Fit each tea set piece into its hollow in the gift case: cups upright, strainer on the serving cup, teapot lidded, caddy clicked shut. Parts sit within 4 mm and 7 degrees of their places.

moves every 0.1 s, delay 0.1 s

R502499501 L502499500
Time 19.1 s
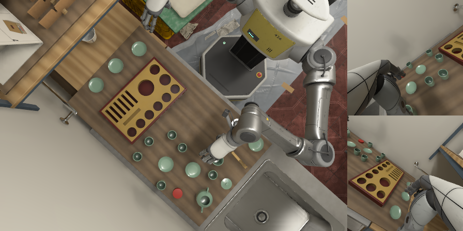C587 R487729363500600500432500427103t509490633i525612635m507613635r489613631e500711463 L542740234500600500569500573104t509510633i525388635m507387635r489387631e639724228

Li499500500m500502500
Li497500500m499521498r499511501
Li494500500m498547484r499545493
Li493500500m500557458r500563468
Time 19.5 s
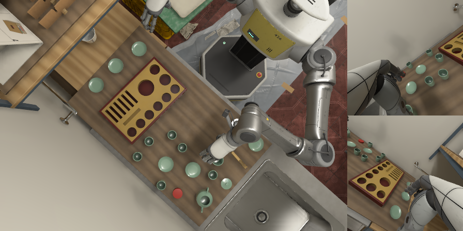C587 R487729364500600500432500427103t509490633i525612635m507613635r489613631e500711463 L542740234500600500569500573093t509510633i521388635m505414631r488406632e639724228

Lm501540455r501552444
Lm502516469r502522451
hold
Lm500501493r500499492
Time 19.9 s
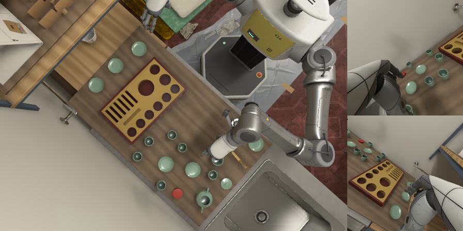C587 R487729363500600500432500427103t509490633i525612635m507613635r489613631e500711463 L542740234500600500569500573073t509510633i517389635m507453585r489457573e639724228

Lm500500495
Ri499500500m500498500
Ri497500500m499479498r500489501
Ri494500500m498453484r499455493
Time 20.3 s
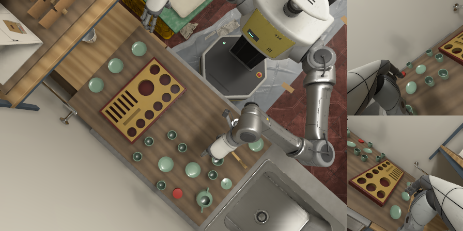C587 R487729363500600500432500427103t509490633i524612635m506606635r489610632e500711463 L542740234500600500569500573073t509510633i517389635m507453580r489456571e639724228

Ri493500499m500443458r499437468
Rm501460455r500449443
Rm502484469r500478451
Rr501496478
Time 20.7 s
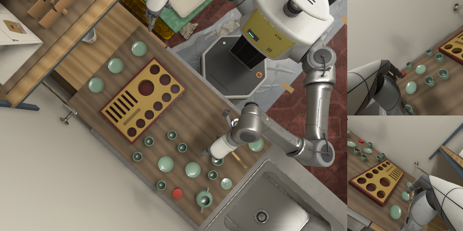C587 R487729364500600500431500427073t509490633i517612634m506547588r488543579e500711463 L542740234500600500569500573073t509510633i517389635m507453580r489456571e639724228

Rm500499493r501500493
Rm500500495
hold
hold
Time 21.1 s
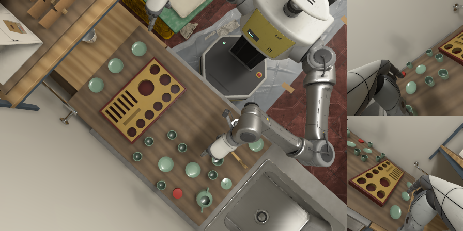C587 R487729363500600500432500427073t509490633i517612634m507547580r489543572e500711463 L542740234500600500569500573073t509510633i517389635m507453580r489456571e639724228

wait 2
R502499500
R503500498498501498500
R504502496497503495500
R506504495495505491500
R508505493494507488500
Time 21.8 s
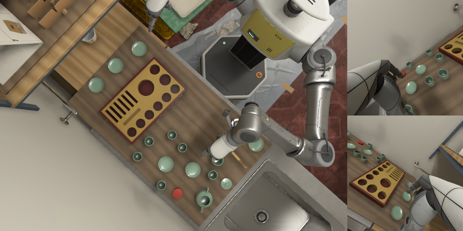C587 R488730362505600497430501429073t509490633i517612634m507547580r489543572e500712463 L542740234500600500569500573073t509510633i517389635m507453580r489456571e639724228

R509506490492509485500e495507498
R510506487491511482500e494508497
R512506485490512479500e493511497
R513506483490514476500e493511497
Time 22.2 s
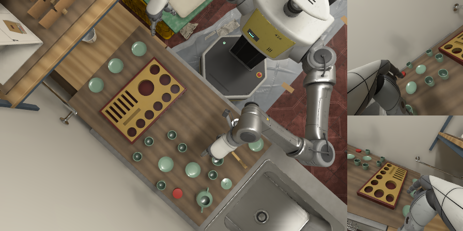C587 R491732358523596486423509437073t509490633i517612634m507547580r489543572e498714462 L542740234500600500569500573073t509510633i517389635m507453580r489456571e639724228

R514505481490516472500e491513495
R514504479490518469500e491514495
R514503477491520466500e490514492
R514502475493521462500e488516490
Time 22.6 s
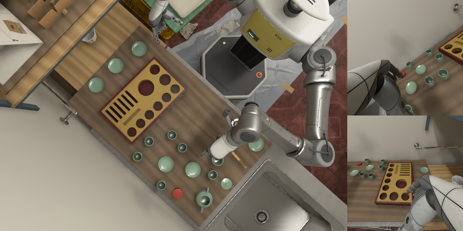C587 R498734348555575463419537455073t509490633i517612634m507547580r489543572e494720459 L542740234500600500569500573073t509510633i517389635m507453580r489456571e639724228

R513501473495522459500
R512500471497523456500
R501499499500501499500
hold
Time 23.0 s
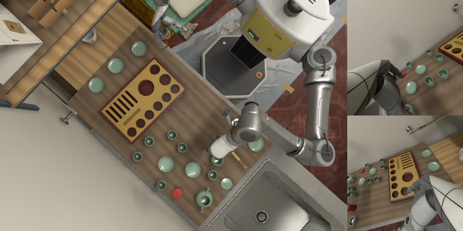C587 R501734343565559452424553463073t509490633i517612634m507547580r489543572e493722458 L542740234500600500569500573073t509510633i517389635m507453580r489456571e639724228

R502499500500500500500
hold
hold
hold
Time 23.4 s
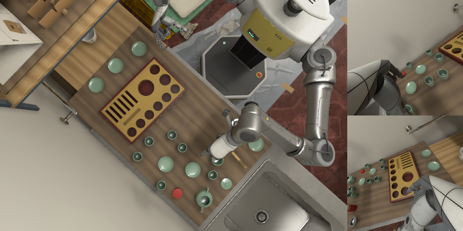C587 R501734343565559452424554463073t509490633i517612634m507547580r489543572e493722458 L542740234500600500569500573073t509510633i517389635m507453580r489456571e639724228

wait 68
R517504485e486509482
R533509470e473517464
R501500499
R501499500500500500500
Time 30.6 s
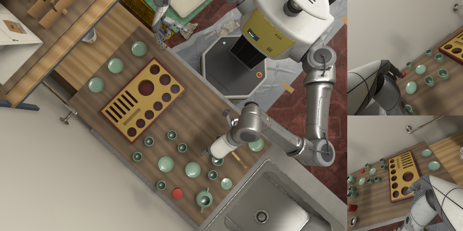C587 R502734343565559452424554463073t509490633i517612634m507547580r489543572e492722458 L542740234500600500569500573073t509510633i517389635m507453580r489456571e639724228

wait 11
R501500500
hold
hold
hold
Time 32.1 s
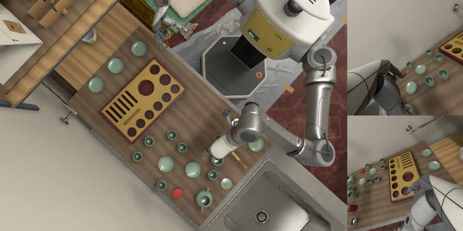C587 R502734343565559452424554463073t509490633i517612634m507547580r489543572e492722458 L542740234500600500569500573073t509510633i517389635m507453580r489456571e639724228

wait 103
R511501509
R523503516
R533506515
R537508507
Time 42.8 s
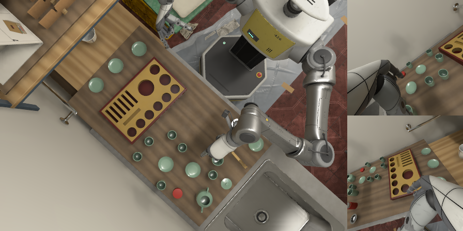C587 R509735347565559451424554463073t509490633i517612634m507547580r489543572e494726461 L542740234500600500569500573073t509510633i517389635m507453580r489456571e639724228

R533508496
R526507488
R521507485
R520506486e538419503
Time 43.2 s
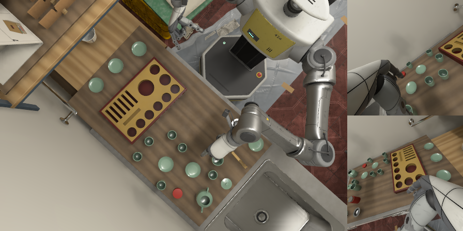C587 R520739343565559452424554463073t509490633i517612634m507547580r489543572e497716461 L542740234500600500569500573073t509510633i517389635m507453580r489456571e639724228

R520506481e552398491
R522507471e544407469
R522508468
R512505479
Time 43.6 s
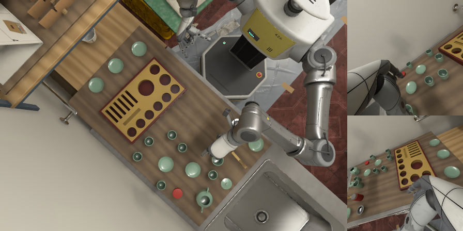C587 R529742333565559453424554463073t509490633i517612634m507547580r489543572e513682452 L542740234500600500569500573073t509510633i517389635m507453580r489456571e639724228

R503502493
R500499501
hold
hold
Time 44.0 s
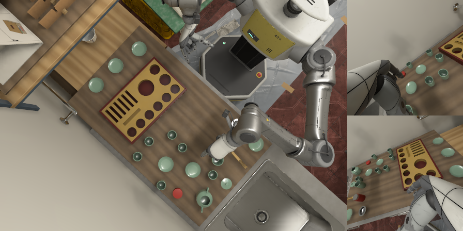C587 R529743331565559452424554463073t509490633i517612634m507547580r489543572e514680450 L542740234500600500569500573073t509510633i517389635m507453580r489456571e639724228

hold
hold
hold
hold
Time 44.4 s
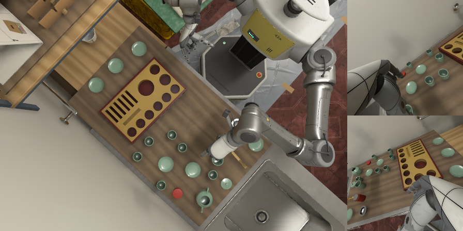C587 R529743331565559452424554463073t509490633i517612634m507547580r489543572e514680450 L542740234500600500569500573073t509510633i517389635m507453580r489456571e639724228

hold
hold
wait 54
R501501501500504494500
R500504501500508487500
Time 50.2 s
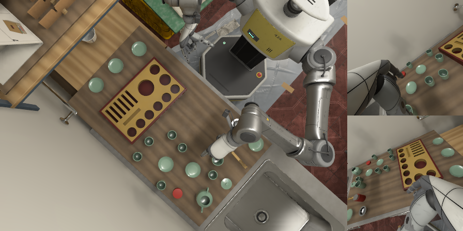C587 R529743331565559452424554463073t509490633i517612634m507547580r489543572e514680450 L542740234500600500569500573073t509510633i517389635m507453580r489456571e639724228

R499505502501509483500
R499505502501509483500
R499504502501510483500
R499504502501510483500
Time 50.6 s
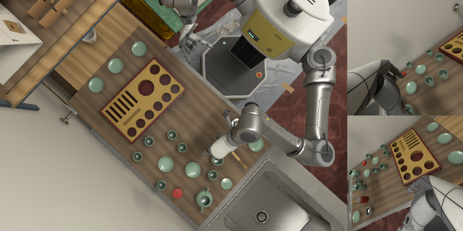C587 R529744331570543444435571473073t509490633i517612634m507547580r489543572e509685452 L542740234500600500569500573073t509510633i517389635m507453580r489456571e639724228

R498503502501510483500
R497504502501510483500
R497503502501510484500
R497503503501509484500
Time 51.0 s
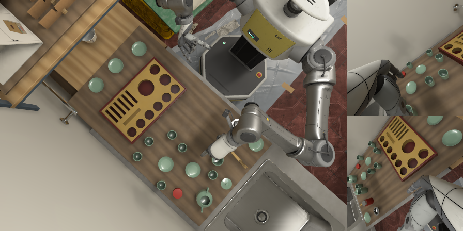C587 R527746331570527434451586483073t509490633i517612634m507547580r489543572e506691454 L542740234500600500569500573073t509510633i517389635m507453580r489456571e639724228

R496503503502509484500
R495503503502510483500
R495503503501510483500
R495503503501510483500
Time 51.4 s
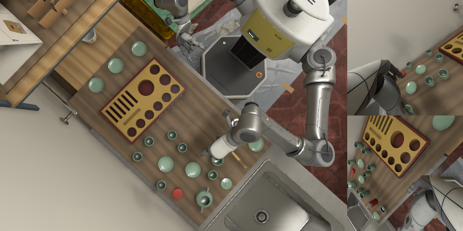C587 R525746331565513425471595491073t509490633i517612634m507547580r489543572e504698457 L542740234500600500569500573073t509510633i517389635m507453580r489456571e639724228

R494502503501510484500
R494502503502510484500
R493502503502510483500
R493503503501510483500
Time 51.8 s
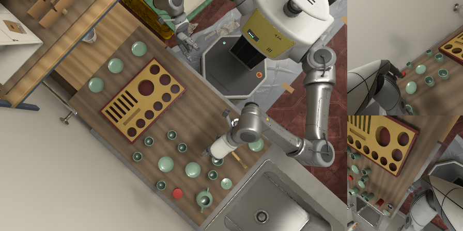C587 R521747331555500417493600495073t509490633i517612634m507547580r489543572e502705461 L542740234500600500569500573073t509510633i517389635m507453580r489456571e639724228

R492502503501510484500
R492502503501510484500
R491502503501510484500
R491502503501510484500
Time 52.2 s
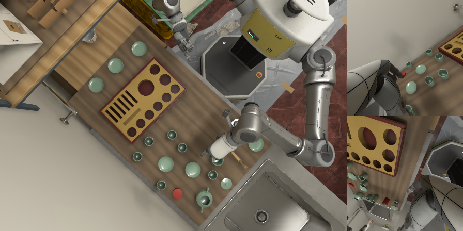C587 R517748331542490410517599496073t509490633i517612634m507547580r489543572e500716464 L542740234500600500569500573073t509510633i517389635m507453580r489456571e639724228

R490502502501510483500
R490502501500510483500e500512503
R490502500500510484500e500510503
R490502499500510484500
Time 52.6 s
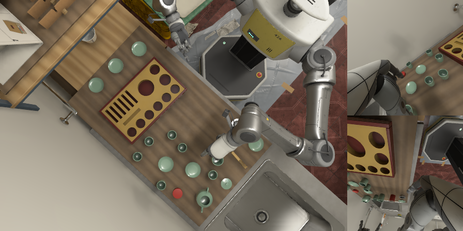C587 R511749331525482405539592493073t509490633i517612634m507547580r489543572e499723467 L542740234500600500569500573073t509510633i517389635m507453580r489456571e639724228

R489502498500510483500
R489502497500509484500
R494501498500506490500
R499500500
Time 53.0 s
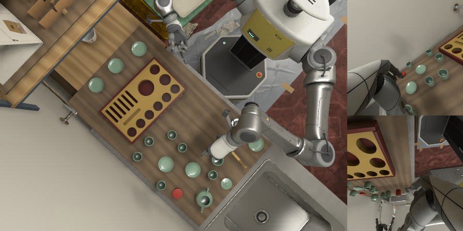C587 R505750330508479403558581487073t509490633i517612634m507547580r489543572e499728467 L542740234500600500569500573073t509510633i517389635m507453580r489456571e639724228

hold
hold
hold
hold
R503497502
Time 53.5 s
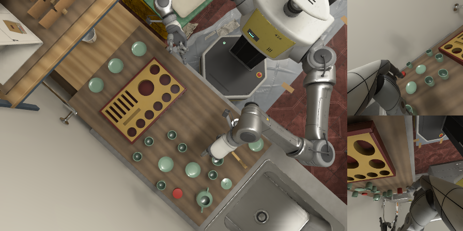C587 R505751330507479402558580487073t509490633i517612634m507547580r489543572e499728468 L542740234500600500569500573073t509510633i517389635m507453580r489456571e639724228

hold
hold
R502498502
hold
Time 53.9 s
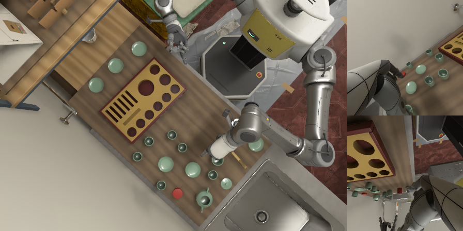C587 R506750330507479402558580487073t509490633i517612634m507547580r489543572e499728468 L542740234500600500569500573073t509510633i517389635m507453580r489456571e639724228

hold
hold
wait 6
R496502496501504494500
R490504492502508487500
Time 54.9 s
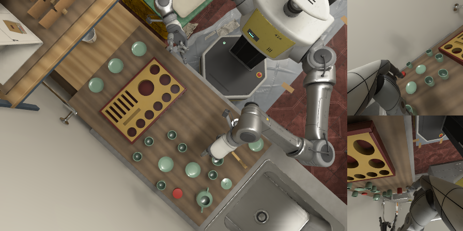C587 R505751329505479402560579486073t509490633i517612634m507547580r489543572e499728467 L542740234500600500569500573073t509510633i517389635m507453580r489456571e639724228

R488504490501509483500
R488503490501510483500
R488503489501510483500
R489503488501510484500
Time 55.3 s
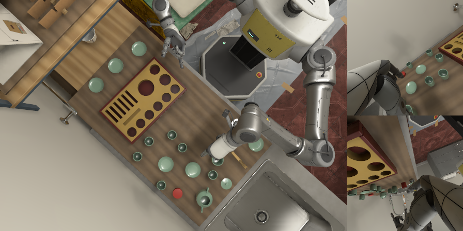C587 R498753325487482402575562478073t509490633i517612634m507547580r489543572e496734465 L542740234500600500569500573073t509510633i517389635m507453580r489456571e639724228

R490504486501510484500
R490504484502510483500
R490505483503510483500
R491505482503510483500
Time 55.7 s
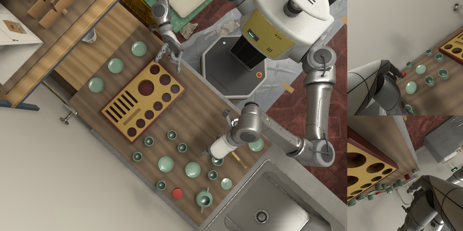C587 R493755319472489405583546470073t509490633i517612634m507547580r489543572e493739461 L542740234500600500569500573073t509510633i517389635m507453580r489456571e639724228

R492505481504510484500
R493505481504510484500
R493504482505510484500
R493504482505510484500
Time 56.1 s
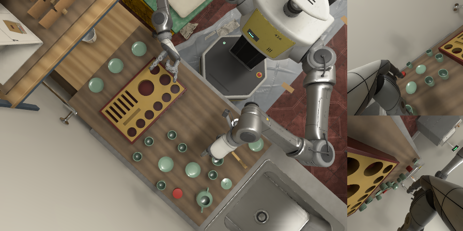C587 R488758310456504410587526459073t509490633i517612634m507547580r489543572e486743452 L542740234500600500569500573073t509510633i517389635m507453580r489456571e639724228

R494504483506510484500
R495505483506510485500
R495504485506511485500
R495504486505511485500
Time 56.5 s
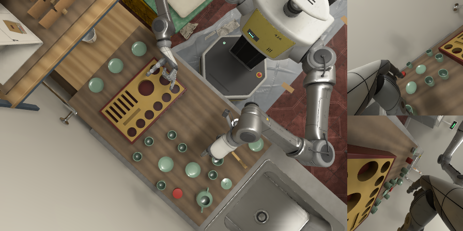C587 R485761303447522418585511448073t509490633i517612634m507547580r489543572e482743443 L542740234500600500569500573073t509510633i517389635m507453580r489456571e639724228

R495504487505512485500
R495504488505512485500
R496504490505512485500
R496503491505512486500e493507479
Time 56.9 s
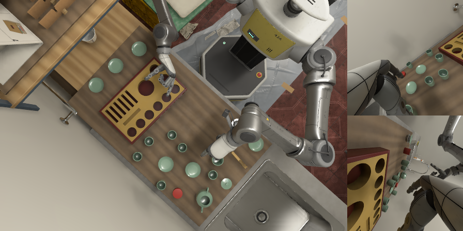C587 R482764299441537428577499436073t509490633i517612634m507547580r489543572e479745437 L542740234500600500569500573073t509510633i517389635m507453580r489456571e639724228

R497502491505512486500e493508479
R497502492504512486500
R498502493504513486500
R498502494503513486500
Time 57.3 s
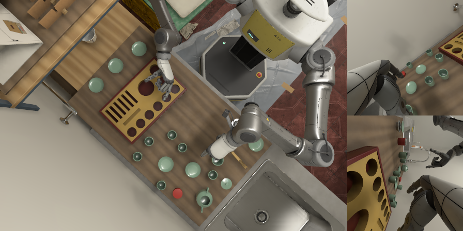C587 R480767296440556443561488422073t509490633i517612634m507547580r489543572e476748428 L542740234500600500569500573073t509510633i517389635m507453580r489456571e639724228

R499502495503513486500
R499502495503513486500
R499501495503514487500
R499501496503514487500
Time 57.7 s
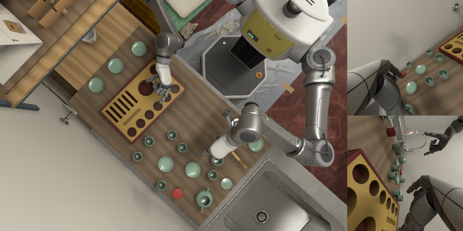C587 R479768294443570457543481412073t509490633i517612634m507547580r489543572e475750421 L542740234500600500569500573073t509510633i517389635m507453580r489456571e639724228

R500501497502514487500
R501500498502514487500
R502500498502514487500
R502500498502514487500
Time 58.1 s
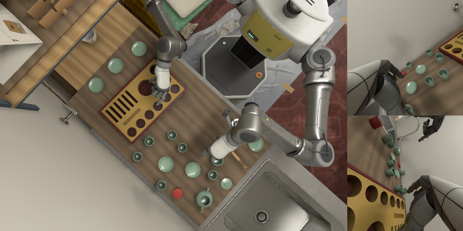C587 R479770293449580469523478405073t509490633i517612634m507547580r489543572e474751416 L542740234500600500569500573073t509510633i517389635m507453580r489456571e639724228

R502500498502514487500
R502500499502515487500
R503500499501515488500
R504499500501515489500
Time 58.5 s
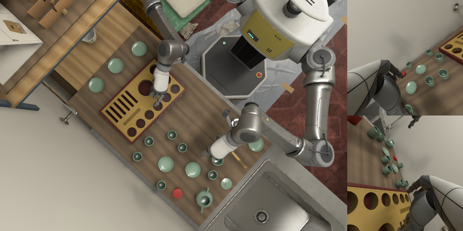C587 R480770293462591482496478402073t509490633i517612634m507547580r489543572e474752408 L542740234500600500569500573073t509510633i517389635m507453580r489456571e639724228

R504499500501515488500
R504499500502515488500
R504499501502516489500
R505498501501516489500
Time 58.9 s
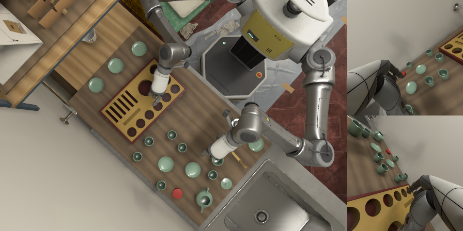C587 R482771293475596491471483406073t509490633i517612634m507547580r489543572e473753402 L542740234500600500569500573073t509510633i517389635m507453580r489456571e639724228

R505498502501516489500
R506498502502516490500
R506498502502516490500
R506498502502516491500
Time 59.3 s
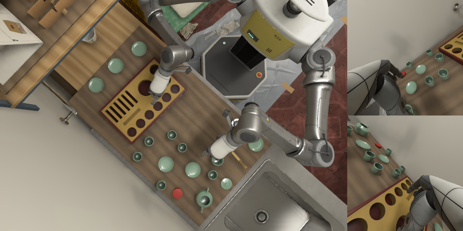C587 R484771294489599497449491415073t509490633i517612634m507547580r489543572e474752397 L542740234500600500569500573073t509510633i517389635m507453580r489456571e639724228

R506497503502517491500
R506497504502516492500
R505497502501510495500
R503498501501504498500
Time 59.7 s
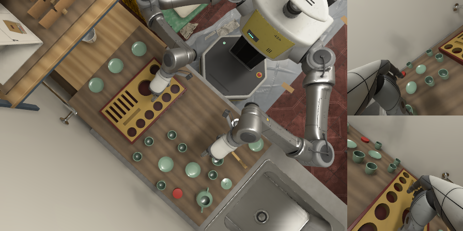C587 R487770295499600500432499427073t509490633i517612634m507547580r489543572e474752392 L542740234500600500569500573073t509510633i517389635m507453580r489456571e639724228

hold
hold
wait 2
R500500501
hold
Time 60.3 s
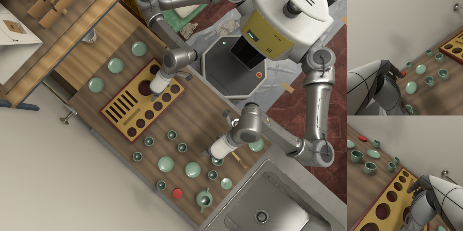C587 R487770295500600501431500427073t509490633i517612634m507547580r489543572e474752391 L542740234500600500569500573073t509510633i517389635m507453580r489456571e639724228

hold
R501499500
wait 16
L506512493500502500500t501496501i500503501
L512526485500504500500t501492501i499506501
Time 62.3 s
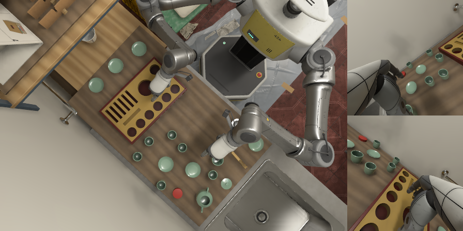C587 R487770295500600501431500427073t509490633i517612634m507547580r489543572e474752391 L542740234500600500569500573073t509510633i517389635m507453580r489456571e639724228

L517538477500506501500t502490500i500509500
L518541475499507501500t502490500i500509500
L519543474499507501500t500498500i500502500e533525497
L519543475500506501500t500487501i500513501m500500497r500500498e534522498
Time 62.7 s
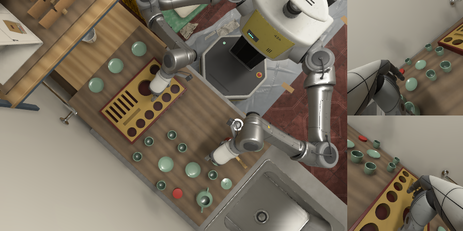C587 R487770295500600501431500427073t509490633i517612634m507547580r489543572e474752391 L548756224500600499575501566055t511498634i517400636m507453580r489456571e653735225

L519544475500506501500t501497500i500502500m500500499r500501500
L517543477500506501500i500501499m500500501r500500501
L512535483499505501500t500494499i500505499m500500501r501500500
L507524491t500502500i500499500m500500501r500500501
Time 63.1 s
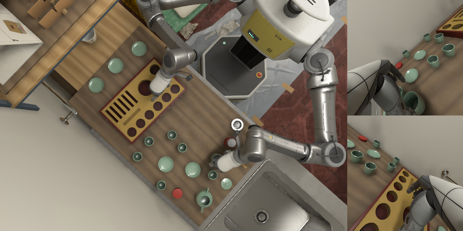C587 R487770295500600501431500427073t509490633i517612634m507547580r489543572e474752392 L554772215499600500580501560048t511493634i516404636m507453579r489457571e663742226

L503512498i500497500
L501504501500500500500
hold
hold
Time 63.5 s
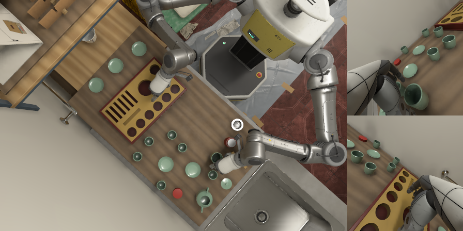C587 R487770295500600501431500427073t509490633i517612634m507547580r489543572e474752392 L556779212498600499581502558050t511495634i516403636m507453580r489457572e666745226

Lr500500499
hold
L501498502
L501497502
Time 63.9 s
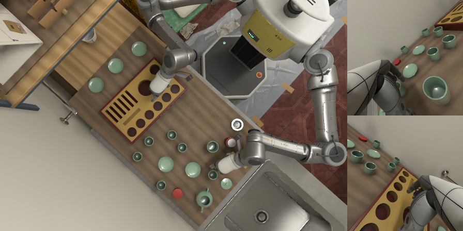C587 R487770295500600501431500427073t509490633i517612634m507547580r489543572e474752392 L556779212498600499581502559051t511495634i516403636m507453580r489457571e666745226

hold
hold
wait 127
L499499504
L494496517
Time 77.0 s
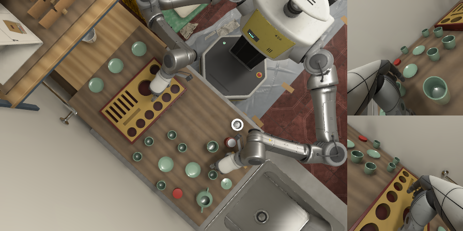C587 R487770295500600501431500427073t509490633i517612634m507547580r489543572e474752392 L556778213498600499581502559051t511495634i516403636m507453580r489457571e666745226

L489494532
L486495538
L487498535
L491502523
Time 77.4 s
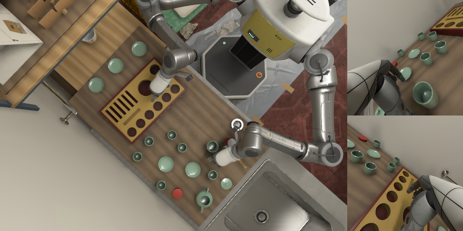C587 R487770295500600501431500427073t509490633i517612634m507547580r489543572e474752392 L551777224498600499581502559051t511495634i516403636m507453580r489457571e659746226

L496505512
L500504505
hold
hold
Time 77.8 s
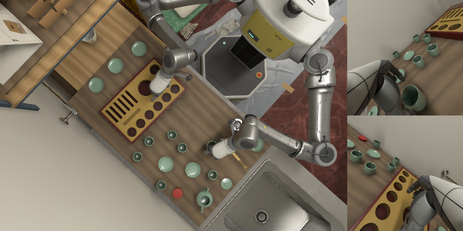C587 R487770295500600501431500427073t509490633i517612634m507547580r489543572e474752392 L550779229498600499581502559051t511495634i516403636m507453580r489457571e657748226

hold
hold
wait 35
R485503503502502503500t501505501i500493502 L501509500t500499500i500502500
R467507505505503506500t500504501 L501518499t501495500i500506500
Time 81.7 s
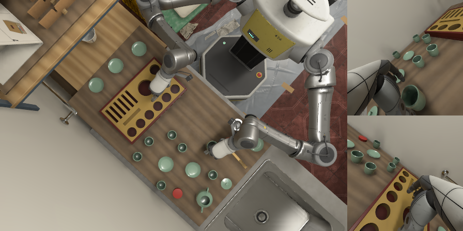C587 R487770295500600501431500427073t509490633i517612634m507547580r489543572e474752392 L550779229498600499581502559051t511495634i516403636m507453580r489457571e657748226

R454510506507504508500t500508502i500489502m500500498r500500498 L501518499t501492500i500509500
R449510507508505509500t500502500i499499500m500500499r501500500 L500510500t502490500i500510500
R446511508509506510500t500502500i500499500 Lt502491500i500510500
R446511508509505511500t500506501i500495501m500500499r500501499 L501500501t502491500i500505500
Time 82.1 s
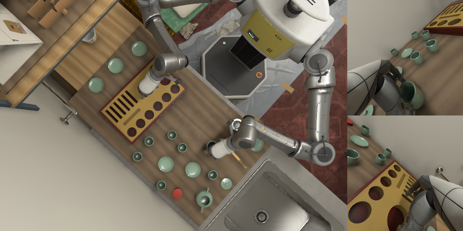C587 R467774298489599512427500432062t510497635i516604636m507547579r489543571e474750393 L550785228499600499581502559036t513486634i516414636m507453580r489457571e658751226

R446512507509505511500t500499499i500502499m500500501r499500500 Lt499500500i500502500
R446512507509505510500t500501500i500499500m500500501e500495491 Lt500496499i501508499m500500497r500499498
R445512507510506510500t499505501i500495501m500500498r500500498 Lt500490498i501514498r500500497
R445511507510505510500t500498500i500503500m500500501r501500500 Lt500488498m500500496r500500497
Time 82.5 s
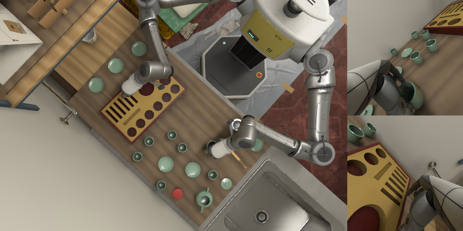C587 R444780301478594526422499437060t510498635i516602636m507547580r489543571e474748391 L550785228498600499581502559034t513485634i516416635m507453579r489456570e658752226

R446512507510505510500t500497499i500505499m500500501 Lt501485498i501515498m500500497r500500497
R445512507510505510500r500500502 L501498501t501485498m500500497r500500497
R446512507510505510500 L501494501t501485498m500500497r500500497
R447512507510505510500 L501489501t501485498m500500497r500499497
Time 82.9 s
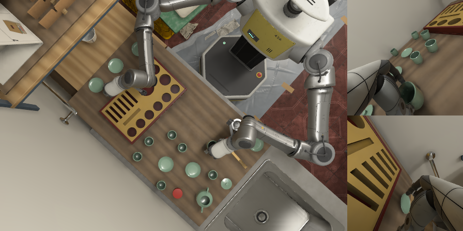C587 R424784303470587540418498442062t510497634i516605636m507547580r490543571e474749386 L550785228499600499581502559033t513484634i516417635m507453575r489456566e658751226

R453512507509504509500 L500486502t501485498m500500497r500499497e495491499
R462513505507503507500 L498485505t501485498m500500497r500499497e492491499
R477512504504501505500 L491484514t501485498m500500497e484492499
R489509502 L484483525t501485498m500499497r500499498
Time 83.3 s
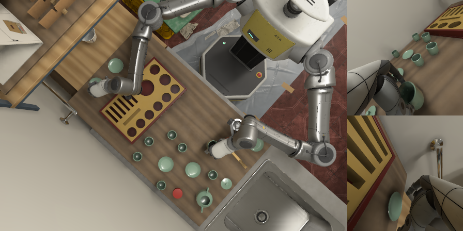C587 R402790306465577554415497448063t510497634i516606635m507547580r489544572e477751374 L549780229498600499581502559033t513484634i516417635m507453571r489455562e655748226

R497504502500500502500 L476486537t501485498
L471489544t501485498m500499499r500498499
R501500501 L469493547t501485498
L469494546t500485498
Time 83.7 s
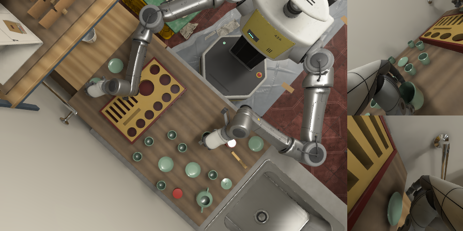C587 R401791307463576554415496448063t510497634i516606635m507547580r489544572e478752374 L540775242498600499581502559033t513484634i516417635m507452568r489454560e643747226

L469494546t500485498
L469494547t500485498e449496515
L469493547t500485498e450495518
L470493547t500485498e452494520
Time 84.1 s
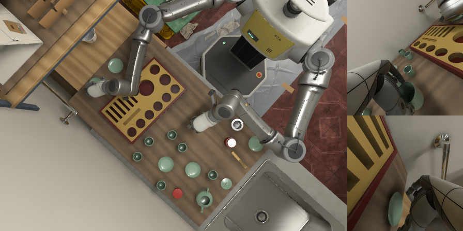C587 R400792306463576554415496448063t510497634i516606635m507547580r489544572e478752374 L525773263499600499581502559033t513484634i516417635m507452568r489453560e617746233

Re501498495 L470494546t500485498e453495523
L470494546t500485498e454495526
L470493546t500485498e455493529
L470494546t500485498
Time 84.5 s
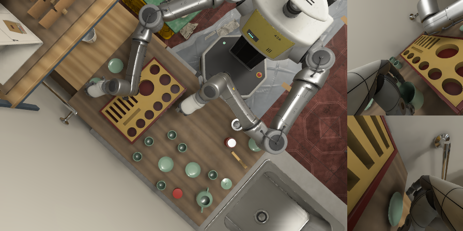C587 R400792306463576554415496448063t510497634i516606635m507547580r489544572e477751374 L514771279499600499581501559033t513484634i516417635m507452568r489453560e603743240

L470494546t500485498
L470494546t500485498
L470495545t500485498
R502498500 L472497543t500485498e469486535
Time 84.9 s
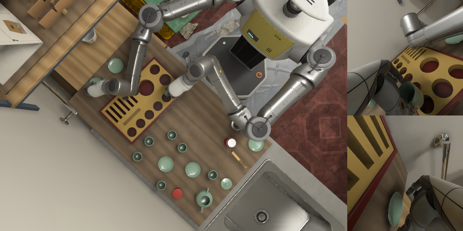C587 R400792307463576554415496448063t510497634i516606635m507547580r489544572e477751374 L499769300499600499581501559033t513484634i516417635m507452568r489453560e582740258

L479501533t500485498e480479525
L488506521t500485498e490480514
L495509510t500485498e496490506
L498509504t500485498e498495503
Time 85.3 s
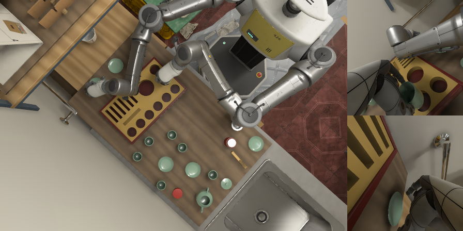C587 R400792307463576554415496448063t510497634i516606635m507547580r489544572e477751374 L490771313499600498581501559033t513484634i516417635m507452568r489453560e575732266

L500506501t500485498e500498500
Lt500485498
Lt500485498
Lt500485498
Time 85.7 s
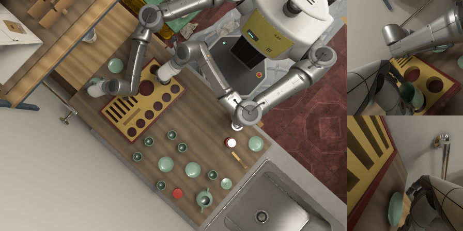C587 R400792306463576554415496448063t510497634i516606635m507547580r489544572e478751374 L490773313499600499581502559033t513484634i516417635m507452568r489453560e575731266

Lt499485498
Lt499485498
R502498500 L502499500t499485498
L503499499t499485498
Lt499485498
Lt499485498
Lt499485498
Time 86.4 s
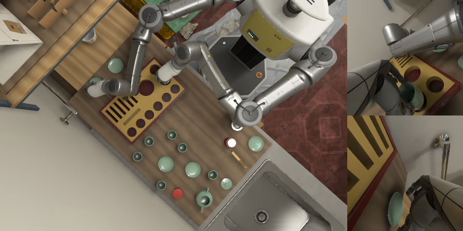C587 R400792306463576554415496448063t510497634i516606635m507547580r489544572e478751374 L490773313499600499581502559034t513484634i516417635m507452568r489453560e576732265

Lt499485498
L501500500t499485498
L501504499t499485498
L501511499t499485498
R502498500 L501520499t499485498
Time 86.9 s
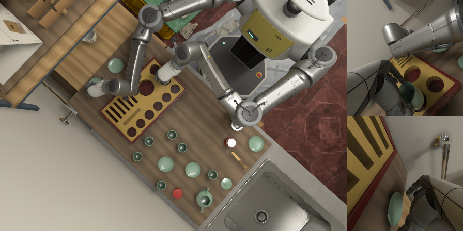C587 R400792306463576554415496448063t510497634i516606635m507547580r489544572e478751374 L490775313499600499581502559034t513484634i516417635m507452568r489453560e576733265

L501522500t499485498
L502517500t499485498
L502508500t499485498
L502503500t499485498
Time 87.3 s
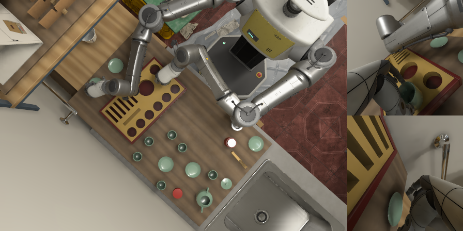C587 R400792306463576554415496448063t510497634i516606635m507547580r489544572e478751374 L490782313499600499581502559034t513484634i516417635m507452568r489453560e576737265

Lt499485498
Lt499485498
Lt499485498
Lt499485498
R502500501t500501500i500498500 Lt499489499i502511499
R502509501t501504500i500495500 Lt500496500i501504500
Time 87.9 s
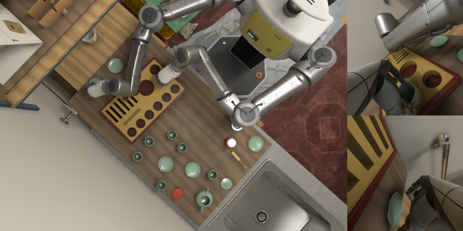C587 R401792306463576554415496448063t510497634i516605635m507547580r489544572e478751374 L490783313499600499581502559034t513484634i516417636m507452568r489453560e576738265

R502517501t501507500i500492500 L502498500t500501500i499500500
R502514501t502510500i500490500 L501497500i499500500
Rt502510500i500490500 L501497500t500501500i500499500
Rt501506500i500501500 L502496501
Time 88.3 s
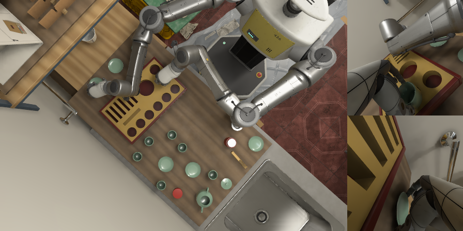C587 R400797307463576554415496448050t511505634i516595635m507547580r489544572e478754374 L490783313499600499581502559036t513486634i516415636m507452568r489453560e576738265

Rt500503500i500497500r500500499 L502494501t499503500i500497500
Rt500506500i501491500m500500497r500500497 L502487500t499506500i500492500m500501504r500502503
Rt500509500i501485500 L502481499m500501507r500503507
Rt500510500i501488500m500500496r500500497 L502482498t499503500m500502508r500503507e501488499
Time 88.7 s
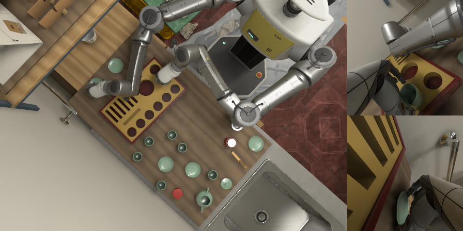C587 R401797307463576554415496448048t511506634i517594635m507547578r489544569e478754374 L490778313498600499581502558045t512491634i516408636m507453572r489455564e576735265

Rt500514500i500487500m500500497r500500497 L504487494500501500500m500500507r500501506
R502494500t500514500m500500497r500500497 L511491481500503500500r500500504
R502488500t500514500m500500497r500500497 L519494468501504500500t500499500m500499503r500500503
R503481497498502499500t500513500m500500497r500501497 L524497456501505500500
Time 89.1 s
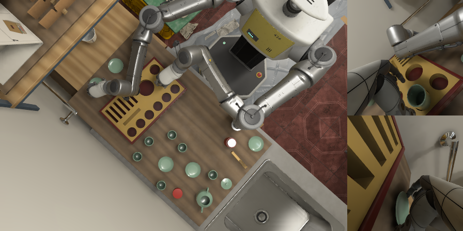C587 R401795307463576554415496448048t511506634i516594635m507547574r489544565e478753374 L493775306498600499583502556046t512492634i516407636m507453579r489456570e581733259

R504477495496505497500t500513500m500500497r500501497 L526499451500506500500
R506477492492509495500t500513500m500500497r500501497 L527501449500506499500e541503463
R507479490489511494500t500513500m500500497 L527502449500506499500e544504464
R507484489487513494500t500513500m500501497r500501498 L527502450500506500500e546504467
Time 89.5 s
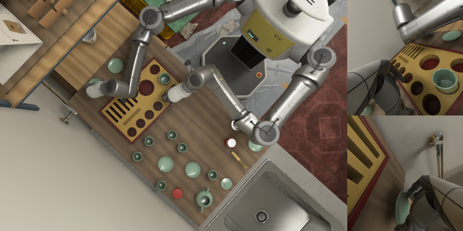C587 R402788304472582550410496456048t511506634i516594635m507547570r489545562e478750371 L502775288499600499587502550046t512491634i516407636m507453580r489456571e593735247

R507486488486513495500t500513500 L527502450500507500500
R508489488486513495500t500513500m500501499r500502499 L527501449500506500500
R508489489486513496500t500513500 L527500449500506500500
R508491489486513496500t500513500 L527501450500506500500
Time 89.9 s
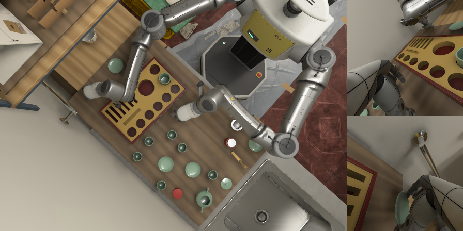C587 R406783298489593535403497476048t511507634i516594635m507548568r489547560e481747364 L514776265498600499592502540046t512491634i516407636m507453580r489456571e617736232

R508492490486513497500t500513500 L527501450500507500500
R508492490485513498500t500513500e504500491 L527502450500506500500e543499488
R509493490485513499500t500513500e502500494 L527501450500506500500
R509493490485513499500t500513500 L526501450500506500500
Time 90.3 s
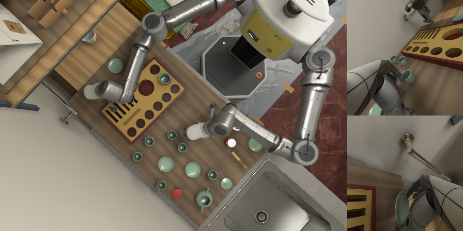C587 R409781292497599516400497495048t511507634i516594635m507548568r489547560e481746362 L525777244498600500595502532046t512491634i516407636m507453580r489456571e636736227

R509493490486512499500t500513500 L526501450500506500500
R508493490486512500500t500513500 L527502450500506500500
R509494490485513501500t500513500i501487500 L527501449500506500500
R510494490485513501500t500513500 L526500450500506500500
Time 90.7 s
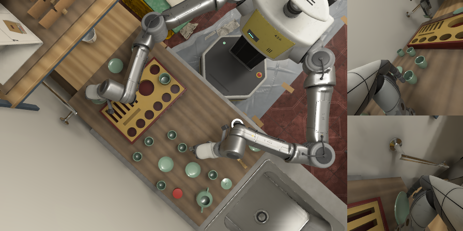C587 R412779287498600496401499514048t511507634i516594635m507548568r489547560e481748363 L536778223498600500597502523046t512491634i516407636m507453580r489456571e650735225

R509494491485513502500t500513500 L526501451500506500500
R509494490485513503500t500513500 L526501450500506500500
R509494490486513504500t500513500 L526502451500506500500
R510494490486513504500t500513500 L522503458500505500500e504500500
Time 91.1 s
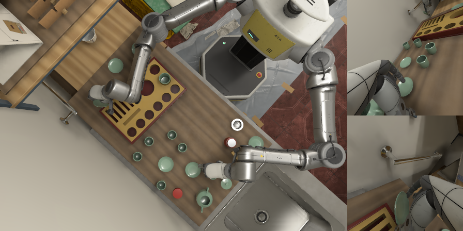C587 R415776281491597476405500532048t511506634i517594635m507548568r489547560e481752364 L546779203498600501599502514046t512491634i516407636m507453580r489456571e658735225

R510495490486513504500t500513500 L517505468500504500500e500501500
R510495489486512505500t500513500 L511506481499503500500
R510497489487512506500t500513500 L506507492
R510496489487513507500t500513500
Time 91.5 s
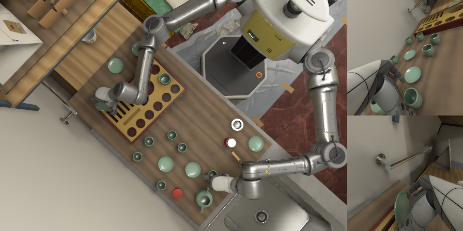C587 R418774276481590462411501546048t511506634i517593635m507548568r489547560e482756364 L551781193498600501600502509046t512491634i516407636m507453580r489456571e660735226

R510498489487513508500t500513500e507511490
R511500489488513508500t500513500e508510489 L500499501
R511501489488513508500t500513500
R510504489489512509500t500513500
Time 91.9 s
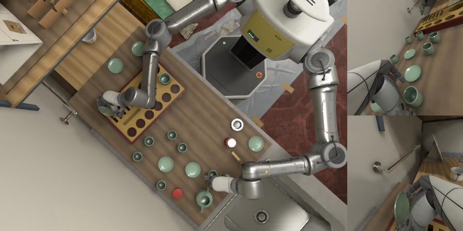C587 R422773271461578451423502564048t511506634i517593635m507548568r489547560e485762360 L551782193498600500600502510046t512491634i516407636m507453580r489456571e660736226

R509508489490511509500t500513500
R507512492493508506500t500513500
R504513496495505504500t500513500
R502509500t500513500
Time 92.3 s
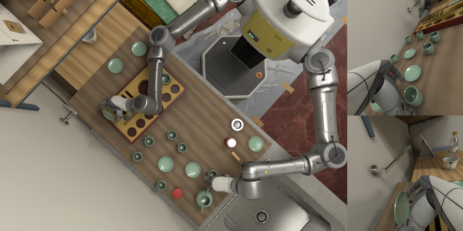C587 R424778266448568448431503572048t511506634i517593635m507548568r489547560e489767356 L551782193498600500600502510046t512491634i516407636m507453580r489456571e660736226

R501503501499501501500t499513500
Rt499513500
Rt499513500
Rt500513500
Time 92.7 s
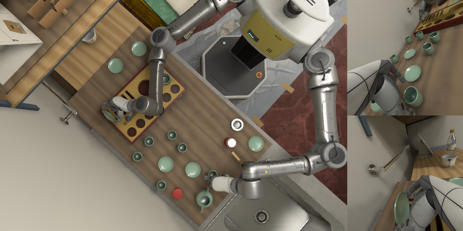C587 R424779266447567448432503573048t511506634i517593635m507548568r489547560e489768356 L551782193498600500600502510046t512491634i516407636m507453580r489456571e660736226

Rt500513500
R500500503t499513500 L499499503
R499500503t499513500
Rt499513500 L499499503
Rt499513500
Rt499513500
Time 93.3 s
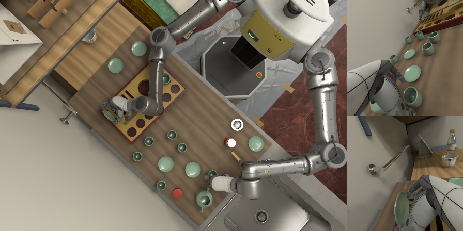C587 R424779267447567448432503573048t511506634i517593635m507548568r489547560e489768356 L551782193498600500600502510046t512491634i516407636m507453580r489456571e659736226

Rt499513500
R500500502498500502500t499514500
R500503502495500505500t499514500
R500508503494500507500t499513500
R502511504t499513500
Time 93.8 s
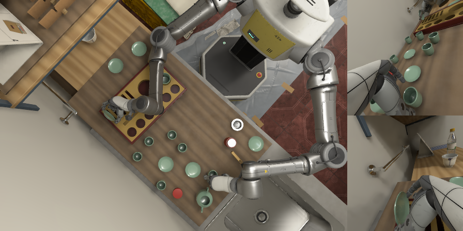C587 R423780267445563446432503573048t511506634i517593635m507548568r489547560e489771358 L551782193498600500600502510046t512491634i516407636m507453580r489456571e659736226

R502514504t499513500
R501513502t499513499e502504500
R500512501t499513499
R499512501t499513499
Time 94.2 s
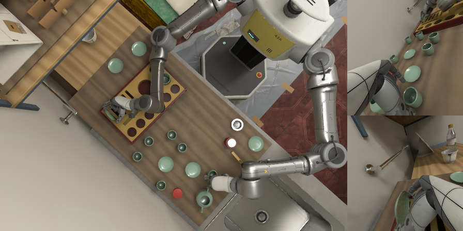C587 R424784267443560444431502573047t511507634i517592635m507548568r489547560e490773360 L551782193498600500600502510046t512491634i516407636m507453580r489456571e659736226

R499512501t499512500
Rt499512500
R497502500500500500500t499512500 L497501500
Rt499513500i501490500
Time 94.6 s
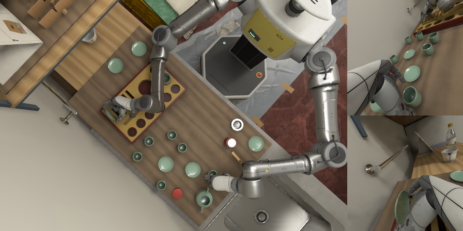C587 R424784267442559444432503573047t511507634i517592635m507548568r489547560e490774359 L551782193498600500600502510046t512491634i516407636m507453580r489456571e659736225

Rt499513500
Rt499512500
Rt499512500
R500500501500500500500t499512500
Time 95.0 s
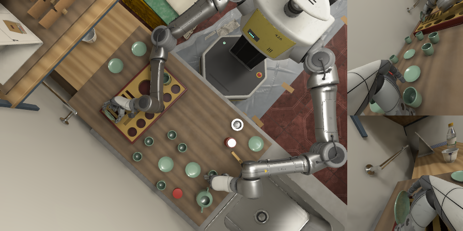C587 R423784267442559444432502573046t511507634i517592635m507548568r489547560e490774359 L551782193498600500600502510046t512491634i516407636m507453580r489456571e659736226

Rt499512500e498495500
R500500500t499512499e495489501
R500499502t499512499e494487502
Rt499512500e496490501
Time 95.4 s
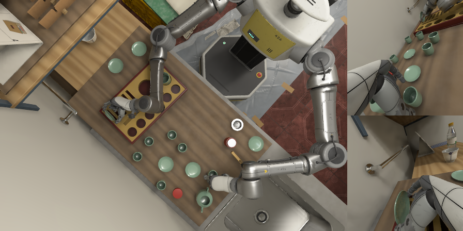C587 R423784266442559444432502573046t511507634i517592635m507548568r489547560e488770360 L551783193498600500600502510046t512491634i516407636m507453580r489456571e659736226

Rt499512500
Rt499512500
Rt499512500
Rt499512500
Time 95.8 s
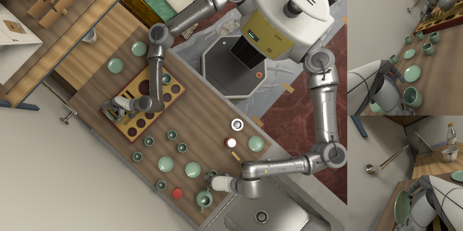C587 R423784267442559444432502573047t511507634i517592635m507548568r489547560e487769361 L551782193498600500600502510046t512491634i516407636m507453580r489456571e660736226

R501494502t499512500
R501486502t500512500
R501480502t500512500
R501479502t500512500
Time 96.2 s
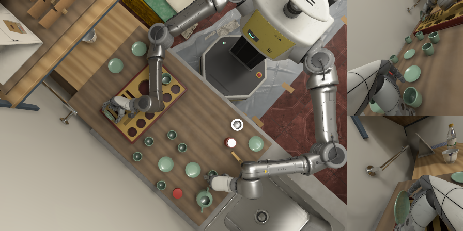C587 R423781267442559444432502573047t511507634i517592635m507548568r489547560e487768361 L551782193498600500600502510046t512491634i516407636m507453580r489456571e660736226

R501484502t500512500
Rt500512500
Rt500512500
R500499501t500512500
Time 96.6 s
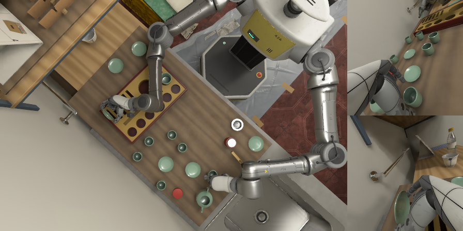C587 R423776267442559444432502573046t511507634i517592635m507548568r489547560e486766361 L551782193498600500600502510046t512491634i516407636m507453580r489456571e659736226

Rt500512500
R500504500500499499500t500512500i500490500
R499513499500497497500t500512500
R500518500500497497500t500512500e501505501
R502518503t500512500
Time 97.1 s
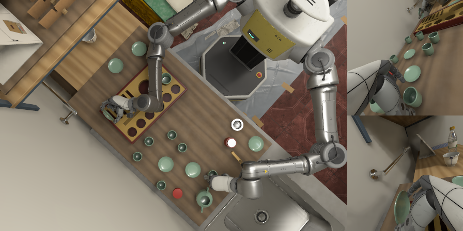C587 R423778267444560443430504572047t511507634i517592635m507548568r489547560e486767361 L551782193498600500600502510046t512491634i516407636m507453580r489456571e659736226

R502515504t500512500i500489500
R501513502t500512500
R500510500t500512500
R500507500t500512499
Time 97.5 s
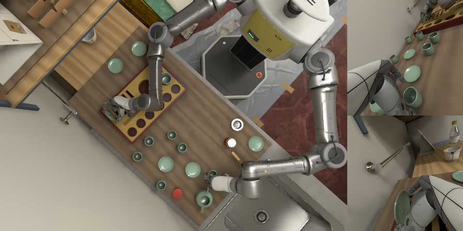C587 R423786267446561442429504571046t512508634i516591636m507548568r489547560e487770362 L551782193498600500600502510046t512491634i516407636m507453580r489456571e660736226

Rt500512499
R500502502t499511499
Rt499510500
Rt499510500
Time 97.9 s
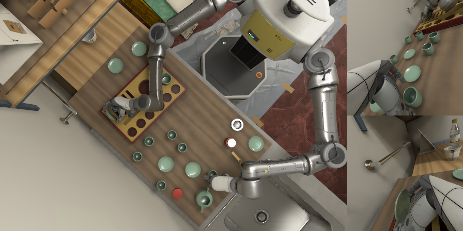C587 R423787267446561442429504571043t512509634i517590636m507548568r489547560e487771362 L551782193498600500600502510046t512491634i516407636m507453580r489456571e659736226

Rt499510500i500492500 Lt500501500i500498500
Rt499505500i500497500 L500505501t500498500i500502500
Rt500500499i500501500 L500513500t501494500i500506500
Rt500499500 L500516500t501491500i500510500
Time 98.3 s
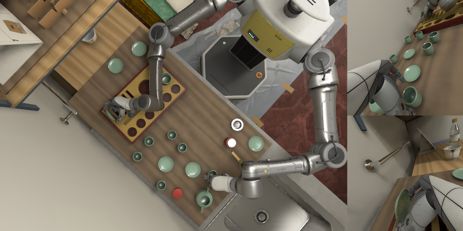C587 R423787267446561442429504571044t512508634i516590636m507548568r489547560e487771362 L551785193498600500600502510042t512489634i516409636m507453580r489456571e659737225

Ri500501500 L500511500t501490500i500510500
R500499501t500499500 L500505501t501491500i500510500
Rt500499500i500501500 Lt501493500i500506500
R500496501t499494500i500506500m500500501r500499501 Lt501493500i500507499
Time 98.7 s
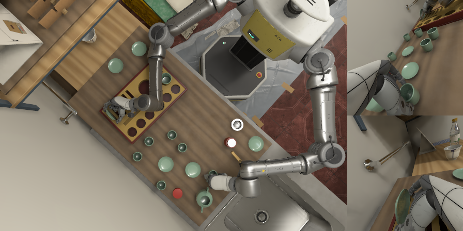C587 R423787267446561442429505571046t512507634i516592635m507548568r489547560e487771362 L551788193498600500600502510027t514479634i516420636m507453580r489456571e659739225

R500491501t498489500i500513500m500499506r500498505 Lt499502500i500505499
R500483501t498487500i500513500m500498508r500497507 Lt500497499i501510498m500500498r500500499
R501476502t499493500m500499508r500498507 Lt500490498i502514497m500500496r500500497
R501476503501499499500t500499500i500502500m500500506r500499505e497487497 Lt501487497i502513497
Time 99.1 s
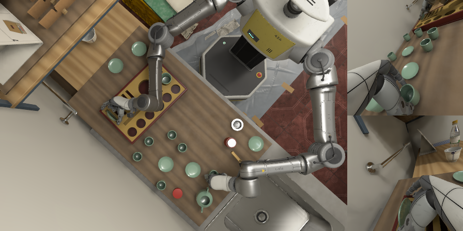C587 R423783267446561442429505571065t509494634i516606636m507547575r489544566e487770362 L551788193498600500600502510026t514480634i516423635m507453578r489456570e659739225

R501482505502498498500t501503500r500500504e496488499 Lt501485497i501514497m500500497r500500497
R499490510505497496500i500499500m500500502e494488504 Lt501485497m500500497r500500497
R499495518509495492500m500500501e492489510 Lt501485497m500500497r500500497
R499497523512492490500 L500495502t501486497m500500497r500499497
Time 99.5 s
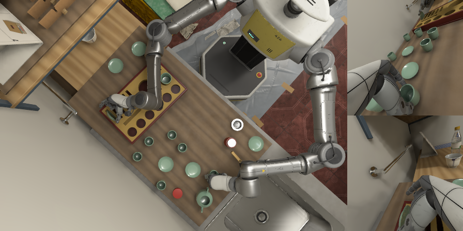C587 R423777270452568444427504568063t510497634i516605636m507547580r489544571e484764365 L551788193498600500600502510024t514479634i516424635m507453574r489456566e659739225

R499499525513491489500 L500490502t501486497m500500497r500499497
R499501525514491489500 L499484503t501486497m500500497r500499497
R500502524514492490500 L497479505t501486498m500500497r500499497
R500502523515491490500 L489475512t501486498m500499497
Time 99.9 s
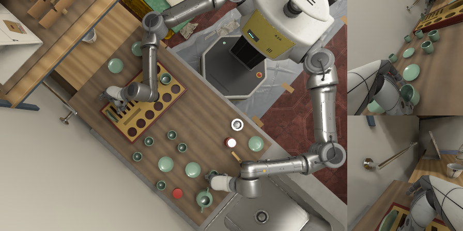C587 R423778279468582453420503560063t510497634i516605636m507547580r489544571e481761370 L550784193498600500600502510024t514479634i516423635m507453570r489455562e659738225

R499502524515491491500 L479474522t501486498r500499499
R499502524515492491500 L468479531t501486497r500499499
R499502524516492492500 L462486538t501486497e467494501
R500502523516491492500 L460492540t500486497e464497502
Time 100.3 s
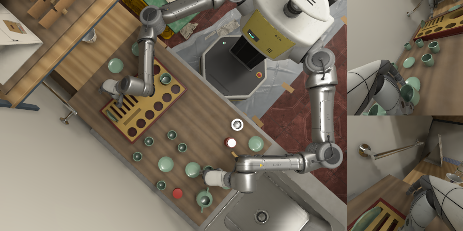C587 R424780290485594471413501549063t510497634i516605636m507547580r489544571e478756375 L538775204498600500600502510025t514479634i516424635m507452568r489454560e650733226

R500503523516491492500 L460493540t500486497e463498504
R501503523516492493500e498489502 L460494540t500486498
R501503523516492494500e498488501 L459494541t500486498
R501501523516492495500e498486501 L459494541t500486497
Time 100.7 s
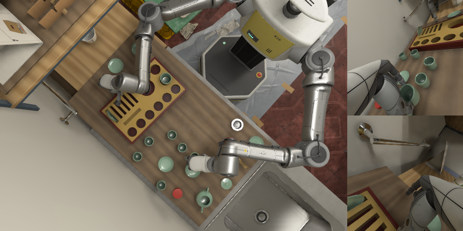C587 R424782299496599489408500540063t510497634i516605636m507547580r489544571e477753377 L523773218498600500600502510025t514479634i516424635m507452568r489454560e640732227

R502505523517491495500e499494499 L460497541t500485497
R501504522517491495500e500495500 L460495539t500486497
R502504522517492495500e500496498 L460495540t500486497
R502504522517492496500e500496500 L460494540t500486497
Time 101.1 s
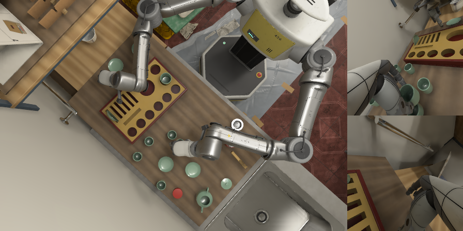C587 R424784310503599516404499526063t510497634i516605636m507547580r489544571e476749380 L504771236499600500600501510025t514479634i516424635m507452568r489454560e619731232

R503503522517491497500e499496500 L460494541t500486497
R502503522518491498500e500497501 L460494540t500486498
R503504522518492498500e500498500 L461495540t500486498
R503505522518492498500e500495503 L461496540t500486497
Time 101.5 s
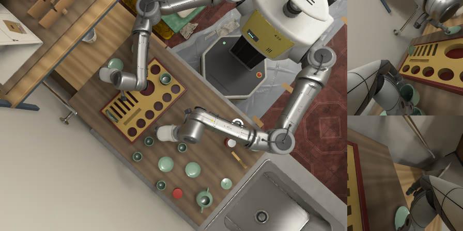C587 R424785319503593537401497515063t510497634i516605636m507547580r489544571e475747382 L489770250499600500600501510025t514479634i516424635m507452568r489454560e605729239

R504506522517492499500e498491503 L460498539t500485497
R504506521516492500500e498486505 L466503534t500485497
R504508520516492500500e499489504 L475510526t500486497
R503508516512494500500e499493502 L486514515t500486497
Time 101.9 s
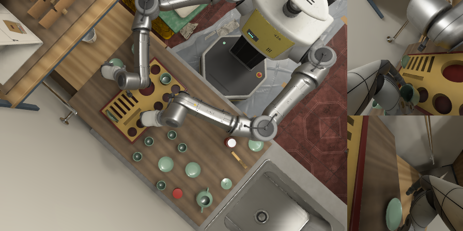C587 R425789330497580560400496501063t510497634i516605636m507547580r489544571e474742386 L472771266499600500600501510025t514479634i516424635m507452568r489454560e586729253

R503508509508496500500 L493517508t500486497
R502506504 L498514503t500486497
Lt500486497
Lt500486498
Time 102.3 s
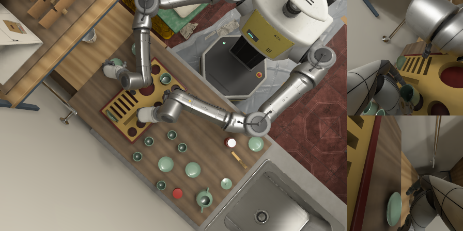C587 R425791332495575566400496497063t510497634i516605636m507547580r489544571e474742387 L470777268498600500600502510025t514479633i516424635m507452568r489454560e584733255

Lt500486498
Lt500486498
Lt500485497
L502499499t500485497
R503499498 L504499498t499486497
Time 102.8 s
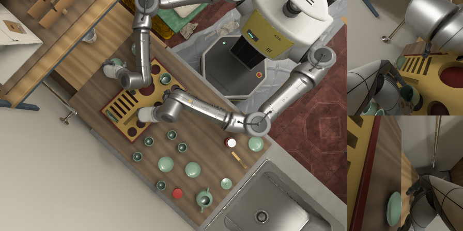C587 R425791332495575566400496497063t510497634i516605636m507547580r489544571e474742387 L470777269498600500600502510025t514479634i516424635m507452568r489454560e584733255

Lt499486497
Lt499486497
L502499500t499486497
Lt499486497
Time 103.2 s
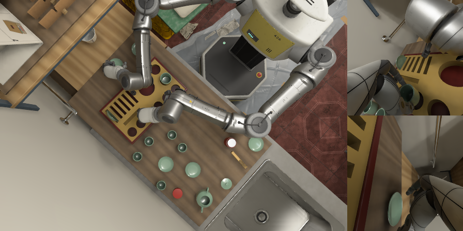C587 R425791332495575566400496497063t510497634i516605636m507547580r489544571e474742386 L470777268498600500600502510025t514479634i516424635m507452568r489454560e585733255

Lt499486497
L502501500t499486497
L501504499501500500500t499486497
L501512499t499486497
L501520499501500500500t499486498
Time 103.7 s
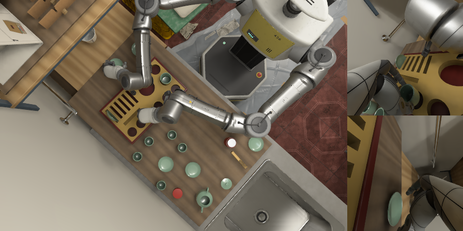C587 R425791332495575566400496497063t510497634i516605636m507547580r489544571e474742386 L470778268498600501600502510025t514479633i516424635m507452568r489454560e585734255

L502522500t499486498
L502516500t499486497
L502508500t499485497
Lt499485497
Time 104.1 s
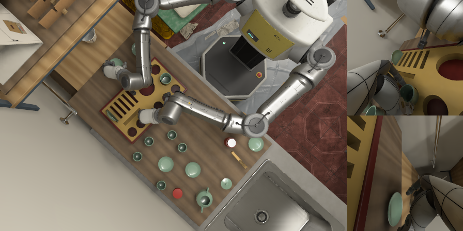C587 R425792332495575566400496497063t510497634i516605636m507547580r489544571e474742386 L470786267498600501600501510025t514479634i516424635m507452568r489454560e585739255

Lt499486497
Lt499486497
Lt499486498i502513498
R502505500t501503500i500497500 Lt499493499i501506499
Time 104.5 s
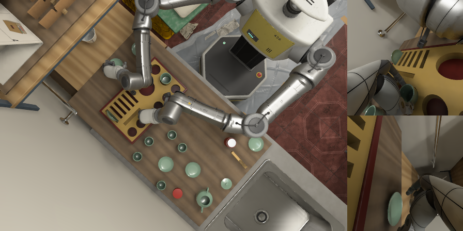C587 R425791332495575566400496497063t510497634i516605636m507547580r489544571e474742386 L470787267498600501600502510025t514479634i516423635m507452568r489454560e585739255

R501515500t501507500i500493500 Lt500501500i500501500
R501517501500500501500t502509500i500491500 L502498501i500500499
Rt502510500i500490500 Lt500501500i500500499
Rt502510500i500490500 L502496500t500501500i500499500
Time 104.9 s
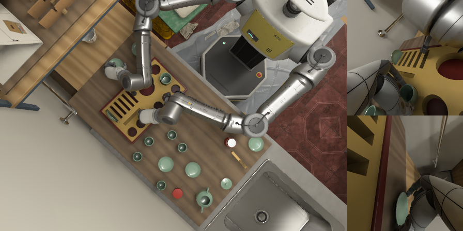C587 R425797332495575566400496498051t511505634i516597636m507547580r489544571e474745386 L470786268498600501600501510028t514480634i516422635m507452568r489454560e585739255

R502498500t500502500i500498500 L502495500t500501500i500499500
Rt500506500i500494500m500500498r500500498 L502489500t499505500i500494500m500500501r500501501
Rt500511500i501490500m500500496r500500497 L502482500t499508500i500490500m500501506r500502505
Rt500511500r500500497 L503480500t498510500i500488500r500501506
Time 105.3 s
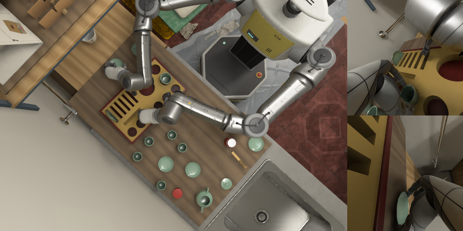C587 R425797332495575565400495497049t511506634i516595635m507547578r489544569e474745386 L470783267498600501600502510035t513485634i516416635m507452570r489455562e585737255

Rt500514500i500487500m500500497r500500497 L505485500i501491500m500500507r500501506
R502496500t500514500m500500497r500500497 L516490496500501500500m500500506r500501506
R502491500t500513500m500500497r500500497 L530492491500502500500t500501500m500500505r500501505
R502484498499501500500t500513500i501487500m500500497r500501497 L544494485500503500500m500500503
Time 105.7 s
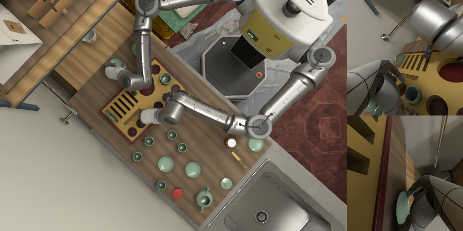C587 R425796332495575565400495497048t511507634i516595635m507547574r489544566e474745386 L474778267498600501600502509046t512492634i517407635m507453578r489456569e587735253

R502479495497502500500t500513499m500500497r500501497e500487495 L551496483500503500500m500500502e542499466
R502477490492504500500t500513499m500500497r500501497e500479492 L555498482500504500500
R501478485487507500500t500513500m500500497r500501497 L555499482501504499500
R501481481483509500500t500513500m500501498 L555500482501504499500
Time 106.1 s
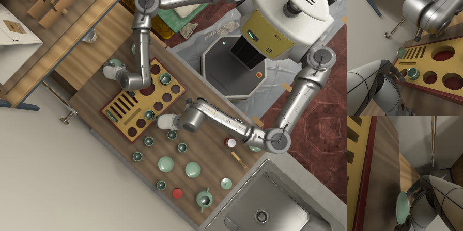C587 R426788328499582558400496504047t511507634i516595635m507547570r489545561e474738385 L497777259497600501600503504046t512492634i517407635m507453580r489456571e609735236

R501485478482509501500t500513500m500501498r500501499 L555499482500504499500
R502488478482509502500t500513500m500501499 L555499482500504499500
R503490479482510502500t500513500 L555499483501504499500
R503491479482510503500t500513500e502489493 L556499483501504499500e551497488
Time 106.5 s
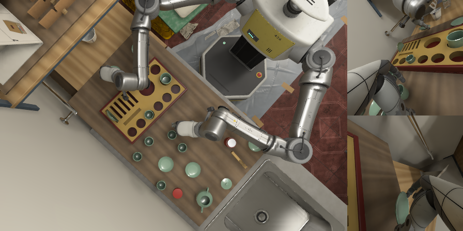C587 R426784318504594535402497518048t511507634i516595635m507548568r489546560e475738382 L518777252497600500600503498046t512492634i517407635m507453580r489456571e631735228

R502492479482510504500t500513500e501488494 L556499482500504499500e554494491
R503490479482509504500t500513499 L556500482500504499500e554493494
R503492479482509504500t500513499 L555500482500504499500
R503492479482509505500t500513499 L554499483501504499500
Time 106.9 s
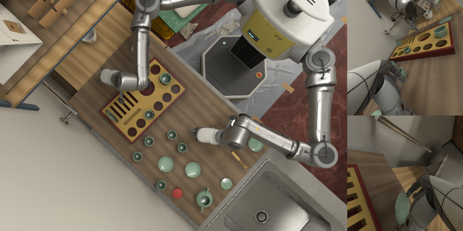C587 R426781308502599510405498532048t512507634i516595635m507548568r489546560e475735382 L540777245497600500600503493046t512492634i517407635m507453580r489456571e654733225

R503493479483510506500t500513500 L554499483501504499500
R503493479483510507500t500513500 L555499482500504499500
R503493479483509507500t500513500 L555499482500504499500
R504494479484509508500t500513500 L550501485500504499500
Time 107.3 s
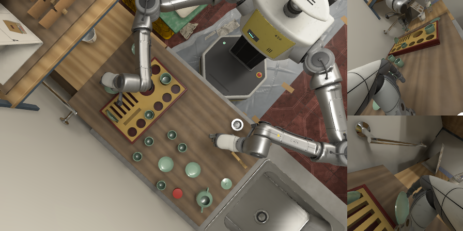C587 R427778298493599486411500545048t511507634i516595635m507548568r489546560e475738380 L562777237497600500599503488046t512492634i517407635m507453580r489456571e677729229

R504494479484509508500t500513500 L540503488501503499500
R503494479484510509500t499513500 L527505492501502499500
R502494479484510509500t499513500 L515507495
R503496478485509510500t499513500e504508487 L506506498
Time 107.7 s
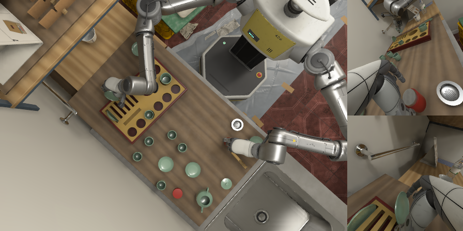C587 R428776288478592467418501557048t511507634i516595635m507548568r489546560e476742377 L574779234497600501599503485046t512492634i517407635m507453580r489456571e688727232

R504496478485509511500t499513499e505513485 L502503500
R505496478485509511500t499513499e507516481 Le498498500
R504498479486510511500t499513499e509520480
R503501481487509511500t499513500e508515479
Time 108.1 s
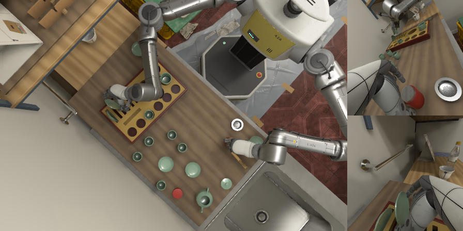C587 R428774278460579454426502567048t512507634i516595635m507548568r489546560e478747371 L575780233498600501599502485046t512492634i517407635m507453580r489456571e688726233

R503507483489507510500t499513500e508515480
R503510488492505507500t499513500
R502512493495503505500t499513500
R501510498t499513500
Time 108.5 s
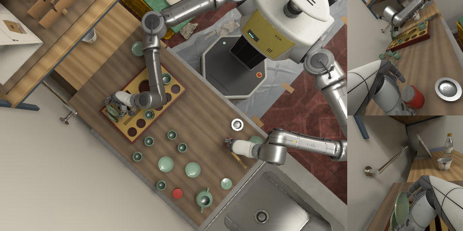C587 R429777271448568449431503573048t511507634i516595635m507548568r489546560e481752366 L575780233498600501599502485046t512492634i517407635m507453580r489456571e688726233

R500505500499501501500t499513499
Rt499513499
Rt499513499
Rt499513500
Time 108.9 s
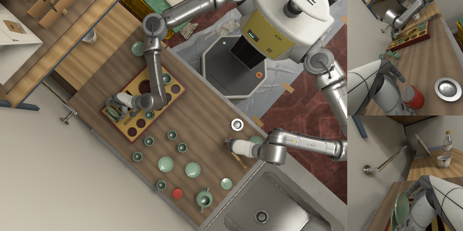C587 R429779271447568449432503573048t511507634i516595635m507548568r489546560e481753365 L575780233498600501599502485046t512492634i517407635m507453580r489456571e688726233

Rt499513500
R500499502t499513500
R499499503t499513500 L499499503
Rt499513499 L498499503
R500499503t499513499
Rt498513499
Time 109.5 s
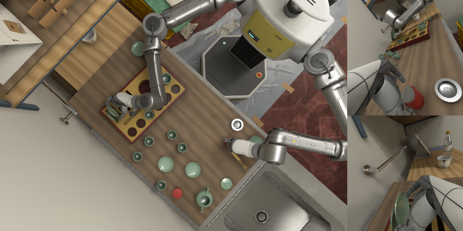C587 R428779271447568449432503573048t511507634i516595635m507548568r489546560e481754366 L574780234498600501599502485046t512492634i517407635m507453580r489456571e688726232

Rt498513500
R500499501t498513500i501487500
R500502501497501503500t498513500e503511498
R500505501494502506500t498513499e505522500
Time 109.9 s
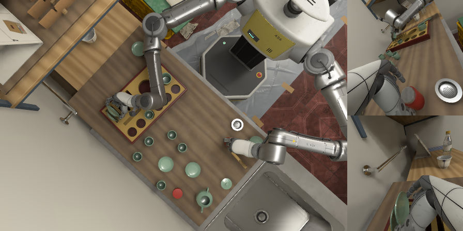C587 R428779272447568449432503573048t511507634i517595635m507548568r489546560e481754366 L574780234498600501599502485046t512492634i517407635m507453580r489456571e688726232

R501510503494502505500t498513499e506527500
R502513504497501503500t498513499e506524500
R501514503t498513500e507522499
R500513501t498512500e507518496
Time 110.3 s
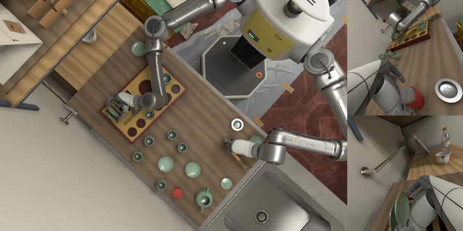C587 R428782272442561446433503574048t512507634i517595635m507548568r489546560e482762366 L574780234498600501599502485046t512492634i517407635m507453580r489456571e688726232

R500510501t498513500e506514496
R500506501t498512499e505510496
R500502501t498513499i500490500
Rt498513499
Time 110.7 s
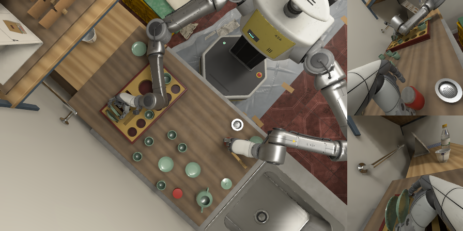C587 R428787272442561446433503574043t512510634i517590635m507548568r489546560e484768366 L574780234498600501599502485046t512492634i517407635m507453580r489456571e688726232

Rt498513499i500489500
Rt498512499
Rt498510500i500491500 L500500501t500499500i499503500
Rt499504500i500497500 L499508500499501500500t501496500i500506500
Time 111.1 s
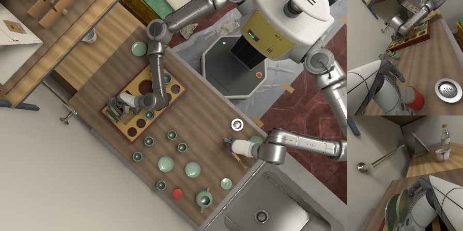C587 R428787272442561446433503574043t512510634i517591635m507548568r489546560e485769366 L574780234498600501599502485046t512492634i516407635m507453580r489456571e688726232

Rt500499500i500501500e504506497 L498518498t501493500i500509500
L498518498t502490500i500510500
R501500501i500501500 L499511500t502490500i500511500
R501499501t500499500 L500504502t501492500i500499500
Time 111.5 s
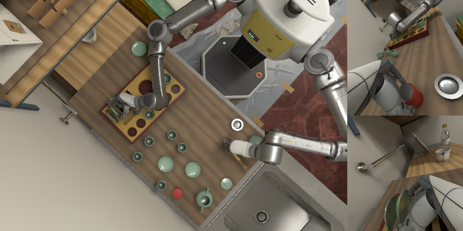C587 R428787272442561446433503575046t512509634i517593635m507548568r489546560e485770366 L573786233498600500599502484031t513482634i516418635m507453580r489456571e687729231

R501498501t499498500i500502500e504506496 L501501502t499503500i500501500
R501494501t499493500i500507500m500499503r500499503 Lt499499500i501508499m500500499r500500499
R501490501t498490500i500511500m500499506r500499506 Lt500493499i501514498m500500496r500500497
R500481502t499493500i500507500m500500506r500499506 Lt500488498i501514498
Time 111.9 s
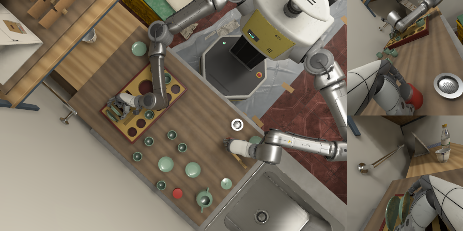C587 R428785272442561446433503574055t511502634i517601636m507547571r489545564e486771365 L573787233498600500599502484030t513483634i516420635m507453579r489456570e687730232

R500476502t500497500m500500507r500499506 Lt500487498i501511498m500500497r500500497
R500477503500499500500m500500506r500498505 L500494502t501485498i502514498m500500497r500500497
R501484506501497499500 L500489502t501485498m500500497r500500497
R502489515502491498500m500500502 L498483503t501485498m500500497r500499497
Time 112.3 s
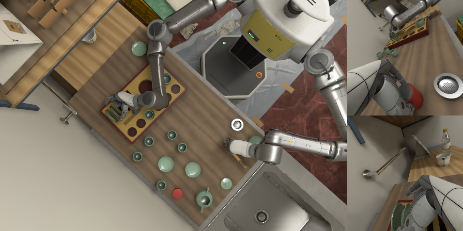C587 R428777272443561445432503573060t510499634i517603636m507547579r489543571e485768366 L573785233498600500599502484029t513482634i517421635m507453574r489456566e687729232

R502490524503486497500m500500501e485496538 L495478506t501485498m500500497r500499497
R503491529503482497500e483494547 L486475516t501485498m500500497r500499497
R504493530504481497500e486495550 L476475526t501485498m500500497r500499497
R504495530504481497500e489494549 L467482534t501485498m500500497
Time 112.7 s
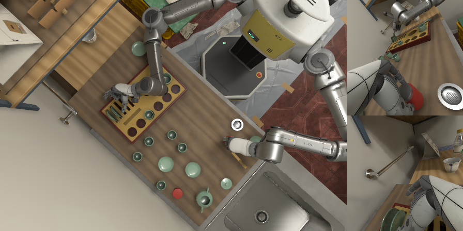C587 R430774282459566437418502557060t510499634i517603635m507547580r489543571e478766383 L568776238498600500599502484029t513482634i517421635m507453570r489455562e682727230

R504495529505480497500e491491549 L462488538t501485498m500499498r500499498
R505495529505480497500e493488549 L460492541t501485498m500499498r500499499
R505495529505480498500 L460492542t501485498
R505494529505481498500 L460492542t501486498
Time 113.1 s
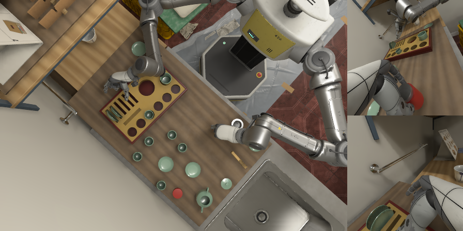C587 R433773293479571433405502532060t510499634i517603635m507547580r489543571e475762404 L552772254499600500599501484030t513482634i517421635m507452568r489454560e663728226

R505494529505481498500 L461493541t501486498
R505495528505480498500 L461493540t502486498
R505494528505480499500 L461493541e443501506
R505494528505480500500 L461493541e445498509
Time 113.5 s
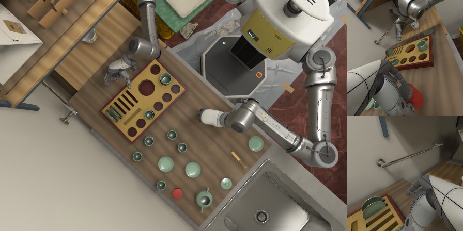C587 R435772303496576435400502509060t510499634i517603635m507547580r489543571e475757417 L537770268499600500599501484030t513482634i517421635m507452567r489454560e646730226

R505494528505481500500 L461493540
R505494527505481500500e507472532 L461493540
R506494527506480501500e508473529 L461493540
R506494527505480501500e508474526 L462493540
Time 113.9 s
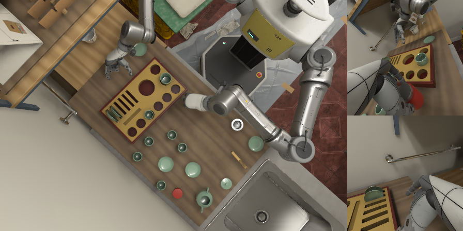C587 R437770314512581442402502483060t510499634i517603635m507547580r489543571e478747433 L520768285499600500599501484030t513482634i517421635m507452567r489454560e623728231

R506495526505481501500 L462493540
R505495522504484501500 L462493540
R504495517503488501500 L461492539
R503496510502493501500 L461493539
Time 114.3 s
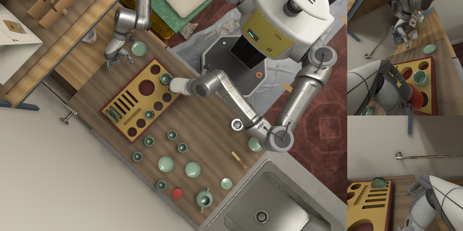C587 R440768325524585452409502458060t510499634i517603635m507547580r489543571e482736444 L502765303499600500599501484030t513482634i517421635m507452567r489454560e598726244

L462494539
R502499501 L462497539
L462502538e464498540
L468510533
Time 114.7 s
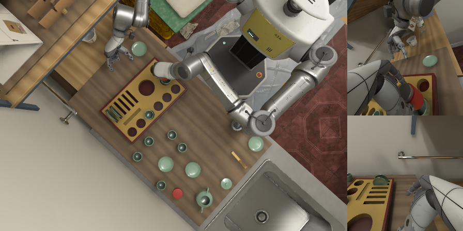C587 R440768326525585454410502456060t510499634i517603635m507547580r489543571e483735445 L487764317499600500599501484030t513482634i517421635m507452567r489454560e585725256

L475518526
L485524515
L493525507
L499517501
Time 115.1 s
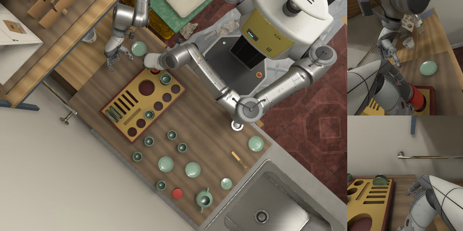C587 R440768326525585454410502456060t510499634i517603635m507547580r489543571e483735445 L477773327499600500599501484030t513482634i517421635m507452567r489454560e574729268

L501506500
hold
hold
hold
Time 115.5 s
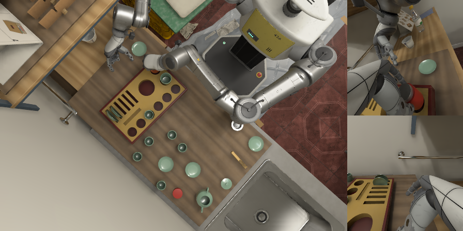C587 R440768326525585454410502456060t510499634i517603635m507547580r489543571e483735445 L477775327498600500599502484030t513482634i517421635m507452567r489454560e574731268

hold
R502499499 L503499498
R503499498 L503499498
hold
R502498500
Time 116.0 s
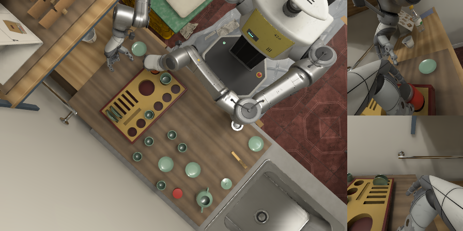C587 R440768326525585454410502456060t510499634i517603635m507547580r489543571e483736444 L477775327498600500599502484030t513482634i517421635m507452567r489454560e574731268

hold
hold
L501500499500500502500
L501503498499500504500
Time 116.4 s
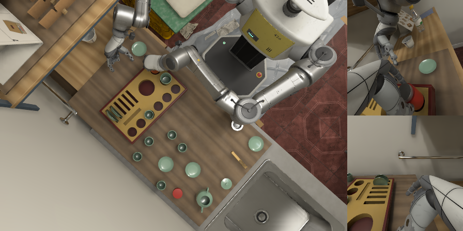C587 R440768326525585454410502456060t510499634i517603635m507547580r489543571e483735445 L477775327498600500599502484030t513482634i517421635m507452567r489454560e574731267

L502511499499500504500
L502520500
L502522500
L501518500
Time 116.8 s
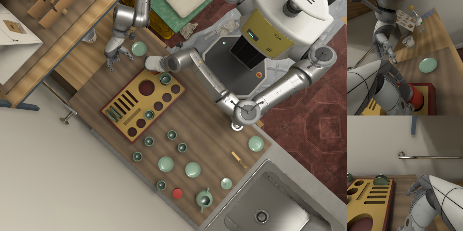C587 R440768326525585454410502456060t510499634i517603635m507547580r489543571e483735444 L477781326494600499598506484030t513482634i517421635m507452567r489454560e575736266

L501511500
L501509500
hold
Lt501485498i501514497
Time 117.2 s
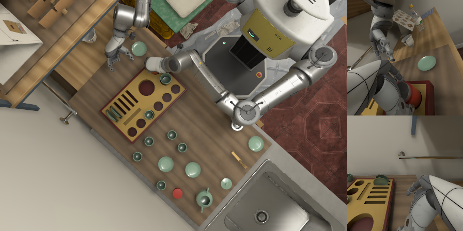C587 R440768326525585454410502456060t510499634i517603635m507547580r489543571e482736444 L477782326493600499598507484031t513483634i517422635m507451566r489454560e575737266

Lt501484498
L501502500t501484498
L501493500t501484498
L501484500t501484498e499486502
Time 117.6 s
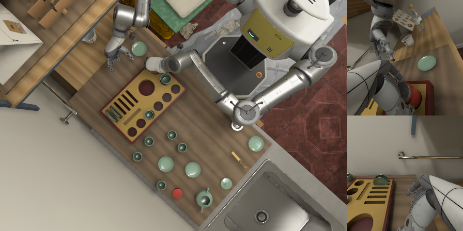C587 R440768326525585454410502456060t510499634i517603635m507547580r489543571e482736444 L477782326493600499598507484031t513484634i517423635m507451566r489454560e575737266

L502476500t501484498
L503479501t501484498
Lt501484498
Lt501484498
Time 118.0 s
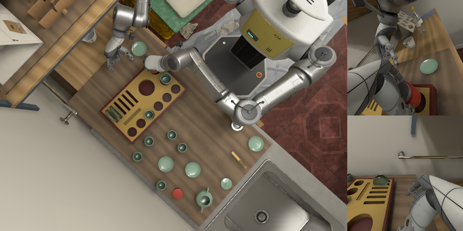C587 R440768326525585454410502456060t510499634i517603635m507547580r489543571e483735445 L477775326494600499598506484031t513484634i517422635m507452567r489454560e575731266

Lt501484498
Lt501484498
Lt501484498
Lt501484498
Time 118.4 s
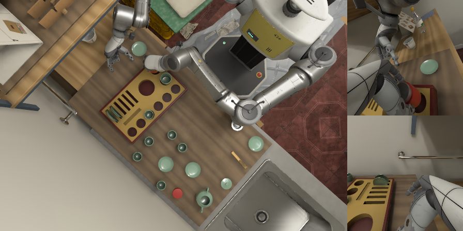C587 R440768326525585454410502456060t510499634i517603635m507547580r489543571e483735444 L477775326494600499598506484031t513484634i517422635m507451567r489454560e575731267

L503498500t501484498
Lt501484498
L502499500t501484498
Lt501484498
R502499500 Lt501484498
L501500500500500499500t501484498
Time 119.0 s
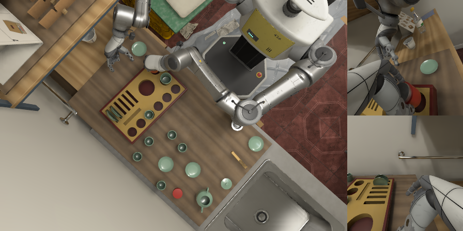C587 R440768326525585454410502456060t510499634i517603635m507547580r489543571e483735444 L477775326494600499598506484031t513484634i517422635m507451567r489454560e575732266

L500503500500500495500t501484498
L499507500500500490500t501484498
L498509501500500488500t501484498
L499508501500500489500t501484498
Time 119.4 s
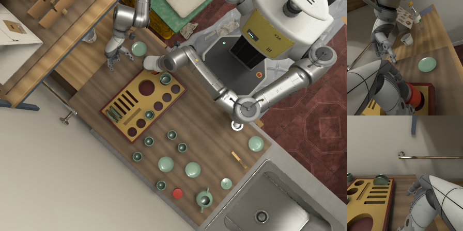C587 R440768326525585454410502456060t510499634i517603635m507547580r489543571e483735444 L476778326506600499598494484031t513484634i517422635m507451567r489454560e572730271

L500505501500500494500t501484498
L501504500t501484498
L502507500t501484498
L502509500t500484498
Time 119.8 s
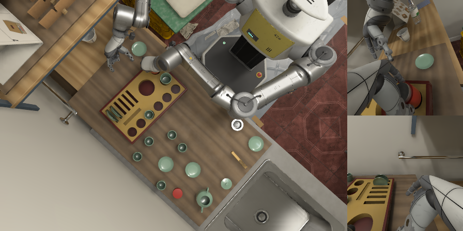C587 R440768326525585454410502456060t510499634i517603635m507547580r489543571e483735444 L476781326511599499598489484031t513484634i517422635m507451567r489454560e571731273

L502509500t500484498
L502508500t500484498
L502507500t500484498
L502506500t500484498
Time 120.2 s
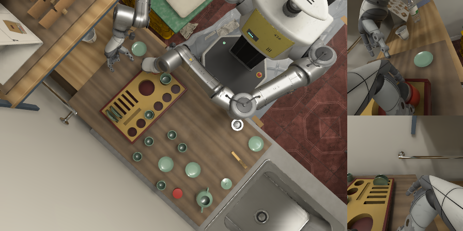C587 R440768326525585454410502456060t510499634i517603635m507547580r489543571e483735444 L476785326511599499598489484031t513484634i517422635m507451567r489454560e571733273

L502503500t500484498
Lt500484498
Lt500484498
Lt500484498
Rt501502500i500498500 Lt500490499i501509499
Rt501506500i500494500 Lt500498500i500502500
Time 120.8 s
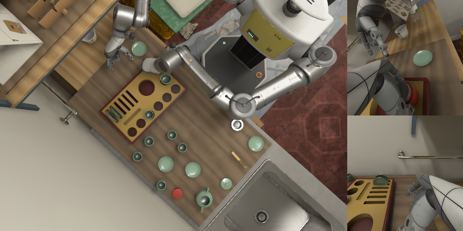C587 R440768326525585454410502456060t510499634i517603635m507547580r489543571e483735444 L476786326511599499598489484031t513484634i517422635m507451567r489454560e571734273

Rt502509500i500491500 L501498500t500501500i500499500
Rt501505500i500495500 L501498500
Rt500505500i500496500 L501497500t500501500i500499500
Rt500500501i499500500 L502495500
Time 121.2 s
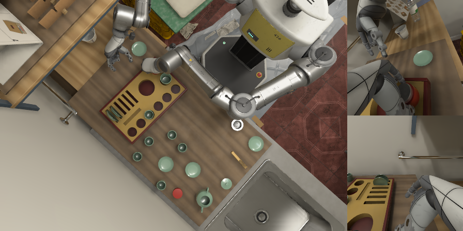C587 R440768326525585454410502456047t512507634i517595636m507547580r489543571e483736444 L476786326511599499598489484034t513486634i517420635m507452567r489454560e571734273

Rt501503500i500497500 L502492500t499503500i500497500
Rt500503500i500496500 L502486501t499506500i500491500m500501505r500502504
Rt500509499i500491500m500500498r500501498 L502481500t500504500i500491500m500501506r500501506
Rt500499500i500499500m500500501r500500501 L503482499m500500506r500501507
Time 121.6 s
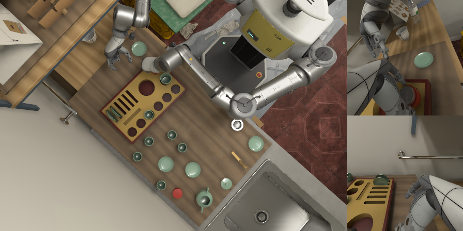C587 R440768326525585454410502456040t512512634i516589636m507547579r489543570e483735444 L476781326511599499598489484042t512491634i517413635m507453571r489455564e571731273

Rt500499500m500500501r500500501 L505486496t500499500m500500507r500501506
L512487488500499500500t500498500m500500506r500501505e507492489
R503499495501500500500 L520487477500498500500m500501505r500501503e515491478
R509500480503501502500 L529490466500496501500m500500502e525493466
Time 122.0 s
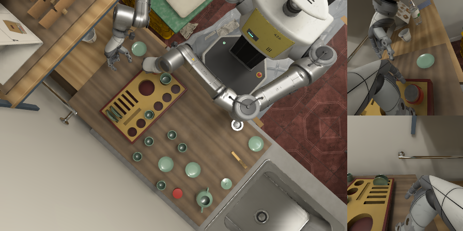C587 R440768326525585454410502456042t512511634i516591635m507547580r489543571e483735444 L479776323511599499598489485042t512490634i517411635m507453578r489456570e572729271

R514503464505502503500 L535494460500496501500t500499500
R518503452507502504500 L538495456500496501500
R520504448508503504500e482516441 L538496456500496501500
R521504446508503505500 L537496457500495500500
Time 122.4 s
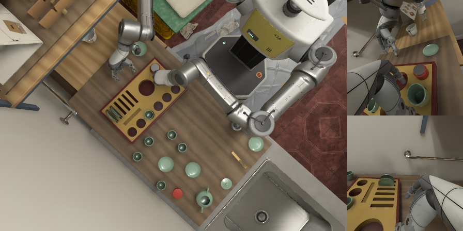C587 R446770308520590461409502458042t512511634i516591635m507547580r489543571e476743426 L494774305508600500599492491041t512489634i517411635m507453580r489456571e589727251

R521504446508503505500 L537496458500495500500
R520504446508503505500 L537496458500495500500
R520504446508504505500 L538496457500496501500
R521505446508504505500 L538496457500496501500e546498474
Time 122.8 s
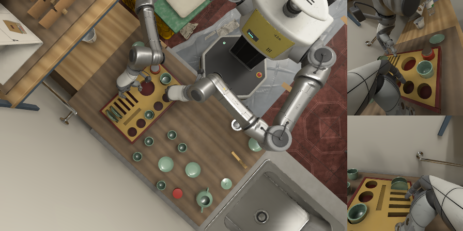C587 R453773287512595471407501463042t512511634i516591635m507547580r489543571e473747399 L509773288506600500600494498041t512489634i517411635m507453580r489456571e606728238

R521505446508503505500 L538496457500496500500
R520504446509503505500 L537496458500495500500
R520505446509503504500 L537496458500495501500
R520505446508503504500e524491430 L537496457500496501500
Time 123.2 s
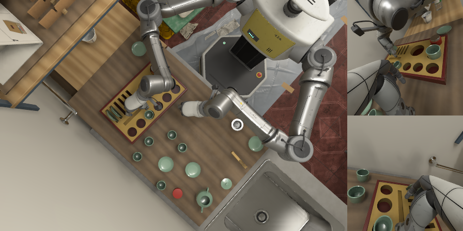C587 R461775265506598483406500467042t512511634i516591635m507547580r489543571e478745370 L524771271505600501600495504041t512489634i517411635m507453580r489456571e626727230

R520506446508503504500 L537496457500496501500
R520505447508503504500 L537496458499496500500
R519505449507503504500 L537496459499495500500
R516507457506503504500 L537496459500495501500e547496497
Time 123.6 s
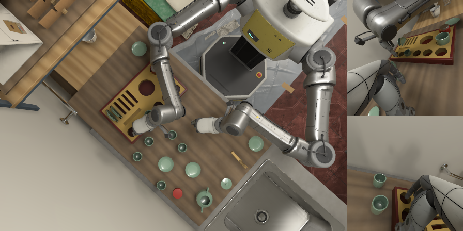C587 R468777246502600493404500470042t512511634i516591635m507547580r489543571e488742350 L537770255503600500600497509041t512489634i517411635m507453580r489456571e642727227

R512509468505502503500 L536496459500496501500e545493500
R506509482 L536495459499496501500
R502508494500501501500 L535496460499495500500
R499505501 L534495460500495501500
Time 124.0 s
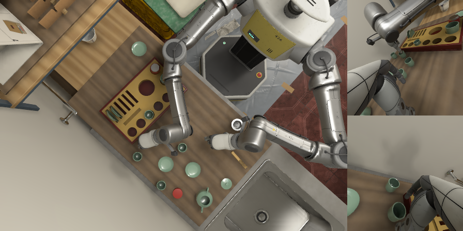C587 R472781234498600500404498473042t512511634i516591635m507547580r489543571e503741331 L554769235501600500599499516041t512489634i517411635m507453580r489456571e666725227

L532496462500496501500
R499500502 L527497470499497500500
L518498481499498500500
L508499492
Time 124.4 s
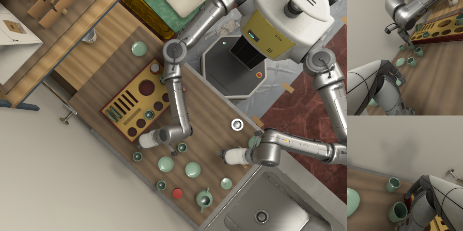C587 R472782234498600500404498473042t512511634i516591635m507547580r489543571e503741331 L564768223500600500598500520041t512489634i517411635m507453580r489456571e677723229

hold
hold
hold
hold
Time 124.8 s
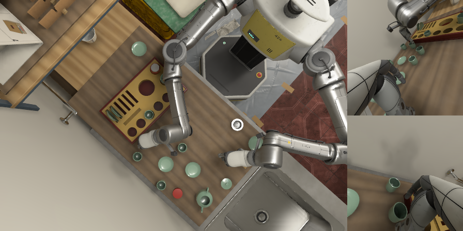C587 R472782234498600499404498473042t512511634i516591635m507547580r489543571e503741331 L565768222500600500598500521041t512489634i517411635m507453580r489456571e679723230

L499499502
R500499503 L498499503
hold
R499499503
hold
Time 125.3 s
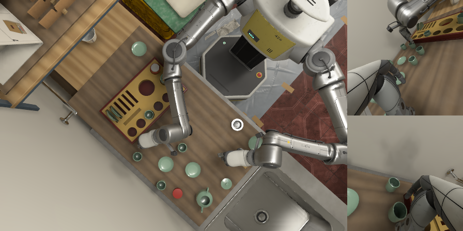C587 R472782234498600499404498473042t512511634i516591635m507547580r489543571e503741332 L564768222500600500598500521041t512489634i517411635m507453580r489456571e678723230

hold
R499508503t500501500i500497500 Li500499500
R497516503t501504500i500494500
R497517503t501508500i500491500
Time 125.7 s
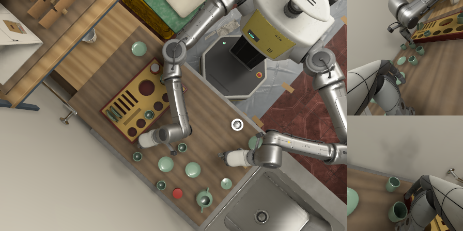C587 R471785234498600500404498473039t512512634i516588636m507547580r489543571e503743332 L565768222500600500598500521041t512489634i517410635m507453580r489456571e678723230

R499509502t502509500i500490500
Rt501508500i500489500
R501500502t501507500i500495500
Rt500499500i500499500
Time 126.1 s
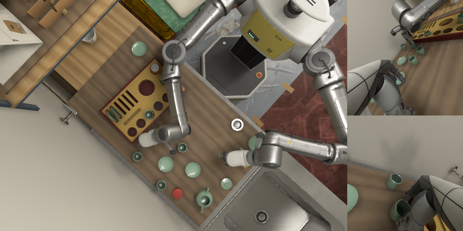C587 R471788234498600499404498473026t514521634i516578636m507547580r489543571e503745332 L565768222500600500598500521041t512489634i517410635m507453580r489456571e678723230

Rt500501499i501494498m500500499r500500499 L497499502
Rt500507498i501487497m500500496r500500497 L483502503500501500500
R500498502t500512498i501486497 L467506505500502500500
R499494502t501514498m500500497r500500497 L454509506500503500500e453510491
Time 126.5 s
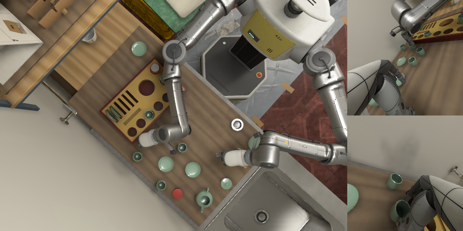C587 R471788234498600499404498473025t513519634i516575635m507547577r489543569e503745332 L558769223500600500598500520041t512489634i517410635m507453580r489456571e672725228

R499488502t501515498i501487498m500500497r500500497 L447511507500503501500
R497479503t501515498m500500497r500500497 L444510507499503501500
R493471506t501514498i502486497m500500497r500500497e500483499 L444510507499503501500
R480468513t501514498m500500497r500501497e494480504 L445510507499504502500
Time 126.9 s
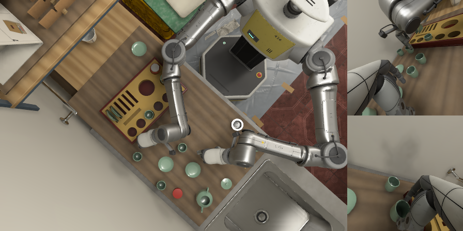C587 R469781235498600499404498473025t514521634i516576636m507547573r489543565e502741332 L536774224500600501599500515041t512489634i517410635m507453580r489456571e650730226

R468469519t501514498m500500497r500501497 L446511507499504502500
R460478523500500500500t501514498m500500497r500501497 L451512507
R461487522t501514498m500500497r500501498 L460511506499502501500
R471498518t501514498m500501498 L476511504
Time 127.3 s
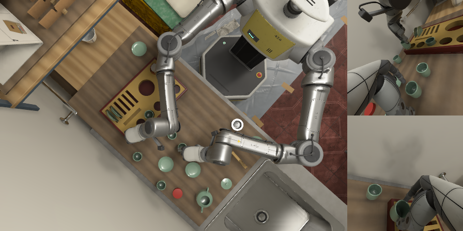C587 R454772242498600499404498473025t514520634i517576635m507547569r489545561e497736338 L516779226499600501599501511041t512489634i517410635m507453580r489456571e631734228

R482504512t501514498m500501498r500502499 L490509502
R492509506t501514497 L498505501
R497512504t501514497
R499509503t501514498
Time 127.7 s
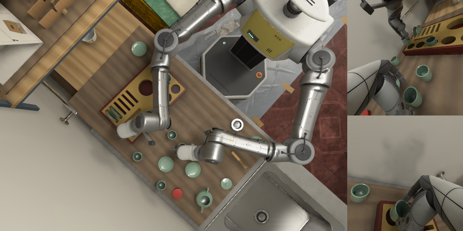C587 R449775245498600500404498473025t514520634i517576635m507548568r489547560e495738340 L513782227499600500599501510041t512489634i517410635m507453580r489456571e628736229

Rt501514498
Rt501514498
Rt501514498
Rt501514498
Rt501515498
R501499501t501515497 L501499500
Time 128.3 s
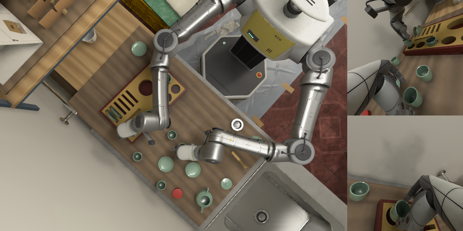C587 R449776245498600499404498473025t514520634i517576635m507548567r489547560e494739341 L513782227498600500599502510041t512489634i517410635m507453580r489456571e628736229

R502499501t501514497
Rt501514497
Rt501514498
Rt501514498
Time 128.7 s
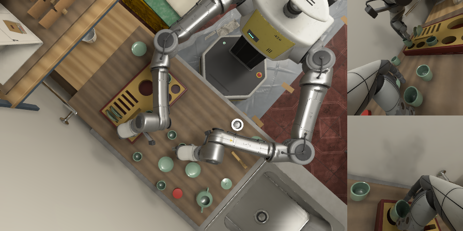C587 R449776245498600499404498473025t514520634i517575635m507548567r489547560e494739341 L513782226498600500599502510041t512489634i517410635m507453580r489456571e628736229

Rt501514498
R500500502500500499500t501514498
R498503503499500497500t501514498
R498510503499500497500t501515498
R499520503499500498500t501515498
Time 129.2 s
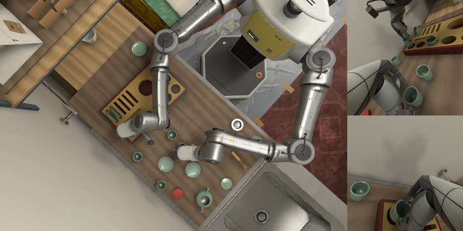C587 R448777246501600499404500473025t514520634i517575635m507548567r489547560e494739340 L513782226498600500599502511041t512489634i517410635m507453580r489456571e628736229

R501523502t501514497
R501518502t501514497e502508498 L501499501
R501509502t501514497
Rt501514498
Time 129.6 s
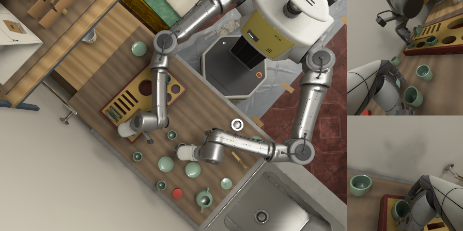C587 R448786246501600499404501473025t514520634i517576635m507548567r489547560e494743342 L513782226499600500599501511041t512489634i517410635m507453580r489456571e628736229

Rt501514498
Rt501514498
Rt501515498
Rt501507499i501493499 L500504501i499504500
R501498501t500500499i500500501 L499514501500501501500t501496500i500507500
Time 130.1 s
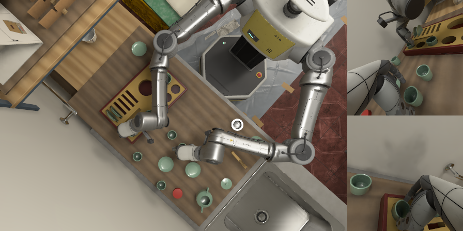C587 R448786246502600498404501473025t514520634i517575635m507548567r489547560e494743342 L513782226498600500599502510041t512489634i517410635m507453580r489456571e628737229

Rt500499500i500501500 L499518501t501493500i500510500
R501498501 L500514501t501491500i500510500
R501497502t500499500i500500499 L501505501t501492500
R501495503i500501500 L501501502t501493500i500505500
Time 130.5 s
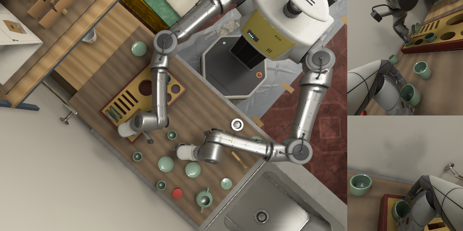C587 R448786246502600498404501473028t513518634i517577636m507548567r489547560e494743342 L513788226498600500600502510028t513481634i516421636m507453580r489456571e628740229

R501490502t499496500i500505500m500500501 Lt499503500i500502500
R501483502t499493500i500510500m500499506r500498505 Lt500498499i501508498m500500499r500500499
R501481502t499495500m500498508r500497507 Lt500492498i502513497m500500496r500500497
R501484504t500499500m500499508r500497507 Lt501487498i502514497
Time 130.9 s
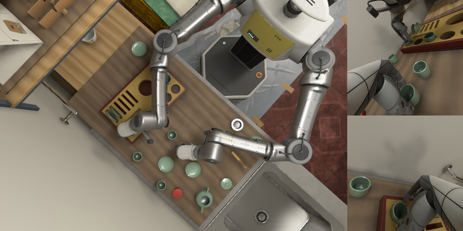C587 R448781246502600498404501473037t512513634i517585636m507547571r489545563e494740342 L513788226498600500600502510027t513481634i517423635m507453579r489456570e628740229

R500488513500499500500m500500506r500499506 L501496501t501487498i501512498m500500497r500500497
R498489527500498500500t500502500m500501504 L500491501t501485498i501513498m500500497r500500497
R496490541500497500500 L499483503t501485497m500500497r500500497
R495491550500497500500m500500501r500500501 L497475507499501500500t501486498i501514497m500500497r500499497e494485502
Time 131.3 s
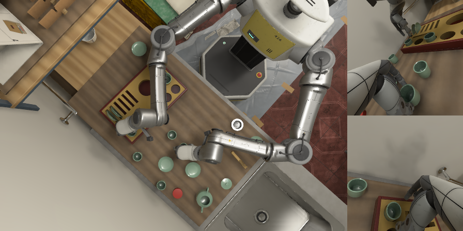C587 R448777250501600498404501472037t512513634i517587635m507547579r489543570e490739347 L513787226498600500600502510026t514480634i517424635m507453575r489456567e628740229

R495493554501496499500m500500501 L493469515499502500500t501486498m500500497r500499497
R495493555501496499500e478499551 L486468527500504500500t501487498m500500497r500499497
R495494555501496499500e481497551 L480474538500505500500t501486498m500500497r500499497
R495494555501497499500e485496551 L475481545500506500500t501486498m500499497
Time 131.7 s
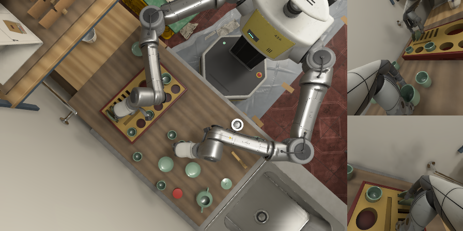C587 R445774273500600498406500466037t513514634i517587635m507547580r489544571e476739375 L508775234497600500600503506026t514480634i516424635m507453570r489455562e622732231

R496494554501496499500e488496551 L474488547500506500500t501486498r500499499
R496493554501496500500 L473492548500507500500t501486498r500499499
R496494554501496500500 L474493548500507500500t501486498
R496493554501497499500 L474493548500507500500t501486498
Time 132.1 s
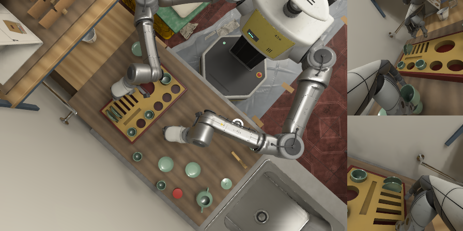C587 R443772292500600499407499462037t513514634i517587635m507547580r489544571e473738392 L498771250498600500600502498026t514480634i516424635m507452568r489454561e612730235

R496493554501496499500 L474494548500507501500t501486498
R496493554501496499500 L474498547500507501500t501486498e466498523
R497494548501497500500 L478503542500506501500t501486498
R498494539501498500500 L484509531500504501500t501486498
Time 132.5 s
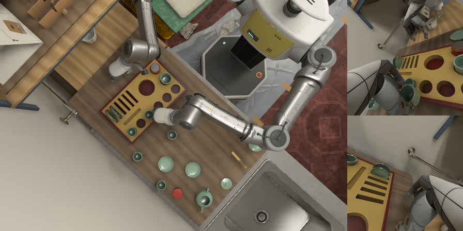C587 R441769314500600499410500457037t513514634i517587635m507547580r489544571e473735414 L487769270498600500599502488026t514480634i516424635m507452568r489454560e599729243

R499496525501498499500 L491514519t501486498
R501498511 L496517509501501500500t501486498
R502498502 L499514504t500486498
R501498500500500500500 L500507501500501501500t500486498
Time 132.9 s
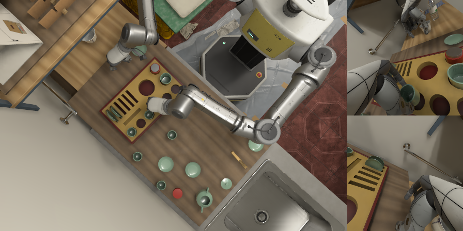C587 R440768325500600500411500455037t513514634i517587635m507547580r489544571e476732425 L481775279498600501599502484026t514480634i516424635m507452568r489454560e592733248

Lt500486498
Lt500486497
Lt500486497
R502499500 L502499500t500486497
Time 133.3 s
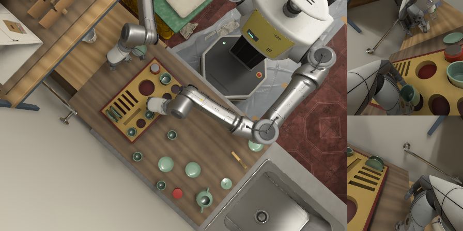C587 R440768326500600500411500455037t513514634i517587635m507547580r489544571e476732425 L481776280497600500599503483026t514480634i516424635m507452568r489454560e592733248

Lt500486498
R502499499 L503499499t500486498
R502499499 L503499499t500486498
Lt500486498
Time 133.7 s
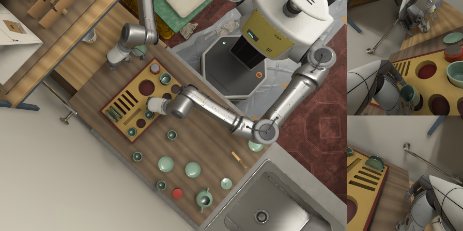C587 R440768325500600500411500455037t513514634i517587635m507547580r489544571e476732425 L481777279497600500599503483026t514480634i516424635m507452568r489454560e592733248

Lt500486498
Lt500486498
L502499500500500499500t500486498
L501502498501500497500t500486498
L499506497501500495500t500486498
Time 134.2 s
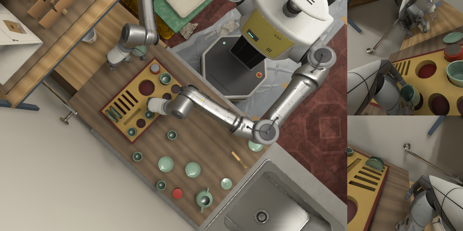C587 R440768325500600500411500455037t513514634i517587635m507547580r489544571e476732425 L481777279498600500599502483026t514480634i516424635m507452568r489454560e592733248

L499515498501500496500t500486498
L501522500t500486497
L503521500t500486497
L502513500t500486498
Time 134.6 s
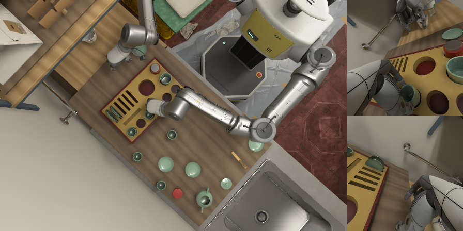C587 R440768325500600500411500455037t513514634i517587635m507547580r489544571e476732425 L481783279503600502599497483026t514480634i516424635m507452568r489454560e590736249

Lt500486498
Lt500486498
Lt500486498
L502499500t500486498
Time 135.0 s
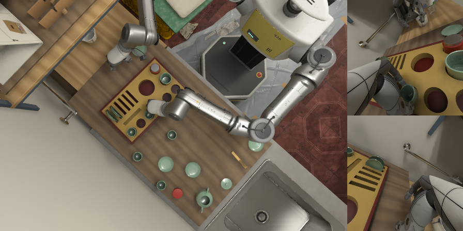C587 R440768325500600500411500455037t513514634i517587635m507547580r489544571e476732425 L481786279503600502599497483026t514480634i516424635m507452568r489454560e590738249

Rt500497500i500503500 Lt500489499i502511498
Lt500496499i501504499
L502498500t500501500i500499500
hold
L501497500t500501500i500499500
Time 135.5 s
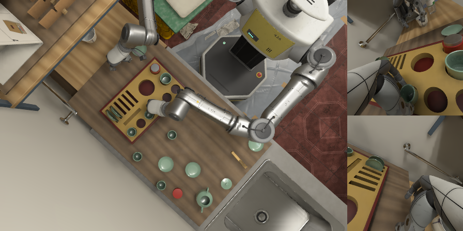C587 R440768325500600500411500455041t512512634i516590635m507547580r489544571e476732425 L481786278503600502599497483029t513482634i516423636m507452568r489454560e590738249

L501496500
L502493500t500503500i500497500
L502487501t499505500i500492500m500501504r500501503
R503499497 L502481500t499506500i500491500m500502507r500501506e496486503
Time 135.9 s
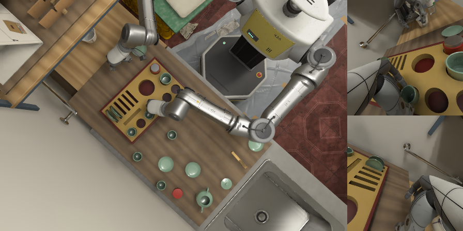C587 R440768325500600500411500455041t512512634i516590635m507547580r489544571e476732425 L481785278503600502599497483032t513484634i516420636m507452568r489454560e590737249

R512500486500497500500 L503482499t500503500m500502508r500501506e500488501
R522502472500494501500e495505478 L507485496500499500500t500500499m500500507r500501506
R530505460500492501500 L520490487500497500500t500498500m500499505r500501505
R534504454500491501500 L534488477500495500500r500501504
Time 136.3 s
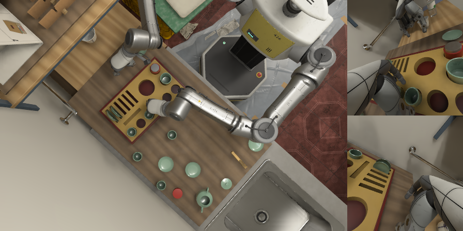C587 R445769318500600500413500450041t512511634i516590635m507547580r489544571e475733421 L483778278503600502599497484038t512487634i516413636m507453578r489456568e591733249

R537504451500490500500 L545490470500494500500
R537504452499490500500 L549493469500494500500e544495472
R536504453499490500500 L550494468500494500500m500500501
R535506454499490501500 L550494468500494500500
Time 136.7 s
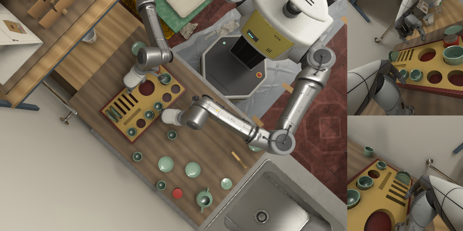C587 R459771298500600500421500439041t512511634i516590635m507547580r489544571e473737405 L500775266502600501600498492037t513486634i516413636m507453580r489456571e607731238

R536507453499490501500 L550495467500494500500
R536505452499491500500 L551495466500494500500
R536505452500491500500 L551494467500494499500e552495486
R536504453499490501500 L551494467500494499500e550492490
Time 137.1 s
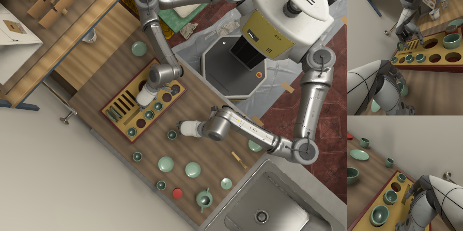C587 R475775276500600500431500428041t512511634i516590635m507547580r489544571e475741381 L522772251500600501600500502037t513486634i516413636m507453580r489456571e634730228

R535504454499490501500 L549494467500493499500
R535505454499490500500 L549495467500493500500
R535505453499490500500e517502456 L549494468500494500500
R534505454498491500500 L550494468500494499500
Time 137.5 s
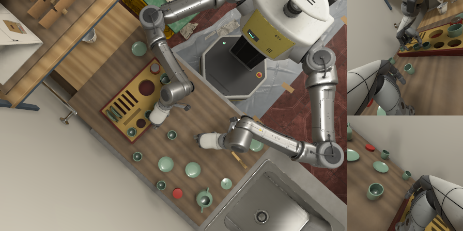C587 R489777257499600500442499418041t512511634i516590635m507547580r489544571e481743363 L542770237500600501599500511037t513486634i516413636m507453580r489456571e655727226

R530507460498492501500 L550494468500494499500e548489505
R524508468499493501500 L548494469499494500500
R514509482 L540494474499494500500
R506508492499498500500 L530496482500496499500
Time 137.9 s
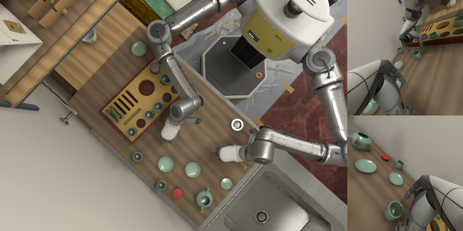C587 R499780243498600499450499413041t512511634i516590635m507547580r489544571e486743352 L560769226499600500598501519037t513486634i516413636m507453580r489456571e671724228

L515497490500498499500
L505498497
hold
hold
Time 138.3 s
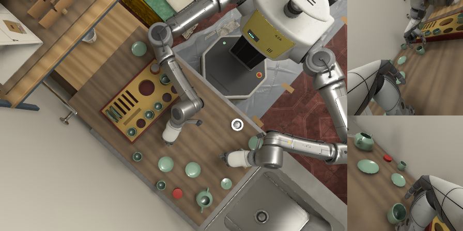C587 R500782242498600499451498413041t512511634i517590635m507547580r489544571e488745351 L565768222500600500598500521037t513486634i516413636m507453580r489456571e679723230

hold
hold
R500499503 L499499503
R499499504 L498499503
L498498503
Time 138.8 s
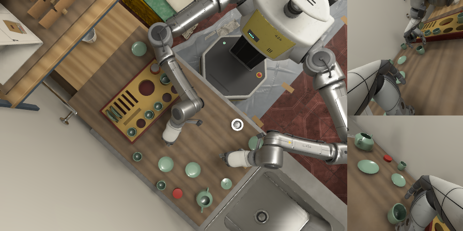C587 R500782242498600499451498413041t512511634i517590635m507547580r489544571e487745351 L566768222500600500598500521037t513486634i516413636m507453580r489456571e679723230

R499499502
L500499502
hold
R500502501t500502500i499498500
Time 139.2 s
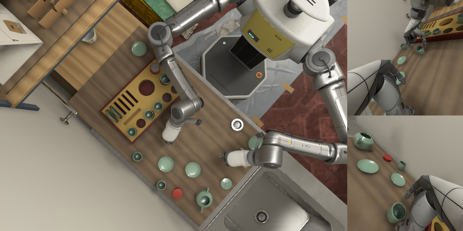C587 R500782242498600499451498413041t512511634i517590635m507547580r489544571e487745351 L565768222500600500598500521037t513486634i516413636m507453580r489456571e679723230

R500511501499500499500t501505500i500494500
R500517502t501508500i500491500
R499515502t501509500i500490500
R500508502t501508500i500489500
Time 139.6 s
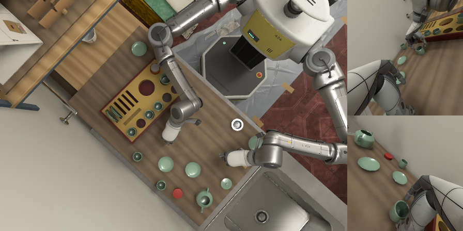C587 R499787242499600498451498413029t513519634i516581636m507547580r489544571e487749352 L565768222500600500598500521037t513486634i516413636m507453580r489456571e679723230

Rt501507500i500495500
Rt499497500i500498500
Rt499502499i501493498m500500499r500500499
Rt500508498i502487497m500500496r500500497
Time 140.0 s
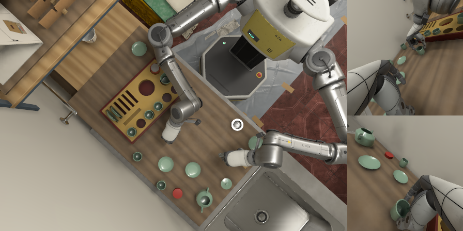C587 R500788242499600498451498413026t514520634i516578635m507547580r489544571e487749352 L565768222500600500598500521037t513486634i516413636m507453580r489456571e679723230

Rt501513498i502486497
R500498501t500513498i501488498m500500497r500500497
R500493501t501515498i501487498m500500497r500500497
R500488502t501514498m500500497r500500497
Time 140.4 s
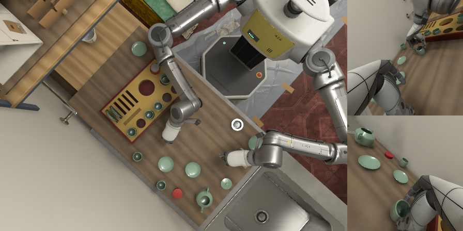C587 R499788242499600498451498413025t514521634i517576635m507547576r489544567e487749352 L565768222500600500598500521037t513486634i516413636m507453580r489456571e679723230

R499482505500499500500t501514498m500500497r500500497
R499479512500497500500t501513498m500500497r500501497
R496475525500492500500t501514498i501486497m500500497r500501497
R494475539500488500500t501514498m500500497r500501497
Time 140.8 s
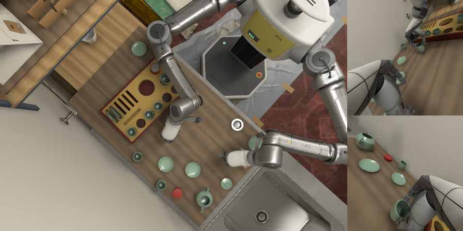C587 R499781245499600498453498412024t514521634i516576636m507547572r489544563e486746353 L565768222500600500598500521037t513486634i516413636m507453580r489456571e679723230

R492480550500485500500t501514498m500500497r500501498e478489547
R492485554500484500500t501514498m500501498e479489554
R492488556500483499500t501514497r500502499
R493489556501482499500t501514497m500501499
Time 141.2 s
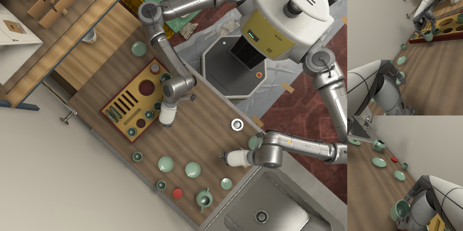C587 R496773267499600497476496403025t514521634i516576636m507548568r489546561e476741377 L565768222500600500598500521037t513486634i516413636m507453580r489456571e679723230

R493492555501482499500t501514497i502486497
R494497550501484499500t501514498
R495503537501489499500t501514498
R496508524501493499500t501514498
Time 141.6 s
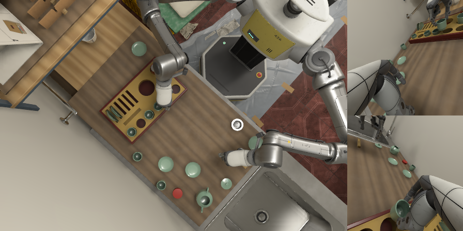C587 R493772286499600497497497400025t514521634i516576636m507549568r489547560e473739398 L565768222500600500598500521037t513486634i516413636m507453580r489456571e679723230

R498513513501495499500t501514498
R500514507t501514497
R501508503t501514497
Rt501514497
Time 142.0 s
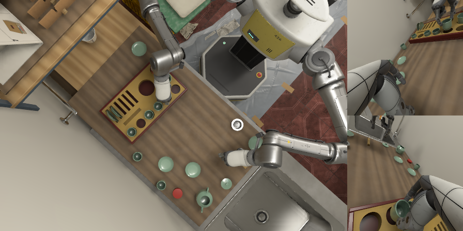C587 R493777290500600497501497400025t514521634i516576636m507549568r489547560e473740402 L565768222500600500598500521037t513486634i516413636m507453580r489456571e679723230

Rt501514498
Rt501514498
R500500501501500500500t501514498
R500502500503500499500t501514498
R500506499504500498500t501514497
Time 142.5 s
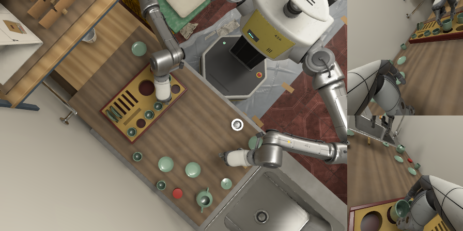C587 R492777290501600499501499400025t514521634i516576636m507549568r489547560e473741401 L565768222500600500598500521037t513486634i516413636m507453580r489456571e679723230

R501515499t501514497
R500521500t501514497
R500519501t501514498
R500511501t501514498
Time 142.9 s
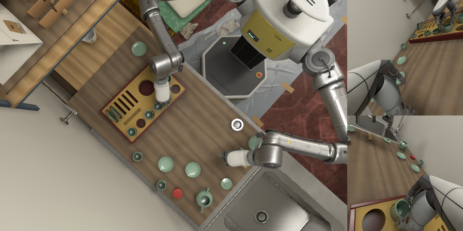C587 R492784289502600502501502400025t514521634i516576636m507549568r489547560e473744400 L565768222500600500598500521037t513486634i516413636m507453580r489456571e679723230

R501505501t501514498
Rt501514498
R501499501t501514497
Rt501514497
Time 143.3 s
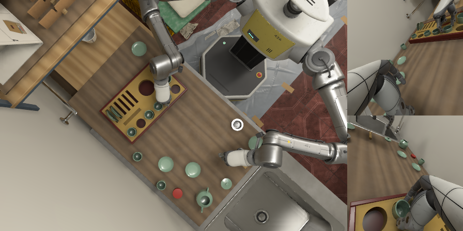C587 R493786289502600502501502400025t514521634i516576636m507549568r489547560e473745400 L565768222500600500598500521037t513486634i516413636m507453580r489456571e679723230

Rt500509498i501491498
Rt500502500i500498500
R500498501t500499500i500501500
R501497501
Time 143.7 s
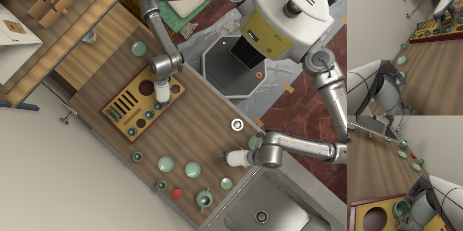C587 R492786289502600502501502400027t514520634i516578636m507549568r489547560e473745400 L565768222500600500598500521037t513486634i516413636m507453580r489456571e679723230

R501496501i500501500
R501496501t500499500
R500493501t499496500i500503500
R500486501t499493500i500508500m500499505r500498504
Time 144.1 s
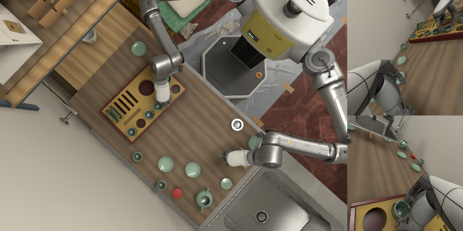C587 R492784289502600502501502400030t513518634i516579636m507549568r489547560e473744400 L565768222500600500598500521037t513486634i516413636m507453580r489456571e679723230

R501479501i500509500m500498508r500497507
R503476500500502501500t500498500m500498508r500497507
R505475499499505501500i500502500m500500506r500499506
R507473496499508501500t500501500m500500504r500500504
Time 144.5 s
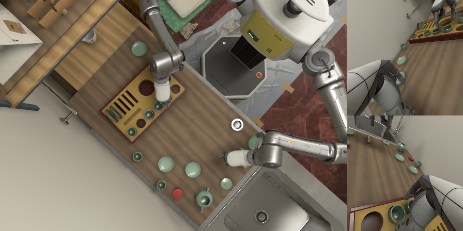C587 R493776289501600501498501400038t512513634i516588636m507547577r489543568e473740399 L565768222500600500598500521037t513486634i516413636m507453580r489456571e679723230

R509472495499510501500m500500503e501483487
R509476496499509502500e501485488
R507482497499507502500r500500501
hold
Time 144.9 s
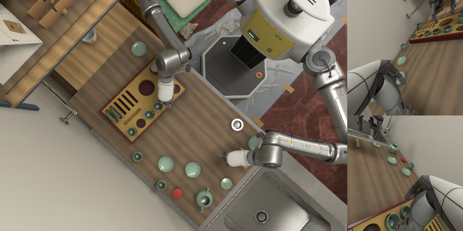C587 R496767287500600500487500401037t513514634i516588636m507547580r489544571e473735396 L565768222500600500598500521037t513486634i516413636m507453580r489456571e679722230

R501497500500501500500
hold
hold
B501501498
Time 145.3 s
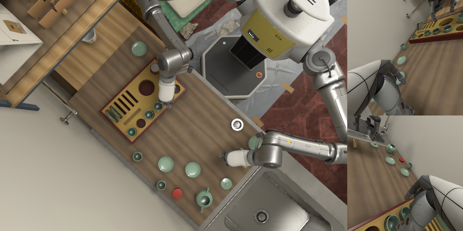C587 R496765287499600500485500401037t513514634i516588636m507547580r489544571e473734395 L565768222500600500598500521037t513486634i516413636m507453580r489456571e679722230

B504504488
B510510471
B516516453
B521520441
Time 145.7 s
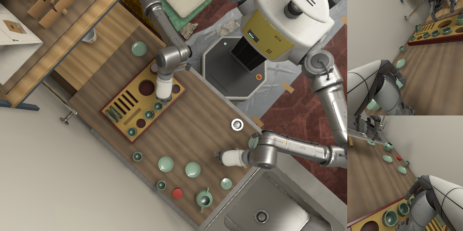C587 R490765292499600500477499403037t513514634i516588636m507547580r489544571e475734401 L554767223500600500599500514037t513486634i516413636m507453580r489456571e668723221

B524522433
B525523432
B523521437
B518517448
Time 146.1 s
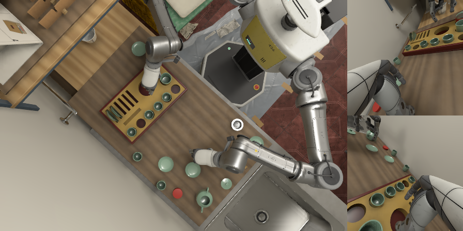C587 R476766305499600500460500408037t513514634i516588636m507547580r489544571e481734416 L525768225500600500600500496037t513486634i516413636m507453580r489456571e637722203

B512512463
B506506482
hold
hold
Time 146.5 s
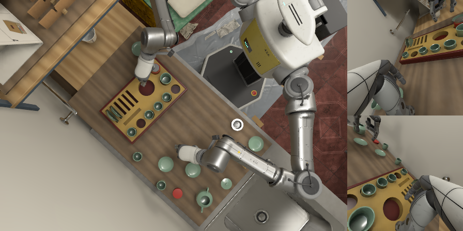C587 R471765311499600500454499411037t513514634i516588636m507547580r489544571e484734421 L516768228500600500599500489037t513486634i516413636m507453580r489456571e626722199

hold
hold
hold
R501495501e500497498 L501495501e497497500
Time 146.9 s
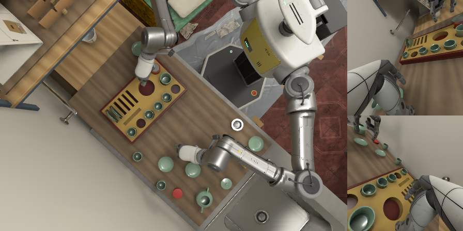C587 R471766311499600500454500411037t513514634i516588636m507547580r489544571e484734421 L516768228500600500599500489037t513486634i516413636m507453580r489456571e626722199

R501487501e500489499 L501487501e497490500
R501478501e500482498 L501478501e497482500
R501473501e499478498 L501473501e497478500
R501471501e499476498 L501470501e497476500
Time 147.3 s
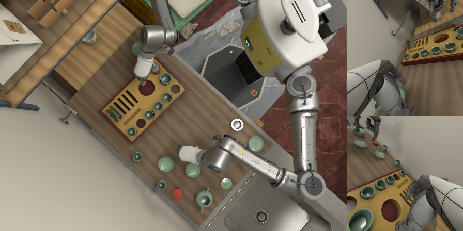C587 R471760311499600500454499411037t513514634i516588636m507547580r489544571e484730421 L516762228500600500599500489037t513486634i516413636m507453580r489456571e626718199

R501473501e500476498 L501472501e497476500
R501476501e500477498 L501476501e497478500
R501478501e500479499 L501478501e497479500
R501482501e500482499 L501482501e497481500
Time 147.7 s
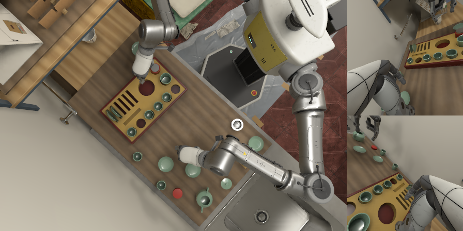C587 R471748311499600500454500411037t513514634i516588636m507547580r489544571e484717421 L516750228500600500599500489037t513486634i516413636m507453580r489456571e626706199

R501489501e499488499 L501489501e497487500
L501496501
hold
hold
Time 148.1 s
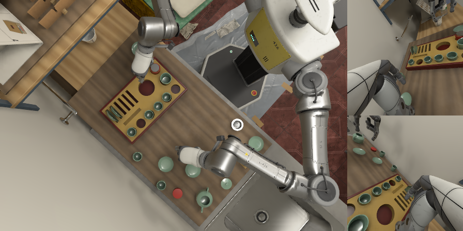C587 R472746311499600500454500411037t513514634i516588636m507547580r489544571e484714421 L516748228500600500599500489037t513486634i516413636m507453580r489456571e626702199

hold
hold
Le498494501
Le498483503
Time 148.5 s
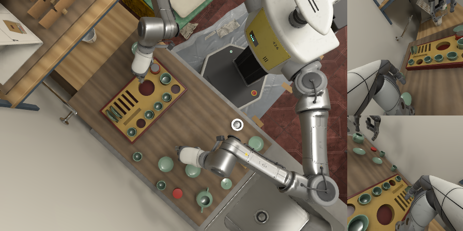C587 R472745311499600500454500411037t513514634i516588636m507547580r489544571e484714421 L516748228500600500599500489037t513486634i516413636m507453580r489456571e626702199

Le498476505
Le498474506
Le497475507
Le497476507
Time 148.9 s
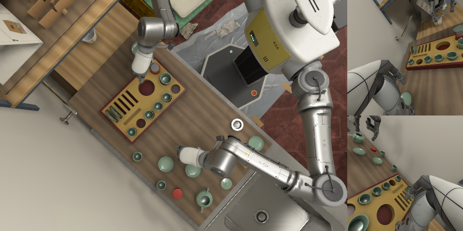C587 R472745311499600500454500411037t513514634i516588636m507547580r489544571e484714421 L516748228500600500599500489037t513486634i516413636m507453580r489456571e627694200

L501499501e496477508
Le496477508
hold
hold
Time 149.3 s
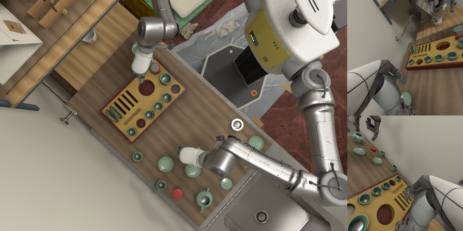C587 R471745311499600500454500411037t513514634i516588636m507547580r489544571e484714421 L516748228500600500599500489037t513486634i516413636m507453580r489456571e627684203

hold
hold
L507502499500506500500t500499500i500503500
L514506498500512500500t501495500i500507500
R501499501 L519509496500517501500t501492500i500510500
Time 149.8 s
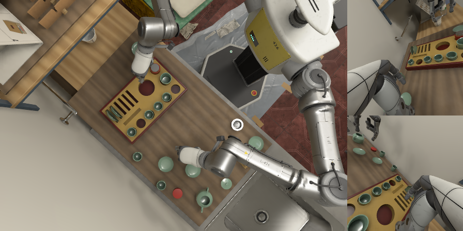C587 R471746311499600500454500411037t513514634i516588636m507547580r489544571e484714421 L517749227500600500599500484036t513486634i516414636m507453580r489456571e629684203

L521511496500519500500t502491500i500505500
L522511495500520500500t502491500i500505500
L522511496501520500500t499501500i500504500e509506498
L522511496501520500500t500497499i501510498m500500498r500500499e507506498
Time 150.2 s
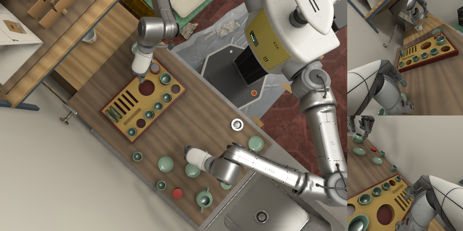C587 R471745311499600500454500411037t513514634i516588636m507547580r489544571e484714421 L526753225499600500591501458021t514475634i516423636m507453580r489456571e635686203

L522511496500520500500t500499500i500502500m499500500r500500501e504507498
L522511495500520500500i500501500r500500501e502507498
L522511496501520499500t500494499i500504499m500500499r500500499e501510497
L522511496501520499500t500498500i499499500m500500501r500501500e499509497
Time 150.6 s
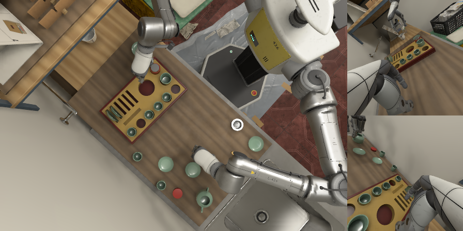C587 R471745311499600500454500411037t513514634i516588636m507547580r489544571e484714421 L534758223498600500576502435018t514474634i517427635m506453580r489456572e638689202

L522512496500521499500m500500501
L522511496500521499500m500500501r500500501
L522511495500520499500
L522511495501520499500
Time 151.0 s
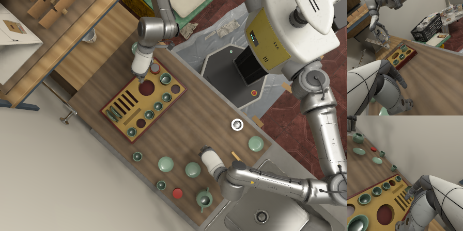C587 R471745311499600500454500411037t513514634i516588636m507547580r489544571e484714421 L543763221498600501554502416017t515473634i516426635m507453580r489457572e639692201

L523511495501520499500
L522511496500520499500
L522511496500520499500
L522512496500520499500
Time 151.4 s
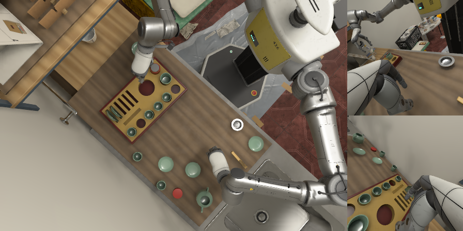C587 R471745311499600500454500411037t513514634i516588636m507547580r489544571e484714421 L551767219498600502532502405017t515473634i516426635m507453580r489457572e639694200

L522512496500521499500e493503499
L522511496500521499500
L521510496500520499500
L522511496500520499500
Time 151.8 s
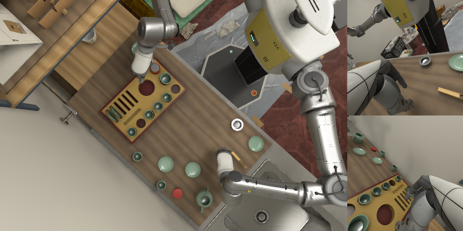C587 R471745311499600500454500411037t513514634i516588636m507547580r489544571e484714421 L560773217499600503500503400017t515473634i516426635m507453580r489457572e638696200

L522511496500520499500
L522512496500520499500
L521511496500520499500
L521511496500521499500
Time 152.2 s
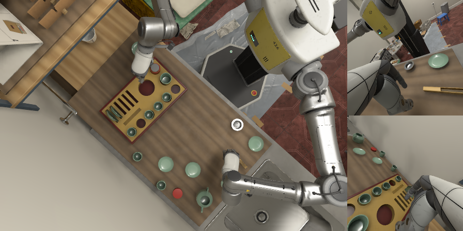C587 R472745311499600500454500411037t513514634i516588636m507547580r489544571e484714421 L569778215500600504472504404017t515473634i516426635m507453580r489457572e638699199

L522511496499520499500
L522512496499520499500
L522512496499520499500
L521513496500520499500e496503499
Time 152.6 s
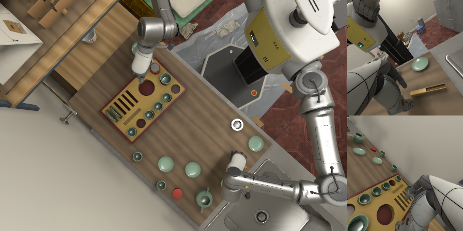C587 R471745311499600500454500411037t513514634i516588636m507547580r489544571e484714421 L578783213501600504446504416017t515473634i516426635m507453580r489457572e639701199

L520514496500519499500
L514513498500513499500
L508511500499507499500
L503506501
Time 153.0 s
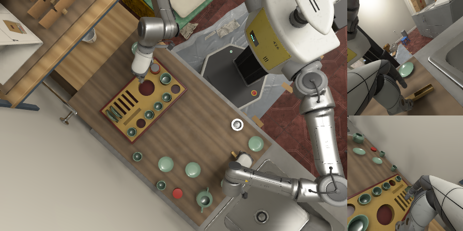C587 R471745311499600500454500411037t513514634i516588636m507547580r489544571e484714421 L585789211503600504429505430017t515473634i516426635m507453580r489457572e639702199

hold
L501499501500500500500
hold
hold
R498508511502503504500t500497500i501503500 L499507500t500498500i500501500
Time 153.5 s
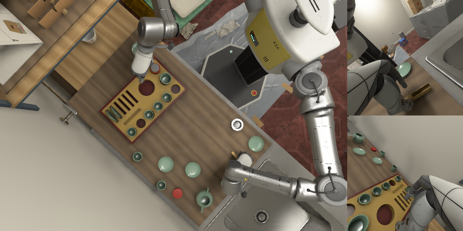C587 R471745311499600500454500411037t513514634i516588636m507547580r489544571e484714421 L585790211503600503428505431017t515473634i516426635m507453580r489457572e639702199

R495518520504507508500t499494500i500506500 L498514500t501495500i500505500
R493526527505510511500t498491500i500509500 L499513501t501495500
R492528530507511512500t498490500i500510500 L499507501t501496500i500505500
R491530532508511512500t498489500i500511500 L500502501t500496500i500505500
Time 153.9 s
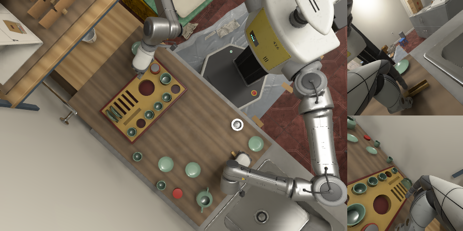C587 R468755320486599508444499417051t511505634i516598636m507547580r489544571e485717426 L584795211504600503428505431009t516468634i516431635m507453580r489457572e637705198

R491531532509512512500 Li501505500
R491532532509512512500 Lt501496500i501505500
R491531531510512512500 Lt501496500i501505500
R491531531510511511500t500499500 Li500505500
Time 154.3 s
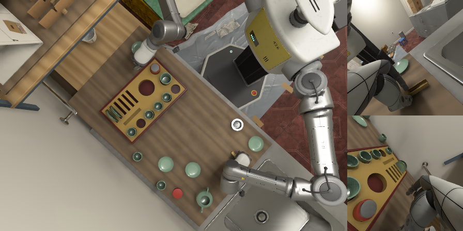C587 R463767333473594522431497428062t510497634i516605636m507547580r489544571e487724430 L584795211503600503428505431003t516464634i517436636m507453580r489457572e637705198

R490531531511511511500 L501498501t500498499i500504499r500500499
R490532531511512511500 L501494501t500494498i501508497m500500498r500500497
R490532530512512510500 L501490501t501489496i502511495m500500496r500500497
R490534529512511509500e500518493 L499488502t501488496r500500497
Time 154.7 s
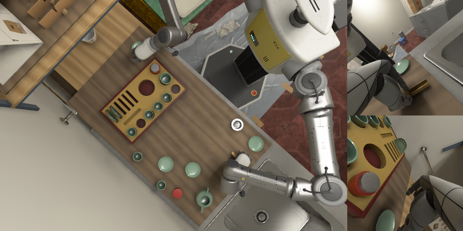C587 R459778345465586538422496438063t510496634i516605636m507547580r489544571e487729430 L584794211503600503428505431002t516464634i517438635m507453579r489457570e637704198

R490533528511511509500e500517493 L495488503500498500500t501488497i502510497m500500497r500500497
R493527520508507506500 L484487508500494500500t501488497m500500497r500500497
R497518511505504503500 L471487513500490500500t501489497m500500497r500500497
R500509504 L458489518500486500500t500489497i501511496m500500497r500499497e468500500
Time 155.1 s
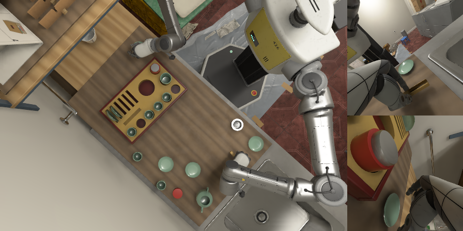C587 R456791355463576554415496448063t510496634i516605636m507547580r489544571e488737429 L578788213503600503433504426001t516463634i518437636m507453574r489456565e634703198

L450492521500483500500t500489497m500500497r500499497
L446494522500481500500t501489497m500500497r500499497
R500499501 L446494523500481501500t501489496m500500497
L447494523500481501500t501489496m500500497r500499498
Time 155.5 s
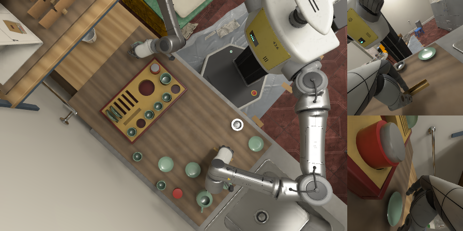C587 R456792355463575554415496448063t510496634i516605636m507547580r489544571e488738428 L559786220503600503451505413002t516463634i517438635m507453571r489455562e623704199

L447494523500481501500t501489496m500499497e464504506
L447495523500481501500t501489497r500498499e463502508
R501499501 L446494523500481501500t501489497
L446494523500481502500t501489497
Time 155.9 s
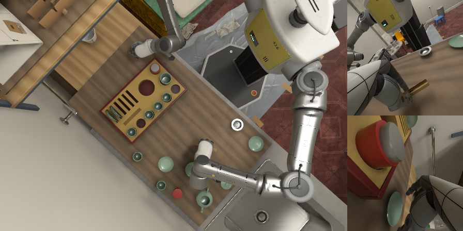C587 R455792355463575554415496448063t510496634i516605636m507547580r489544571e488738428 L535784230503600504479505402002t516463634i517438635m507452568r489453560e605706202

L446494522500481502500t501488497
L447495522500481502500t501488497e465502513
L447494522500481501500t501488497
L447494523500481501500t501489496
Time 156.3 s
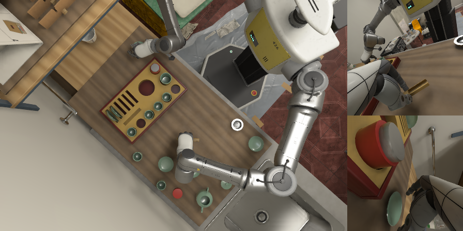C587 R456791355463575554415496448063t510496634i516605636m507547580r489544571e488738428 L515782238501600505502505400002t516463634i517438635m507451568r489453560e595707205

L447494523500481502500t501489496
L447495522499480502500t501489496e465499520
L447494522499481502500t501489497e464498523
L446494522499481502500t500489497e464498526
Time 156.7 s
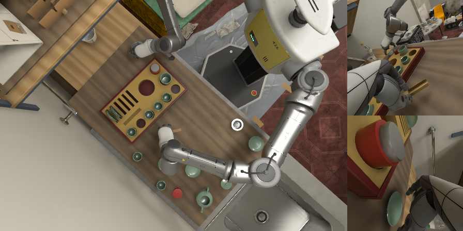C587 R455791355463575554415496448063t510496634i516605636m507547580r489544571e488738428 L493780247500600504528504404002t516463634i517438635m507451568r489453560e581707212

L447494522500481501500t500489497e465501528
L447494522500481501500t500489497e464502531
L447495522499481502500t500489497e465501534
L447497522499481502500t500489497e463502539
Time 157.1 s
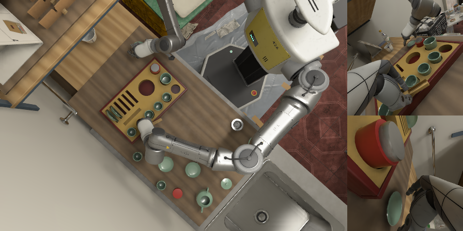C587 R455791355463576554415496448063t510496634i516605636m507547580r489544571e488738428 L470778256500600505552504415002t516463634i517438635m507451568r489453560e567706223

L448498521499481502500t500489496
L459503517499485502500t500489496
L472509512499489502500t500489496
L485514505499493502500t500489497
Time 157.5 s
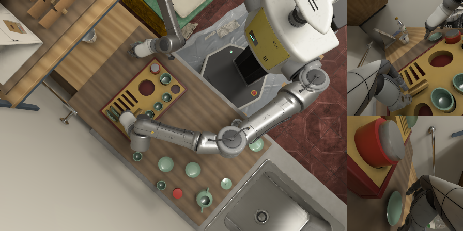C587 R455792355463576554415496448063t510496634i516605636m507547580r489544571e488738428 L451778264498600504570504429002t516463634i517438635m507451568r489453560e553707238

L494515502t500489497
L499509499t500489497
L501503500t500489497
Lt500489497
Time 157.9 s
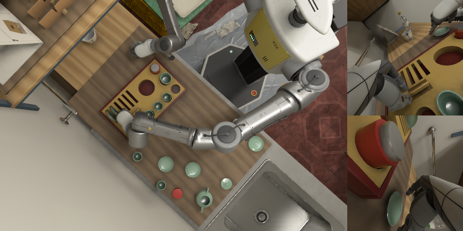C587 R455791355463576554415496448063t510496634i516605636m507547580r489544571e488738428 L447783265497600503573504432002t516463634i517438635m507451568r489453560e550711243

Lt500489497
Lt500488497
Lt500488497
R501499499 L503499499t500489496
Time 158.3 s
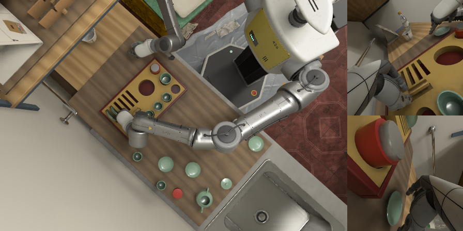C587 R455792355463576554415496448063t510496634i516605636m507547580r489544571e488738428 L447783265497600503573504432002t516463634i517438635m507451568r489453560e550711243

R502499498 L504499499t500489496
Lt500489496
Lt500489497
Lt500489497
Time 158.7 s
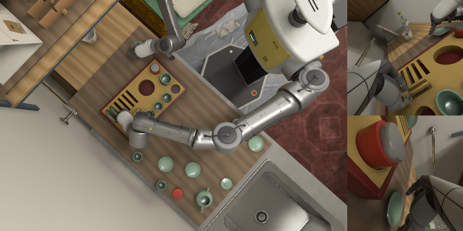C587 R456792355463576554415496448063t510496634i516605636m507547580r489544571e488738428 L448783264497600503573504432002t516463634i517438635m507451568r489453560e551711242

Lt500489497
L502500500500499499500t500488497
L502502500500499498500t500488497
L502505500t500489496
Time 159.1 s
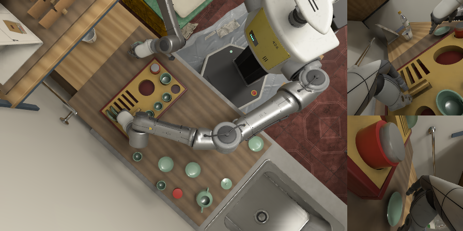C587 R456792355463576554415496448063t510496634i516605636m507547580r489544571e488738428 L448784264498600503574504432002t516463634i517438635m507451568r489453560e550711242

L502506500t500489496
L502506499t500489496
L502504500t500489497
Lt500489497
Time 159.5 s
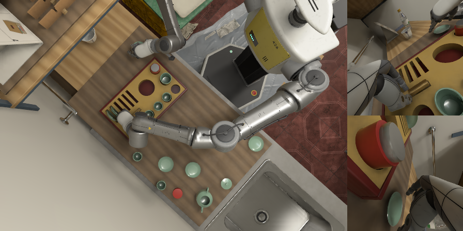C587 R455792355463576554415496448063t510496634i516605636m507547580r489544571e488738428 L448787264499600503574503432002t516463634i517438635m507451568r489453560e550713243

Lt500489497
L503499500t500488497
Lt500488496
Lt500489497
R501504499t500502500i500498500 Lt500495498i501506498
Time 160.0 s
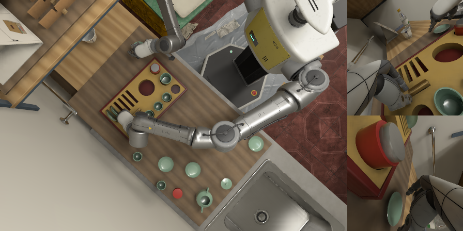C587 R456792355463576554415496448063t510496634i516605636m507547580r489544571e488738428 L448787264499600503574503432002t516463634i517438635m507451568r489453560e550713243

R502514499t501506500i500495500 Lt500501500i500501500
R503516500t501509500i500492500 Li500499500
R502510500t501510500i500491500
Rt501510500i500491500 Lt500501500i500499500
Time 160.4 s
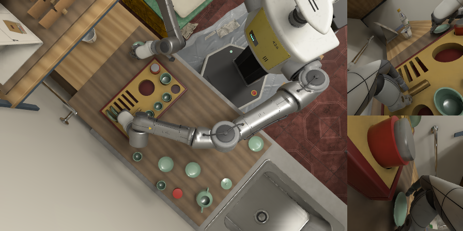C587 R456796355463576554415496448054t511502634i516599636m507547580r489544571e488741427 L448787264499600503574503432004t516464634i517436636m507451568r489453560e550713243

R502499499t500501500i500502500 L502497500
Rt500503500i501499500r500500499 L502493500t499506500i499495500m500500501
Rt500507500i501493500m500500497r500500497 L502487500t498509500i499491500m500500502r500502505
Rt500510500i501489500 L503484499t498510500i499489500m500501507e497492504
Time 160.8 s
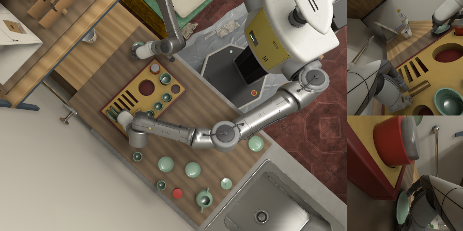C587 R456797355463576554415496448050t511506634i516597636m507547580r489544571e488741427 L448786265499600503574503432007t516466634i517434636m507452568r489453560e550713243

Rt500510500m500500496r500500497 L503485498500499500500t499510500i500489500m500501505r500501506e498492504
R501496500t500513500i500489500m500500497r500500497 L506486493500498500500t498510500i500489500m500501507r500501506
R501491500t501513500m500500497r500500497 L511486486500495500500t498511500i500489500m500500506r500501505
R501486498t500512500m500500497r500500497 L518488474500492500500t498511500i500489500
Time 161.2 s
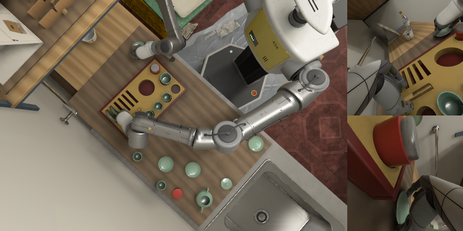C587 R456796355463576554415496448047t511507634i517595636m507547575r489544566e488740428 L449780263498600503575503434029t513481634i516418636m507453576r489456569e552706240

R501482496499501499500t500512500i500488500m500500497r500501497 L525493463500488500500t499509500i500491500m500500503r500501502
R498480491496505498500t500512500m500500497r500501497e495490492 L530497455500486500500t499505500e526480472
R495479483492509496500t500512500m500500497r500501497 L531500453500485500500e526479476
R493481477489511494500t500512500m500501497 L530500454500485500500e525481480
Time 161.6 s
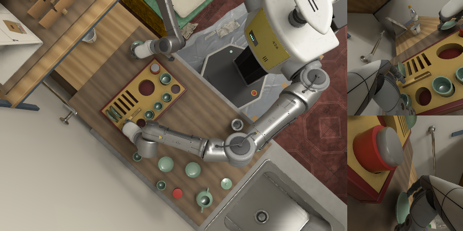C587 R455789352467578553412496452047t511507634i516595636m507547571r489545563e487737425 L458778247498600502585503448044t512491634i516408636m507453580r489457571e564696229

R492485476487512493500t501512499r500501498 L530502454500485499500e523484483
R492489476486513494500t501512499m500501499 L530501454499485499500
R492491476486513495500t500512500m500501499r500501499 L530500454499485500500
R492492476486513496500t500512500 L530501455499485500500
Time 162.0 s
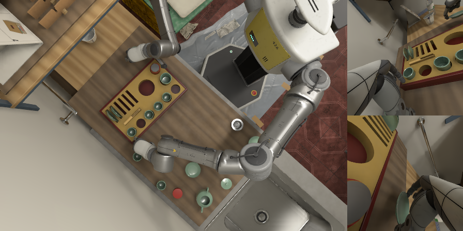C587 R452785343482588543406497466047t512508634i516595636m507548568r489546560e485737419 L468778230498600502594503465045t512491634i516407636m507453580r489457571e572690223

R492492476486512497500t500512500 L530501454500484500500
R492493477486512498500t500512500 L529501454500484499500e514489495
R492494478486512498500t500512500 L529501454499485499500e511490497
R493494477485513499500t500512500 L529500455499485499500e510491498
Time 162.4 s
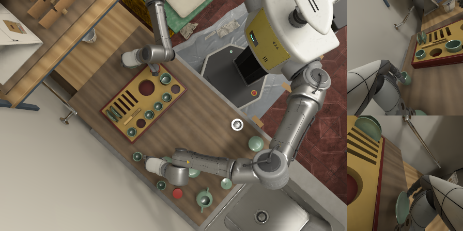C587 R449782331494597525401498487048t512507634i516595636m507549568r489546560e484741411 L482779209498600501599503489045t512491634i516407636m507453580r489457571e582682219

R493493477485513499500t500512500 L530501455499485500500e509493497
R494493477485512500500t500512500 L530501454499485500500e508495497
R494493478485512501500t500512500 L529500455499485499500e506498497
R493495478486513501500t500512500 L529502455500485499500e505501497
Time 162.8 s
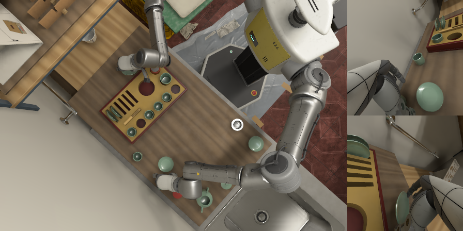C587 R446781322499600508400499503048t511507634i516595636m507549568r489546560e484743406 L492780192497600500600503508045t512491634i516407636m507453580r489457571e586678218

R493495478486513502500t500512500 L528504455499485500500e503504496
R494494477485512503500t500512499 L525508459499486500500
R495494478485512503500t500512499 L521514467499489499500e501514493
R495494478486513504500t500512500 L515518479499492499500e503519490
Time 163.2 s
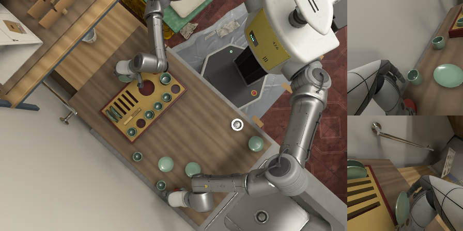C587 R443778310496599485403500523048t512508634i516595636m507549568r489546560e485748398 L504783172498600500595502530045t512491634i516407636m507453580r489457571e589680216

R494495477486513505500t500512500 L509520489e502522489
R495495477486513505500t500512500 L504516497e501518492
R495495477486512505500t500512500 L501507500500500501500
R495495478486512506500t500512500
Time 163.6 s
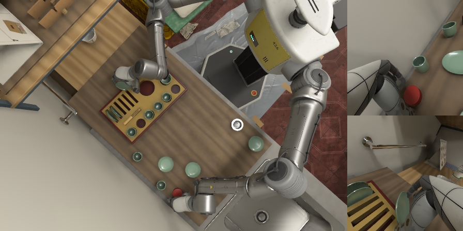C587 R440776300487594468409501541048t512507634i516595636m507549568r489546560e487752390 L507790167499600499594501535045t512491634i516407636m507453580r489457571e591685212

R495495478486513507500t500512500
R496495477487513508500t500512500
R496496477488513509500t500512500
R495498476488513509500t500512500e507505473
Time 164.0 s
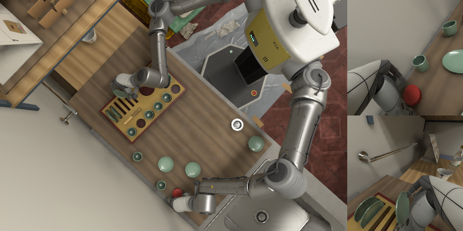C587 R437774289471585455417502556048t511507634i516595636m507549568r489546560e490757380 L507790167498600500594502535045t512491634i516407636m507453580r489457571e591685212

R495500476488513509500t500512499
R496502479489511509500t500512499
R498506483491509508500t500512500
R498509488493507506500t500512500
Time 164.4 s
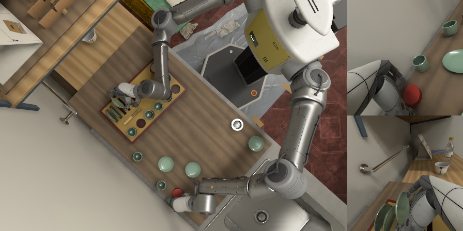C587 R435774280456574450427502568048t512508634i516595636m507549568r489546560e493758372 L507790167498600500594502535045t512491634i516407636m507453580r489457571e592686212

R499512493496505504500t500512500
R500510498t500512500
R501505500t500512500
Rt500512500
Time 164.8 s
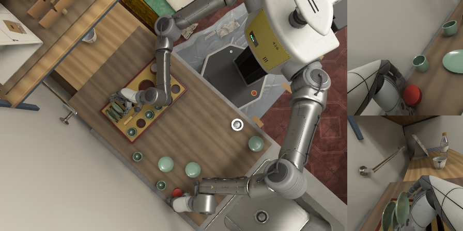C587 R433779276447568449432502573048t512507634i516595636m507549568r489546560e496762367 L507790167498600500594502535045t512491634i516407636m507453580r489457571e592685212

Rt499512500
Rt499512500
Rt499512499
Rt499512499
R500498503t499512499
R499498504t499512500
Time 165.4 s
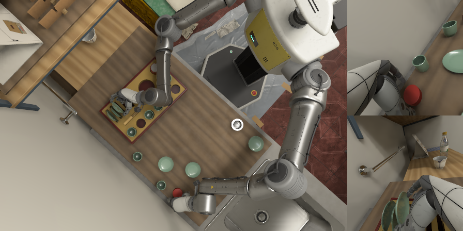C587 R434779276447568449432502573048t512507634i516595636m507549568r489546560e496762367 L507790167498600500594502535045t512491634i516407636m507453580r489457571e592686212

Rt499512500
Rt499512500
Rt499512500
Rt499512500
R501500501499500501500t499512500
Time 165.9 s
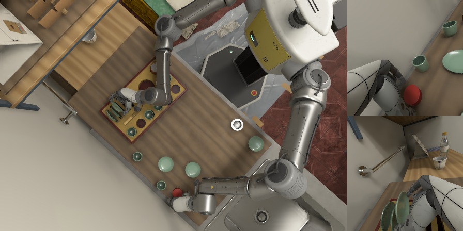C587 R433779277448568449432502573048t511507634i516595636m507549568r489546560e496762368 L507790167498600500594502535045t512491634i516407636m507453580r489457571e592686212

R502503501496500502500t499512499
R504507502495501502500t499512499
R504511503t499512499
R503514503499500501500t499512500i501488500
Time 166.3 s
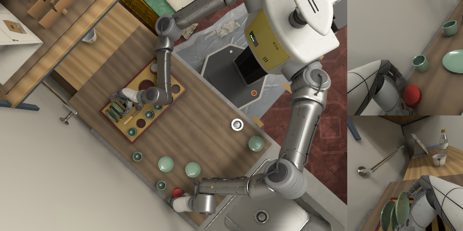C587 R434781277446564446432504573048t512507634i516595636m507549568r489546560e497764369 L507790167498600500594502535045t512491634i516407636m507453580r489457571e592686212

R501513502t499512500e502504501
R501512501t499512500e502502499
R500508501t499512500i501489500
R500505501t499512500
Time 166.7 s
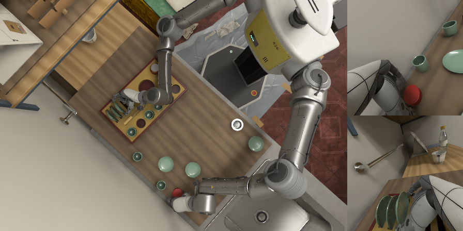C587 R434787276445564446432504573048t511507634i517595636m507549568r489546560e498766369 L507790167498600500594502535045t512491634i516407636m507453580r489457571e592685212

Rt499512500
Rt499512500
Rt499512500
Rt499512499
Rt499508500i500493500 L501496504i500501500
Rt500502500i500498500 L499489505t500502500i500499500
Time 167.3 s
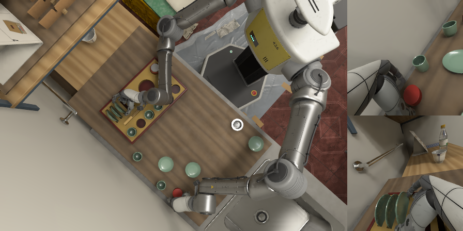C587 R434787276446564446432504573048t511507634i517595636m507549568r489546560e498767369 L507790167498600500594502535045t512491634i516407636m507453580r489457571e592685212

R501500502t500499500i500501500 L495482509499501500500t500497500i500504500m500500499r500500499
L485478519499504500500t500501500i500501500m499500500r500499500
Rt500499500 L476479529500508500500t500498500i500501500e507510493
R500499501t500498500i500501500 L468484535500510500500i500502500e506524488
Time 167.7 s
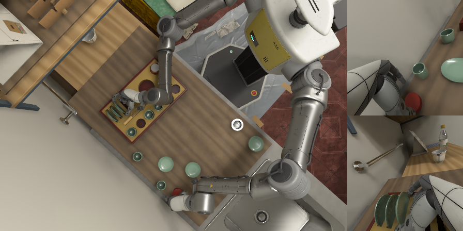C587 R434787277445564446432504573050t511506634i517597635m507549568r489546560e498767370 L503783171498600499595502532044t512491634i516409636m506453580r489456571e593683213

R500497501t499496500i500503500 L464489537500511500500t500503500i500499500e497526493
R501493501t499493500i500506500m500499505r500498504 L462492539500512500500t500500499i500500499m501500500r500501500e482524500
R501487502t499495500m500499506r500499506 L461492541500512501500i500502500e475517507
R500479502m500500506r500499507 L461492541500512501500t500494500i500507500m500500498r500500498e471517510
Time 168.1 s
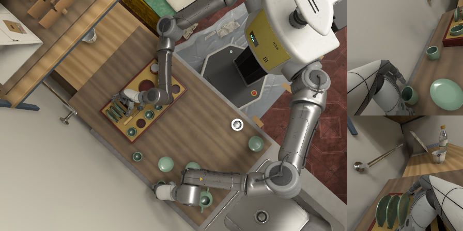C587 R434785277445564446432504573059t510500634i517602635m507547572r489545564e497766370 L486779188499600499599501514043t512491634i516410635m507453580r489457571e590691211

R501475502m500500506r500499506 L461492541500512501500t500500501i500499500m499500500r501500500e469517513
R502479502500498500500i499500500m500500506r500499505 L462493539500512500500t500499500i500497500m500500501r500500501
R505486503501494499500r500499503 L462494539500511500500r500500501
R507490506503489497500m500500502 L462496539500511500500
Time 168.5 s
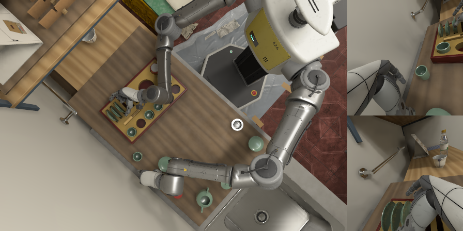C587 R435777277448565444429504571060t510499634i516603635m507547579r489544571e495763371 L469777203499600500600501497041t512489634i516410636m507453580r489457572e578697217

R510492509504485496500r500500501 L466499536500510501500
R512493510505483496500e490494526 L475504528500508501500
R513494510505483497500m500500501e490492527 L485509518500505501500
R513494508505483497500 L492512510499503501500
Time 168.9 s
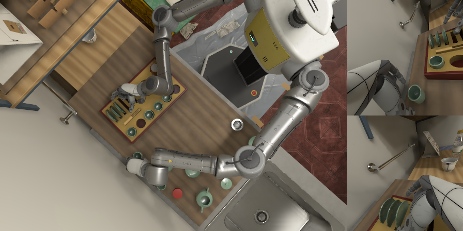C587 R439775280462570440417504556059t510499634i516603635m507547580r489544571e493762378 L458778214499600500599502486041t512488634i516410636m507453581r489456571e569703222

R513495508506482497500 L497512505
R513496508506482497500 L500507502e493507506
R512496509506482498500
R512496508506482498500
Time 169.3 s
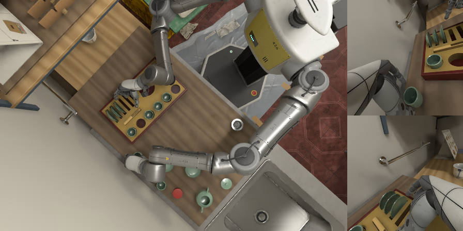C587 R445774283482577439405503532059t510499634i516603635m507547580r489544571e489758391 L456782215498600500599502484041t512488634i516410636m507453581r489456571e566707224

R512496508506482498500
R513496507506483499500 L502499501
R513496507506483499500e494485517
R513496507506482500500
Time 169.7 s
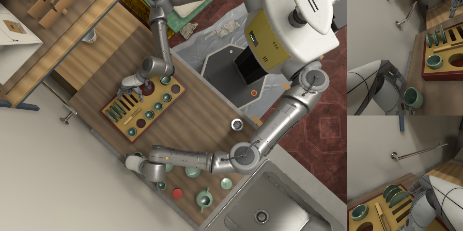C587 R451773286497582443400502508059t510499634i516603635m507547580r489544571e487753399 L456782215498600500599502484041t512488634i516410636m507453581r489456571e566707224

R512496507506483500500
R510496506505486500500
R508497504503490500500
R504498503502495500500
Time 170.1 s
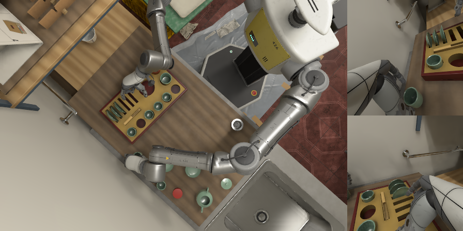C587 R455772288507586449401502490059t510499634i516603635m507547580r489544571e486749403 L456782215498600500599502484041t512488634i516410636m507453581r489456571e566707224

R502499501
hold
hold
hold
hold
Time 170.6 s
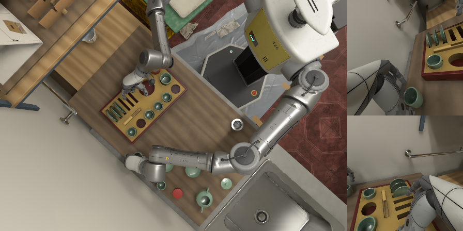C587 R455772289509586450401502487059t510499634i516603635m507547580r489544571e485748404 L456782215498600500599502484041t512488634i516410636m507453581r489456571e566707224

R502499500 L501498502
L501498503
R502499500
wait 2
R517500496502495501500t500502500i500498500 L503508499501500500500t500498500i500502500
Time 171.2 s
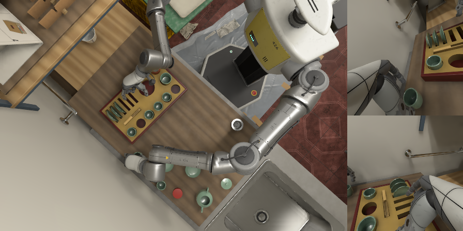C587 R456772288509586450401502487059t510499634i516603635m507547580r489544571e485748404 L456782216498600500599502484041t512488634i516410636m507453581r489456571e566707224

R534502491504491501500t501505500i501495500 L504517498501501500500t501495501i500505500
R547503486505488501500e499498488 L504517498t501492501i500509500
R552504485506486502500i500498500e499498484 L503509499t501491500i500510500
R554504486506485502500t500508500i500493500m500500498r500500498e499498482 Lt501493500i500511500
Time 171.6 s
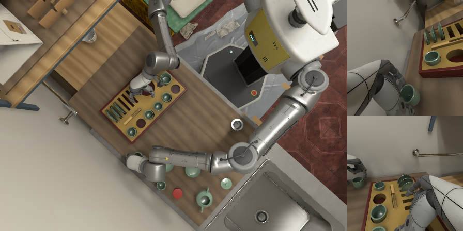C587 R467773285512589455403502477053t511503634i517598635m507547580r489544571e485748402 L457787215498600501599502484034t513484634i516415636m507453581r489456571e566711224

R555504486506485502500t500501500i499499500m500499500r500499500e499499479 L502500502t501494500i500506500
R555504486506485503500i500501500e500499476 Lt499503500i500502500
R555504485506485503500m500500501r500500501e501499473 Lt500497499i501507499m500500498r500500499
R555504485506485503500e502499471 Lt500491498i501512497m500500496r500500497
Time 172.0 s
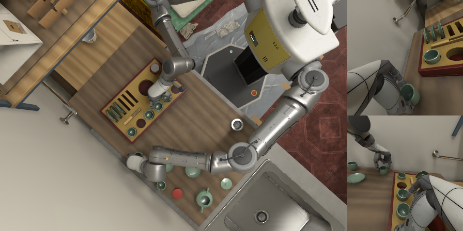C587 R492776279517593467411500455049t511506634i516596636m507547580r489543571e485747391 L457788215498600501599502484027t513480635i516422636m507453580r489456571e565711224

R555504485505485503500e503499469 L502498501t501486497i502514496r500500497
R556504486505485504500e504499467 L502494501t501487497i502512497m500500497r500500497
R556504486505485504500e505497465 L502488502t501484497i501514497m500500497r500500497
R555504486505486504500 L502480505t501484497m500500497r500500497
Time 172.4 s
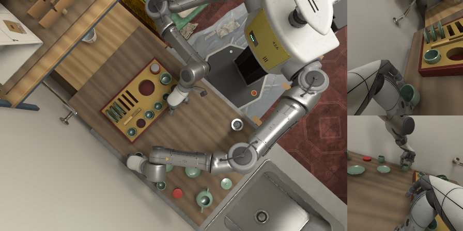C587 R514778273517596478422500437050t511505634i516597636m507547580r489543571e487747377 L457787215498600501599502484025t514479634i517424635m507453576r489456568e566710224

R556504486504486504500 L502474509500501500500t501484497m500500497r500500497
R556504486504485505500 L503470520500504500500t501485497i502515497m500500497r500499497
R556504486504485505500 L504470533500506500500t501485498m500500497r500499497e500479503
R555504487504485505500 L504475542500507500500t501485498m500500497r500499497e499477506
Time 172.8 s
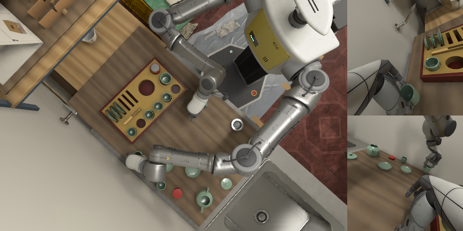C587 R534780268515598486434499425050t511505634i516597636m507547580r489543571e490746365 L457779218498600501598502481024t514479634i516424635m507453572r489456564e567705223

R555504487503485505500 L504481548500508500500t501485498m500500497r500499498
R555504487502485505500 L505486551500509500500t501485497m500499498r500499498
R555504487502486505500e523494460 L505488551500509500500t501485497m500499498r500499499
R556505487502486506500e526491459 L505494548500508499500t501485497m500499499r500499499
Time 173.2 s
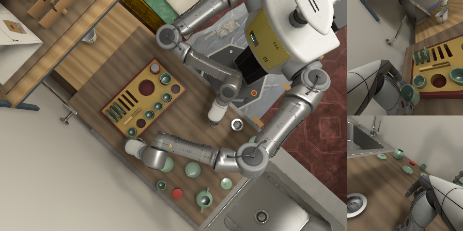C587 R559782262508599494454499411050t511505634i516597636m507547580r489543571e501744343 L459770239498600501595502469025t514479634i516424635m507452568r489454561e568694226

R555505487502486506500 L505499545500508499500t501485497
R548506489501487505500 L504505535501506500500t501485497
R537507492501490503500 L503510524501504500500t501485497e492505506
R522508496500494502500 L502515514t501485498
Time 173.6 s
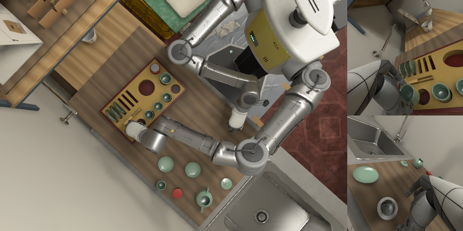C587 R580785257501600498471498404050t511505634i516597636m507547580r489543571e512742329 L460771254498600501592502460025t514479634i516424635m507452568r489454560e565692228

R511507499 L501516509500501500500t501485498
R504504501 L501511505t501485497
R501501501 Lt501485497
Lt501485497
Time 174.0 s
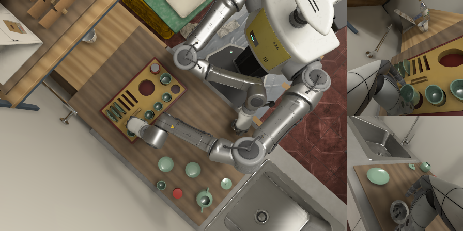C587 R584788256499600498475498403050t511505634i516597636m507547580r489543571e515743328 L460776257499600501591502459025t514479634i516424635m507452568r489454560e564694229

Lt500485497
L501499501t500485497
Lt500485497
R499499502 L500500501t500485497
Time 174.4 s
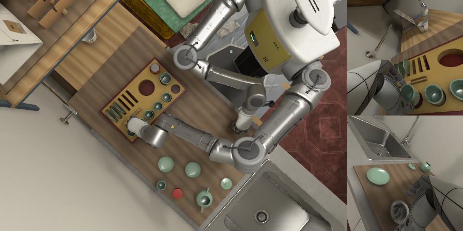C587 R584788256500600498475498403050t511505634i516597636m507547580r489543571e514743328 L460776257498600501591502459025t514479634i516424635m507452568r489454560e564694229

Lt500485497
L500499502t500485497
Lt500485497
L501499502t500485497
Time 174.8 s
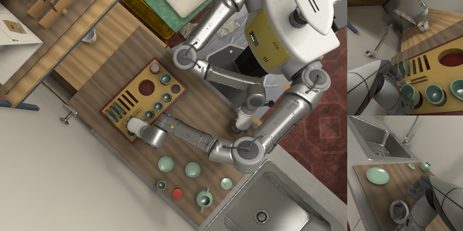C587 R584788256500600498475498403050t511505634i516597636m507547580r489543571e514743328 L460777257498600501591502459025t514479634i516424635m507452568r489454560e564694229

Lt500485497
L500501501499500498500t500485497
L498504501498500495500t500485497
L497511502498500494500t500485497
L499520503t500485497
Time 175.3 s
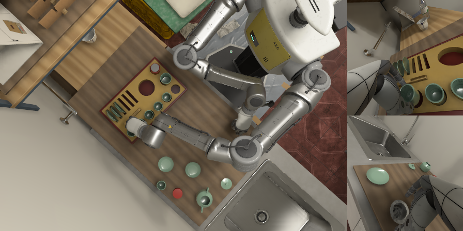C587 R584788256500600498475498403050t511505634i516597636m507547580r489543571e514743328 L459779257504600500591497459025t514479634i516424635m507452568r489454560e561697231

L501522502t500485497
L501517501t500485497
L501509501t500485497
Lt500485497
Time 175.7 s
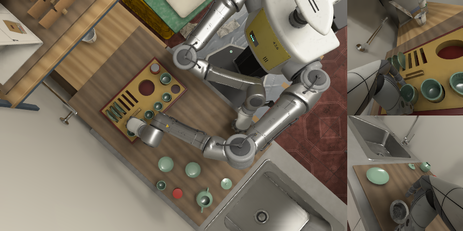C587 R584788256500600498475498403050t511505634i516597636m507547580r489543571e514743328 L459786257505600500591495459025t514479634i516424635m507452568r489454560e560701232

Lt500486497
Lt500485497
Lt500485497
R500505501t501503500i500497500 Lt500492499i501507499
R499515501500499500500t501506500i500493500 Lt500499500i500499500
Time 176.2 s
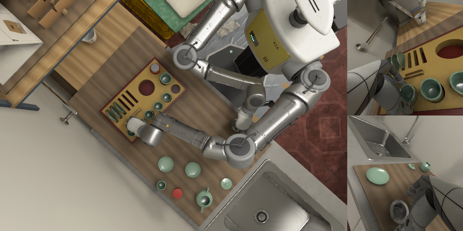C587 R584788256500600498475498403050t511505634i516597636m507547580r489543571e514743328 L459786257505600499591496459025t514479634i516424635m507452568r489454560e560701232

R498518501t502509500i500491500 L501498502t500501500
R498511501500500500500t502510500i500490500
Rt502510500i500490500 L501496502t500501500i500499500e497500503
R501499501t500499500i500497500 L501495501t500501500
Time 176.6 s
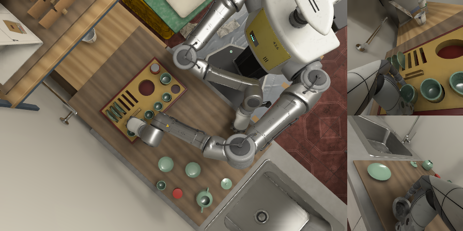C587 R583793256500600498475498403037t513514634i516588636m507547580r489543571e514746329 L459786257505600499591496459028t513481634i516422636m507452568r489454560e560701232

Rt499502500i500496500m500500499r500500499 L501490502t499505500i500495500m500500501r500500501
Rt500507499i501492499m500500497r500500497 L501483502t499507500i500491500m500501506r500502505
Rt500511499i501490499m500500496r500500497 L501480501t498509500i500489500m500502508r500503507
Rt500511499r500500497 L502484500t499507500i501491500m500501508r500503507
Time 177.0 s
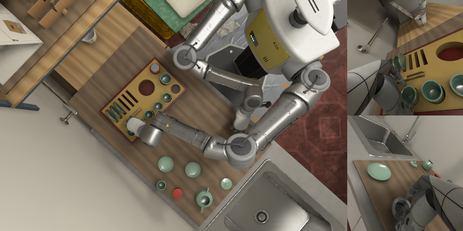C587 R583793256500600498475498403036t513514634i516585636m507547578r489543569e514746329 L459782257504600500591496459037t512486634i516414636m507453572r489455563e561698232

R500497501t501513499i501489499m500500497r500500497 L505488495t499503500m500500506r500501506
R500492501t501512499m500500497r500500497 L508488488500499500500i500498500
R500489502t501512499m500500497r500500497 L514490477500498501500m500500502e513495487
R499488503t500512499m500500497r500501497 L521495465500497501500r500500501e519497481
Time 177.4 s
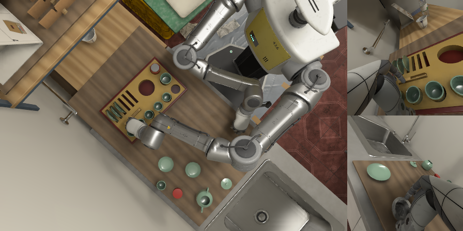C587 R583792256500600498475498403035t513515634i517585636m507547574r489543566e514745329 L461777253504600499592496460045t512491634i516408636m507453579r489457570e565695228

R491488508500498500500t500512499m500500497r500501497 L525499456500496501500m500500501e526501476
R478488515500496500500t500512499m500500497r500501497 L526502453500496500500e526506476
R465488523500494500500t500512499m500500497r500501498e465487534 L526502453500496500500e526507477
R458490528500493500500t500512499m500501497e461487543 L525502455500496500500e526507479
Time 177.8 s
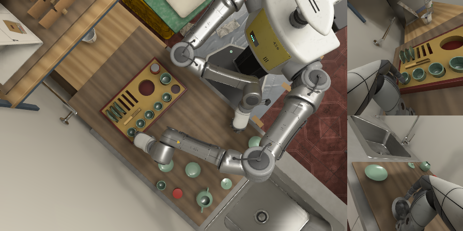C587 R577787259500600498479498402035t513515634i517585636m507547570r489545562e506742336 L471777235503600500594497465045t512491634i516408636m507453580r489457571e576694218

R455490530501493500500t500512499r500502499 L526502454500496501500e526508480
R455491530501493500500t500512499 L526501454500496501500
R455491530501492500500t500512499 L527501453500496501500
R454492530500492500500t500512498i500488498 L526502454500496501500
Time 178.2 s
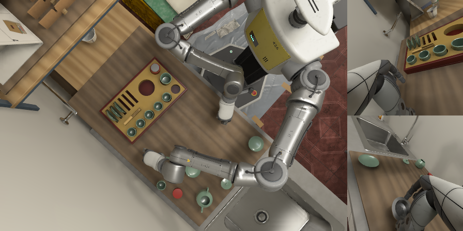C587 R558784271500600498489498401035t513515634i517585636m507548568r489547560e491737357 L481778215501600500595499470045t512491634i516408636m507453580r489457571e588697210

R454491530500493500500t500512498 L526502454500496500500e520511488
R454492530500493500500t501512499 L526502454500496500500e518510490
R455491530501492499500t500512499 L525501454499496501500e518510491
R455491530501492499500t500512499 L526501454499496501500e517513491
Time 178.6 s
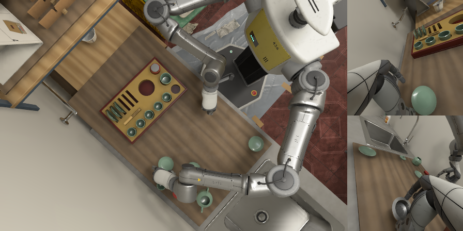C587 R539781283500600498500498400035t513515634i516585635m507548568r489547560e483730381 L492779196500600500597500476045t512491634i516408636m507453580r489457571e598700205

R455491530500493500500t500512499 L526502454500496501500e513515492
R454491530500493500500t500512499 L526505454500496501500e511515494
R454491530500493500500t500513499 L523510458500496501500
R454491530500493500500t500513499 L519515467
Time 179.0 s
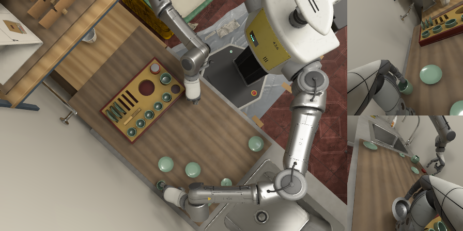C587 R521777294500600498511498401036t513514634i516585635m507548568r489547560e481719404 L502781176498600500598502481045t512491634i516408636m507453580r489457571e605705202

R454492530501493500500t500513499 L513519478500498500500
R454491529501493500500t500512498 L508520489
R457492528500493500500t500512498e508474527 L503516496499499500500
R461494526500493500500t500512498
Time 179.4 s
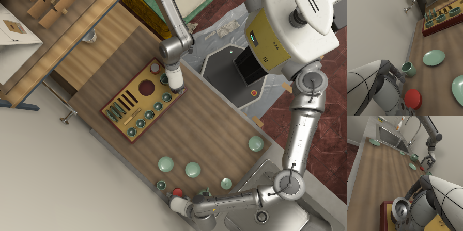C587 R502774306500600498521498402035t513515634i516585635m507548568r489547560e484708419 L507789168498600501599502483045t512491634i516408636m507453580r489457571e605712201

R471497520501495500500t500512499
R484501512501497500500t500512499
R494503506t500512499 L501499501
Rt500513499i502489499
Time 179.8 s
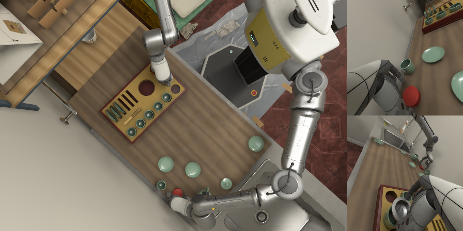C587 R492773312501600498526498404036t513514634i516585635m507548568r489547560e485705423 L507790168498600500599502484045t512491634i516408636m507453580r489457571e605712201

Rt500513499
Rt499513499
Rt500512499
Rt499512499
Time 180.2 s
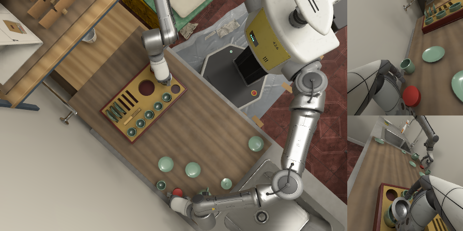C587 R491774313501600499527499404035t513515634i517585635m507548568r489547560e485706423 L507790168498600500599502484045t512491634i516408636m507453580r489457571e605712201

Rt499512499
Rt499512499 L501497502
Rt500512499
Rt500512499
Rt500512499
R501500501t500512499i500489499
Rt500512499
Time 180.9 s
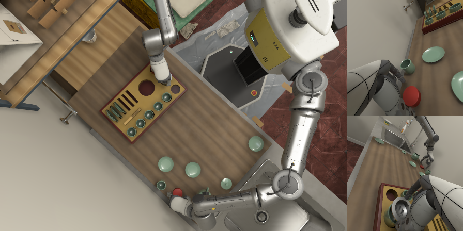C587 R491774312501600499527499404035t513515634i517585635m507548568r489547560e485706423 L507790168498600500599502484045t512491634i516408636m507453580r489457571e605712201

R501503501t500512499
R501506501t500512499
R500510501t500512499
R500513501t500512499
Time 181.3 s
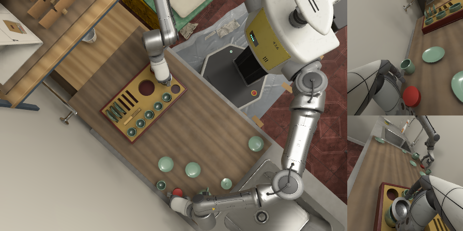C587 R491777312501600499527499404035t513515634i516585635m507548568r489547560e485707423 L507790168498600500599502484045t512491634i516408636m507453580r489457571e605712201

R501512501t500512499
R501508501t500512499
R501503501t499512499
Rt499512499
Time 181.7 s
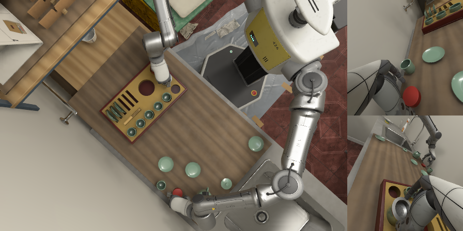C587 R491780312501600499527499404035t513515634i516585635m507548568r489547560e485710422 L507790168498600500599502484045t512491634i516408636m507453580r489457571e605712201

Rt499512499
Rt499512498
Rt500509499i501491499 L501500501t500501500i500501500
Rt500503500i500497500 L501508501t500497500i500504500
Rt500499500i500501500 L502516501t501494500i500508500
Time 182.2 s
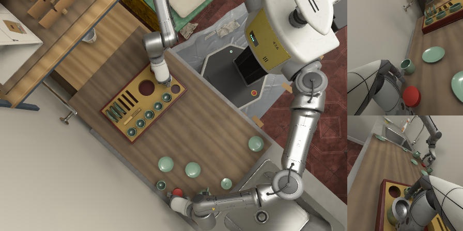C587 R491780312501600499527499404035t513515634i516585635m507548568r489547560e485710422 L507790168498600500599502484044t512491634i516408636m507453580r489457571e605713201

L502515501t501491500i500510500
R501499501t500499500i500501500 L501507501t501492500i500511500
R501497501i500501500 L501502502500500501500t501492500i500505500
R501494502t499497500i500503500 Lt499502500
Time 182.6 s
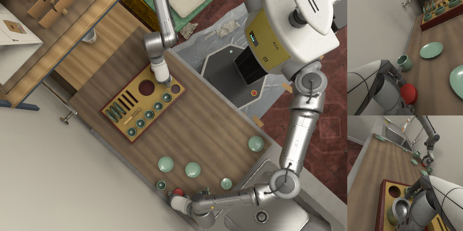C587 R491780312501600499527499404038t512513634i516587636m507548568r489547560e485710422 L507796168498600500599502484031t513483634i516419636m507453580r489457571e604715201

R501488501t499494500i500507500m500499504r500499503 Lt500498499i501507499m500500499r500500499
R501483501i500507500m500499507r500499506 Lt500491498i502514497m500500497r500500497
R500483503m500498508r500499506 Lt501485497i502517496m500500496
R498487507501501500500m500500507r500499505 L501498501t501484498r500500497
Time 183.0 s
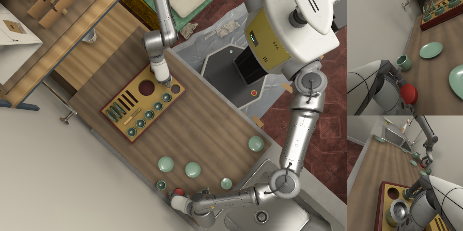C587 R491775312500600499527499404047t512508634i516594636m507547573r489546565e485707423 L507796168498600500599502484030t513484634i517422635m507453578r489457569e605716201

R493490521501505500500m500500505r500498504e507489518 L501494501t501481497i501516497m500500497r500500497
R488491536500509500500r500498504 L500488502t501481498m500500497r500500497
R484493549500513500500 L500482505t501482498m500500497r500500497e496490501
R482496555500514500500 L500478509t501483497i502518496m500500497r500499497
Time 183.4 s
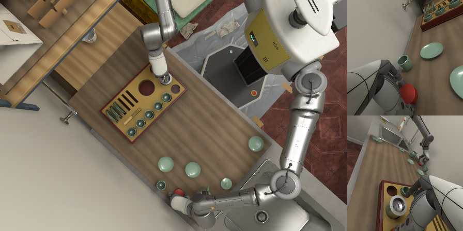C587 R487772322500600499518499402047t511507634i516595636m507547580r489543570e491702436 L507794168498600500599502484029t513482634i516422635m507453574r489457565e605713201

R480497556500514500500 L497476521t501483497m500500497r500499497
R480497556501514500500 L495477534t501483497i503518496m500500497
R480497555501514500500 L493483545t501483497m500499497r500499498
R481497555501514500500e531488534 L492489552t501483497e497474505
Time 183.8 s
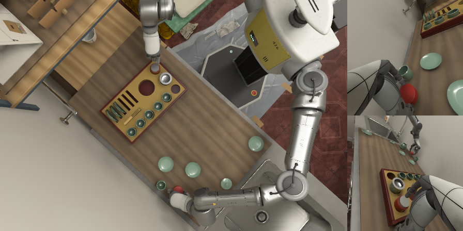C587 R479770345500600499498499400047t511507634i516595636m507547580r489543571e503699455 L505785177498600500599502484029t513482634i516422635m507453570r489456562e608704201

R480496555501514500500m500500501 L491492556t501483497m500499498r500498499e491473507
R480496555501514500500 L491493556t501483497m500499499e487474509
R480497555501514500500 L491494556t501483497e484475511
R481497554501514500500 L492495556t501483497e482476513
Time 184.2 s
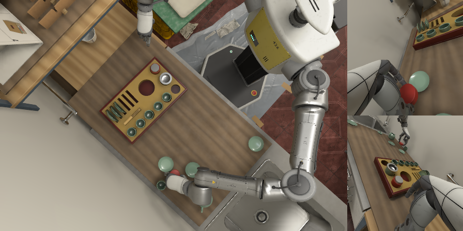C587 R472769364500600499481499402047t511507634i516595636m507547580r489543571e514695465 L502782197498600500599502484030t513482634i517422635m507452568r489454561e606694204

R481496554501514501500 L491494556501500500500t501483497e485487509
R482496552501514501500 L492494555t501483497e489500504
R485496544501511500500 L492495555t501483497
R489497533501508500500 L492495555t501483497
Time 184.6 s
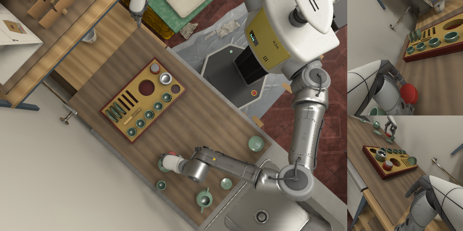C587 R463768386500600500461500408047t511507634i516595636m507547580r489543571e527692474 L497780219498600500599502484030t513482634i517422635m507451568r489454561e601688207

R494498518501505500500 L491495554t501483497
L491495554t501483497
L492494555t501483497e477507508
L492494555t501483497e474504511
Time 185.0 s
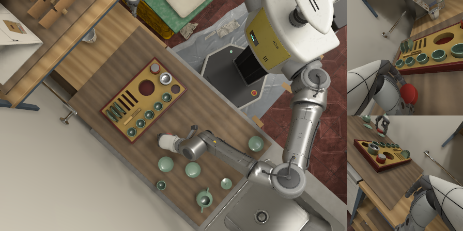C587 R460768396500600500454500411048t511507634i516595636m507547580r489543571e531690476 L493778244498600500599502484030t513482634i517422635m507451568r489454561e593693209

L492494554t501483497
L492494554t501483497
R501499500 L492494554t502483497
L492494554t502483497e466502522
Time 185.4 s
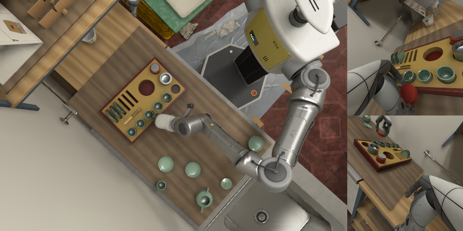C587 R460768396500600501454501411048t511507634i516595636m507547580r489543571e531690476 L489776267498600500599502484030t513482634i517422635m507451568r489454561e582694215

L491494555t502483497e465501525
L491494555t502483497e465500528
L492494554t502483497
L492493554500500501500t502483497
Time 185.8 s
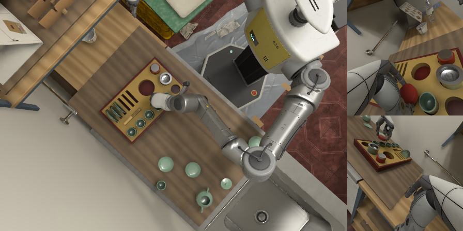C587 R460768396500600501454501411048t511507634i516595636m507547580r489543571e531690476 L485774287498600500599502484030t513482634i517422635m507451568r489454561e571694222

L492493554t502483497
L492495554t502483497e468499538
L492496554t502483498
L493497551t502483498
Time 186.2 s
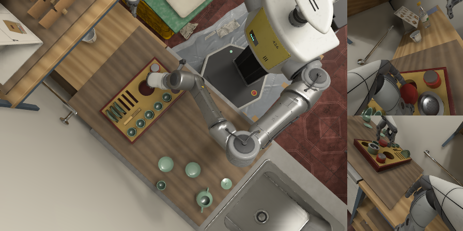C587 R460768396500600501454501411048t511507634i516595636m507547580r489543571e531690476 L480772312498600500599502484030t513482634i517422635m507451568r489454561e555694240

L495502538t502483497
L497506524t502482497
L499509511
L501509505t502483497
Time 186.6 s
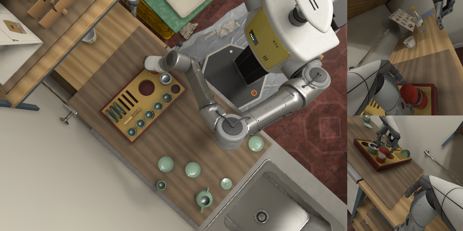C587 R460768396500600501454501411048t511507634i516595636m507547580r489543571e531690476 L478773326498600500599502484030t513482634i517422635m507451568r489454561e549697248

L502506501
hold
hold
L501499500
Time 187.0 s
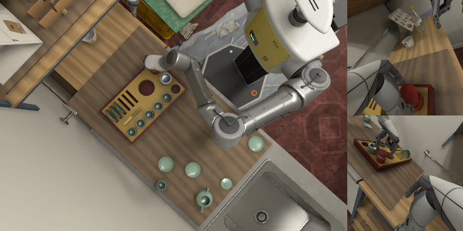C587 R460768396500600501454501411048t511507634i516595636m507547580r489543571e531690476 L478776327498600500599502484030t513482634i517422635m507451568r489454561e549699249

hold
hold
R502499498 L502499498
L503500497
R502498498
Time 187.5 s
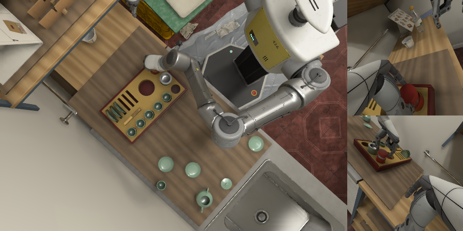C587 R460768395500600501454501411048t511507634i516595636m507547580r489543571e531690476 L478776327498600500599502484030t513482634i517422635m507451568r489454561e549699248

L502499499
hold
hold
L500501499t503479497i502521495
L499504499499500500500t503472494i503527492e497499506
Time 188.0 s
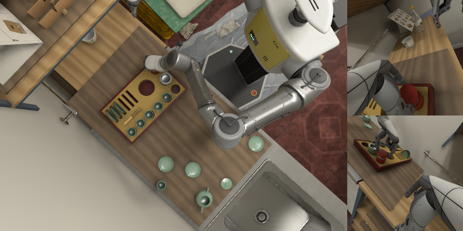C587 R460768395500600501454501411048t511507634i516595636m507547580r489543571e531690476 L478776326498600500599502484030t513482634i517422635m507451568r489454561e549699248

R502499499 L500508499t504471494i504528492e497502505
L501510500t504470493i504530491
L502511499t504470493
L502508499t504469493
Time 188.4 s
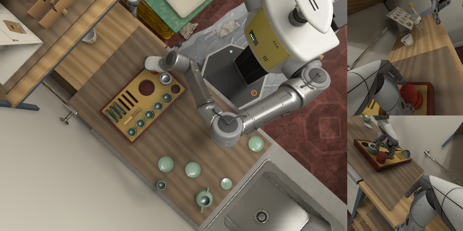C587 R460768395500600501454501411048t511507634i516595636m507547580r489543571e531691476 L477780326498600499599502484029t513482634i516423635m507451568r489454561e548700249

L502507499t504470493i504529491
L502507499t504471494i505528492
Lt504472494i505527492
Lt503473494i504527492
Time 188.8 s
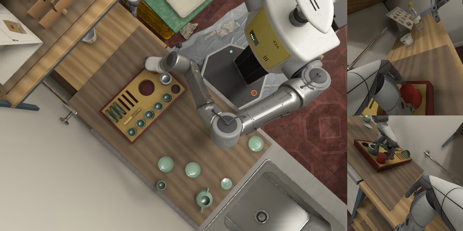C587 R460768395500600501454500411048t511507634i516595636m507547580r489543571e531690476 L477781326497600499599503484029t513482634i516423635m507451568r489454561e548702249

L501501500t504473494
L502497500t504472494
L502494499t504472494
L502492499t504472494
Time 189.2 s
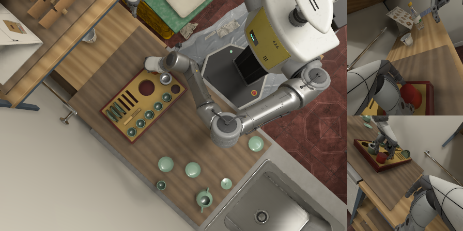C587 R460768395500600501454501411048t511507634i516595636m507547580r489543571e530691476 L477780326498600499599502484029t513482634i516423635m507451568r489454561e548701249

L502493500t504473494
L502496500t504473494
Lt504473495i504526493
Lt504474495
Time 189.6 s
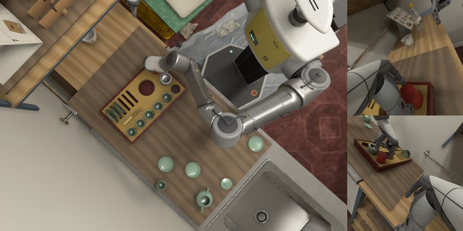C587 R460768395500600501454500411048t511507634i516595636m507547580r489543571e531690476 L477779326498600500599502484029t513482634i516423635m507451568r489454561e548700249

Lt503474495
L502503499t503474495i503525493
L502506500t503475495
L502505500
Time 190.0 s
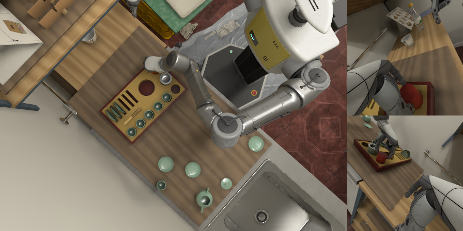C587 R460768395500600501454501411048t511507634i516595636m507547580r489543571e531690476 L477780326498600500599502484029t513483634i517423636m507451568r489454561e548702249

hold
Lt504476495i503524493
Lt504476495
Rt499497500i500503500 Lt503482497i502518496
Rt499493500i500507500 Lt501494499i501506499
Rt498490500i500509500 Lt500501500i500499500
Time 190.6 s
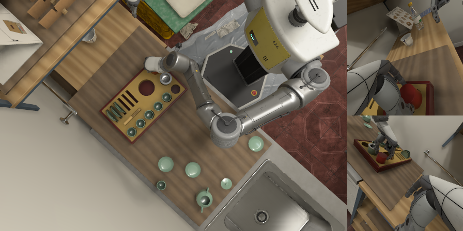C587 R460768395500600501454501411050t511505634i516597636m507547580r489543571e531690476 L477781326498600500599502484030t513483634i516422636m507451568r489454561e548702249

Rt499493499i500507500 L501498500
L501497500
R502495498 L501496499t500501500i500499500
R502491495500500501500 L502494499t500502500i500498500
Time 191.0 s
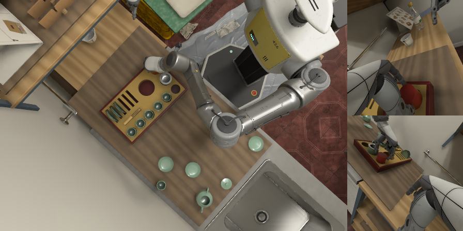C587 R460767395500600501454501411063t510497633i516606636m507547580r489543571e531690476 L477780326498600500599502484033t513485634i516420636m507451568r489454561e548702249

R505490483501499502500 L502490499t499505500i500491500m500501504r500501503
R507492470501498503500 L502487499t499507500i500490500m500501506r500502506
R509498456502496504500 L502487498t500504500m500500506r500503507
R510503447502496505500 L503489494t500500499m500500507r500501506e503490498
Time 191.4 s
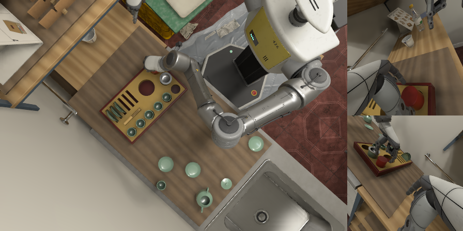C587 R461765387497600502456500410063t510497633i516606636m507547580r489543571e528691475 L477776326498600500599502484043t512491634i516411636m507452572r489455565e549699248

R512505442502496506500 L508491480t501497500m500500506r500500504e510490487
R512505442501496506500 L513492465500499500500m500501505r500500503e518491474
R513505442501495507500 L518494453e525494465
R513505441501495507500 L520495448e530495461
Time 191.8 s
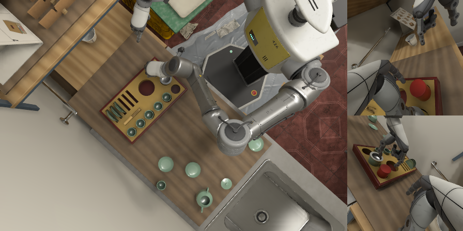C587 R465767361488599505462500408063t510497633i516606636m507547580r489543571e511698463 L481773314497600499599503484041t512488634i516410636m507453580r489457571e556695239

R513506442502496506500 L520497446500499499500e532496463
R511506443501496506500 L519497446e535495464
R511506444501496506500 L519498446e537495466
R512505444501496507500e467518449 L520498447e538495469
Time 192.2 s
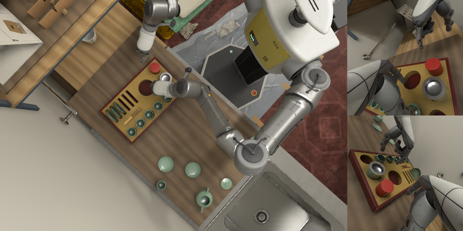C587 R469770341481598506467499406063t510497633i516606636m507547580r489543571e499704451 L488772294498600500599502485041t512488634i516410636m507453580r489457571e567693227

R512505443501495507500 L520497446500499499500e539495472
R512505442501495507500 L520497446e540494475
R512506443501496506500 L520498447e540494478
R512505443501496506500 L520497447e540493481
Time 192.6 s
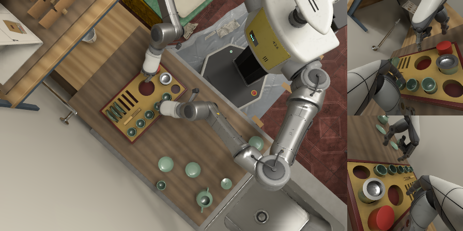C587 R473772314471595507473499404063t510497633i516606636m507547580r489543571e485713423 L497771270498600500599502486041t512488634i516410636m507453580r489457571e588691212

R511505444501495507500 L520497446500499499500
R511505444500495507500 L520497447
R511506444500496507500 L519497447500499499500
R511506444500496507500e499510440 L519497447e532490493
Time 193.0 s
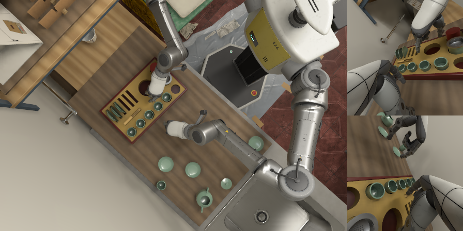C587 R477775291462592506479498402063t510497633i516606636m507547580r489543571e481718399 L505771248499600500599501487041t512488634i516410636m507453580r489457571e605688206

R511506444500496507500 L519497447e531489495
R511505444500495507500 L519497448e527490497
R511506445500495506500 L519497448500499499500e524492498
R510505445500495506500 L519497448e520491500
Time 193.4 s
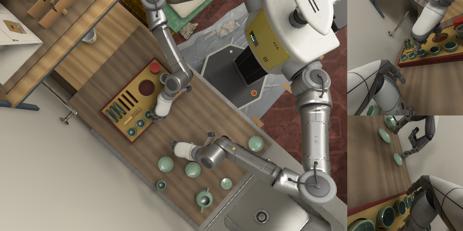C587 R482777267454589505485498401063t510497633i516606636m507547580r489543571e483721375 L513770226499600501599501487041t512488634i516410636m507453580r489457571e618684204

R510506446500496507500 L519497448
R510506445499496507500 L519497448499499499500
R510506445499495507500 L519496449
R509506445499495506500e527509449 L518497450
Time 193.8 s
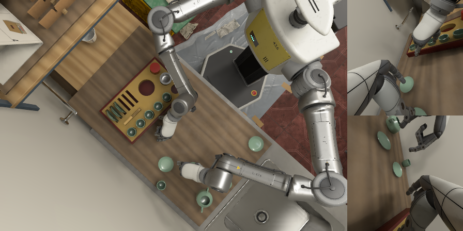C587 R486780244446584503491497400063t510497633i516606636m507547581r489543571e491724353 L520769204500600501599500489041t512488634i516410636m507453580r489457571e627684204

R509505446499495506500e530506450 L516497458
R509505446499495507500e535508450 L512498469
R509506446498495507500e539512453 L507497484
R509507448498495507500e544514454
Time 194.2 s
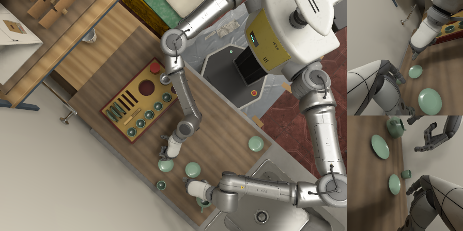C587 R489782223440580500497498400063t510497633i516606636m507547581r489543571e501726338 L525769190500600501599500489041t512488634i516410636m507453580r489457571e630686203

R508512456498496505500e544514460
R506514466498497504500e541510467 L500498502500499500500
R502515480498498503500e531511477 L500499502
R500514492
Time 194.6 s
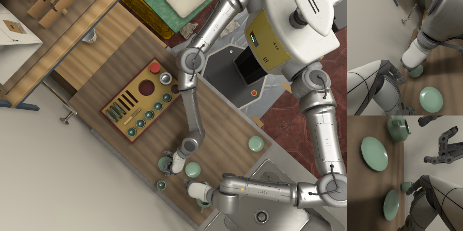C587 R492789205435576496502496400063t510497633i516606636m507547581r489543571e521731319 L525768189500600501599500489041t512488634i516410636m507453580r489457571e631686203

R498509500499499501500
hold
hold
hold
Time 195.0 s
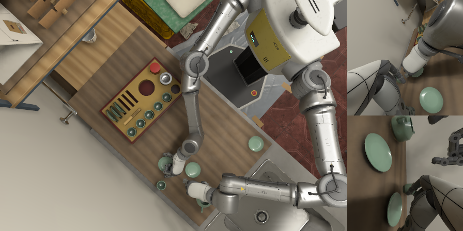C587 R492791204434575495503496400063t510497633i516606636m507547581r489543571e522733319 L525768189500600501599500489041t512488634i516410636m507453580r489457571e630686203

hold
R501499502
R500499503 L500499503
R500499504 L500499504
R499499505
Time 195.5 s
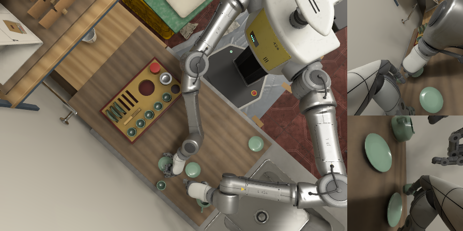C587 R492791204434575495503496400063t510497633i516606636m507547581r489543571e522733319 L525769190500600501599500489041t512488634i516410636m507453580r489457571e630686203

hold
hold
hold
R502509502t500503501i500499500 Li500501500
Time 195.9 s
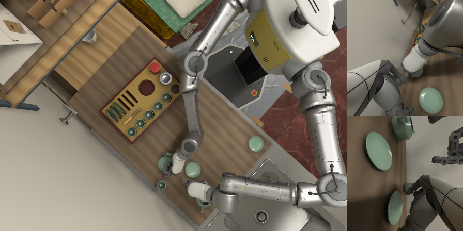C587 R491791205434575495503496400063t510497633i516606636m507547581r489543571e521733319 L525769190500600501599500489041t512488634i516410636m507453580r489457571e630686203

R503517502t501507501i500496500 L500498502t500496500i500505500m500500498r500500499
R503515502t501510500i500492500 Lt500501500i500501500m499500500r499500500
R501504502500500500500t502510500i500491500 Li500498500r500500501
Rt501509500i500490500 Lm500500501r500500501
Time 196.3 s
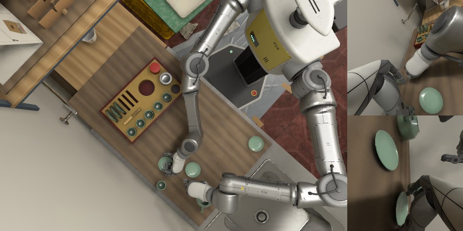C587 R492797205434575495503496400051t511505634i516599636m507547581r489543571e523737319 L525768190500600501599500489039t512487634i516412636m507453580r489457571e630686203

Rt499500500i500499500
Rt500505500i500496500m500500498r500500499
Rt500510500i500492501m500500496r500500497 L501499502
Rt500512500i501490501
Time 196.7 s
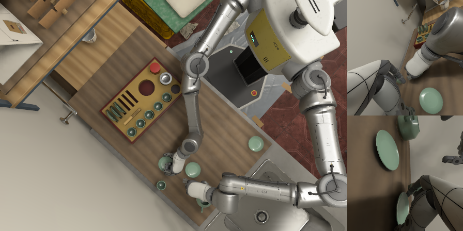C587 R492797205435575495503496400050t511506634i516598635m507547580r489543571e523736319 L525768190500600501599500489042t512489634i516410636m507453580r489457572e630686203

Rt500513500i501488501m500500496r500500497
R501494502t500512500i501488500m500500497r500500497
R501490502t500511500m500500497r500500497
R501491503t500511500m500500497r500500497
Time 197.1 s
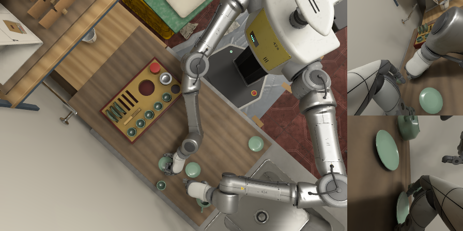C587 R492796205435575495503496400048t512508634i517597636m507547575r489543567e523736319 L525768190500600501599500489042t512489634i516410636m507453580r489457572e630686203

R501495503t500512499m500500497r500501497
Rt500512499m500500497r500501497
Rt500512499m500500497
R500497502500501499500t500512500m500501497r500501498
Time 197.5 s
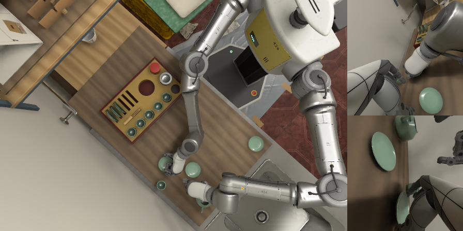C587 R492794205435575495503496400048t512507634i517596636m507547571r489544563e522735319 L525768190500600501599500489042t512489634i516410636m507453580r489457572e630686203

R498486505500503498500t500512500
R494475509500507496500t501512500m500501499r500501499e496482500
R490472514500511493500t501512500i500489500m500501499r499502499e494473500
R488475517499515490500t501512500e495474501 L498499502499500500500
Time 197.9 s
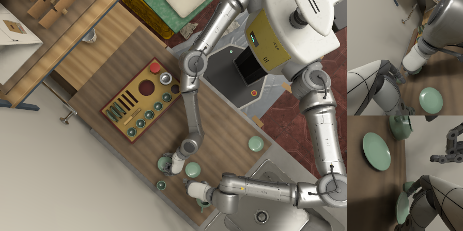C587 R490788207437578499496496400048t512507634i517596636m507548568r489546561e520728320 L525769190500600501599500489042t512489634i516410636m507453580r489457572e630686203

R486480519499517489500t501512500e496484502 L485503498499498500500
R486485520499518489500t501512500e497492503 L469508494500495500500
R485490520498518489500t501512500e496496504 L456512490500493501500
R485493520497517489500e495496504 L449513489499492501500e445513505
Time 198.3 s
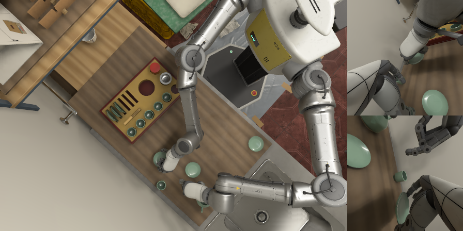C587 R485782214451587511472496404049t512507634i517596635m507549567r488547560e516722322 L517771188500600501600500494042t512489634i516410636m507453580r489457572e619688203

R485493521497517490500 L447513488499492501500e442516508
R486492521496518490500 L448512489499492502500e443518511
R487494521495518490500 L455514490499492502500
R487494521495517491500 L463513492498493502500
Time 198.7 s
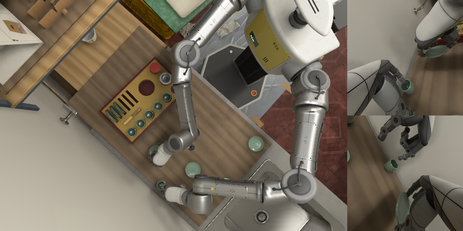C587 R480780221466593515452497412049t512507634i517596635m507549567r488547560e512720325 L498776183500600501600500503042t512489634i516410636m507453580r489457572e602692205

R486494522495517491500 L477512495
R486494522494517491500 L490509498
R486494522493517492500 L498504500499499501500
R487494522493517493500
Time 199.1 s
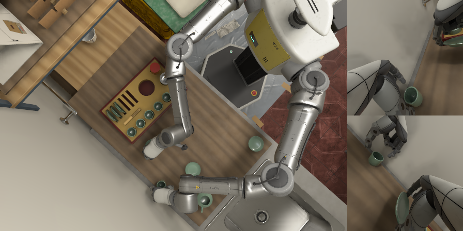C587 R474778230484598513429498429049t512507634i517596635m507549567r488547560e504721333 L487782180498600500600502509042t512489634i516410636m507453580r489457572e591699208

R486494522492517493500
R486495522491517493500 L501499502
R486496522491518493500
R487495522491518494500
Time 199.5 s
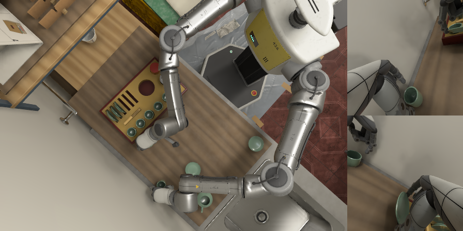C587 R469776238496600503414498449049t512507634i517596635m507549567r488547560e498722341 L487782180498600500599502510042t512489634i516410636m507453580r489457572e591699208

R487495522491517495500
R487495523491517496500
R487495523490517496500
R488495523489517496500
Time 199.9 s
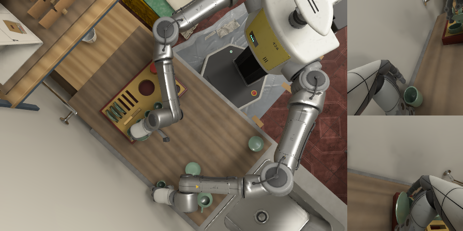C587 R464775245502600492405499469049t512508634i516596635m507549567r488547560e494724348 L487782180498600500599502510042t512489634i516410636m507453580r489457572e591699208

R488496523490517497500
R488496522490517498500
R488496522490517499500
R489495522489517500500e494509518
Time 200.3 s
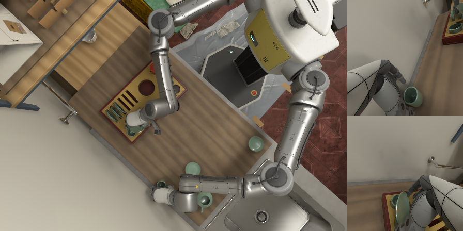C587 R458773254502596474400501496049t512508634i516596635m507549567r488547560e489729360 L487782180498600500599502510042t512489634i516410636m507453580r489457572e591699208

R489496522489517500500e495509517
R489496522489517501500e496510515
R489496522490517501500e497511514
R489496522490517502500e498512513
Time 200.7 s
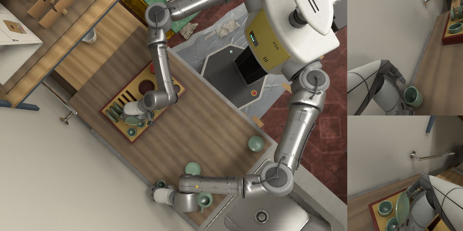C587 R452771262493591459402501520049t512508634i516596635m507549567r488547560e486733368 L487782180498600500599502510042t512489634i516410636m507453580r489457572e591699208

R490497521490517503500e499512511
R490497521490517504500
R490498521490517504500
R490499521490517505500
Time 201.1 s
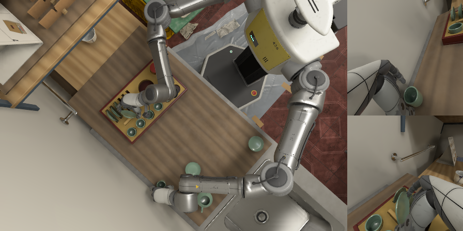C587 R447770270478584450410502543049t512508634i516596635m507549567r488547560e486738373 L487782180498600500599502510042t512489634i516410636m507453580r489457572e591699208

R490502521491517505500
R490505521491518506500
R490509519491517507500
R491514517492516507500
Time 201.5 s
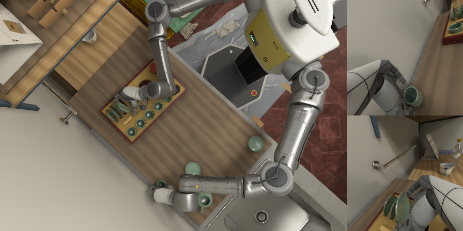C587 R443770277462576447421503561049t512508634i516596635m507549567r488547560e486743375 L487782180498600500599502510042t512489634i516410636m507453580r489457572e591699208

R494519513495512505500e510527497
R497521509497507503500e512530496
R499515505e509521497
hold
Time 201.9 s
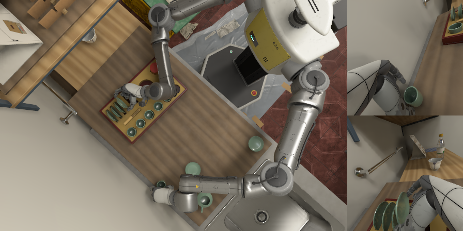C587 R439779282448568449432503573049t512508634i516596635m507549567r488547560e491755375 L487782180498600500599502510042t512489634i516410636m507453580r489457572e591699208

hold
hold
hold
R500502500498500503500
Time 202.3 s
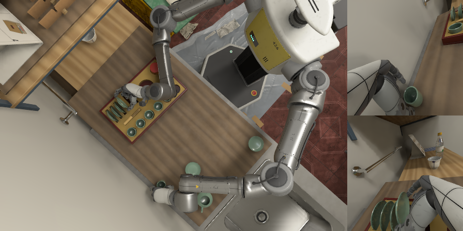C587 R439779282448568449432503573049t512508634i516596635m507549567r488547560e491756375 L487782180498600500599502510042t512489634i516410636m507453580r489457572e591699208

R501505499496500505500e506514498
R502510501e510522499
R503513503498500501500e512524499
R502513503e511520498
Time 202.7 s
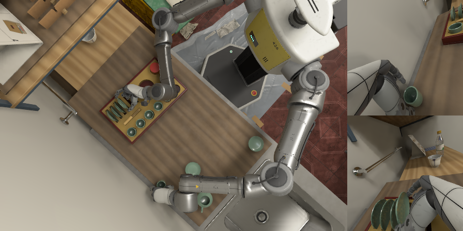C587 R439783282445564446432503573049t512508634i516596635m507549567r488547560e494763376 L487782180498600500599502510042t512489634i516410636m507453580r489457572e591699208

R501512501e510516496
R500509500e508512495
R500505501e506509496
R501502501
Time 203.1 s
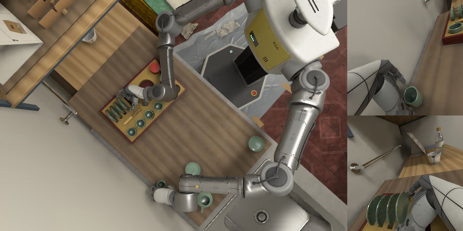C587 R439787281445564446432503573049t512508634i516596635m507549567r488547560e497768375 L487782180498600500599502510042t512489634i516410636m507453580r489457572e591699208

R500500502
hold
hold
Rt501509500i500492500e503503496 L500508502t500499500i500501500
R500500501t500503500i500497500 L500517502t501496500i500504500
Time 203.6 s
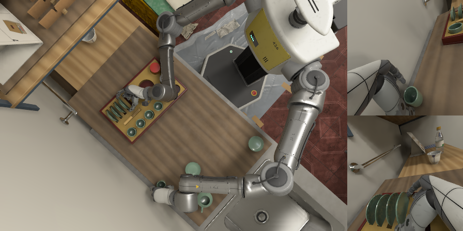C587 R439787282445564446432503573049t512507634i516596635m507549567r488547560e498769375 L487782180498600500599502510042t512489634i516410636m507453580r489457572e591700208

Rt500499500i500501500 L500517502t501493500i500508500
L500509501t502490500i500510500
R501499501t500499500e504505496 Lt501492500i500510500
R501498501t500498500i500500501e506507495 Lt501493500i500506500
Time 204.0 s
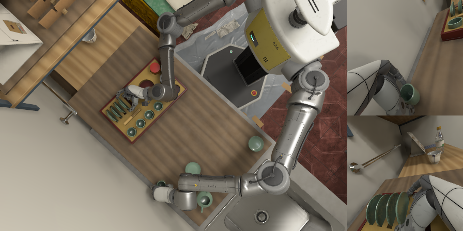C587 R439787281445564446432504573050t511507634i516598635m507549567r488547560e498770375 L487788180498600500599502510031t513482634i516417636m507453580r489457572e590703208

R501494501t499496500i500502500 Lt500501500i500502499
R501489501t499493500i500505500m500499504r500499503 Lt500499499i501507498m500500499r500500499
R501480501m500498507r501497507 Lt500493499i501512498m500500497r500500497
R501475502i500502500m500498508r501497507 Lt500487498i501514498m500500496
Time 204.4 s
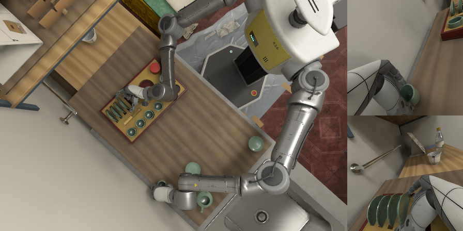C587 R439784281445564446432503573058t510501634i516602636m507548570r489546562e499770373 L487788180498600500599502510027t513481634i517422635m507453579r489457571e590703208

R502478503500498500500m500500507r500498506 L501493502t501486498i501512498r500500497
R503485504501495499500i500499500m500500505r500499504 L502489503t501484497i501514497m500500497r500500497
R506489506503491498500m500501503r500500503e492493514 L501486504t501484497m500500497r500500497
R510491508504486497500m500500502e491493521 L502486507500502500500t501484497i502515497m500500497r500500497
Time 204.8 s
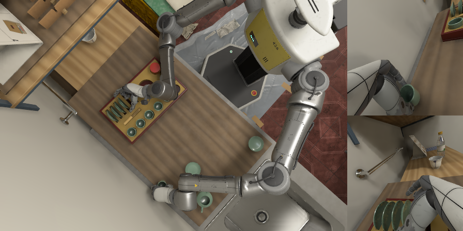C587 R440777282448565444429503570059t510499634i516603636m507547579r489543570e497768376 L487786180498600500599502510025t514480634i516423635m507453575r489456567e590701208

R512492509505483496500e491494525 L503484518500506500500t501485498m500500497r500499497
R512494510505482496500e492494526 L505484531500511500500t501485498m500500497r500499497
R512495510505482497500 L507486543500515500500t501485498m500500497r500499497
R512496510505483497500 L508490550500518500500t501485497m500500497e506493499
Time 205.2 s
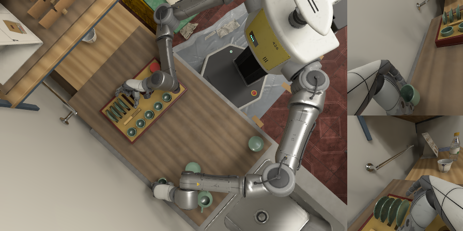C587 R445774285465571439415502552059t510499634i516603636m507547580r489544571e493765387 L488780188498600500600502499025t514480634i517423636m507453571r489456563e594697207

R512496509506483497500 L509492554500520500500t501485497m500499498r500499498e505495499
R512496508506482497500 L509493555500520499500t501485497m500499498e502499499
R512496508506482498500 L508493555501520499500t501485497m500499499r500498499e501500500
R513496509506482498500 L508494555501520500500t501485497
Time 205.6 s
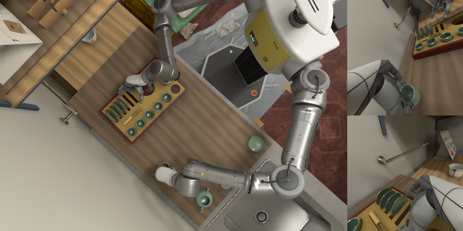C587 R451774288483577439405502530059t510499634i516603636m507547580r489544571e491762396 L491778209498600500596502473026t514479634i517423636m507452568r489454561e597693207

R512495509506483499500 L509493555501520500500t501485498
R512496508506483499500 L509493554501520500500t501485498
R513496507506482499500 L509493554501520499500t501485498
R513496507506482500500 L509494554501520499500t501485497e488501505
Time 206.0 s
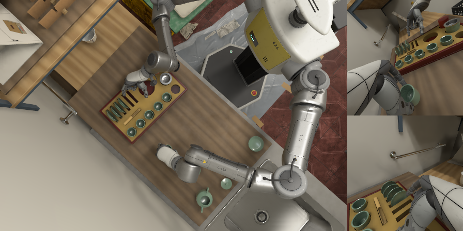C587 R456773291498583444400502506059t510499634i516603636m507547580r489544571e489757404 L494775231498600501585502447026t514480634i517423636m507452568r489453560e597694207

R511496506505485500500 L509494555500520500500t501485497e485501506
R508498505504489500500 L508493555500520500500t501485497e484504506
L508494555501520499500t501485497e482506507
R502499502501498500500 L509494554501520499500t501485497e479505509
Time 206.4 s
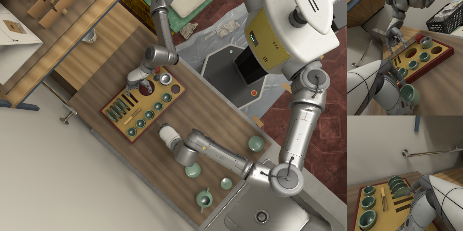C587 R460772293508586450401501487059t510499634i516603636m507547580r489544571e488753408 L497773252498600500567501426026t514479634i517423636m507452568r489453560e591693209

L509494554501520500500t501485497e478505510
L509493554501520500500t501485497
L509493554500520500500t501485498
L509494554500519499500t501485498
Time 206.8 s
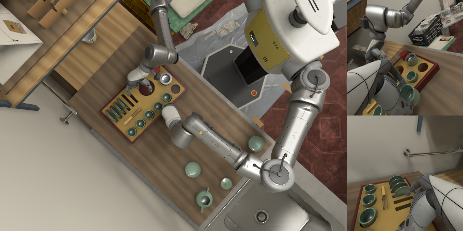C587 R460772293508586450401502487059t510499634i516603636m507547580r489544571e488753408 L500771274499600501544502410026t514479634i517423636m507452568r489453560e583694214

L508496553501519499500t501485497e470506519
L508500551501519500500t501485497
L507505541501515500500t501485497
L506511529500510500500t501485497
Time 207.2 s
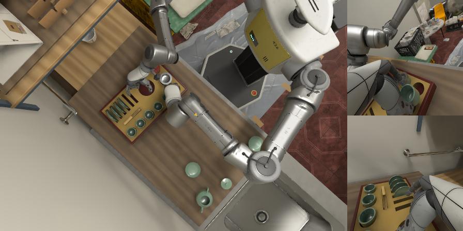C587 R460772293508586450401502487059t510499634i516603636m507547580r489544571e488753408 L503770293500600501521501402026t514479634i517423636m507452568r489453560e574695219

L504515516500506500500t501485497
L503516508500504500500t501485497
L502510503t501485498
L502504500501500500500t501485498
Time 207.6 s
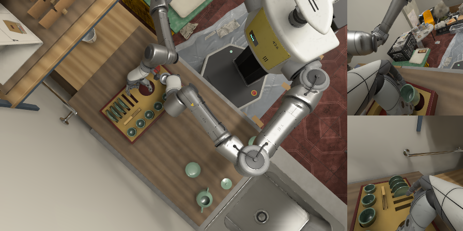C587 R460772294508586450401502487059t510499634i516603636m507547580r489544571e488753408 L504776302500600501510501400026t514479634i517423636m507452568r489453560e568700223

Lt501485497
R502499500 L502499500t501485497
Lt501485497
Lt501485497
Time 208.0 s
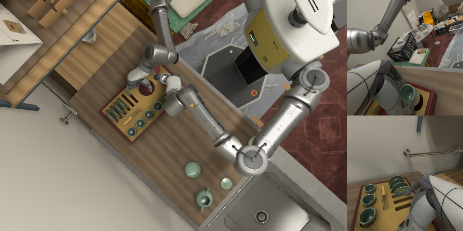C587 R461772293508586450401502487059t510499634i516603636m507547580r489544571e488753408 L504777302500600502510502401026t514479634i517423636m507452568r489453560e568701223

R501499499 L501499499t501485497
R502499498 Lt501485497
L502499499t501485498
Lt501485498
Lt501485498
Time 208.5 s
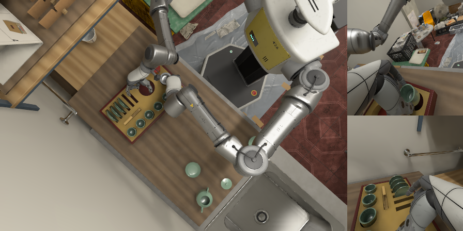C587 R461772293508586450401502487059t510499634i516603636m507547580r489544571e488753408 L504777301500600502510502401026t514479634i517423636m507452568r489453560e569701223

Lt501485497
L500501500498500500500t501485497
L499503500495500500500t501485497e492494509
L498510501494500500500e490497510
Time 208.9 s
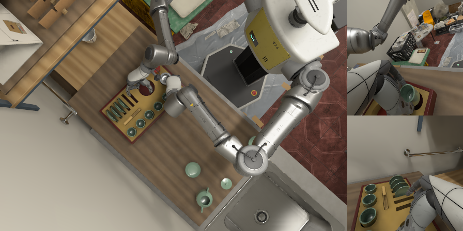C587 R461772293508586450401502487059t510499634i516603636m507547580r489544571e488753408 L504777301500600500510500401026t514479634i517423636m507452568r489453560e568701223

L499519502e491507507
L501522501e494512503
L502517499
L502509499
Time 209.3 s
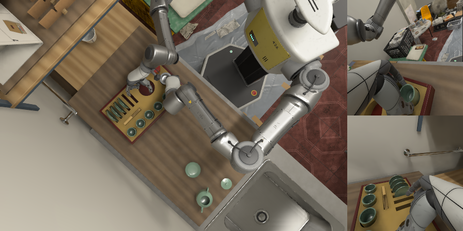C587 R461772293508586450401502487059t510499634i516603636m507547580r489544571e488753408 L503785301501600496510496401026t514479634i517423636m507452568r489453560e565702226

hold
hold
hold
hold
Rt500498500i500503500 Lt501492499i501507499
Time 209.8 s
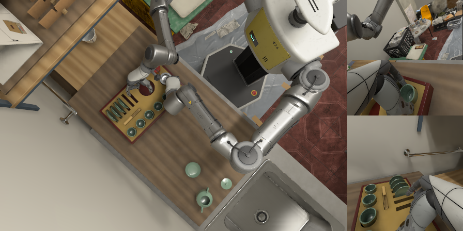C587 R461772293508586450401502487060t510499634i516603636m507547580r489544571e488753408 L503786301500600496510496401026t514479634i517423636m507452568r489453560e565703226

L501498501t500499500i500501500
Rt500498500 Lt500501500i500499500
L501498500
L502496500t500501500i500499500
L502494500t500501500
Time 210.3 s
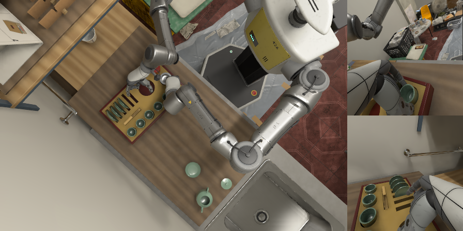C587 R461772293508586450401502487063t510496634i516606635m507547580r489544571e488753408 L503786301500600496510496401029t513481634i517421636m507452568r489453560e565702226

L502487500t499505500i500495500m500500501
R502499499501499500500 L501481500t499507500i500491500m500501506r500502505
R508500490504495501500e496492489 L502482499t499505500
R514501480507491502500 L505487495500498499500t500501500m500500507r500501506
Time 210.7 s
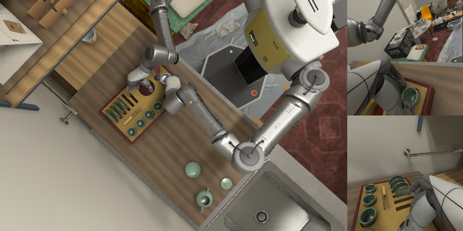C587 R461772293509587451401502486063t510496634i516606635m507547580r489544571e487752406 L503780301500600496510496401037t512487634i517414636m507453572r489454563e567699225

R519502471509487502500 L512490481501493500500t500499500m500500506r500501506e517490487
R521503467510485503500 L519490467501488500500m500500505r500501505e531485478
R524503465511483504500 L527492457500485500500t500499500m500500503e542485472
R524503466511483505500 L530494453500483500500r500501502e548487471
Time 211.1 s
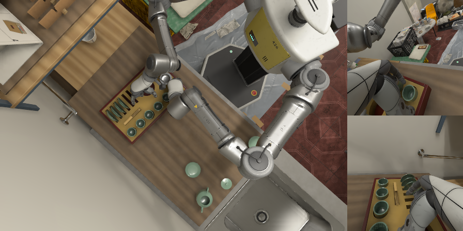C587 R468774281513593465406501467063t510496634i516606635m507547580r489544571e485747393 L508777292501600497521497402038t512487634i517412636m507453579r489456570e578693217

R523503467511484506500 L530495452500482500500m500500501e551488473
R523503467510484507500 L530495452501482500500e552490477
R523504467509484507500 L530496452500482500500e554491480
R523504468509484507500 L530495452500481500500e555494483
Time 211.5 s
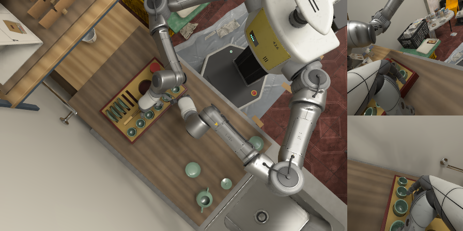C587 R478776268511598483416500446063t510496634i516606635m507547580r489544571e486741377 L521775272501600498545498411038t513486634i517412636m507453580r489457571e601688207

R524504468508484508500 L529495452500482500500e554495487
R524503468508483508500 L530495452500482500500e555496490
R524503468507483509500 L529495452500482500500e553498493
R523504469507484509500 L529495453500482499500e552500496
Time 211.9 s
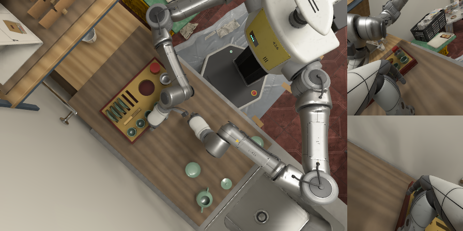C587 R487778255503600498431500428063t510496634i516606635m507547580r489544571e489736361 L533773252501600499567499426038t513486634i517412636m507453580r489457571e625686203

R524505469506484510500 L529495453500482499500e550502499
R524505469506484510500 L529495453499482500500e549503502
R524503470505484511500 L529495453499482500500e547503504
R525504470504483511500 L529495453500481500500e544504506
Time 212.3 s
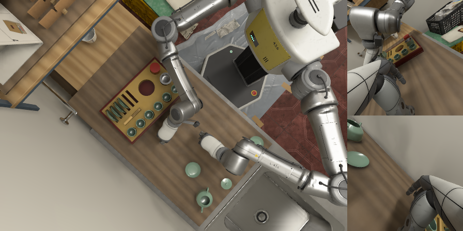C587 R495781244490599506446499416063t510496634i516606635m507547580r489544571e494733350 L543771234501600500582499443038t513486634i517412636m507453580r489457571e642687203

R524505470503483511500 L529495453500481500500
R524505470503484511500 L529495453500482500500
R524505470502484511500 L529495453499482500500
R525504470501483512500 L528494454499482500500
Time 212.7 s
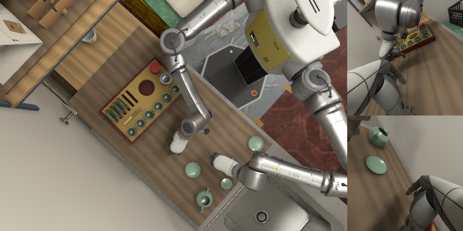C587 R505783229471595508470499405063t510496634i516606635m507547580r489544571e504731335 L556770212500600501595500469038t513486634i517412636m507453580r489457571e664689208

R525505471501483512500 L524495462499485500500
R524505472500484512500e524498475 L518496472499489500500
R523506472499484511500e524498476 L510497485499494500500
R523505471498483512500e524494478
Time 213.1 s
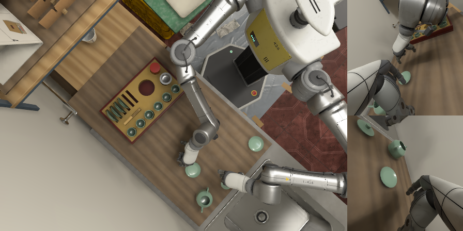C587 R514785216455589501494498400063t510496634i516606635m507547580r489544571e514730325 L566768197500600500599500488038t513486634i517412636m507453580r489457571e672690211

R524505472498483512500e526489476
R524505473497484511500e526488478
R522507475497485510500e525497483
R518509479497487509500
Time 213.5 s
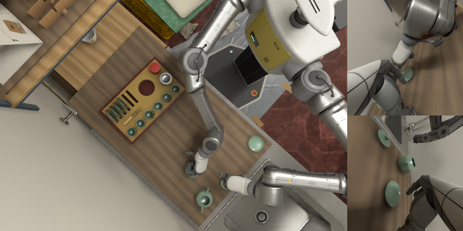C587 R522787205443581489514497401063t510496634i516606635m507547580r489544571e521726318 L566768196500600500599500489038t513486634i517412636m507453580r489457571e672690211

R512509487498491506500 L500499502
R506508494498495502500e509516497
R502505499e505513498
Re503508500
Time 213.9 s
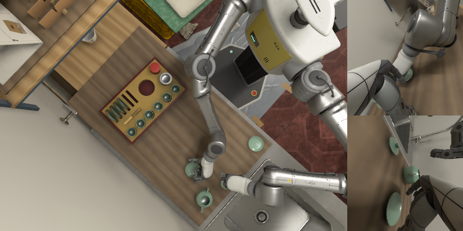C587 R527791197438576479528496404063t510496634i516606635m507547580r489544571e528730315 L566768197500600500599500489038t513486634i517412636m507453580r489457571e672690211

hold
hold
hold
hold
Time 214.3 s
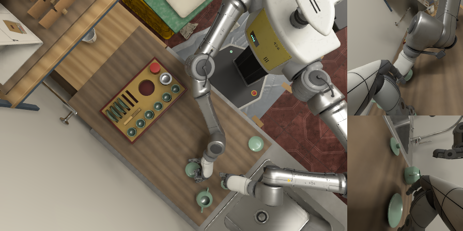C587 R527792197438576478528496404063t510496634i516606635m507547580r489544571e527731315 L566768197500600500599500489038t513486634i517412636m507453580r489457571e672690211

R499498503 L500499502
L499498503
R499498503
hold
hold
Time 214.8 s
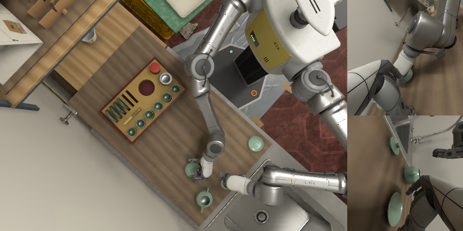C587 R527791198438576479528496404063t510496634i516606635m507547580r489544571e527730315 L565768197500600500599500489038t513486634i517412636m507453580r489457571e672690211

hold
R500510502t500503500i500497500
R500519503500500501500t501506500i500494500
R500516503t501509500i500491500
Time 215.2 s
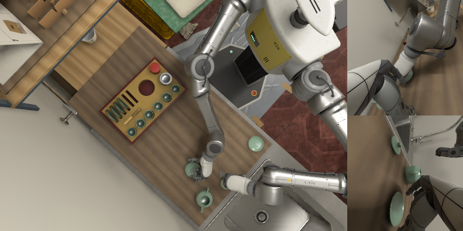C587 R527795198438576479528496404058t510500634i516602636m507547580r489544571e528734315 L566768197500600500599500489038t513486634i517412636m507453580r489457571e672690211

Rt502510500i500491500
Rt502510500i500490500
Rt500502500i500499500
Rt500504500i500496500m500500499
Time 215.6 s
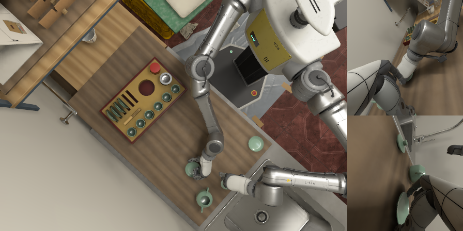C587 R526797198438575479528496404049t511506634i516596635m507547580r489544571e528735315 L565768197500600500599500489038t513486634i517412636m507453580r489457571e672690211

Rt500509500i501491500m500500497r500500497
Rt500512500i501488500m500500496
Rt500512500r500500497
R501494502t500514500i500487500m500500497r500500497
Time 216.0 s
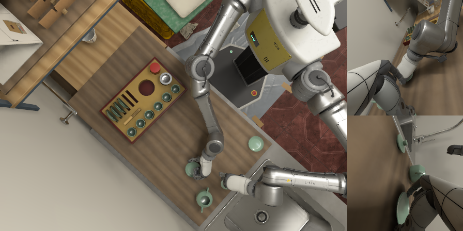C587 R526797198438575479528496404047t511507634i517595635m507547576r489544568e528735315 L565768197500600500599500489038t513486634i517412636m507453580r489457571e672690211

R501490502t500514500m500500497r500500497
R500491502t500513500m500500497r500500497
Rt501513500m500500497r500501497
Rt501513500m500500497r500501497
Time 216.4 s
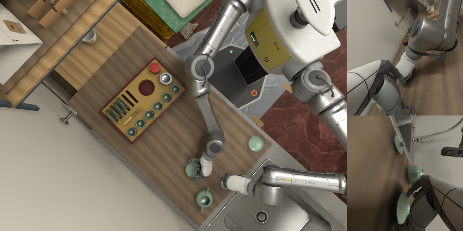C587 R526794198438575479528496404047t511507634i516594635m507547573r489544564e527733316 L566768197500600500599500489038t513486634i517412636m507453580r489457571e672690211

Rt501513500m500500497r500501497
R500497502t501513499m500501497r500501498
R498488503500502499500t500513499
R495479506500505497500t500513500m500501498r500502499
R490476511501509494500t500513500m500501499e493482502
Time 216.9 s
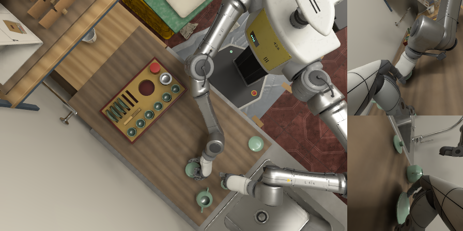C587 R526792198438576480526496404047t512507634i516594635m507548568r489546561e526731316 L565768197500600500599500489038t513486634i517412636m507453580r489457571e672690211

R485478517502514492500t500513500e492481502
R481482520502517490500t500513500e492477502
R481487520501518490500t500513500e493479504
R480490520501518490500t500513500e493487505
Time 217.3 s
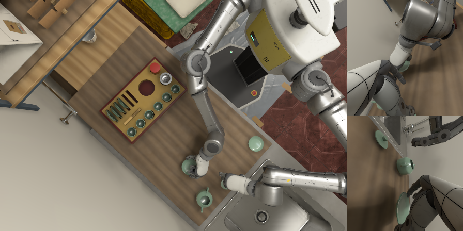C587 R519785205445583493507496400048t511507634i516594635m507549568r489547560e521722318 L565768197500600500599500489038t513486634i517412636m507453580r489457571e672690211

R480493521501518490500t500513499e492495506
R480494521500518490500t500513499e491498507
R480494521499518490500t500513499e490499508
R480494521498518490500t500513500e489499509
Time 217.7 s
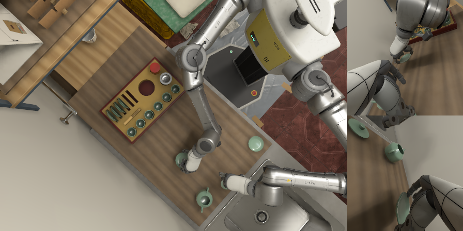C587 R512782213457590505481496402048t512507634i516594635m507549568r489547560e516720322 L565768197500600500599500489038t513486634i517412636m507453580r489457571e672690211

R480494521497518490500t500513500e488501510
R479494522497518491500t500513500
R480494522497517491500t500513500
R480494522496517491500t500513500
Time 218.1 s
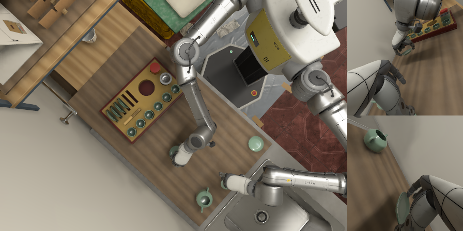C587 R504781222472596510457497410048t511507634i516594635m507549568r489547560e509720328 L565768197500600500599500489038t513486634i517412636m507453580r489457571e672690211

R480494522495518491500t500513500
R480494522495518491500t500513500
R480495522495517492500t500513499e487503516
R480495522494517493500t500513499i501488500e487502517 Le496500498
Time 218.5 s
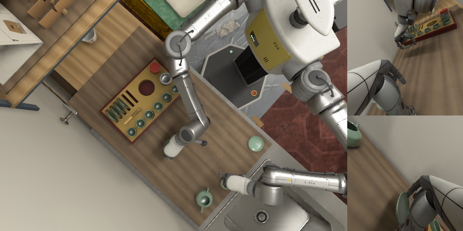C587 R496779230488599508435498424048t511507634i516594635m507549568r489547560e502721336 L565768197500600500599500489038t513486634i517412636m507453580r489457571e672691211

R480495523493518493500t500513499e487510517
R481494523493518493500t500513500
R481496524493518493500t500513500
R481495523492517494500t499513500
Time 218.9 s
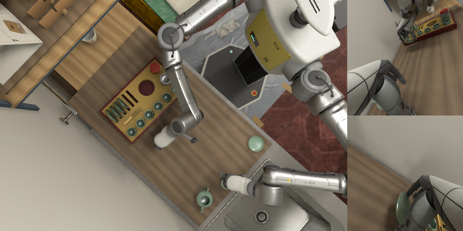C587 R488777238499600500418499442048t512507634i517594635m507549568r489547560e496725344 L565768197500600500599500489038t513486634i517412636m507453580r489457571e672690211

R481495523492517495500t500513500
R481495523491517496500t500513500
R481495524491518496500t500513500
R482496524491518496500t500513500
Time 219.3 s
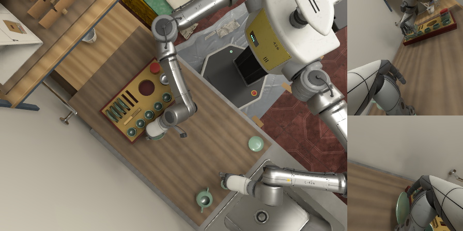C587 R480776247504599486407499464048t511507634i517594635m507549568r489547560e491729354 L565768197500600500599500489038t513486634i517412636m507453580r489457571e672690211

R482496523491517497500t500513500e492507520
R482496523491517498500t500513499
R482495523490517498500t500513499
R483496523490518498500t500513499
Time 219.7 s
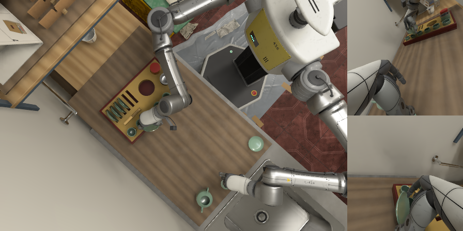C587 R472774255503596472401500488048t512507634i517594635m507549568r489547560e488732363 L565768197500600500599500489038t513486634i517412636m507453580r489457571e672691211

R483497524490518499500t500513500
R483496523490517500500t500513500
R483496523490517501500t500513500
R483496523491518502500t500513500e498507514
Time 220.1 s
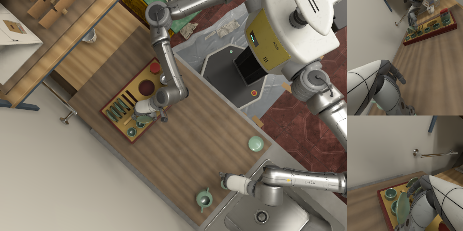C587 R465772264496591458401502513048t512507634i517594635m507549568r489547560e486738371 L565768197500600500599500489038t513486634i517412636m507453580r489457571e672691211

R483497523491518502500t500513500
R484496522490517503500t500513500
R484497522490517503500t500513500
R484497522491518504500t500513499
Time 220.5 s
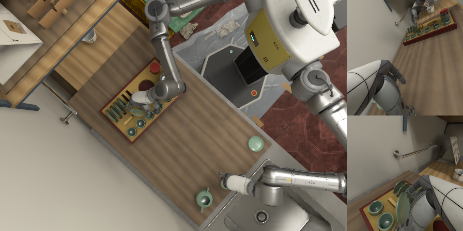C587 R458771271483585450406502534048t511507634i517594635m507549568r489547560e486740375 L566768197500600500599500489038t513486634i517412636m507453580r489457571e672690211

R484498522492518505500t500513499
R484500521492518506500t500513499e503512504
R484504521491518506500t500513500e503511503
R486509520492517506500t500513500e504514502
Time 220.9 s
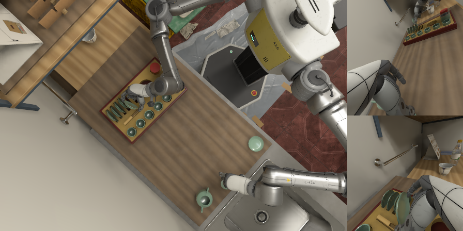C587 R449770280463575446419502559048t512507634i517594635m507549568r489547560e487747379 L565768197500600500599500489038t513486634i517412636m507453580r489457571e672690211

R487514518494515505500t500513500e508523500
R491519513496510504500t500513500e511530497
R495520508497506503500t500513500e512529497
R499514504t500513500e509520497
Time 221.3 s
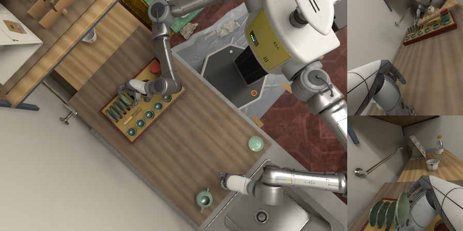C587 R444777286449568448431503572048t512507634i517594635m507549568r489547560e490757380 L565768197500600500599500489038t513486634i517412636m507453580r489457571e672690211

Rt500513500e504507497
Rt500513499
R501499501500501500500t500513499
Rt500513499
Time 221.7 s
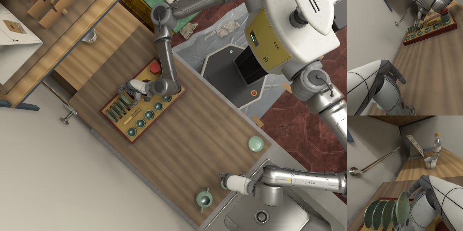C587 R444779287447567448432503573048t512507634i517594635m507549568r489547560e491759380 L566768197500600500599500489038t513486634i517412636m507453580r489457571e672690211

Rt500513500
Rt500513500
R500501501499499502500t500513500
R500504500497499503500t500513500e505511500
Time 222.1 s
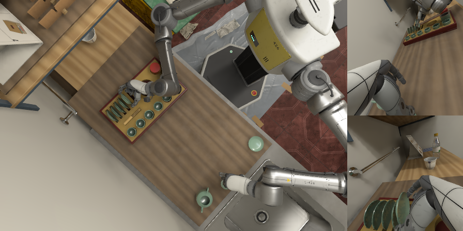C587 R443779286447567448432503573048t512507634i517594635m507549568r489547560e491759379 L565768197500600500599500489038t513486634i517412636m507453580r489457571e672690211

R502509502t500513500e510520499
R503513503499500501500t500513500e513524498
R502514503t500513500e512521498
R500512501t500513499e510516497
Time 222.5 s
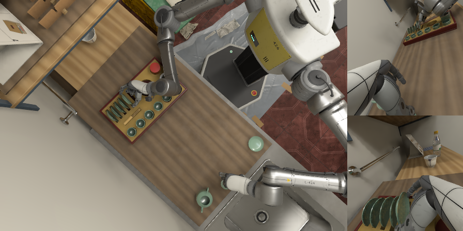C587 R444784286446565447432503573048t511507634i517594635m507549568r489547560e496767380 L565768197500600500599500489038t513486634i517412636m507453580r489457571e672690211

R499508501t500513499e507511496
R500506501t500513499e506509496
Rt500513500
Rt500512500i500488500
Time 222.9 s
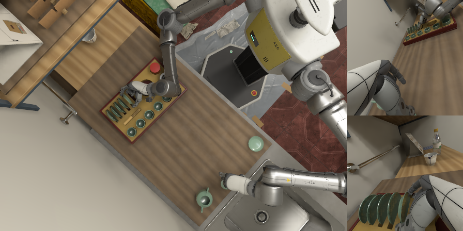C587 R444787286446565447432503573045t512510634i517592635m507549568r489547560e498771379 L565768197500600500599500489038t513486634i517412636m507453580r489457571e672690211

Rt500512500
Rt500512500
Rt500509500i500491500
Rt500503500i500497500e503504497
Rt500499500i500501500
hold
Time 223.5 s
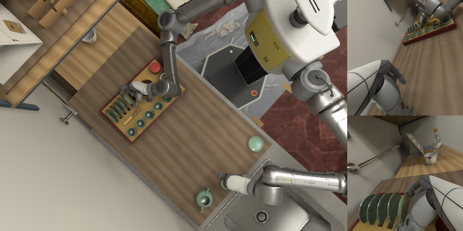C587 R444787286446565447432503573046t512509634i517594635m507549568r489547560e499772379 L565768197500600500599500489038t513486634i517412636m507453580r489457571e672690211

Rt500499500
Ri500501500
Rt500497500i500503500
Rt499493500i500507500m500499504r500498503
Rt498488500i499509500m500498507r500497507
Rt498487499i499508500m500498508r500497507
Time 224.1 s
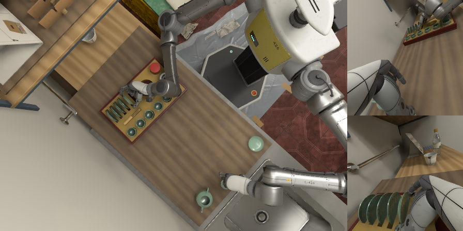C587 R444787286446565447432503573054t511503634i517600636m507548570r489546562e499772379 L565768197500600500599500489038t513486634i517412636m507453580r489457571e672690211

R500500501t498489499i499504500m500500507r500499506
Rt500498499i499504499m500500505r500500504
Rt501503500i499504499r500500503 L500499502
Rt501505500i499505499m500500502
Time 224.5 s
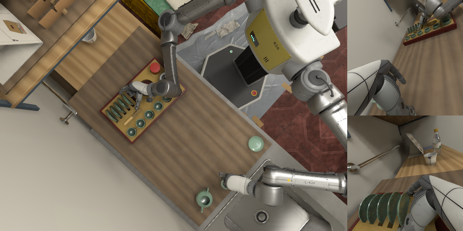C587 R444787286446565447432503573065t509493633i517603636m507547579r489544570e499772379 L566768197500600500599500489038t513486634i517412636m507453580r489457571e672690211

Ri499506499
R500499502e505505497
R500498502i499507498e506507496
R500495503
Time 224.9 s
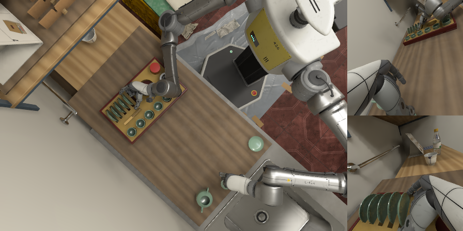C587 R444787286446565447432503573062t510497633i516603636m507547580r489544571e500774378 L566768197500600500599500489038t513486634i517412636m507453580r489457571e672690211

R500489503i499508498
R500480503i500506498
R501473501i501498500
R502473500500499500500i501496501
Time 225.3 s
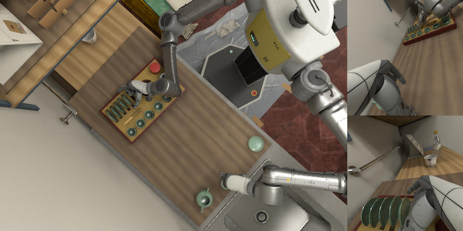C587 R444782287446565447432503573065t510497633i516610634m507547580r489544571e499773378 L565768197500600500599500489038t513486634i517412636m507453580r489457571e672690211

R505477499501497499500i500497501
R512481497503493498500i500498501e494490499
R520483494504489496500e493489501
R526488492506485495500
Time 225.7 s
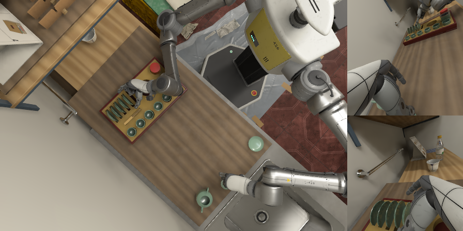C587 R448772285452568444425502567063t510497633i516606635m507547580r489544571e497768377 L565768197500600500599500489038t513486634i517412636m507453580r489457571e672690211

R528494492506484495500
R519497495504489497500
R508499499502495499500
hold
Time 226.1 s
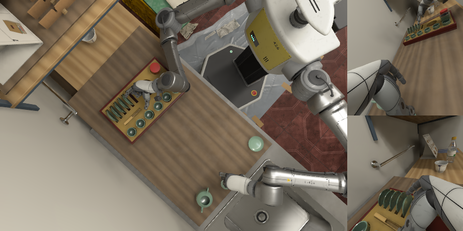C587 R457771282464573442416502555063t510497633i516606636m507547580r489544571e496768378 L566768197500600500599500489038t513486634i517412636m507453580r489457571e672690211

hold
B500501501
B499505510
B497512527
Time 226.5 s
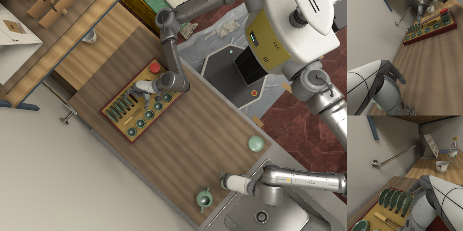C587 R457771280465574442416502553063t510497633i516606636m507547580r489544571e496767377 L567768196500600500599500490038t513486634i517412636m507453580r489457571e674690211

B494520545
R504497498500500500500 B493526557
B493527559
B493524553
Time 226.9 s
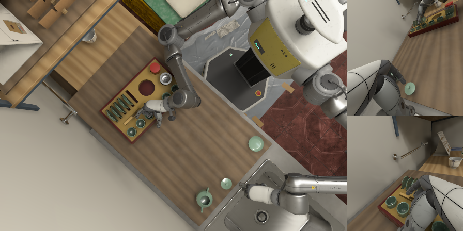C587 R477771249474574438409502541063t510497633i516606636m507547580r489544571e501767351 L598768182500600500600500504038t513486634i517412636m507453580r489457571e701690213

B495517539
B498509520
hold
hold
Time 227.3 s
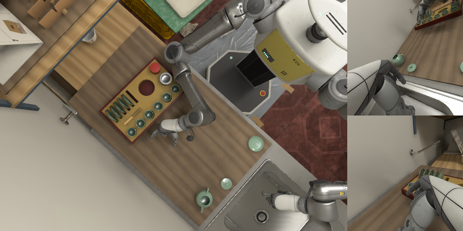C587 R488771236478574436406502534063t510497633i516606636m507547580r489544571e505767339 L614768178499600500599501511038t513486634i517412636m507453580r489457571e714690215

hold
hold
hold
hold
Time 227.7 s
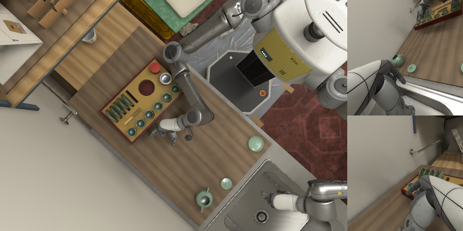C587 R488771236478574436406502534063t510497633i516606636m507547580r489544571e505767339 L614768177500600500599500511038t513486634i517412636m507453580r489457571e714690215

hold
hold
hold
hold
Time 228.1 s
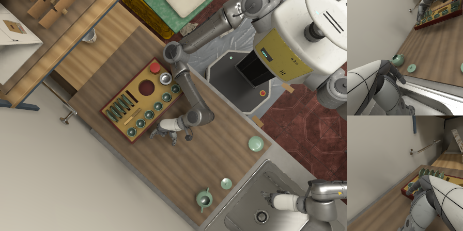C587 R488771236479574436406502534063t510497633i516606636m507547580r489544571e505767339 L613768178500600500599500511038t513486634i517412636m507453580r489457571e714690215

R510500501503495499500
R518501500506490498500
R525501500509486498500
R528502499510484498500
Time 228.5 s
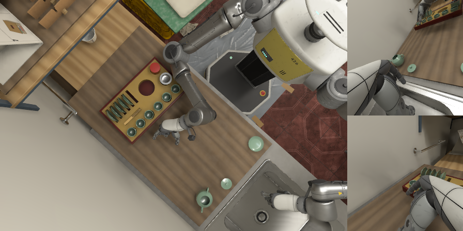C587 R494772236487579440403502523063t510497633i516606636m507547580r489544571e505767339 L613768178500600500599500511038t513486634i517412636m507453580r489457571e714690215

R530502499511483499500
R530503498511483499500e497490494
R530502498511484499500
R530502499511484500500
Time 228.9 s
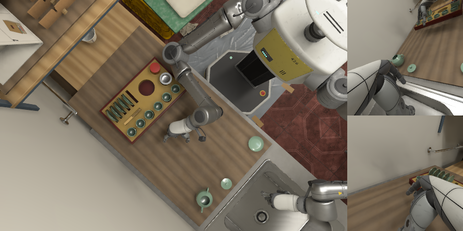C587 R506774235499586449400501503063t510497633i516606636m507547580r489544571e504765337 L613768178500600500599500511038t513486634i517412636m507453580r489457571e714690215

R530502499511483501500
R530503499511483501500
R531503498511483502500
R531503498511484503500
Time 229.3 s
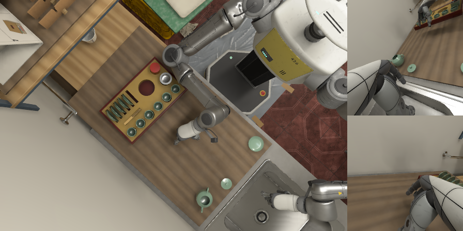C587 R518775235508593464402500480063t510497633i516606636m507547580r489544571e504761334 L613768178500600500599500511038t513486634i517412636m507453580r489457571e714690215

R531503498510484503500e502487485
R532503498510483504500
R531502499510483504500
R532502499509484505500
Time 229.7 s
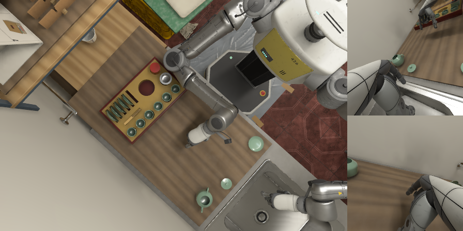C587 R531777234508598481409499458063t510497633i516606636m507547580r489544571e505757328 L613768177500600500599500511038t513486634i517412636m507453580r489457571e714690215

R532503498509484505500
R532504498509483506500
R533503498508483507500e507483481
R533503499507483507500e504473480
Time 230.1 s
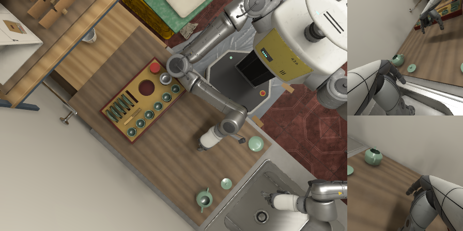C587 R546779233501600496424499436063t510497633i516606636m507547580r489544571e509751319 L613768177500600500599500511038t513486634i517412636m507453580r489457571e714690215

R533503499507484507500e506475480
R532503499507484508500e511482479
R533503499507484508500
R533504500506483509500
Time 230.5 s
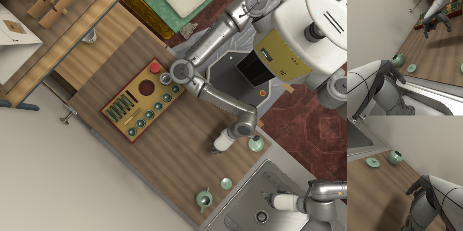C587 R559781233489599505441498420063t510497633i516606636m507547580r489544571e513743310 L613768178500600500599500511038t513486634i517412636m507453580r489457571e714690215

R533504500505483509500e515477478
R533504500505483509500e514460476
R533503500504484509500e517460476
R533503501504484510500e521474478
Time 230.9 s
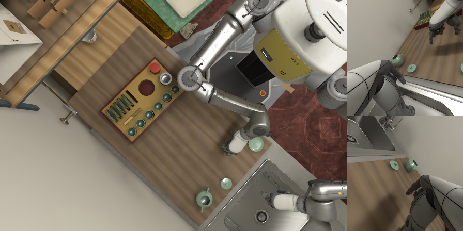C587 R571783232474596508462497408063t510497633i516606636m507547580r489544571e519730301 L613768178500600500599500511038t513486634i517412636m507453580r489457571e714690215

R534504501503484510500e525486479
R533505501502484510500
R533504501501484510500
R533504501501483510500
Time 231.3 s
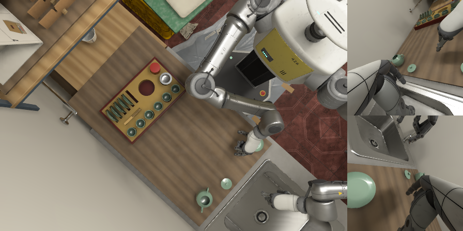C587 R585785232458591503484496401063t510497633i516606636m507547580r489544571e529726293 L613768177500600500599500511038t513486634i517412636m507453580r489457571e714690215

R533504501501483510500
R533504501500484510500e526500486
R533505502499484510500e526501487
R532506502498484511500e526499488
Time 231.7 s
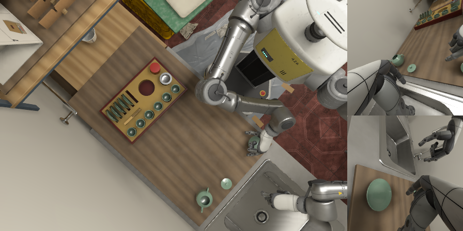C587 R597787232445583493508496400063t510497633i516606636m507547580r489544571e540725287 L613768177500600500599500511038t513486634i517412636m507453580r489457571e714690215

R530507502498484510500
R526508503498486508500
R517509502498491505500
R509508502499495502500e506512499
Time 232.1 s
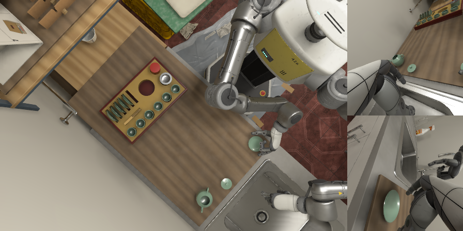C587 R607790231438576480526496403063t510497633i516606636m507547580r489544571e548724284 L613768177500600500599500511038t513486634i517412636m507453580r489457571e714690215

R503505501
hold
hold
hold
hold
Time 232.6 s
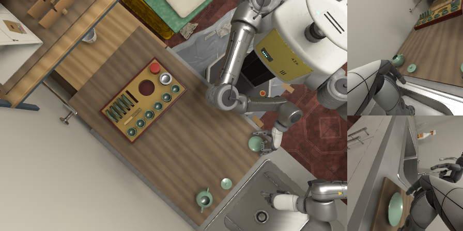C587 R608792231438576478528496404063t510497633i516606636m507547580r489544571e549727284 L613768178500600500599500511038t513486634i517412636m507453580r489457571e714690215

hold
R501499501
hold
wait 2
R498509502499500501500t501505501i500497500 L492500500500494500500t499505500i499495500
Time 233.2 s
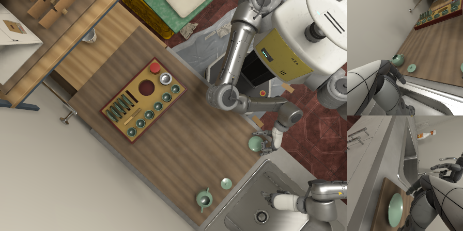C587 R609792231438576478528496404063t510497633i516606636m507547580r489544571e549727284 L613768177500600500599500511038t513486634i517412636m507453580r489457572e714690215

R497518503t501509501i500494500 L484501499500487500500t499508500i500492500
R497515503t502511501i500491500 L478502498500483500500t498511500i500490500
Rt502510500i500490500 L475501497499481500500t498511499i500490499
Rt502509500i500501500 L473501497499480501500t498511499i500489499
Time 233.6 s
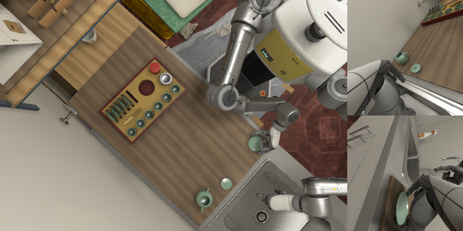C587 R608797231438575478528495404051t511505634i516599636m507547580r489544571e550730284 L608769176500600500597500525049t511494634i516404636m507453580r489457571e711690212

Rt499499500i500499500 L473501498499479501500t499508500i500492500
Rt499503500i500493501m500500498r500500498 L474502497499479501500
Rt499506500i500486501m500500496r500500497 L474502497499479501500
R500500501t500509500r500500497 L474502496499479501500
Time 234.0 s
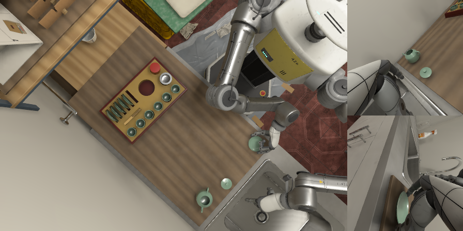C587 R608797231438575478528495404049t511507634i516597636m507547579r489544570e550730284 L596770174500600500584500555067t509506634i516392636m507453580r489457572e699692204

R500499501t500511500i501490500m500500497r500500497 L473501497499479500500
R500494502t500511500i501491500m500500497r500500497 L474501497499480500500
R500490502t500511500m500500497r500500497 L475501497499481500500e465503486
R500492501t500511500m500500497r500501497 L484500499499487500500e476499492
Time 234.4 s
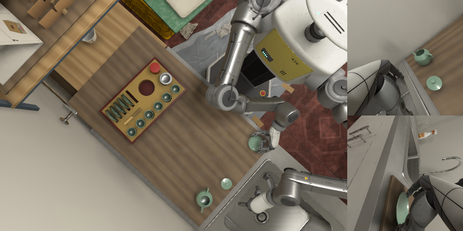C587 R608796232438575478528495404048t511507634i517595636m507547574r489544566e549729284 L585771172500600500564500577067t509505634i516393636m507453580r489457572e686694198

R501496501t500511500m500500497r500501497 L494499501
Rt500510500m500500497r500501497
Rt500510500m500500497
Rt500510500m500501497r500501498
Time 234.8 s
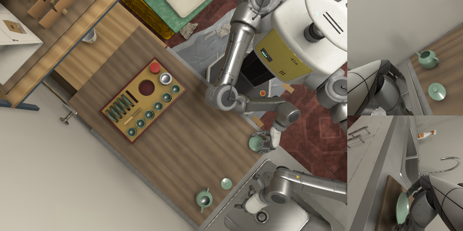C587 R608794231438575478528495404048t511507634i517596636m507547571r489545562e549729284 L583771171500600499558501581067t509505634i516393636m507453580r489457572e683693197

Rt500510500
Rt500510500m500501499r500502499
R499499501t500510500
Rt500510500
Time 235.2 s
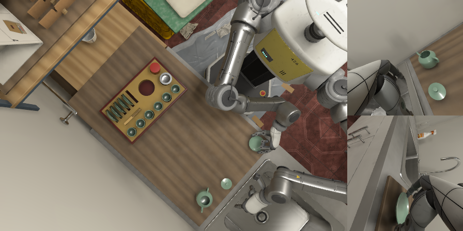C587 R608794231438575478528495404049t511507634i517596636m507548568r489546560e549729284 L583771171500600499558501581067t509505634i516393636m507453580r489457571e683693197

Rt500510500
Rt500510500
Rt500511500
R499495502500501500500t500511500 L494500501500496501500
R497487503501502499500t500510500 L485501499500488501500
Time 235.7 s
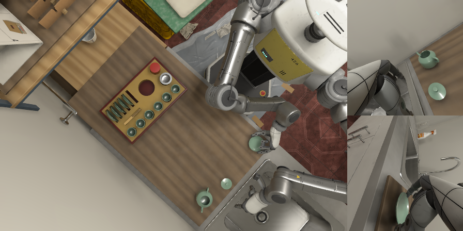C587 R608794231438575478528495404049t511507634i517596636m507548568r489547560e549729284 L583771171500600499558501582067t509505634i516393636m507453580r489457571e682694197

R489480505501506496500t500510500e489490503 L476502497500482500500
R477478509502510494500t500510500e482479505 L473502497500480500500
R469481511502514492500t500510500i500491500e478471507 L472501497499479500500
R466486513502516491500t500510500e476470508 L474501497499479500500
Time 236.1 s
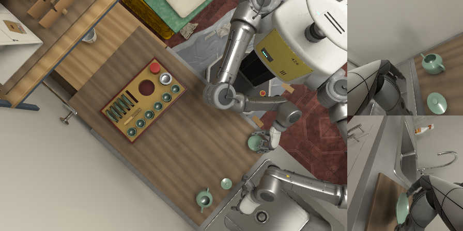C587 R601787234441579486518496402049t511507634i517596636m507548568r489547560e542721286 L573773170499600500536500593067t509505634i516393636m507453580r489457572e667695194

R465490513501518491500t501510500e474483512 L474501497499480500500
R464492514501518491500t500510500e470497515 L475501497499480500500
R464493514500518490500t500510500e467505519 L474501497499480499500
R463493514499517490500t500510500e467503520 L473500497499479499500
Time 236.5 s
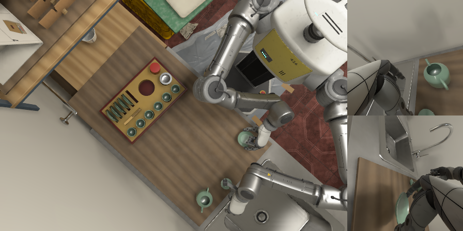C587 R587784239450587500494497400049t511507634i517596636m507548568r489547560e530717292 L563774168499600499508501600067t509505634i516393636m507453580r489457572e649696193

R463495514499517491500t500510500e470491520 L473503497500479500500
R463494514499517491500t500510500e471488522 L474501497499480500500
R464494514498518491500t500510500e470495524 L476501497499480500500
R464494515497518491500t500510500 L475502497499480500500
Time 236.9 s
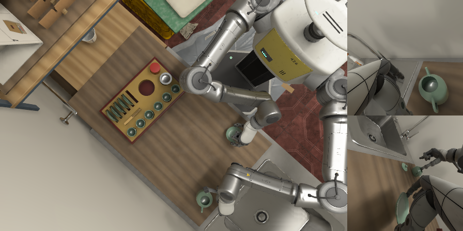C587 R573782245464593509470497405049t511507634i517596636m507548568r489547560e517715301 L552775166500600499479500598067t509505634i516393636m507453580r489457572e631700195

R463493514496517491500 L474502496499480500500
R463496516496517491500 L476506497499481499500
R463495515496517492500 L481506498499485500500
R464495516496517493500e475503531 L489507500499491500500
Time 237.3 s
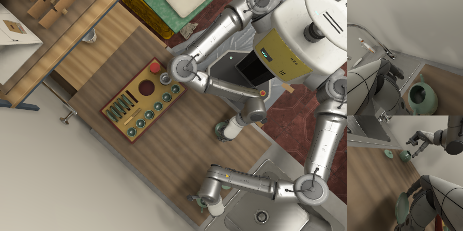C587 R558780250480597510447498415049t511507634i517596636m507548568r489547560e505718314 L542777164500600499453501588067t509505634i516393636m507453580r489457572e615704201

R464494515495517493500 L496506501
R465494516494517493500
R464494516493517493500
R464495516493517494500 L501498501500500500500
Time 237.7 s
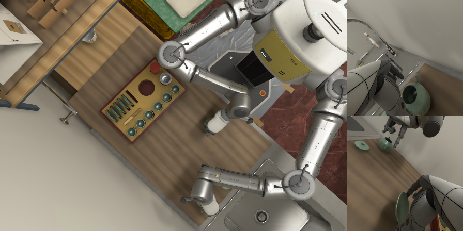C587 R544779256493600506428499431049t511507634i517596636m507548568r489547560e496720329 L540779163501600499448501585067t509505634i516393636m507453580r489457572e612706202

R464495516493517494500 L500499501
R464495516492517495500e485503536
R464495516492517495500
R465495516491517496500
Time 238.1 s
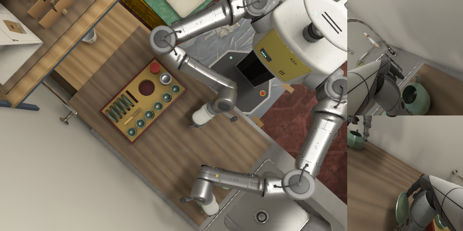C587 R529777261502600496413499450049t511507634i517596636m507548568r489547560e489722344 L539779163501600499448501585067t509505634i516393636m507453580r489457572e612706202

R465496517491518496500
R465496517491518497500
R465495516491517497500
R466495516491517498500e495503531
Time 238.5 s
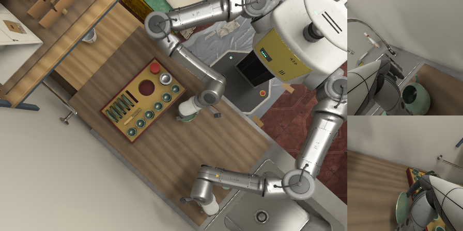C587 R514775267505598482404500473049t511507634i517596636m507548568r489547560e485725358 L539779163501600499448501585067t509505634i516393636m507453580r489457572e612706202

R466495516490517498500e496501531
R467495516490517499500
R467496516490517500500
R466496516491517501500
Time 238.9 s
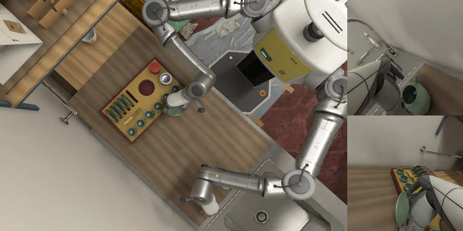C587 R500773273502595468400501497049t511507634i517596636m507548568r489547560e484726370 L539779163501600499448501585067t509505634i516393636m507453580r489457572e612706202

R467496516491517501500
R467495516490517501500
R468495515490518502500
R468496515490518503500
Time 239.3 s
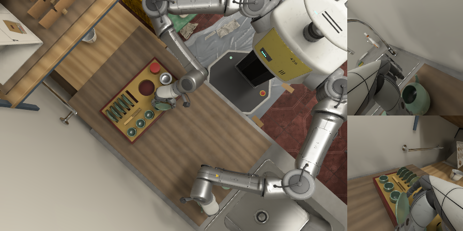C587 R485772279492589456402502521049t511507634i517596636m507548568r489547560e484729379 L539779163501600499448501585067t509505634i516393636m507453580r489457572e612706202

R468496515491517503500
R468496515491517504500
R468496515491517505500
R468497515491517505500
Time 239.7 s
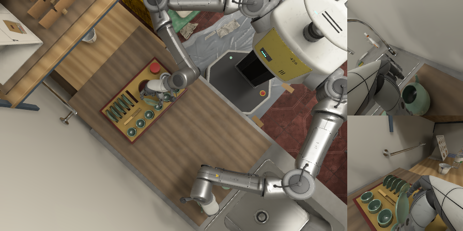C587 R473770283479583449409502541049t511507634i517596636m507548568r489547560e485731383 L539779163501600499448501585067t509505634i516393636m507453580r489457572e612706202

R468498514491517506500
R468501514492518506500e501508501
R471506513493517506500
R475513511494514506500e504523497
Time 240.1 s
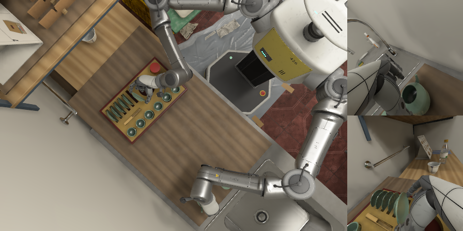C587 R456770290458574447423503564049t511507634i516596636m507548568r489547560e486735386 L539779164501600499448501585067t509505634i516393636m507453580r489457572e612706202

R481519508495511505500e507535496
R489522505497507503500e508536496
R496518503e507528497
R500508501499501501500
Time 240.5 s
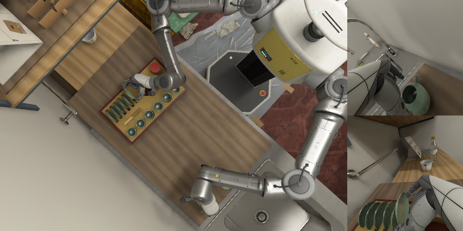C587 R449778293448568449432503573049t511507634i516596636m507548568r489547560e489747386 L539779163501600499448501585067t509505634i516393636m507453580r489457572e612706202

hold
R502499500500500501500
hold
hold
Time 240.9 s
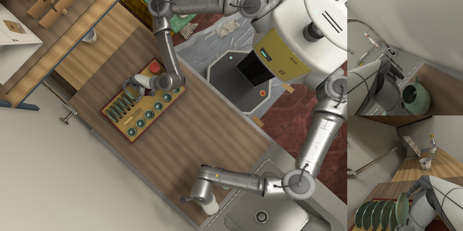C587 R448779293447568449433503574049t511507634i516596636m507548568r489547560e489748386 L539779164501600499448501585067t509505634i516393636m507453580r489457572e612706202

hold
R502498500 L502499500
R503498499 L503499500
R503498499 L504499499
hold
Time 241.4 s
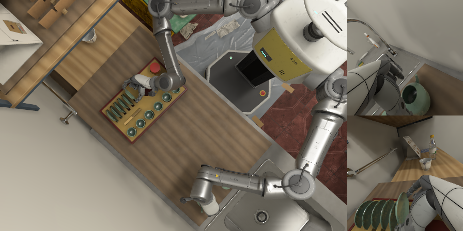C587 R449779293447568449432503574049t511507634i516596636m507548568r489547560e489749386 L539779163501600499448501585067t509505634i516393636m507453580r489457572e612706202

hold
hold
R501501499499500501500 L501499501
R500504497498500502500e504513497
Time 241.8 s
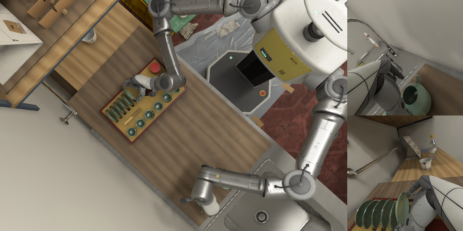C587 R449779292447567449432503574049t511507634i516596636m507548568r489547560e489749385 L540779163501600499448501585067t509505634i516393636m507453580r489457572e613706201

R502509499e507521498
R503513502e509525499
R503514502e508521499
R501512500e507518498
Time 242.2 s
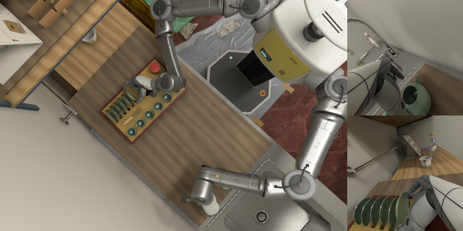C587 R449784292446566448432503574049t511507634i516596636m507548568r489547560e492757386 L540779163501600499448501585067t509505634i516393636m507453580r489457572e613706201

R500508499e506515497
R500506500500500501500e506513497
hold
Rt501512500i500490500
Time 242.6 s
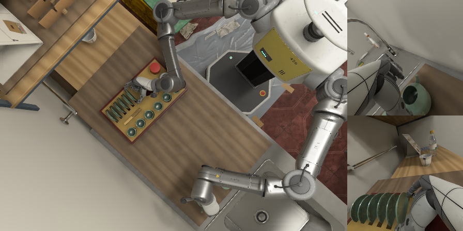C587 R449787292446566448432502573049t511507634i516595636m507548568r489547560e494761385 L540779163501600499448501585067t509505634i516393636m507453580r489457572e613706201

hold
hold
Rt500506500i500495500e502505497 L500513500500499500500t500498500i500502500
Rt500499500i501500500 L499525500500498500500t501495500i500506500
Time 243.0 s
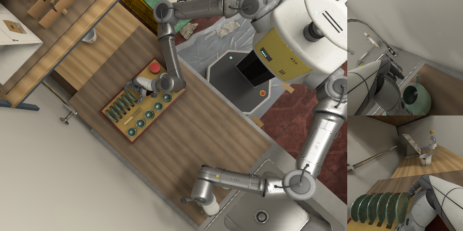C587 R449787292446566448432502573048t511507634i516596636m507548568r489547560e494762385 L540779163501600499448501585066t509505634i516393636m507453580r489457571e613706201

R501500500 L500524500500498500500t501492500i500508500
Rt500499500i500500501 L500513501t502490500i500509500
Rt500499500i500501500e503507497 Lt502491500i500510500
R501498501t500498500e505510496 Lt500501500i500499500
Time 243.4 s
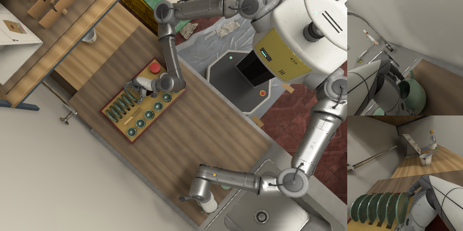C587 R449787292446566448432503573051t511506634i517598636m507548568r489547560e495764385 L539788163501600499446501584050t511494634i516404636m507453580r489457572e610712202

R501494501t499495500i500504500e504509496 Lt499496500i500504500m500500499r500500499
R501488500e502506495 Lt500489500i501511500m500500496r500500497
R501480500m500499502r500499502e501504493 Lt500483500i501517500
R501475500m500499506r500497506e499499494 Lt500485500m500500497r500500497
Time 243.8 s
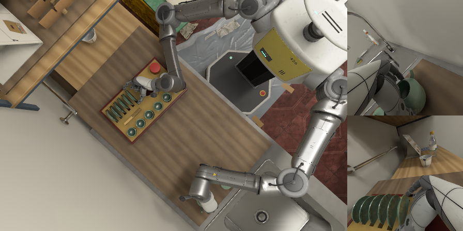C587 R449784292446566448432502573057t510501634i516602636m507548568r489547560e496766385 L539788163501600499446501584048t511493634i517405636m507453577r489457569e610712202

R502478502500499500500t500499500i500501500m500498508r500497507 L501494500t501483499i501518499m500500497r500500497
R503485506501497499500m500499508r500498507 L501489501t501483499m500500497r500500497
R504488516502491498500m500500506r500499505 L501484502t501483499i501517499m500500497r500500497e498492502
R506489526503485498500 L499482507499502500500t501483499m500500497r500499497e498488503
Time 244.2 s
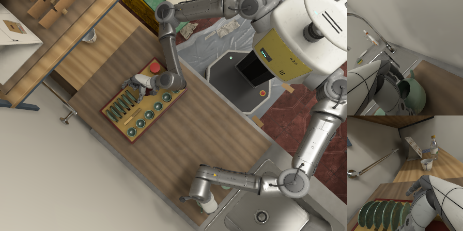C587 R450776294450567446428502570058t510500634i516603636m507546578r489543569e495764388 L539785163501600499446501584048t511493634i517406636m507453573r489457565e611710202

R508491533503482497500r500500502 L493480518499507500500t501482499m500500497r500499497
R509493535504481497500 L486480530500513500500t500483499m500500497r500499497
R509494534505480497500e509469559 L481485540500517500500t500483499m500499497r500499498
R509494533505480497500e511462556 L478491545500519500500t500483499r500499498
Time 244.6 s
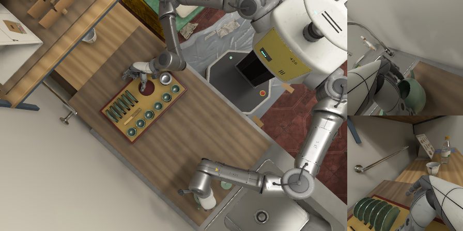C587 R453774305465572439414502552058t510500634i516603636m507547580r489543571e496758405 L535778171500600498457502590048t511493634i517406636m507453570r489455562e611705203

R509494532505480497500e514458554 L477495547501520500500t501483499r500499499
R509494532505481498500e517455551 L477495547501520500500t501483499r500498499
R509494533505480499500 L477495547501520500500t501483499
R509494533505480499500 L478495547500520500500t501483499
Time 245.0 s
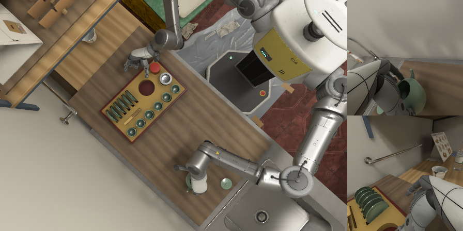C587 R457772318484577438404502527058t510500634i516603636m507547580r489543571e502741428 L525776190500600498484502599048t511493634i517406636m507452568r489453560e608702205

R509494532506480499500 L477495548500520501500t501483499
R509494532506481499500 L477495548501520501500t501483499e484496512
R509493532505481500500 L477495547501520500500t501483499e484495513
R509493532505481501500 L477495547501521500500t501483499e484497513
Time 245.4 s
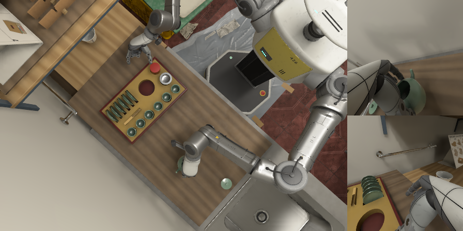C587 R461770333503582443400501496058t510500634i516603636m507547580r489543571e514708445 L513775212500600498516502599048t511493634i517406636m507452568r489453560e600700210

R509493531505480501500e521418490 L477494547500520501500t501483499e483500514
R510494530505480501500 L478495547500520501500t501483499e482500515
R508494528505484500500 L478495546501520500500t501483499e482499516
R507496523504488500500 L477495547501520500500t501483499e481502517
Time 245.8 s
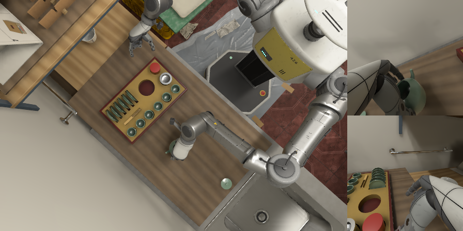C587 R465769344516586452404501471058t510500634i516603636m507547580r489543571e522681441 L504773231500600498543502590048t511493634i517406636m507452568r489453560e593699216

R505497514502493500500 L477494548500520501500t501483499e481501518
L477495548500521501500t501483499e481502519
R503499503 L477494547501521501500t501483499e482502519
L477495546501520501500t501483500e481503521
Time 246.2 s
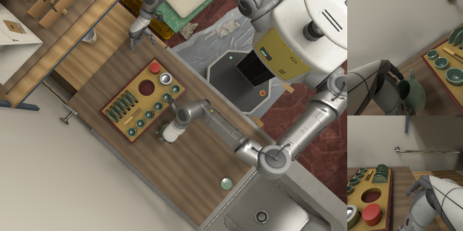C587 R466768348519587455406502465058t510500634i516603636m507547580r489543571e524679441 L494772249500600498565502576048t511493634i517406636m507452568r489453560e587699222

L478494546501520501500t501483500e481503522
R502499501 L478494547500520501500t501483499e482503523
L477494547500520501500t501482499e481505525
L477494547501520501500t501482499e482506525
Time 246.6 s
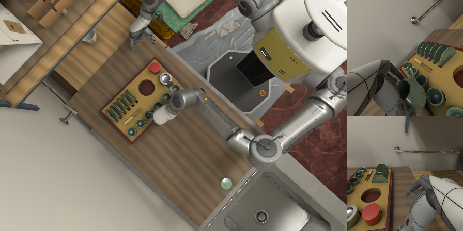C587 R466768348519587455406502465058t510500634i516603636m507547580r489543571e524679441 L484770268499600498584502555049t511493634i517406636m507452568r489453560e580699231

L477494547501520501500t501483499i500516499e482506527
L477495546501520501500t501483499e482505530
L477496546501520501500t501483499e482506532
L478499545501520501500t502483500
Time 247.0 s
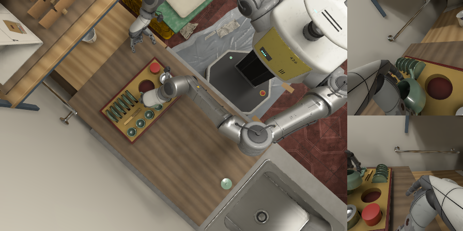C587 R466768348519587455406502465058t510500634i516603636m507547580r489543571e524679441 L474769287499600499596501529048t511493634i516406635m507452568r489453560e573701242

L482505538500517501500t502483500
L487511528500512501500t502483500
L493515516501507501500t502483499
L497516507t501483499
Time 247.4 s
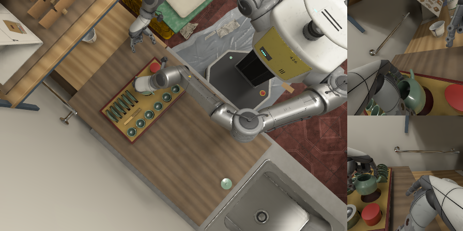C587 R466768348519587455406502465058t510500634i516603636m507547580r489543571e524679441 L466773303499600500600501507049t511493634i516406635m507452568r489453560e566707254

L500510501500501501500t501483499
Lt501483500
Lt501483500
Lt501483499
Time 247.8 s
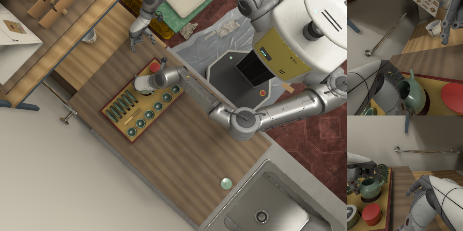C587 R466768348519587455406502465058t510500634i516603636m507547580r489543571e524679441 L466776303499600499600501506049t511493634i516406635m507452568r489453560e566709255

Lt501483499
Lt501483499
R503499501 Lt501483499
L502498499t501483499
Lt501483499
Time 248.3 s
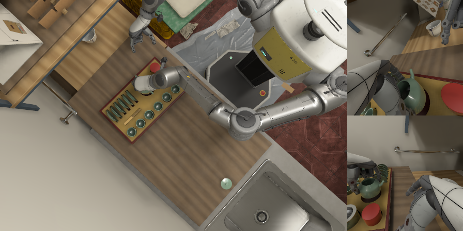C587 R466768348519587455406502465058t510500634i516603636m507547580r489543571e524679441 L466776303499600500600501506048t511493634i516406635m507452568r489453560e566709254

Lt501483500
Lt501483500
Lt501483500
L503500499t501483499
L504504499501499499500t501483499
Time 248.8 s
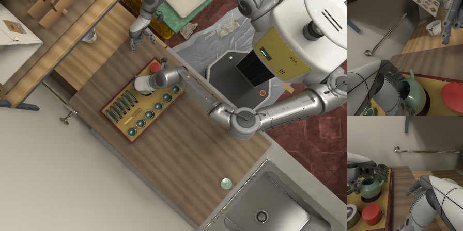C587 R466768348519587455406502465058t510500634i516603636m507547580r489543571e524679441 L466776303499600500600501506049t511493634i516406635m507452568r489453560e566709254

L504511499t501483499
L502519499t501483499e498514504
L502521500t501483499e497514506
L502517500t501483499e498511505
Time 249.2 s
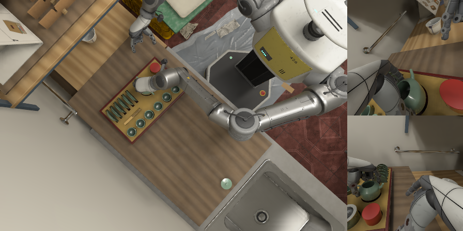C587 R466768348519587455406502465058t510500634i516603636m507547580r489543571e524679441 L466782302500600500600500507048t511493634i516406635m507452568r489453560e566713254

L502509501t501483499
R503498501 Lt501483500
L502499500t500482500
Lt500482499
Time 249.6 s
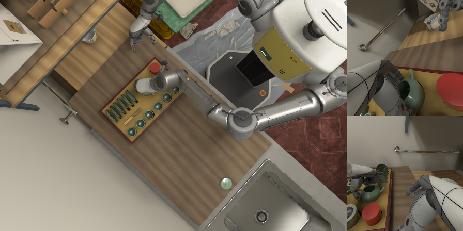C587 R466768348519587455406502465058t510500634i516603636m507547580r489543571e524679441 L466786302500600500600500507049t511493634i516406635m507452568r489453560e565715255

Lt500482499
Lt500491500i501508500
Lt500500501i500500501
L502498500t500501500i500499500
hold
L502497500t500501500i500500499
L502495500i500499500
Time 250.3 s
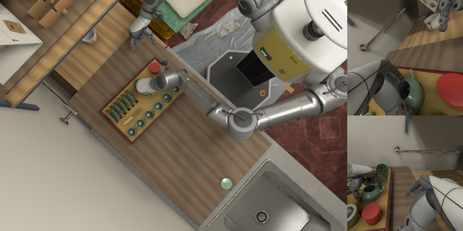C587 R466768348519587455406502465058t510500634i516603636m507547580r489543571e524679441 L466786303500600500600500507052t511496634i516404635m507452568r489453560e565714255

L502490500t499504500i500495500m500500501
L502483500t499507499i500491500m500501506r500502505
L502480499t499505499i500493500
L504484497i500497500m500500507r500501506
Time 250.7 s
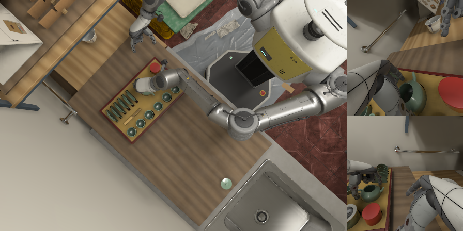C587 R466768348519587455406502465058t510500634i516603636m507547580r489543571e524679441 L466780302499600500600501507062t510502634i516395635m507453573r489455564e566711254

L511490489m500500506r500501506
L520493477500499500500m500500505r500501505e511490475
L530496465500498500500r500501504
L536499458500497500500
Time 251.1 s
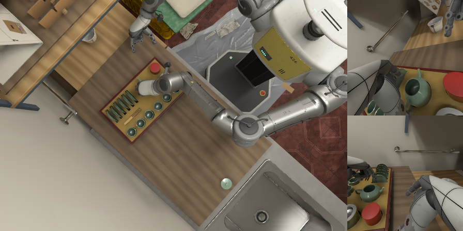C587 R466768348519587455406502465058t510500634i516603636m507547580r489543571e524679441 L473777294499600500600501508062t510502633i516395635m507453579r489456570e571707244

L539502455500497500500
L539503455500497500500m500500501e529496457
L538503456500497499500
L538502456500497499500
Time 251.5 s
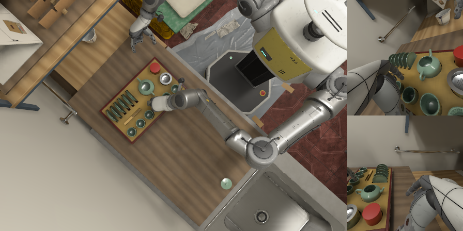C587 R466768348519587455406502465058t510500634i516603636m507547580r489543571e524679441 L486778279498600500599502512062t510502633i516395635m507453580r489456571e580706229

L539503455500497499500
L539503454500497500500e538498465
L539503455500497500500
L539503455500497499500
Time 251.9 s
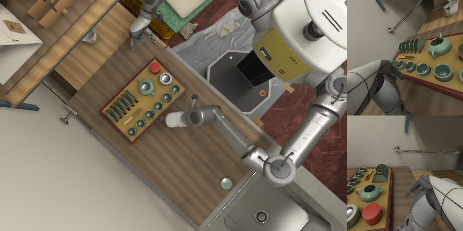C587 R466768348519587455406502465058t510500634i516603636m507547580r489543571e524679441 L503779258497600500599503517062t510502633i516395635m507453580r489456571e599706210

L539503455500497499500
L539503455500497499500e544498475
L538503456500497500500e543496479
L538502456
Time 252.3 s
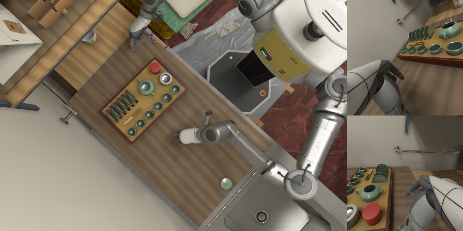C587 R466768348519587455406502465058t510500634i516603636m507547580r489543571e524679441 L517781243497600500598503520062t510502633i516395635m507453580r489456571e613706201

L539502455500497500500
L539503455
L538503456500497500500e545495490
L538502456500497500500e546495492
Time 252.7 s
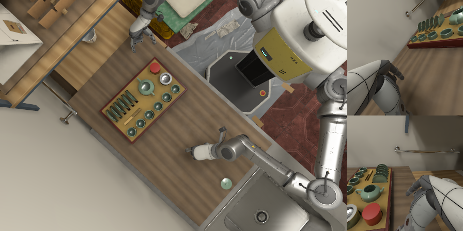C587 R466768348519587455406502465058t510500634i516603636m507547580r489543571e524679442 L534782222496600499597504524062t510502633i516395635m507453580r489456571e638705193

L538502456500497500500e544495495
L538502456500497500500
L538502456500497500500
L537502456500497500500
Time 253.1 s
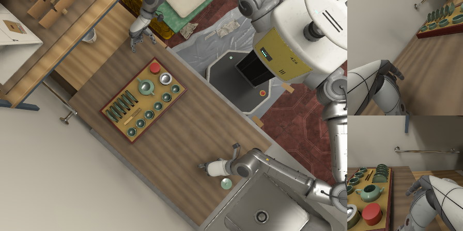C587 R466768348519587455406502465058t510500634i516603636m507547580r489543571e524679441 L547783206496600499596504528062t510502633i516395635m507453580r489456571e653703191

L538503456500497500500
L538502456500497500500e534491505
L535503460500497500500
L529504466500497500500
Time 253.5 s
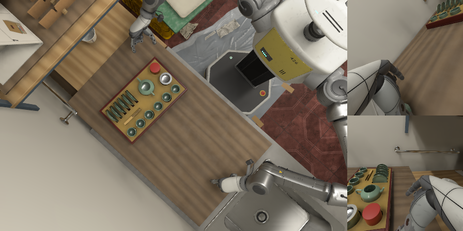C587 R466768348519587455406502465058t510500634i516603636m507547580r489543571e524679441 L562784188496600499595504532062t510502633i516395635m507453580r489456571e670701193

L521507476
L512508486
L505507496
hold
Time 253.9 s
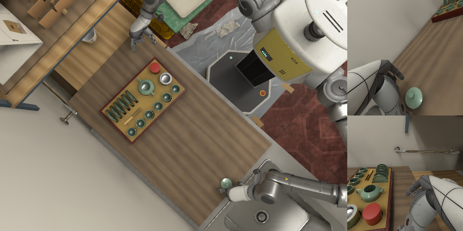C587 R466768348519587455406502465058t510500634i516603636m507547580r489543571e524679441 L570787180496600499594504534062t510502633i516395635m507453580r489456571e676701194

L501500501
hold
L501499500
L500503500t501495500i500504500
L500511500499500500500t501494500i500505500
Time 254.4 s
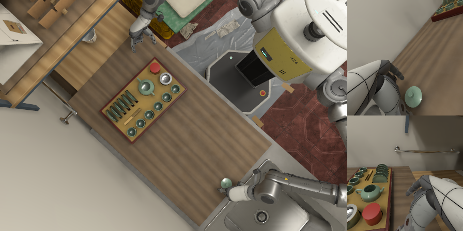C587 R466768348519587455406502465058t510500634i516603636m507547580r489543571e524679441 L570788180496600499594504534062t510502633i516395635m507453580r489456571e676702194

L500515500t501494500i500505500
L501511500t501494500i500505500
L501504500t501494500i500505500
L501501501t501494500i500505500
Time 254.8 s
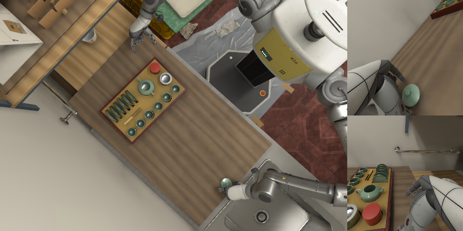C587 R466768348519587455406502465058t510500634i516603636m507547580r489543571e524679441 L569793179496600498594504534050t511494634i516403635m507453580r489456571e676705193

Lt501495500i500505500
Lt501495500i500505500
L501499500t501495500i500505500
Li500505500
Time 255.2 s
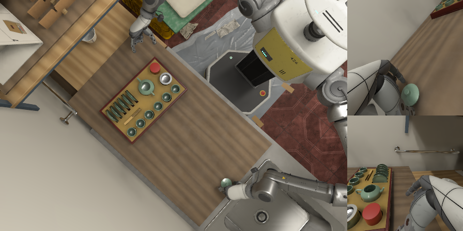C587 R466768348519587455406502465058t510500634i516603636m507547580r489543571e524679441 L569793180496600498594504534040t512487633i516409635m507453580r489456571e675705193

Li500505500
Lt500498500i500505500
Li500505500
Li500505500
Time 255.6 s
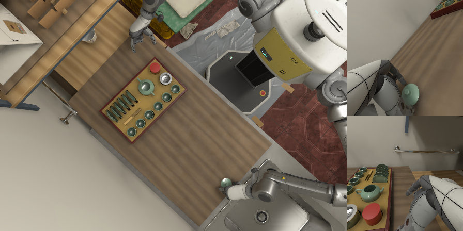C587 R466768348519587455406502465058t510500634i516603636m507547580r489543571e524679441 L569793179496600498594504534034t513484634i516416635m507453580r489456571e676705193

Lt500498500i500505500
Lt500497501i500505500
Li500505500
Lt501496500i500505500
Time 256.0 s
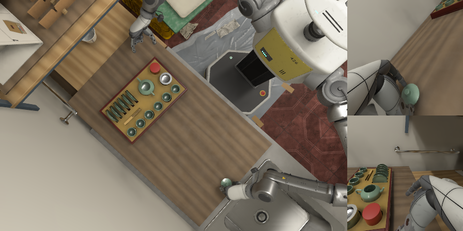C587 R466768348519587455406502465058t510500634i516603636m507547580r489543571e524679441 L569793179496600498594504534029t513482634i516421635m507453580r489456571e676705193

Lt501495500i500505500
Lt501495500i500505500
Lt501496500i500505500
Lt501495500i500505500
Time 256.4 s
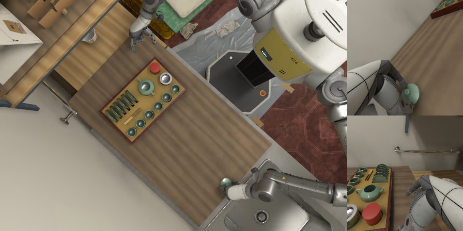C587 R466768348519587455406502465058t510500634i516603636m507547580r489543571e524679441 L569793179496600498594504534020t514476634i516428635m507453580r489456571e676705193

Lt501495500i500505500
Lt501495500i501505500
Lt501495500i501505500
Lt501495500i501506500
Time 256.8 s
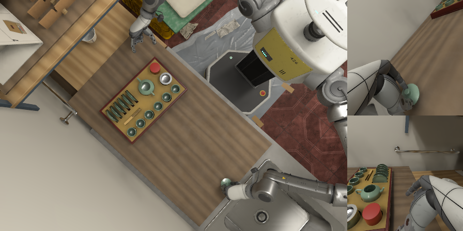C587 R466768348519587455406502465058t510500634i516603636m507547580r489543571e524679441 L569793179496600498594504534012t515471634i517433636m507453580r489456571e676705193

Lt501496500i500502500
Lt501496500i500500499
Lt501495500
Lt501495500
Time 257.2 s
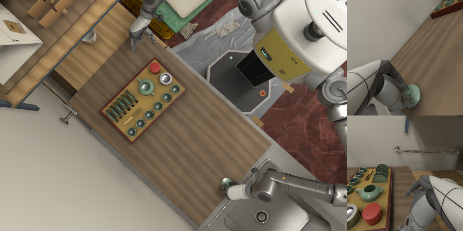C587 R466768348519587455406502465058t510500634i516603636m507547580r489543571e524679441 L569793180496600498594504534006t516466634i517435636m507453581r489456571e676705193

L501497500t501494500
L501493500t501494500i499499500
L500491501t500497499i500502500
Lt500495498i501508498m500500498r500500498
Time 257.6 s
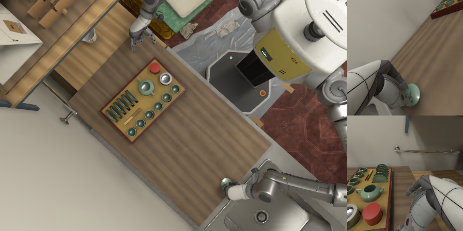C587 R466768348519587455406502465058t510500634i516603636m507547580r489543571e524679441 L569791179496600498594504534003t516462635i517433636m507453581r489456571e676704193

Lt500491496i502513496m500500496r500500497
Lt501489496i502512496r500500497
Lt501488496m500500497r500500497
L501499500t501488497m500500497r500500497
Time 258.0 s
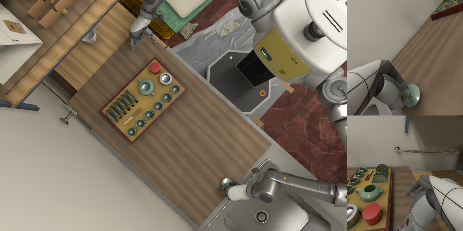C587 R466768348519587455406502465058t510500634i516603636m507547580r489543571e524679441 L569790180496600498594504534002t517462634i517436635m507452577r489456568e676704193

Lt501488497m500500497r500500497
L500495502500499501500t501488497m500500497r500500497
L498491505t501489496m500500497r500499497
L489488516t500489496m500500497r500499497
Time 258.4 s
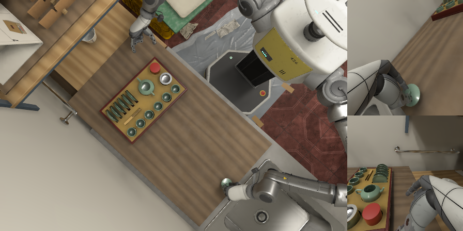C587 R466768348519587455406502465058t510500634i516603636m507547580r489543571e524679441 L569789180495600498594505534002t517462635i517435635m507452573r489456564e676704193

L478487528t500489496m500500497r500499497e478495497
L469488538t500489497m500500497r500499498e470500495
L464490543t500489497m500500497e463503495
L463492546t500489497m500499498r500499499
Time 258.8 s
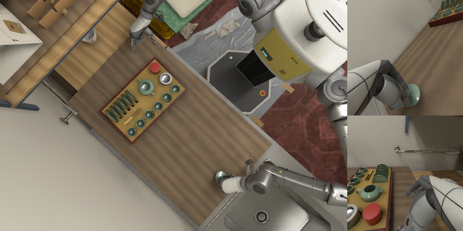C587 R466768348519587455406502465058t510500634i516603636m507547580r489543571e524679441 L557784194496600499594505535002t516462634i517436635m507452569r489454561e666703192

L463492546t500489496
L464492545t500489496
L464492545t500489496e452502502
L464491545t500489497e448501506
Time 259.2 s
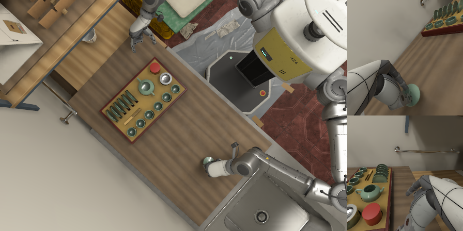C587 R466768348519587455406502465058t510500634i516603636m507547580r489543571e524679441 L542782212496600499594505535002t517462634i517436635m507451568r489454560e648705191

L464492546t500489497e447500509
L464492545t500489497
L464492545t500489497
L464491545t500489496
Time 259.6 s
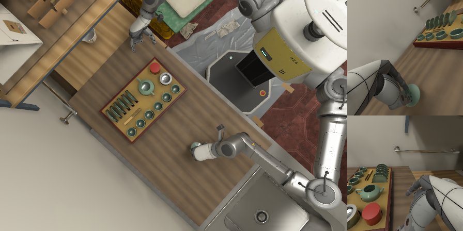C587 R466768348519587455406502465058t510500634i516603636m507547580r489543571e524679441 L526779231496600498594504535002t517462634i517436635m507451568r489454560e627705196

L464492545t500489496e449498521
L464492545t500489496e449497525
L464492545t500489497e451497528
L465491545t500489497
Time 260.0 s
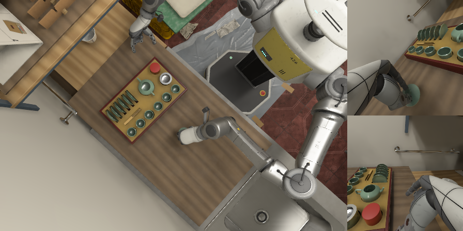C587 R466768348519587455406502465058t510500634i516603636m507547580r489543571e524679441 L511776249496600499594504534002t517462634i517436635m507451568r489454560e606704205

L465491545t500489497
L464491544t500489497e456500536
L464492544t500489497e458499539
L464492544t500489496i502511496e461499541
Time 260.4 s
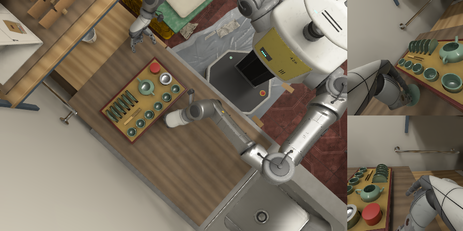C587 R466768348519587455406502465058t510500634i516603636m507547580r489543571e524679441 L495773267496600499594504535002t516462634i517436635m507451568r489454560e589703220

L465492545t500489496e463500544
L465491544t500489496
L464491544t500488497i501511497
L464491545t500488497
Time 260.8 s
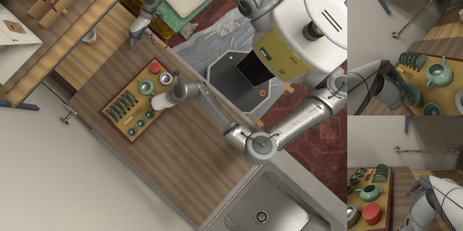C587 R466768348519587455406502465058t510500634i516603636m507547580r489543571e524679441 L480770286497600499594504535002t516462634i517436635m507451568r489454560e574704238

L466492543t500488497e473506553
L472496535t500489496e479505547
L480501524t500489496i502512496
L489505513t500489497
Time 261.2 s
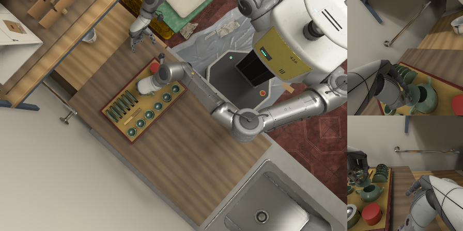C587 R466768348519587455406502465058t510500634i516603636m507547580r489543571e524679441 L467769301497600498594504534002t517462634i517436635m507451568r489454560e566706256

L496507505t499489497
L500505501t500489497
Lt500489496
Lt499489496
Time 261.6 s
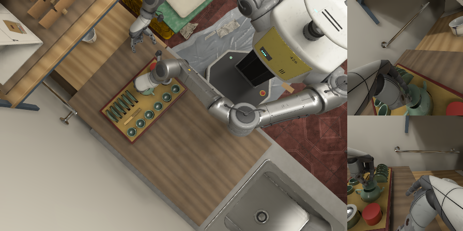C587 R466768348519587455406502465058t510500634i516603636m507547580r489543571e524679441 L466771302496600498594504534002t516462635i517436635m507451568r489454560e565708258

Lt499489496
L502499499t499489496
L504500498503500500500t499489497i502511496
L506501497505500500500t499489497
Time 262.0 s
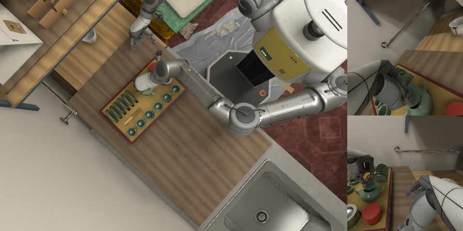C587 R466768348519587455406502465058t510500634i516603636m507547580r489543571e524679441 L466772302496600500594504534002t516462634i517436635m507451568r489454560e565708258

L505506497t499488497
L503511499t499488496
L502511500500500499500t499488496
L501506501t499488496
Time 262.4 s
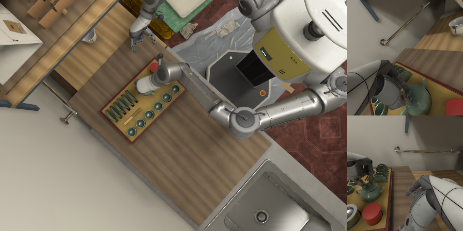C587 R466768348519587455406502465058t510500634i516603636m507547580r489543571e524679441 L467775301496600503594503535002t516462634i517436635m507451568r489454560e565710255

Lt499489497
Lt499489497
Lt499489497
L502499499t499488496
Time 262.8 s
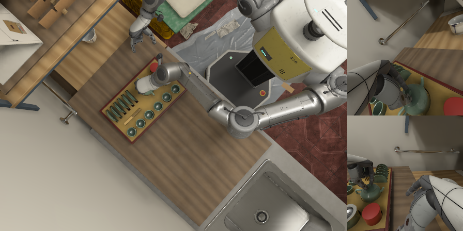C587 R466768348519587455406502465058t510500634i516603636m507547580r489543571e524679441 L467776302497600503594502535003t516462635i517436635m507451568r489454560e565711256

Lt499491497i501508497
Lt500497499i501503499
L502498500t500501500i500499500
L502497500
L502496500t500501500
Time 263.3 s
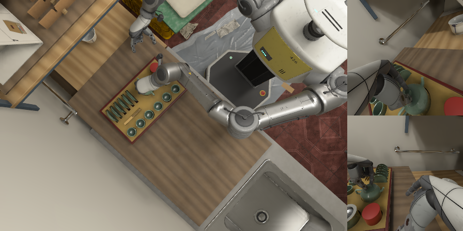C587 R466768348519587455406502465058t510500634i516603636m507547580r489543571e524679441 L467776302497600503594502535005t516463635i517434635m507451568r489454560e565711256

L502496500t500501500i500499500
L502495500t500503500i500497500
L502491500t499508500i500493500m500501503r500501503
L502488500i499494500m500501504r500502506
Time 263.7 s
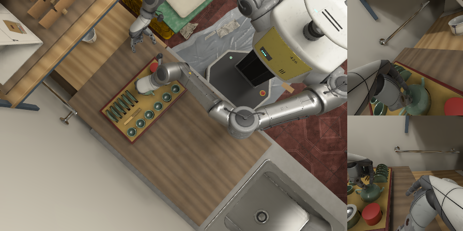C587 R466768348519587455406502465058t510500634i516603636m507547580r489543571e524679441 L467775302496600503594502535008t516466635i517432635m507451568r489454560e565710256

L502484500t499504500i499497500m500502508r500503507e499491504
L502482500500500499500m499501508r500501506e499487506
L501482500499500498500r500500505
L501484500498500497500r500500503
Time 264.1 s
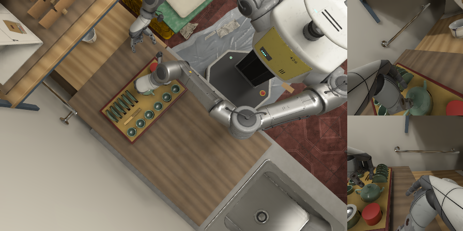C587 R466768348519587455406502465058t510500634i516603636m507547580r489543571e524679441 L467769301497600502594502535015t515471635i516427635m507453577r489456568e566705257

L501491500498500498500m500500502r500500502
L502496500m500500502
L502499500
hold
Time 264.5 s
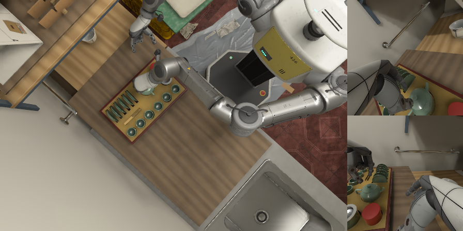C587 R466768348519587455406502465058t510500634i516603636m507547580r489543571e524679441 L467766301500600500594500535015t515471635i516427635m507454580r489456571e565704258

hold
B501493500
B503481500
B504467501
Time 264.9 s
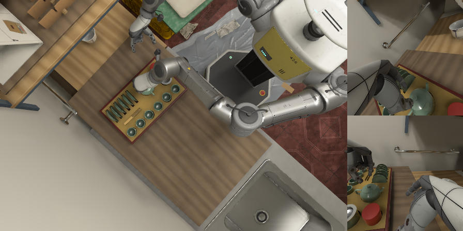C587 R465767349518587455406501465058t510500634i516603636m507547580r489543571e522679443 L465765303499600501594501535015t515471635i516427635m507454580r489456571e563704260

B505458501
B506454501
B506456500
B505462500
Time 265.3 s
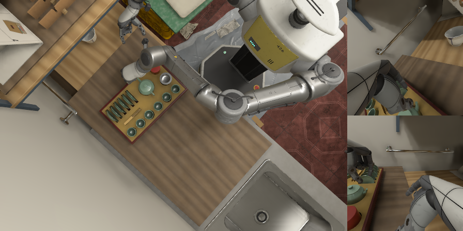C587 R449769362519587454406502465058t510500634i516603636m507547580r489543571e508679455 L450766316500600500594500535015t515471635i516427635m507454580r489456571e550704272

B504472501
B502486501
hold
hold
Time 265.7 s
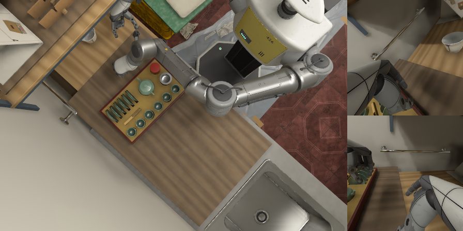C587 R445768366519587455407502464058t510500634i516603636m507547580r489543571e503678460 L445766320500600500594500535015t515471635i516427635m507454580r489456571e545703276

hold
hold
hold
hold
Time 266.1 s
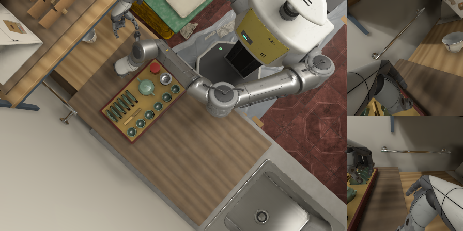C587 R445768366519587455407502464058t510500634i516603636m507547580r489543571e503679460 L446766319500600500594500535015t515471635i516427635m507454580r489456571e544704276

hold
hold
Le499496505
L502499501e499485510
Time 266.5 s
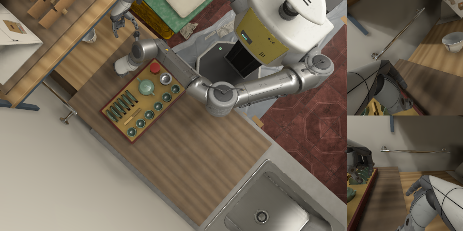C587 R445768366519587455407502464058t510500634i516603636m507547580r489543571e503679460 L446766319500600500594500535015t515471635i516427635m507454580r489456571e544704276

L501499501e500475515
Le501471518
Le501472520
Le501481516
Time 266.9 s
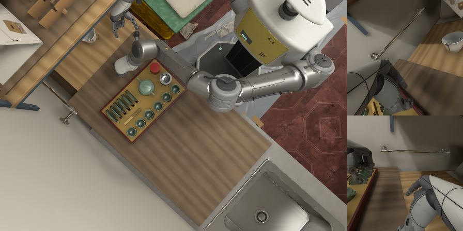C587 R445768366519587455407502464058t510500634i516603636m507547580r489543571e503679460 L446766320500600500594500535015t515471635i516427635m507454580r489456571e545694281

hold
hold
hold
L503501490502496502500t501496500i500502500
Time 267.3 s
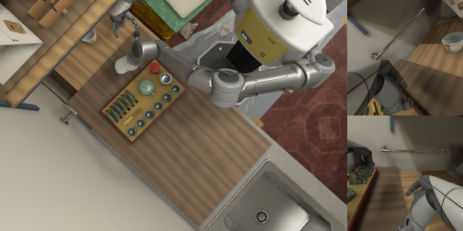C587 R445768366519587455407502464058t510500634i516603636m507547580r489543571e503679460 L446766320500600500594500535015t515471635i516427635m507454580r489456571e545689284

R502499501 L504503480505492504500t501494500i500504500
L506504471507489507500t501494500i500504500
L507503468508488508500t501495500i500504500
L507504467507488509500i500504500
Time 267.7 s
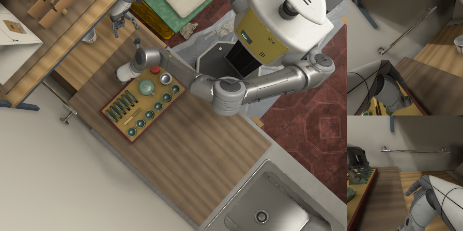C587 R445768366519587455407502464058t510500634i516603636m507547580r489543571e503679460 L447767310491599508588504548006t516465635i517431635m507453580r489456571e548689274

L507504468507488510500i500505500e509507472
L507505469506487510500t500495499i500504499
L507505469506488510500t500499500i500501500
L506507472505489508500t500501500i500500501
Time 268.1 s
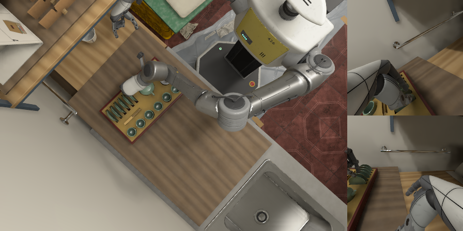C587 R445768366519587455407502464058t510500634i516603636m507547580r489543571e503679460 L448769297475596514577511563000t517461634i517436635m507453580r489456571e553692262

L505508477504491507500
L504508486502494505500i500501500
L503508492501497503500
hold
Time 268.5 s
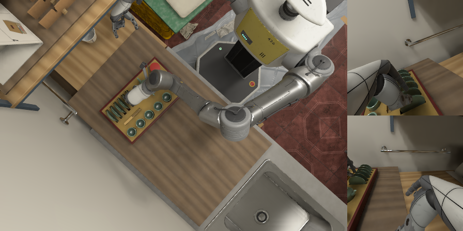C587 R445768366519587455407502464058t510500634i516603636m507547580r489543571e503679460 L449773290467593515570514570002t516463634i517436636m507453580r489456571e555698256

hold
hold
L502499500
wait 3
L501499501
hold
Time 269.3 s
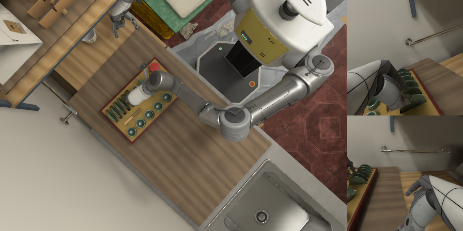C587 R445768366519587455407502464058t510500634i516603636m507547580r489543571e503679460 L449773290467593515570514570002t516463634i517436636m507453580r489456571e555698255

hold
hold
L502506500e497503504
L502512501
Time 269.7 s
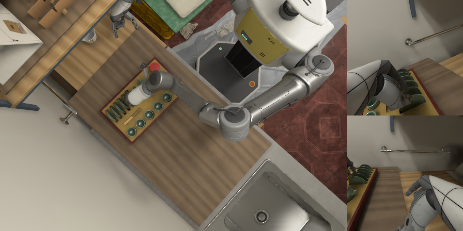C587 R445768366519587455407502464058t510500634i516603636m507547580r489543571e503679460 L449774291467593515570514570002t516463634i517436636m507453580r489456571e555698256

L502512501
L501507500
hold
L502500500
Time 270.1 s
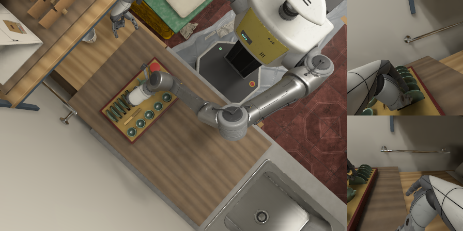C587 R445768366519587455407502464058t510500634i516603636m507547580r489543571e503679460 L449778291467593515570514570002t516463634i517436636m507453580r489456571e554701256

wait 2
Lt500498500i500502500
Lt501495500i501505500
L502499500i501506500
Lt501495500i501506500
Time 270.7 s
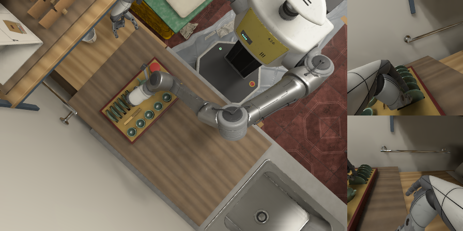C587 R445768366519587455407502464058t510500634i516603636m507547580r489543571e503679460 L449778291467593515570514570000t517460634i518439636m507453580r489456571e554701256

Li500502500
Lt500496499i500505498m500500499r500500499
Lt501495498i501507497m500500497r500500497
L502500501t501493497i501504498m500500496
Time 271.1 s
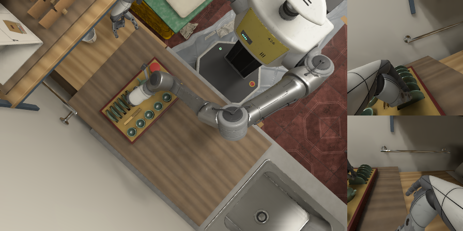C587 R445768366519587455407502464058t510500634i516603636m507547580r489543571e503679460 L449778291467593515570514570000t517459635i518443636m507453580r489456571e554701256

L503499501t501493497r500500497
L504493500t501493498m500500497r500500497
L504488499t501493498m500500497r500500497
L503494499
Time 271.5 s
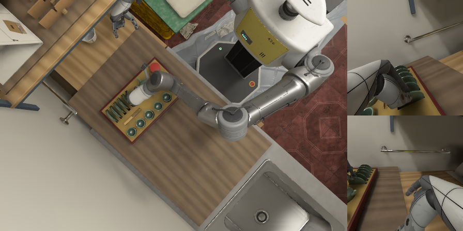C587 R445768366519587455407502464058t510500634i516603636m507547580r489543571e503679460 L450777291467593515570514570000t517460634i518446635m507453575r489456566e555699256

L502505499t501492499i500503499m500499498r500499498
L501509500t501492499
hold
L501506500i501503499
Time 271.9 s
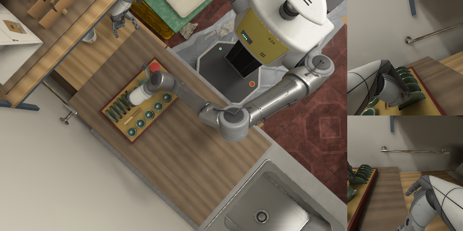C587 R445768366519587455407502464058t510500634i516603636m507547580r489543571e503679460 L450776291466593515570514570000t517457635i519448635m507452572r489455564e555701255

Lt501493498
Lt501493498m500500499
hold
Lt501493498
Lt500496499i499500500m500500502r500500501
L500506499t500502499i498490502m500501506r500501505
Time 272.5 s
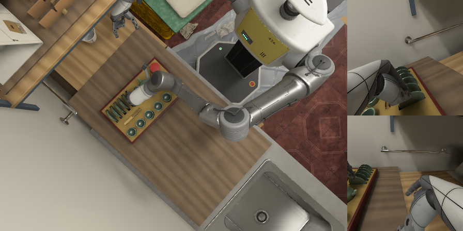C587 R445768366519587455407502464058t510500634i516603636m507547580r489543571e503679460 L450776291466593515570514570000t517456635i519448635m507452571r489455564e555701255

Lt499507500i498490501m500500507r500501506
Lt499508500i499489500m500500506r500501506
Lt499506500i499489499
L502498500t500502500i499491498
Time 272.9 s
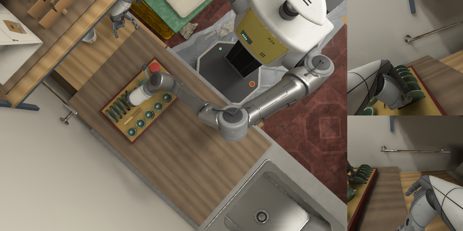C587 R445769366519587455407502464058t510500634i516603636m507547580r489543571e503679460 L449778291467593515570514570001t516463634i517439636m507453579r489457571e554702255

Li499497500
Lt500499500i500502501
hold
L501498499i500502500
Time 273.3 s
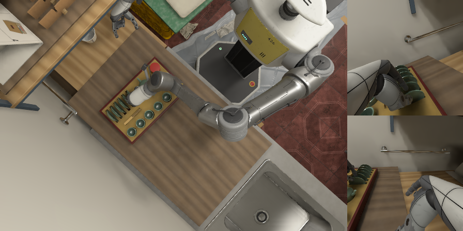C587 R445768366519587455407502464058t510500634i516603636m507547580r489543571e503679460 L450778291467593515570514570004t516464634i517435636m507453580r489457572e555701255

L501491499e499492504
L500483498
L491486491
L482493483
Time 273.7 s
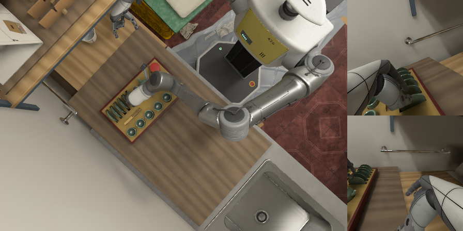C587 R445768366519587455407502464058t510500634i516603636m507547580r489543571e503679460 L448774289467593515570514570003t516463634i517436636m507453580r489457572e555698256

L476499478501500501500
L477500478e493511508
L486506486
L496510495
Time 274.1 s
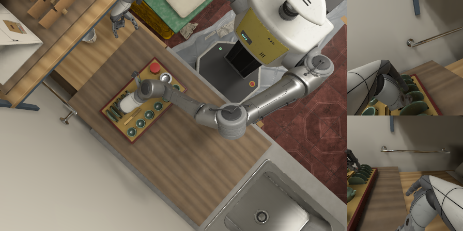C587 R445768366519587455407502464058t510500634i516603636m507547580r489543571e503679460 L439775281466593516570513570003t516463634i517436636m507453580r489457572e553702258

L502510500
L502506500
L502503500
hold
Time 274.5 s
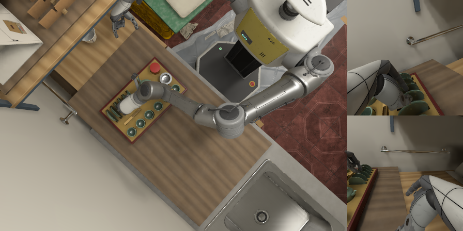C587 R445768366519587455407502464058t510500634i516603636m507547580r489543571e503679460 L439778281466593515570514570003t516463634i517436636m507453580r489457572e552705258

hold
hold
Lt501497500i501504500
Lt501495500i501506500
Lt501495500i501506500
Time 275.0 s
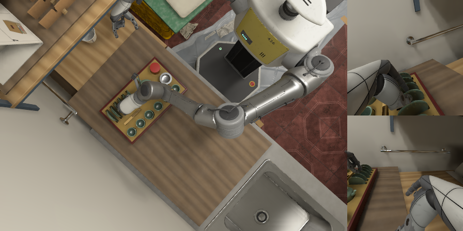C587 R445768366519587455407502464058t510500634i516603636m507547580r489543571e503679460 L439778281466593515570514570000t517462634i517438636m507453580r489457572e552705258

Lt501495500i501506500
Lt500499499i500502499
Lt500495498i500506497m500500499r500500498
Lt501494498i501507497m500500496r500500497
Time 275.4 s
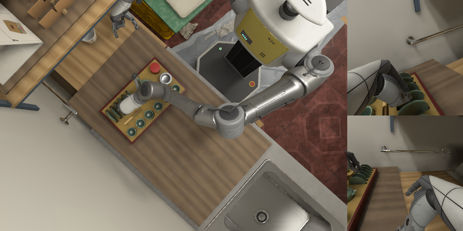C587 R445768366519587455407502464058t510500634i516603636m507547580r489543571e503679460 L439778281466593515570514570000t517459634i518441636m507453580r489457571e552705258

Li501506498r500500497
L502499501t500494498m500500497r500500497
Lt500495498m500500497r500500497
L503495500t500495498m500500497r500500497
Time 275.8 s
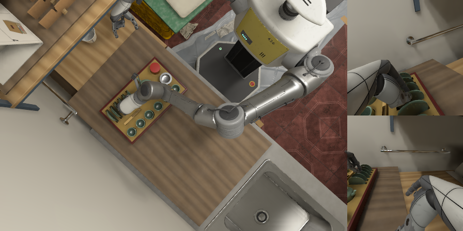C587 R445768366519587455407502464058t510500634i516603636m507547580r489543571e503679460 L439778282466593515570514570000t517459634i518442635m507452575r489457567e552705258

L505489498500500499500
L505490497m500500498r500499498
L504501498
L502508499
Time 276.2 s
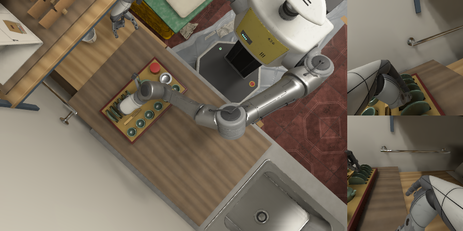C587 R445768366519587455407502464058t510500634i516603636m507547580r489543571e503679460 L440776281467593515570514570000t517459634i518442635m507452573r489456564e553703257

hold
L502501500
hold
hold
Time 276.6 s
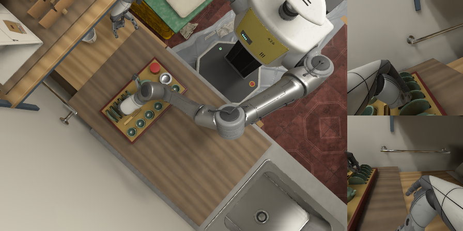C587 R445768366519587455407502464058t510500634i516603636m507547580r489543571e503679460 L440778281467593515570513570000t517459634i518442635m507452572r489456564e553705257

L502499500
hold
Lt500497499i500503499
L501499500t500500501i500499500
Lt500501500
Li500499500
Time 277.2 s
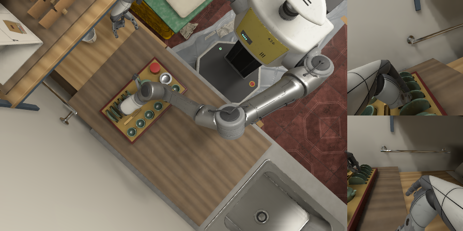C587 R445768366519587455407502464058t510500634i516603636m507547580r489543571e503679460 L440778281467593515570513570000t517460635i518441635m507452572r489456564e553705257

Lt500501499i500499500
Lt500501500i500498500
Lt500503500i500497500
Lt500502500
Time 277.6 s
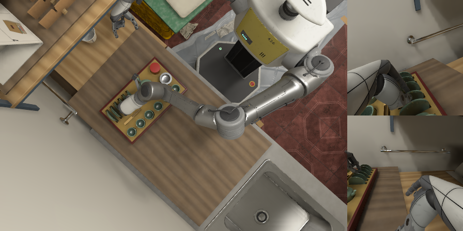C587 R445768366519587455407502464058t510500634i516603636m507547580r489543571e503679460 L440778281467593515570513570000t517461634i518440635m507452572r489456564e553705257

Li499497500m500500502r500500502
hold
L502498499
L501498499
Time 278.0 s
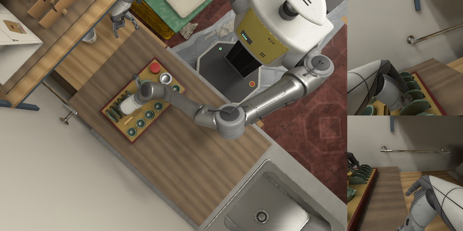C587 R445768366519587455407502464058t510500634i516603636m507547580r489543571e503679460 L440778281467593515570513570002t516463634i517437635m507452574r489456566e553705257

L501494499m500501502r500501501
L501486500m500501503r500501503e499491504
L507484505m500501504r500501504e501487502
L516489515m500500502e501488501
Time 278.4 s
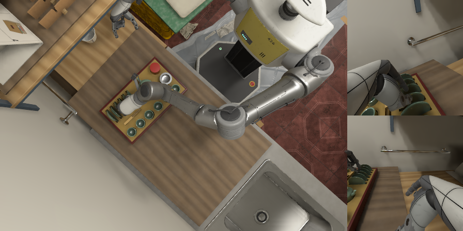C587 R445768366519587455407502464058t510500634i516603636m507547580r489543571e503679460 L440774281467593515570513570002t516463634i517436635m507453577r489457569e554701257

L523496523m500500502r500500502e502492499
L524498525m500499502e501492501
L519502519r500500501e500498501
L511509510
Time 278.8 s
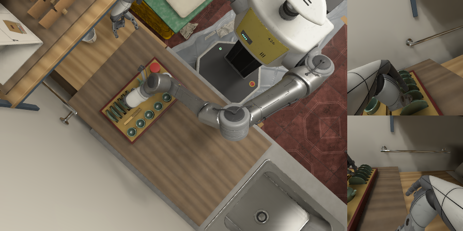C587 R445768366519587455407502464058t510500634i516603636m507547580r489543571e503679460 L448773290466593515570514570002t516463634i517436635m507453580r489457571e555698256

L504512503
L501510500
L501505500
hold
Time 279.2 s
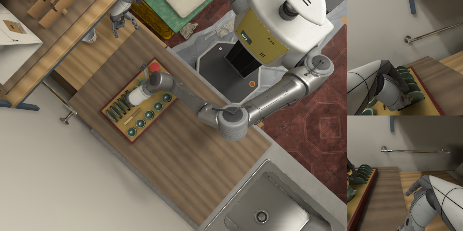C587 R445768366519587455407502464058t510500634i516603636m507547580r489543571e503679460 L449778291467593515570513570002t516463634i517436635m507453580r489457571e554701256

hold
hold
L502499499
hold
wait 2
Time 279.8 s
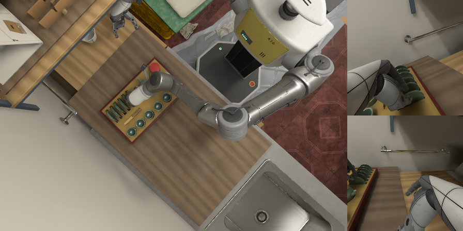C587 R445768366519587455407502464058t510500634i516603636m507547580r489543571e503679460 L449778291467593515570513570002t516463634i517436635m507453580r489457571e554701256

hold
Lt500498500i500503500
Lt501496500i501504500
Li501505500
Lt501497500i501505500
Lt500497500i500505500
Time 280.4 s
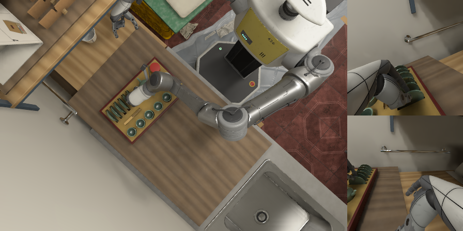C587 R445768366519587455407502464058t510500634i516603636m507547580r489543571e503679460 L449778291467593515570513570000t517460634i518441636m507453580r489457571e554701256

L502499500t500498500i500503499
Lt500495498i500505497m500500497r500499497
Lt500495498i501504498r500500497
L502499500t501493498i501507498m500500496r500500497
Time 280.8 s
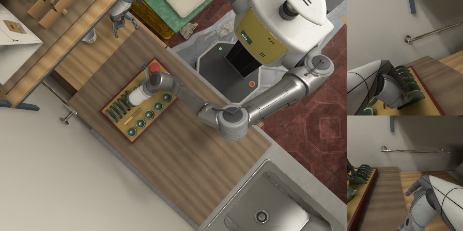C587 R445768366519587455407502464058t510500634i516603636m507547580r489543571e503679460 L449778291467593515570513570000t517459634i518442635m507452578r489456569e554701256

Lt500493499m500500497r500500497
L503499500m500500497r500500497
Lt500493498m500500497r500499497
L503496500
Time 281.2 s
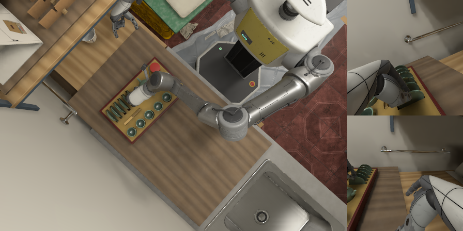C587 R445768366519587455407502464058t510500634i516603636m507547580r489543571e503679460 L450778291467593515570514570000t517459635i518442636m507452574r489456565e554701256

L503490499
hold
L502501499
L502507500
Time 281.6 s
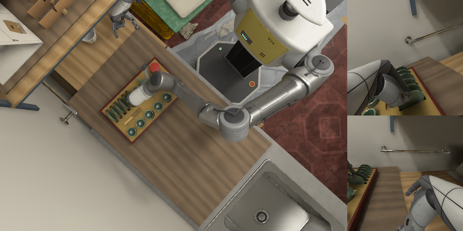C587 R445768366519587455407502464058t510500634i516603636m507547580r489543571e503679460 L450776291467593515570513570000t517459634i518442636m507452573r489455564e555700255

L502506500
hold
hold
Lt500495499i501505499m500500499
Lt500498500i500502500
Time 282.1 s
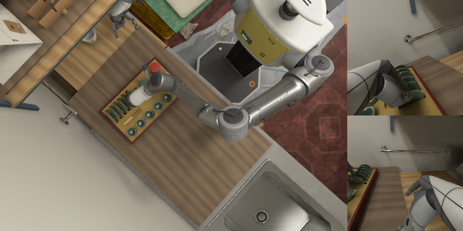C587 R445768366519587455407502464058t510500634i516603636m507547580r489543571e503679460 L450778291467593515570514570000t517458634i518442636m507452573r489455564e555701255

L501500500t500501500i500500499m500500501
Li500500499m500500501
Lt500501499i500499499
Li500498500
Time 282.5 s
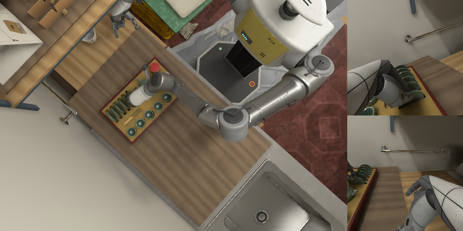C587 R445768366519587455407502464058t510500634i516603636m507547580r489543571e503679460 L450778291467593515570513570000t517460635i517441636m507452573r489455564e555701255

Lt500503500i500496500
Lt499504500i499495500
Lt499503500
Lt500501500m500500502r500501503
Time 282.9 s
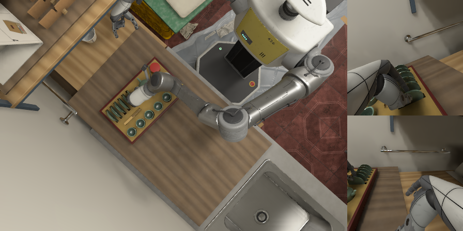C587 R445768366519587455407502464058t510500634i516603636m507547580r489543571e503679460 L450778291467593515570513570002t516463634i517437635m507452573r489455564e555702255

Lr500501505
L501498499m500500502r500501505
L501497499m500500502r500500504
L501490499m500500502e499492504
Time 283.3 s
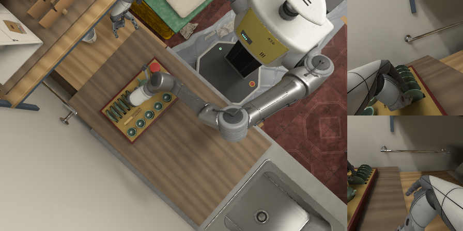C587 R445768366519587455407502464058t510500634i516603636m507547580r489543571e503679460 L450778290467593515570513570004t516464634i517435635m507452575r489457569e555701255

L500484497m500500502
L489486487m500500502
L478493475m500500502
L471498468m500500502e492513508
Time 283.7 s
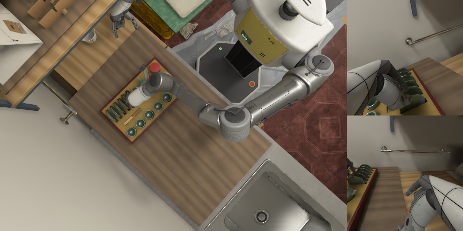C587 R445768366519587455407502464058t510500634i516603636m507547580r489543571e503679460 L447774287467593515570513570004t516464634i517435635m507453578r489456571e555700256

L470499466e491513511
L470499466m500500501e489514515
L473500469
L483504480
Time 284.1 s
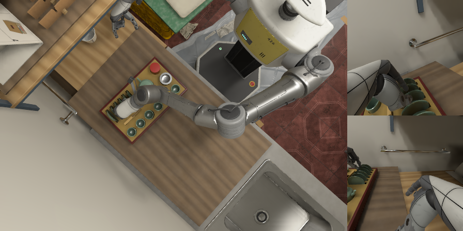C587 R445768366519587455407502465058t510500634i516603636m507547580r489543571e503679460 L435774275468593516570513570003t516464634i517435635m507453579r489456571e552703259

L495510492
L501510499
L502507499
L502503500
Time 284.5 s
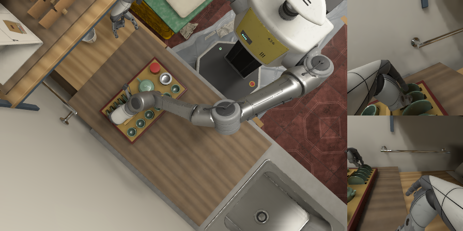C587 R445768366519587455407502464058t510500634i516603636m507547580r489543571e503679460 L430777270467593516570513570003t516464634i517435635m507453580r489456571e550709261

hold
hold
hold
hold
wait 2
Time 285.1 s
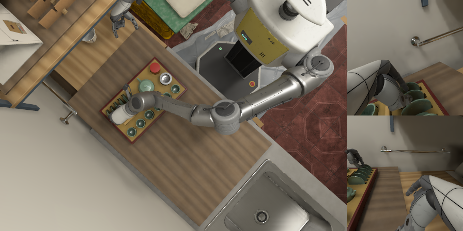C587 R445768366519587455407502464058t510500634i516603636m507547580r489543571e503679460 L430778270467593515570513570003t516463634i517435635m507453580r489456571e550709261

hold
L503499501t500497500i500503500
Lt501495500i501505500
Li501505500
Lt501496500i501505500
Lt501496500i501505500
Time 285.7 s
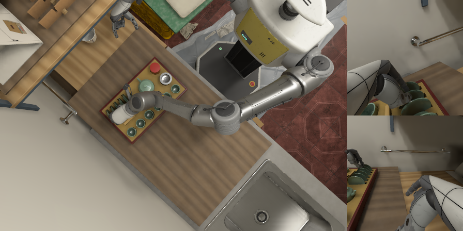C587 R445768366519587455407502464058t510500634i516603636m507547580r489543571e503679460 L431778270467593515570513570000t517459634i518440636m507453580r489456571e550709261

Lt500498499i500503499
Lt500495498i500506497m500500498r500500498
L502499500t500495498m500500496r500500497
Lt501493498i501507498r500500497
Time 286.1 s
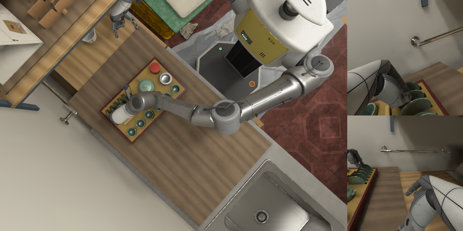C587 R445768366519587455407502464058t510500634i516603636m507547580r489543571e503679460 L431778270467593515570513570000t517459634i518441635m507453578r489456569e550709261

Lt501493498m500500497r500500497
L503498501t500493498m500500497r500500497
Lt500494498m500500497r500500497
L502495501
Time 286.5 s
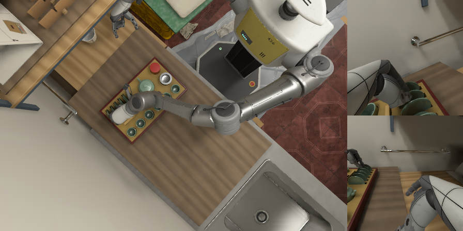C587 R445768366519587455407502464058t510500634i516603636m507547580r489543571e503679460 L431778270467593515570514570000t517458634i518442636m507452573r489456565e550709261

L500489502t500494498m500500498r500499498
L499491503
L500501503
L502508501
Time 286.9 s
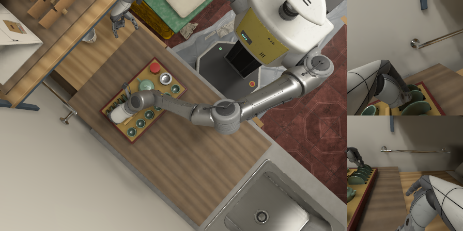C587 R445768366519587455407502464058t510500634i516603636m507547580r489543571e503679460 L430776271467593515570514570000t517459634i518442636m507452572r489455563e550708262

L503506500
hold
hold
L502499501
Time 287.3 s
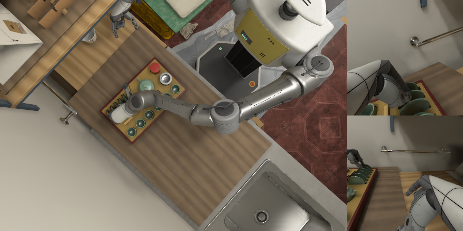C587 R445768366519587455407502464058t510500634i516603636m507547580r489543571e503679460 L430778271467593515570514570000t517459634i518442636m507452572r489455563e550709262

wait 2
Lt500497499i500503499
L502499500t500501500i500500501
Li500499500
hold
Lt500501500i500499500
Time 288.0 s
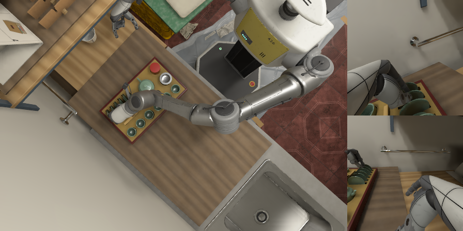C587 R445768366519587455407502464058t510500634i516603636m507547580r489543571e503679460 L430778271467593515570514570000t517460634i517441636m507452572r489455563e550710262

Li500498500
Lt499503500i499496500
Li499496499
L502499499
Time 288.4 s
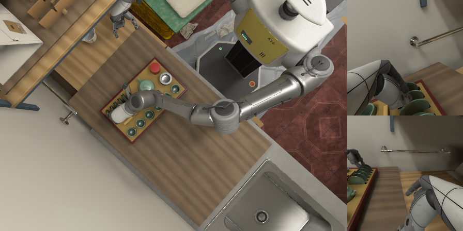C587 R445768366519587455407502464058t510500634i516603636m507547580r489543571e503679460 L430778271467593515570513570001t516462634i517437636m507452572r489455563e550710262

Li500499500
hold
Lt500501500
L501494500t500502500
L501486500
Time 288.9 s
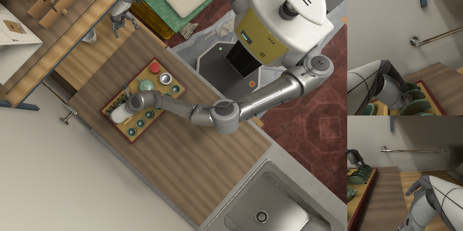C587 R445768366519587455407502464058t510500634i516603636m507547580r489543571e503679460 L430778271467593515570513570003t516463634i517436636m507452572r489455563e550710262

L497483494499500500500t500501500i500499500m500500502r500500502e497493508
L491489483t500499500r500501505e493503513
L489499481m500500502r500501506
L494509488m500500502r500501505
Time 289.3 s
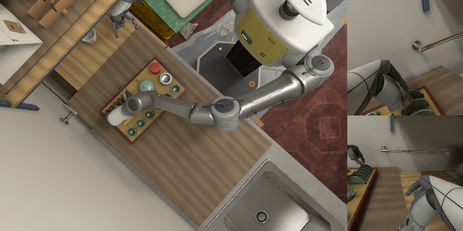C587 R445768366519587455407502464058t510500634i516603636m507547580r489543571e503679460 L426774266467593515570513570004t516464634i517435636m507453573r490456568e548709265

L499511496m500500502
L502509500m499500502
L503505500m499500502r500500501
Lm500500502
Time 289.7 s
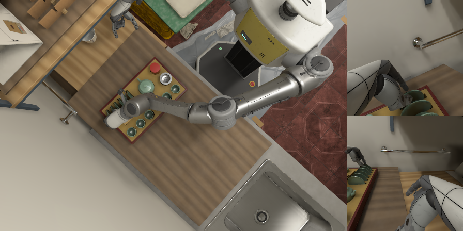C587 R445768366519587455407502464058t510500634i516603636m507547580r489543571e503679460 L425778265467593515570514570003t516463634i517435636m507453576r490457571e548713266

Lm500500502
Lm500500502
Lm500500502
Lt500497500i500504500m500500502
Lt501495500i501506500
L503498501i501506500m500500501
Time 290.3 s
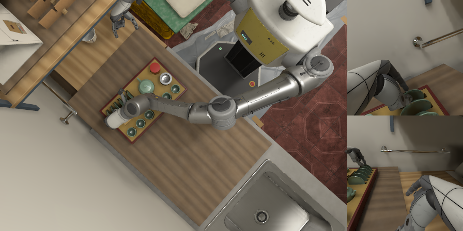C587 R445768366519587455407502464058t510500634i516603636m507547580r489543571e503679460 L425778265467593515570514570001t516462634i517437636m507453579r489457571e548713266

Lt501496500i501506500
Lt500499500i500502499
Lt500496499i500506498m500500499r500500499
Lt501494498i501506497m500500496r500500497
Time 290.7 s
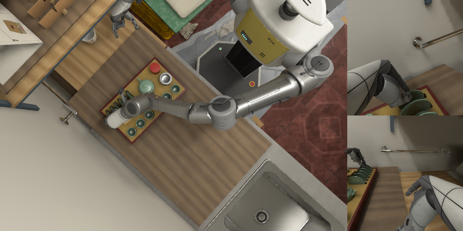C587 R445768366519587455407502464058t510500634i516603636m507547580r489543571e503679460 L426778265467593515570514570000t517459635i518441637m507453580r489457571e548713265

Lt501492497i501503498
Lt501493498m500500497r500500497
Lm500500497r500500497
Lm500500497r500500497
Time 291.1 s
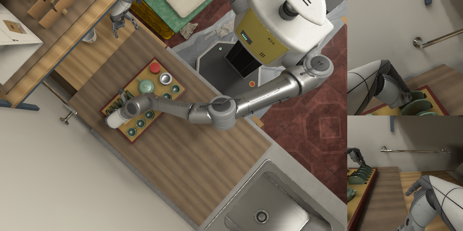C587 R445768366519587455407502464058t510500634i516603636m507547580r489543571e503679460 L426778265467593515570514570000t517461635i518444636m507453576r490457568e548713265

hold
L502496502t501493498m500500498r500499498
L500490503
L500491504
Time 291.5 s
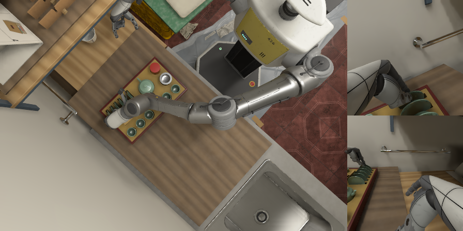C587 R445768366519587455407502464058t510500634i516603636m507547580r489543571e503679460 L425777266467593515570514570000t517461635i518444636m507453573r489456565e548712266

L501500502
L503507501
L503506500
hold
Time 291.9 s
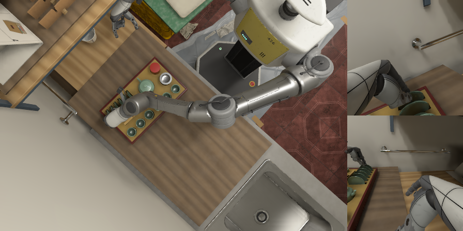C587 R445768366519587455407502464058t510500634i516603636m507547580r489543571e503679460 L425778266467593514570514570000t517461635i518444636m507453572r490456564e547714266

L502500500
hold
hold
hold
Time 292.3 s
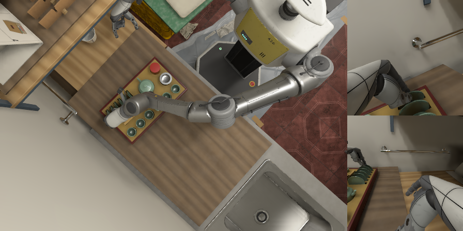C587 R445768366519587455407502464058t510500634i516603636m507547580r489543571e503679460 L425778266467593515570514570000t517461635i518444636m507453572r490456564e547714267

Lt501496499i500501500
Lt500501500i500499500
hold
L502499500i500499500
Lt500501500
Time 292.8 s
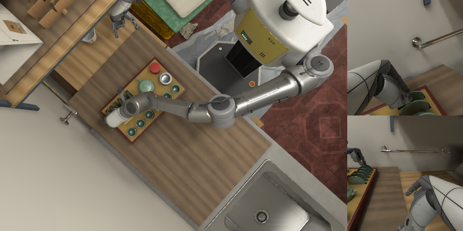C587 R445768366519587455407502464058t510500634i516603636m507547580r489543571e503679460 L425778266467593515570514570000t516463635i519445636m507453572r490456564e547714267

Li500497501
Lt499504499i499492501
Lt499506499i498486501m500500504r500501503
Lt499505499i497483500m500500506r500501505
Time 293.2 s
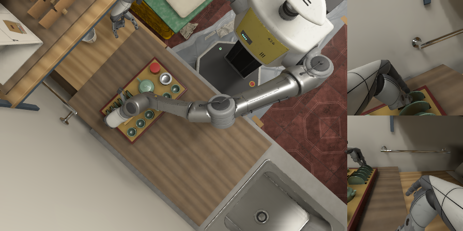C587 R445768366519587455407502464058t510500634i516603636m507547580r489543571e503679460 L425778266467593515570514570000t516464635i518443636m507453572r490456564e547714267

Li499494499m500500506r500500505
Li500502499m500500502r500500504
Lt499503501m500500502
Li500504499
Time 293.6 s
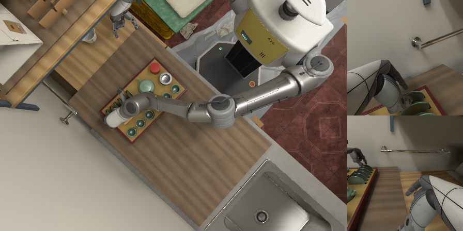C587 R445768366519587455407502464058t510500634i516603636m507547580r489543571e503679460 L425778266467593515570514570008t516466633i517432636m507453578r490456570e547714267

Lt499504501
Li500501500
Lt499504501
hold
hold
hold
Lt499505501
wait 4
L502495500
L502487500
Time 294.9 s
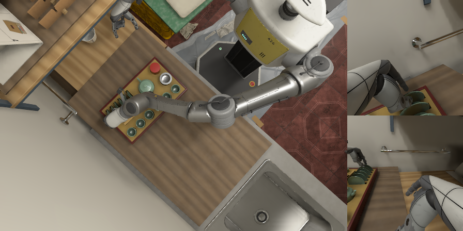C587 R445768366519587455407502464058t510500634i516603636m507547580r489543571e503679460 L425778266467593515570514570007t516468634i517436636m507453580r490457571e547714267

L511484508t499505501e504482495
L527489523t500499500e511471484
L540495534t501496500
L545499539t501496500
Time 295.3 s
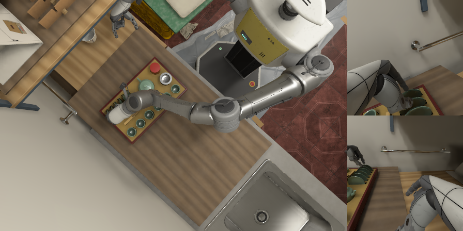C587 R445768366519587455407502464058t510500634i516603636m507547580r489543571e503679460 L433774274466593514570515570009t515469635i517436636m507453580r490457571e551704261

L544499540t501496500e510484487
L543500540t501497500e507485493
L533503531t501497500e504491497
L518508516501500499500e500503499
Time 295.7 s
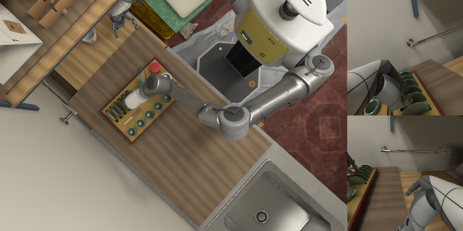C587 R445768366519587455407502464058t510500634i516603636m507547580r489543571e503679460 L449774289466593514569515570004t516465635i517436636m507453580r490457571e555697256

L506512504e497508502
L502510500
L501505499
L502501500
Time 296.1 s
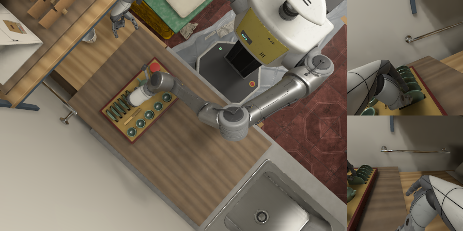C587 R445768366519587455407502464058t510500634i516603636m507547580r489543571e503679460 L450778290467593515570514570003t516463635i517436636m507453580r490457571e555700256

hold
hold
hold
Lt501496500i501504500
Lt501494500i501506500
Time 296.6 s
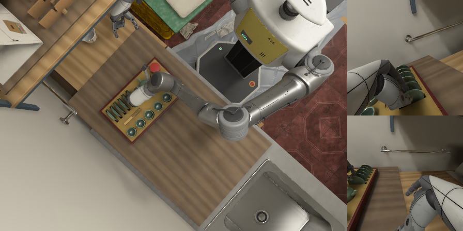C587 R445768366519587455407502464058t510500634i516603636m507547580r489543571e503679460 L450778290467593515570514570003t516463635i517436636m507453580r490457571e555700256

Lt501494500i501506500
Lt501494500i500506500
Lt500497499i500504499
L502499501t501494497i501507497m500500498r500499498
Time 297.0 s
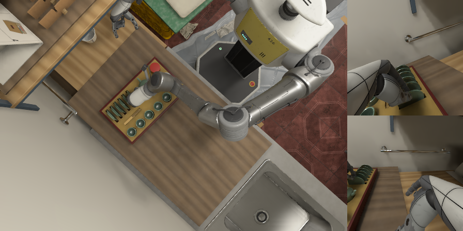C587 R445768366519587455407502464058t510500634i516603636m507547580r489543571e503679460 L450778290467593515570514570000t517458635i517440637m507453580r490457571e555700256

Lt500494497m500500496r500500497
L503499501t501491498i501508498r500500497
L503495501t501492498m500500497r500500497
L501489501m500500497r500500497
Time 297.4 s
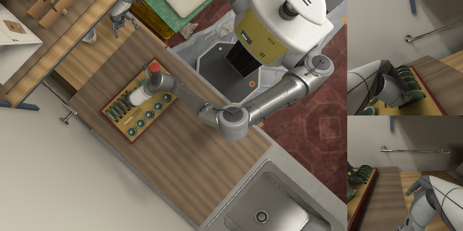C587 R445768366519587455407502464058t510500634i516603636m507547580r489543571e503679460 L450778291467593515570514570000t517458634i517441636m507453576r490456568e555700256

hold
L501501501m500500497r500499498
L502508501
L502506500
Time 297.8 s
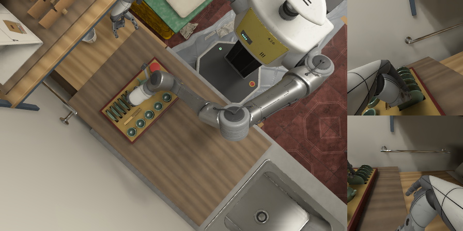C587 R445768366519587455407502464058t510500634i516603636m507547580r489543571e503679460 L450777291467593515570514570000t517458635i517442636m507453572r490456565e554700256

hold
L502500500
hold
hold
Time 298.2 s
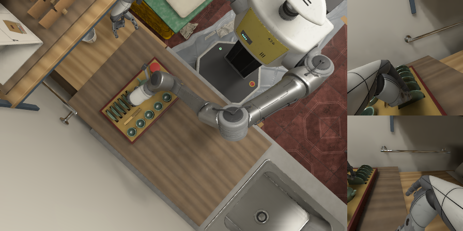C587 R445768366519587455407502464058t510500634i516603636m507547580r489543571e503679460 L450778291467593515570514570000t517458635i517442636m507453572r490455564e554700256

Lt500494498i501506498r500500499
Lt500498499i500502499r500500499
L501499499t500501500i500499500r500500501
Lr500500501
Lt500501500i500499500
Li500499500
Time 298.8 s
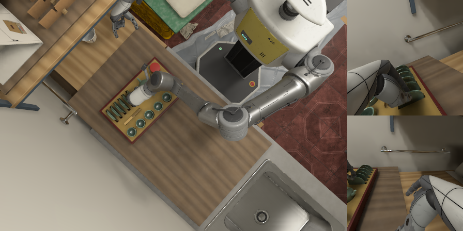C587 R445768366519587455407502464058t510500634i516603636m507547580r489543571e503679460 L450778291467593515570514570000t517460635i517441636m507453572r490455565e554700256

Lt500503500i500497500
Lt499505499i499493499m500500502r500501502
Lt499504499i499494499m500499504r500501504
Lt500501500i499497500m500499504r500501505
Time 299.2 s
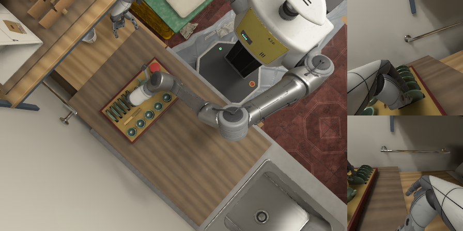C587 R445768366519587455407502464058t510500634i516603636m507547580r489543571e503679460 L450778291467593515570514570004t516464634i517435635m507452574r490456567e554700256

Lm500499503r500500504
Li500502500m500500502
L501497499t500499500m500500502
L501490499r500500501
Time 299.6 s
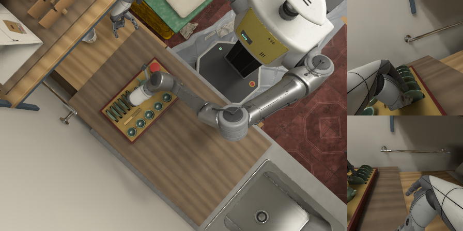C587 R445768366519587455407502464058t510500634i516603636m507547580r489543571e503679460 L450778291467593515570514570004t516464635i517435636m507452577r490456570e554700256

L501484500m500500502e501488503
L502486500
Lm500501501
Lm500501501
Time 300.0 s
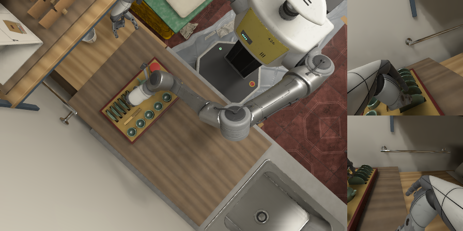C587 R445768366519587455407502464058t510500634i516603636m507547580r489543571e503679460 L450773291467593515570514570003t516463635i517436636m507452579r490456571e555696256

hold
hold
hold
L513489500t500503500i500497500
L524479499t499506500i499493500
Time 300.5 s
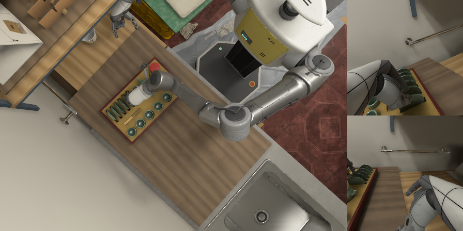C587 R445768366519587455407502464058t510500634i516603636m507547580r489543571e503679460 L451773291467593515570514570003t516464635i517436635m507453580r490456571e556695255

L533471497t498509500i499490500
L537469497t498510500i499489500e521471485
L538467497t499508500i500492500e524468486
L537468497e524469488
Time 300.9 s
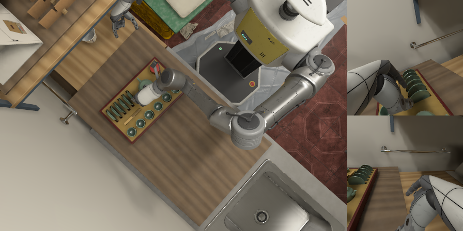C587 R445768366519587455407502464058t510500634i516603636m507547580r489543571e503679460 L465760290466593515569514570021t514475635i516423635m507453580r490456571e565684248

L532473498e521475490
L524479498
L514488499
hold
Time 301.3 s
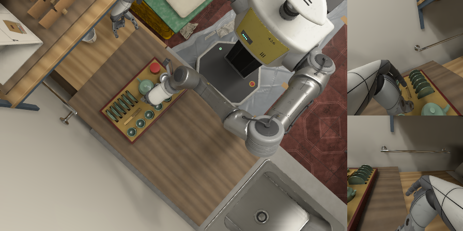C587 R445768366519587455407502464058t510500634i516603636m507547580r489543571e503679460 L474752289466593515570514570023t514477635i516422635m507453580r490456571e572676245

hold
hold
hold
hold
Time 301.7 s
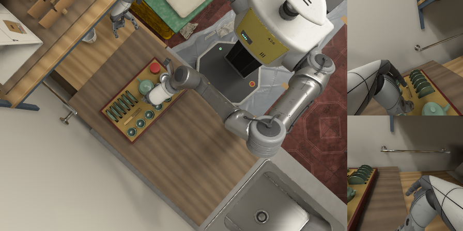C587 R445768366519587455407502464058t510500634i516603636m507547580r489543571e503679460 L474752289467593515570514570023t514477635i516422635m507453580r490456571e572676245

hold
hold
hold
hold
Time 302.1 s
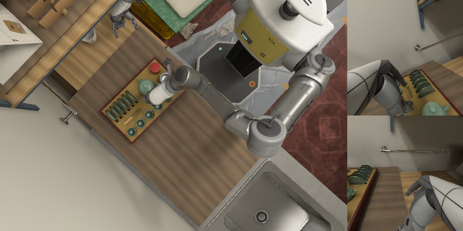C587 R445768366519587455407502464058t510500634i516603636m507547580r489543571e503679460 L474752289467593515570514570023t514477635i516422635m507453580r490456571e572676245

hold
hold
hold
hold
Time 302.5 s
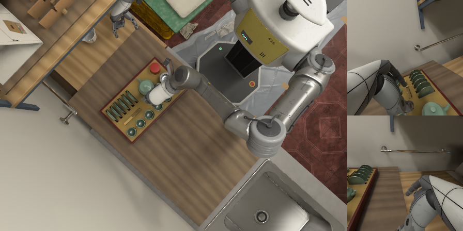C587 R445768366519587455407502464058t510500634i516603636m507547580r489543571e503679460 L474752289467593515570514570023t514477635i516422635m507453580r490456571e572676245

done
